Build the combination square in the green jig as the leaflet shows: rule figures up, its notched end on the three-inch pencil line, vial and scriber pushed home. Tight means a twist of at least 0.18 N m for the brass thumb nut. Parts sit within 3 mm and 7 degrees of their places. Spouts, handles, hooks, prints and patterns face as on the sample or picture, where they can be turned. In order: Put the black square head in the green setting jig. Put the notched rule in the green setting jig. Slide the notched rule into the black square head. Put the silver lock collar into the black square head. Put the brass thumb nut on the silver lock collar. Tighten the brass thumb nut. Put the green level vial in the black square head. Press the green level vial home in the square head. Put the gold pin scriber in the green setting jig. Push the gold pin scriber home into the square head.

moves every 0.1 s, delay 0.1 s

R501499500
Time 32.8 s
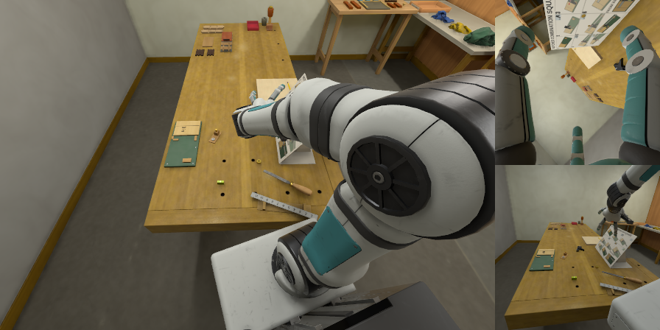C553 R521617401534550580406509534158t500410647i585472647m553573647r447573647l415472647e535527275

Ri502499499l498499499
Ri510497495l490497495
Ri519494489l481494489
Ri518494489l482494489
Ri516495489l484495489
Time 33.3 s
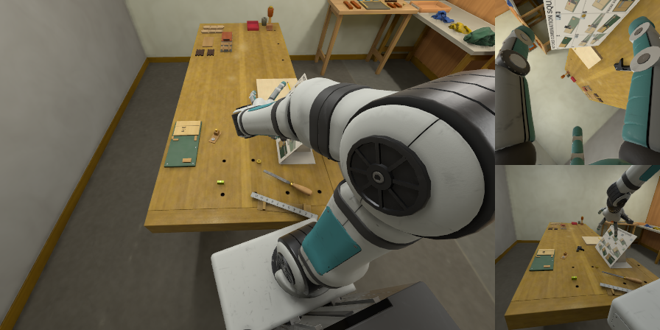C553 R521617401534550580406509534158t500410647i601467638m553573647r447573647l399467638e535527275

Ri512496491l488496491
hold
hold
R501500500
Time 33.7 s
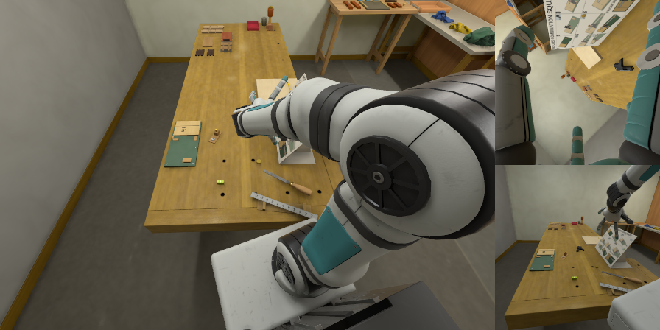C553 R521617401534550580406509534158t500410647i613463629m553573647r447573647l387463629e535527275

R500504502498501502500t500504500m498497500r502497500
R498509505495502503500t500507500m496494500r504494500
R496514508492504505500t500510500m494492500r506492500
R494518509490505506500t500510500m494492500r506492500
R494521511489505508500t500509500m494492500r506492500
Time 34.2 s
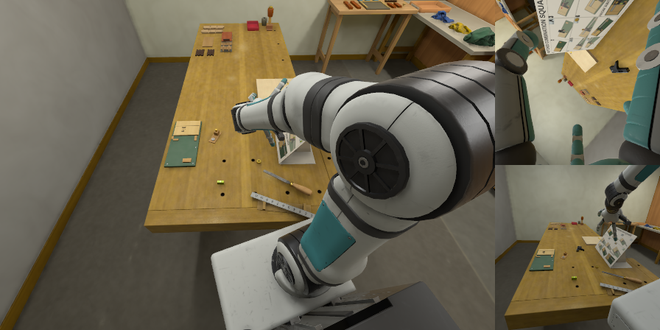C553 R520622403534558574407507537146t500419647i613463629m548565647r452565647l387463629e532527282

R494523512489505509500t500507500m494491500r506491500
R494523512489506510500t500505500m494491500r506491500
R493523512489505511500t500505500m494491500r506491500
R493523512490505513500t500506500m493491500r507491500
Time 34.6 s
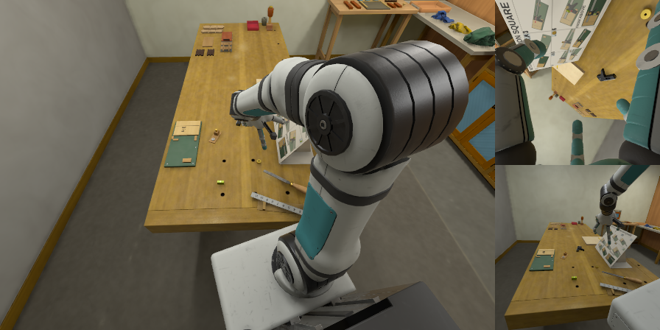C553 R516632408531573560410502544123t500428647i613463629m540555647r460555647l387463629e528529293

R493524513491505514500t500507500m493491500r507491500
R493526513492505515500t500508500m493491500r507491500
R492528514493505516500t500508500m493491500r507491500
R492530514494505518500t500508500m493491500r507491500
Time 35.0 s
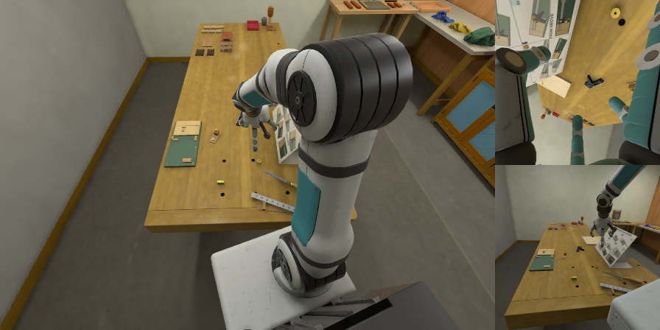C553 R512644413518586548415490551100t500437647i613463629m532545647r468545647l387463629e526532305

R492531514496505518500t500508500m493491500r507491500
R493529513498505517500t500508500m493491500r507491500
R493526512499505515500t500510500m497495500r503495500
R494521510500504512500t500511500m497496500r503496500
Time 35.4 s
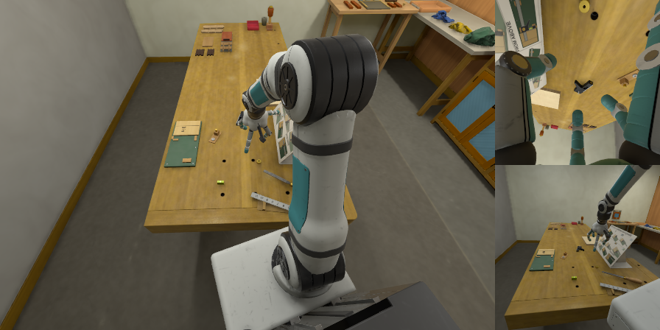C553 R508657419500591542424473559076t500447647i613463629m525534647r475534647l387463629e526537316

R496516506501503509500t500511500
R498507503501502505500t500505499m497495499r503495499
R500501500t500515495i498501502m491488495r509488495l502501502
R501499499t500503500i500500499m501500500r499500500l500500499
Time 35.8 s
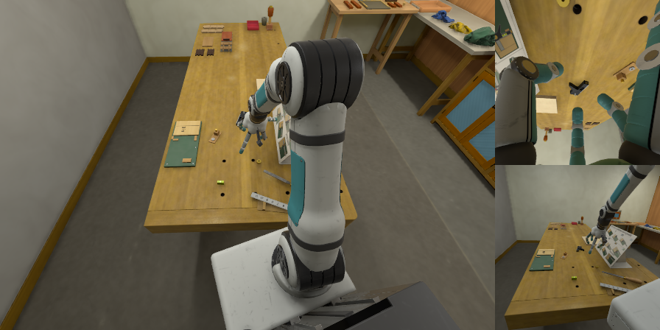C553 R506663422492590543429465561064t500458647i613463629m523531647r477531647l387463629e526539320

Rt500501501i500500499m503503501r497503501l500500499
Ri501500499l499500499
hold
Ri501500500l499500500
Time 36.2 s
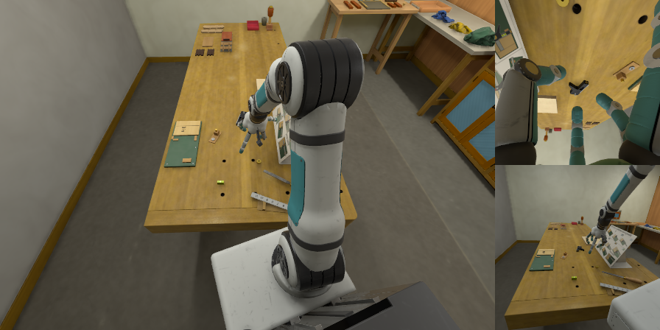C553 R506663422492590543429464561060t500462647i612464629m522530647r478530647l388464629e526539320

R501498498m500501500r500501500
hold
hold
hold
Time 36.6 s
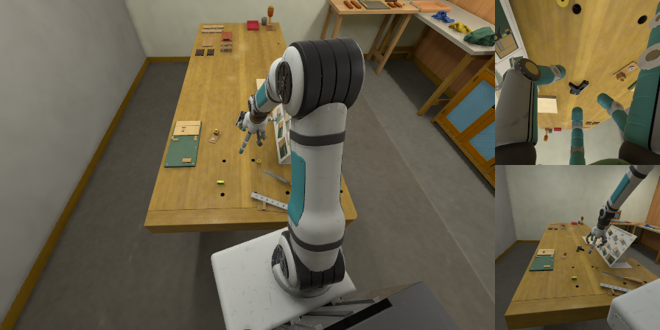C553 R506662422492590543429464561062t500461647i613463629m523531647r477531647l387463629e526539320

hold
B504503497
B512509490
B522517483
B531523477
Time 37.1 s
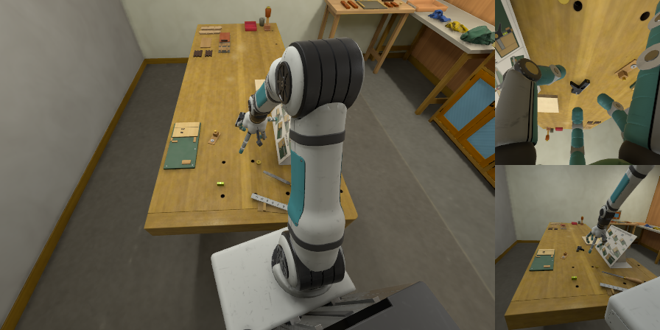C553 R506662422492590543430464561062t500461647i613463629m523531647r477531647l387463629e525539320

B538528472
B543531468
B547534464
B550535462
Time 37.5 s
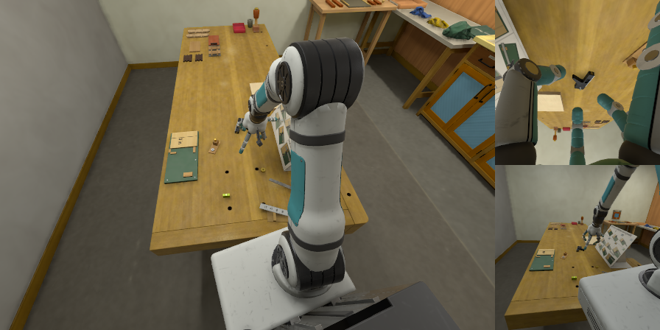C553 R506662422492590543429464561062t500461647i613463629m523531647r477531647l387463629e528539318

B551536461
B550536462
B548534464
B543531467
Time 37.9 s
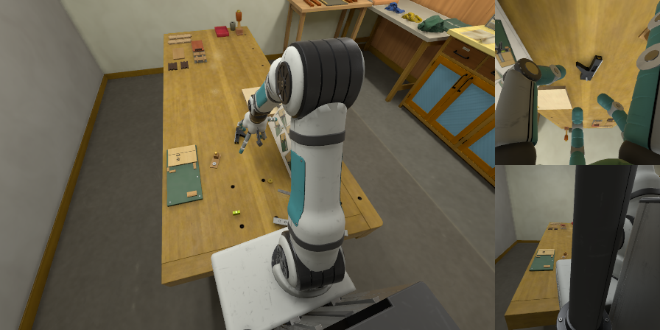C553 R506663422492590543429464561062t500461647i613463629m523531647r477531647l387463629e528539318

B537527472
B530522477
B522516483
B513509490
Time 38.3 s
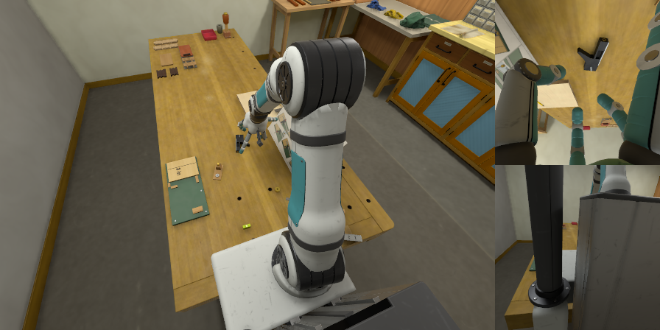C553 R507662422492590543429465561062t500461647i613463629m523531647r477531647l387463629e528539318

hold
hold
hold
hold
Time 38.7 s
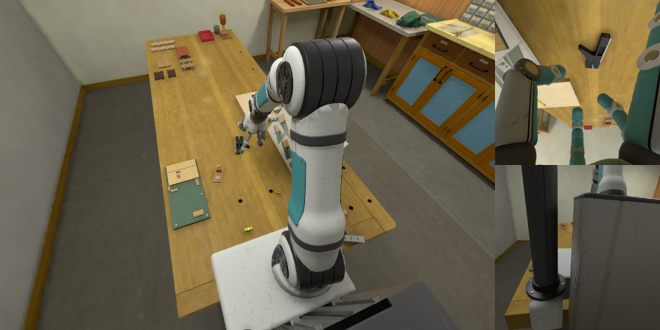C553 R506662422492590543430464561062t500461647i613463629m523531647r477531647l387463629e526539319

hold
hold
hold
hold
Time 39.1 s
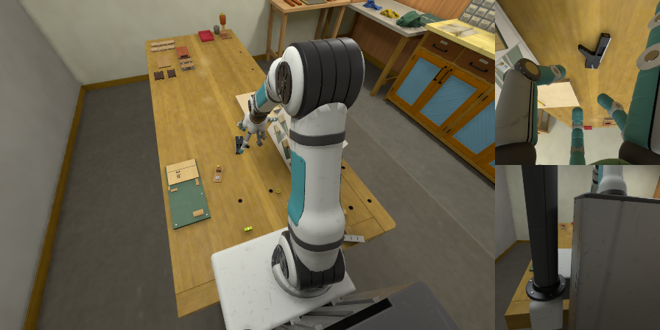C553 R506663422492590543429464561062t500461647i613463629m523531647r477531647l387463629e526539320

R498504503498496498500
R493511508495491496500
R489518513493486494500
R487521516492482492500
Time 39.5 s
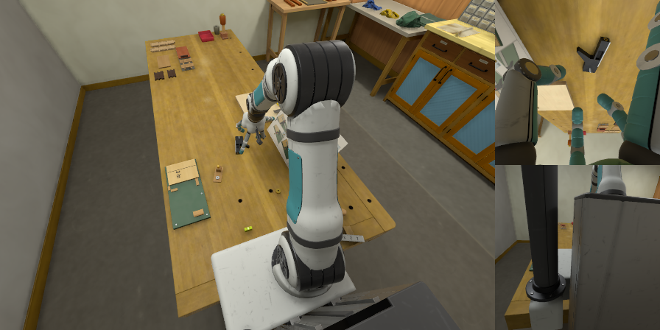C553 R504666424492592538423470556062t500461647i613463629m523531647r477531647l387463629e525541323

R485524518490479492500
R483526519489477492500
R482528520488476492500
R483528521489477493500
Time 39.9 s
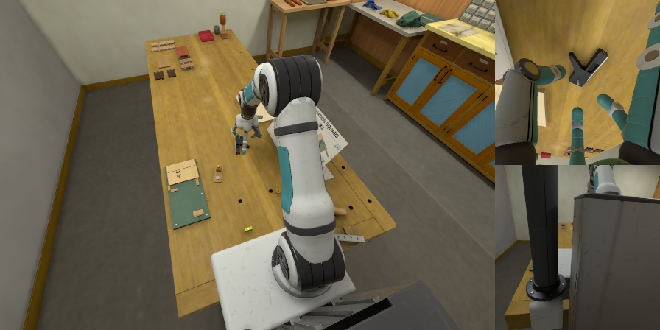C553 R497677432495598521406488532062t500461647i613463629m523531647r477532647l387464629e520553337

R484526519489478495500
R486522516490480496500
R489517513493484497500
R492513510495488498500
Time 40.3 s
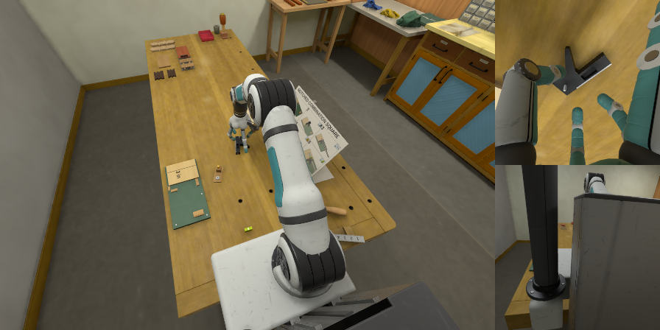C553 R490688439499600504400499502062t500461647i613463629m523531647r477532647l387464629e515572350

R496507505497494499500
hold
hold
hold
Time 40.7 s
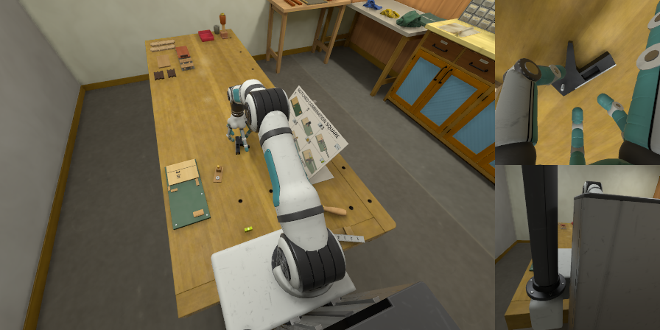C553 R489691441500600500400500494062t500461647i613463629m523531647r477532647l387464629e513580354

R500504502
R499510505
R499514507
R500514507
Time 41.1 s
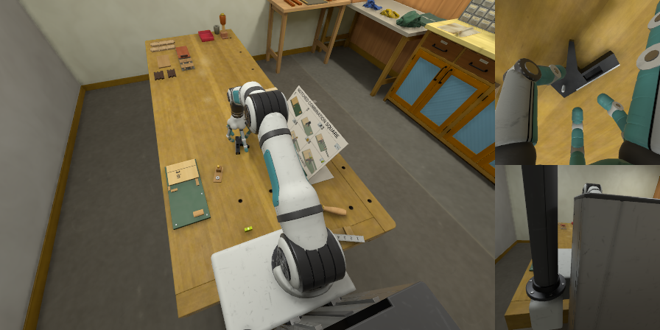C553 R488694443500600500400500495062t500461647i613463629m523531647r477532647l387464629e513583355

R501516505
R500516504
R500514502501501500500
R500511500
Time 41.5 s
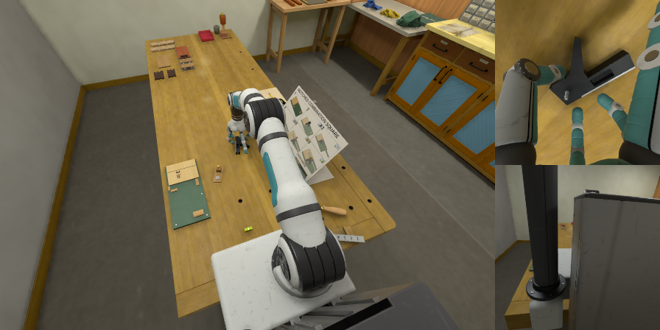C553 R488701445500600500400500495062t500461647i613463629m523531647r477532647l387464629e512590358

R501509499
R501506500
R501503500
hold
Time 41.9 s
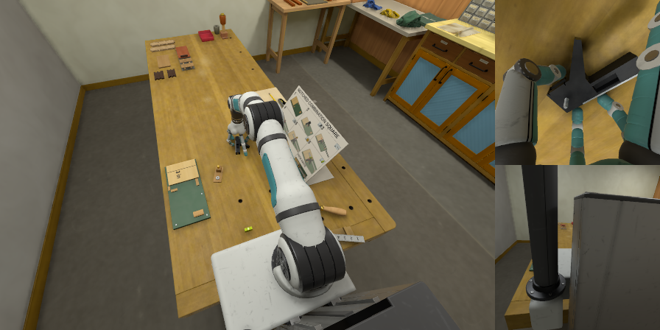C553 R488705445500600500400500496062t500461647i613463629m523531647r477532647l387464629e512593358

hold
Rt500502500m499498500r501498500
Rt500505500m497496500r503496500
Rt500505500m497496500r503496500
Rt500505500m497496500r503496500
Rt500505500m497496500r503496500
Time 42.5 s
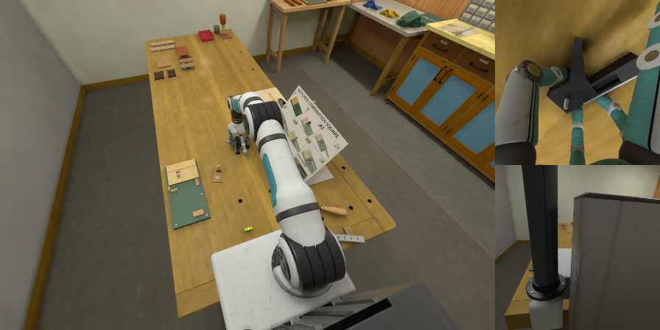C553 R488705445500600500400500496053t500466647i613463629m520528647r480528647l387464629e512593358

Rt500505500m497496500r503496500
Rt500500499m497496500r503496500
Rt500506498m497496498r503496498
Rt500517492i497501502m492488493r508488493l503501502
Rt500528485i494502505m487481488r513481488l506502505
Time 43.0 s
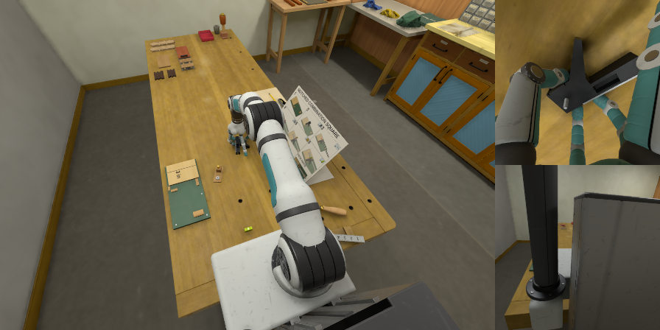C553 R488705445500600500400500496047t500468647i613463629m518525647r482525647l387464629e512593359

Rt500530483i494502505m486479487r514479487l506502505
Ri494502505m488479488r512479488l506502505
Ri494502505r511478488l506502505
Ri494502505m490478488r510478488l506502505
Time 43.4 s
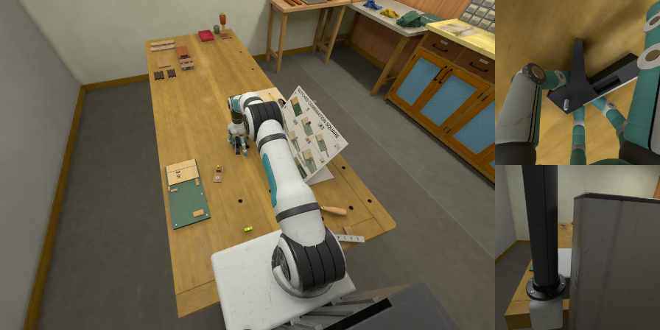C553 R488705445500600500400500496042t500471646i606466635m515524645r485524645l394466635e512593358

Ri494502504r509478488l506502504
Ri494502504m491478488l506502504
Ri494502504l506502504
R501497499i494502504m492477488r508478488l506502504
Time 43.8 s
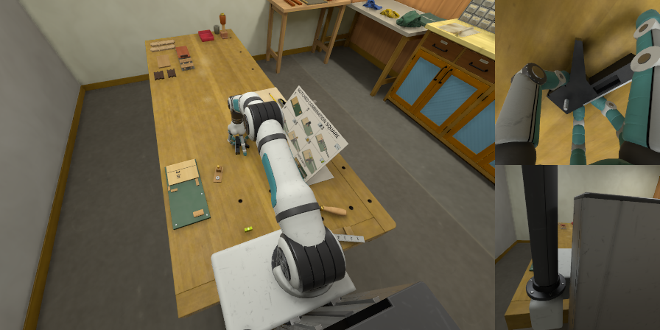C553 R488705445500600500400500496042t500471646i599468640m515524645r485524645l401468640e512593358

hold
R502497499
hold
Rm492477488r507477489
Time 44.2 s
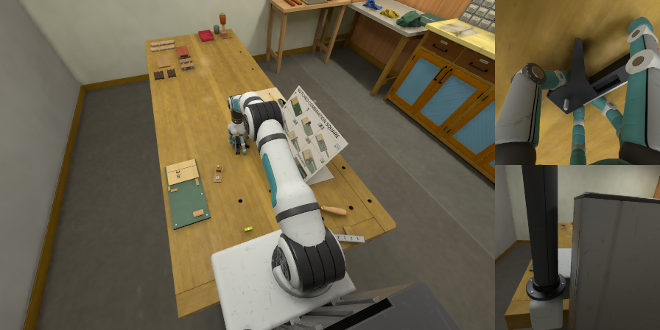C553 R488705445500600500400500496041t500470646i594470644m515524645r485524645l406470644e512593358

hold
Rt500515493m495488495r504488495
Rt500501500m499500500r501500500
Rt500499500m500501500r500501500
Rm501501500
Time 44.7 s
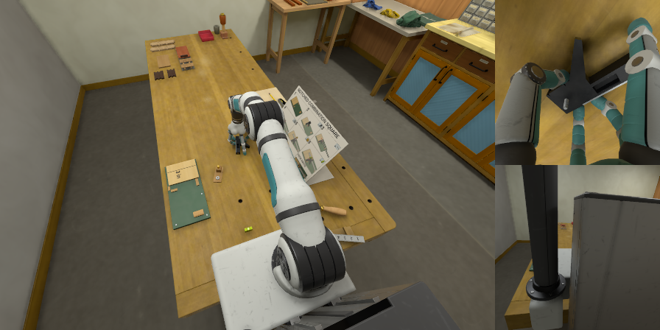C553 R488705445500600501400500496044t500469647i593470644m515525646r485525646l407470644e512593358

Rt500500499r499500499
Rt500500499r499500499
Rt500497500m503503500r497503500
Rt500497499m504503499r497503500
Rt500497500m503503500
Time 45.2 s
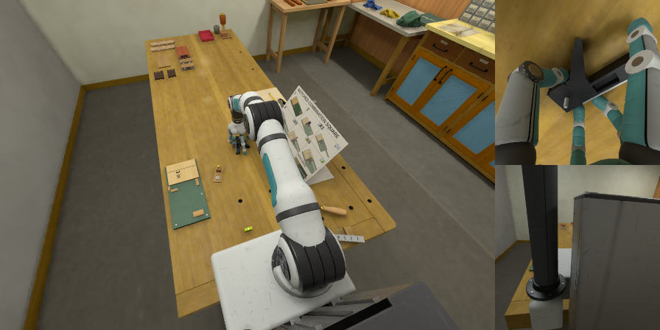C553 R488704445500600501400500496049t500466646i593470644m517527646r483527645l407470644e512593358

Ri509497494m503502500r497502500l491497494
Ri511496493m502501501r497501501l489496493
R502497498i511496492m502501501l489496492
R502496497t500499501i509497493r498501501l491497493
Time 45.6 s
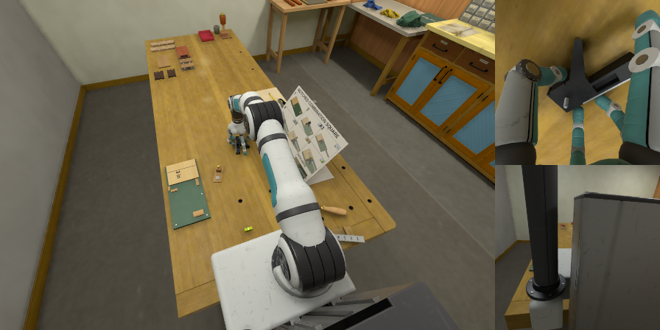C553 R488704445500600500400500496056t500464646i604466637m521529646r480529646l397467638e512592358

R503496497l493498494
R503497498i506498495m501500500l492498493
R502498499
hold
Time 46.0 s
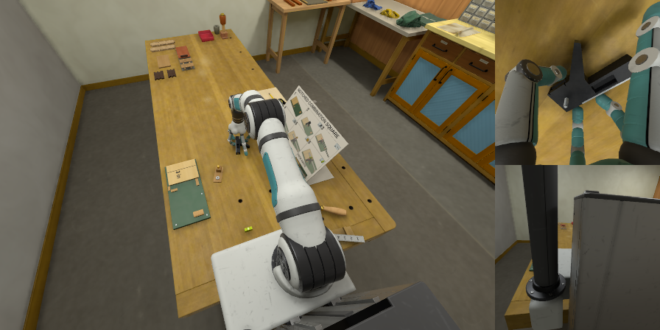C553 R489703445500600501400500495058t500463647i607465635m521530646r479530646l390464631e512591358

Ri504499497
Ri504499496l499499499
hold
hold
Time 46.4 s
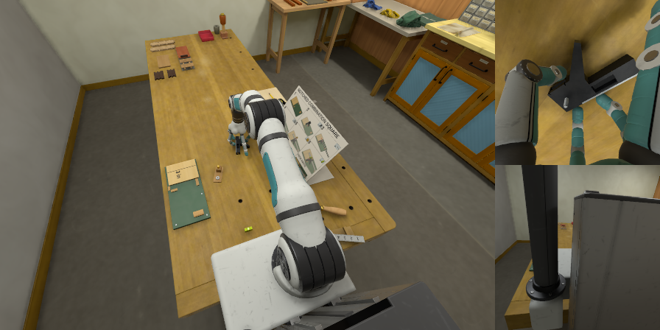C553 R489703445500600500400500496058t500463647i611464631m522530646r479530646l387464629e512591358

hold
R501500499
hold
hold
hold
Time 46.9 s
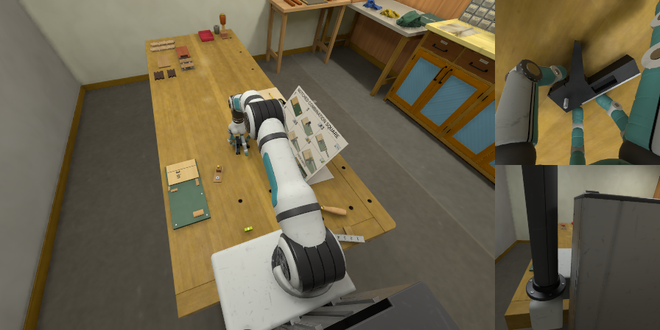C553 R489704445500600500400500496058t500463647i613464629m522530646r479530646l387463629e512591358

Rt500504500m498498500r501498500
Rt500506500m497496500r502496500
hold
Rt500506500m501500500r502496500
R501500499t500506500m501501500r499501500
Rt500506497m497495498r503497498l501500501
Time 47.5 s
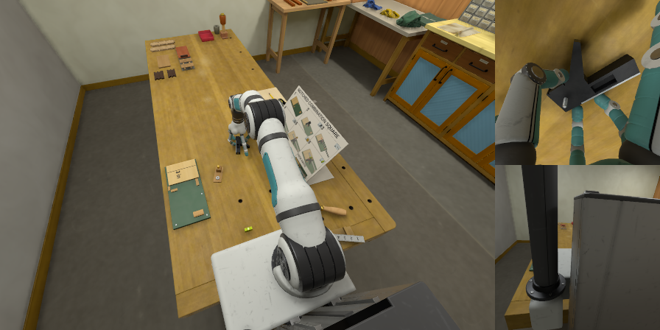C553 R489704445500600500400500496050t500469647i613464629m520528647r480527647l387463629e512591358

Rt500516492i496501504m490486494r509488494l505502504
Rt500525485i494502505m485479488r515479488l506502505
R501496499t500527483i494502505m484478487r515478487l506502505
R501492499t500527484i494502505m487478488r512478488l506502505
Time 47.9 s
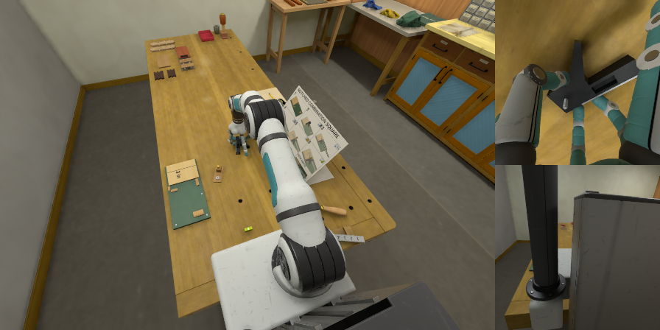C553 R489704445500600500400500496043t500472646i608465633m516526645r484526645l392465633e512591358

R501486499i494502505m490478489r510478489l506502505
R500482498500501500500t500527484i494502505m492478489r508478489l506502505
R498479495501503501500i494502504r508477489l506502504
R494478490502506502500i494502504l506502504
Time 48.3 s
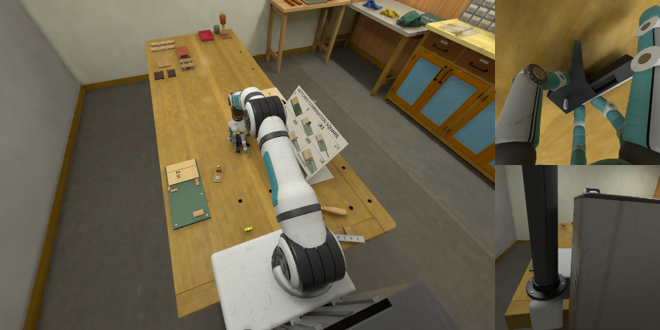C553 R489699444500600501400500497042t500472646i602467638m514526645r485526645l398467638e513588357

R488477484504511502500m493477489r507477489l506502504
R482478477506515503500i495502503l507502504
R477480470507517504500
R474483466506519505500i497501502m494477489r506476489
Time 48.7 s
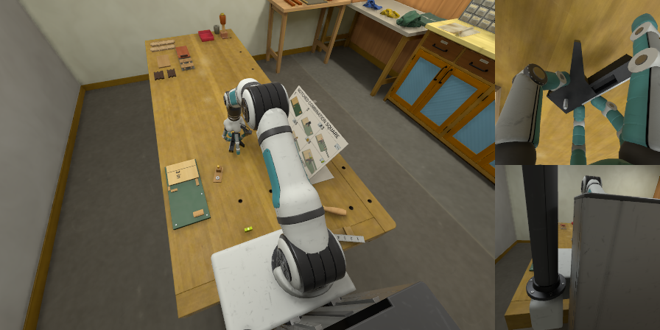C553 R481690435496599510402495517042t500472646i595469643m515526645r485525645l406469643e510570348

R472485465505519506500i497501501l503501501
R471488465504518506500
R472490465502516506500m495477490r505476490l503501501
R472492465501515506500i497501501
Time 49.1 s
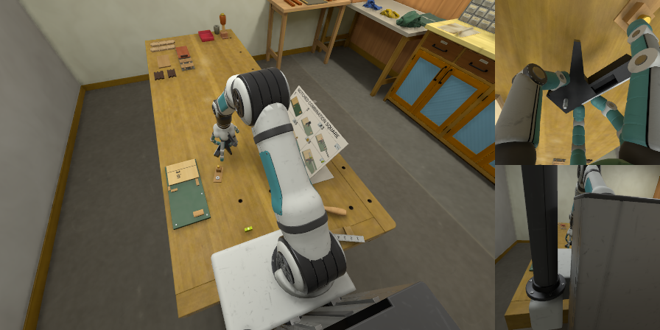C553 R470685423492598518409486539042t500472646i592470644m515525645r485525645l409470644e508561340

R473493465500515505500
R472495465498514504500
R472497465497514504500m496477490r504476489
R472499466496514504500
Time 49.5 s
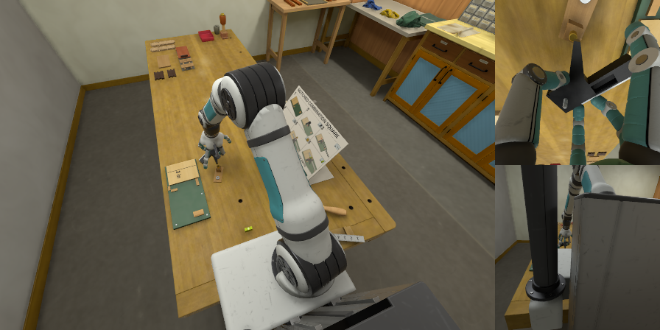C553 R457683408490598519421480558042t500471646i590471645m515525645r485524645l411471645e503554332

R472500466495514503500m497477490r503476489
R472502466493515501500
R472503466492516500500
R472506466492516499500m499477490r502476489
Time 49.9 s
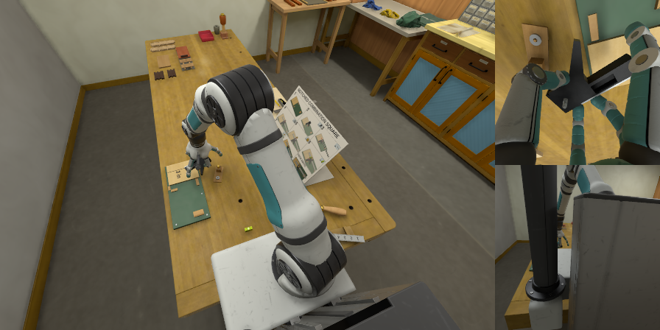C553 R445685394491599514436484575042t500471646i590471645m515524645r484524645l411471645e497553326

R473508467492517498500
R475510470492517497500
R479509475493515496500
R485508480495512497500
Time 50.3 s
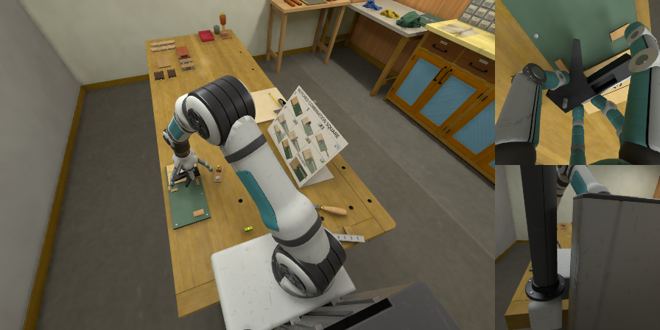C553 R433689380497600504457495590042t500471646i590471645m515524645r484524645l411471645e489556324

R491505487496508498500m500477491r501476490
R497501494
hold
Rm501477491r500476490
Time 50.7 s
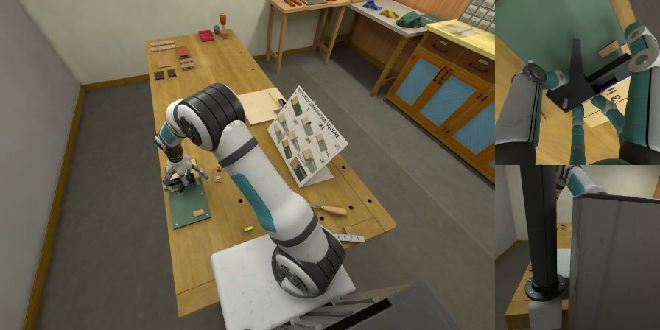C553 R430692375501600500465501594042t500471646i590471645m516524645r484524645l411471645e485560324

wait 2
R501502500m502477491r499476490
R500507500501500501500
R500510500501501501500
R500510499
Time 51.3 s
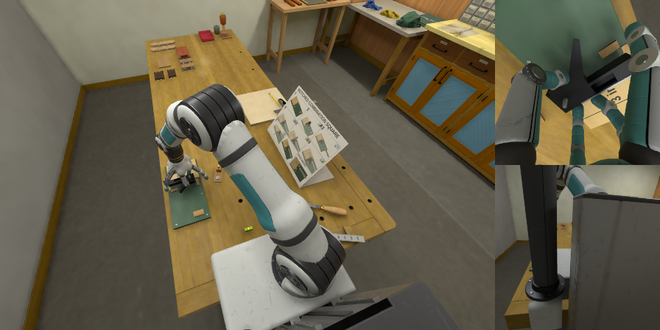C553 R429694376500600500465500594042t500470646i590471645m516524645r484524645l411471645e484562324

R500509499t500529483m503477491r498475490
R501507499
R501506500
R502505500
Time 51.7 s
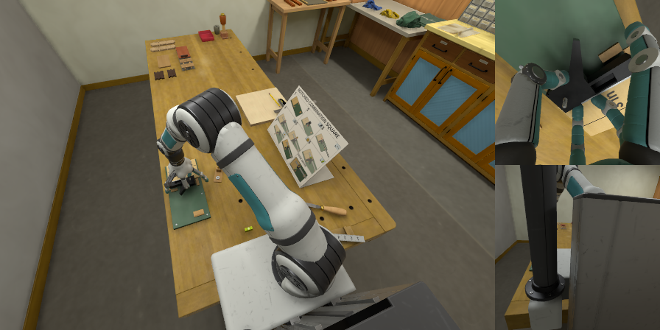C553 R429698376500600501466499594042t500470646i590471645m516524645r484523645l411471645e483564326

R502503499m504478492r497476491
R502503499
hold
Rt500531482m506479493r496477491
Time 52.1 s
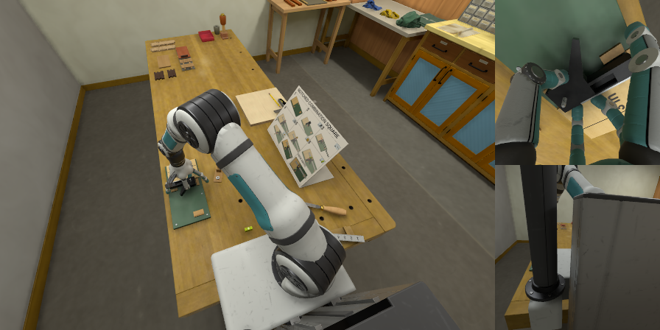C553 R429699376499600501466499594042t500469646i590471645m516522645r484522645l411471645e482564326

hold
hold
R502504499t500517492m502490497r499488496
Rt500501500m499500500r500500501
Rt500500499m500501500r500501500
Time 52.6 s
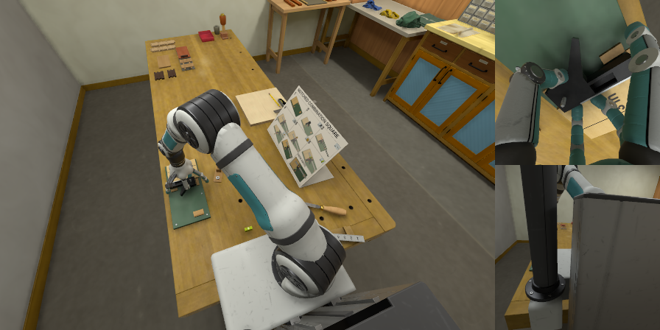C553 R429700376499600501466499594042t500468646i590471645m516522644r484522644l411471645e482565326

Rt500500499r499501500
Rt500500499m501500500
Rt500499500m502500500r499500500
R501498499t500497500m503502500r497502500
Rm503502500r497503500
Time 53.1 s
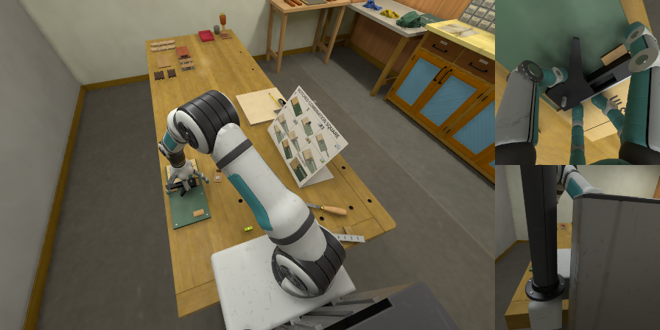C553 R429701376500600500466499594047t500465646i590471645m517525645r483524645l411471645e482565326

Rr498502500
Ri510497495m502502500r498503500l490497495
R501496499i513495492m502503501r498503501l487496492
R501490499i513495492l487496492
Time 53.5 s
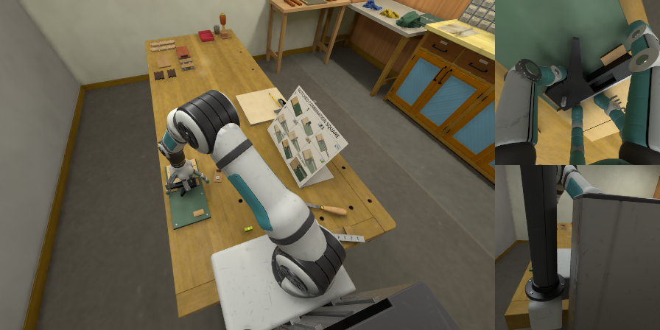C553 R429701376500600500466499594053t500463646i594470643m520527645r480527645l406469643e482565326

R502485499i512496491r499502501l487496491
R502482500i509497493m501502501
R501482500i508498494l492497494
R501482500l495498495
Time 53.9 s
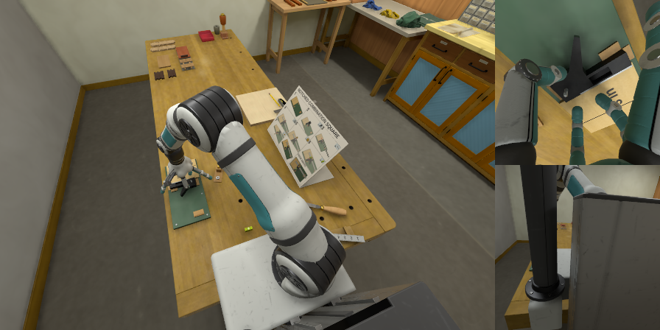C553 R429695376499600500466499594057t500463646i608465633m521529646r479529646l392465633e484562325

R501487499i504499497
hold
Rl496499496
Rl496499496
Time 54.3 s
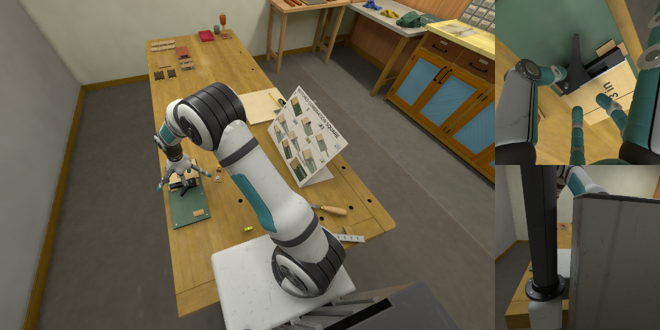C553 R429691376500600500466499594057t500463646i613464629m521530647r479529646l391464633e485559323

hold
Rt500497501m502502501r498503501l497499497
Rt500485505m509512504r491513504
Rt500468505m520528504r480528504l496499496
Rt500459501m526536500r474536501l497499498
Rt500464496m523532496r477532496
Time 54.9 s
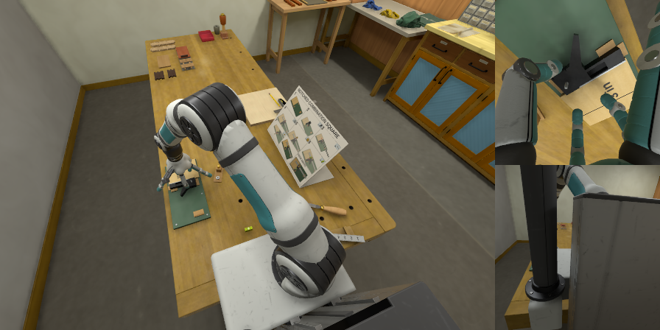C553 R429691376500600500466499594087t500448651i613464629m530541651r470541650l390464632e485560323

Rt500476495m514519495l497499497
hold
hold
Rt500499500
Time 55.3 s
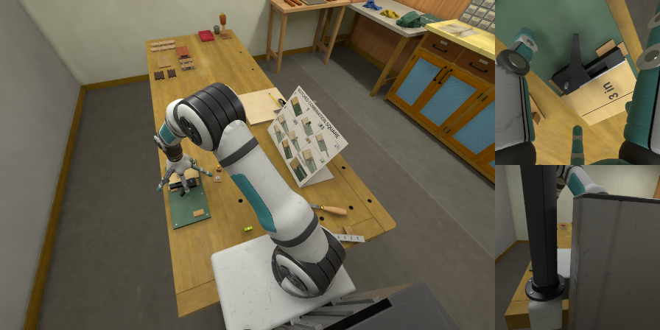C553 R429691376500600500466499594158t500411647i613464629m552572647r448572647l388463629e485560323

R504499499501501501500t500509500m499498500r501498500
R511498499503504503500t500513500m497495500r504495500
R520498499505507505500m495493500r506492500
R529497499507511508500t500508499m494492500r506491500
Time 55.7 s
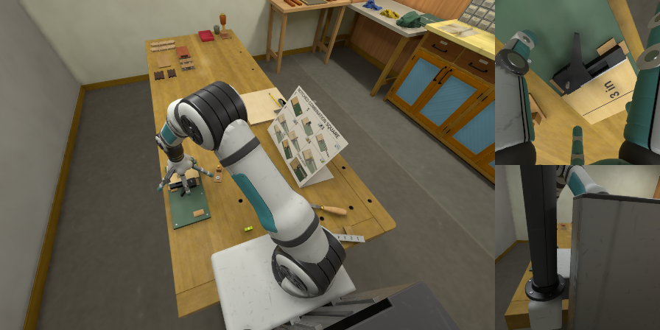C553 R431691376498600502469497595155t500418647i613464629m551570647r449570647l387463629e487558323

R536498499508514509500t500506500m494492500r506491500
R542498499507516508500t500505500m494491500r506492500
R545498499504518506500t500505500m494491500r506491500
R547497499501520504500t500505500m493491500r507491500
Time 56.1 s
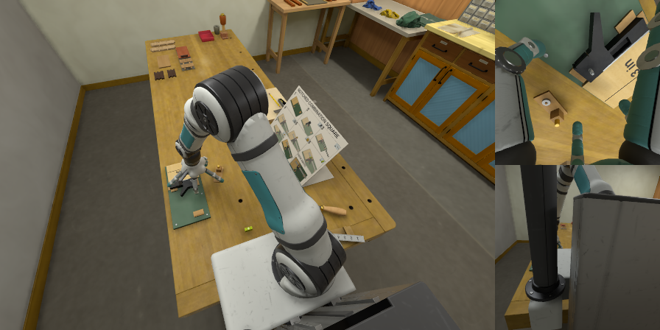C553 R447690376487598515492484598129t500428647i613464629m543558647r458558647l387463629e498547319

R548497500499520502500t500506500m493491500r507491500
R549497500497521500500t500507500m493491500r507491500
R549497500496522500500t500507500m493491500r507490500
R549497500496522500500t500508500m493491500r507490500
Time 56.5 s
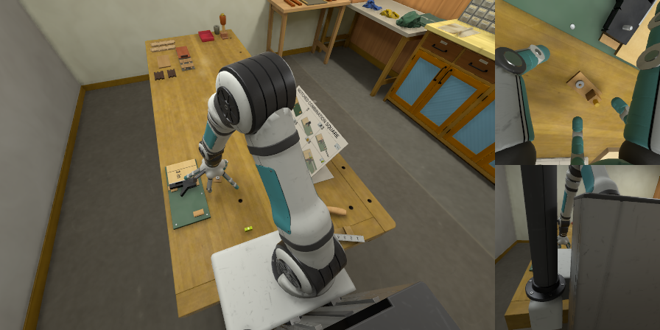C553 R464689376488598517519485597109t500434647i613464629m536549647r465549647l387463629e505544319

R549497500497522500500t500508500m493491500r507490500
R549498500497523500500t500508500m493490498r507490497
R549498500497524501500t500508500m493490494r507490493
R549498500498524501500t500509500m493490490r507491490
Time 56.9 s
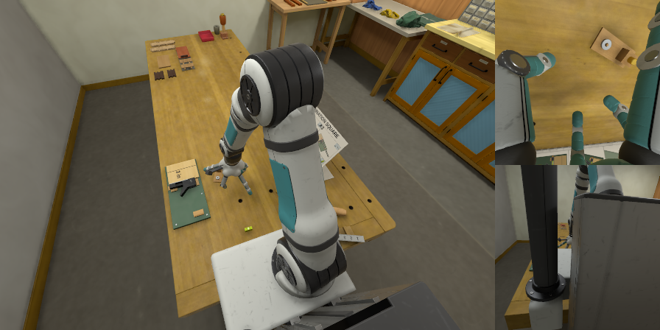C553 R485688377493599515550491586084t500444647i613464629m528538647r473537646l387463629e514540318

R549497500498524500500t500510499m494491488r506491489
R549497500498525500500t500511495m494492491r506492492
R549497500499525501500t500512491m495493495r503495496
R550498500499525501500t500511489m498497498
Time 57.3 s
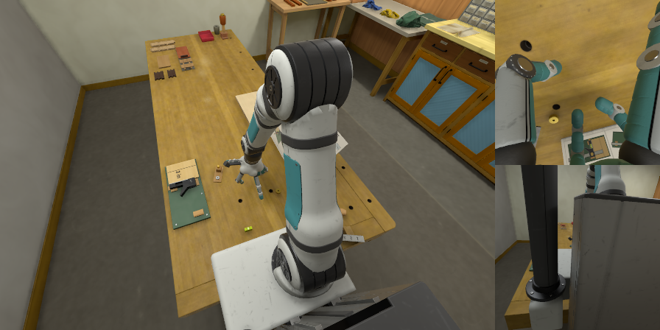C553 R505688377496599513577494563056t500456645i613464629m519526634r481526634l387463629e522538318

R549498500499525501500t500510490m498497499r502497499
R545498500500524501500t500510494
R540497499500522501500t500505500i499500501m498497499r502497498l501500501
R533498499500517500500t500495504i499500500m500500501r501500500l500501500
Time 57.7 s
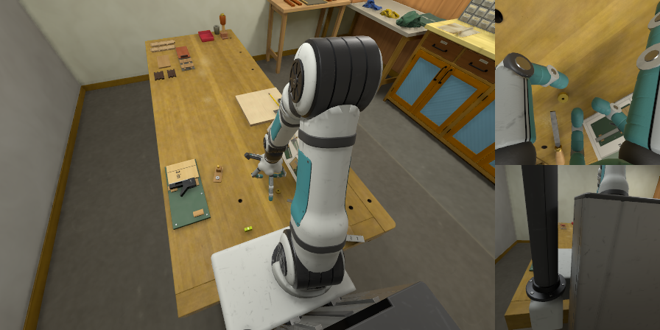C553 R525687377499599513595497531041t500470633i613464629m516522632r484522633l387463629e531537317

R524498499500512500500t500496500m500500501r500500501l500501500
R512499499500506500500t500502498r500500501l500500499
Rt500502497m499499499r501499500l500499500
Rt500508494i502499498m495493495r505493495l503500503
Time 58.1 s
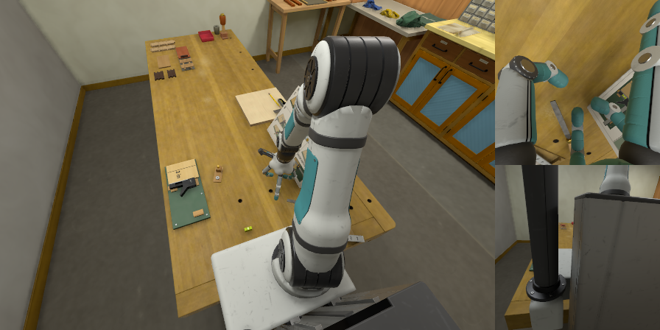C553 R536687377500599513599498512041t500468634i609465633m516522633r484521633l388464629e535537317

Rt500504499i504499496m500499500r500500499l500499500
Rt500506497i503499497m498497498r502497498l502501502
Rt500500502i505499496m502503502r498503502l499500499
B499502500
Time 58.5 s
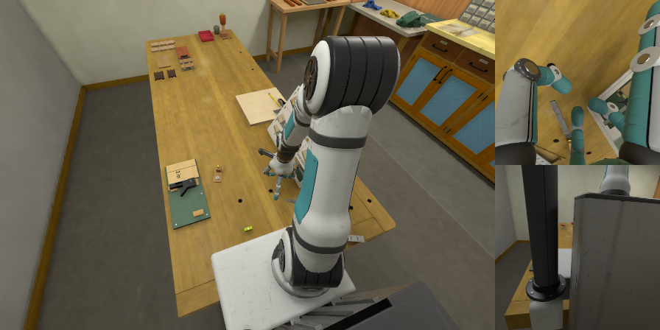C553 R536687377501599513599498512031t500476630i608465634m514518631r487518630l389464630e535537317

Ri503499498r498503502 B497507500
Rt500499501i503499497l499500499 B493515500
Ri502499498 B490522500
B487529501
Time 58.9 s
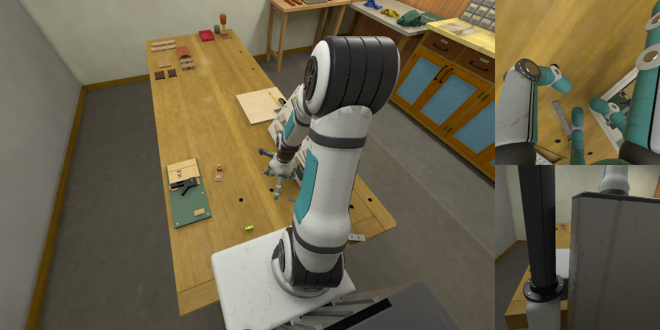C553 R535687377500599513599498512035t500474632i611464631m515520632r485521632l388464629e533537315

B485534501
B483539500
B481544500
B479548501
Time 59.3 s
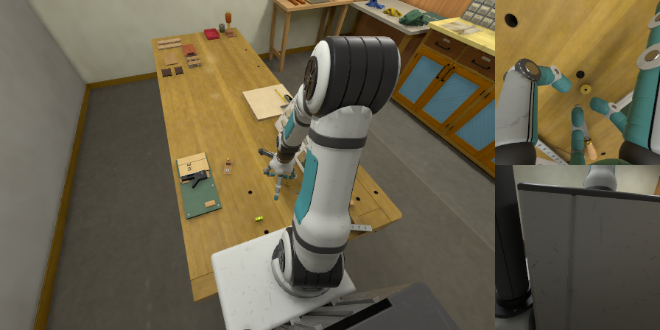C553 R535687377500599513599498512036t500474632i613463629m515521632r485521632l387464629e534537317

B477551501
B476552501
B476553500
B476554501
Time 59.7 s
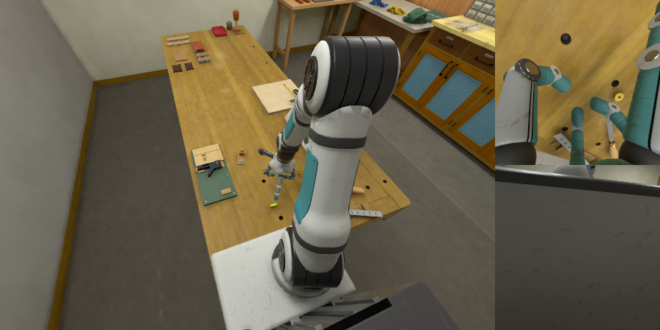C553 R536687377501599513599498512036t500474632i613463629m515521632r485521632l387464629e535537317

B477553501
B478551501
B479548500
B480544500
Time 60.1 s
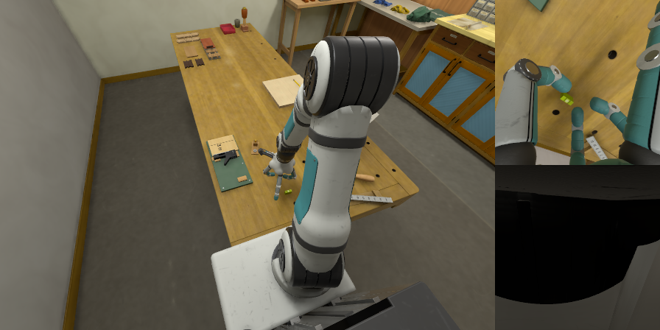C553 R536687377501599513599498512036t500474632i613463629m515521632r485521632l387464629e533537315

B482540500
B485535501
B487529501
B490522500
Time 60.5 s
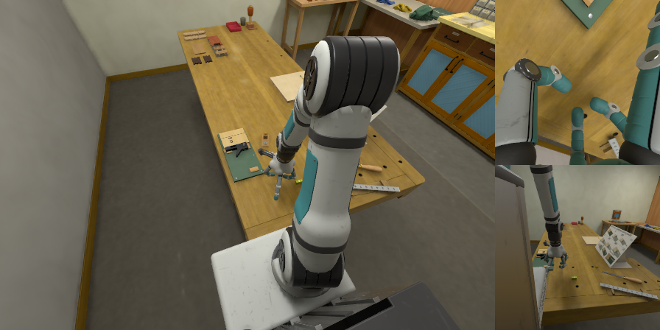C553 R536686377501599513599498512036t500474632i613463629m515521632r485521632l387464629e535537317

B493516500
B496509500
hold
hold
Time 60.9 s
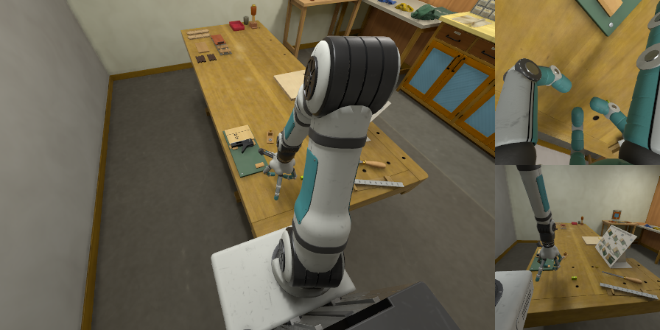C553 R536686377501599513599498512036t500474632i613463629m515521632r485521632l387464629e535537318

hold
hold
hold
R510500499500505500500
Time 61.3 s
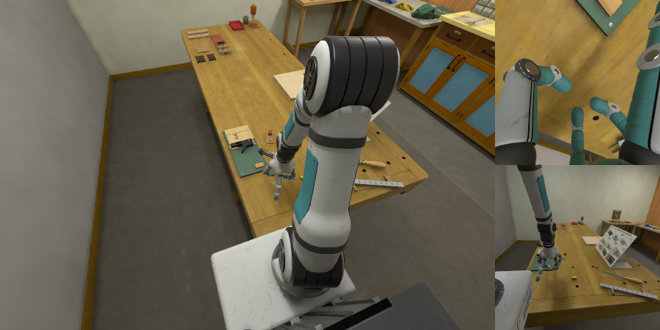C553 R535687377501599513599498512036t500474632i613463629m515521632r485521632l387464629e535537317

R521501499500511501500
R532502499501517501500
R539502500501521501500
R544503500501523501500
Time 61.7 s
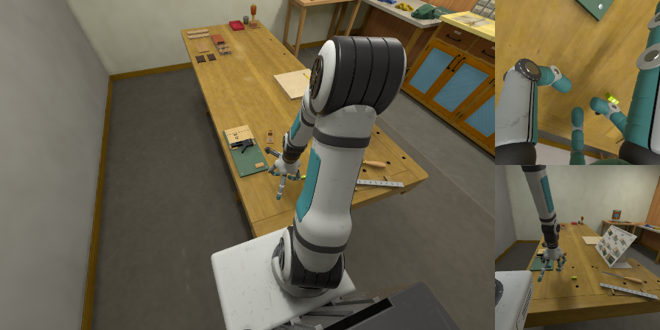C553 R543687377502599513600499498036t500474632i613463629m515521632r485521632l387464629e538537318

R547503500501525502500
R548503499501525502500
R549503499501525501500
R548504499501525500500
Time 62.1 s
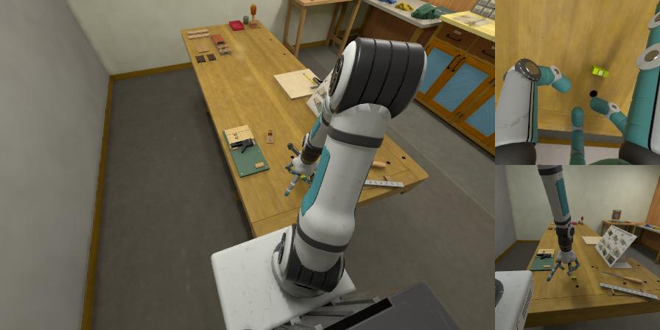C553 R562689377503599513593502463036t500474632i613463629m515521632r485521632l387464629e546539319

R548504499502524500500
R548503500502523500500
R548503499503523501500
R548503499503523500500
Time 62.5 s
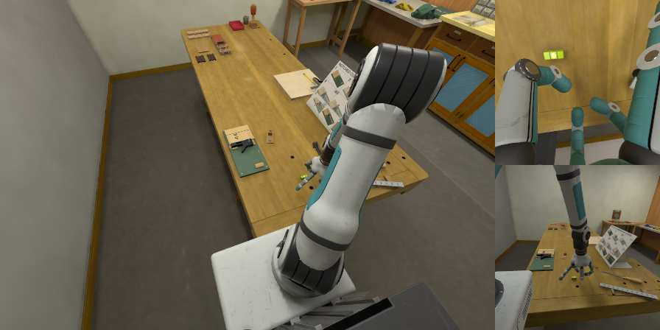C553 R586691378507599514571505430036t500474632i613463629m515521632r485521632l387464629e558543321

R547503499503523500500
R547503500503522500500
R547503499504521500500
R547503499503521500500
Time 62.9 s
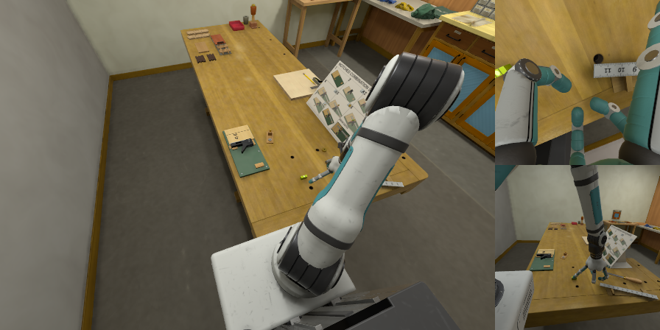C553 R604692378510598515547509412036t500474632i613463629m515521632r485521632l387464629e565546321

R547503499502521500500
R546503500500519502500
R544503500497518505500
R540502500494517507500
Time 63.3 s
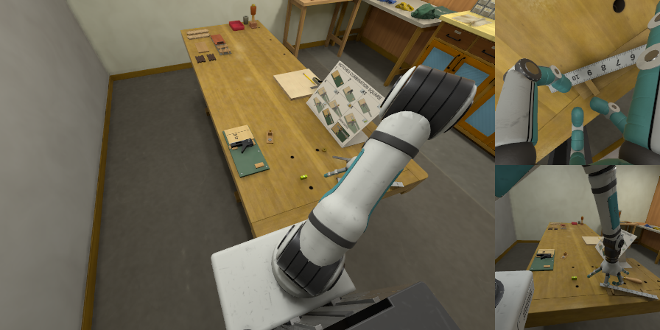C553 R624694378513598514518512402036t500474632i613463629m515521632r485521632l387464629e575552322

R535502500493515508500
R528501501493511508500
R520500500494508506500
R510499499497504503500
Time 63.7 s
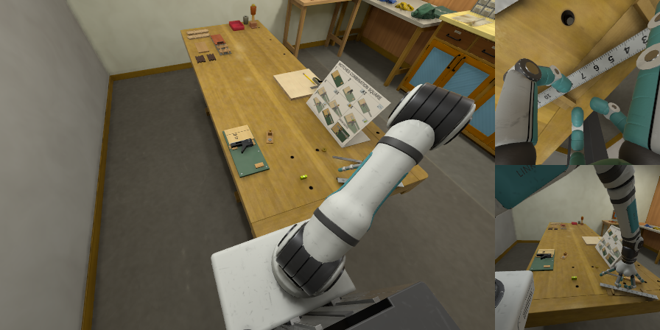C553 R640696378502600502494502400036t500474632i613463629m515521632r485521632l387464629e585564326

R503499499
R500499499500500500500
R499499500
hold
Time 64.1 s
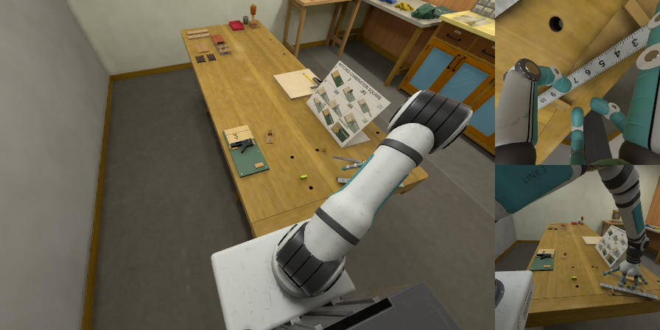C553 R642696378500600500492500400036t500474632i613463629m515521632r485521632l387464629e586565326

hold
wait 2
R498499499
hold
hold
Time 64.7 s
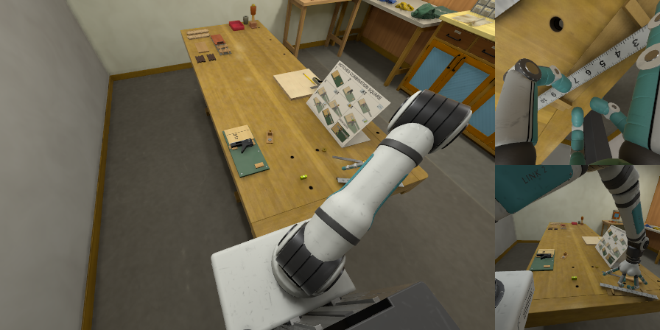C553 R641696378500600500492500400036t500474632i613463629m515521632r485521632l387464629e586565326

hold
R500504500
R500509501
R499512501
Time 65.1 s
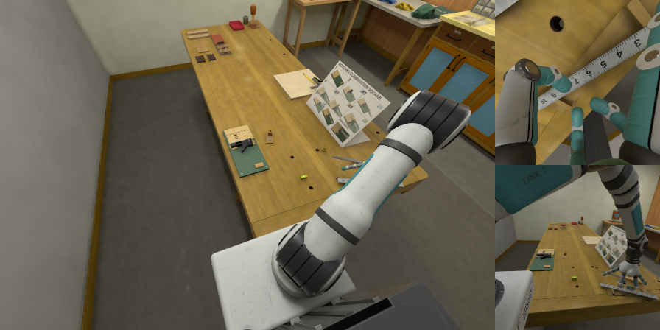C553 R641697378500600500492500400036t500474632i613463629m515521632r485521632l387464629e586565326

R499513500
R499513500
R500512500
R499510499
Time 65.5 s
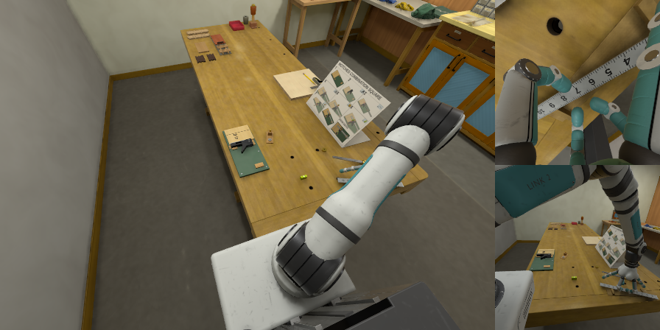C553 R641703379500600500492500400036t500474632i613463629m515521632r485521632l387464629e588569328

R500506499501501499500
R499503499
R499500499500500500500
hold
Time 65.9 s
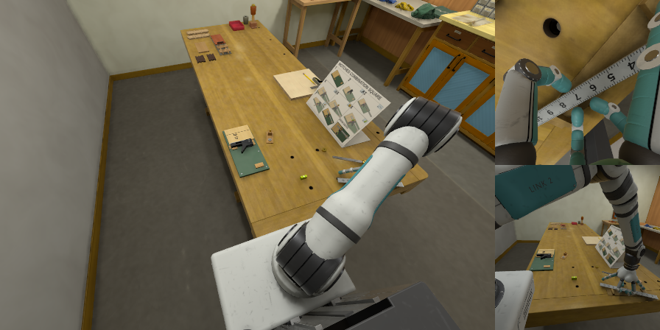C553 R641706379500600500491500400036t500474632i613463629m515521632r485521632l387464629e589570329

Rt500502500m499499500r501499500
Rt500505500m497496500r503496500
hold
Rt500504500m497496500r503496500
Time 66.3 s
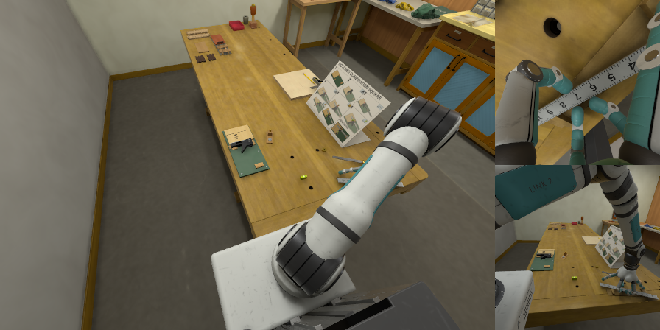C553 R641706379500600500492500400031t500477633i613463629m514519632r486519633l387464629e589571329

Rt500504500m497496500r503496500
Rt500504500m497496500r503496500
Rt500500499m500499500r500499500
Rt500502498i499500501m499498498r501498498l501500501
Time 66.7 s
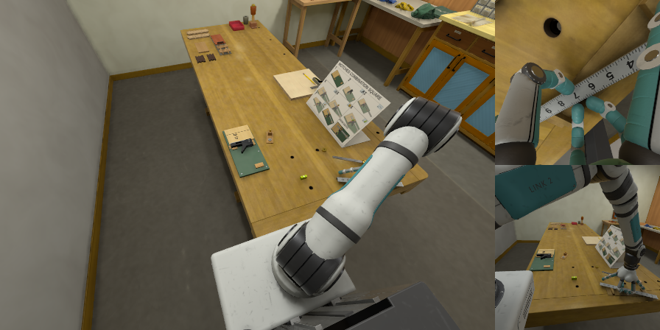C553 R641705379500600500492500400025t500479634i613463629m511517634r489517634l387464629e589571329

Rt500504496i496501503m498496496r502496496l506502505
Rt500506496i493502506m498496496
Rl506502505
Ri494502505m498495497r502495497l506502505
Ri494502505l506502505
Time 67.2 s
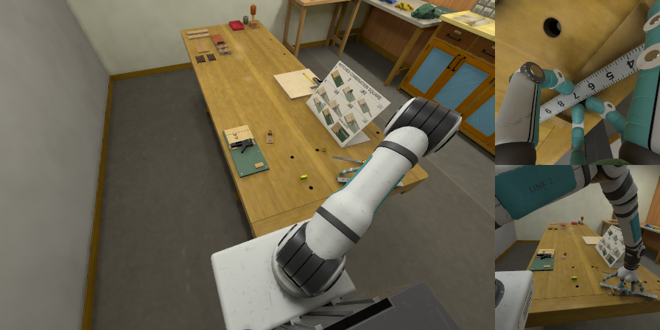C553 R641706379500600500492500400024t500479633i608465634m511516632r489516632l393465634e589571329

Rt500507496i494502505l506502504
Ri494502505l506502504
R499499499i494502505m499495497r501495497l507502504
R499495499l507502504
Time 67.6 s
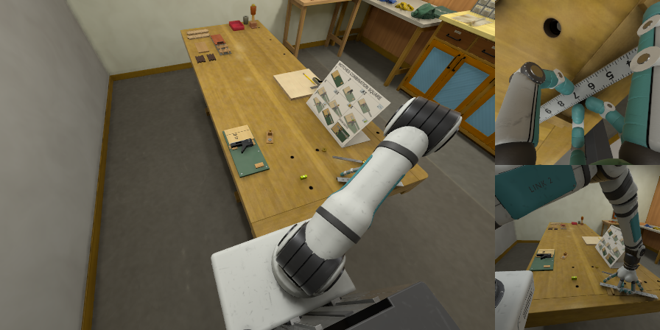C553 R641705379501600500492500400024t500479633i605466636m511516632r489516632l400468639e589570329

R499491499l507502504
R495487500501498499500t500507495l507502504
R489486500503496497500
R480488500505493494500
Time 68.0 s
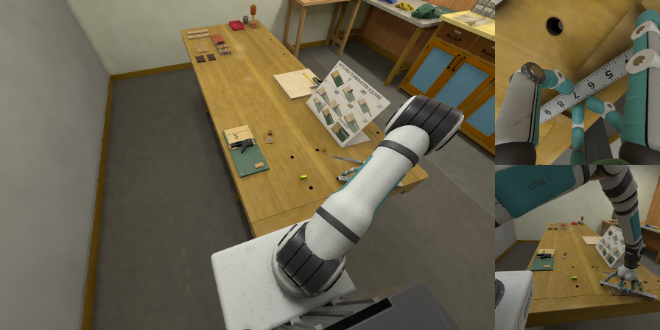C553 R640702379502600501494501400023t500479633i600467640m511515632r489517632l409470644e586566327

R472491501507490492500m498498499r501493497
R464494502507486492500
R459497502506483493500t500505497r503492495
R456498503504482495500
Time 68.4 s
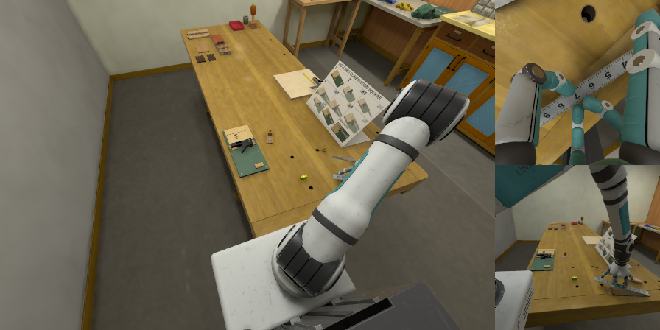C553 R630699380510599510508510401021t500481632i600467640m509512630r488518634l411470645e579558326

R454498504501481498500
R454498504498481499500
R454498504497480500500r504491494
R453499504497480500500
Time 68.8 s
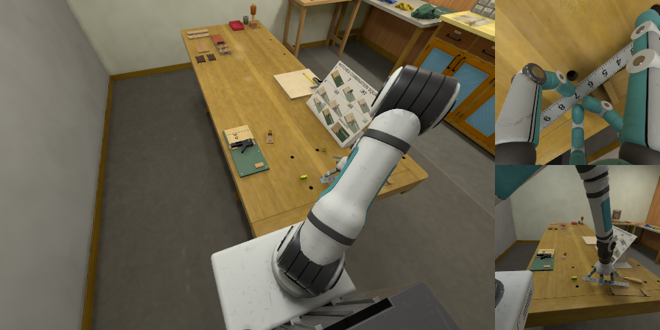C553 R611699382512598515535510407020t500482632i600467640m509511630r488518634l411470645e570552326

R454498504497480500500
R454498503497479500500
R454498503497479501500
R453498504498478500500
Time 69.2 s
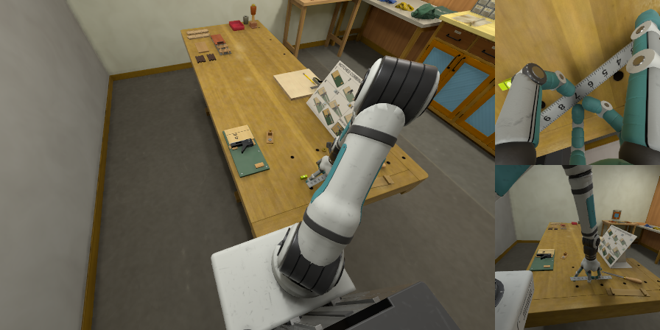C553 R591698384508599514562506421020t500481632i600467640m509511630r488518634l411471645e562549328

R454499504498478500500
R454498504498478500500
R454498504498478500500
R454498503499478500500
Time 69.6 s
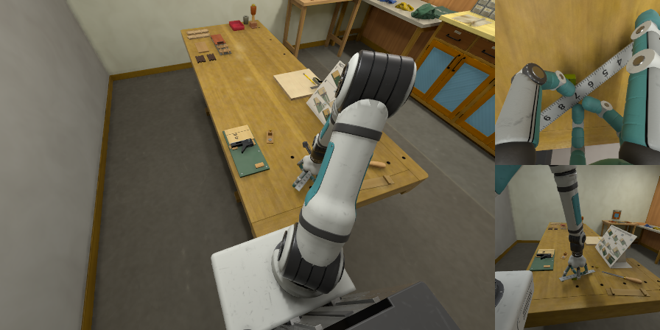C553 R572698386504599512584503445020t500481632i600467640m509511630r488518634l411471645e552548330

R454499503499477500500t500504498r504490493
R454498504500477499500
R454498504500477499500
R454498503500477500500
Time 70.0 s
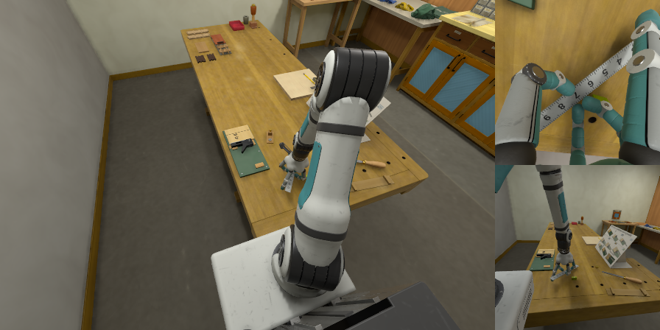C553 R552698387502599511597501476020t500481633i600467640m509511630r489517633l411470645e543547331

R455498503499478500500
R456498504498478500500
R459500504496479500500
R466502504494483500500
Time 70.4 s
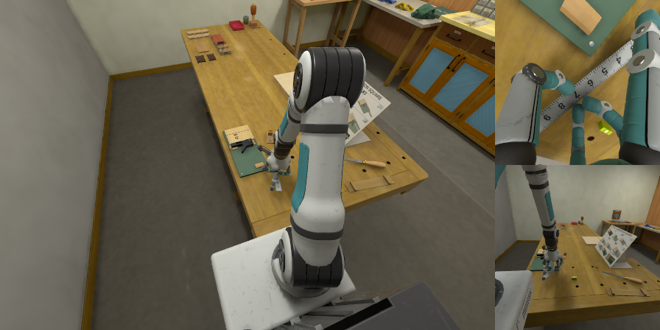C553 R530698390499600509599499513020t500480634i600467640m509511630r489517633l411470645e531547333

R473505502494487499500t500505496r502492495
R483507501495491500500
R491507500497495500500
R497504500
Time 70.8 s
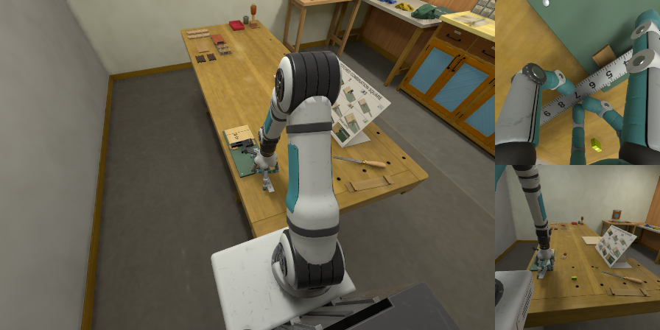C553 R520700390500600502596500529020t500481634i600467640m509511630r489517633l411470645e527550336

hold
R501499500500500501500
hold
hold
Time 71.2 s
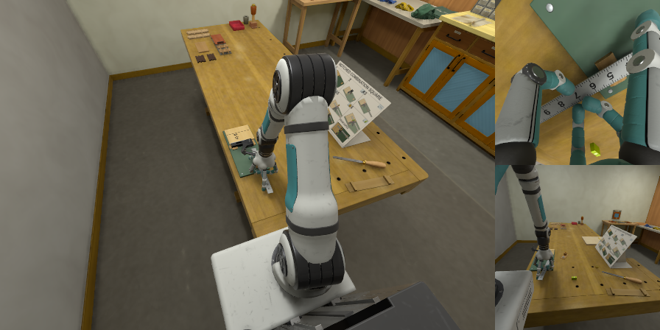C553 R519701390499600501595501531020t500480634i600467640m509511630r489517633l411470645e527552337

R501499499
hold
R502499499
hold
R502499499
hold
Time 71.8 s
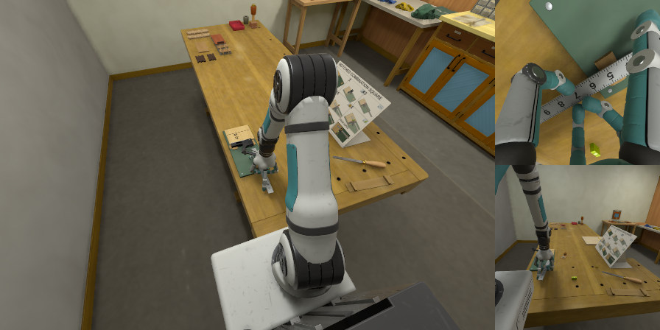C553 R520701390499600501595501531020t500480634i600467640m509511630r489517633l411470645e527552337

hold
Rt500506496r501491495
R501500500
R501502500502499500500
R501504501503498500500
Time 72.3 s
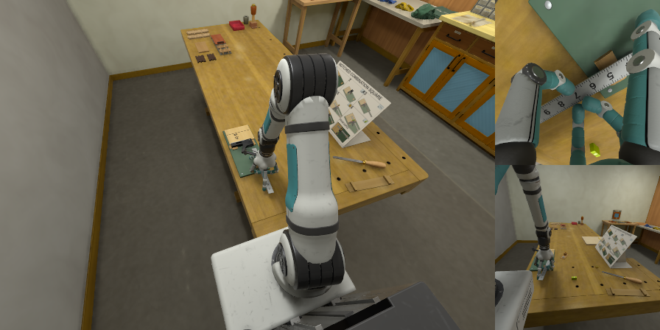C553 R520702391499600501595501531020t500480634i600467640m509511630r489517633l411470645e527552337

R501504501503498501500
R500504502502498501500
R500503503502499501500
R499502504
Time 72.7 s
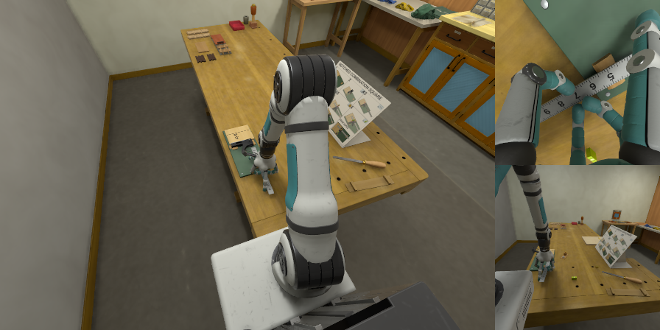C553 R520704392498600505594500534020t500480634i600467640m509511630r489517633l411470645e527552338

R499500505501500500500
R499499506
R498499507
R498499508
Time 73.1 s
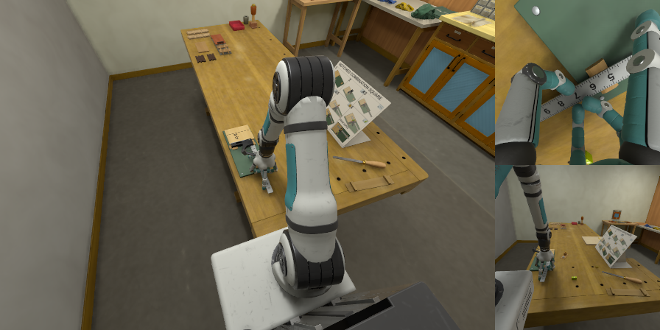C553 R519704394498600506594500534020t500480634i600467640m509511630r489517633l411470645e527553339

R497499509
R497499512
R496499513
R497499512
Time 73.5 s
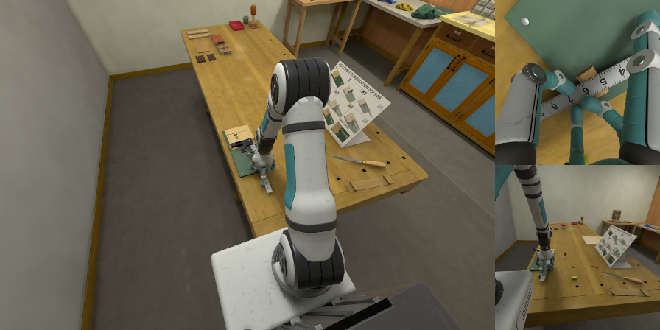C553 R518704398498600506594500534020t500481633i600467640m509511630r486516633l411470645e526555341

R497499511t500505497m500500501r508496497l500501500
R498499509t500504497i501500499m500501501r509497497l496500498
R499499506i503499498l494499497
Rr505495497l493498496
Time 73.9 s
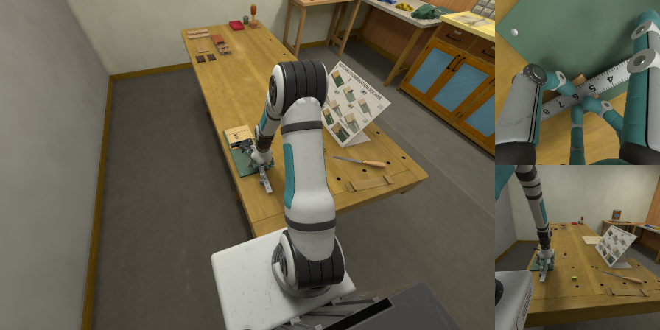C553 R516704402498600506594500534020t500482633i600468640m509512630r488517634l409470644e525557342

hold
Ri502499498r503495497l496499497
R501499499
R501499497
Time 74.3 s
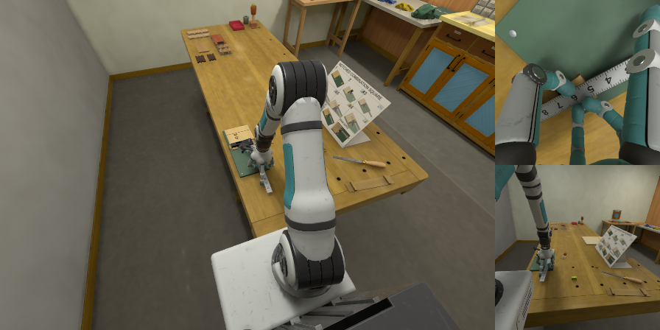C553 R516704402498600506594500534020t500482633i603467638m508512630r489517634l403468641e525557342

R502499496
R502499494500499500500
R502498494t500503498i505499496r501494496l499499500
R501498495500498500500
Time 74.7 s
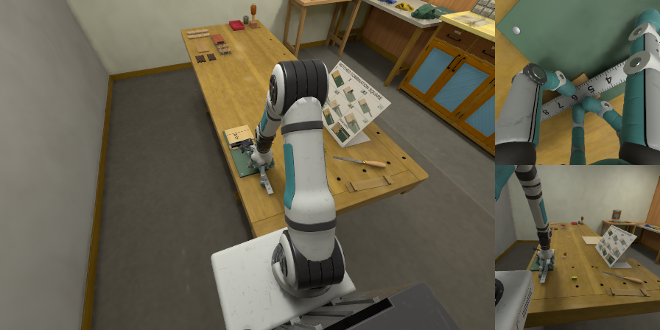C553 R517704400498600506594500535020t500482633i600467639m508512630r489517634l402468640e526556341

R501498496500498500500
R501498497500497500500
R501498498500497500500
R500499499500497500500t500504497i503499498m500499500r502494497l502501501
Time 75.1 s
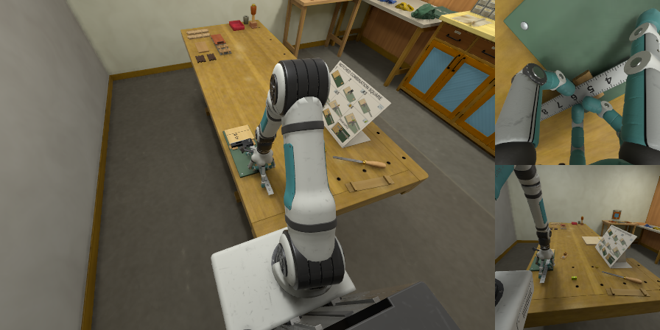C553 R517704399498600506592500538020t500481633i601467639m508512630r489516633l401467640e526555341

R500499499t500505496i502499498m499499499r502493496l503501502
Rt500506496i501500499m499498499l504502503
Ri499500501r503492495l505502503
Ri495501503
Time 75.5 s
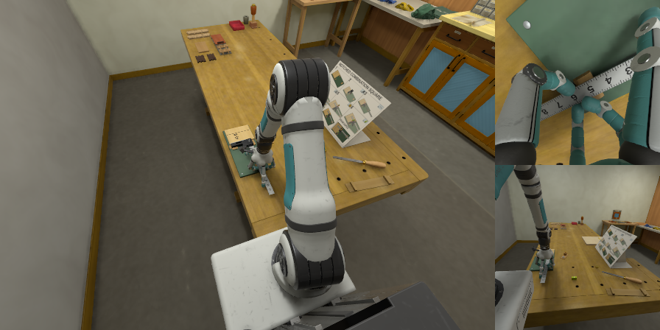C553 R517704399498600506592500540019t500481633i602467638m508511630r489516633l404468642e526555341

R501499499
Rr502492495l503501501
R501499499499500500500i496501502l503501501
Ri496502502l503501501
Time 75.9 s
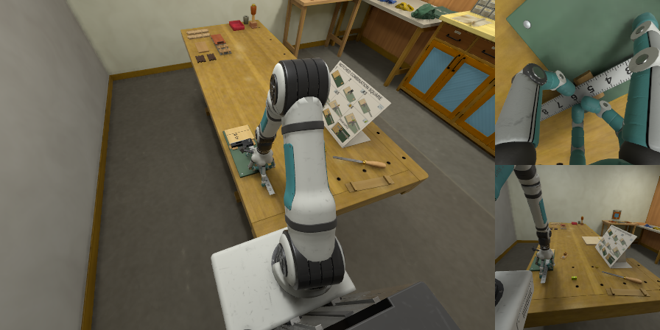C553 R517704399498600506592500540018t500481633i597468641m508510629r489516633l408470644e526555341

R501499500499499500500
R501499501i496502502r502491495
R501499501499500500500i496501502r501491495
R500499501
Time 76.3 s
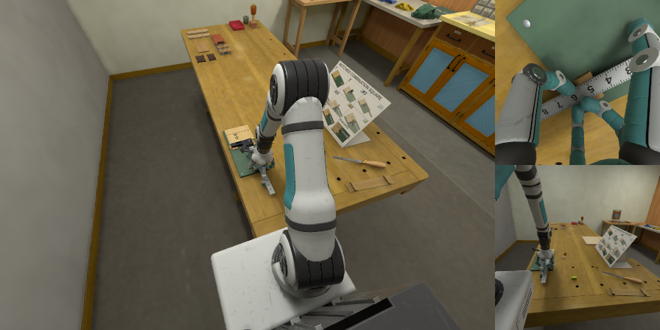C553 R517704399498600504591500541018t500481633i593470644m508510629r489516633l410470645e526556341

R500499502
R499499503
R499499504
R499499505
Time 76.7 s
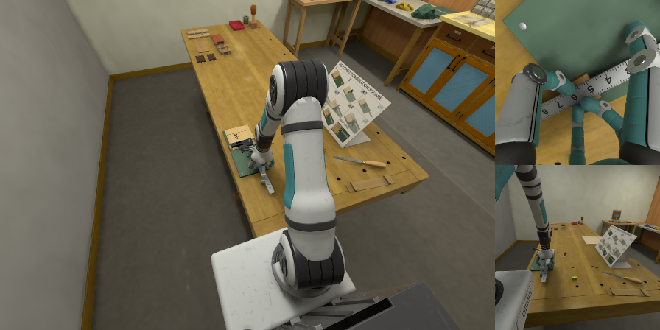C553 R516704400498600504591500541018t500481633i590471645m508510629r489516633l410470645e526557342

R499499505
R499499505
R499499504
R499499504
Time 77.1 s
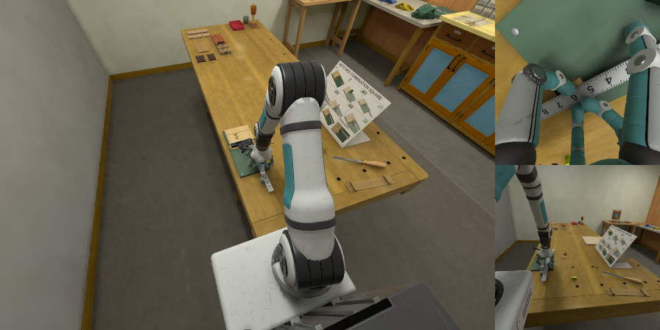C553 R516704403498600503591500541018t500481633i590471645m508510629r489516633l410470645e525558343

R499499504
R499499503
hold
hold
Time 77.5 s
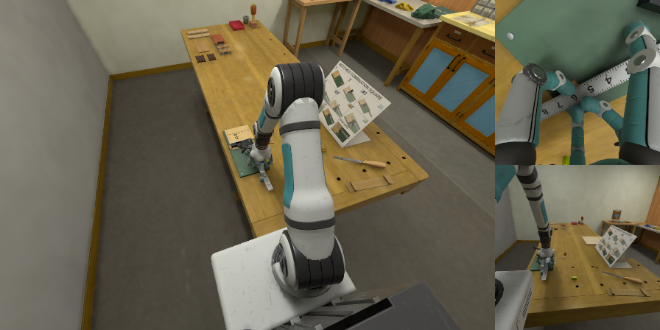C553 R515704404498600504591500541018t500481633i590471645m508510629r489516633l410470645e525559343

hold
Rt500503498r500495498
Rt500501500r500499500
R501499499t500499500m500501500r500501500
R501498499501499501500m501501500r499501500
R501497499t500498500m501502500r499501500
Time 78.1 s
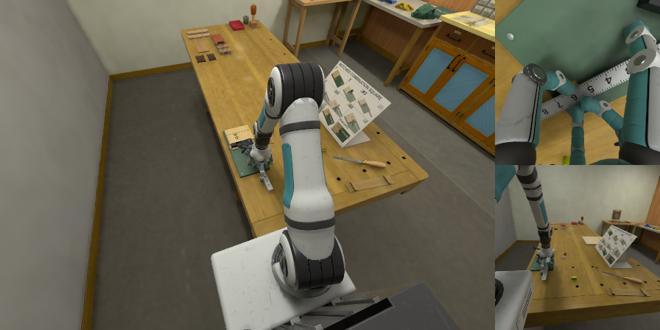C553 R515704404498600504591500541019t500481633i590471645m507510629r489516634l410470645e525559343

R501495499501500500500t500498500m502502500r499502500
R501493499t500495500i501500499m503505500r497504499l498499499
R501493499t500493500i512496493m506508502r494507499l489496494
Ri513496492m506508503r494506498l484495491
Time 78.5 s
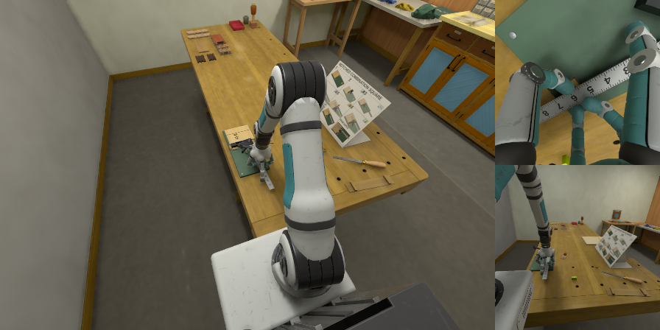C553 R515703404498600505591500541025t500478633i590471645m509513629r487519634l410471645e525557342

Rt500497499i513496492l484495490
R500499500i512496491m503504501r498502498l488496491
Ri510497492m502502501l493498494
Rr500499499l496499496
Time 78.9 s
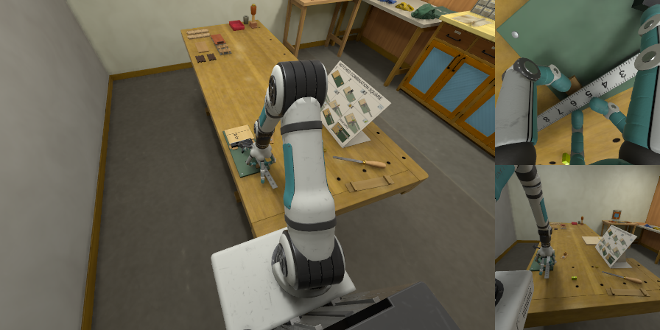C553 R515702404498600505591500541040t500473633i605466636m515521632r481525633l393465634e525557342

Ri504499496r501498499l496499496
Ri502499498r502497499
Rl496499496
Rr502497500
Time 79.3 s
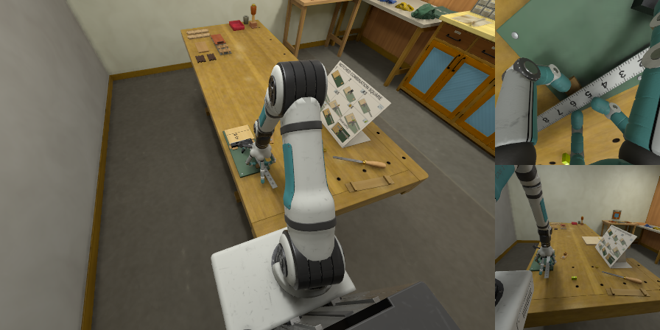C553 R515702404498600505591500541041t500473632i612464630m516521633r481525632l391464633e525557342

Rr502498500
Rr502498500
R501498499
hold
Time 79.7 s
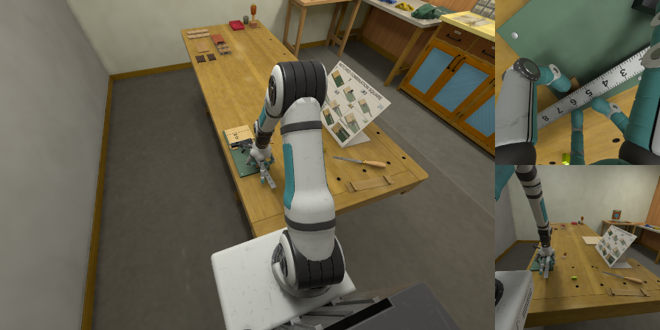C553 R515702404498600505591500541039t500473632i613463629m516521633r483523632l391465633e525557342

Rr502499499
hold
hold
hold
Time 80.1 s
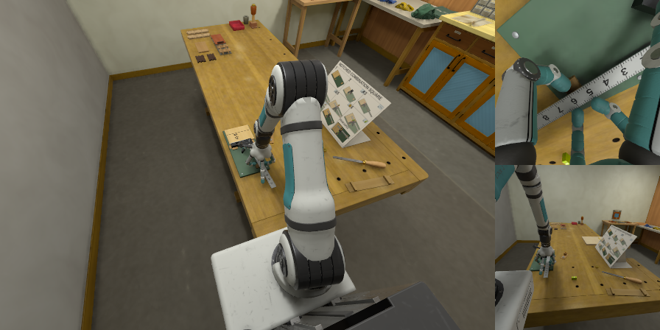C553 R515702404498600505591500541038t500473632i613463629m516521633r484522632l391465633e525557342

Rr500499500
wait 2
Rr500500499
hold
R500500499500500501500r500500499
R500501499500500502500
R500502499500500504500
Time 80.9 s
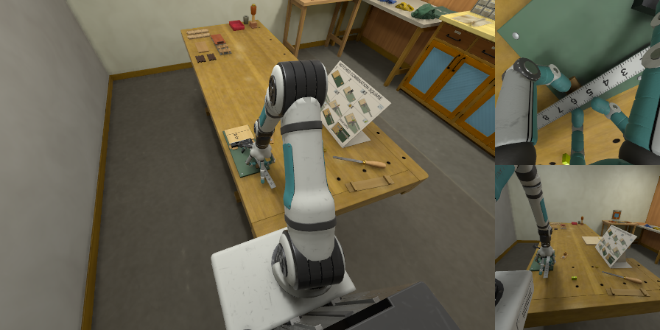C553 R515702404497600505591501541039t500473632i613463629m516521633r484523633l391465633e525557342

R500502498500500505500
R500503498500500505500t500497500m502503500r498502499
R500502498500500503500
R501502499500500502500r498503499
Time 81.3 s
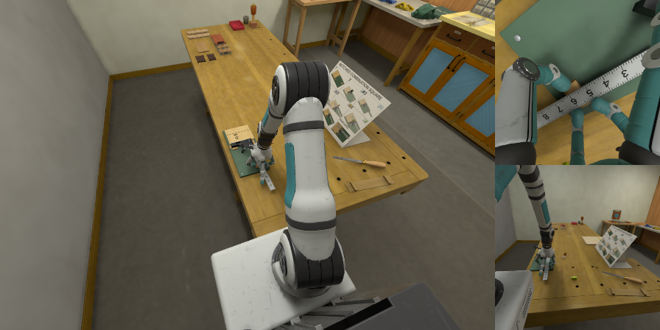C553 R514704404490599505591507541043t500471632i613463629m517523632r482524632l391465633e527558343

hold
R502500499r499501500
R503499500
hold
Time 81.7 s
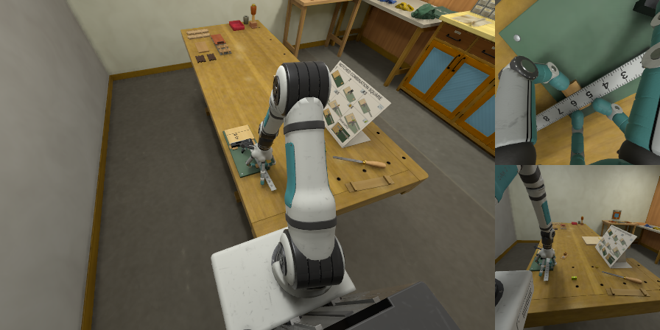C553 R515704404489599505591508541045t500470632i613463629m517524632r482525632l391465633e528558343

hold
Rr500499500
Rr501499500
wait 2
R499499499499500500500r501499500
R498499498
R497499499498500499500r501498500
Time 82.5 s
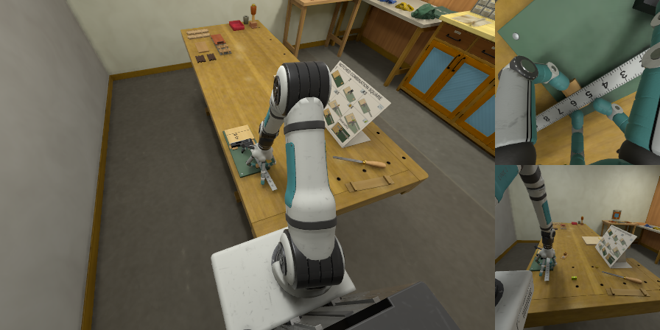C553 R515704404489599504591508541045t500470632i613463629m518524632r482525632l391465633e528558343

R496499500r501497500
R496500502
R498499502r501498500
R499499504
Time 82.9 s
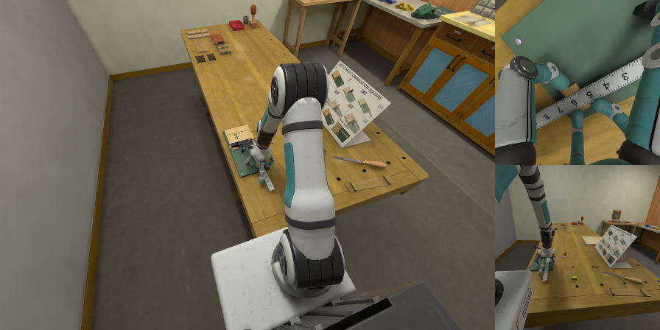C553 R514704404490599502591508541045t500470632i613463629m518524632r482524633l391465633e527559344

R499500505
R498500505
R498500505
R498500506
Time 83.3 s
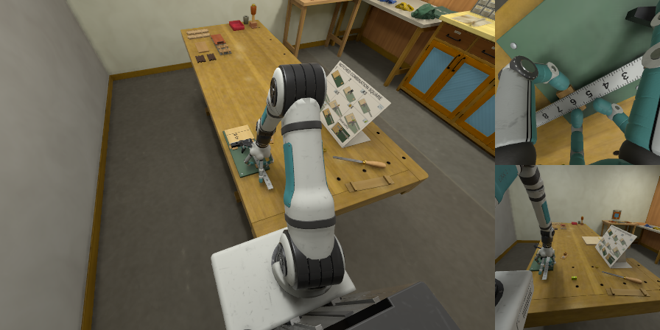C553 R513704407490600502591508541044t500470632i613463629m518524632r482523633l391465633e526560345

R499500507r502500499
R498500506m500500501r502501499
R498500506
R498499507
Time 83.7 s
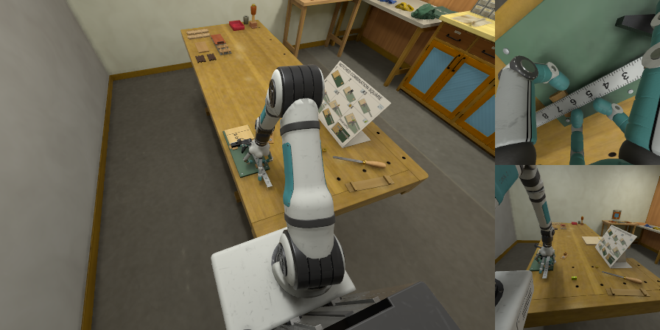C553 R512704409490600502591508541044t500470632i613463629m518524632r482523633l391465633e526561345

R499499506501500501500
R499500506m500501501r499500500
R499500506
R498500505501500500500
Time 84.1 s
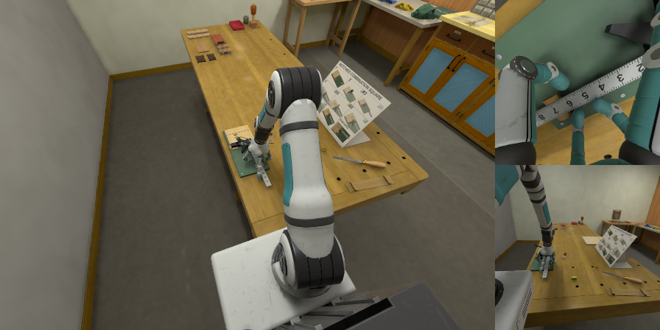C553 R511704413490599503591508541043t500470632i613463629m517524632r483524632l391465633e525563347

R499500503m501501501
Rm502501501
hold
hold
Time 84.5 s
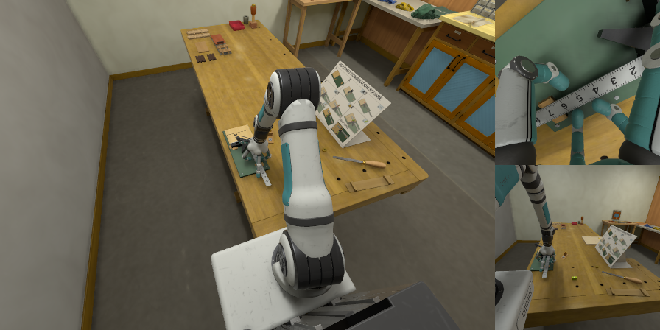C553 R510704414490599504591508541043t500470632i613463629m517524632r483524632l391465633e525563347

Rm502501501
R501501500
R503501500
R504501500m503502502
R504500500
R504500501m501502501
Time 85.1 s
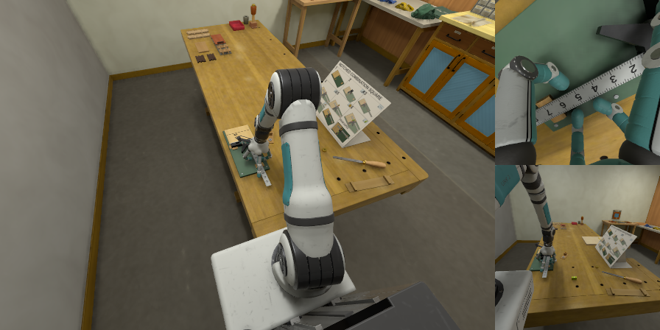C553 R511705414490599504591508541044t500470632i613463629m519524633r483524632l391465633e526563347

Rm499500499
hold
Rm499499499
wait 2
R500496499
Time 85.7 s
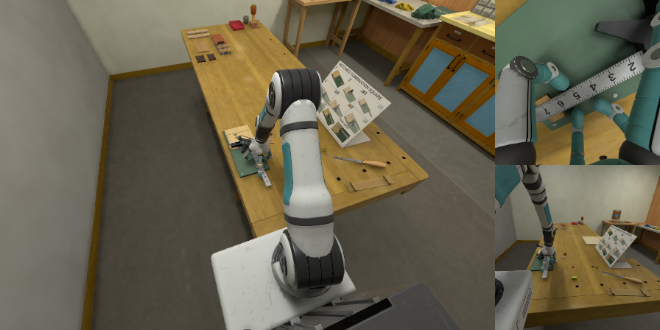C553 R512705415490599504591508541044t500470632i613463629m518525632r483524632l391465633e526564347

R500494498m499499500r501499500
R501492496t500503500m498497500r501498500
R502492492500499499500
R507492484500497498500
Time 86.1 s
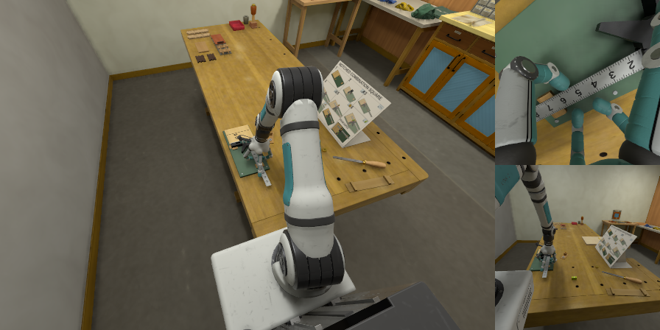C553 R512702413490599504591507541040t500472632i613463629m517523632r484523632l391465633e526561346

R512494474500495497500t500502500i499500501r501499500
R517496464501493496500t500501500i501500500l498499498
R521499456501492494500
R524500452501491493500
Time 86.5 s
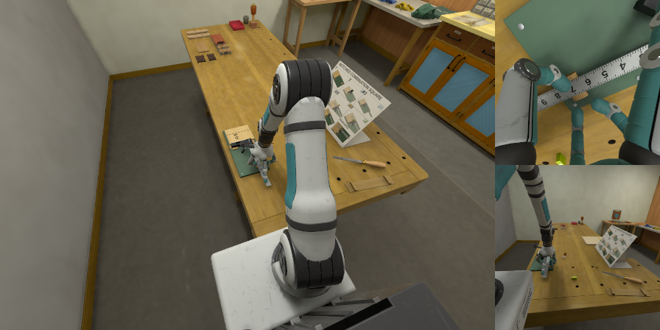C553 R519701399496600505587501550038t500473632i614463629m516522632r484522632l392465633e528554339

R524500451501490493500
R523501452501491494500l496499496
R521502456500492494500
R517504465500493495500l497499498
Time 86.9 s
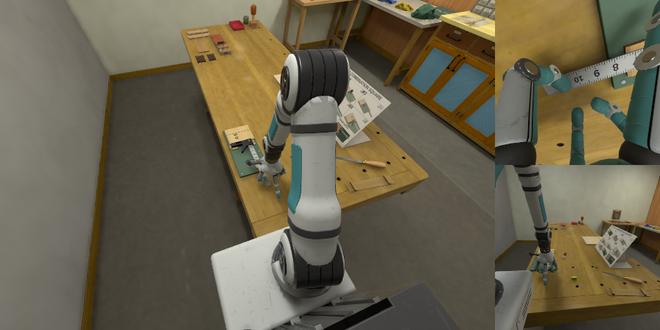C553 R528701382503600506580494560038t500473632i612464630m516522632r484522632l392465633e529548333

R512506475500495497500
R507506487500498498500l496499496
R503506496
R499504503
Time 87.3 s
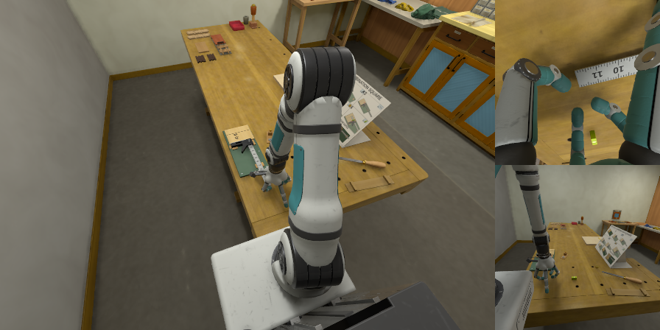C553 R532704373507600507576490565038t500473632i612464630m516522632r484522632l389464630e530547332

R498502507
R497501510
R497500512
R496499515
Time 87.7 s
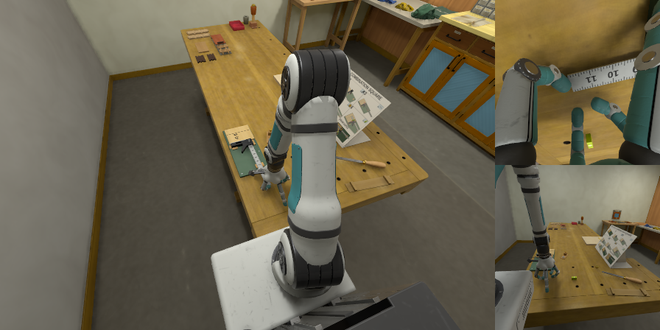C553 R531705377507600506576490564038t500473632i612464630m516522632r484522632l388464629e530548334

R495499518500499500500t500499500
R494499521
R494499522
R494499522
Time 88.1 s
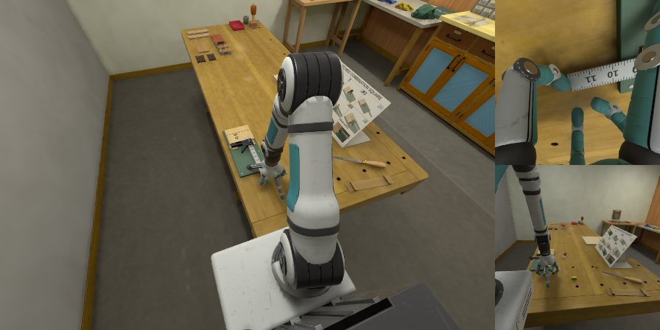C553 R528705385507600506575490565038t500473632i612464630m516522632r484522632l388464629e528550336

R495500519
R496500516
R497499512
R498499508t500501501
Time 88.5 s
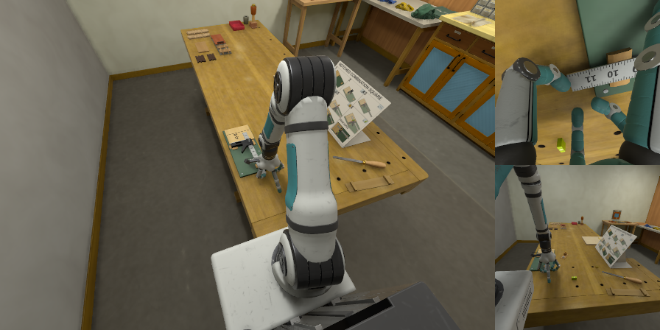C553 R526705393507600506575490565038t500472632i612464630m516522632r484522632l388464629e527553339

R499499504
R499499502
R500499500
hold
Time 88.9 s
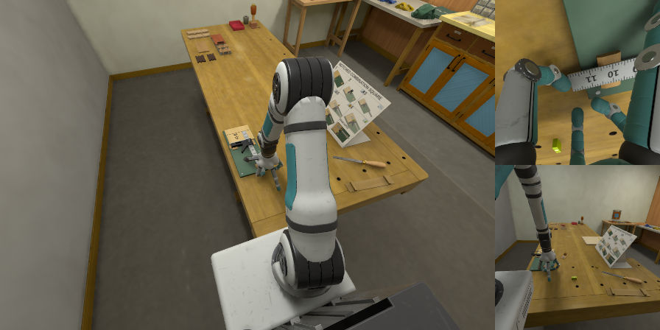C553 R525705395507600506575490565038t500473633i612464630m516522632r484522632l388464629e527554340

hold
R501495498t500502499m499499500r501499500
R502490497t500501499m499500500r500500501
R503487501501502501500t500503498i500500499m499498499r501499499l501500501
R504487507503504501500t500501500i501500499m499499500r500499500l499500500
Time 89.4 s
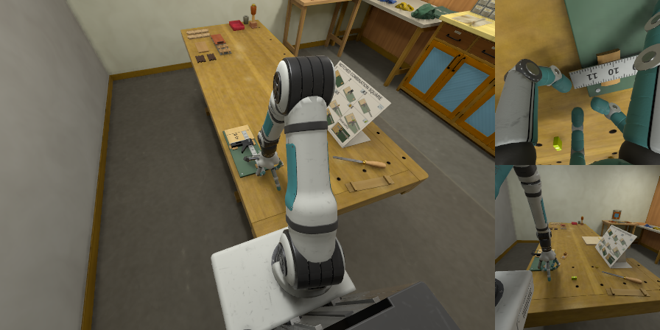C553 R526703394507600506575490565036t500475633i612464630m516521632r485521632l388464629e527553338

R505489517504507502500t500499500m500500501r500499500
R505492526505509502500t500501500i502499498m499499500r501498500l501500501
R506496533505511503500t500501500i503499497m499499500r501500500l501500500
R506497538505512503500t500500501m500499500
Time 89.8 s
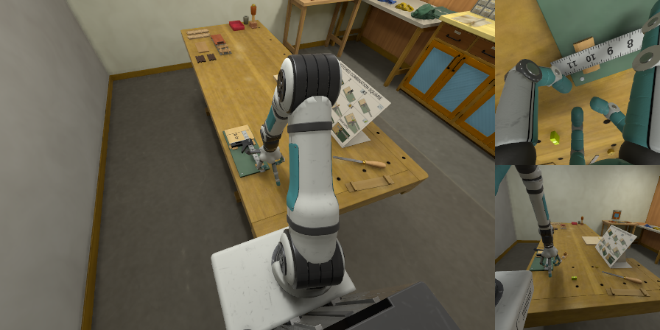C553 R527699403506599512582489555034t500476632i610464632m515520633r485520632l388464630e529553339

R505498540504512503500t500502499i502499498m498498499r501499499l500500499
R505498541502512503500t500501500i503499497m499499500r500499500l497499497
R505498541500512503500
R506498541499512502500t500502499i501500499m499498499r501498499l497499497
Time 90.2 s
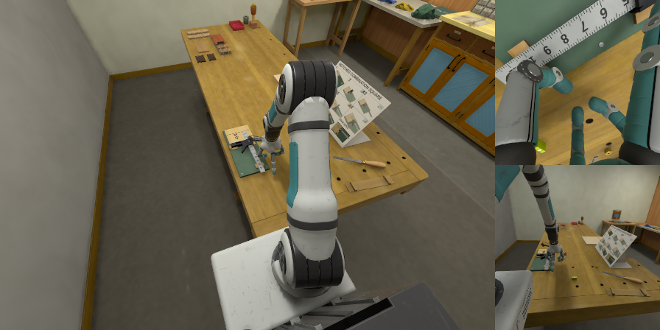C553 R529698421504599515592491539031t500477632i610464631m514519632r486519632l391465633e531560345

R505499541497512502500t500499500i502499498m500500501r500501500l496499496
R505499540495512503500t500501499m499498499r501499499l497499498
R505498538494511503500t500499501i504499496m500500501r500500501l496499496
R505498535494510502500i503499497
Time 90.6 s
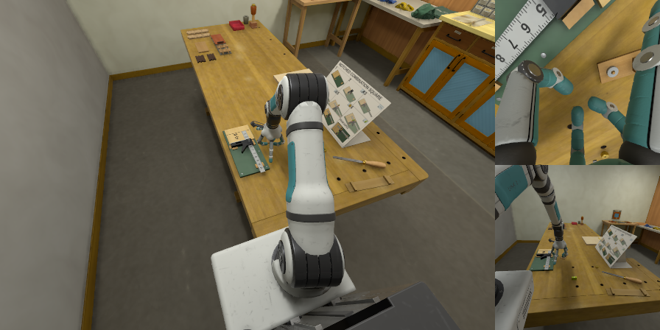C553 R531698436502600509597495524030t500477632i611464631m513518632r486519631l390464632e532570352

R504498529495508502500
R503498521496506502500
R502498511498503501500
hold
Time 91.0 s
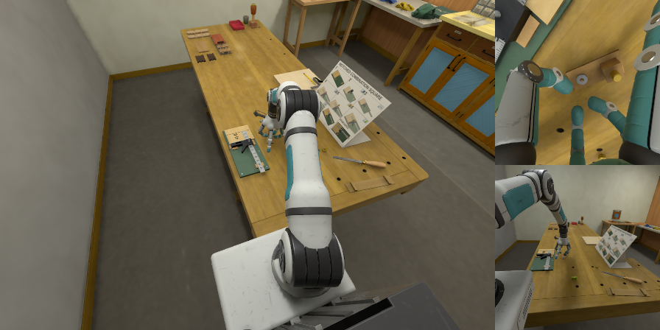C553 R532697449500600500599500512030t500477632i612464630m513518633r486519632l387464629e534586359

hold
hold
hold
hold
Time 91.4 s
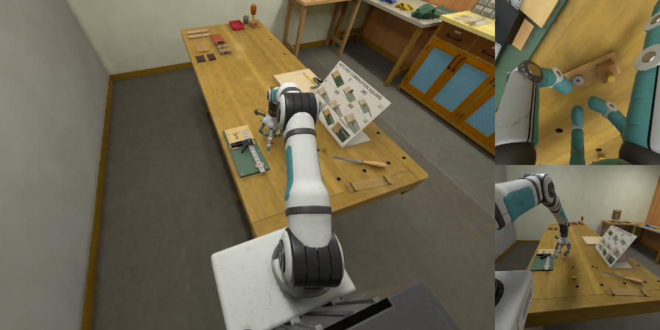C553 R533697449500600500599500512030t500477632i612464630m513518633r486519632l387464629e534586359

R499504499
R499509500
R499513500
R499513500
R499513499
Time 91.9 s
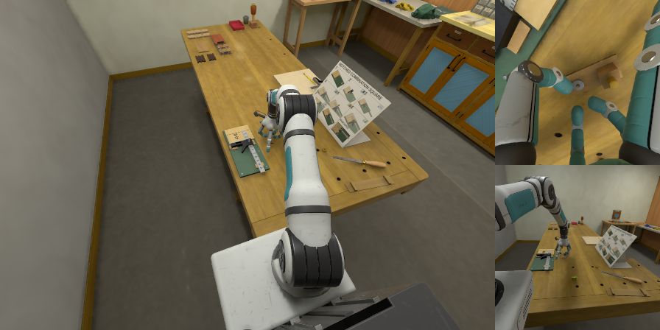C553 R532701450500600500599500512030t500477632i612464630m513518633r486519632l387464629e533589360

R500512500
R500510499
R500507499
hold
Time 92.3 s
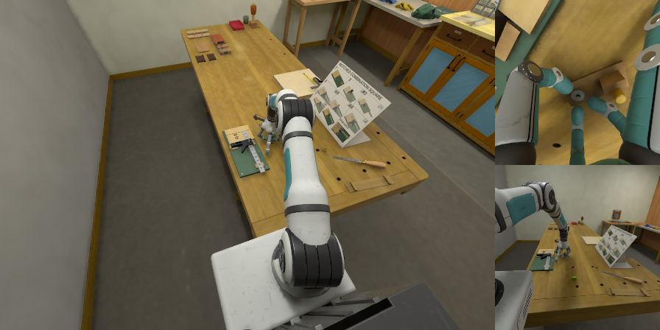C553 R532707450500600500599500512030t500477632i612464630m513518633r486519632l387464629e533593361

R500500499
Rt500501500i501500499m499498500r501499500
Rt500505500m497496500r503496500
hold
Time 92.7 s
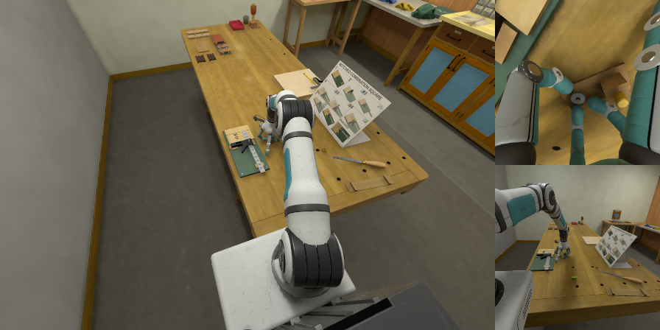C553 R532708450500600500599500512029t500477632i611464631m513517633r487518632l387464629e533593362

Rt500505500m497496499r503496500
Rt500504500m497496499r503496500
Rt500504500m497496500r503496500
Rt500505500m497496500r503496500
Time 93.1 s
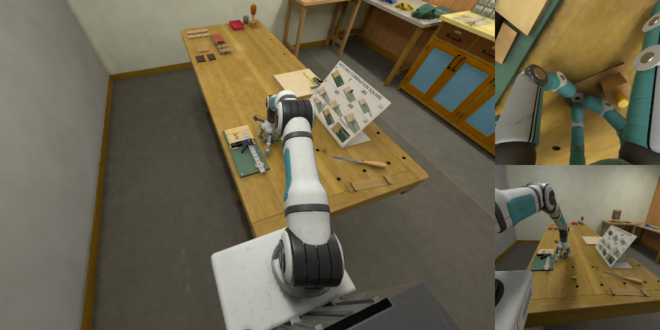C553 R532708450500600500599500512017t500484632i610464631m509513632r490514633l387464629e533593361

Rt500505500m500501500r500499500
Rt500501498m499499498r501499498l501500501
Rt500502497i499500501m498497497r502497497l504501504
Ri496501503l506502505
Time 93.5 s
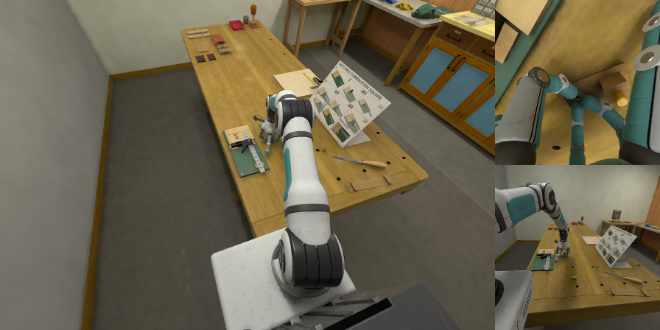C553 R532707450500600500599500512014t500486632i610464631m509512632r491513633l388464629e533593362

Rt500503498i494502505m497497498r503497498l506502505
Ri495502504l506502505
Ri494502505l506502505
Ri494502504l506502504
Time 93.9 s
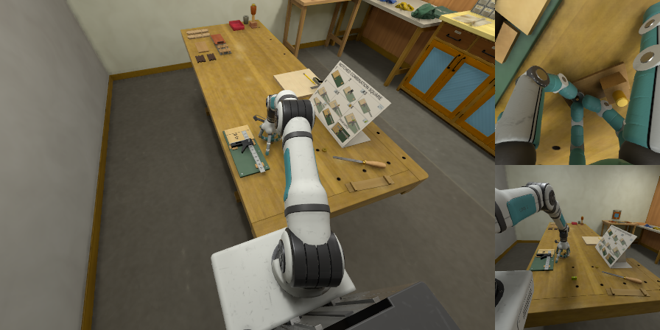C553 R532707450500600500599500512014t500486632i605466636m509512632r491512632l394466635e533593362

Ri496501503l506502504
R501497499l506502504
R501495499i498501501r503498498l507502504
R500492499i499500500
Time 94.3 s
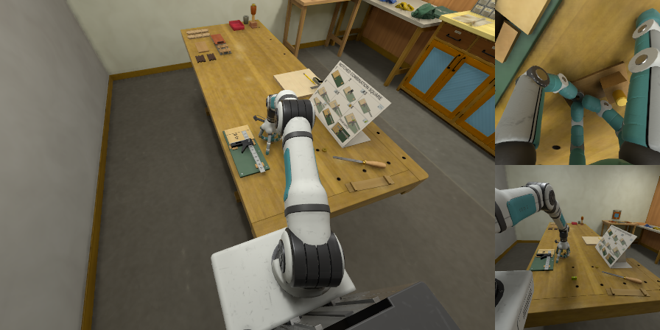C553 R532707450500600500599500512013t500485632i601467639m508512632r491512632l402468640e533593361

R499490499
R497489498500502500500i497501501m498497498
R494489497500504500500i496501502
R488489495500508500500i495502503
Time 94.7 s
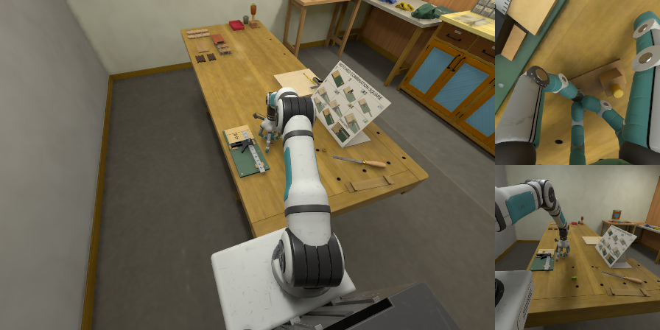C553 R531703449500600500600500510013t500486632i597468641m508512632r491512632l406469643e533590361

R481488493500513500500
R474488491500517500500
R470488489500519500500
R467488488500520500500
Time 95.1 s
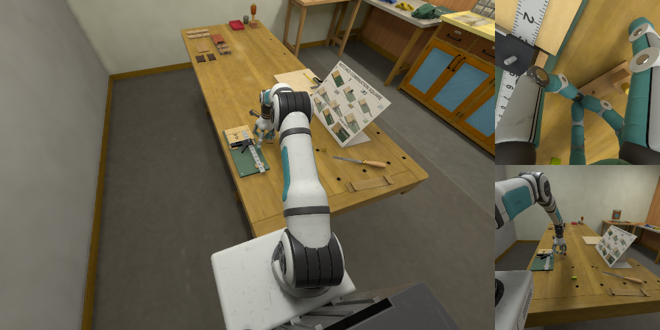C553 R520698446500600500599500486013t500486632i594470643m508512632r491512632l406469643e528584358

R467488488500521500500
R469489489500520500500
R472490490500518500500
R478491492500514500500
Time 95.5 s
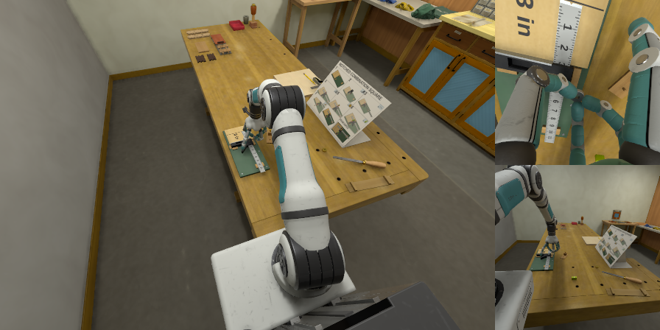C553 R507694442500600500591500458013t500486632i593470643m508512632r491512632l406469643e521578355

R484493494500511500500
R492496496
hold
R501499499
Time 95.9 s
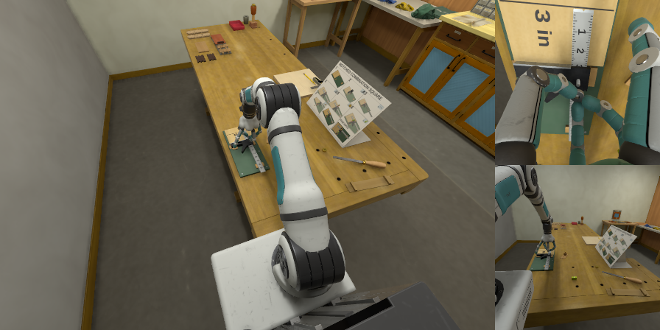C553 R502692440501600500586500449013t500486632i593470643m508512632r491512632l406469643e519577354

hold
hold
R501502499500501500500
R501505500
R501506500500500501500
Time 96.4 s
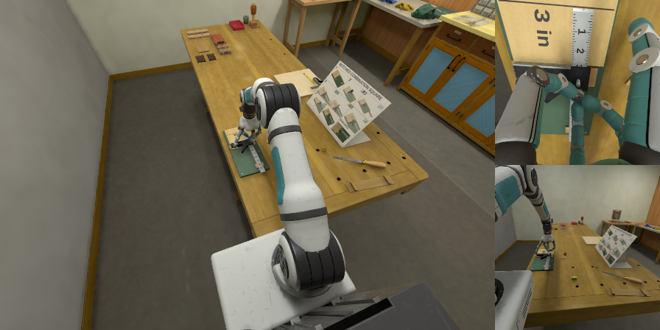C553 R502693440501600500586500449013t500486632i593470643m508512632r491512632l406469643e519577354

R502506500
R502506500
R501505500
R500504500
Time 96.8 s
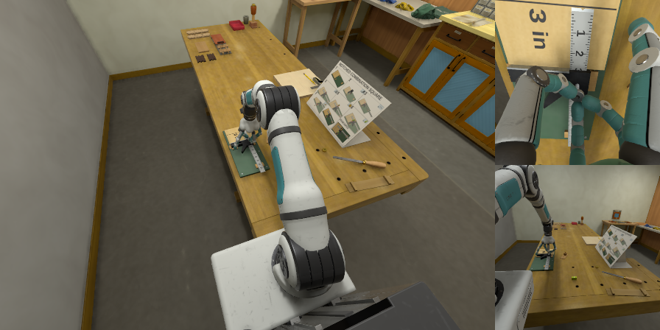C553 R503696441500600500586500449013t500486632i593470643m508512632r491512632l406469643e519580355

R500503499
R501504499m499496497
R501505499
R501506499
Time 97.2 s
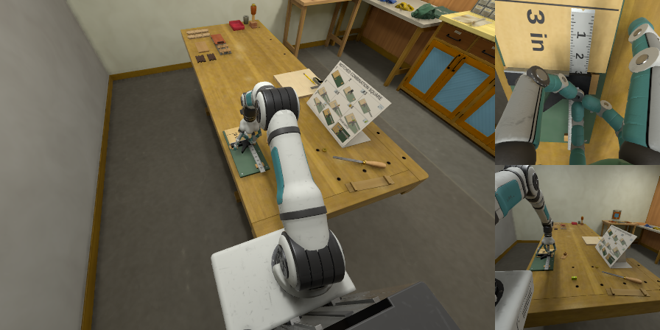C553 R503698441500600500586500449013t500485632i593470643m508511632r492512632l406469643e519580356

R501505499
R501504499
R501503499
R500502499
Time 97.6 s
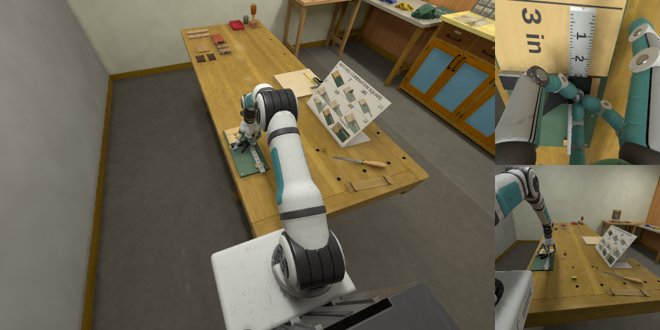C553 R503701441500600500586500449013t500485632i593470643m509511632r492512632l406469643e519582356

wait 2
R501500499t500502499m499498499r501499500
Rt500500501m499500500r500499500
Rt500499500m500501500r500501500
Rm501501500r499501500
Rt500498500m501501500r499502500
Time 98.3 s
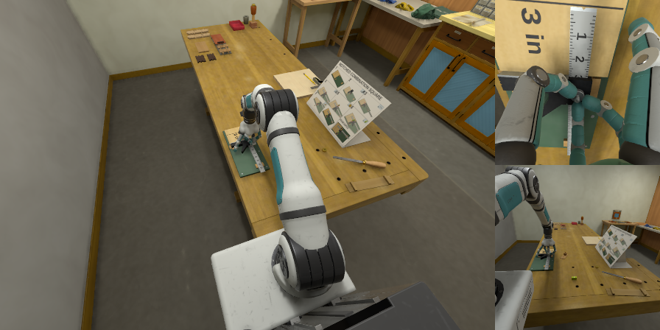C553 R503701441500600500586500449014t500485632i593470643m509512632r492512632l406469643e519582357

Rt500498500m502502500
Rt500495500i501500499m503504500r497504500l499500499
Ri510497494m503504500l490497494
Ri514495491l488496492
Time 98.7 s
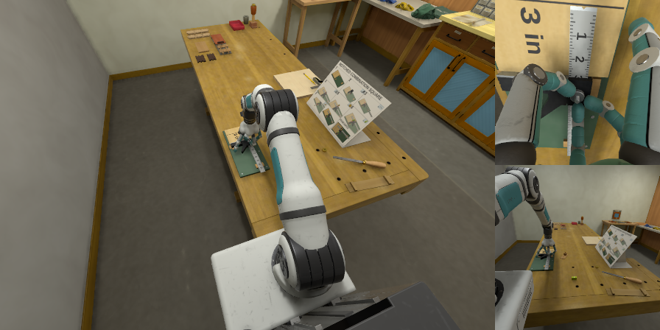C553 R503701441500600500586500449021t500481632i594470643m511514632r490515632l406469642e519583357

Ri515495490l488496492
R501496499i510496492r499500500l490497492
R501490499i506498495r499500500l493498494
R501483499i503499497l495498495
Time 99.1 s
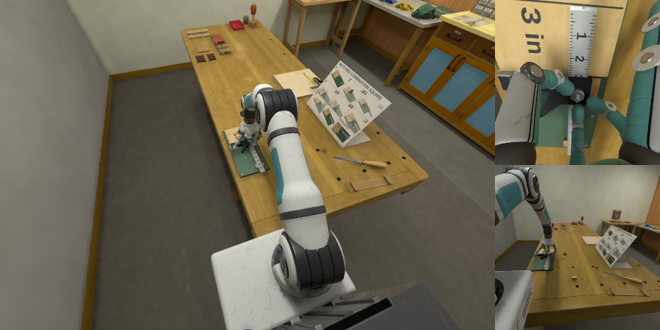C553 R503700441500600500586500449025t500479632i610464632m512516632r488517632l392465633e519582356

R500479499l497499497
R500479499i502499498
R500481500i503499497l499500500
R501486499
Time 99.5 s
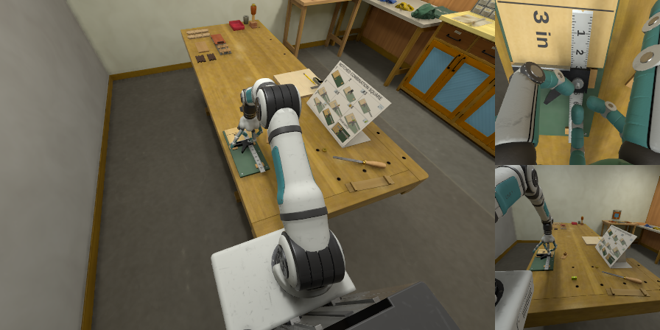C553 R503692441500600500586500449026t500479632i611464631m512517632r488517632l388464629e519578355

hold
hold
hold
hold
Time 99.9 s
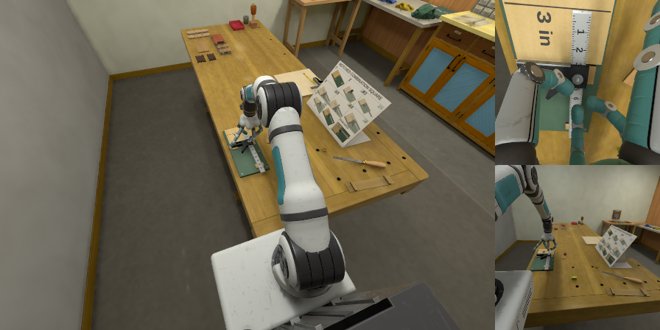C553 R503690441500600500586500449026t500479632i611464631m512517632r488517632l388464630e520576354

Rt500497503m502503503r498502503
Rt500482512m510514512r490514512l500500499
Rt500460517m525535517r475534517
Rt500443512m532544512r468544512
Rt500453503m529540503r471540503
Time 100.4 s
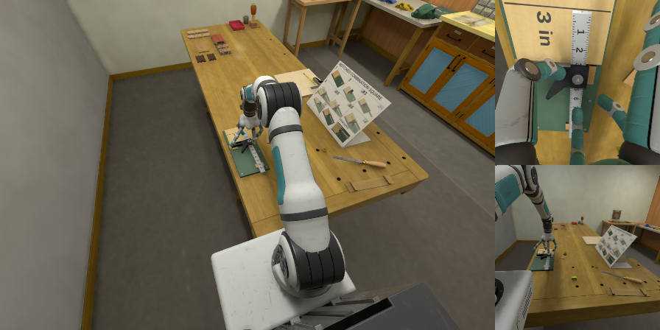C553 R503690441500600500586500449079t500452648i611464631m528538648r472538648l388464630e520576354

Rt500468497m519527497r480527497l500500501
hold
Rm504506498r496506498l500500501
hold
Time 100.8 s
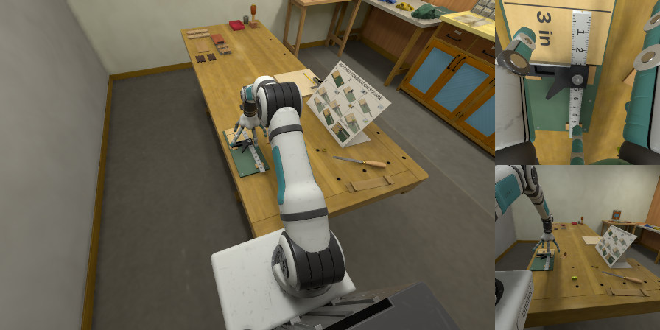C553 R503690441500600500586500449158t500410647i611464631m552572647r448572647l387463629e520576354

R504499499501501500500t500506500m498497500r502498500
R511499498504501501500t500510500m496494500r504495500
R519500496508502501500t500512500m494492500r506492500
R526500495512503501500t500510499m494492499r506492499
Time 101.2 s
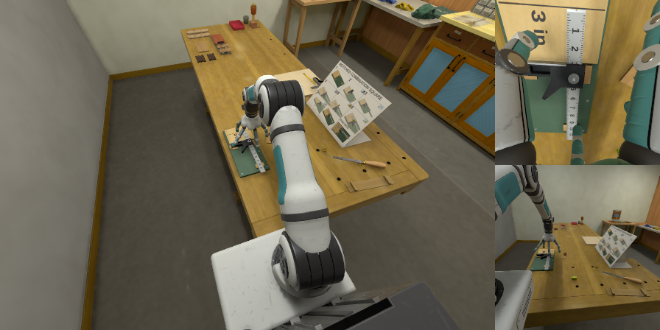C553 R506690440499600504585503448151t500418647i611464631m549568647r450568647l388464631e521574353

R531501495513503501500t500507499m494492499r506492499
R535502495514503501500t500505500m494492500r506492500
R537502495514504501500t500505500m494491500r506491500
R538502494512504501500t500505500m493491500r507491500
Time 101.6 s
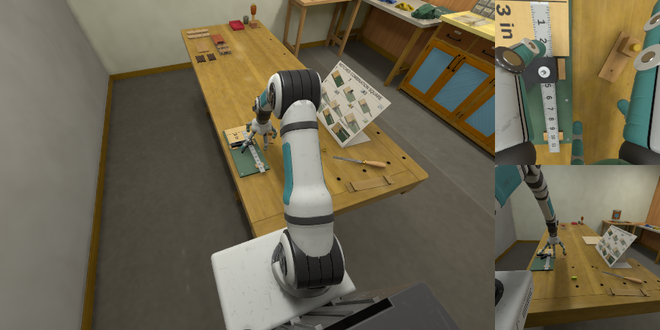C553 R519691439498597523583515446129t500427647i611464631m542558646r458558647l389464631e527565348

R539502494509505500500t500507500m493490500r507491500
R540502495506505499500t500507500m493490500r507491500
R540502495503505499500t500508500m493490500r507490500
R540502495501505499500t500508500m493491500r507490500
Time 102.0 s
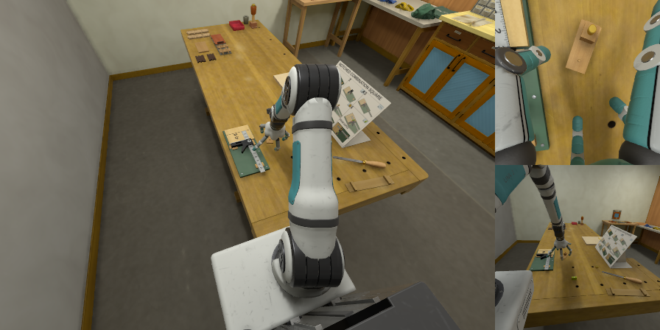C553 R537692438501594535578521441101t500436647i611464631m533545646r467546647l389464631e536560345

R540502496500505499500t500508500m493491500r507490500
R540502496499504499500t500508500m493490500r507490500
R540502495499504499500t500509500m493490500r507490500
R540501495500505498500t500510500m493490500r507490500
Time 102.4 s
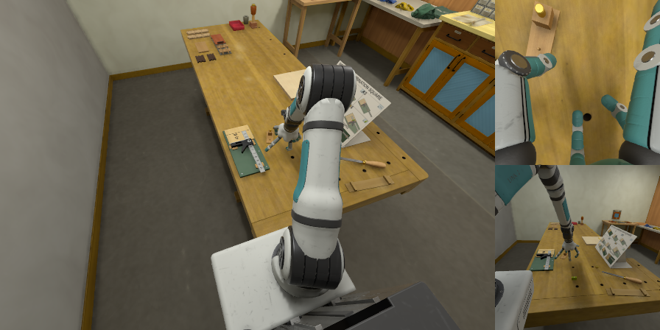C553 R554694436504594534574520436076t500447647i611464631m525534647r475534647l389464631e543561345

R540501495500505498500t500510500m493491500r507491500
R539502495500505499500t500511500m494492500r506491500
R539502495500505499500t500511500m497496500r503495500
R540502495498505499500t500511500m498497500r503496500
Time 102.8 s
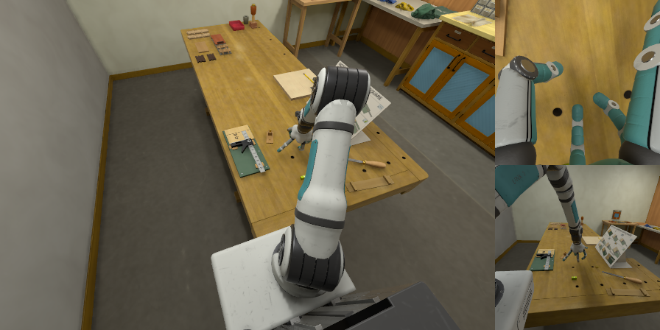C553 R569695435507594534570519432054t500458647i611464630m518525647r482525647l389464631e548562345

R540502496496504500500t500511500m499498500
R539501497493504501500t500502499i501500499m498498499r502498499
R538501496490504503500t500504498i499501501m496495498r503496498l501500501
R537501497488504504500t500503500i501500498m500499500r500500499l499499498
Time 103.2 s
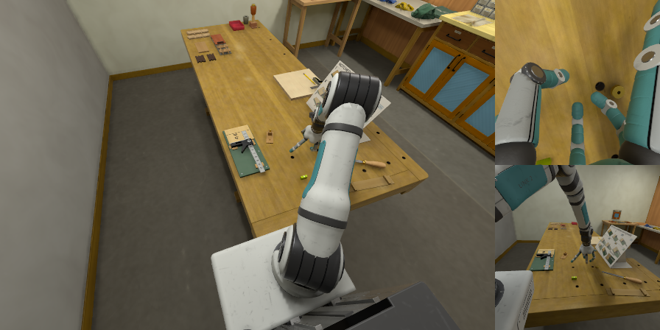C553 R586696433508596526566514426043t500468646i611464631m516523646r484522646l389464631e556565345

R535501497487504504500t500502500i502499498m501500500r500499500
R532501497487503504500t500503499i501499499m499498499r501498499l501500500
R527500497489503504500t500500501i504499496m501501501r499501501l497499497
R521500498491502503500t500500501i503499497m500501500r500501500
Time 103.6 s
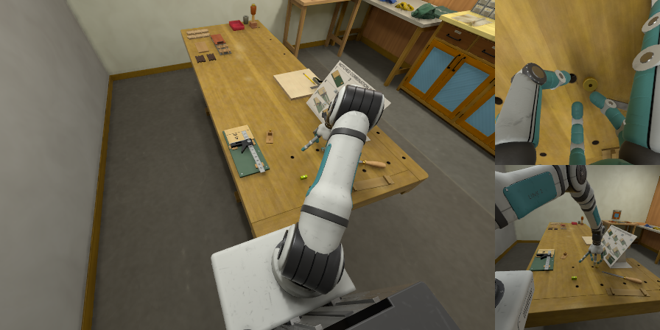C553 R600697432503600507561504421038t500471645i610464632m515521645r485520645l392465634e564576349

R514500498494502502500t500503499i501500499m499499499r501499499l497499497
Rt500501500i503499497m501501501r499501501l496499496
Rm501501501
Rl496499496
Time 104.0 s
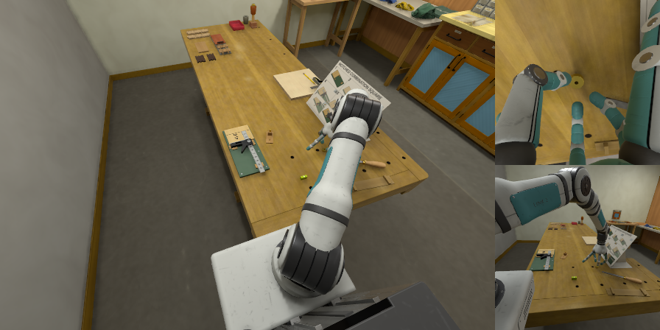C553 R605697431500600500559500420039t500472646i610464632m516522646r484522646l392465633e568583351

hold
Ri503499497
Rl494498494
R498498499
hold
Rl496499496
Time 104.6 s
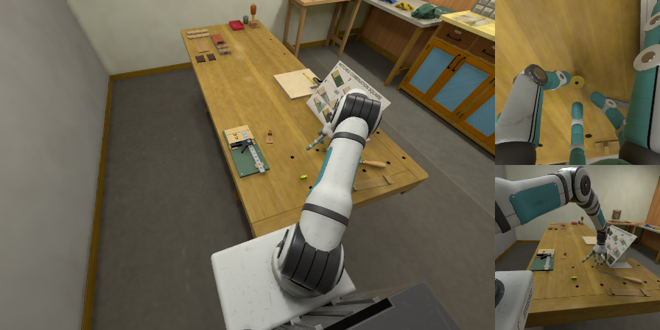C553 R605697431500600500559500420040t500472647i611464631m516522647r484522647l390464632e568583351

hold
Rl496499496
R500500499
R500503498
R499507498500499500500
R499510498
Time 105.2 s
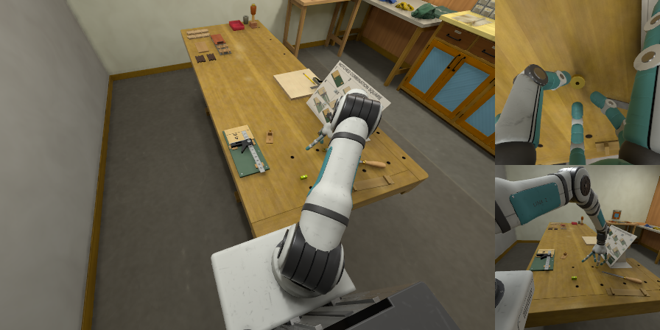C553 R605698431500600500559500420040t500472647i612464630m516522647r484522647l389464631e568583351

R500511498
R500511498l497499497
R499510498
R499508498
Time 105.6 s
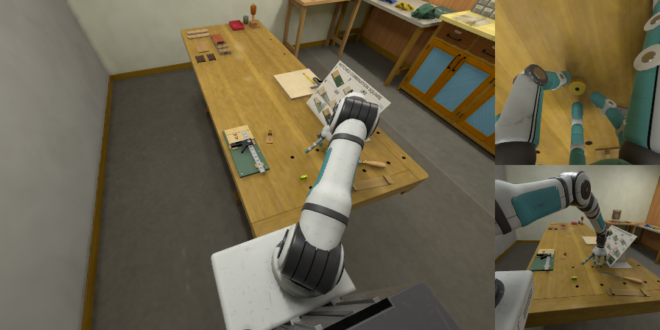C553 R605704431500600499560500420040t500472647i612464630m516522647r484522647l389464631e569587352

R500505499
R500502499
hold
Rt500502500i501500499m499499500r502499500l499500499
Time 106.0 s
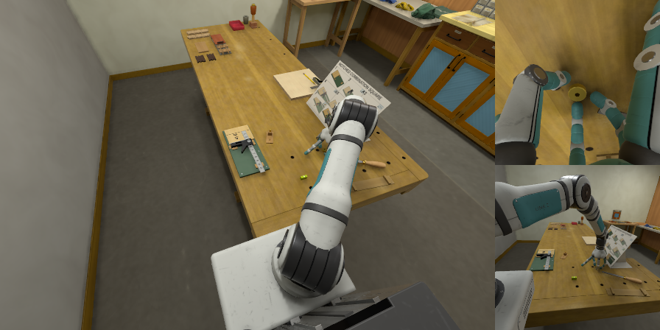C553 R605706431500600500560500420040t500472647i612464630m516522647r483522647l388464630e569588353

Rt500505500m497496500r504496500
hold
Rt500505500i502499498m497496500r503496500
Rt500505500m497496500r503495500
Rt500505500m497496500r503495500
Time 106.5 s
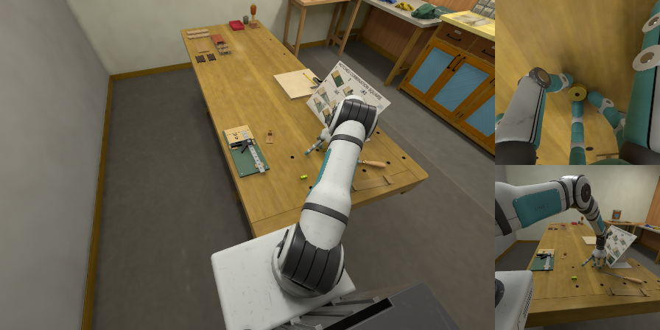C553 R605706431500600500560500420029t500477647i611464631m513518647r487518647l389464631e569588353

Rt500505500m497496500r503495500
Rt500501500m497496500r502497500
Rt500502499m498498499r502498499
Rt500507496i499500501m496495496r504495496l500500499
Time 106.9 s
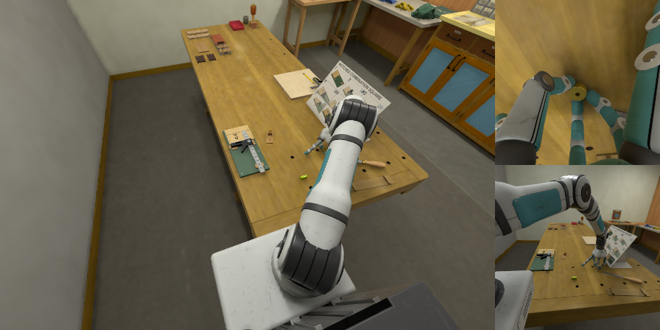C553 R605705431500600500560500420023t500480647i612464630m511515648r489515648l389464631e569588353

Rt500511494i496501504m495493495r506492495l503501502
Rt500512494i493502506m494492495r506492495l506502505
Ri493503506l505501504
Ri494502505l504501503
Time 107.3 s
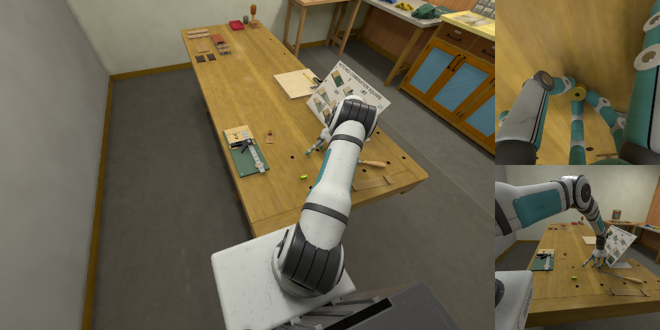C553 R605706431500600500560500420021t500481646i607465634m511515646r489514647l396467637e569588353

Ri494502505r506492495
Ri494502504l501500501
Ri496501502
hold
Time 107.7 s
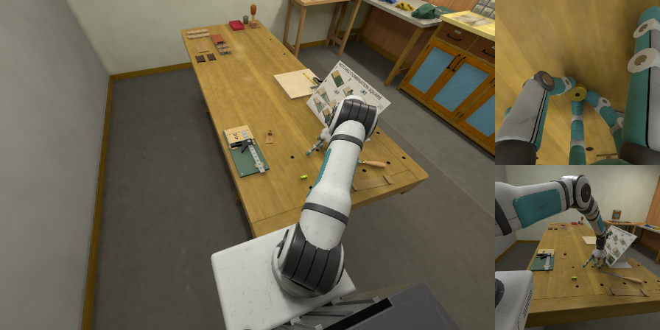C553 R605706431500600500560500420021t500481646i599468640m511515646r489514647l400467640e569588353

R499494499i496501503
R499489499i493502504
R498485499501497500500i494502503l501500500
R495484499501494500500i499500500
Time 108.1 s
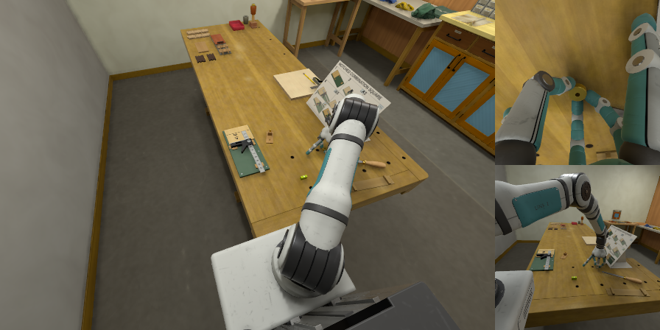C553 R605703431500600500560500420021t500481646i595469643m511515647r489514647l400467640e569587352

R490485500502488499500i499501500l502501501
R485488500503481498500i497501501l505502503
R480492500504474497500
R477494501504470497500i497501502m495492495l505502503
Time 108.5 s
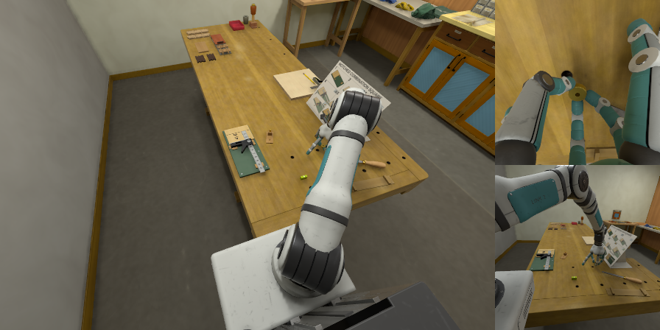C553 R600698431502600503576501435021t500481646i591470644m511515647r489514647l403468642e566580350

R476496501504468496500
R476497501504468496500
R476496500503468496500
R475496501503468496500l502501501
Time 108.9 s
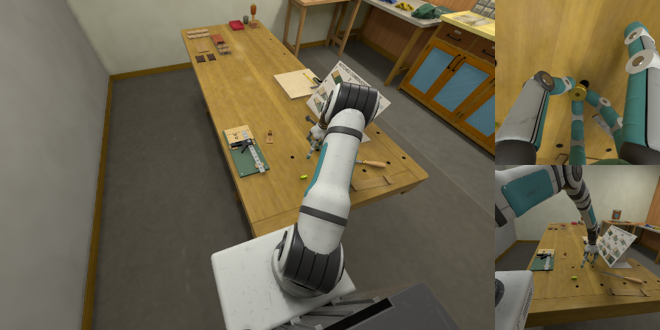C553 R591697432504599511597498477021t500481646i590471645m511514646r489514647l407470644e561574349

R475497501503467495500
R476496501503467494500
R476496500503468494500
R476496501502468494500
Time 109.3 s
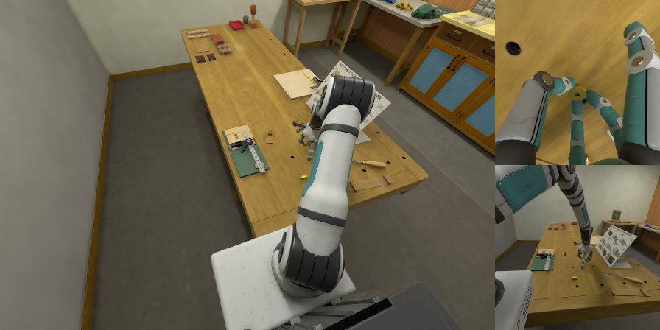C553 R580696433506598517596490525021t500481646i589471646m511514646r489514647l408471644e556569348

R476497501502468494500
R476497501502468494500
R476497501501468494500
R476496501501468493500
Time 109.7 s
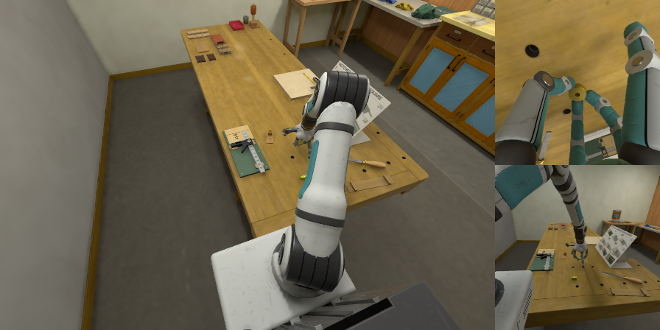C553 R570695434505597522573481566021t500481646i589471646m511514646r489514647l408471644e551565347

R476496501501468493500
R476497501500468493500
R477497501500468493500
R477496501500468493500
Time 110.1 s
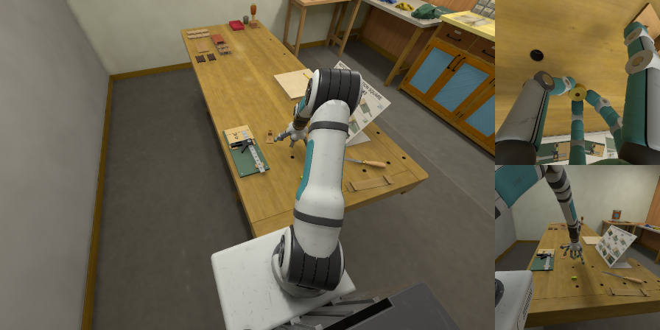C553 R560694435504597525532475591021t500481646i589471646m511514646r489514647l408471644e546563346

R476496501499468493500
R476496502499468493500
R476497502499468493500
R477497501499468493500
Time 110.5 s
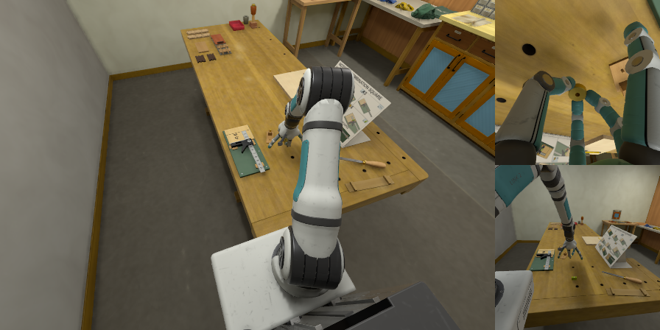C553 R550693436502597526484475596021t500481646i589471646m511514646r489514647l408471644e542562346

R477496501498467493500
R476496502498467493500
R476497502498468494500
R477497502497468494500
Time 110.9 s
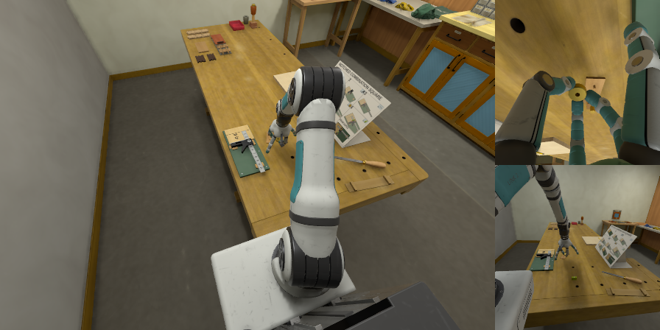C553 R539692437501597524439482577021t500481646i589471646m511514646r489514647l408471644e537562347

R477496502497468494500
R476496502497468494500
R476497502497468495500
R477497501497467495500
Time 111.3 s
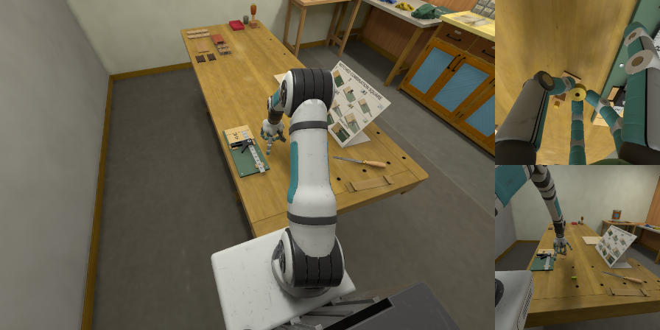C553 R529691438499598519409491541021t500481646i589471646m511514646r489514647l408471644e533564348

R477497501496467495500
R477496502496468495500
R477497502496468496500
R477497502496467497500
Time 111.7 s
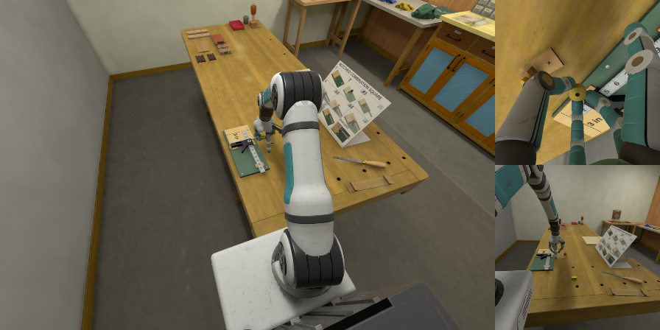C553 R519690439499599513400500494021t500481646i589471646m511514646r489514647l408471644e528566349

R477496502495467497500
R477496502495468497500
R477497502496469498500
R479497501496472499500
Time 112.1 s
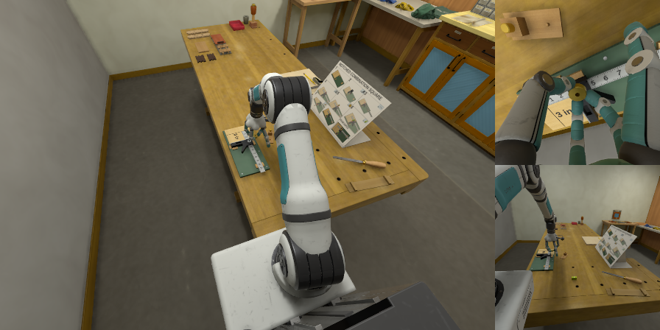C553 R509689440499600505414502449021t500481646i589471646m511514646r489514647l408471644e523571351

R484497501497477499500
R489498501497483499500
R494499500498490500500
hold
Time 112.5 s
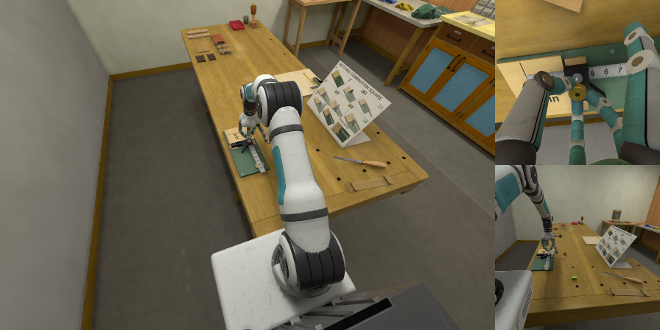C553 R502688441500600500435500424021t500481646i589471646m511514646r489514647l408471644e519576353

hold
hold
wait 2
R502499499
hold
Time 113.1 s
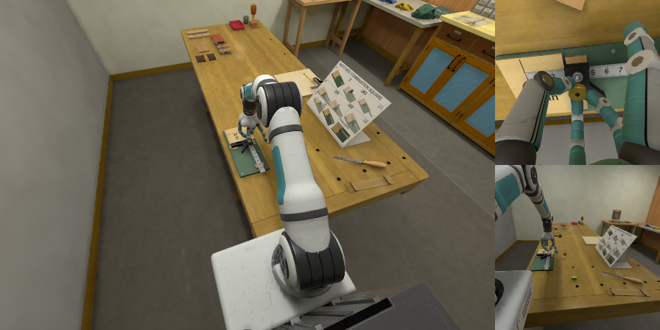C553 R502688441500600500435500424021t500481646i589471646m511514646r489514647l408471644e519576353

hold
hold
R501501499
R501505499
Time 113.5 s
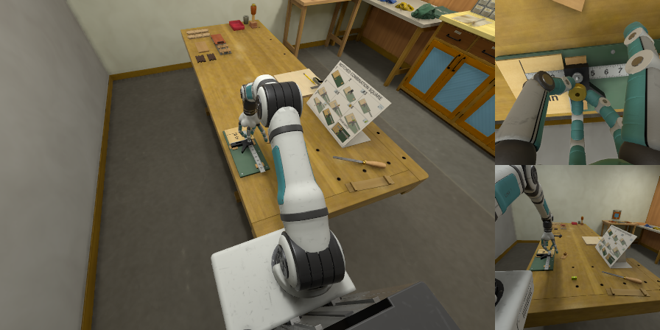C553 R503689441500600500435500424021t500481646i589471646m511514646r489514647l408471644e520576354

R500507500
R500508500501500499500
R500507499
R501506499
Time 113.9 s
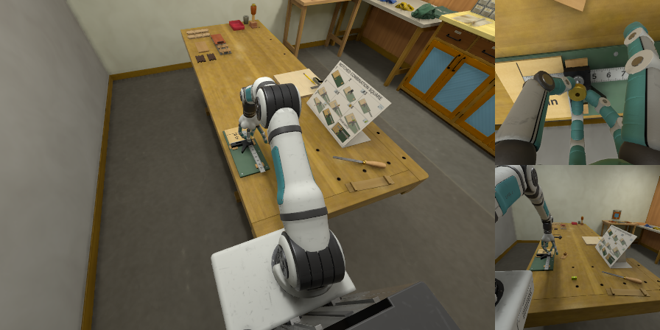C553 R502692441501600500435501424021t500481646i589471646m511514646r489514647l408471644e519577354

R501505499
R501504499
R501503499
R501502499
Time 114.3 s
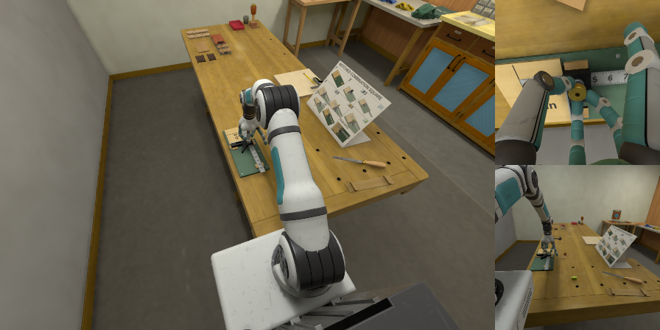C553 R502694441501600500435501424021t500481646i589471646m511514646r489514647l408471644e519578355

R501502499
hold
hold
hold
R501499500500522500500
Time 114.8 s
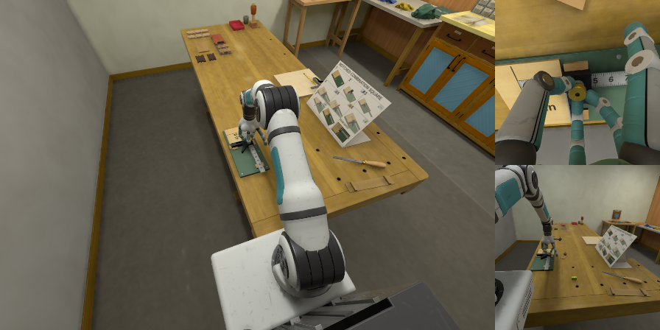C553 R503695441501600500435501424021t500481646i589471646m511514646r489514647l408471644e519579355

R501499500500544500500
R501499499500553500500t500511494i500500499m494493495l501500500
R501499499500553500500
R501499499500553500500
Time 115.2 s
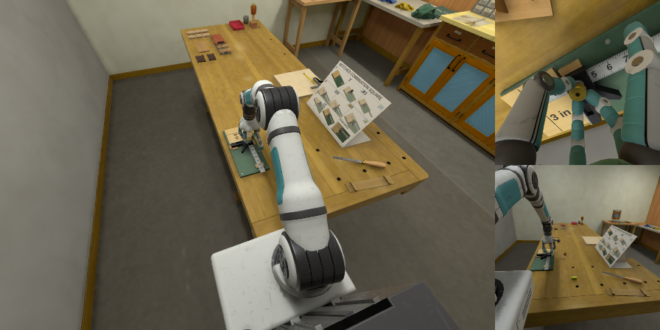C553 R503695441501600500406501465021t500482646i589471646m512514646r490515646l409471645e519579355

R500499499500554500500m493493496l502500501
R500499499500554500500
R500499499500553500500
R500499499500553500500
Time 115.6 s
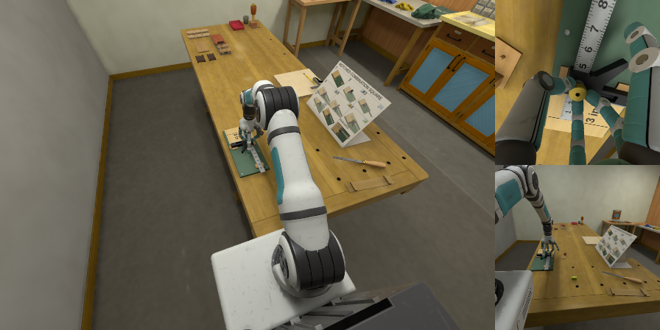C553 R502696441501600499414501550021t500481646i589471645m511515646r490515646l411471645e519580355

R500499499500554500500
R501499499500554500500
R501499499500553500500
R500499499500553500500
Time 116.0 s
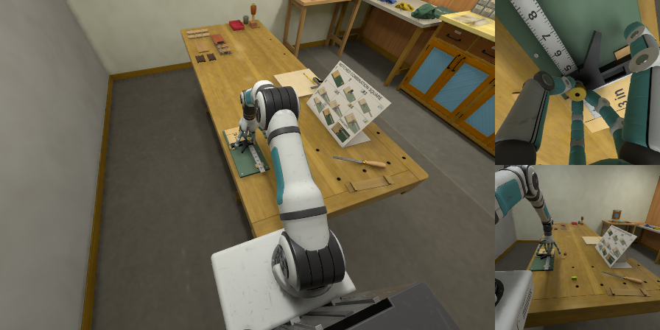C553 R502696441500600499465501594021t500481646i589471645m511515647r489514647l411471646e519580356

R500499499500554500500
R500499499500554500500
R500499499500554500500
R500499499500553500500
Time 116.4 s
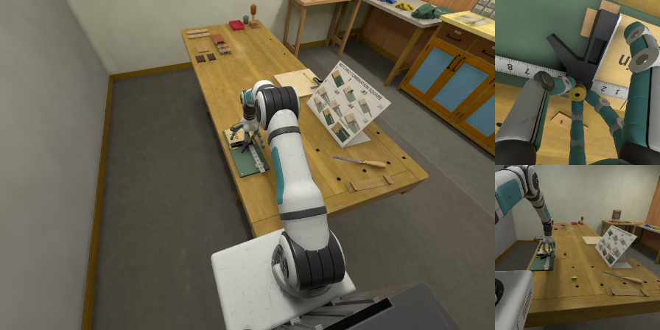C553 R502696441500600499542501591021t500482646i589471645m510515646r489515647l411471646e519580356

R500499499500553500500
R500499499500554500500
R500499499500554500500
R500499499500553500500
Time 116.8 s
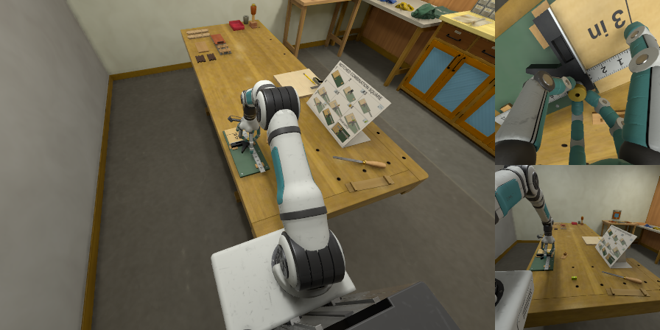C553 R502696441499600499594501534021t500482646i589471645m510515647r489515647l411471646e519580355

R500499499501553500500
R500499500501554500500
R500499500500554500500
R500499500500552500500
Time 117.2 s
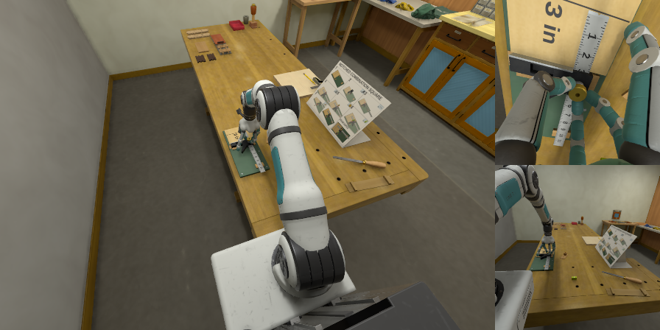C553 R502696441499600500590501457021t500482646i589471645m511515647r489515647l411471646e519579355

R501499499500536500500t500510495m495492495
R501499499500515500500
hold
hold
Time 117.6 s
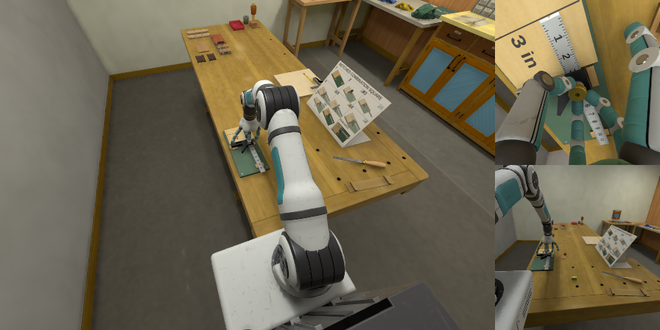C553 R502696441500600500557500418021t500482646i589471645m511515647r489515647l411471646e519579355

R501499499500499500500t500506497m496495497r503495497
R501499499500498500500t500501500m499499500r501499500
R501499500500497500500t500499500m500501500r500501500
R501499500501493500500m501501500r500501500
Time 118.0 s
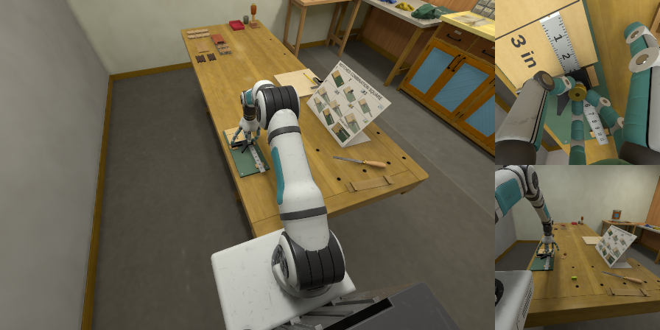C553 R503696441500600500558500419022t500481647i589471645m511515647r489515647l411471646e519579355

R501500499501476500500t500499499r500501499
R500499499500458500500m501501500r500501500
R500499499500449500500t500496500i502500499m502503500r498503500l498500499
R501499499500447500500m502503500
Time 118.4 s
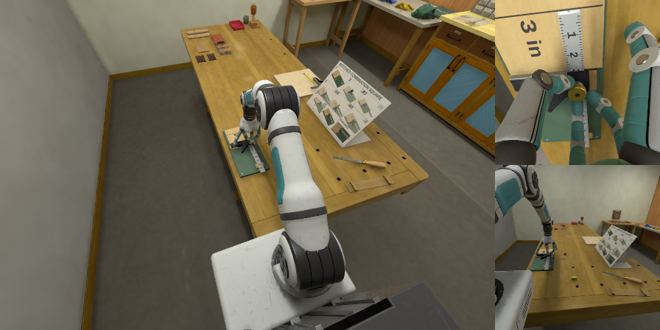C553 R503696441500600500582500443025t500479646i589471645m512516647r488517647l411471646e519579355

R501498499500447500500t500498500i503499499l497499499
R501498499500447500500i512496493l488496493
R501499499500447501500i515495491l487496492
R501499499500447500500i515495490l487496491
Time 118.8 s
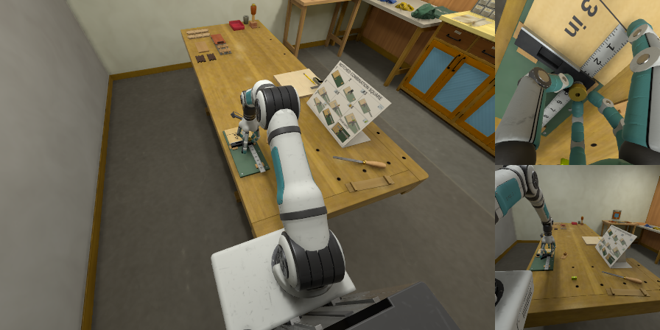C553 R502696441500600500599500517031t500477646i594470643m514519647r486519647l407470643e519579355

R501499499500447500500i512496491l488496491
R500499499500447500500l490497492
R501499499500447500500i505498496
R501499499500447500500t500499501l496499497
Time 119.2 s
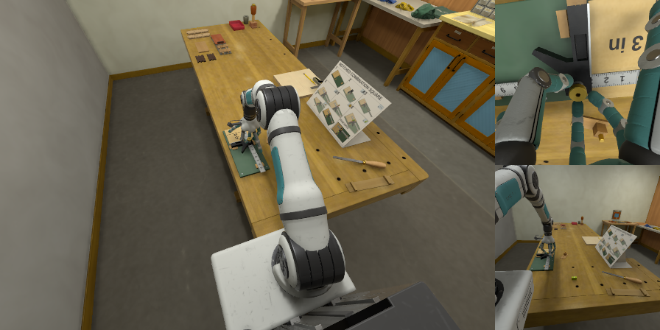C553 R503696441500600500558500582031t500477646i610465632m514519647r486519647l391465633e519579355

R501499499500447500500l498499498
R501499499500447500500
R500499499500447500500
R500498499500447500500l498499498
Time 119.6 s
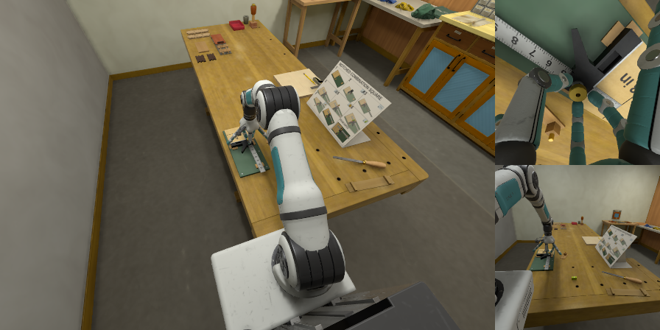C553 R503696441500600500484500599032t500476647i613463629m514519647r486519647l389464631e519579355

R501498499500447500500l497499497
R501499499500447500500
R501499499500447500500
R501499499500447500500
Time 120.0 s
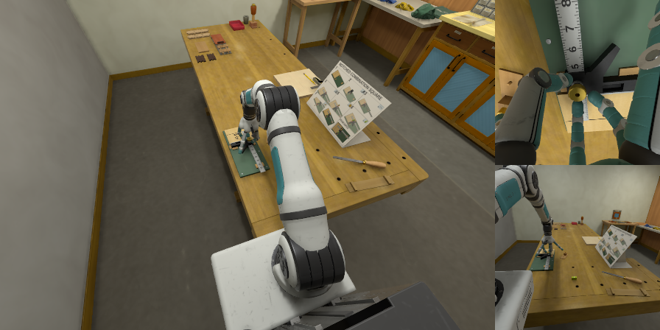C553 R503695441500600500419500558032t500476647i613463629m514519647r486519647l388464630e519579355

R501499499500447500500
R501499499500447500500
R500499499500450500500t500503500m499498500r501498500l499500499
R500498499500468500500t500506500m497496500r503495500
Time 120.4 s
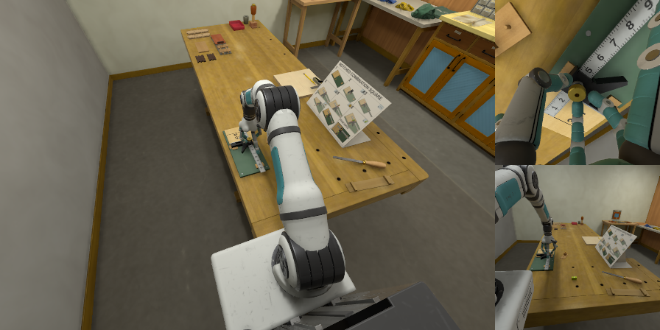C553 R503695441501600500401501484032t500476647i613463629m514519647r486519647l389464630e519579355

Rt500506500m497495500
R501499499500501500500t500506500m496495500r504495500l498499498
R501499499500506500500t500501499m496495499r501499499
R501499499500522500500t500503498m499499499r502498498
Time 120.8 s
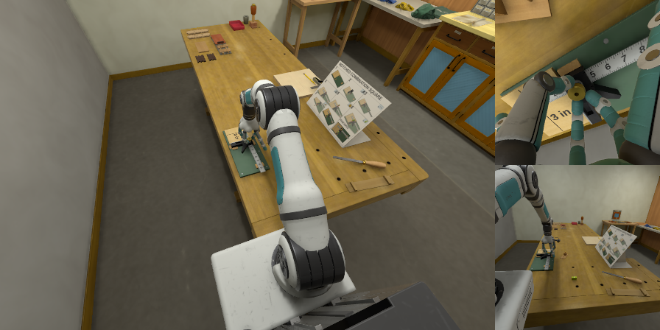C553 R502695441501600500409501458023t500480648i613463629m511515647r488516648l390464632e519579355

R501500499500541500500t500507496i499500501m497496497r504494496l499500499
R501500500501551500500t500511495i496501503m495494496r505491496l503501502
R501499499500553500500t500513494i494502506m493492495r506489495l506502505
R501499499500553500500i494502505l507502506
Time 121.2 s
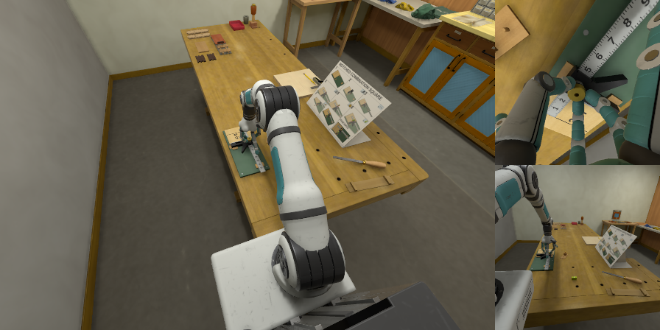C553 R503695441501600500400501507021t500482647i611464630m511514647r490516647l390464632e519579355

R501499499500553500500i494502505r505488494l505502504
R501499499500553500500i494502505m492492494l503501502
R501499499500554500500i494502505
R502499499500554500500i494502504l502501501
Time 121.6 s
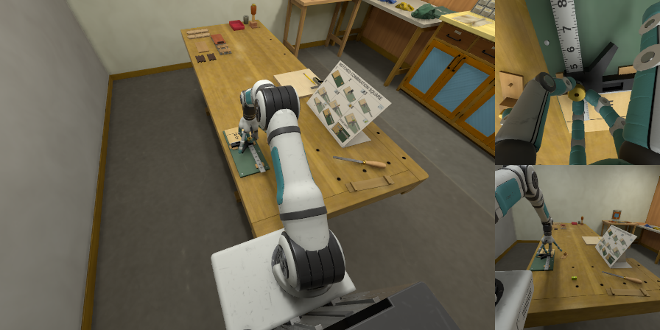C553 R502695441500600499434501575021t500482647i604466636m511514647r490516647l399467639e519579355

R502499499500553500500i497501502l504501502
R501499499500553500500m493492495l505502503
R501499499500553500500i497501502l505502503
R501499499500553500500l505502503
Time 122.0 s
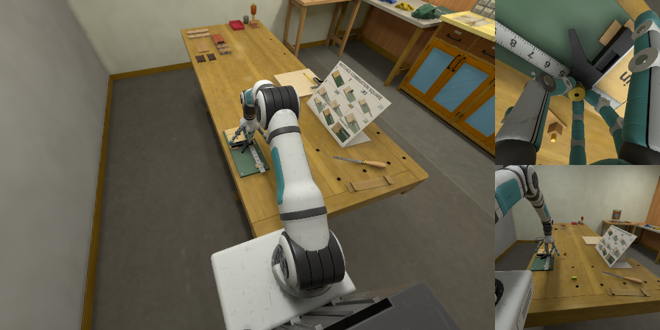C553 R503695441500600499507501600020t500482647i599468640m511514647r490516647l403468641e519579355

R501499498500553500500
R501499498500553500500
R501499499500554500500
R501499499500554500500t500511494l502500501
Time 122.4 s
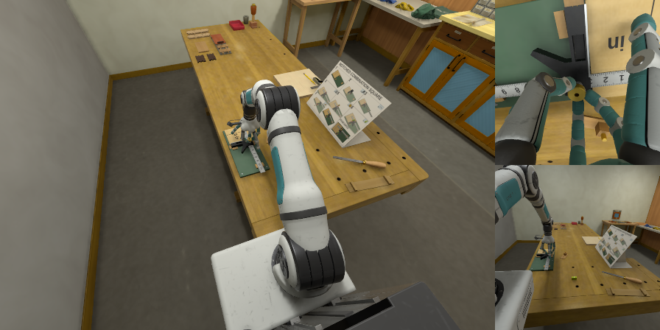C553 R503695441500600500575500566021t500482647i596468642m511514647r490516647l407470644e519579355

R501499499500553500500
R501499499500553500500
R500499499500553500500r504488493
R500499498501553500500
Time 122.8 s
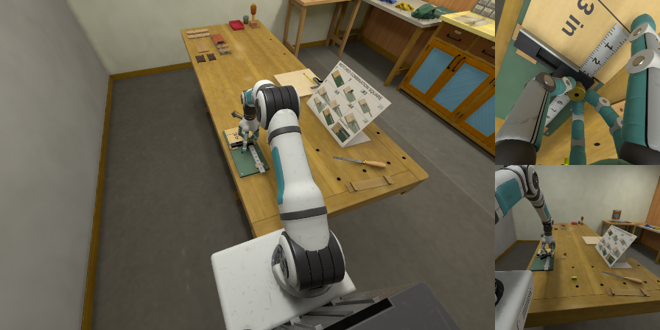C553 R503695441500600500600500493020t500482647i596469642m511514647r490516647l409470645e519579355

R500499498501553500500
R500499499500552500500
R499499499500536500500
R499499499500515500500
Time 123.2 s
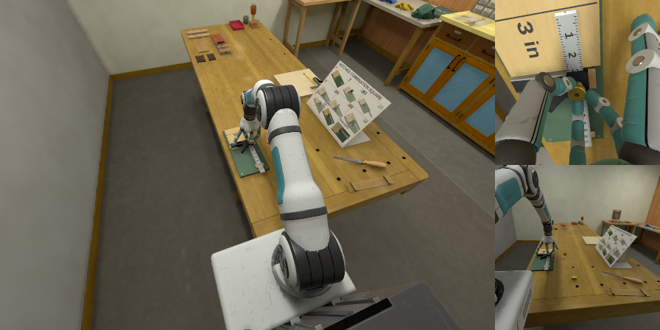C553 R503696441500600500567501425020t500482647i596469642m511514647r489516647l409470645e519579355

hold
hold
R499498499500498500500t500507497m495496497r503493497
R499498499500497500500t500501500m499499500r500499500
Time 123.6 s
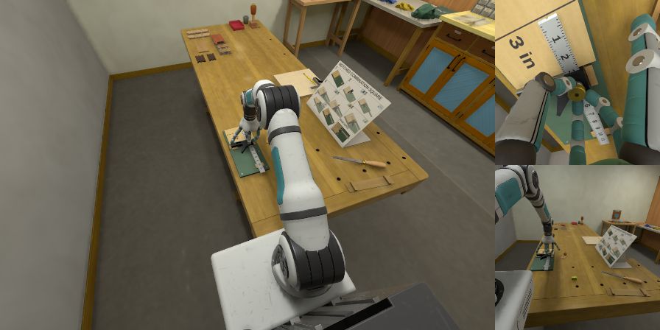C553 R503696441500600500556500417020t500482647i596469642m511514647r489516647l409470645e519579355

R499499499500497500500t500499500m500501500r500501500
R500499499500493500500r499500500
R500499499500475500500t500499499m500500499r499500499
R500499499500457501500m501501499r499501499
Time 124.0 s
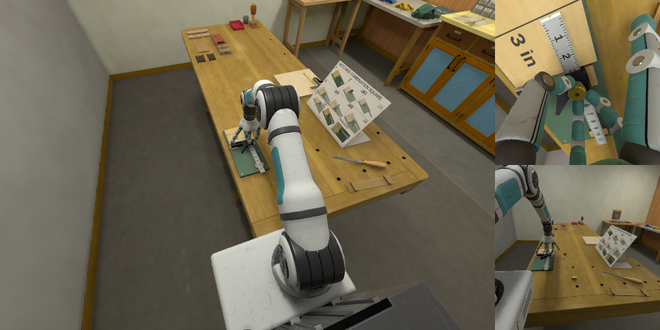C553 R503695441500600500564500423024t500480647i596469642m512516647r489517647l409470645e519579355

R500499499500449501500t500496499m503503499r498504499
R501499500500447500500t500495500i507498495m503504500r497504500l490497494
R501499500501446500500t500496500i512496491m502503500r498502500l485495490
R501499499500447500500t500499500i513496490m501501500l484495489
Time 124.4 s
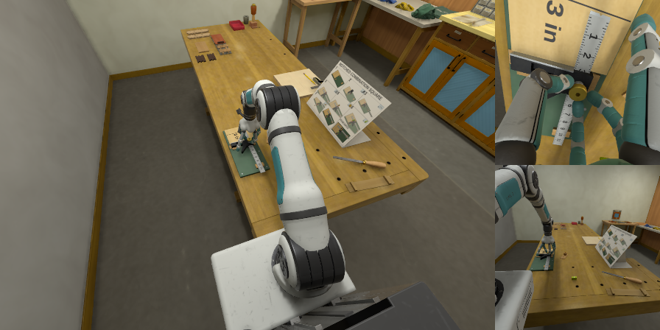C553 R503695441500600500597500477030t500477646i597468642m514518646r487519646l407470644e519579355

R501498499500447500500i510497492l488497491
R501499499500447501500i506498495l492498493
R501499499500447501500i504499497l495498495
R501499499500447500500
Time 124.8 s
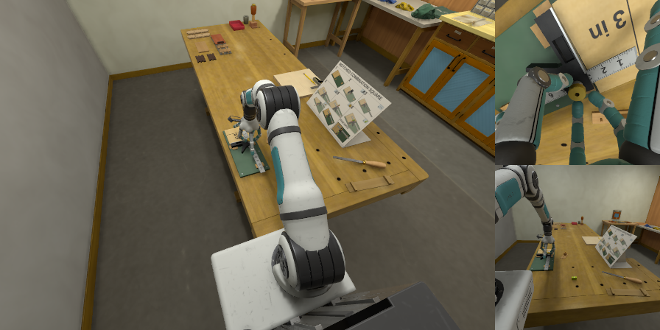C553 R503695441500600500585501553033t500476646i611464631m515519646r486520646l391465632e519579355

R500499499500447500500l498499498
R500499499500447500500i502499498
R501499499500447500500
R501499499500446500500
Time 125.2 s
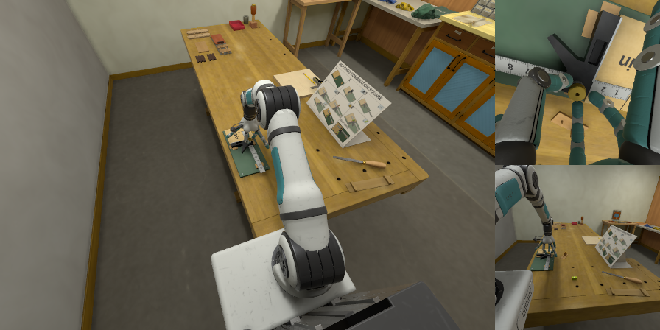C553 R503695441500600499514501599033t500476646i612464630m515519646r486520646l388463629e519579355

R501499499500447500500i501500499
R500499499500447500500
R500499499500447500500
R501499499500447500500
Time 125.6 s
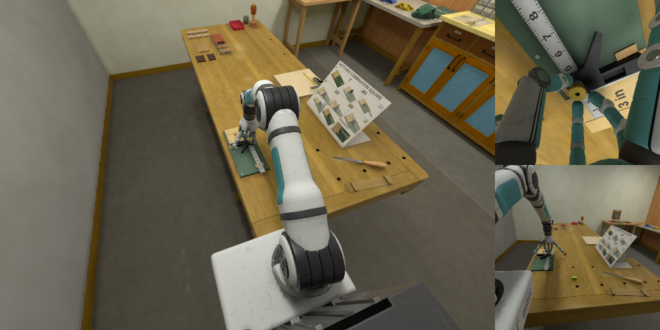C553 R503695440500600499448501585033t500476646i613463629m515519646r486520646l388463629e519579355

R501499499500447500500
R501499500500447500500
R501499500500447500500
R501499499500447500500
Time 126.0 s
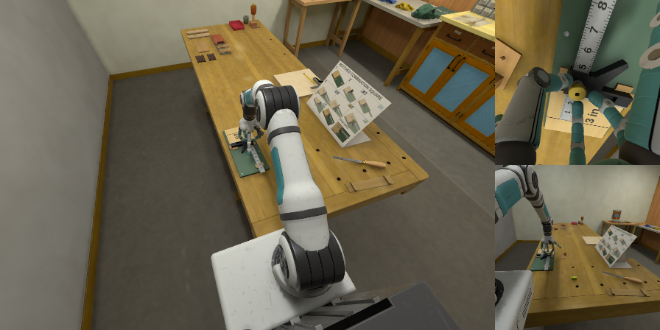C553 R503695441501600500403501523033t500476646i613463629m515519646r486520646l388463629e519579355

R501499498500449501500t500501500m499499500r500499500
R501499499500467501500t500505500m497497500r502496500
R501499499500489500500m497496500
R500499499500501500500t500505500m497496500r503496500
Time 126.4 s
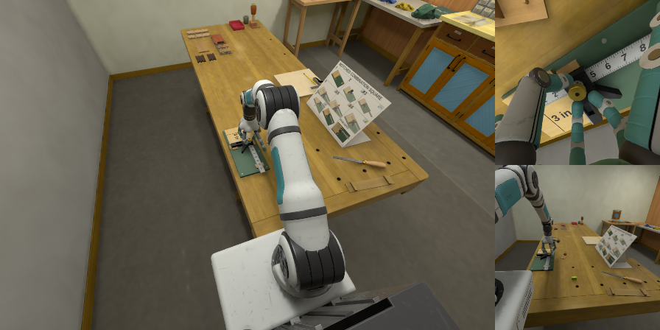C553 R503695441500600500409500458030t500477646i613463629m514519647r486519646l388463629e519579355

R500499499500506500500t500505500m497496500r503496500
R501499499500522500500t500499500m497496500r503496500
R501499499500541500500t500502499m499499499r501499499
R501499499500551500500t500507497i497501503m496496497r503496497l502501502
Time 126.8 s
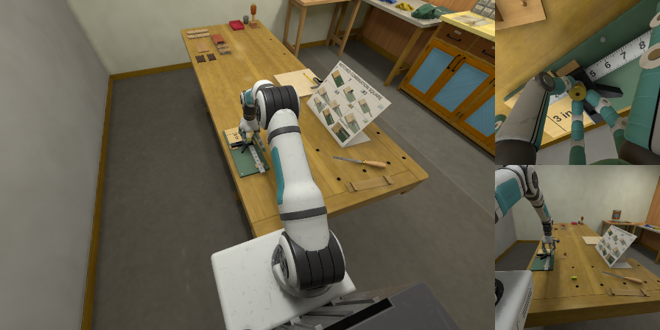C553 R503695441500600500405500470023t500481647i613463629m512515647r489516647l388463629e519579355

R501499500500553500500t500512494i494502505m494494495r504493495l504502504
R501499500500553500500t500512494i494502505m493493495r505491495l506502505
R501499500500553500500i494502505m492492495l506502505
R501499499500553500500i494502505l506502505
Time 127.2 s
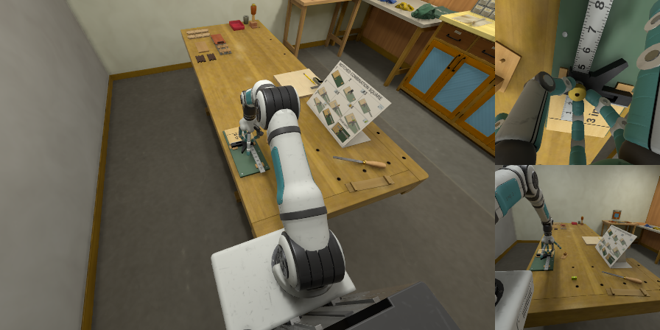C553 R503696440500600499415501553021t500482646i607465634m512514647r490516646l392465633e519579355

R501499499500553500500i494502505l506502505
R501499499500553500500i494502504l506502504
R501499499500553500500i494502504r504491495l506502504
R501499499500553500500i494502504l507502504
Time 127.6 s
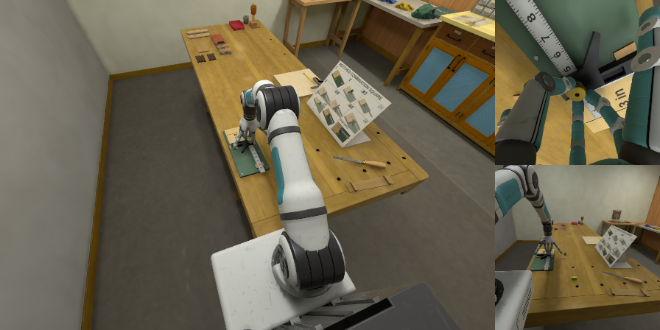C553 R503696441500600499468501595021t500482646i602467638m511514647r490516646l398467638e519579355

R501499499500554500500i493502504l507502504
R501499499500554500500l507502504
R501499499500553500500l506502503
R501499499500553500500i497501501l505502503
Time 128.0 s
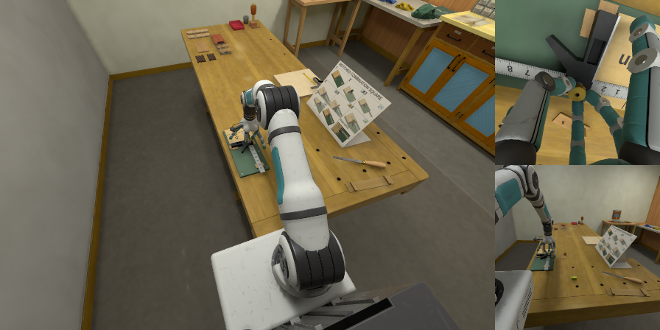C553 R503696441500600500544501590021t500482646i594470643m511514647r489515646l406469642e519579355

R501499499500553500500
R501498499500553500500i497501501
R501498499500553500500
R500499499500553500500
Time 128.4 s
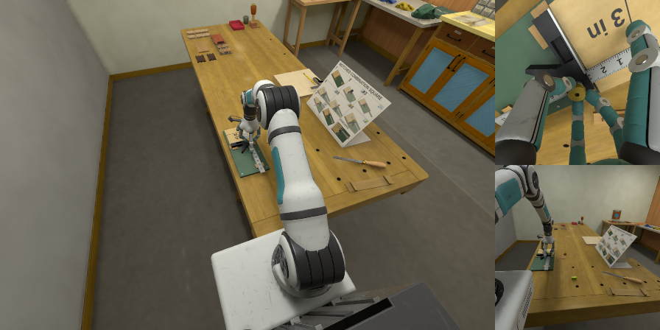C553 R503696441499600500595501533021t500482647i591471644m511514647r489515646l410471645e519579355

R500499499500553500500
R500499499500553500500
R500499499500553500500
R500499499500552500500
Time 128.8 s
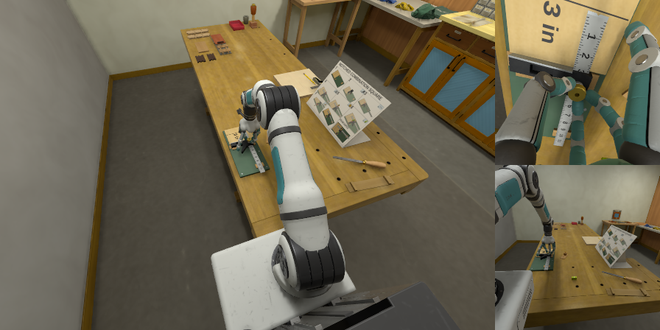C553 R503696441499600500585501448021t500482646i590471645m511514647r489516646l411471645e519579355

R500498499500536500500i499500501m492492494r504490495
R500498499500515500500
hold
hold
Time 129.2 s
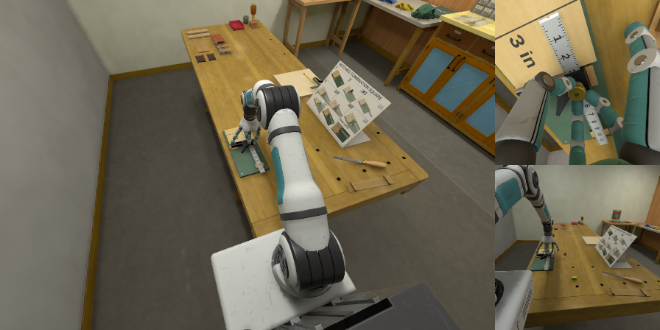C553 R503696441500600500557500418021t500482646i590471645m511515647r489515646l411471645e519579355

R500499499500499500500t500506497m495495497r503494497
R500499499500498500500t500501500m499499500r501499500
R500498499500497500500t500499500m501500500r500501500
R500499499500493500500m500501500
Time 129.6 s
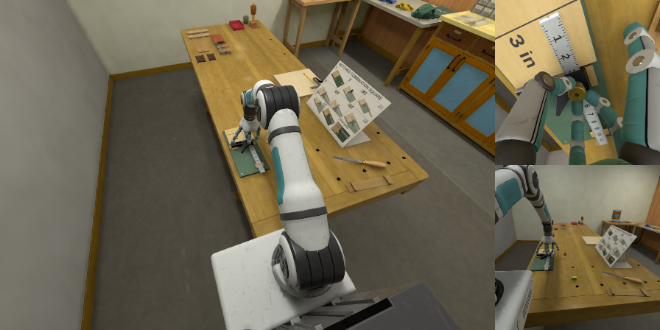C553 R503696441500600500558500418022t500482647i589471645m511515647r489516647l411471645e519579355

R500499499500476500500t500499499m500501499r499501499
R500499499500458500500m500501499
R501499499500449501500t500496499m502503499r497503499
R501499499500447501500t500496500m503503499r498503500
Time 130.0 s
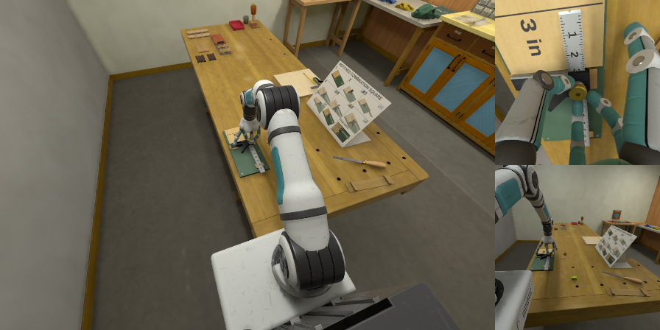C553 R502696441500600500582500442025t500480646i589471645m512517647r488517646l411471645e519579355

R501499499501447500500t500497500r499502500
R501499499501447500500i511497494l489496494
R501499499500447500500i513496492m500500501l485495491
R501499499499447500500i513496492r500500501l486495491
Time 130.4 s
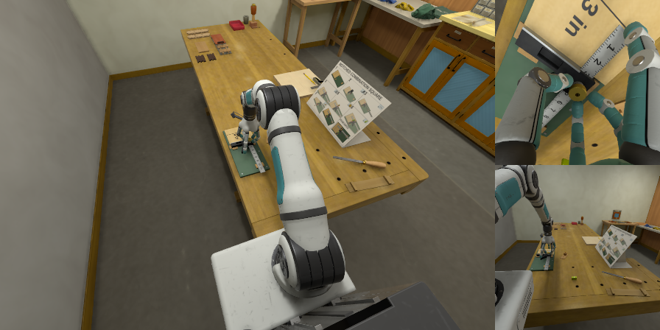C553 R502696441500600500599500516032t500476646i591470645m514520646r486519646l409471644e519579355

R501499499500447500500i513496491l488496491
R501499500500447500500i511496492l490497492
R501499499500447500500i509497493l492498493
R500499499500447500500
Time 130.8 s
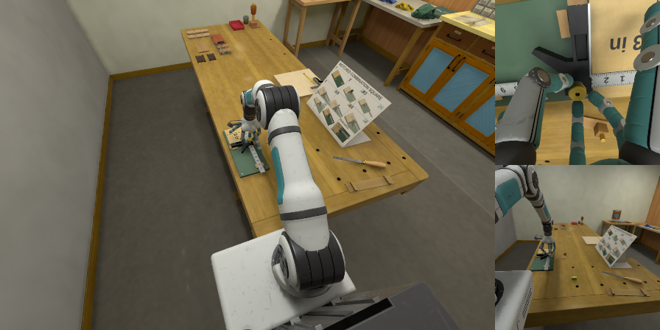C553 R503696441500600500558500581032t500476646i608465633m514519647r486520647l392465633e519579355

R500499499500447501500l498499498
R501499499500447500500
R502499499500447500500i501500499
R501499499500447500500
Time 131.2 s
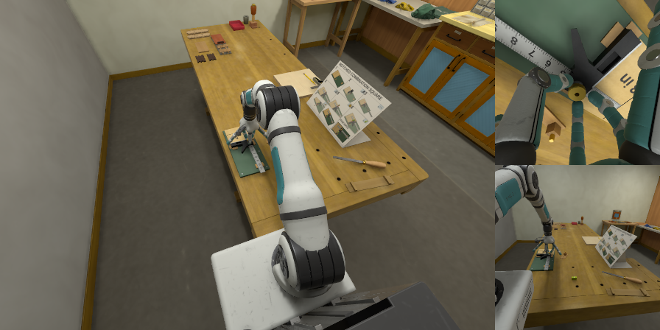C553 R503696440500600500484500599032t500476646i612463630m514519647r486519647l388464629e519579355

R501499500500448500500
R500499499500448500500
R500499499500447500500
R501499499500447500500
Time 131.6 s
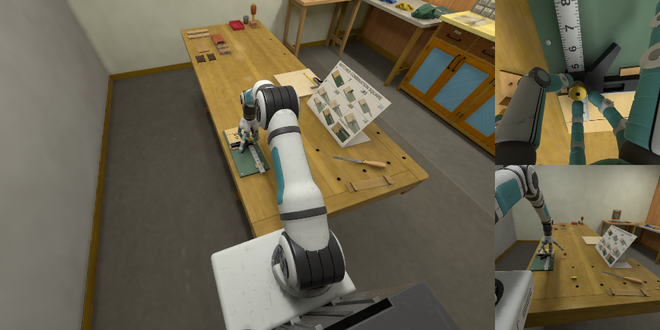C553 R503696441501600500420501560032t500476646i613464629m514519647r486519647l388463629e519579355

R501499499500447500500
R501499499500447500500
R500499499500449500500m499498500r501498500
R501499499500468500500t500504501m497496500r503495500
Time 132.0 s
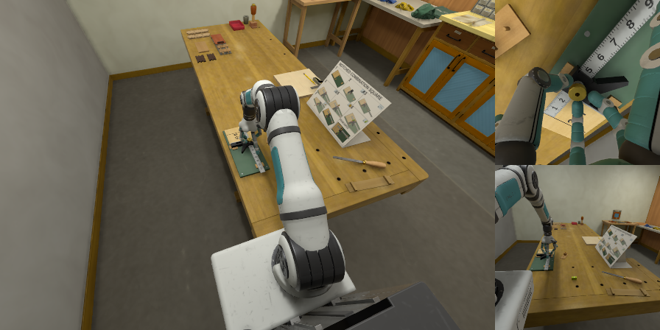C553 R503696440501600500401501485032t500476646i613464629m514519647r486519647l388463629e519579355

R501499499m497495500
R501499499500500500500t500505500m496495499r504495499
R501499499500506500500t500506499m496495499r501499499
R501499499500522500500t500502499m499498499r502498499
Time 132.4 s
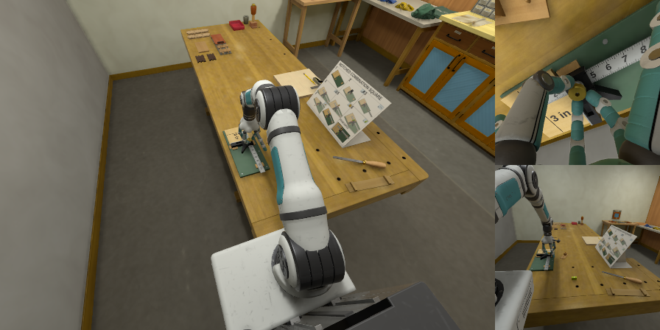C553 R503696440501600500409501459024t500480647i613464629m512516647r488516647l388463629e519579355

R501499500500541500500t500506497i498501502m497496497r504495497l502501502
R501499500500551500500t500509495i494502505m494493495r506491495l506502505
R501499499501553500500t500511494m493492494r506490494
R501499499501553500500i494502505l506502505
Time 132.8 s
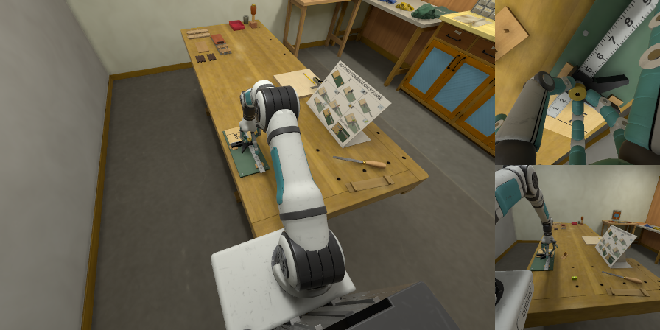C553 R503696441501600499400501508022t500481647i611464631m512515647r490516647l389464631e519580355

R501498499500553500500i494502505m493492495l506502505
R501498499500553500500i494502505r505491495l506502505
R501498499500553500500i494502504l506502504
R501498499500553500500i494502504l506502504
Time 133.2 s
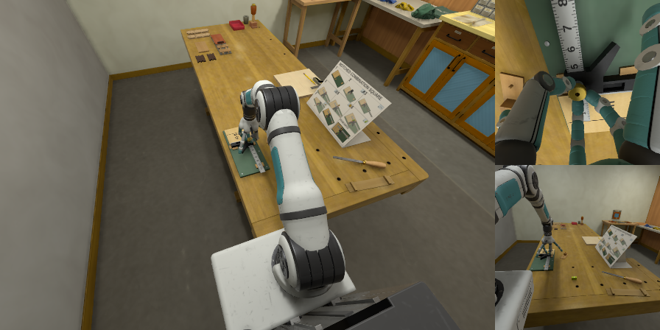C553 R503696440501600500442501582021t500482646i603467638m511514646r490515647l397467638e519579355

R501499499500554500500i493502504l507502504
R500498499500554500500i493502504l507502504
R500498499500553500500i493502504l507502504
R501499499500553500500i494502503l506502503
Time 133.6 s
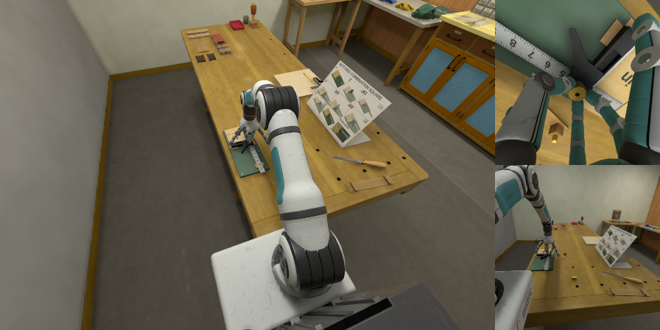C553 R503696440500600499508501600021t500482646i596469642m511514646r489515647l404469642e519580355

R501498499501553500500
R501498499501553500500
R500498499500553500500
R500498499500553500500
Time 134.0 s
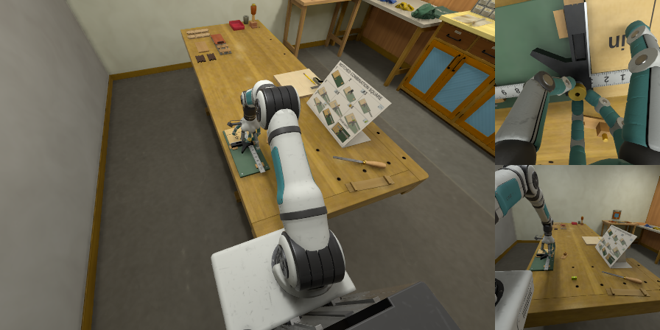C553 R503696440500600500582500558021t500482646i590471644m511514647r489515647l410471645e519579355

R500498499500553500500
R500498499501553500500
R501498499501553500500
R500498499500553500500
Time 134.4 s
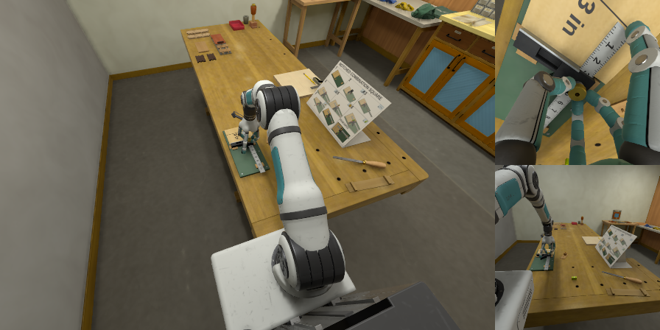C553 R503696440500600500600500493021t500482646i590471644m511514647r489515647l410471645e519579355

R500499499500553500500
R501499499500552500500
R501498499500536500500
R501498499500515500500
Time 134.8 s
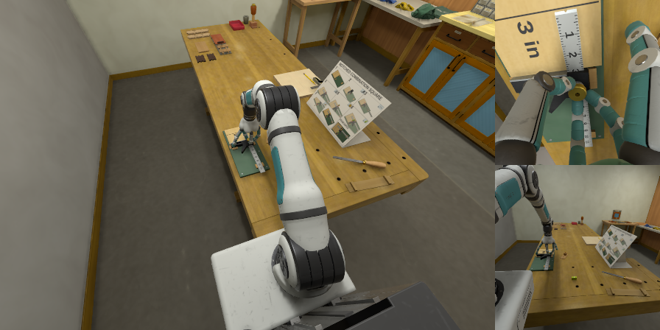C553 R503696440500600500561500421021t500482646i590471644m511514647r489515647l410471645e519579355

hold
hold
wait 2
R500498499
hold
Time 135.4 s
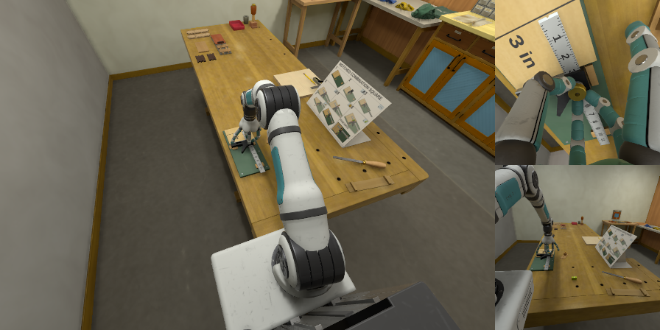C553 R503696440500600500556500417021t500482646i590471644m511514647r489515647l410471645e519579355

hold
R501497499500499500500t500506497i499500500m496495497r503494497
R501497499500498500500t500501500i499500500m499499500r501499500
R501498499500497500500t500499500i501500500m500501500r500501500
R500498499500494500500i501500500m501501500r500501500
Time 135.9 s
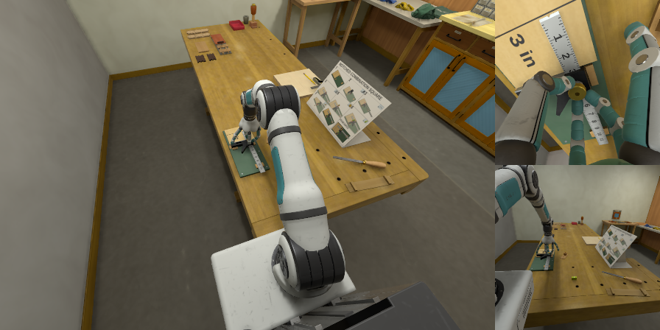C553 R503696440500600500558500418023t500481647i589471645m511515647r489516647l410471645e519579355

R500498499500477500500t500500499r500501499
R501499499500458501500t500499499m501501499r499501499
R501499499500449501500t500496499m502503499r498503499
R501500499500447500500t500496500m503503499r498503500
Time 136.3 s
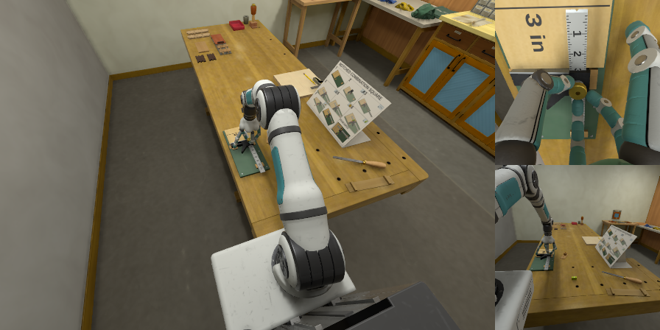C553 R503695440499600500586501450025t500479646i591471644m512517647r488517646l410471645e519579355

R501499499500447500500t500498500i506498497m502502500l494498497
R501499499500447500500i513496492l487496492
R501499500500447501500i513496492r499501500l487496492
R500499499500447501500i513496491l487496491
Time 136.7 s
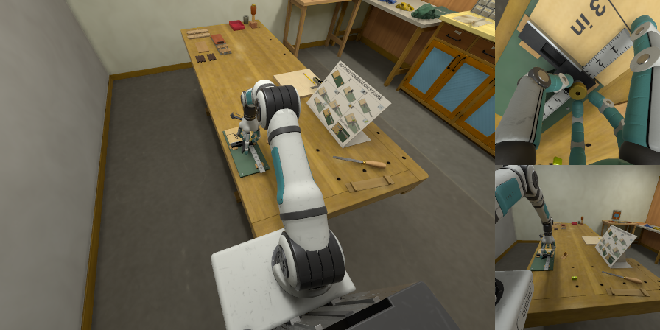C553 R503695440500600500597500525031t500476646i598468640m514519646r487519646l402468641e519579355

R501499499500447500500i510496492l490497493
R501499499501447500500i508497493l492497494
R501499499500447500500i505498495l494498495
R501499499500447500500i503499497
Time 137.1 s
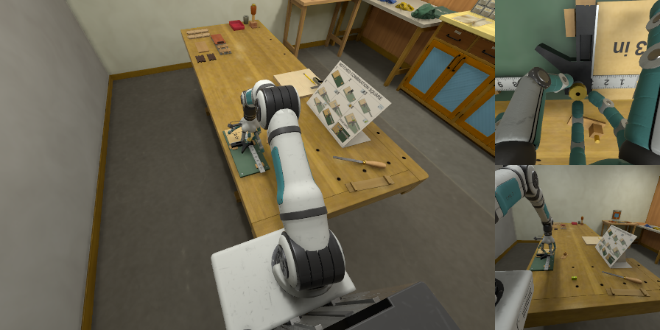C553 R503696440500600500551500586032t500476646i610464631m514519646r486520646l390464631e519579355

R500499499500447500500
R500499499500447500500l498499498
R500499499500447500500
R501499499500447500500i501500500
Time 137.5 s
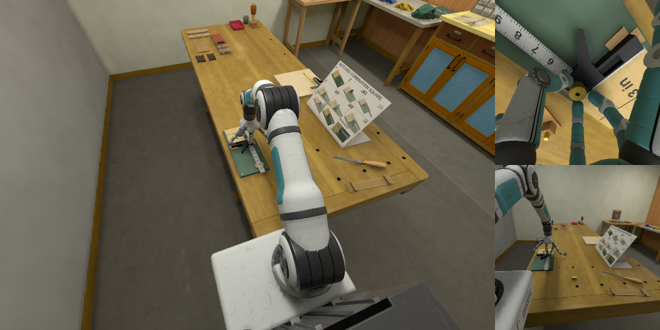C553 R503696440500600500476501597032t500476646i612464629m514519646r486520646l388464630e519579355

R501499499500447500500l499500499
R501499500500447500500
R501499499500447500500
R501499499500447500500
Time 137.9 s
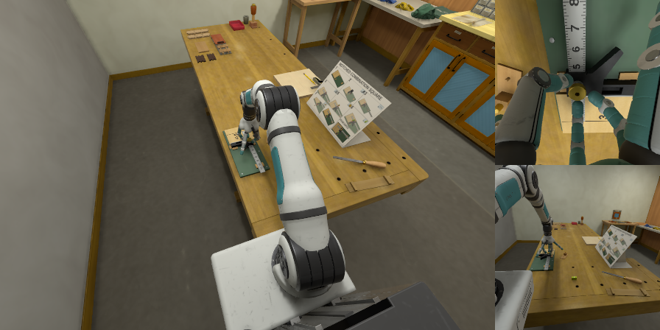C553 R503696440501600500414501552032t500476646i613463629m514519646r486520646l387463629e519579355

R501499499500447500500
R501499499500447500500
R501499499500450500500m499499500r500499500
R500499499500468500500t500504500m497497500r502496500
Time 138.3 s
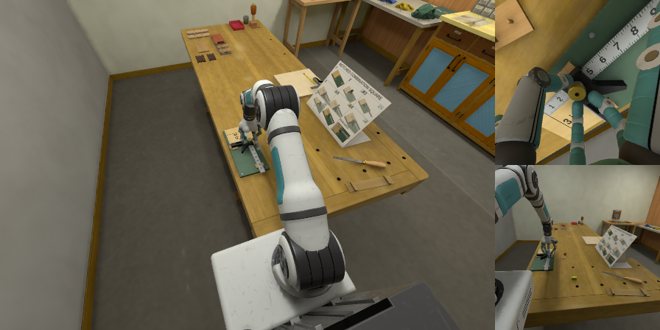C553 R503696440501600500403501477032t500476646i613464629m514519646r486520646l387463629e519579355

R500499499
R501499499500500500500t500504500m497496500r503496500
R501499499500506500500t500500501m497496500r503496500
R501499499500522500500t500499500m497496500r503496500
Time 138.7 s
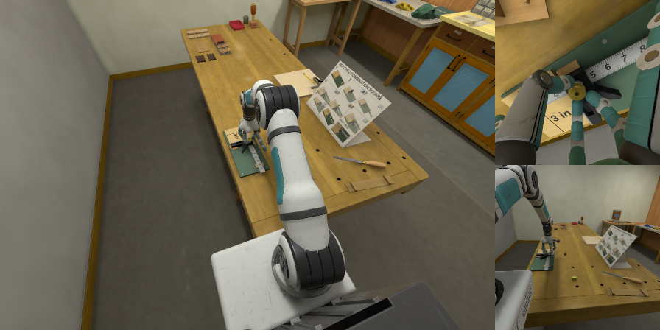C553 R503696440501600500408501460024t500480646i613464629m512516647r488516647l387463629e519579355

R501499499500541500500t500502499m499499499r501499499
R501499500500551500500t500507497i498500502m497496497r503496497l503501503
R501499500500553500500t500511495i495501505m495494495r504493495l506502505
R501499500500553500500i493502506m494493495r504491495l506502505
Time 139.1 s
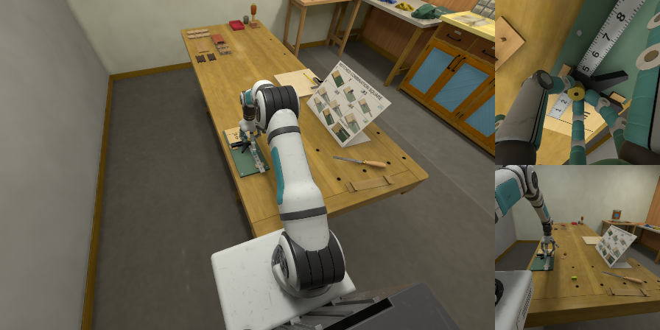C553 R503696440501600499402501518022t500480646i612464630m511514646r490516647l388464630e519579355

R501499499500553500500t500510495i492503507r504490495l506502505
R501498499501553500500i493502505l506502505
R501498499501553500500i496501503l506502505
R501498499500553500500i497501502l506502504
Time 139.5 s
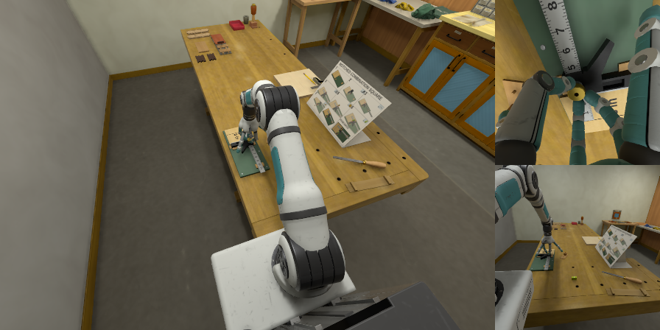C553 R503696440501600500451500587021t500481646i601467639m510514646r490516646l397466637e519579355

R502499499500553500500i496501503l506502504
R502499499500553500500i497501502l506502504
R501498499500553500500l506502504
R501499498500553500500i500500499
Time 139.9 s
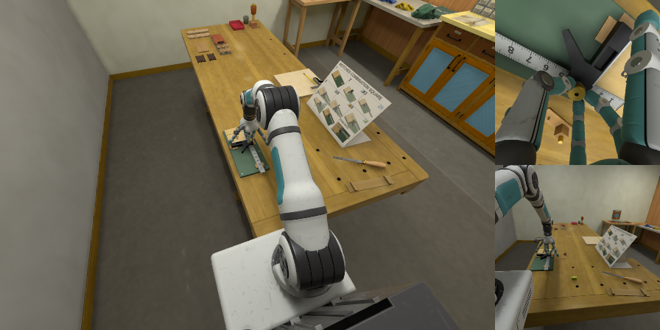C553 R503696440500600499517501599021t500481646i599468641m511514646r490516646l403468641e519579355

R501499498500553500500
R501498498500553500500
R501498498500553500500
R501499498500553500500
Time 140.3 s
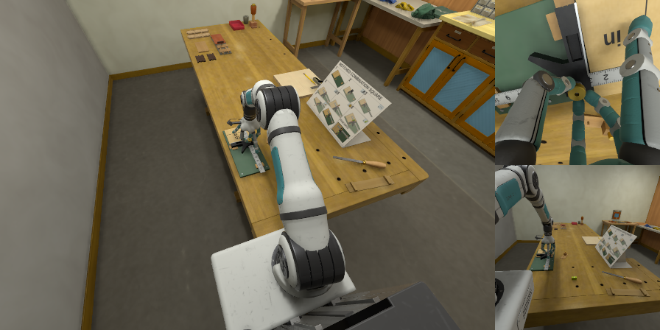C553 R503696440500600499581500558021t500481646i595469643m511514646r490516646l406470643e519579355

R501499498500553500500
R500498498500553500500
R500498498500553500500
R500499498501553500500
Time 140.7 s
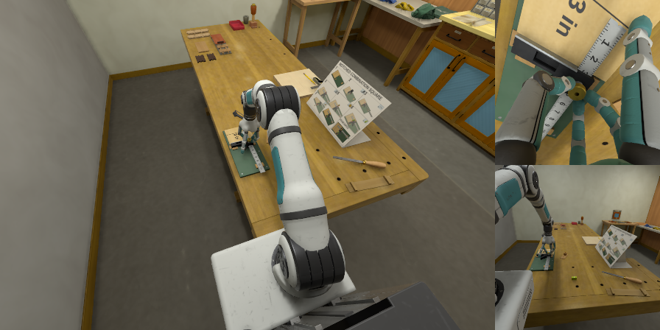C553 R503696440499600500597500474021t500481646i595469643m511514646r491516646l406470644e519579355

R500499498501553500500
R500498498500552500500m493494496r503490495
R500499498499536500500
R499499499500515500500
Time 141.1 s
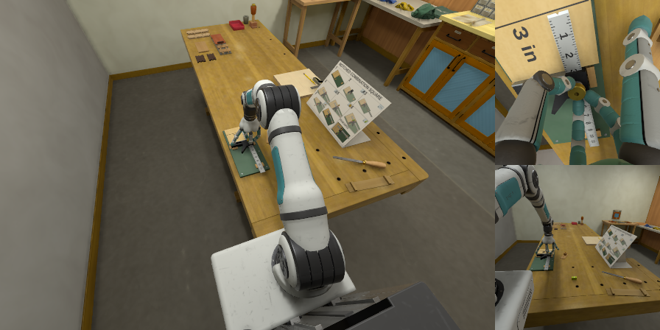C553 R503696440500600501561501421021t500481646i595469643m510514646r490516646l406470644e519578355

hold
hold
R500498498500498500500t500508496m495494497r503492496
R500498498500497500500t500504498i502500499m498498498r501497498
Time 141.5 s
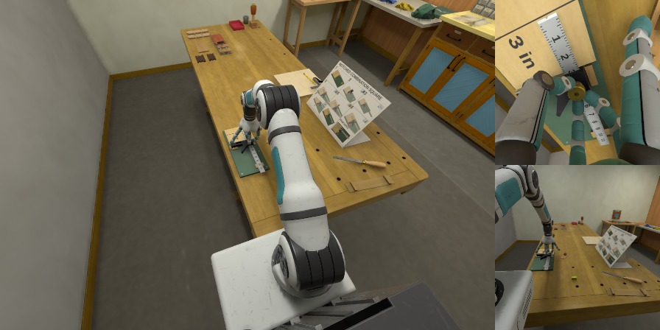C553 R503696440500600501556501417021t500481646i595469643m510514646r490515646l406470644e519578355

R500499499500497500500t500499500i501500500m500501500r500501500
R499499499500493500500
R499499498500476500500t500499500m501500500r500501500
R500499499500458500500t500499500m501500500r499500500
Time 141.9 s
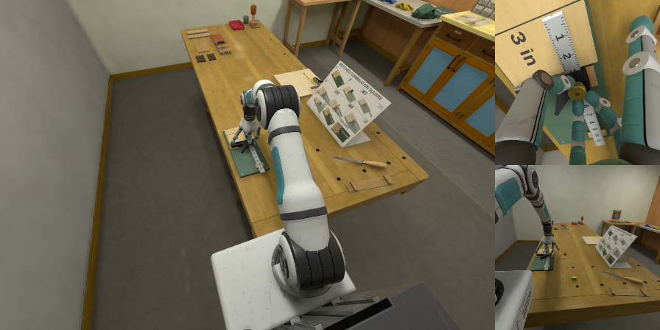C553 R503696440500600501569501428024t500480646i595469643m511517647r489517647l406470644e519579355

R501499499500449500500t500497500i503499498m502502500r498502500l497499498
R501499499500447500500t500497500m503502499
R501499499500447500500t500498500r498502500l497499498
R501499499500447500500i506498495l493498495
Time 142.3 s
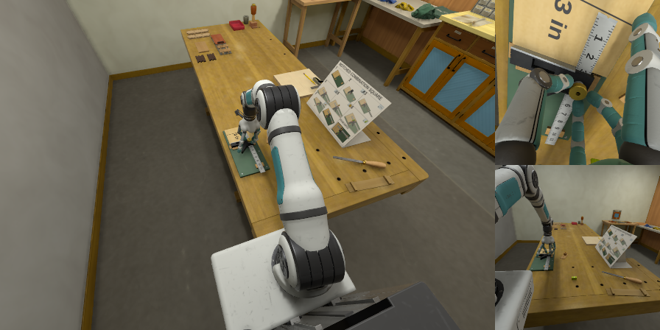C553 R503696440500600500600500496030t500477646i598468641m513518646r487519647l404469642e519579355

R501499499499447500500i509497493l489496492
R501499499499447500500t500499500i510497493m500501501l488496491
R501499500500447501500i510497492l490497492
R501499500500447501500r499500500l493498494
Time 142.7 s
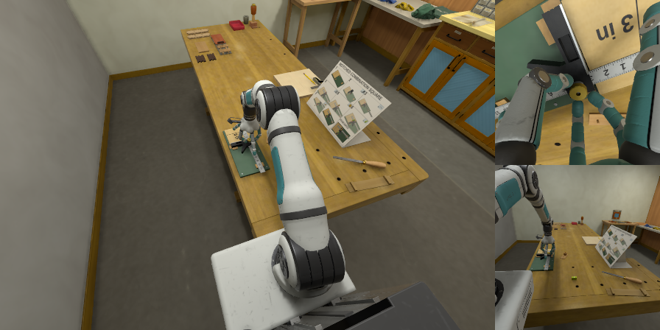C553 R503696440500600499574501568032t500476646i609465633m514520647r487519647l392465633e519579355

R501499500500447500500i504499496
R500499499500447500500
R500499499500447500500i504499496
R501499499500447500500
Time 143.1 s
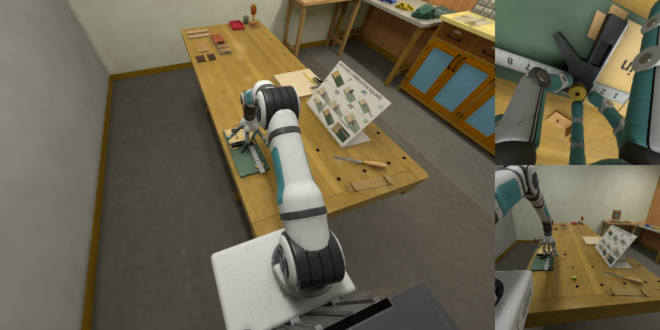C553 R503696440500600499514501599032t500476646i610465632m514520647r486519647l388464630e519579355

R501499499500448500500
R500499499500448501500i504498496
R500499499500447501500
R501499499500447500500
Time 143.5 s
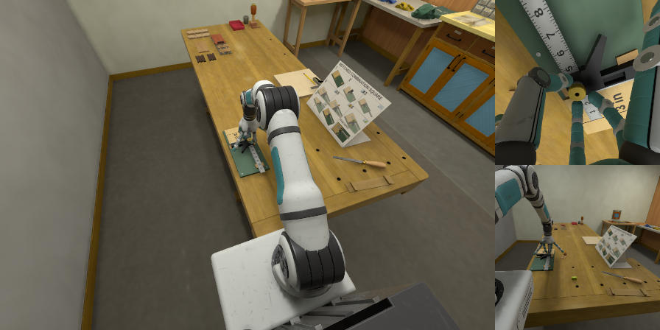C553 R502696440500600499441501581032t500476646i611464631m514520647r486519647l388464630e519579355

R501498499500447500500i501500499
R501498499500447500500
R501499500501447500500
R501499499501447500500
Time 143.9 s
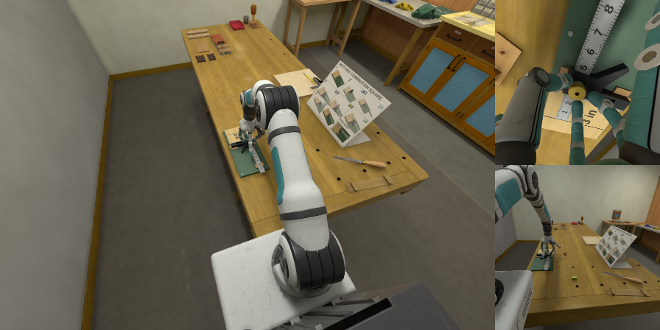C553 R503696440501600500400501506032t500476646i612464631m514520647r486519647l388464630e519579355

R500499499500450500500t500501500m499498500r501499500
R500499499500468500500t500504500m497495500r503496500
R501500499500489500500
R501499499500501500500t500504501m497495500r503496500
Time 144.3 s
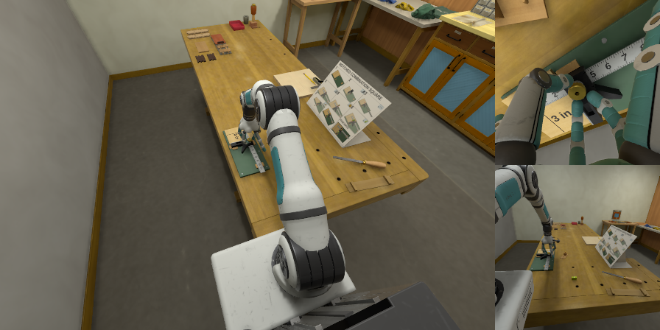C553 R503696440501600500409501459027t500478646i611464631m512517647r487517647l388464630e519579355

R501499499500506500500t500505500m497495499r504496499
R501499499500522500500t500501499m499498499r501499499
R501499499500540500500t500504497i501500499m497496497r503496498l501500501
R501499500500550500500t500508495i498500502m494493495r504493496l505501504
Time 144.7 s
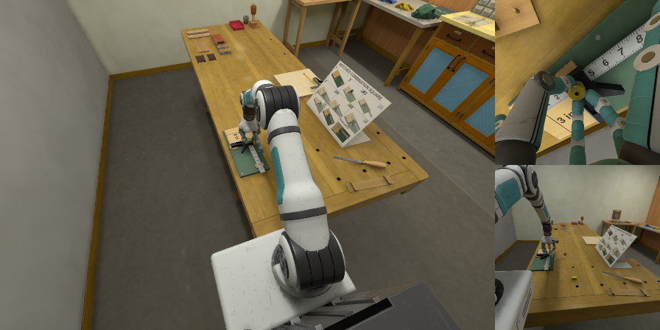C553 R503696440501600500402501481023t500480647i611464631m512515647r489516647l388464630e519579355

R501499500500553500500t500511495i494501505m493492495r505490495l506502505
R501499500500553500500t500510495i493502506m493493495l506502505
R501498499500553500500i493502506l506502505
R501498499500553500500i494502504r504491495l506502505
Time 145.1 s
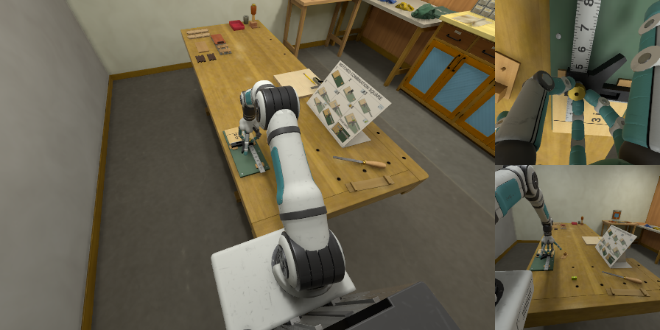C553 R503696440501600499422501562020t500481646i604466637m511514647r490515647l394466635e519580355

R501499499500553500500i496502503l506502504
R501499499500553500500i497501502r504490495l506502504
R501498499500553500500i495502503l506502504
R501498499500553500500l507502504
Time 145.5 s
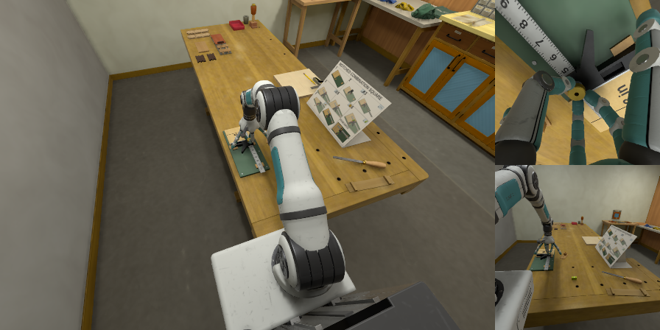C553 R503696440500600499479501598020t500481646i600468640m510514646r490515647l401468640e519580355

R501499498500553500500
R501499498500553500500i496501502r504490495
R501498498500553500500i496501502l503501502
R501498498500553500500i496501502l503501502
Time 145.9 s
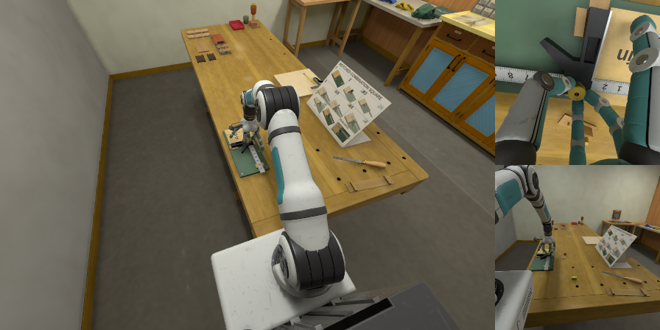C553 R503696440500600499554501584020t500481646i595469643m510514646r490515647l407469643e519579355

R501499498500553500500i496501502l503501501
R500498498500553500500l501500500
R500498498500552500500
R500499499500552500500i498501501m493493495l501501500
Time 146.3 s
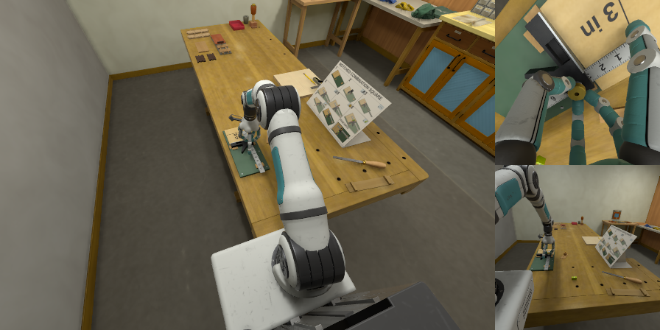C553 R503696440499600500598501522020t500481646i591470645m511514647r490515647l410470645e519579355

R500499499500553500500
R500498498500553500500
R500498499500553500500t500508496m493496496r501490495
R500499499500552500500t500507497m492497497r499490496
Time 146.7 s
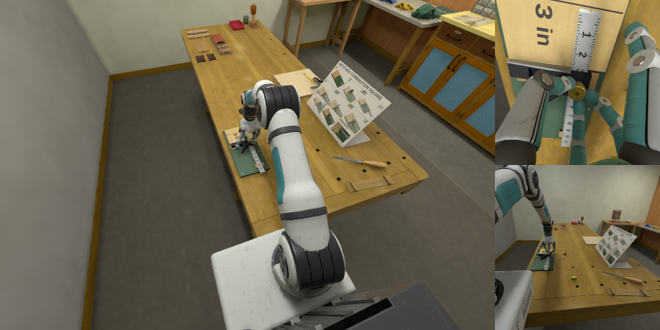C553 R503696440499600500585501448021t500481646i589471645m512513646r492516647l411471645e519579355

R499499499500536500500t500508496r499488495
R499498498500515500500t501509495m490497496r500487494
R500499499m491495496r502488495
Rm491494495
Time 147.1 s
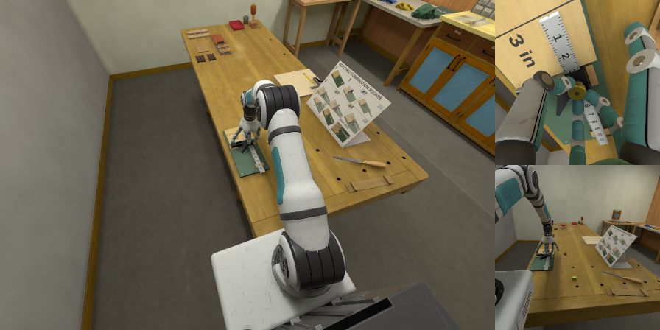C553 R503696440500600500557500418021t500481646i589471645m511514647r490515646l411471645e519579355

Rt500508496m493495496r502491496
Rt500503498m497498498r500496498
R500499499500498500500t500499500m500501500r500500499
R500499499500497500500m500501500r499500500
R500499499500496500500t500499500m500501500r499500500
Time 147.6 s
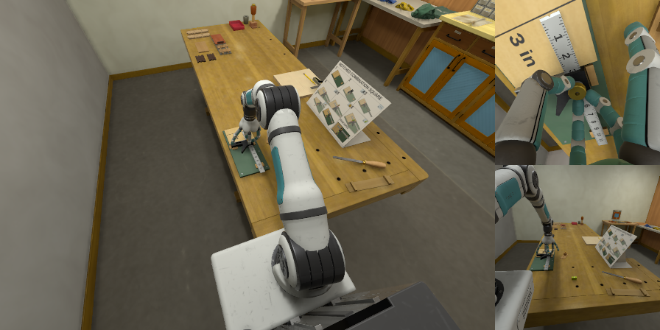C553 R503696440500600500559500419023t500480646i589471645m512515647r490516646l411471645e519579355

R501499499500484502500t500499500m500501500r499501500
R501499500500467505500t500498500i502499499m501502500r498502500l498499499
R502499500500456506500t500497500m502503499r497503500
R501499499501451504500t500499500r498502500
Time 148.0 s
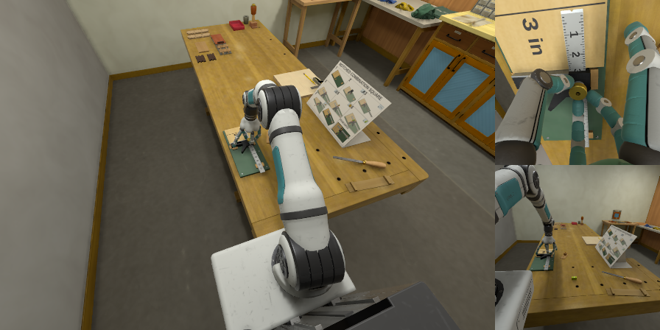C553 R503696440495600499586504450028t500478646i590471645m513517647r488518646l410471644e521579356

R501499499502448502500t500499500i506498497m502502500l494498497
R501499499503447502500i513496492r499501500l488496493
R501499499503447502500i513496492m500501500l487496492
R501499499503447501500t500499500i512496491l488496492
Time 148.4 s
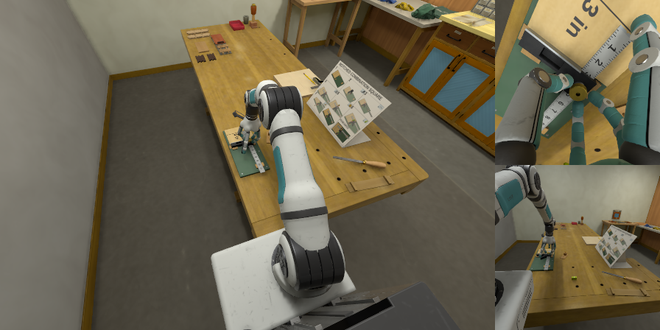C553 R503696440493600498599507515031t500477646i599468640m514519647r487519646l402468640e521580356

R501499499504447501500i511497491l490497493
R501499499504447502500i508497493l492497494
R501499499503447501500l494498495
R501499499503447501500i503499498
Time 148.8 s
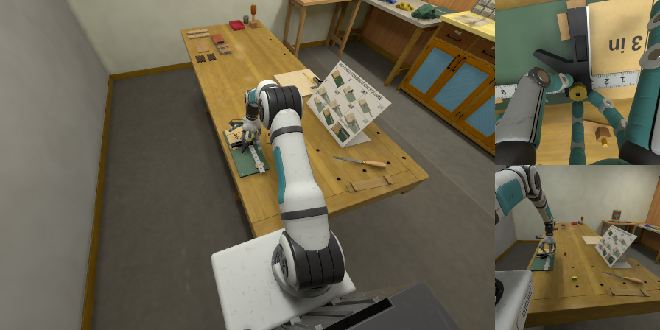C553 R503696440494600498551505586032t500476646i611464630m514520646r486520646l389464631e521580356

R500499499503448501500m500499500r500499500
R501499499502464501500t500504500m498496500r502496500
R501499499501485500500m497496500
Rt500504500m497496500r503496500l498499498
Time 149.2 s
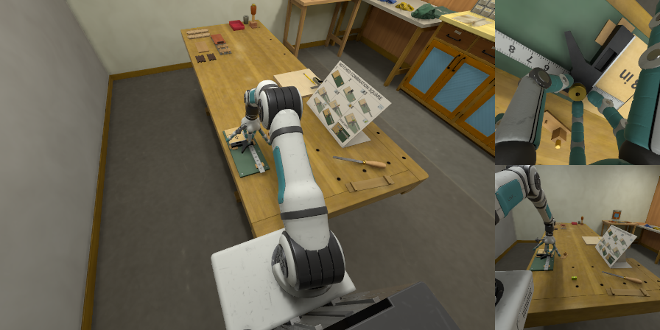C553 R503696440494600497502503600028t500478646i613463629m513518647r487518647l389464631e521580356

R500499499500500500500t500504500m497496500r503496500
Rt500504501m499500500r500499500
Rt500503499m497496498r503496498
Rt500518488i497501502m489485489r511485489l502501501
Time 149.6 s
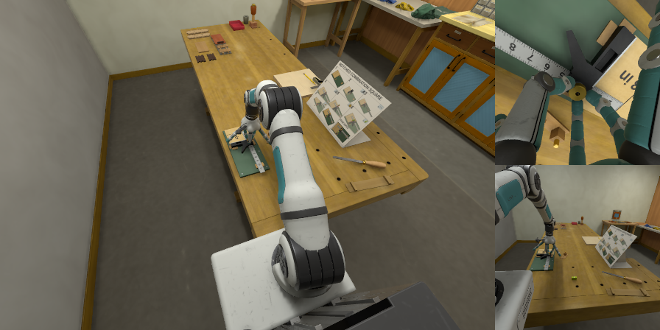C553 R503696440494600497502503600023t500481647i613463629m512516647r488516647l388463630e521580356

Rt500530476i494502505m482475479r519475479l505502504
Rt500534471i494502505m480472474r521472474l507502506
R501498499500501500500t500533473i494502505l506502505
R501498500499515500500t500532473i494502505m480473476l504501503
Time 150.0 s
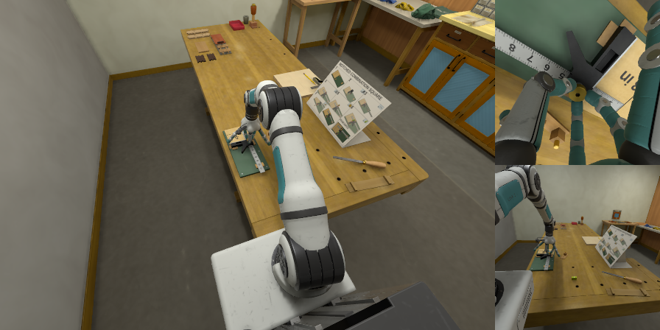C553 R503696440494600497502503600019t500484645i606465634m511514646r489515646l397466638e521580356

R501498499498532500500i494502505
R501499499498542499500i494502504m479475476l502501501
R501499499497544499500t500528478i494502504m477479479r516474479l501501501
R500499499497544499500t500525482i493502504m474484482r510474483
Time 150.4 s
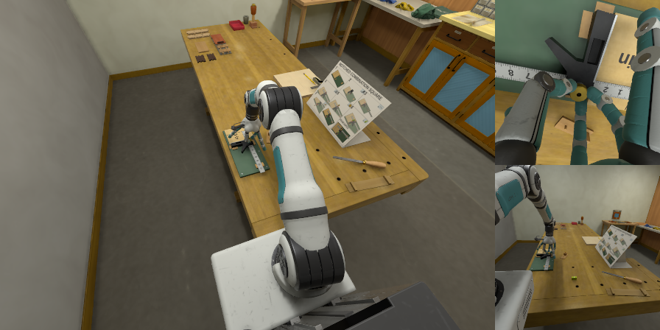C553 R503696440494600498547505588020t500485644i600468639m517510645r495517645l402468641e521580356

R500499499498543499500t500528478i493502504m471483478r509471480
R501499499499530500500t501531475m468481475r510468477
R501499499499513500500t501531475i495502502r510467476
Rt501530475m467482475r509467476
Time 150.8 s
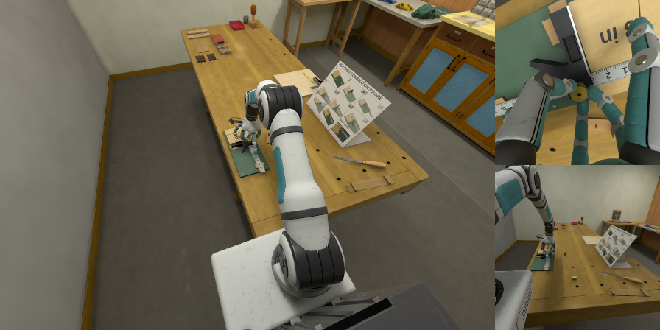C553 R503696440493600498583507555020t500485644i593470643m517509645r497518645l401468641e521580356

Rt501530475i497501501r509466476
R501499500t501526480m472480477r508470480
Rt501512493i500500501m487493493r505487493
Rt500496503i501500500m502499500r502500499
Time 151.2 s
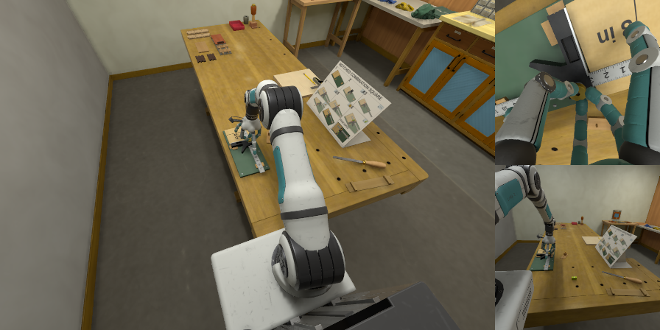C553 R503696440493600497584507555016t500489641i590471645m515510645r495518646l401468641e521580356

Rt500495503m502500500r501501499
Rm502500500
Rt500495502m501501500r500500499
Rt500493502m502502500r499502500
Rt500488503i505498497m502507500r494504500l497499498
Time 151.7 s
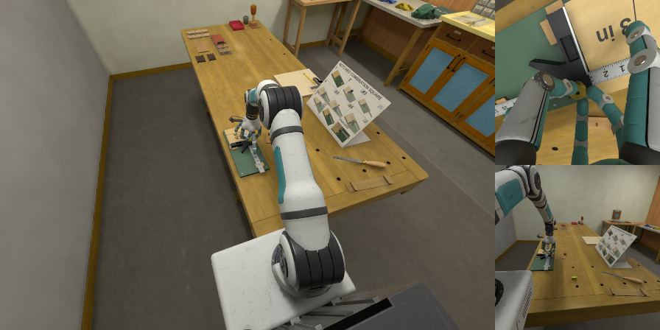C553 R503695441493600498584507554021t500486642i591471645m518511646r496520645l401468641e521580356

R500502498500500500500t500484505i513496492m500508501r492503501l494498496
Rt500484505i513496492m498508501r491501501
Rt500494502i513496491m498506500l491497493
Rt500501500i510496492m498504500r496500501
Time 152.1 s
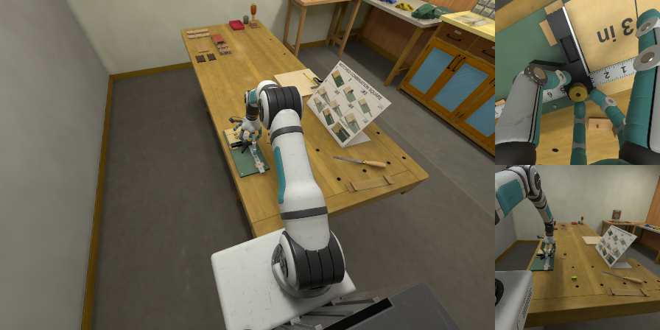C553 R503696440493600497584507554038t500470647i602467638m518519646r487522646l397467638e521580356

R501499499i508497493l494498495
Ri506498495l496498497
Rr499500500l496499497
Rl496498496
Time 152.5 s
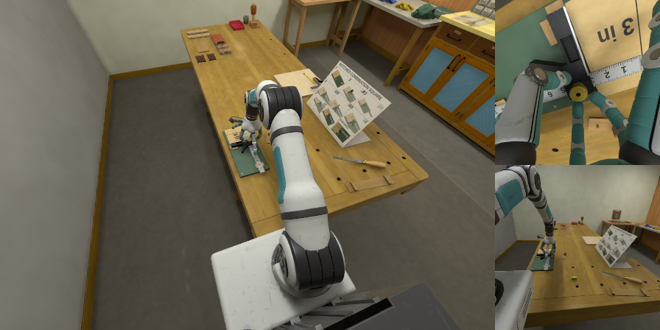C553 R503696440493600498584507554038t500472646i612464630m516521646r485522647l391465633e521580356

hold
Rl498499498
hold
R501500499
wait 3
R500499500501490500500
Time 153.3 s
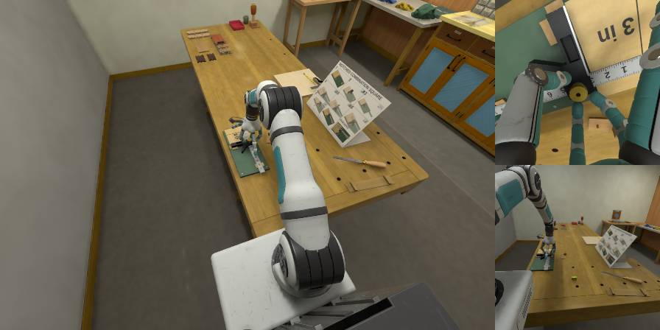C553 R503696440493600498584507554038t500472646i613463629m516521646r484522646l387463629e521580356

R500498500501478499500
R500498501502468498500
R500499501502461498500
R499499501502458498500
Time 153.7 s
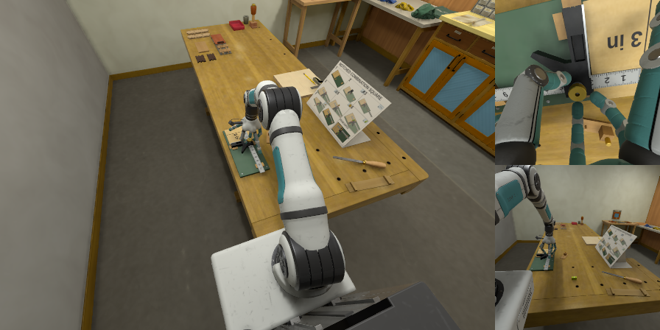C553 R503696441496600498560504580038t500472646i613463629m516521646r484522646l387463629e520581356

R500499501502459498500
R500498502502466499500
R500499503501475499500
R500499504501486499500
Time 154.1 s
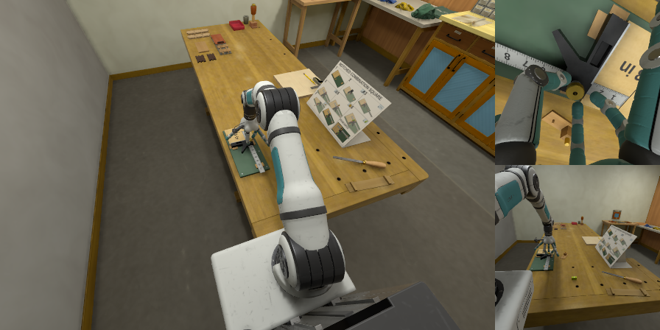C553 R503696442499600499514501599038t500472646i613463629m516521646r484522646l387463629e520581356

R500499504
R500498503500499500500
R500498502t500502500
R500498499
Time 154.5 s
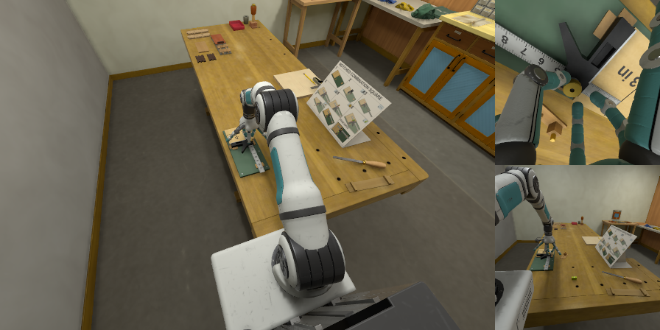C553 R502696443500600499501501600039t500471647i613463629m516521646r484522646l387463629e519583357

R501497497
R502492495t500503499
R502488495
R501485496t500501499
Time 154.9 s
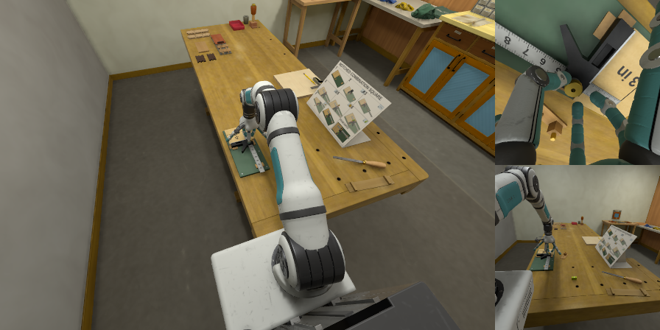C553 R502695443500600499501501600038t500473647i613463629m516521646r484522646l387463629e519581356

R501487497t500499500
R501491499
hold
hold
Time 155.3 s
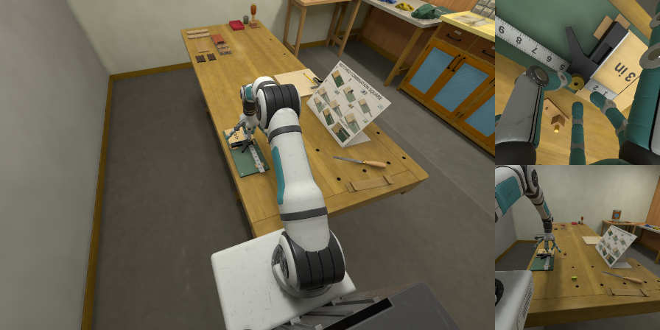C553 R502690442500600499501501600038t500473646i613464629m516521646r484522646l387463629e519578355

R506500494504499501500t500501500m499500500r501499500
R513500488507498501500t500502500m499499500
R522500481510496501500t500505498i499500501m497497498r503496498l501500501
R527501476513495501500t500501500i500500499m500500501r500499500l500500499
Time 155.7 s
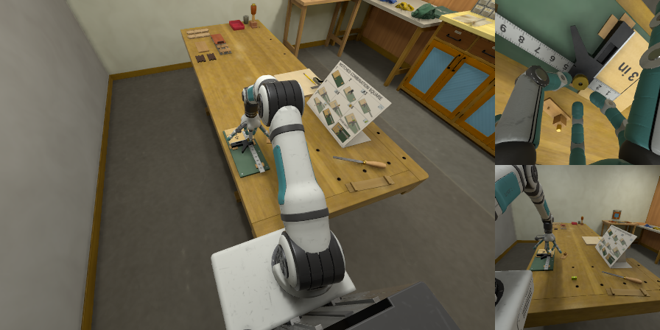C553 R505690440499600504500496600037t500474646i613464629m516521646r485521646l387463629e521573352

R532502471514494501500t500502501i500500499m499498501r501498501
R535502469513494500500t500505498i498500501m497496498r503496498l501501500
R538503468509494498500t500500501i501500499m500499500r500500501l498500498
R538504468505494497500t500499500i500500501m500499500r500500501l498499498
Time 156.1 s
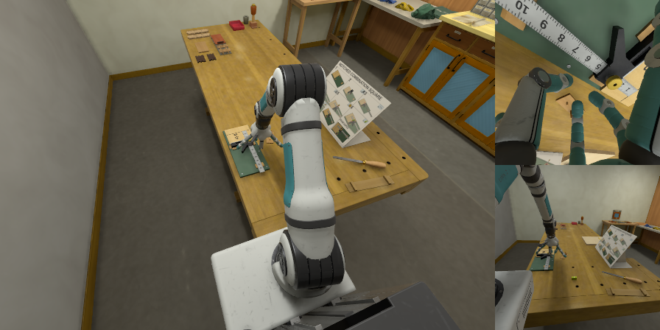C553 R518691430497597523492477597031t500477646i612464629m514519646r486519646l391464632e527558343

R538504468501495497500r499501501l495498496
R539503467498495497500i501500500m500500501l498499498
R539503467496495496500l496499496
R539503468495496496500
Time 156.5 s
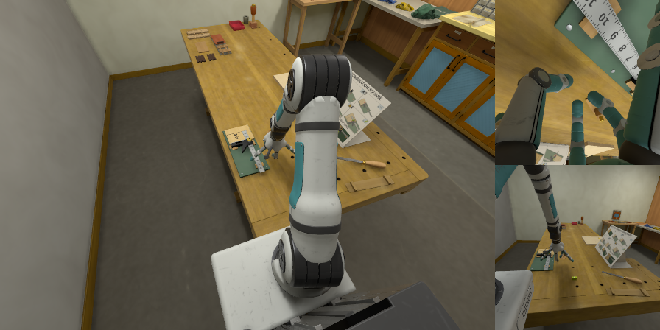C553 R534693416499596526483474595031t500477646i613463629m514518646r486519647l389464631e534552337

R539503468495496497500
R539503468495496498500
R538503468494497498500
R537503469493498499500
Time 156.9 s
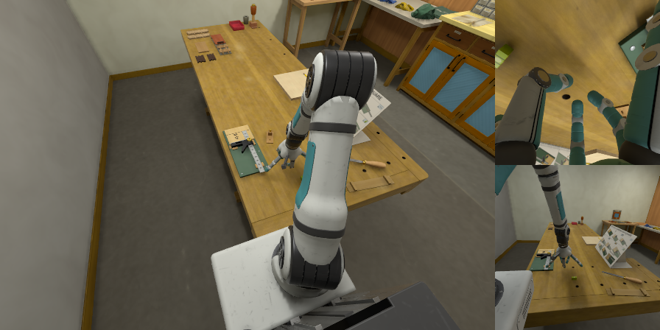C553 R550695403502598520476481595031t500477646i612464630m514518647r486519646l387463629e542549334

R534502472491498500500
R531502475490498501500
R524502481490499501500
R517501486492499501500
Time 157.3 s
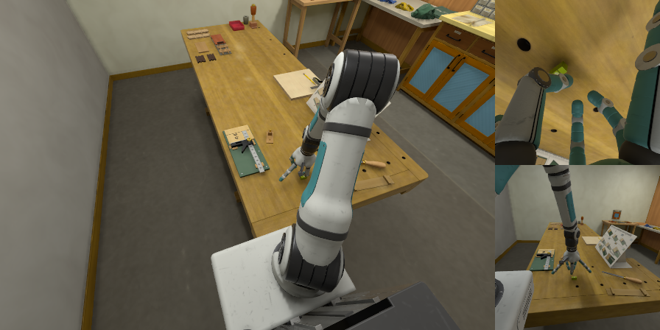C553 R566696389501600506472494596031t500477646i612464630m514518647r486519646l387463629e551549332

R509500492495499501500
hold
hold
hold
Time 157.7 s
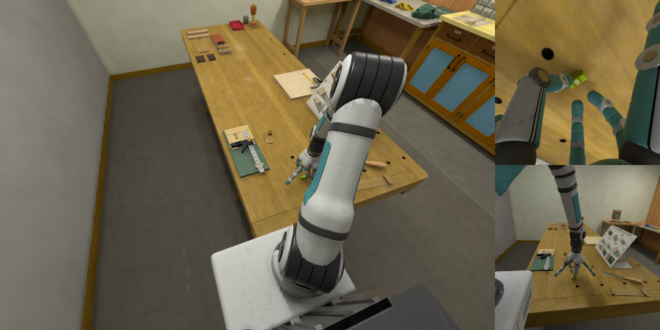C553 R569697387499600500471500596031t500477646i612464630m514518647r486519646l387463629e552550332

hold
R500504499
R500509498
R500512498500501499500
R500512499
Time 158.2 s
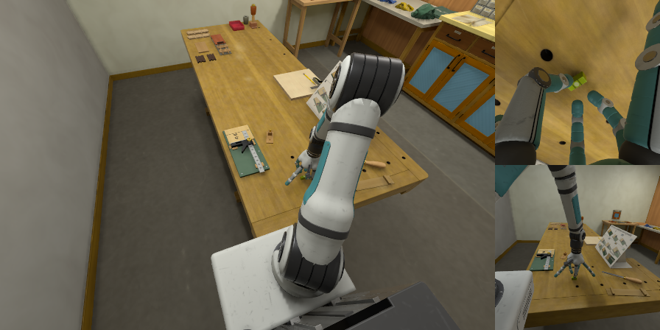C553 R569699387499600500471500596031t500477646i612464630m514518647r486519646l387463629e553551334

R500511499
R500508499
R500504499
R500501499
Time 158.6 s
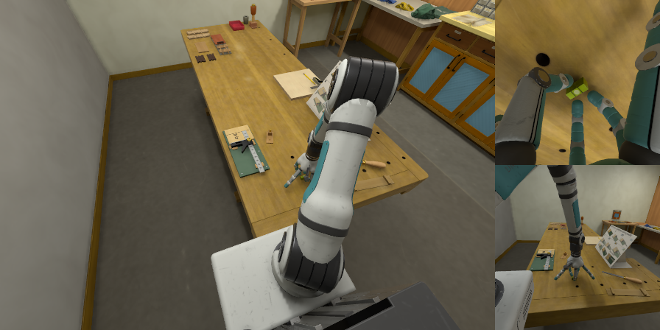C553 R569704386500600500472500596031t500477646i612464630m514518647r486519646l387463629e553554336

hold
Rt500503500m497497499r502498500
Rt500504500m496496499r503496500
Rm497496500
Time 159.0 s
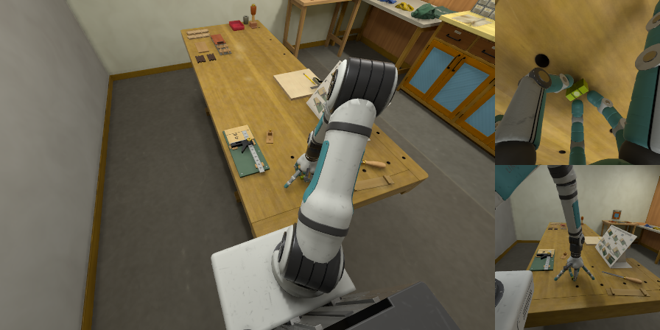C553 R569704387500600500472500596028t500478646i612464630m513517646r487518646l387463629e553554337

Rt500504500m498497500r503496500
Rt500504500m498496500r503496500
Rt500504500m497496500r503496500
Rt500504500m497496500r503496500
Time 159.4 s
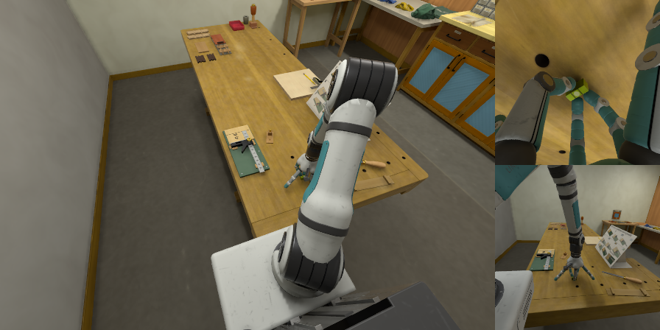C553 R569704386500600500472500596017t500483646i612464630m510513646r490513647l387463629e553554337

Rt500504500m497496500r503496500
Rt500504500m497496500r503495500
Rt500501499m499499499r501498499
Rt500504497i499500501m497496497r503496497l503501503
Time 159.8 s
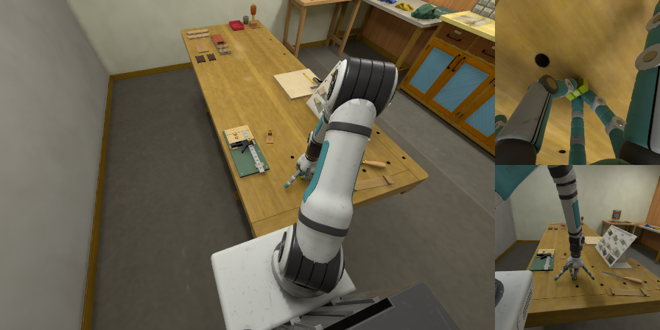C553 R569704387500600500472500596011t500485647i612464630m508510648r492510648l387463629e553554337

Rt500508495i496501504m496494495r504494495l506502505
Rt500509495i493502506l506502505
Ri493502506m496494496r505494496l506502505
Ri494502505r504494496l506502505
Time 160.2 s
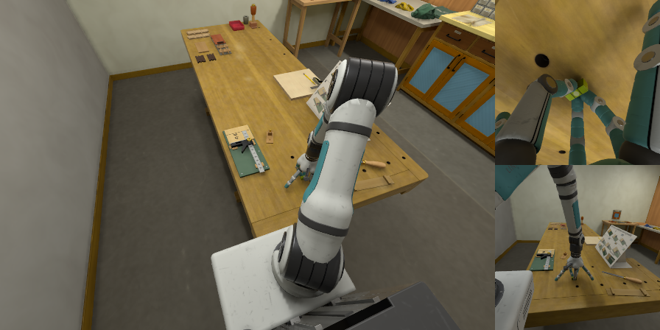C553 R569704386500600500472500596009t500486646i607465635m507509646r493510646l393465634e553554337

Ri494502505l506502505
Rl506502504
R500496499l506502504
R500492499i498501501l506502504
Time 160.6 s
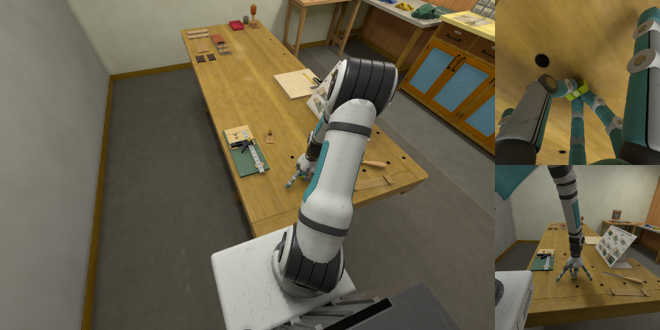C553 R569704386500600500472500596009t500486646i601467639m507509646r493510646l399467639e553554337

R499487499501500500500l507502504
R497483500502500499500i498500501l507502504
R493481503505500499500i496501502
R487481507508499498500i495501503l504501502
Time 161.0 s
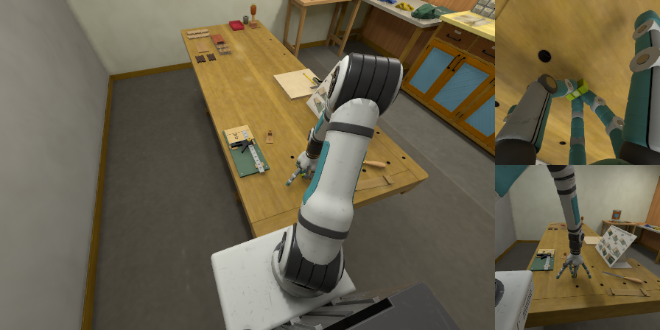C553 R568698387501600502472498596009t500486646i599468640m507509646r493510646l407470643e552551334

R480482511509499498500
R473482516510499498500i496502502l502501501
R468484519510498499500
R465485521508497500500
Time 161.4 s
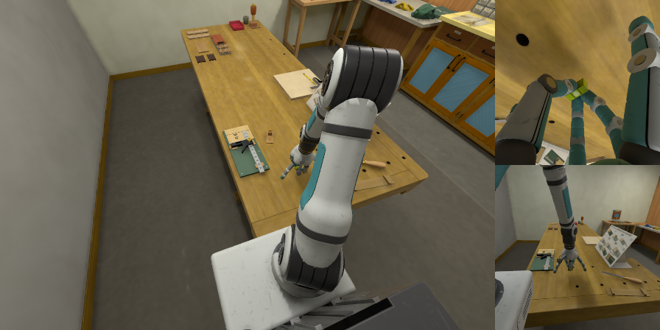C553 R557690394504598517470485594009t500486646i593470644m507509646r493510646l410471645e544544327

R463487523506497501500i497501501l501500500
R462488525505497501500
R460490525505497502500
R459491525505498502500
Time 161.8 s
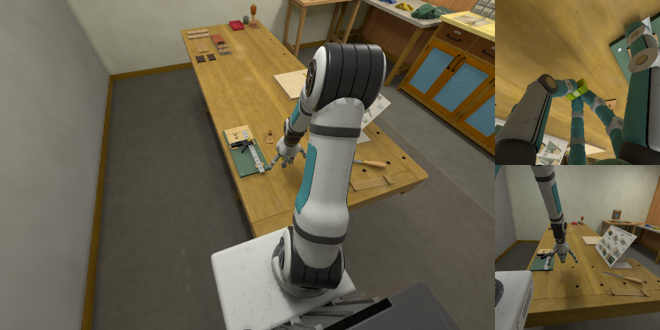C553 R543686404503597524466478592009t500486646i590471645m507509646r493510646l411471645e539543327

R459493526504498502500
R459495527504498503500
R459498526504498503500
R459499526504498503500
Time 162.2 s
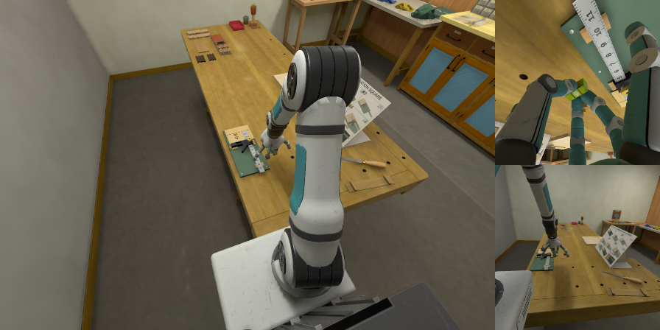C553 R525683416499595530465471589009t500486646i590471645m507509646r493510646l411471645e532545330

R460500526502499503500
R461502525500500502500
R462503525496500501500
R464505524492500501500
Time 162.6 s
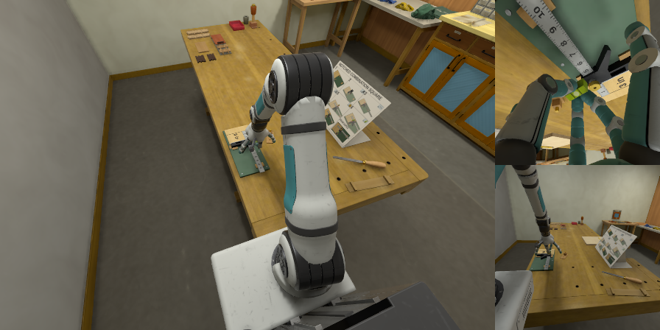C553 R508684427496595531465470588009t500486646i590471645m507509646r493510646l411471645e524551336

R467506523488501500500
R470508521486502498500
R475509518486502498500
R480511513488501498500
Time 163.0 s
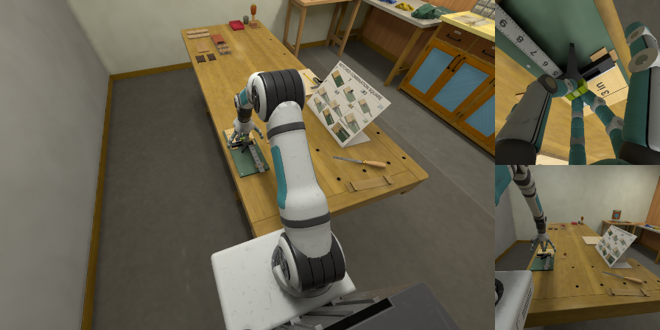C553 R493688437498599510466490594009t500486646i590471645m507509646r493510646l411471645e516568348

R487511509491501498500t500509495i499500500m497494497r503493496
R492511505494501499500
R496507502
R499503500
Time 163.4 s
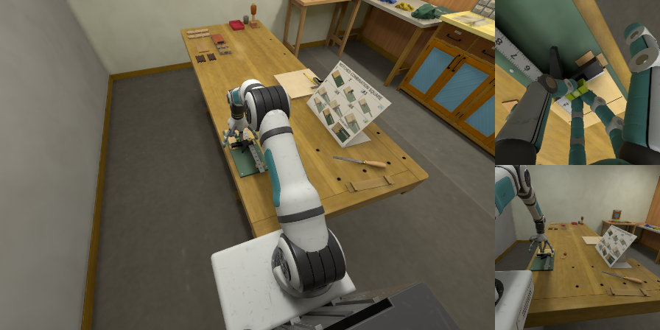C553 R489693439501600500468500595009t500486646i589471645m507509646r493509646l411471645e513578353

R501499500500500500500
hold
hold
hold
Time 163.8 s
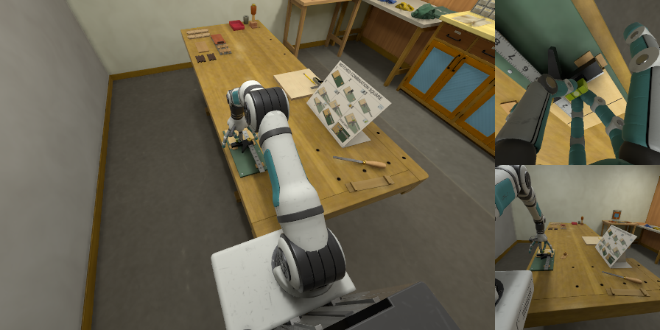C553 R488693439501600500468500595009t500486646i589471645m507509646r493509646l411471645e512580354

R501501499502499498500
R500503499503499495500
R500505499504499494500
R500505499504498495500
R500504499
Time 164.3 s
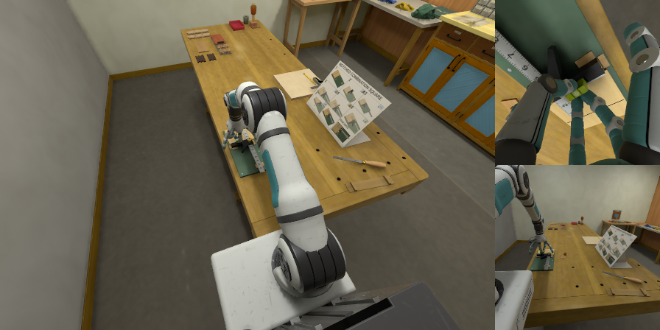C553 R488695439506600504466499594009t500486646i589471645m507509646r493509646l411471645e511580353

R500502499
R500501499
R500501499500500501500
R501500499499500502500
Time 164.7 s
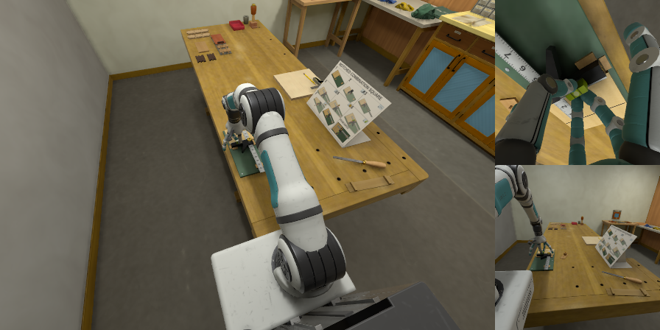C553 R488696439508599506465497594009t500486646i589471645m507509646r493509646l411471645e510580353

R502500500499500504500
R502500500499500505500
R502501499498500505500
R502501500498500504500
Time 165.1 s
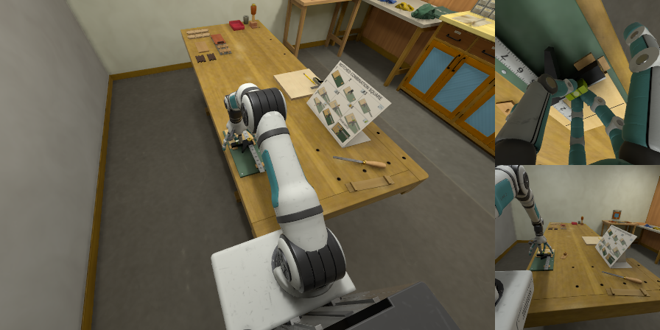C553 R488697439504600505465497594009t500486646i589471645m507509646r493509646l411471645e511580354

R502502500499500503500
R502502499
R502501499500500501500m498493496r504494496
R501500499
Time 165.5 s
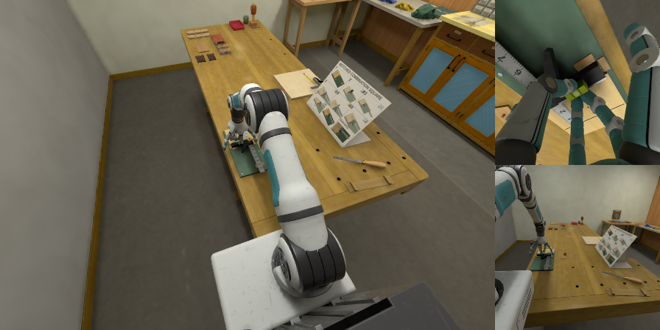C553 R488698439500600503465497594009t500486646i589471645m507509646r493509646l411471645e512581354

hold
hold
Rt500504498m499497498r502497498
Rt500501500m500500501r500500501
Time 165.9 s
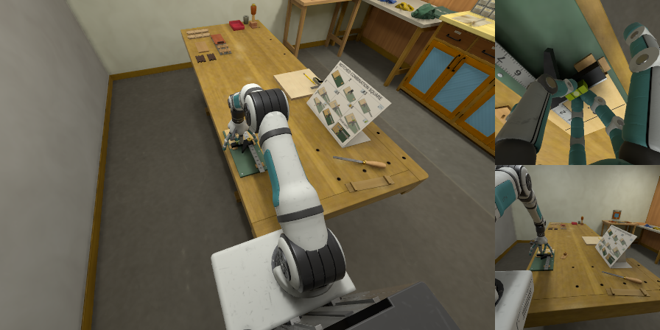C553 R488698440499600503465497594009t500486646i589471645m507509646r493509646l411471645e513581354

Rt500499500m500501500r500501500
Rm501501500r499501500
Rt500499499
Ri502499499m502502500r499502500l498500499
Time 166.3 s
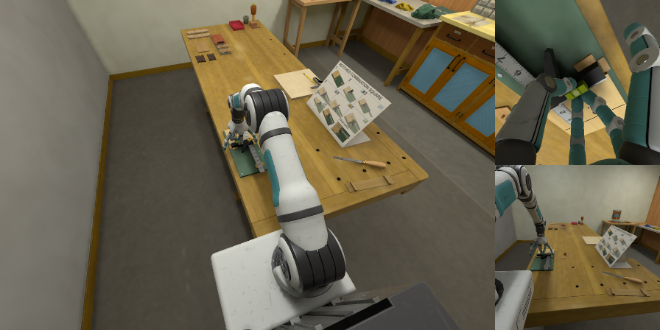C553 R488698439499600503465497594012t500484647i589471645m508510646r492510646l411471645e513581354

Rt500498499i503499499m503503500r497504500l497499499
Rt500498500m503504500r497504500
Rt500499500m502503500
Rt500501500m500501500r499501500
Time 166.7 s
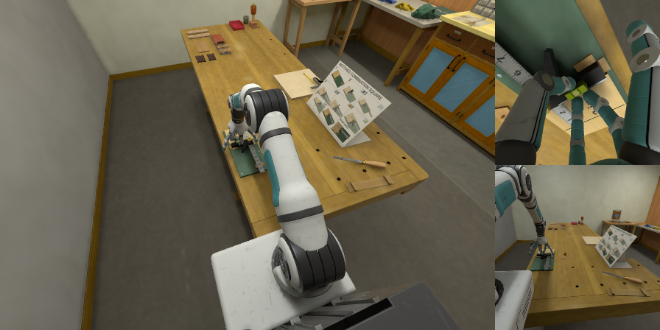C553 R488698439499600503465497594018t500482646i592470644m510513646r490513646l408470644e513581354

R501498499
R501495499499500500500
R501492499i507498496m500501500l493498496
R502492499499500499500t500500501i513496492r500501501l488496492
R502492498t500499501i515495490l485495489
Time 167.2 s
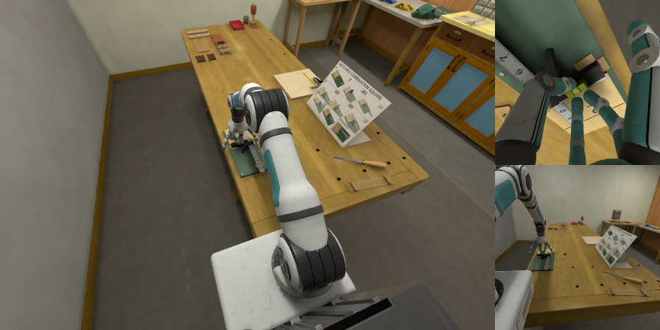C553 R488697439499600502465498594018t500483646i593470643m510514646r490514646l407469643e513581354

R501492499499500500500i513496490l488496491
R501493499499500500500i509497493l491497493
Ri506498495
Rl496499497
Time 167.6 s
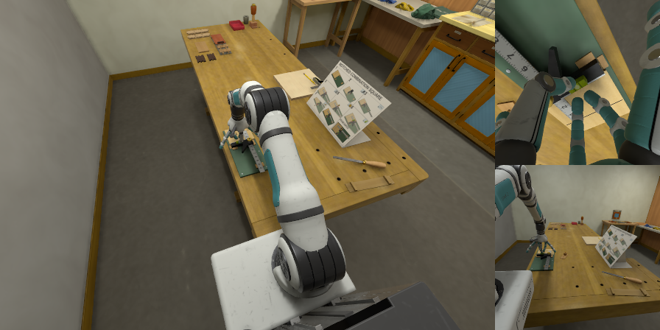C553 R489694439500600500465500594020t500482647i610464631m510514646r489515647l390464632e513580354

Rt500502500i502499498m500499501r501498500
Rt500505500m498497501r503495500
Rt500505500
Rt500505500m497495500r504495500
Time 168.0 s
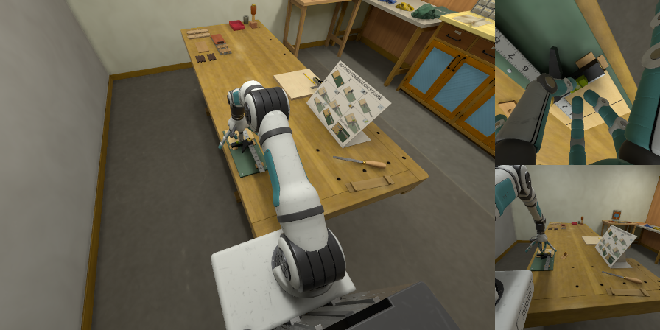C553 R489694439500600500465500594014t500486647i613463629m509513647r491512647l387463629e513580354

Rt500505500m496495499r504495499
Rt500505500m496495499r504495499
Rt500505500m496495500r505494502
Rt500505500m496495501r505495502
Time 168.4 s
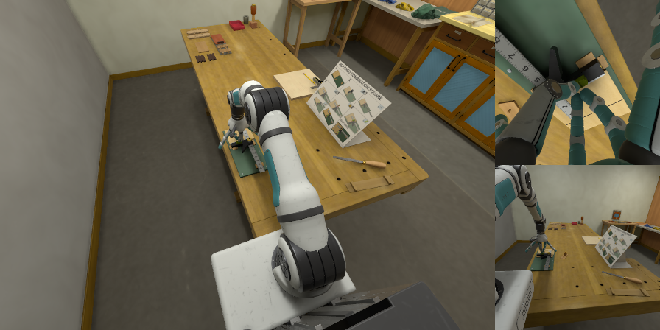C553 R489694439500600500465500594004t500491647i613463629m507508647r494507648l387463629e513580354

Rm495494502r505495500
R501501499t500507496i499501502m494494495r508491495l501500501
R501502499t500513492i496502504m490490490r512486491l503501503
R501504499t500508496i494502505m493495494r508492495l507502506
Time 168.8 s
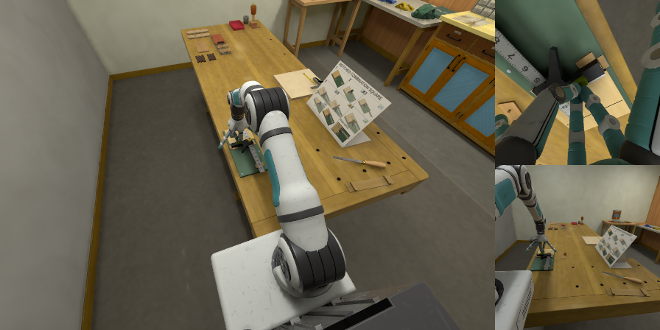C553 R489694439500600500465500594000t500494647i613464629m507505649r494504650l388463630e513580354

R501504499t500504498i494502505m495497497r506495497l507503506
R501506499i494502505r505496497
R501508498t500503497i494502505m496497497l503501503
R501510498i495501504r505497497l503501502
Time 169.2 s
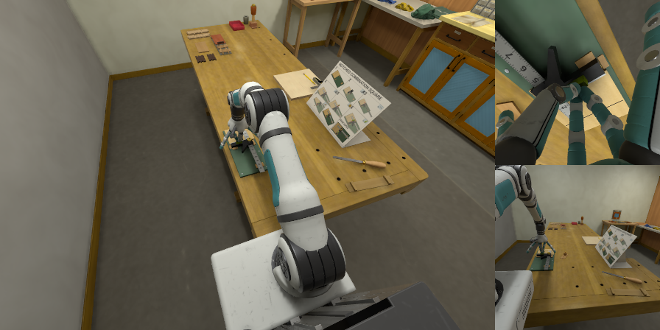C553 R488695440500600501465499594000t500493648i606466635m507504648r495503650l395466636e512581355

R501511497i497501502l502500501
R502513496r504499498l501500500
R502514496t500505497r504500499l501500501
R502515496t500509495i501500499m493497496r506497497
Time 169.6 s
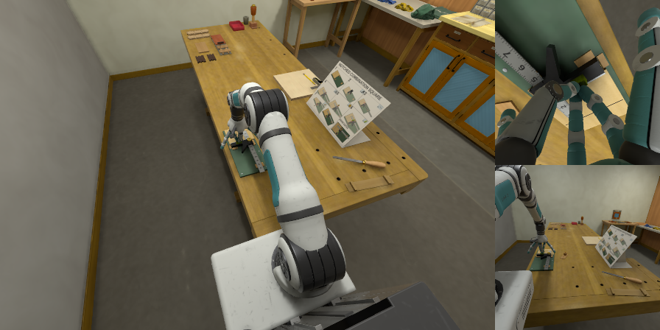C553 R488695441500600502465498594000t500491647i601467638m508503647r496501649l397467637e512581355

R502516495t500517490i499500500m489491492r511490492l502501501
R502516495t500524483i496501503m485486486r515484486l502501501
Rt500524484i494502504m485486487l504501502
R502516495i493502504r516484486l507502504
Rt500524484i494502503
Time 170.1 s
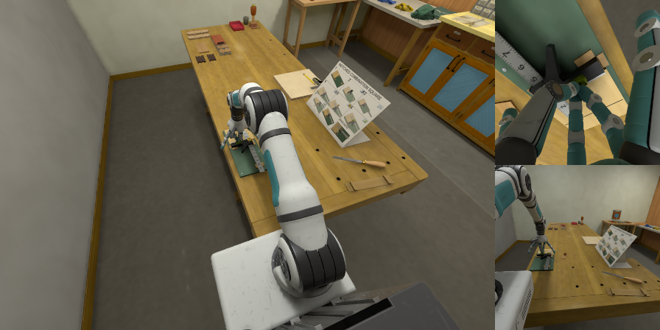C553 R488695441500600502465498594000t500492647i598468641m507501646r496500648l400468639e512582356

Rt500525484i495502503r516483486l507502504
R502513495i495501502l506502503
R502509495i497501502m486487488
R502504495t500515489i504499498m491494492r510490492l497499498
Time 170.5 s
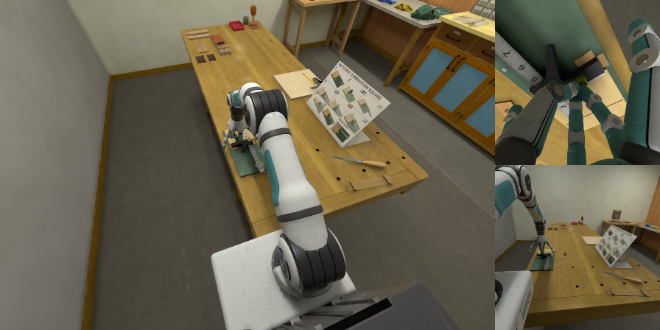C553 R488695441501600502465498594000t500492647i592470644m507501646r496501649l408470643e512581356

R501498496t500498496i515495491m500506498r498507500l487496492
R501491496t500486499i516495489m507515500r492516499l482494489
R501486497t500485500i514495490m507515501r491516497l484495489
R501483498i511496491m505513502r491515499l490497492
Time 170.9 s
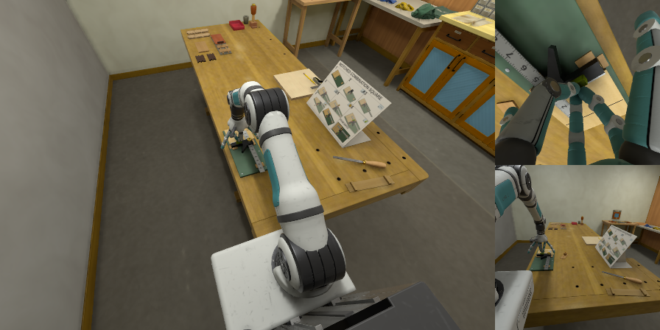C553 R489693439500600500465500594009t500486645i604466636m510509645r493508648l395466636e513579353

R501485499t500495501r495508499l495498495
R501492499
R501497499l496499496
hold
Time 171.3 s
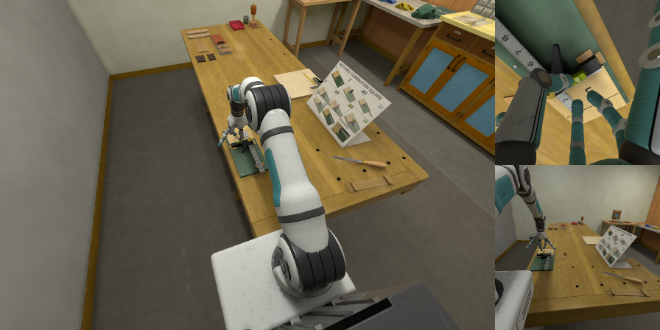C553 R489689439500600500465500594029t500477646i612463630m513518647r487518647l391464632e513577353

hold
R501501499t500504500m498497500r502497500
R501503499t500505500m497496500r503496500
R501505499t500505500m497495500
R501505499t500505500m497495500r503496500
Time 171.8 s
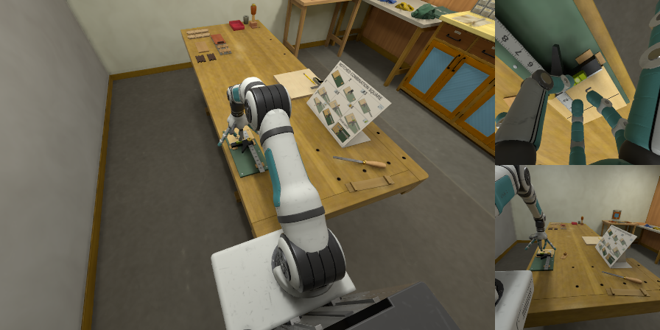C553 R489689439500600500465500594025t500480647i613463629m512517647r488517647l391465633e513577353

R502506499t500505500m497495500r503496500
R502506499t500505500m497495500r503496500
R501505499t500505500m496495500r503496500
R500503499t500505500m496495500r503496500
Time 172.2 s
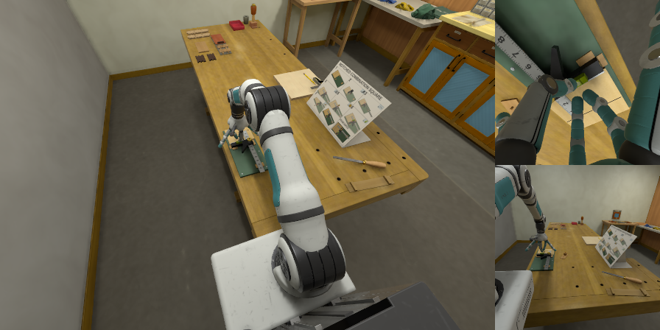C553 R489692439500600500465500594013t500486647i613463629m509512647r491512647l391465633e513578353

Rt500506500m496495500r503496500
R501500500t500506500m495494502r504495500
R501501500t500505500m495494501r505495501
R501503499t500502499r505494501
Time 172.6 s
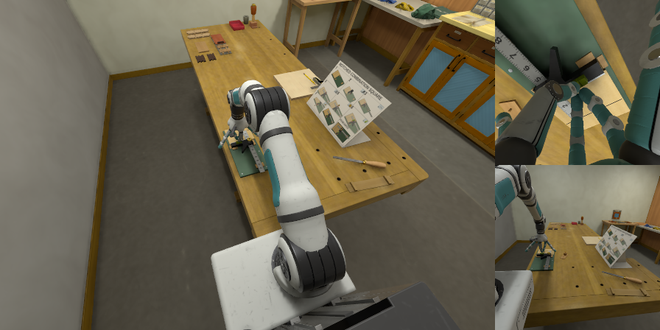C553 R489693439500600500465500594003t500493647i613463629m506507650r493509648l391465633e513579354

R501505499t500507496i499501501m492491495r506494495l497499497
R501506498t500508496i494502505r506494494l502500501
R502508497t500505498m493495497r504497495l503501502
R502510496i494502505
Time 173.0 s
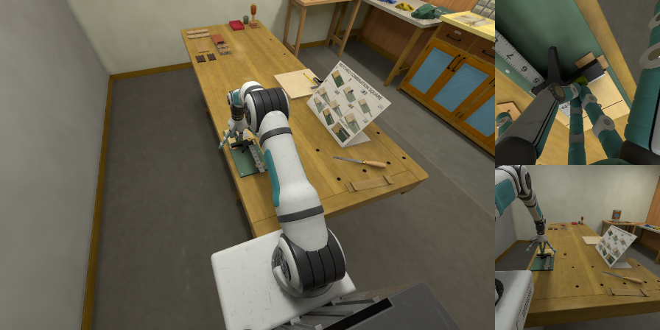C553 R488695439500600501465499594000t500495647i611464631m506504651r494505649l392465633e513580354

R503513496i495502504m494496497r504497497
R503516495l496498496
R504519494t500504497i498501501m495497497l494498495
R504522493t500507496i501500499m494495497r506496496
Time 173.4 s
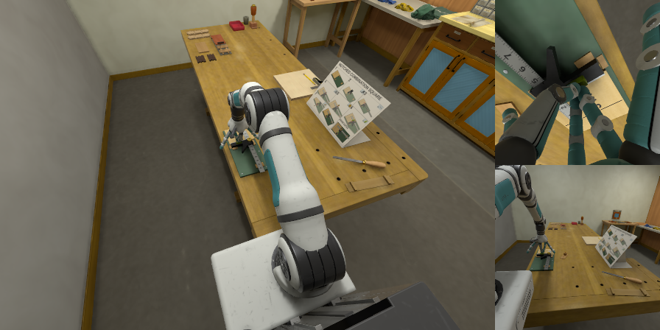C553 R488695440499600502465498594000t500493648i604466636m505503650r493505648l398467638e513580355

R504525492t500509495m493495496r507495496
R504527492t500512494i500499500m492494495r508494495
R505530491t500513493i498500502m491492495l497499498
R505531491t500510494m493494495r507496495
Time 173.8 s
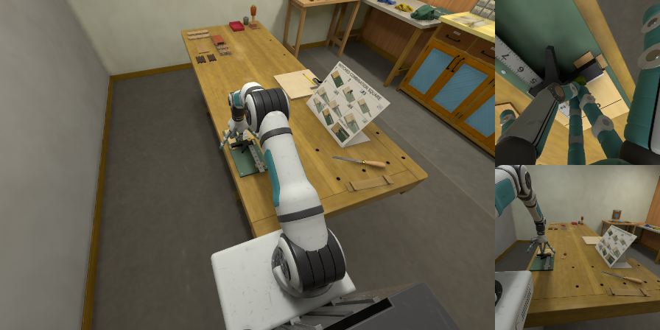C553 R488695441498600503465496594000t500493648i605466635m504502649r493504647l395466636e512581356

R505532491t500511494
Rt500511494m492493495r508494495
Rt500513493i498501501m491492494r509494494l501500500
Rt500513492m491491494r509493494l501500501
Rt500514491i498501501m490490493r510492493l503501502
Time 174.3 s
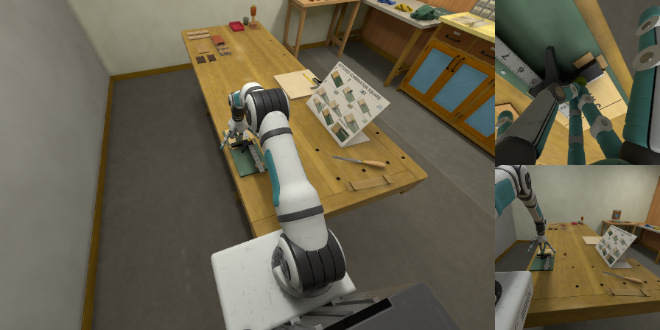C553 R488695441498600503465496594000t500493648i601467638m504502649r493504647l394465635e512581356

R504528492t500515491i498501501l504502503
R504524493t500516490i498501502m489489492r511491492l503501502
R504519494t500517490i498501502l504501503
R503513495i498501501l504501502
R503506496t500509493i502499498m493494495r507496495l500500499
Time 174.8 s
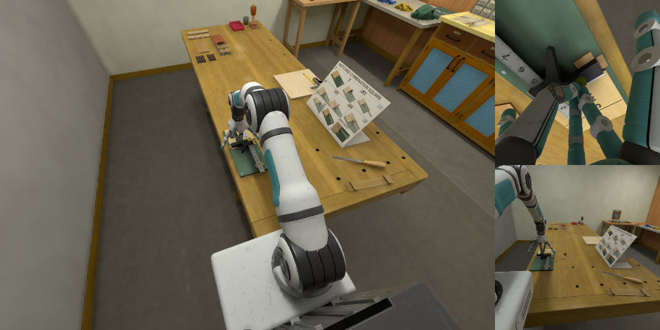C553 R488695441498600502465497594000t500493647i599468640m505502649r493504647l398467638e513580355

R502499497t500495497i510497493m502506498r499507498l492498494
R502493497t500484500i512496491m508515498r494514500l489497492
R502486498t500484501i511496491m506512497r493514501l491497493
R501482499m507513499l494498495
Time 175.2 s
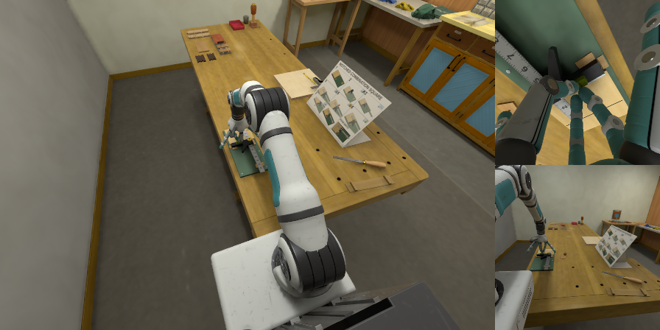C553 R489692439500600500465500594018t500481646i609465633m509512647r489514646l391465632e513578353

R501485499
R501492498m503504500r499502500
hold
hold
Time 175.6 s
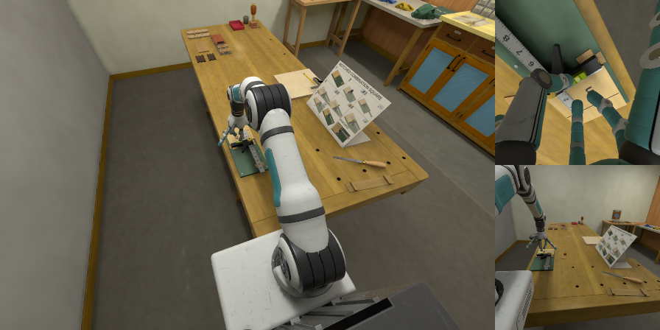C553 R489688439500600500465500594030t500477647i612463629m514518647r486519647l387463629e513576352

hold
R507497502501502500500t500504500m498497500r502497500
R514495506502504501500t500504499m498498499r502498499
R521493509503506501500t500510495i496501503m494493496r505493496l502501502
R526493511504507501500t500502500i501500500m498498500r501498500l500500499
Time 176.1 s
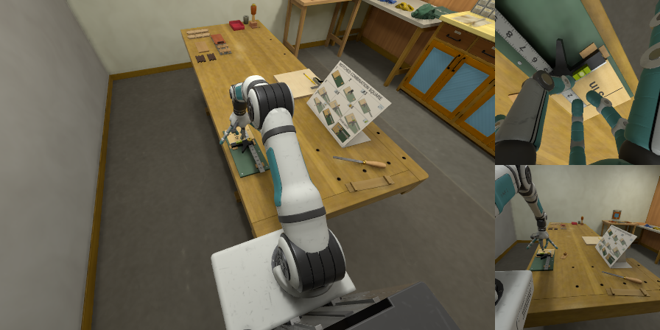C553 R494687441500600503470497595022t500482645i612464630m511516646r489516645l387464629e516575352

R530493513505508501500t500503499i500501500m498497499r502498499l501500500
R532494514506508501500t500508496i497501503m496494497r504494497l503501502
R533497515506509501500t500498501i501499499m501501501r500501501l499499499
R534499515505509500500
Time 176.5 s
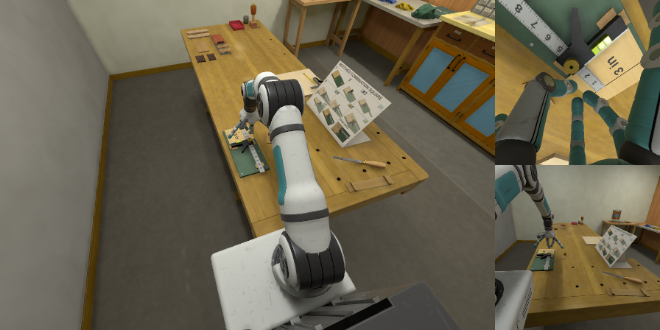C553 R505685447499600510480490598011t500488643i610464631m508511644r491512644l390464631e520573352

R534501515505509500500
R533503515506508501500l499500499
R533505515506508501500i501500499
R532506514505508500500
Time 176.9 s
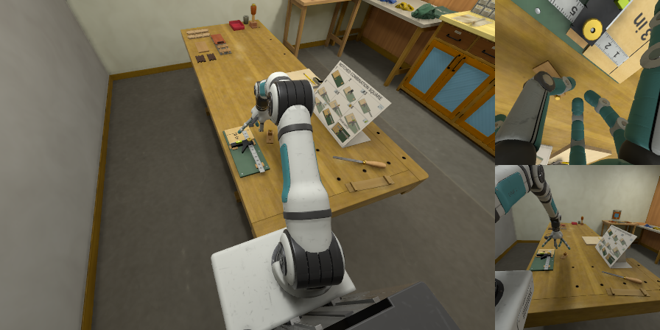C553 R520686455499598518495482598021t500482646i612463629m511515646r490515646l388463629e528575354

R529507513505507500500
R526508511505507500500
R520507509504506500500
R515506506503504500500
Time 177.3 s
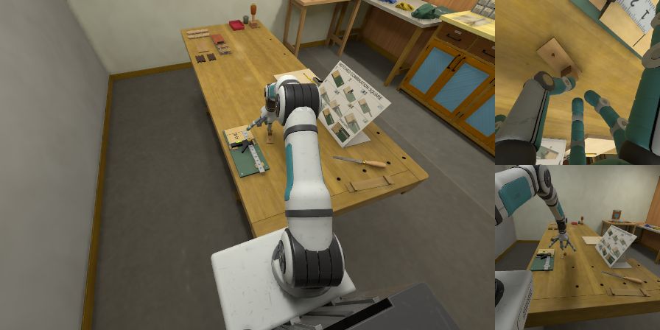C553 R531689460501597524505476597021t500482646i613463629m511515646r490515646l387463629e532578356

R508503503
hold
hold
hold
hold
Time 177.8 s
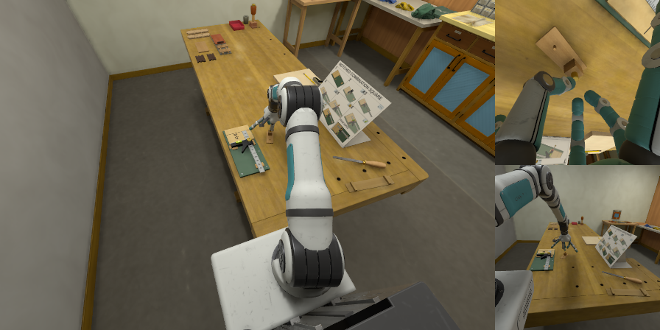C553 R533690461502597525506475597021t500482646i613463629m511515646r490515646l387463629e533579357

R500504498
R499510498
R499513499
R500513499501500501500
R500511498
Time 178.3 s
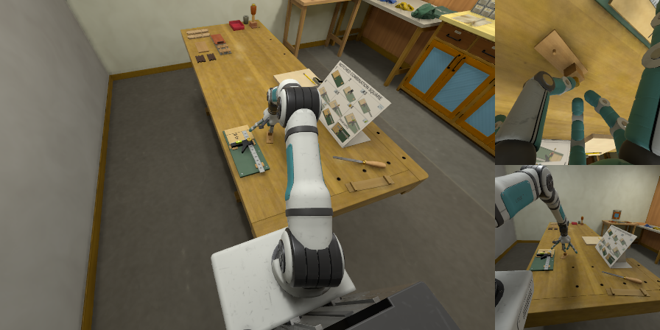C553 R533695461502597525506474597021t500482646i613463629m511515646r490515646l387463629e533582358

R500508498
R500503499
hold
hold
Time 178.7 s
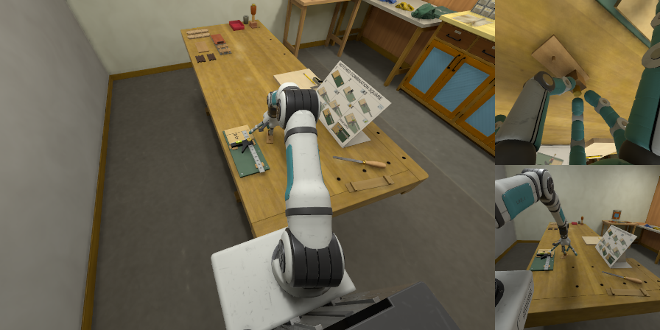C553 R533698461501597526506474596021t500482646i613463629m511515646r490515646l387463629e533583358

Rt500501500m499499500r500499500
Rt500504500m497496500r502496500
hold
Rt500505500m497496500r503496500
Rt500505500m497496500r503496500
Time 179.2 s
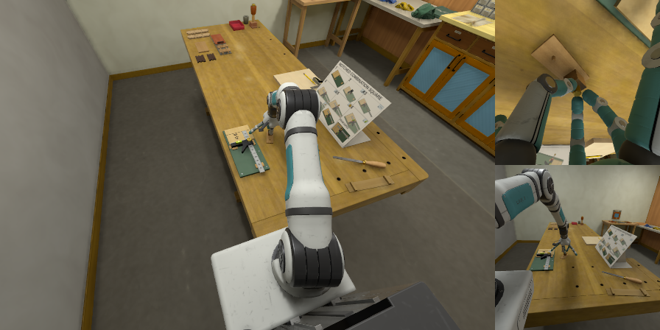C553 R533698461501597526506474596013t500486646i613463629m508511647r491512646l387463629e533583358

Rt500505500m497496500r503496500
Rt500501499m499499499r501499499
Rt500504497i498501502m498496497r502497497l501500501
Rt500507495i495502504m496494495r504495495l503501503
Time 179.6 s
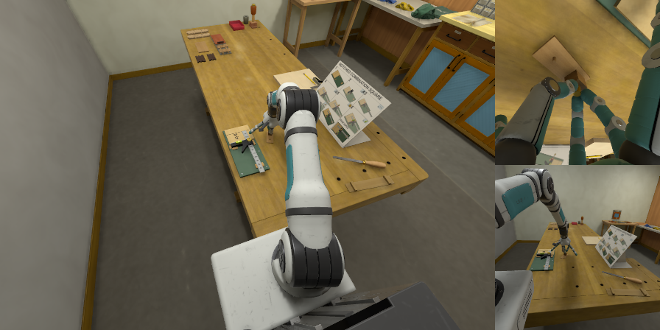C553 R533698461501597526506474596010t500487647i613463629m507510647r492511647l387463629e533583358

Rt500509495i494502505m495494495r505494495l506502505
Ri494502505r505494496l506502505
Ri494502505m496494496l506502505
Rt500508496i494502505l506502505
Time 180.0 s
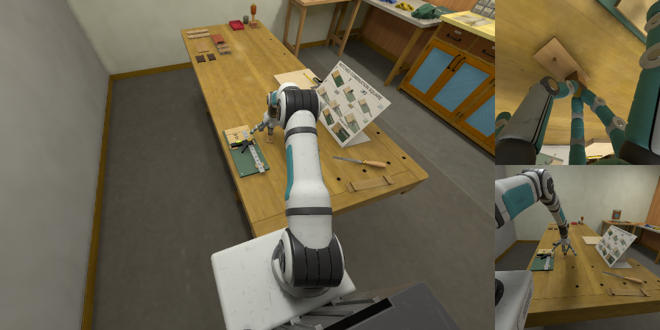C553 R533698461501597526506474596009t500488646i607465634m507510646r492510646l393465634e533583358

Ri494502504l506502504
Ri494502504l506502504
Ri494502504l506502504
R500496499i493502504l507502504
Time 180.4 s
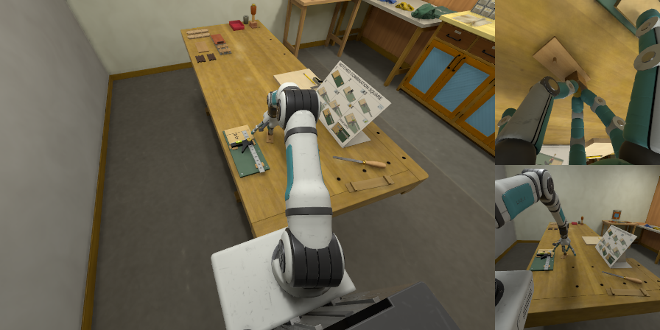C553 R533698461501597526506474596009t500488646i599468640m507510646r493510646l401468639e533583358

R500491499i493502504l507502504
R500486499i493502504l507502504
R501484499
R504481498501499499500i496501502m495495497r504494497l504502502
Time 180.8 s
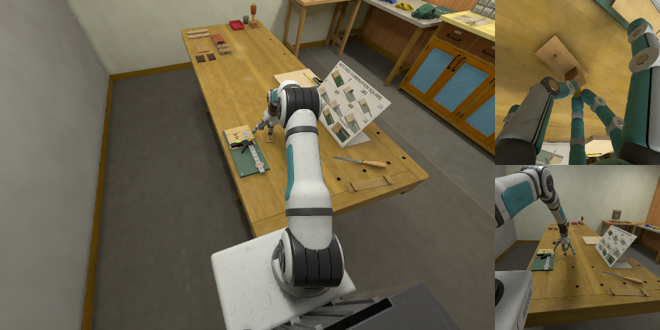C553 R533693461501597526506474596008t500488646i591470644m507509646r493510646l408470644e533580357

R508480496
R515477492503498499500
R523475488505496498500
R532472484507495497500
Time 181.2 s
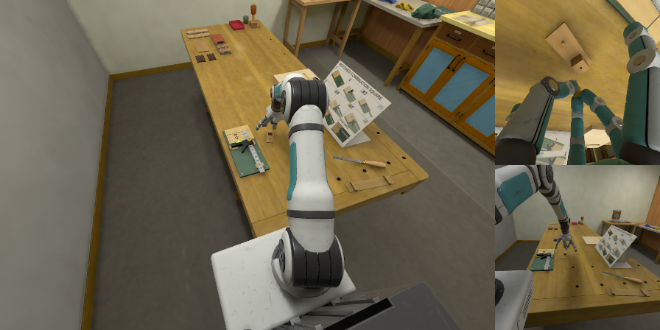C553 R539684458502595530502470595008t500488646i589471645m507510646r492510646l411471645e536571352

R538471481508494496500
R541470479508494495500
R541471479508494494500
R539472481508495493500
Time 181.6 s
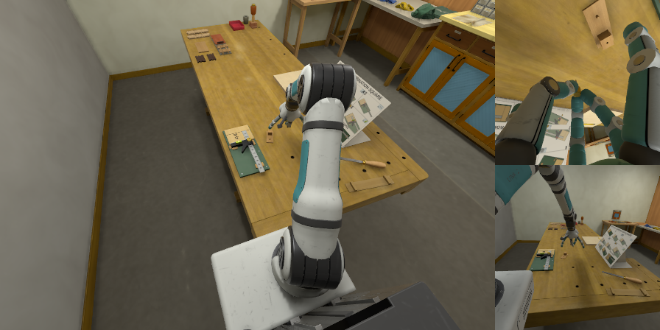C553 R553673452505591541493460591008t500488646i589471645m507509646r492510646l411471645e541560344

R536475483507496493500
R529479486506497495500
R522484489504498496500
R512491493
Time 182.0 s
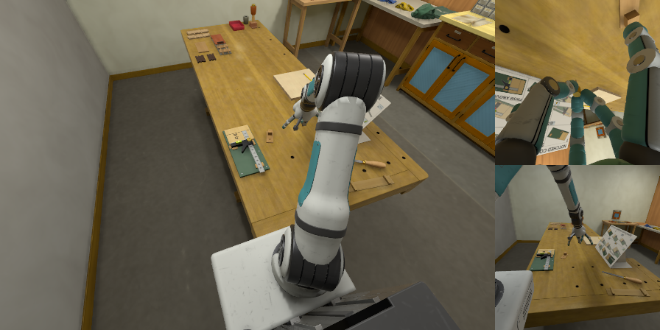C553 R568663446510586550483451586008t500488646i589471645m507509646r492510646l411471645e546549333

hold
R500499499500500500500
hold
hold
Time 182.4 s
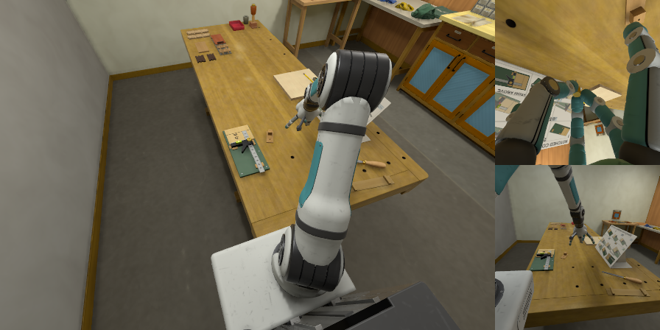C553 R569662445510586551483451586008t500488646i589471645m507509646r492510646l411471645e546548332

hold
B501505500
B503513500
B505523500
B507532500
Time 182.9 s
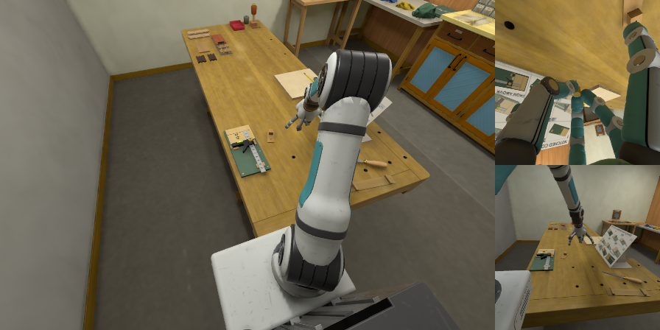C553 R569662445510586551483451586008t500488646i589471645m507509646r492510646l411471645e546549333

B509541500
B510549500
B511555500
B513560500
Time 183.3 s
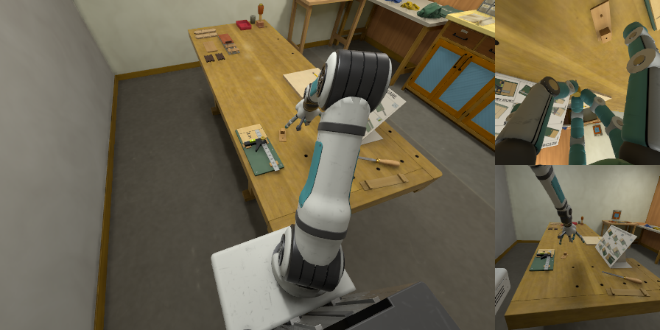C553 R569662445510586551483452586008t500488646i589471645m507509646r492510646l411471645e548548333

Rt500508495r505495496 B514564500
B514567500
B514569500
B515569500
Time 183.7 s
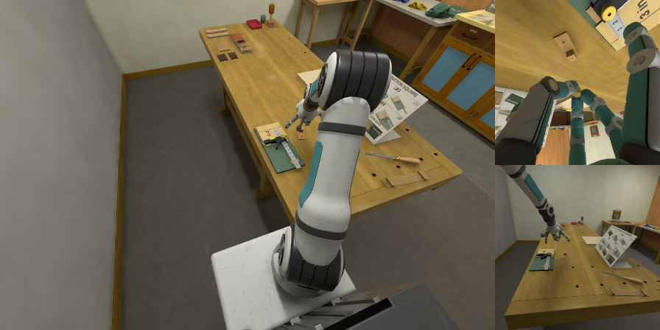C553 R569662445510586551483452586008t500488646i589471645m507510646r493510646l411471645e550548333

B514567500
B513564500
B513559500
B512554500
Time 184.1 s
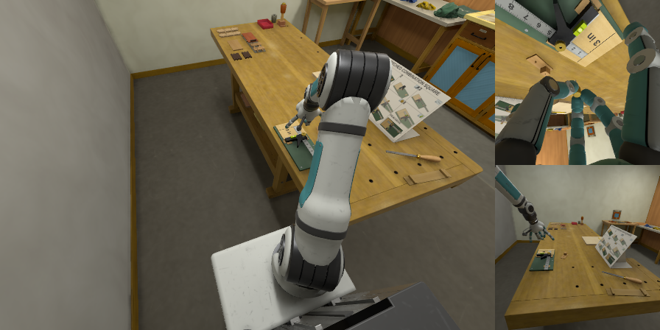C553 R570662445511586551483451586008t500488646i589471645m507510646r493510646l411471645e550548333

B510548500
B508540500
B507531500
B505522500
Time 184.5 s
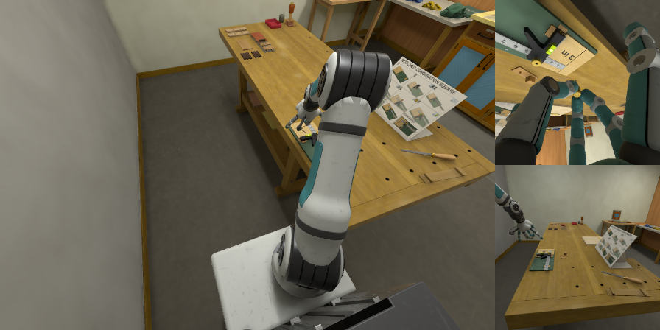C553 R570662445511586551483451586008t500488646i589471645m507510646r493510646l411471645e549548333

B502513500
hold
hold
hold
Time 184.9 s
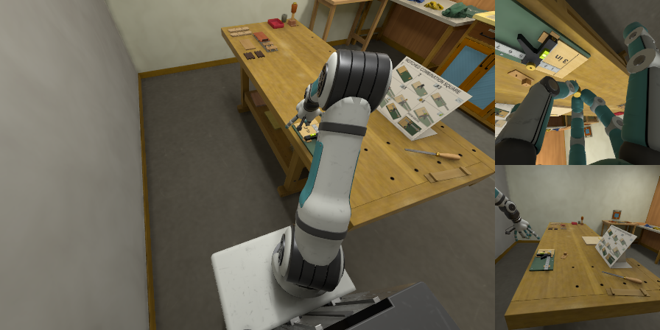C553 R570662445511586551483451586008t500488646i589471645m507510646r493510646l411471645e546548333

hold
hold
hold
hold
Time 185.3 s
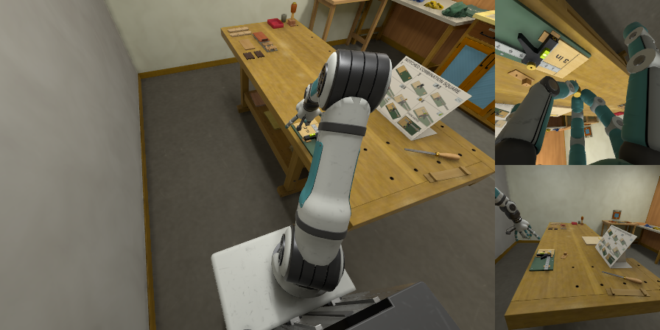C553 R569662445510586551483451586008t500488646i589471645m507510646r493510646l411471645e546548332

hold
R500502499497497497500
R500505499493493494500
R500508500490489491500
R500510500487487489500
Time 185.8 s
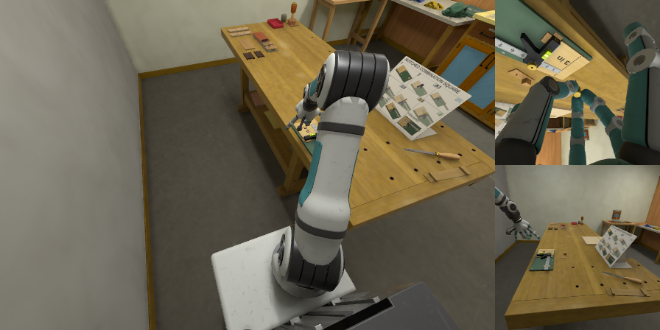C553 R569664445512588546474459587008t500488646i589471645m507510646r493510646l411471645e546551335

R500512501485485486500
R500514500484484484500
R499514500484484483500
R499514500484484483500
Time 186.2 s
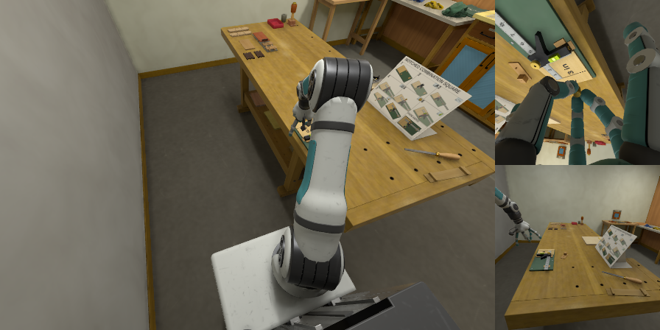C553 R570669445521593531452482586008t500488646i589471645m507510646r493510646l411471645e544556340

R499514500485484482500
R499514500485485481500
R498514500486485481500
R499515500486485481500
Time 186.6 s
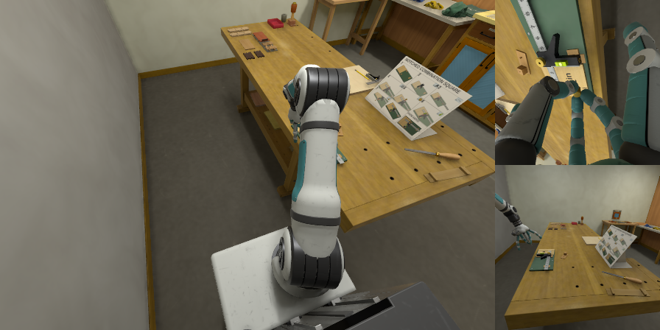C553 R570675445540590517433516572008t500488646i589471645m507510646r493510646l411471645e539564348

R499515499487485480500
R499515499487485480500
R499515499488485481500
R500515499488484481500
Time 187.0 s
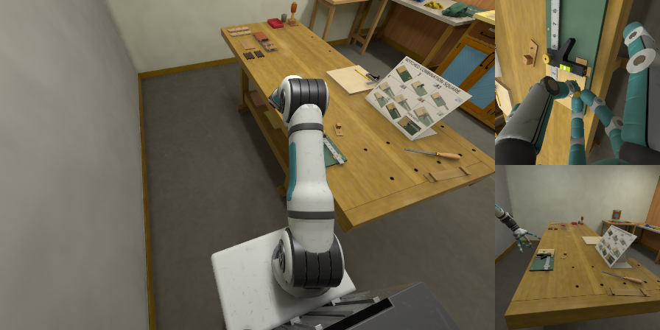C553 R570682445561578511428549549008t500488646i589471645m507510646r493510646l411471645e533574354

R499515498488484481500
R499516498488485481500
R499516498489485481500
R500516498489484482500
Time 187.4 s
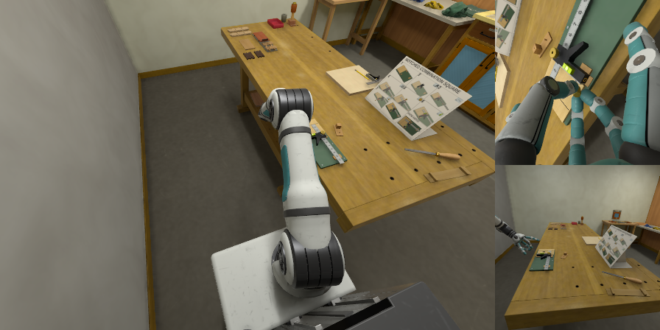C553 R570688445578561514437575522008t500488646i589471645m507510646r493510646l411471645e528584358

R501516499490484483500
R501516498491486485500
R500516498492489488500
R500516499494492491500
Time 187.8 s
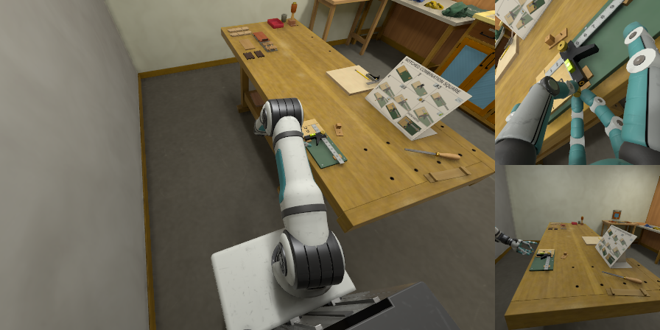C553 R571695445587543525456590497008t500488646i589471645m507510646r493510646l411471645e525592361

R501515499497495494500t500507496m495495496r505495496
R501512499499497497500
R501506499
hold
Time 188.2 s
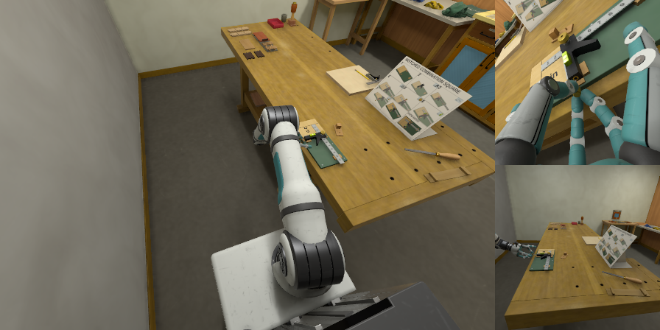C553 R571702445588536530466593488008t500488646i589471645m507509646r493510646l411471645e524599362

hold
hold
R502499500
R503499500
R503499500
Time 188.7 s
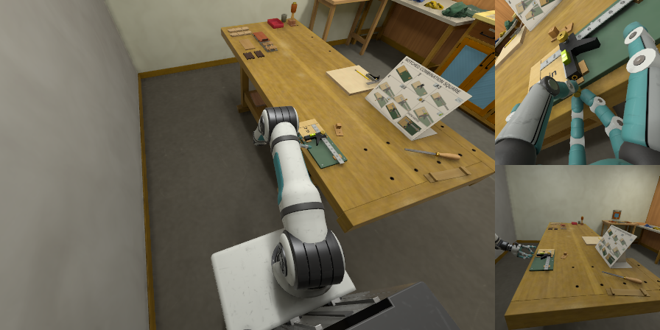C553 R571702445588536530466593488008t500488646i589471645m507509646r493510646l411471645e524600362

R503499500
R503499501
R503499500
R503499500
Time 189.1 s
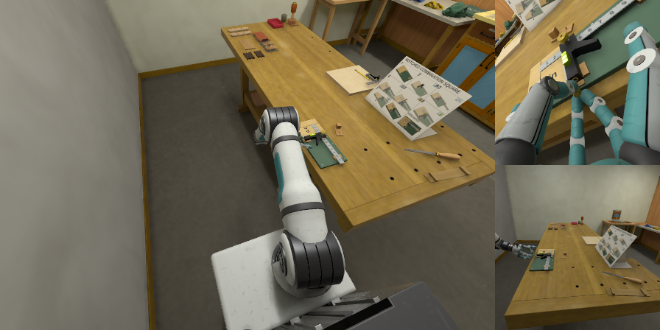C553 R572702446588536530466593488008t500488646i589471645m507509646r493510646l411471645e524600363

R503499500
hold
hold
R503500500500500499500t499511493i501500499m493493494r507492494l499499500
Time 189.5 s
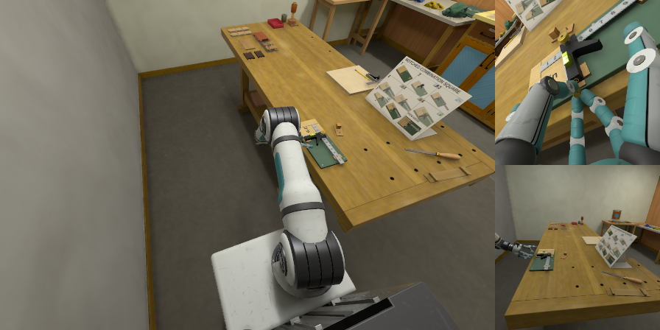C553 R573702446588536530466593488008t500488646i589471645m506509646r493510646l411471645e525600363

R504500500501500497500t499514491m491491492r509490492
R505501500501500497500i501500500
R505501500501500497500m492490493r509489492l501500500
R506501500501500497500t499513492
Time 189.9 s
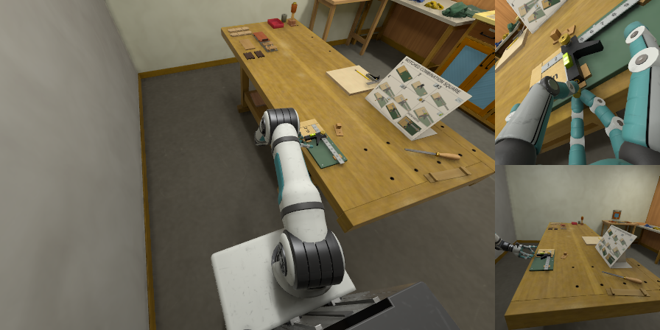C553 R573702446589534531468594489007t500489645i590471645m506509645r493510645l410471645e525602363

R506501500501500497500
R506500500
hold
R505499500
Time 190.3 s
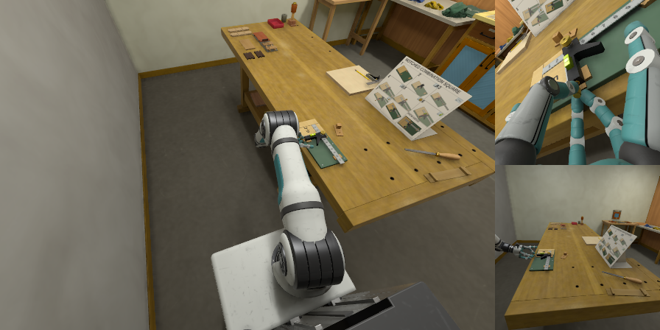C553 R574702447590530531472595490007t500489645i590471645m506509645r493510645l411471645e525604363

hold
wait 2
R503499500
R502499499
R501499499
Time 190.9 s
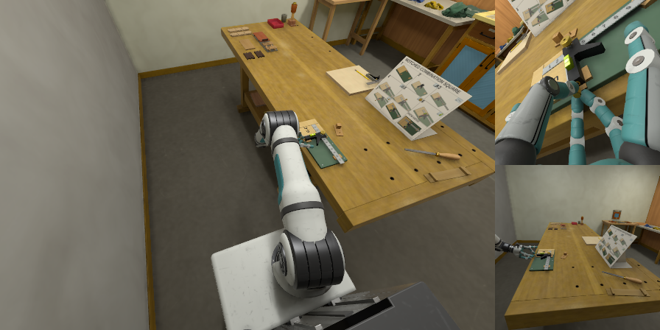C553 R574702447590530531472595490007t500489645i590471645m506509645r493510645l411471645e525604363

R501499499t499510494m494492495r507492494
R501499499t500503498m498497498r502497498
Rt500499500m500501500r500501500
R501499499m500501500
Rm500501500r500501500
Rt500499500m500501500
Rt500498500i501500499m501502500r499501500l498500499
Rm501502499r499501499
hold
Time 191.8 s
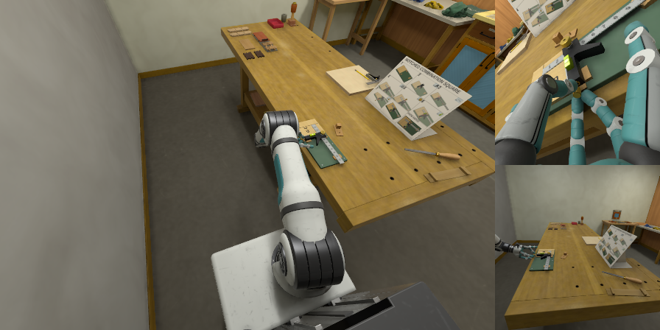C553 R574702447590530531472595490013t500486646i590471644m508512645r491512645l409471644e525604363

Rm501500500
R500499499
R499498498r499501501
R497498498
R494497497t500499500i508497496m500501500r500500501l492497496
R493497497i512496493m501501501r500500501l486495491
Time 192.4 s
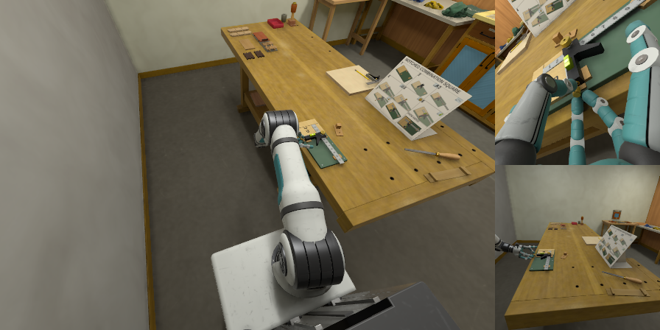C553 R573702446590530531472595490015t500485646i591471644m509512646r490513646l409471644e524603363

R492497497t500498501i513496492r500500501l487495492
R492497496i513496491l489496492
R493498496i511496491r500501500l492497494
R495499497l493498494
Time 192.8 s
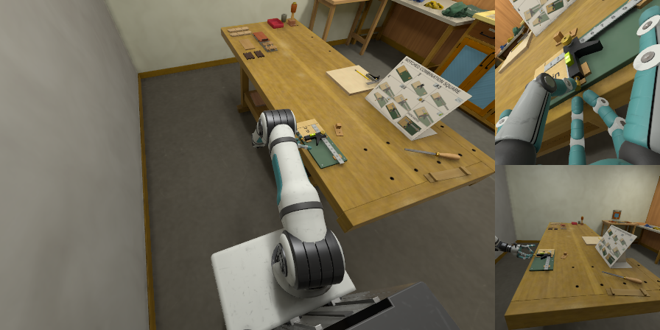C553 R570701445590530531472595490017t500484646i605466636m509513647r490513647l395466636e522602363

R497499498i503499497
R499499499i504499496l497499497
Ri504499496
Rt500502500m499498500r501498500l499500499
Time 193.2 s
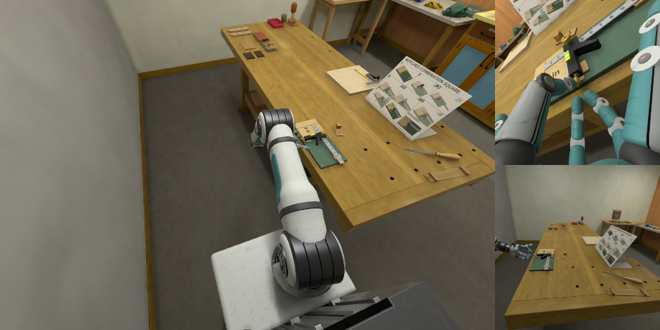C553 R568701445590530531472595490017t500483647i609464633m509513647r490514647l388464630e521602362

Rt500505500m497496500r503496500
Rt500505500m497495500l499500500
Rt500505500m497495500r503496500
Rt500505500m497495500r503495500
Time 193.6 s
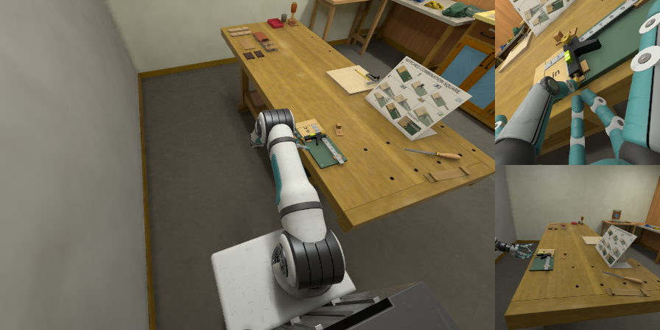C553 R568701445590530531472595490009t500488647i609464633m507510647r492511647l387463629e521602362

Rt500505500m496495501r503495500
Rt500505500m495494501r505494501
Rt500502499m495495500r505495501
Rt500508496i502499498m492492496r507493495l502500501
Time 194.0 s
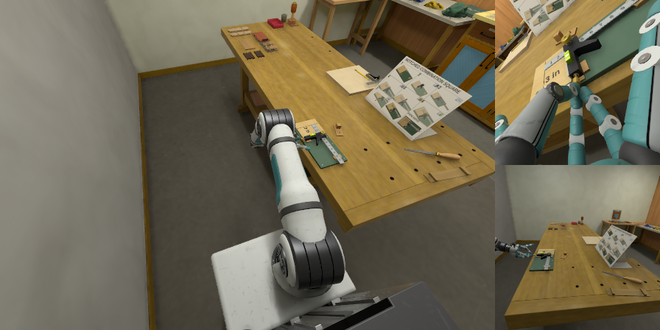C553 R568701445590530531472595490000t500493647i609464633m506506650r493506650l387463629e521602362

Rt500514492i499500500m488487492r510489490l505501504
Rt500514491i495502504m488487491r510490489l506502505
Rt500506496i491503507m492493495r506495494l506502505
Rt500503499i496502503m494496497r505497497l506502505
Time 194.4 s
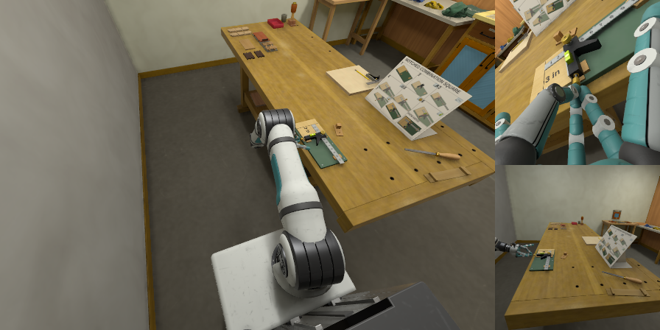C553 R568701445590530531472595490000t500495646i603466637m506504650r494505648l392465633e521602362

Rt500502499i502500499r505498498l506502505
R502499499t500503498i506498496l506502504
R504499500501500500500i507498495l503501502
R505499501i505498496m494496497
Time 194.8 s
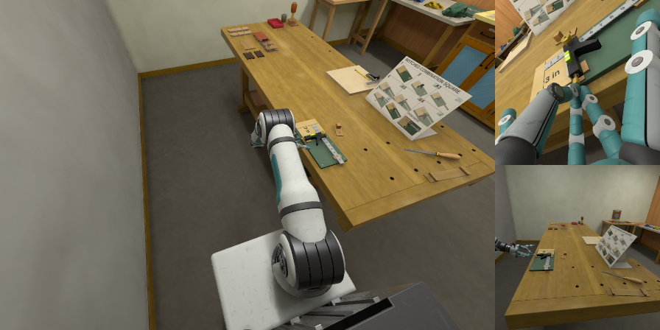C553 R569701445590530531472595490000t500494646i603467638m506505651r493506648l400467639e522602363

R506499501
R506500501500499499500r505497497
R506500501
R505501500i502499498
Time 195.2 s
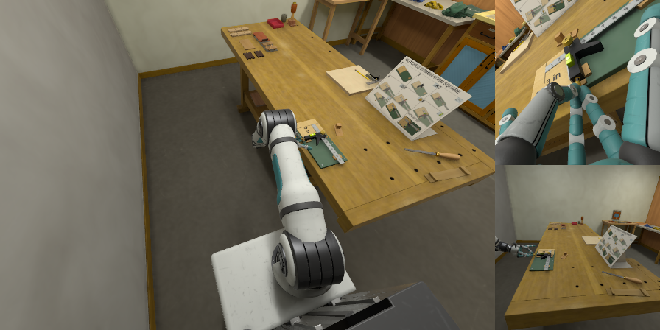C553 R571701445590529532473596490000t500494646i604466637m506505651r493506648l399467639e523602363

R505501501m495496497l499500499
R506502501
R506501501
R506501501
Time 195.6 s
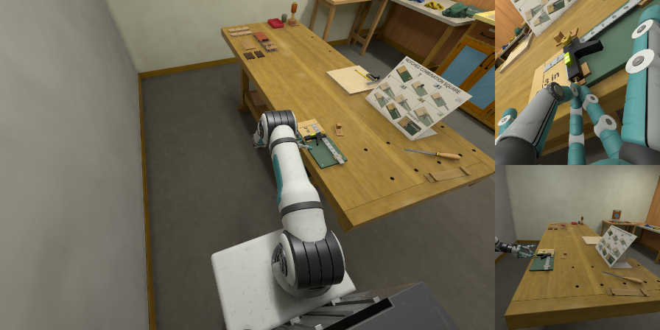C553 R572702446590529532473596490000t500494646i603466638m506505650r493506648l399467638e524603363

Rr504497497
Rt500505497i504499497m493494496r506495496l499500500
R504499501t500511493i503499498m489488492r509490492l501500501
Rt500516489i501500499m486484488r512487489l505502503
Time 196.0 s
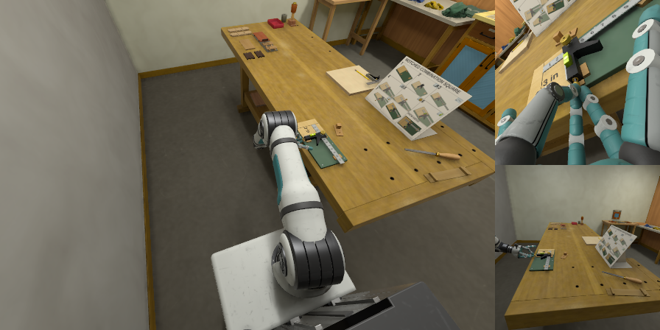C553 R572702446590529532473596490000t500495646i604466637m506505650r493506648l398467638e524604363

Rt500516490i497501502r513487489l506502504
Ri496501503l507502504
R504499502t500511493i495502504m489488491r510490492l506502504
R505499502t500507496i497501502m492491494r508493495l503501501
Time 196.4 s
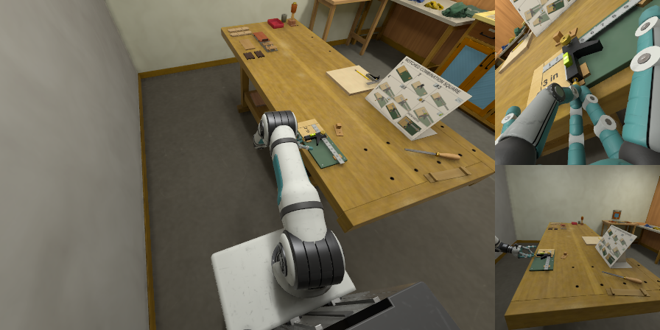C553 R573702446590529532473596490000t500496645i602467638m505504650r494505648l404469642e524604363

R506499502t500504498i502499498m493493496r506495497l497499498
R507499503i505498496r507495496l493498496
R509499503t500506497i508498494m492492495r507494495l493498496
R509499503t500507496i507498495m491491494r508493494
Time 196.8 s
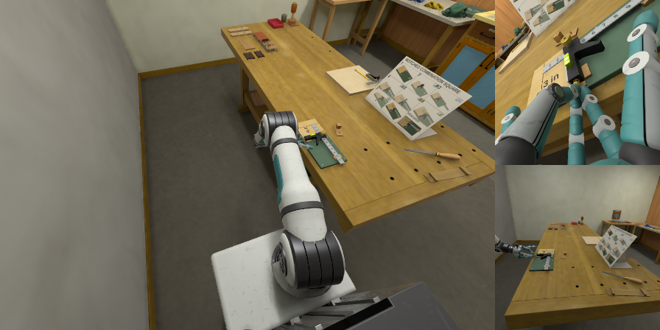C553 R574703447590529532473596490000t500495646i600467640m506505651r493505648l402468640e525604363

R509499503t500508495
R510499503t500509495i502499498m490490493r509492494l501500500
R511499503t500510494r509491493l502500501
R513499504i499500500m489489492l503501502
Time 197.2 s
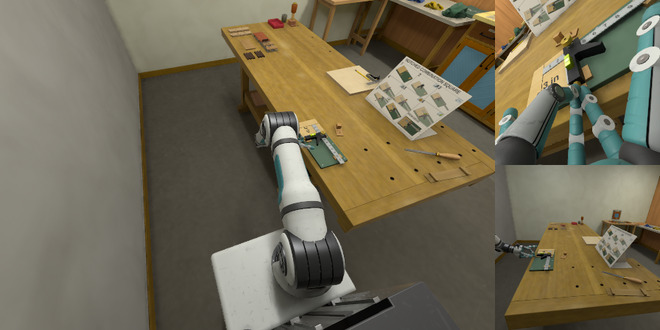C553 R576703447590529532473596490000t500496646i604466636m506505651r494505648l401468639e526605364

R514499504t500511493i497501502m489488491r510490492
R514499505501500500500t500512492i494502504m488487491l503501502
R514499505t500513492i494502504r511489491l503501502
Ri494502504m487486490r511488490l504501502
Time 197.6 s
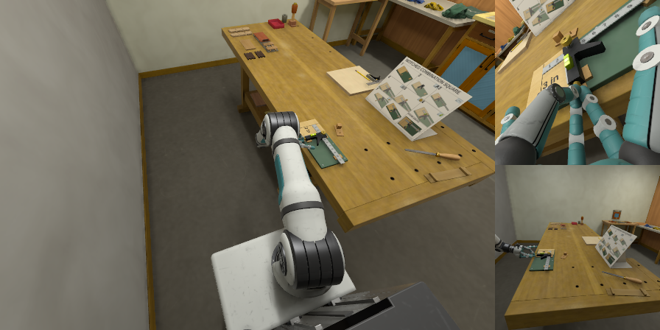C553 R576703448590530532472595490000t500496646i600467639m506504650r494505648l404469641e527605364

Rt500514491i494502503m487485489r512488490l504501502
Rt500515490i495502503m486485488r512487489l504501502
Ri495502503m486484488l504501502
R513499504i495502502
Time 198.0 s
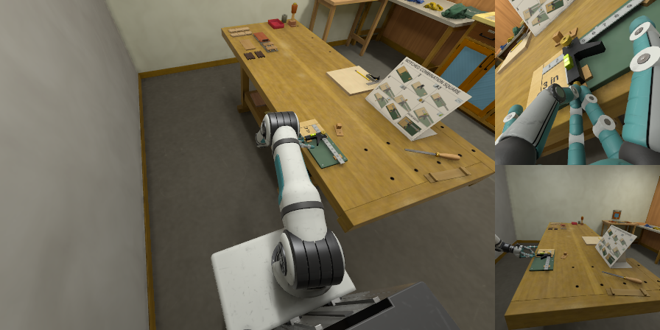C553 R576703448590530531472595490000t500496646i594470643m506504650r494505648l408470644e527605364

R511499503i496501502
R508498502l502501501
R505498500
R501497499
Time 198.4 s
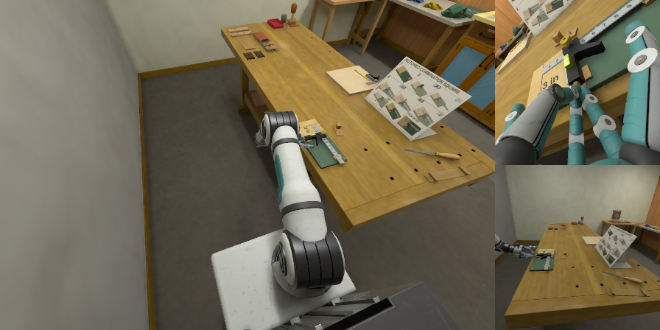C553 R575703447590530532472595490000t500496646i590471645m505505650r494505648l410471645e526605364

R496496497t500514491m487484489
R491493495500500500500t500503495i505498497m493494494r506496494l494498497
R487490494500500502500t500481501i513496492m507512498r493513498l487496492
R487486495499500505500t500469501i518494489m516525497r486523499l482494489
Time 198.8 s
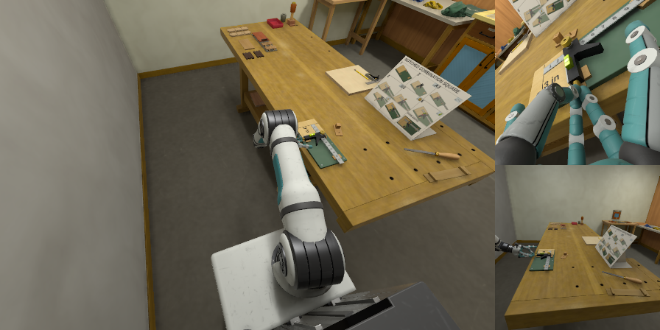C553 R571700445590531532471595490000t500493644i594469642m506505649r493506646l406469642e523601362

R489484495497500508500t500473502i513496491m515524499r488521500l483495488
R491481496495500512500t500481501i512496491m513519499r488518501l488496490
R493480496494500516500i504499496
R494479497494500518500r496505500l498499498
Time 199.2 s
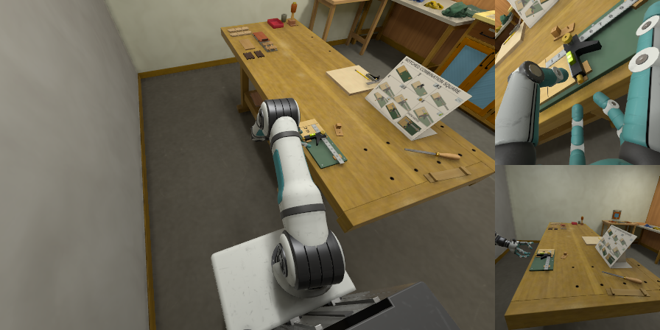C553 R567695444585544530459590485053t500465647i607465634m520528648r480527647l391465633e523591360

R494480497494500518500i504499496
R495481497494501517500i504499497
R495482497494501517500l496499496
R496485498495500515500
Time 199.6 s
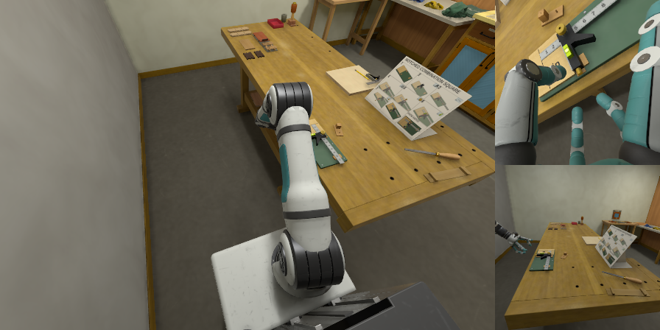C553 R563687443571566525438575478060t500462647i609465633m522530647r478531646l392465633e526576355

R497488499497500511500i503499497
R498493499498500506500
R500497499
hold
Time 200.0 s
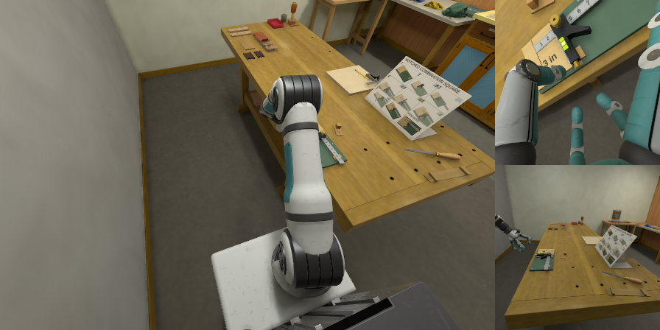C553 R562684443561576522428565475060t500462647i612464630m522530647r478531646l392465633e529570351

hold
hold
hold
hold
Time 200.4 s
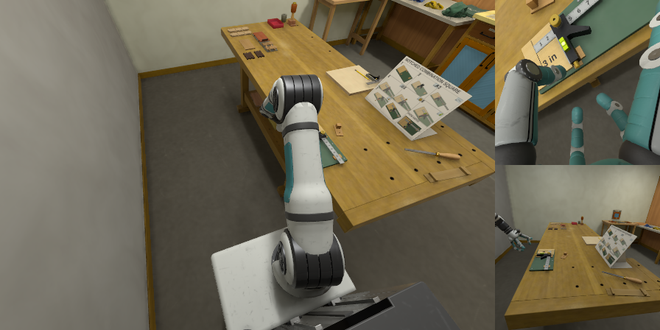C553 R562684443561576522428565475060t500462647i613464629m522530647r478531646l392465633e529569351

hold
hold
hold
hold
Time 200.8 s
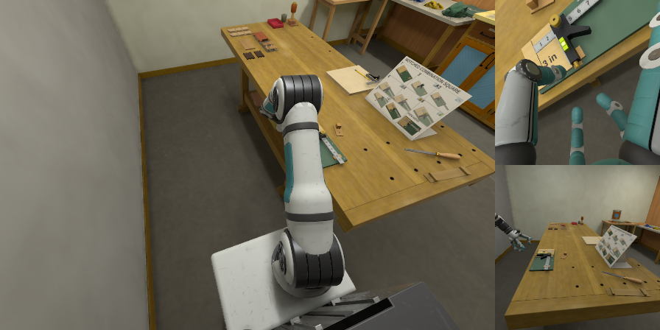C553 R562684443561576522428565475060t500462647i613464629m522530647r478531646l392465633e529569351

done
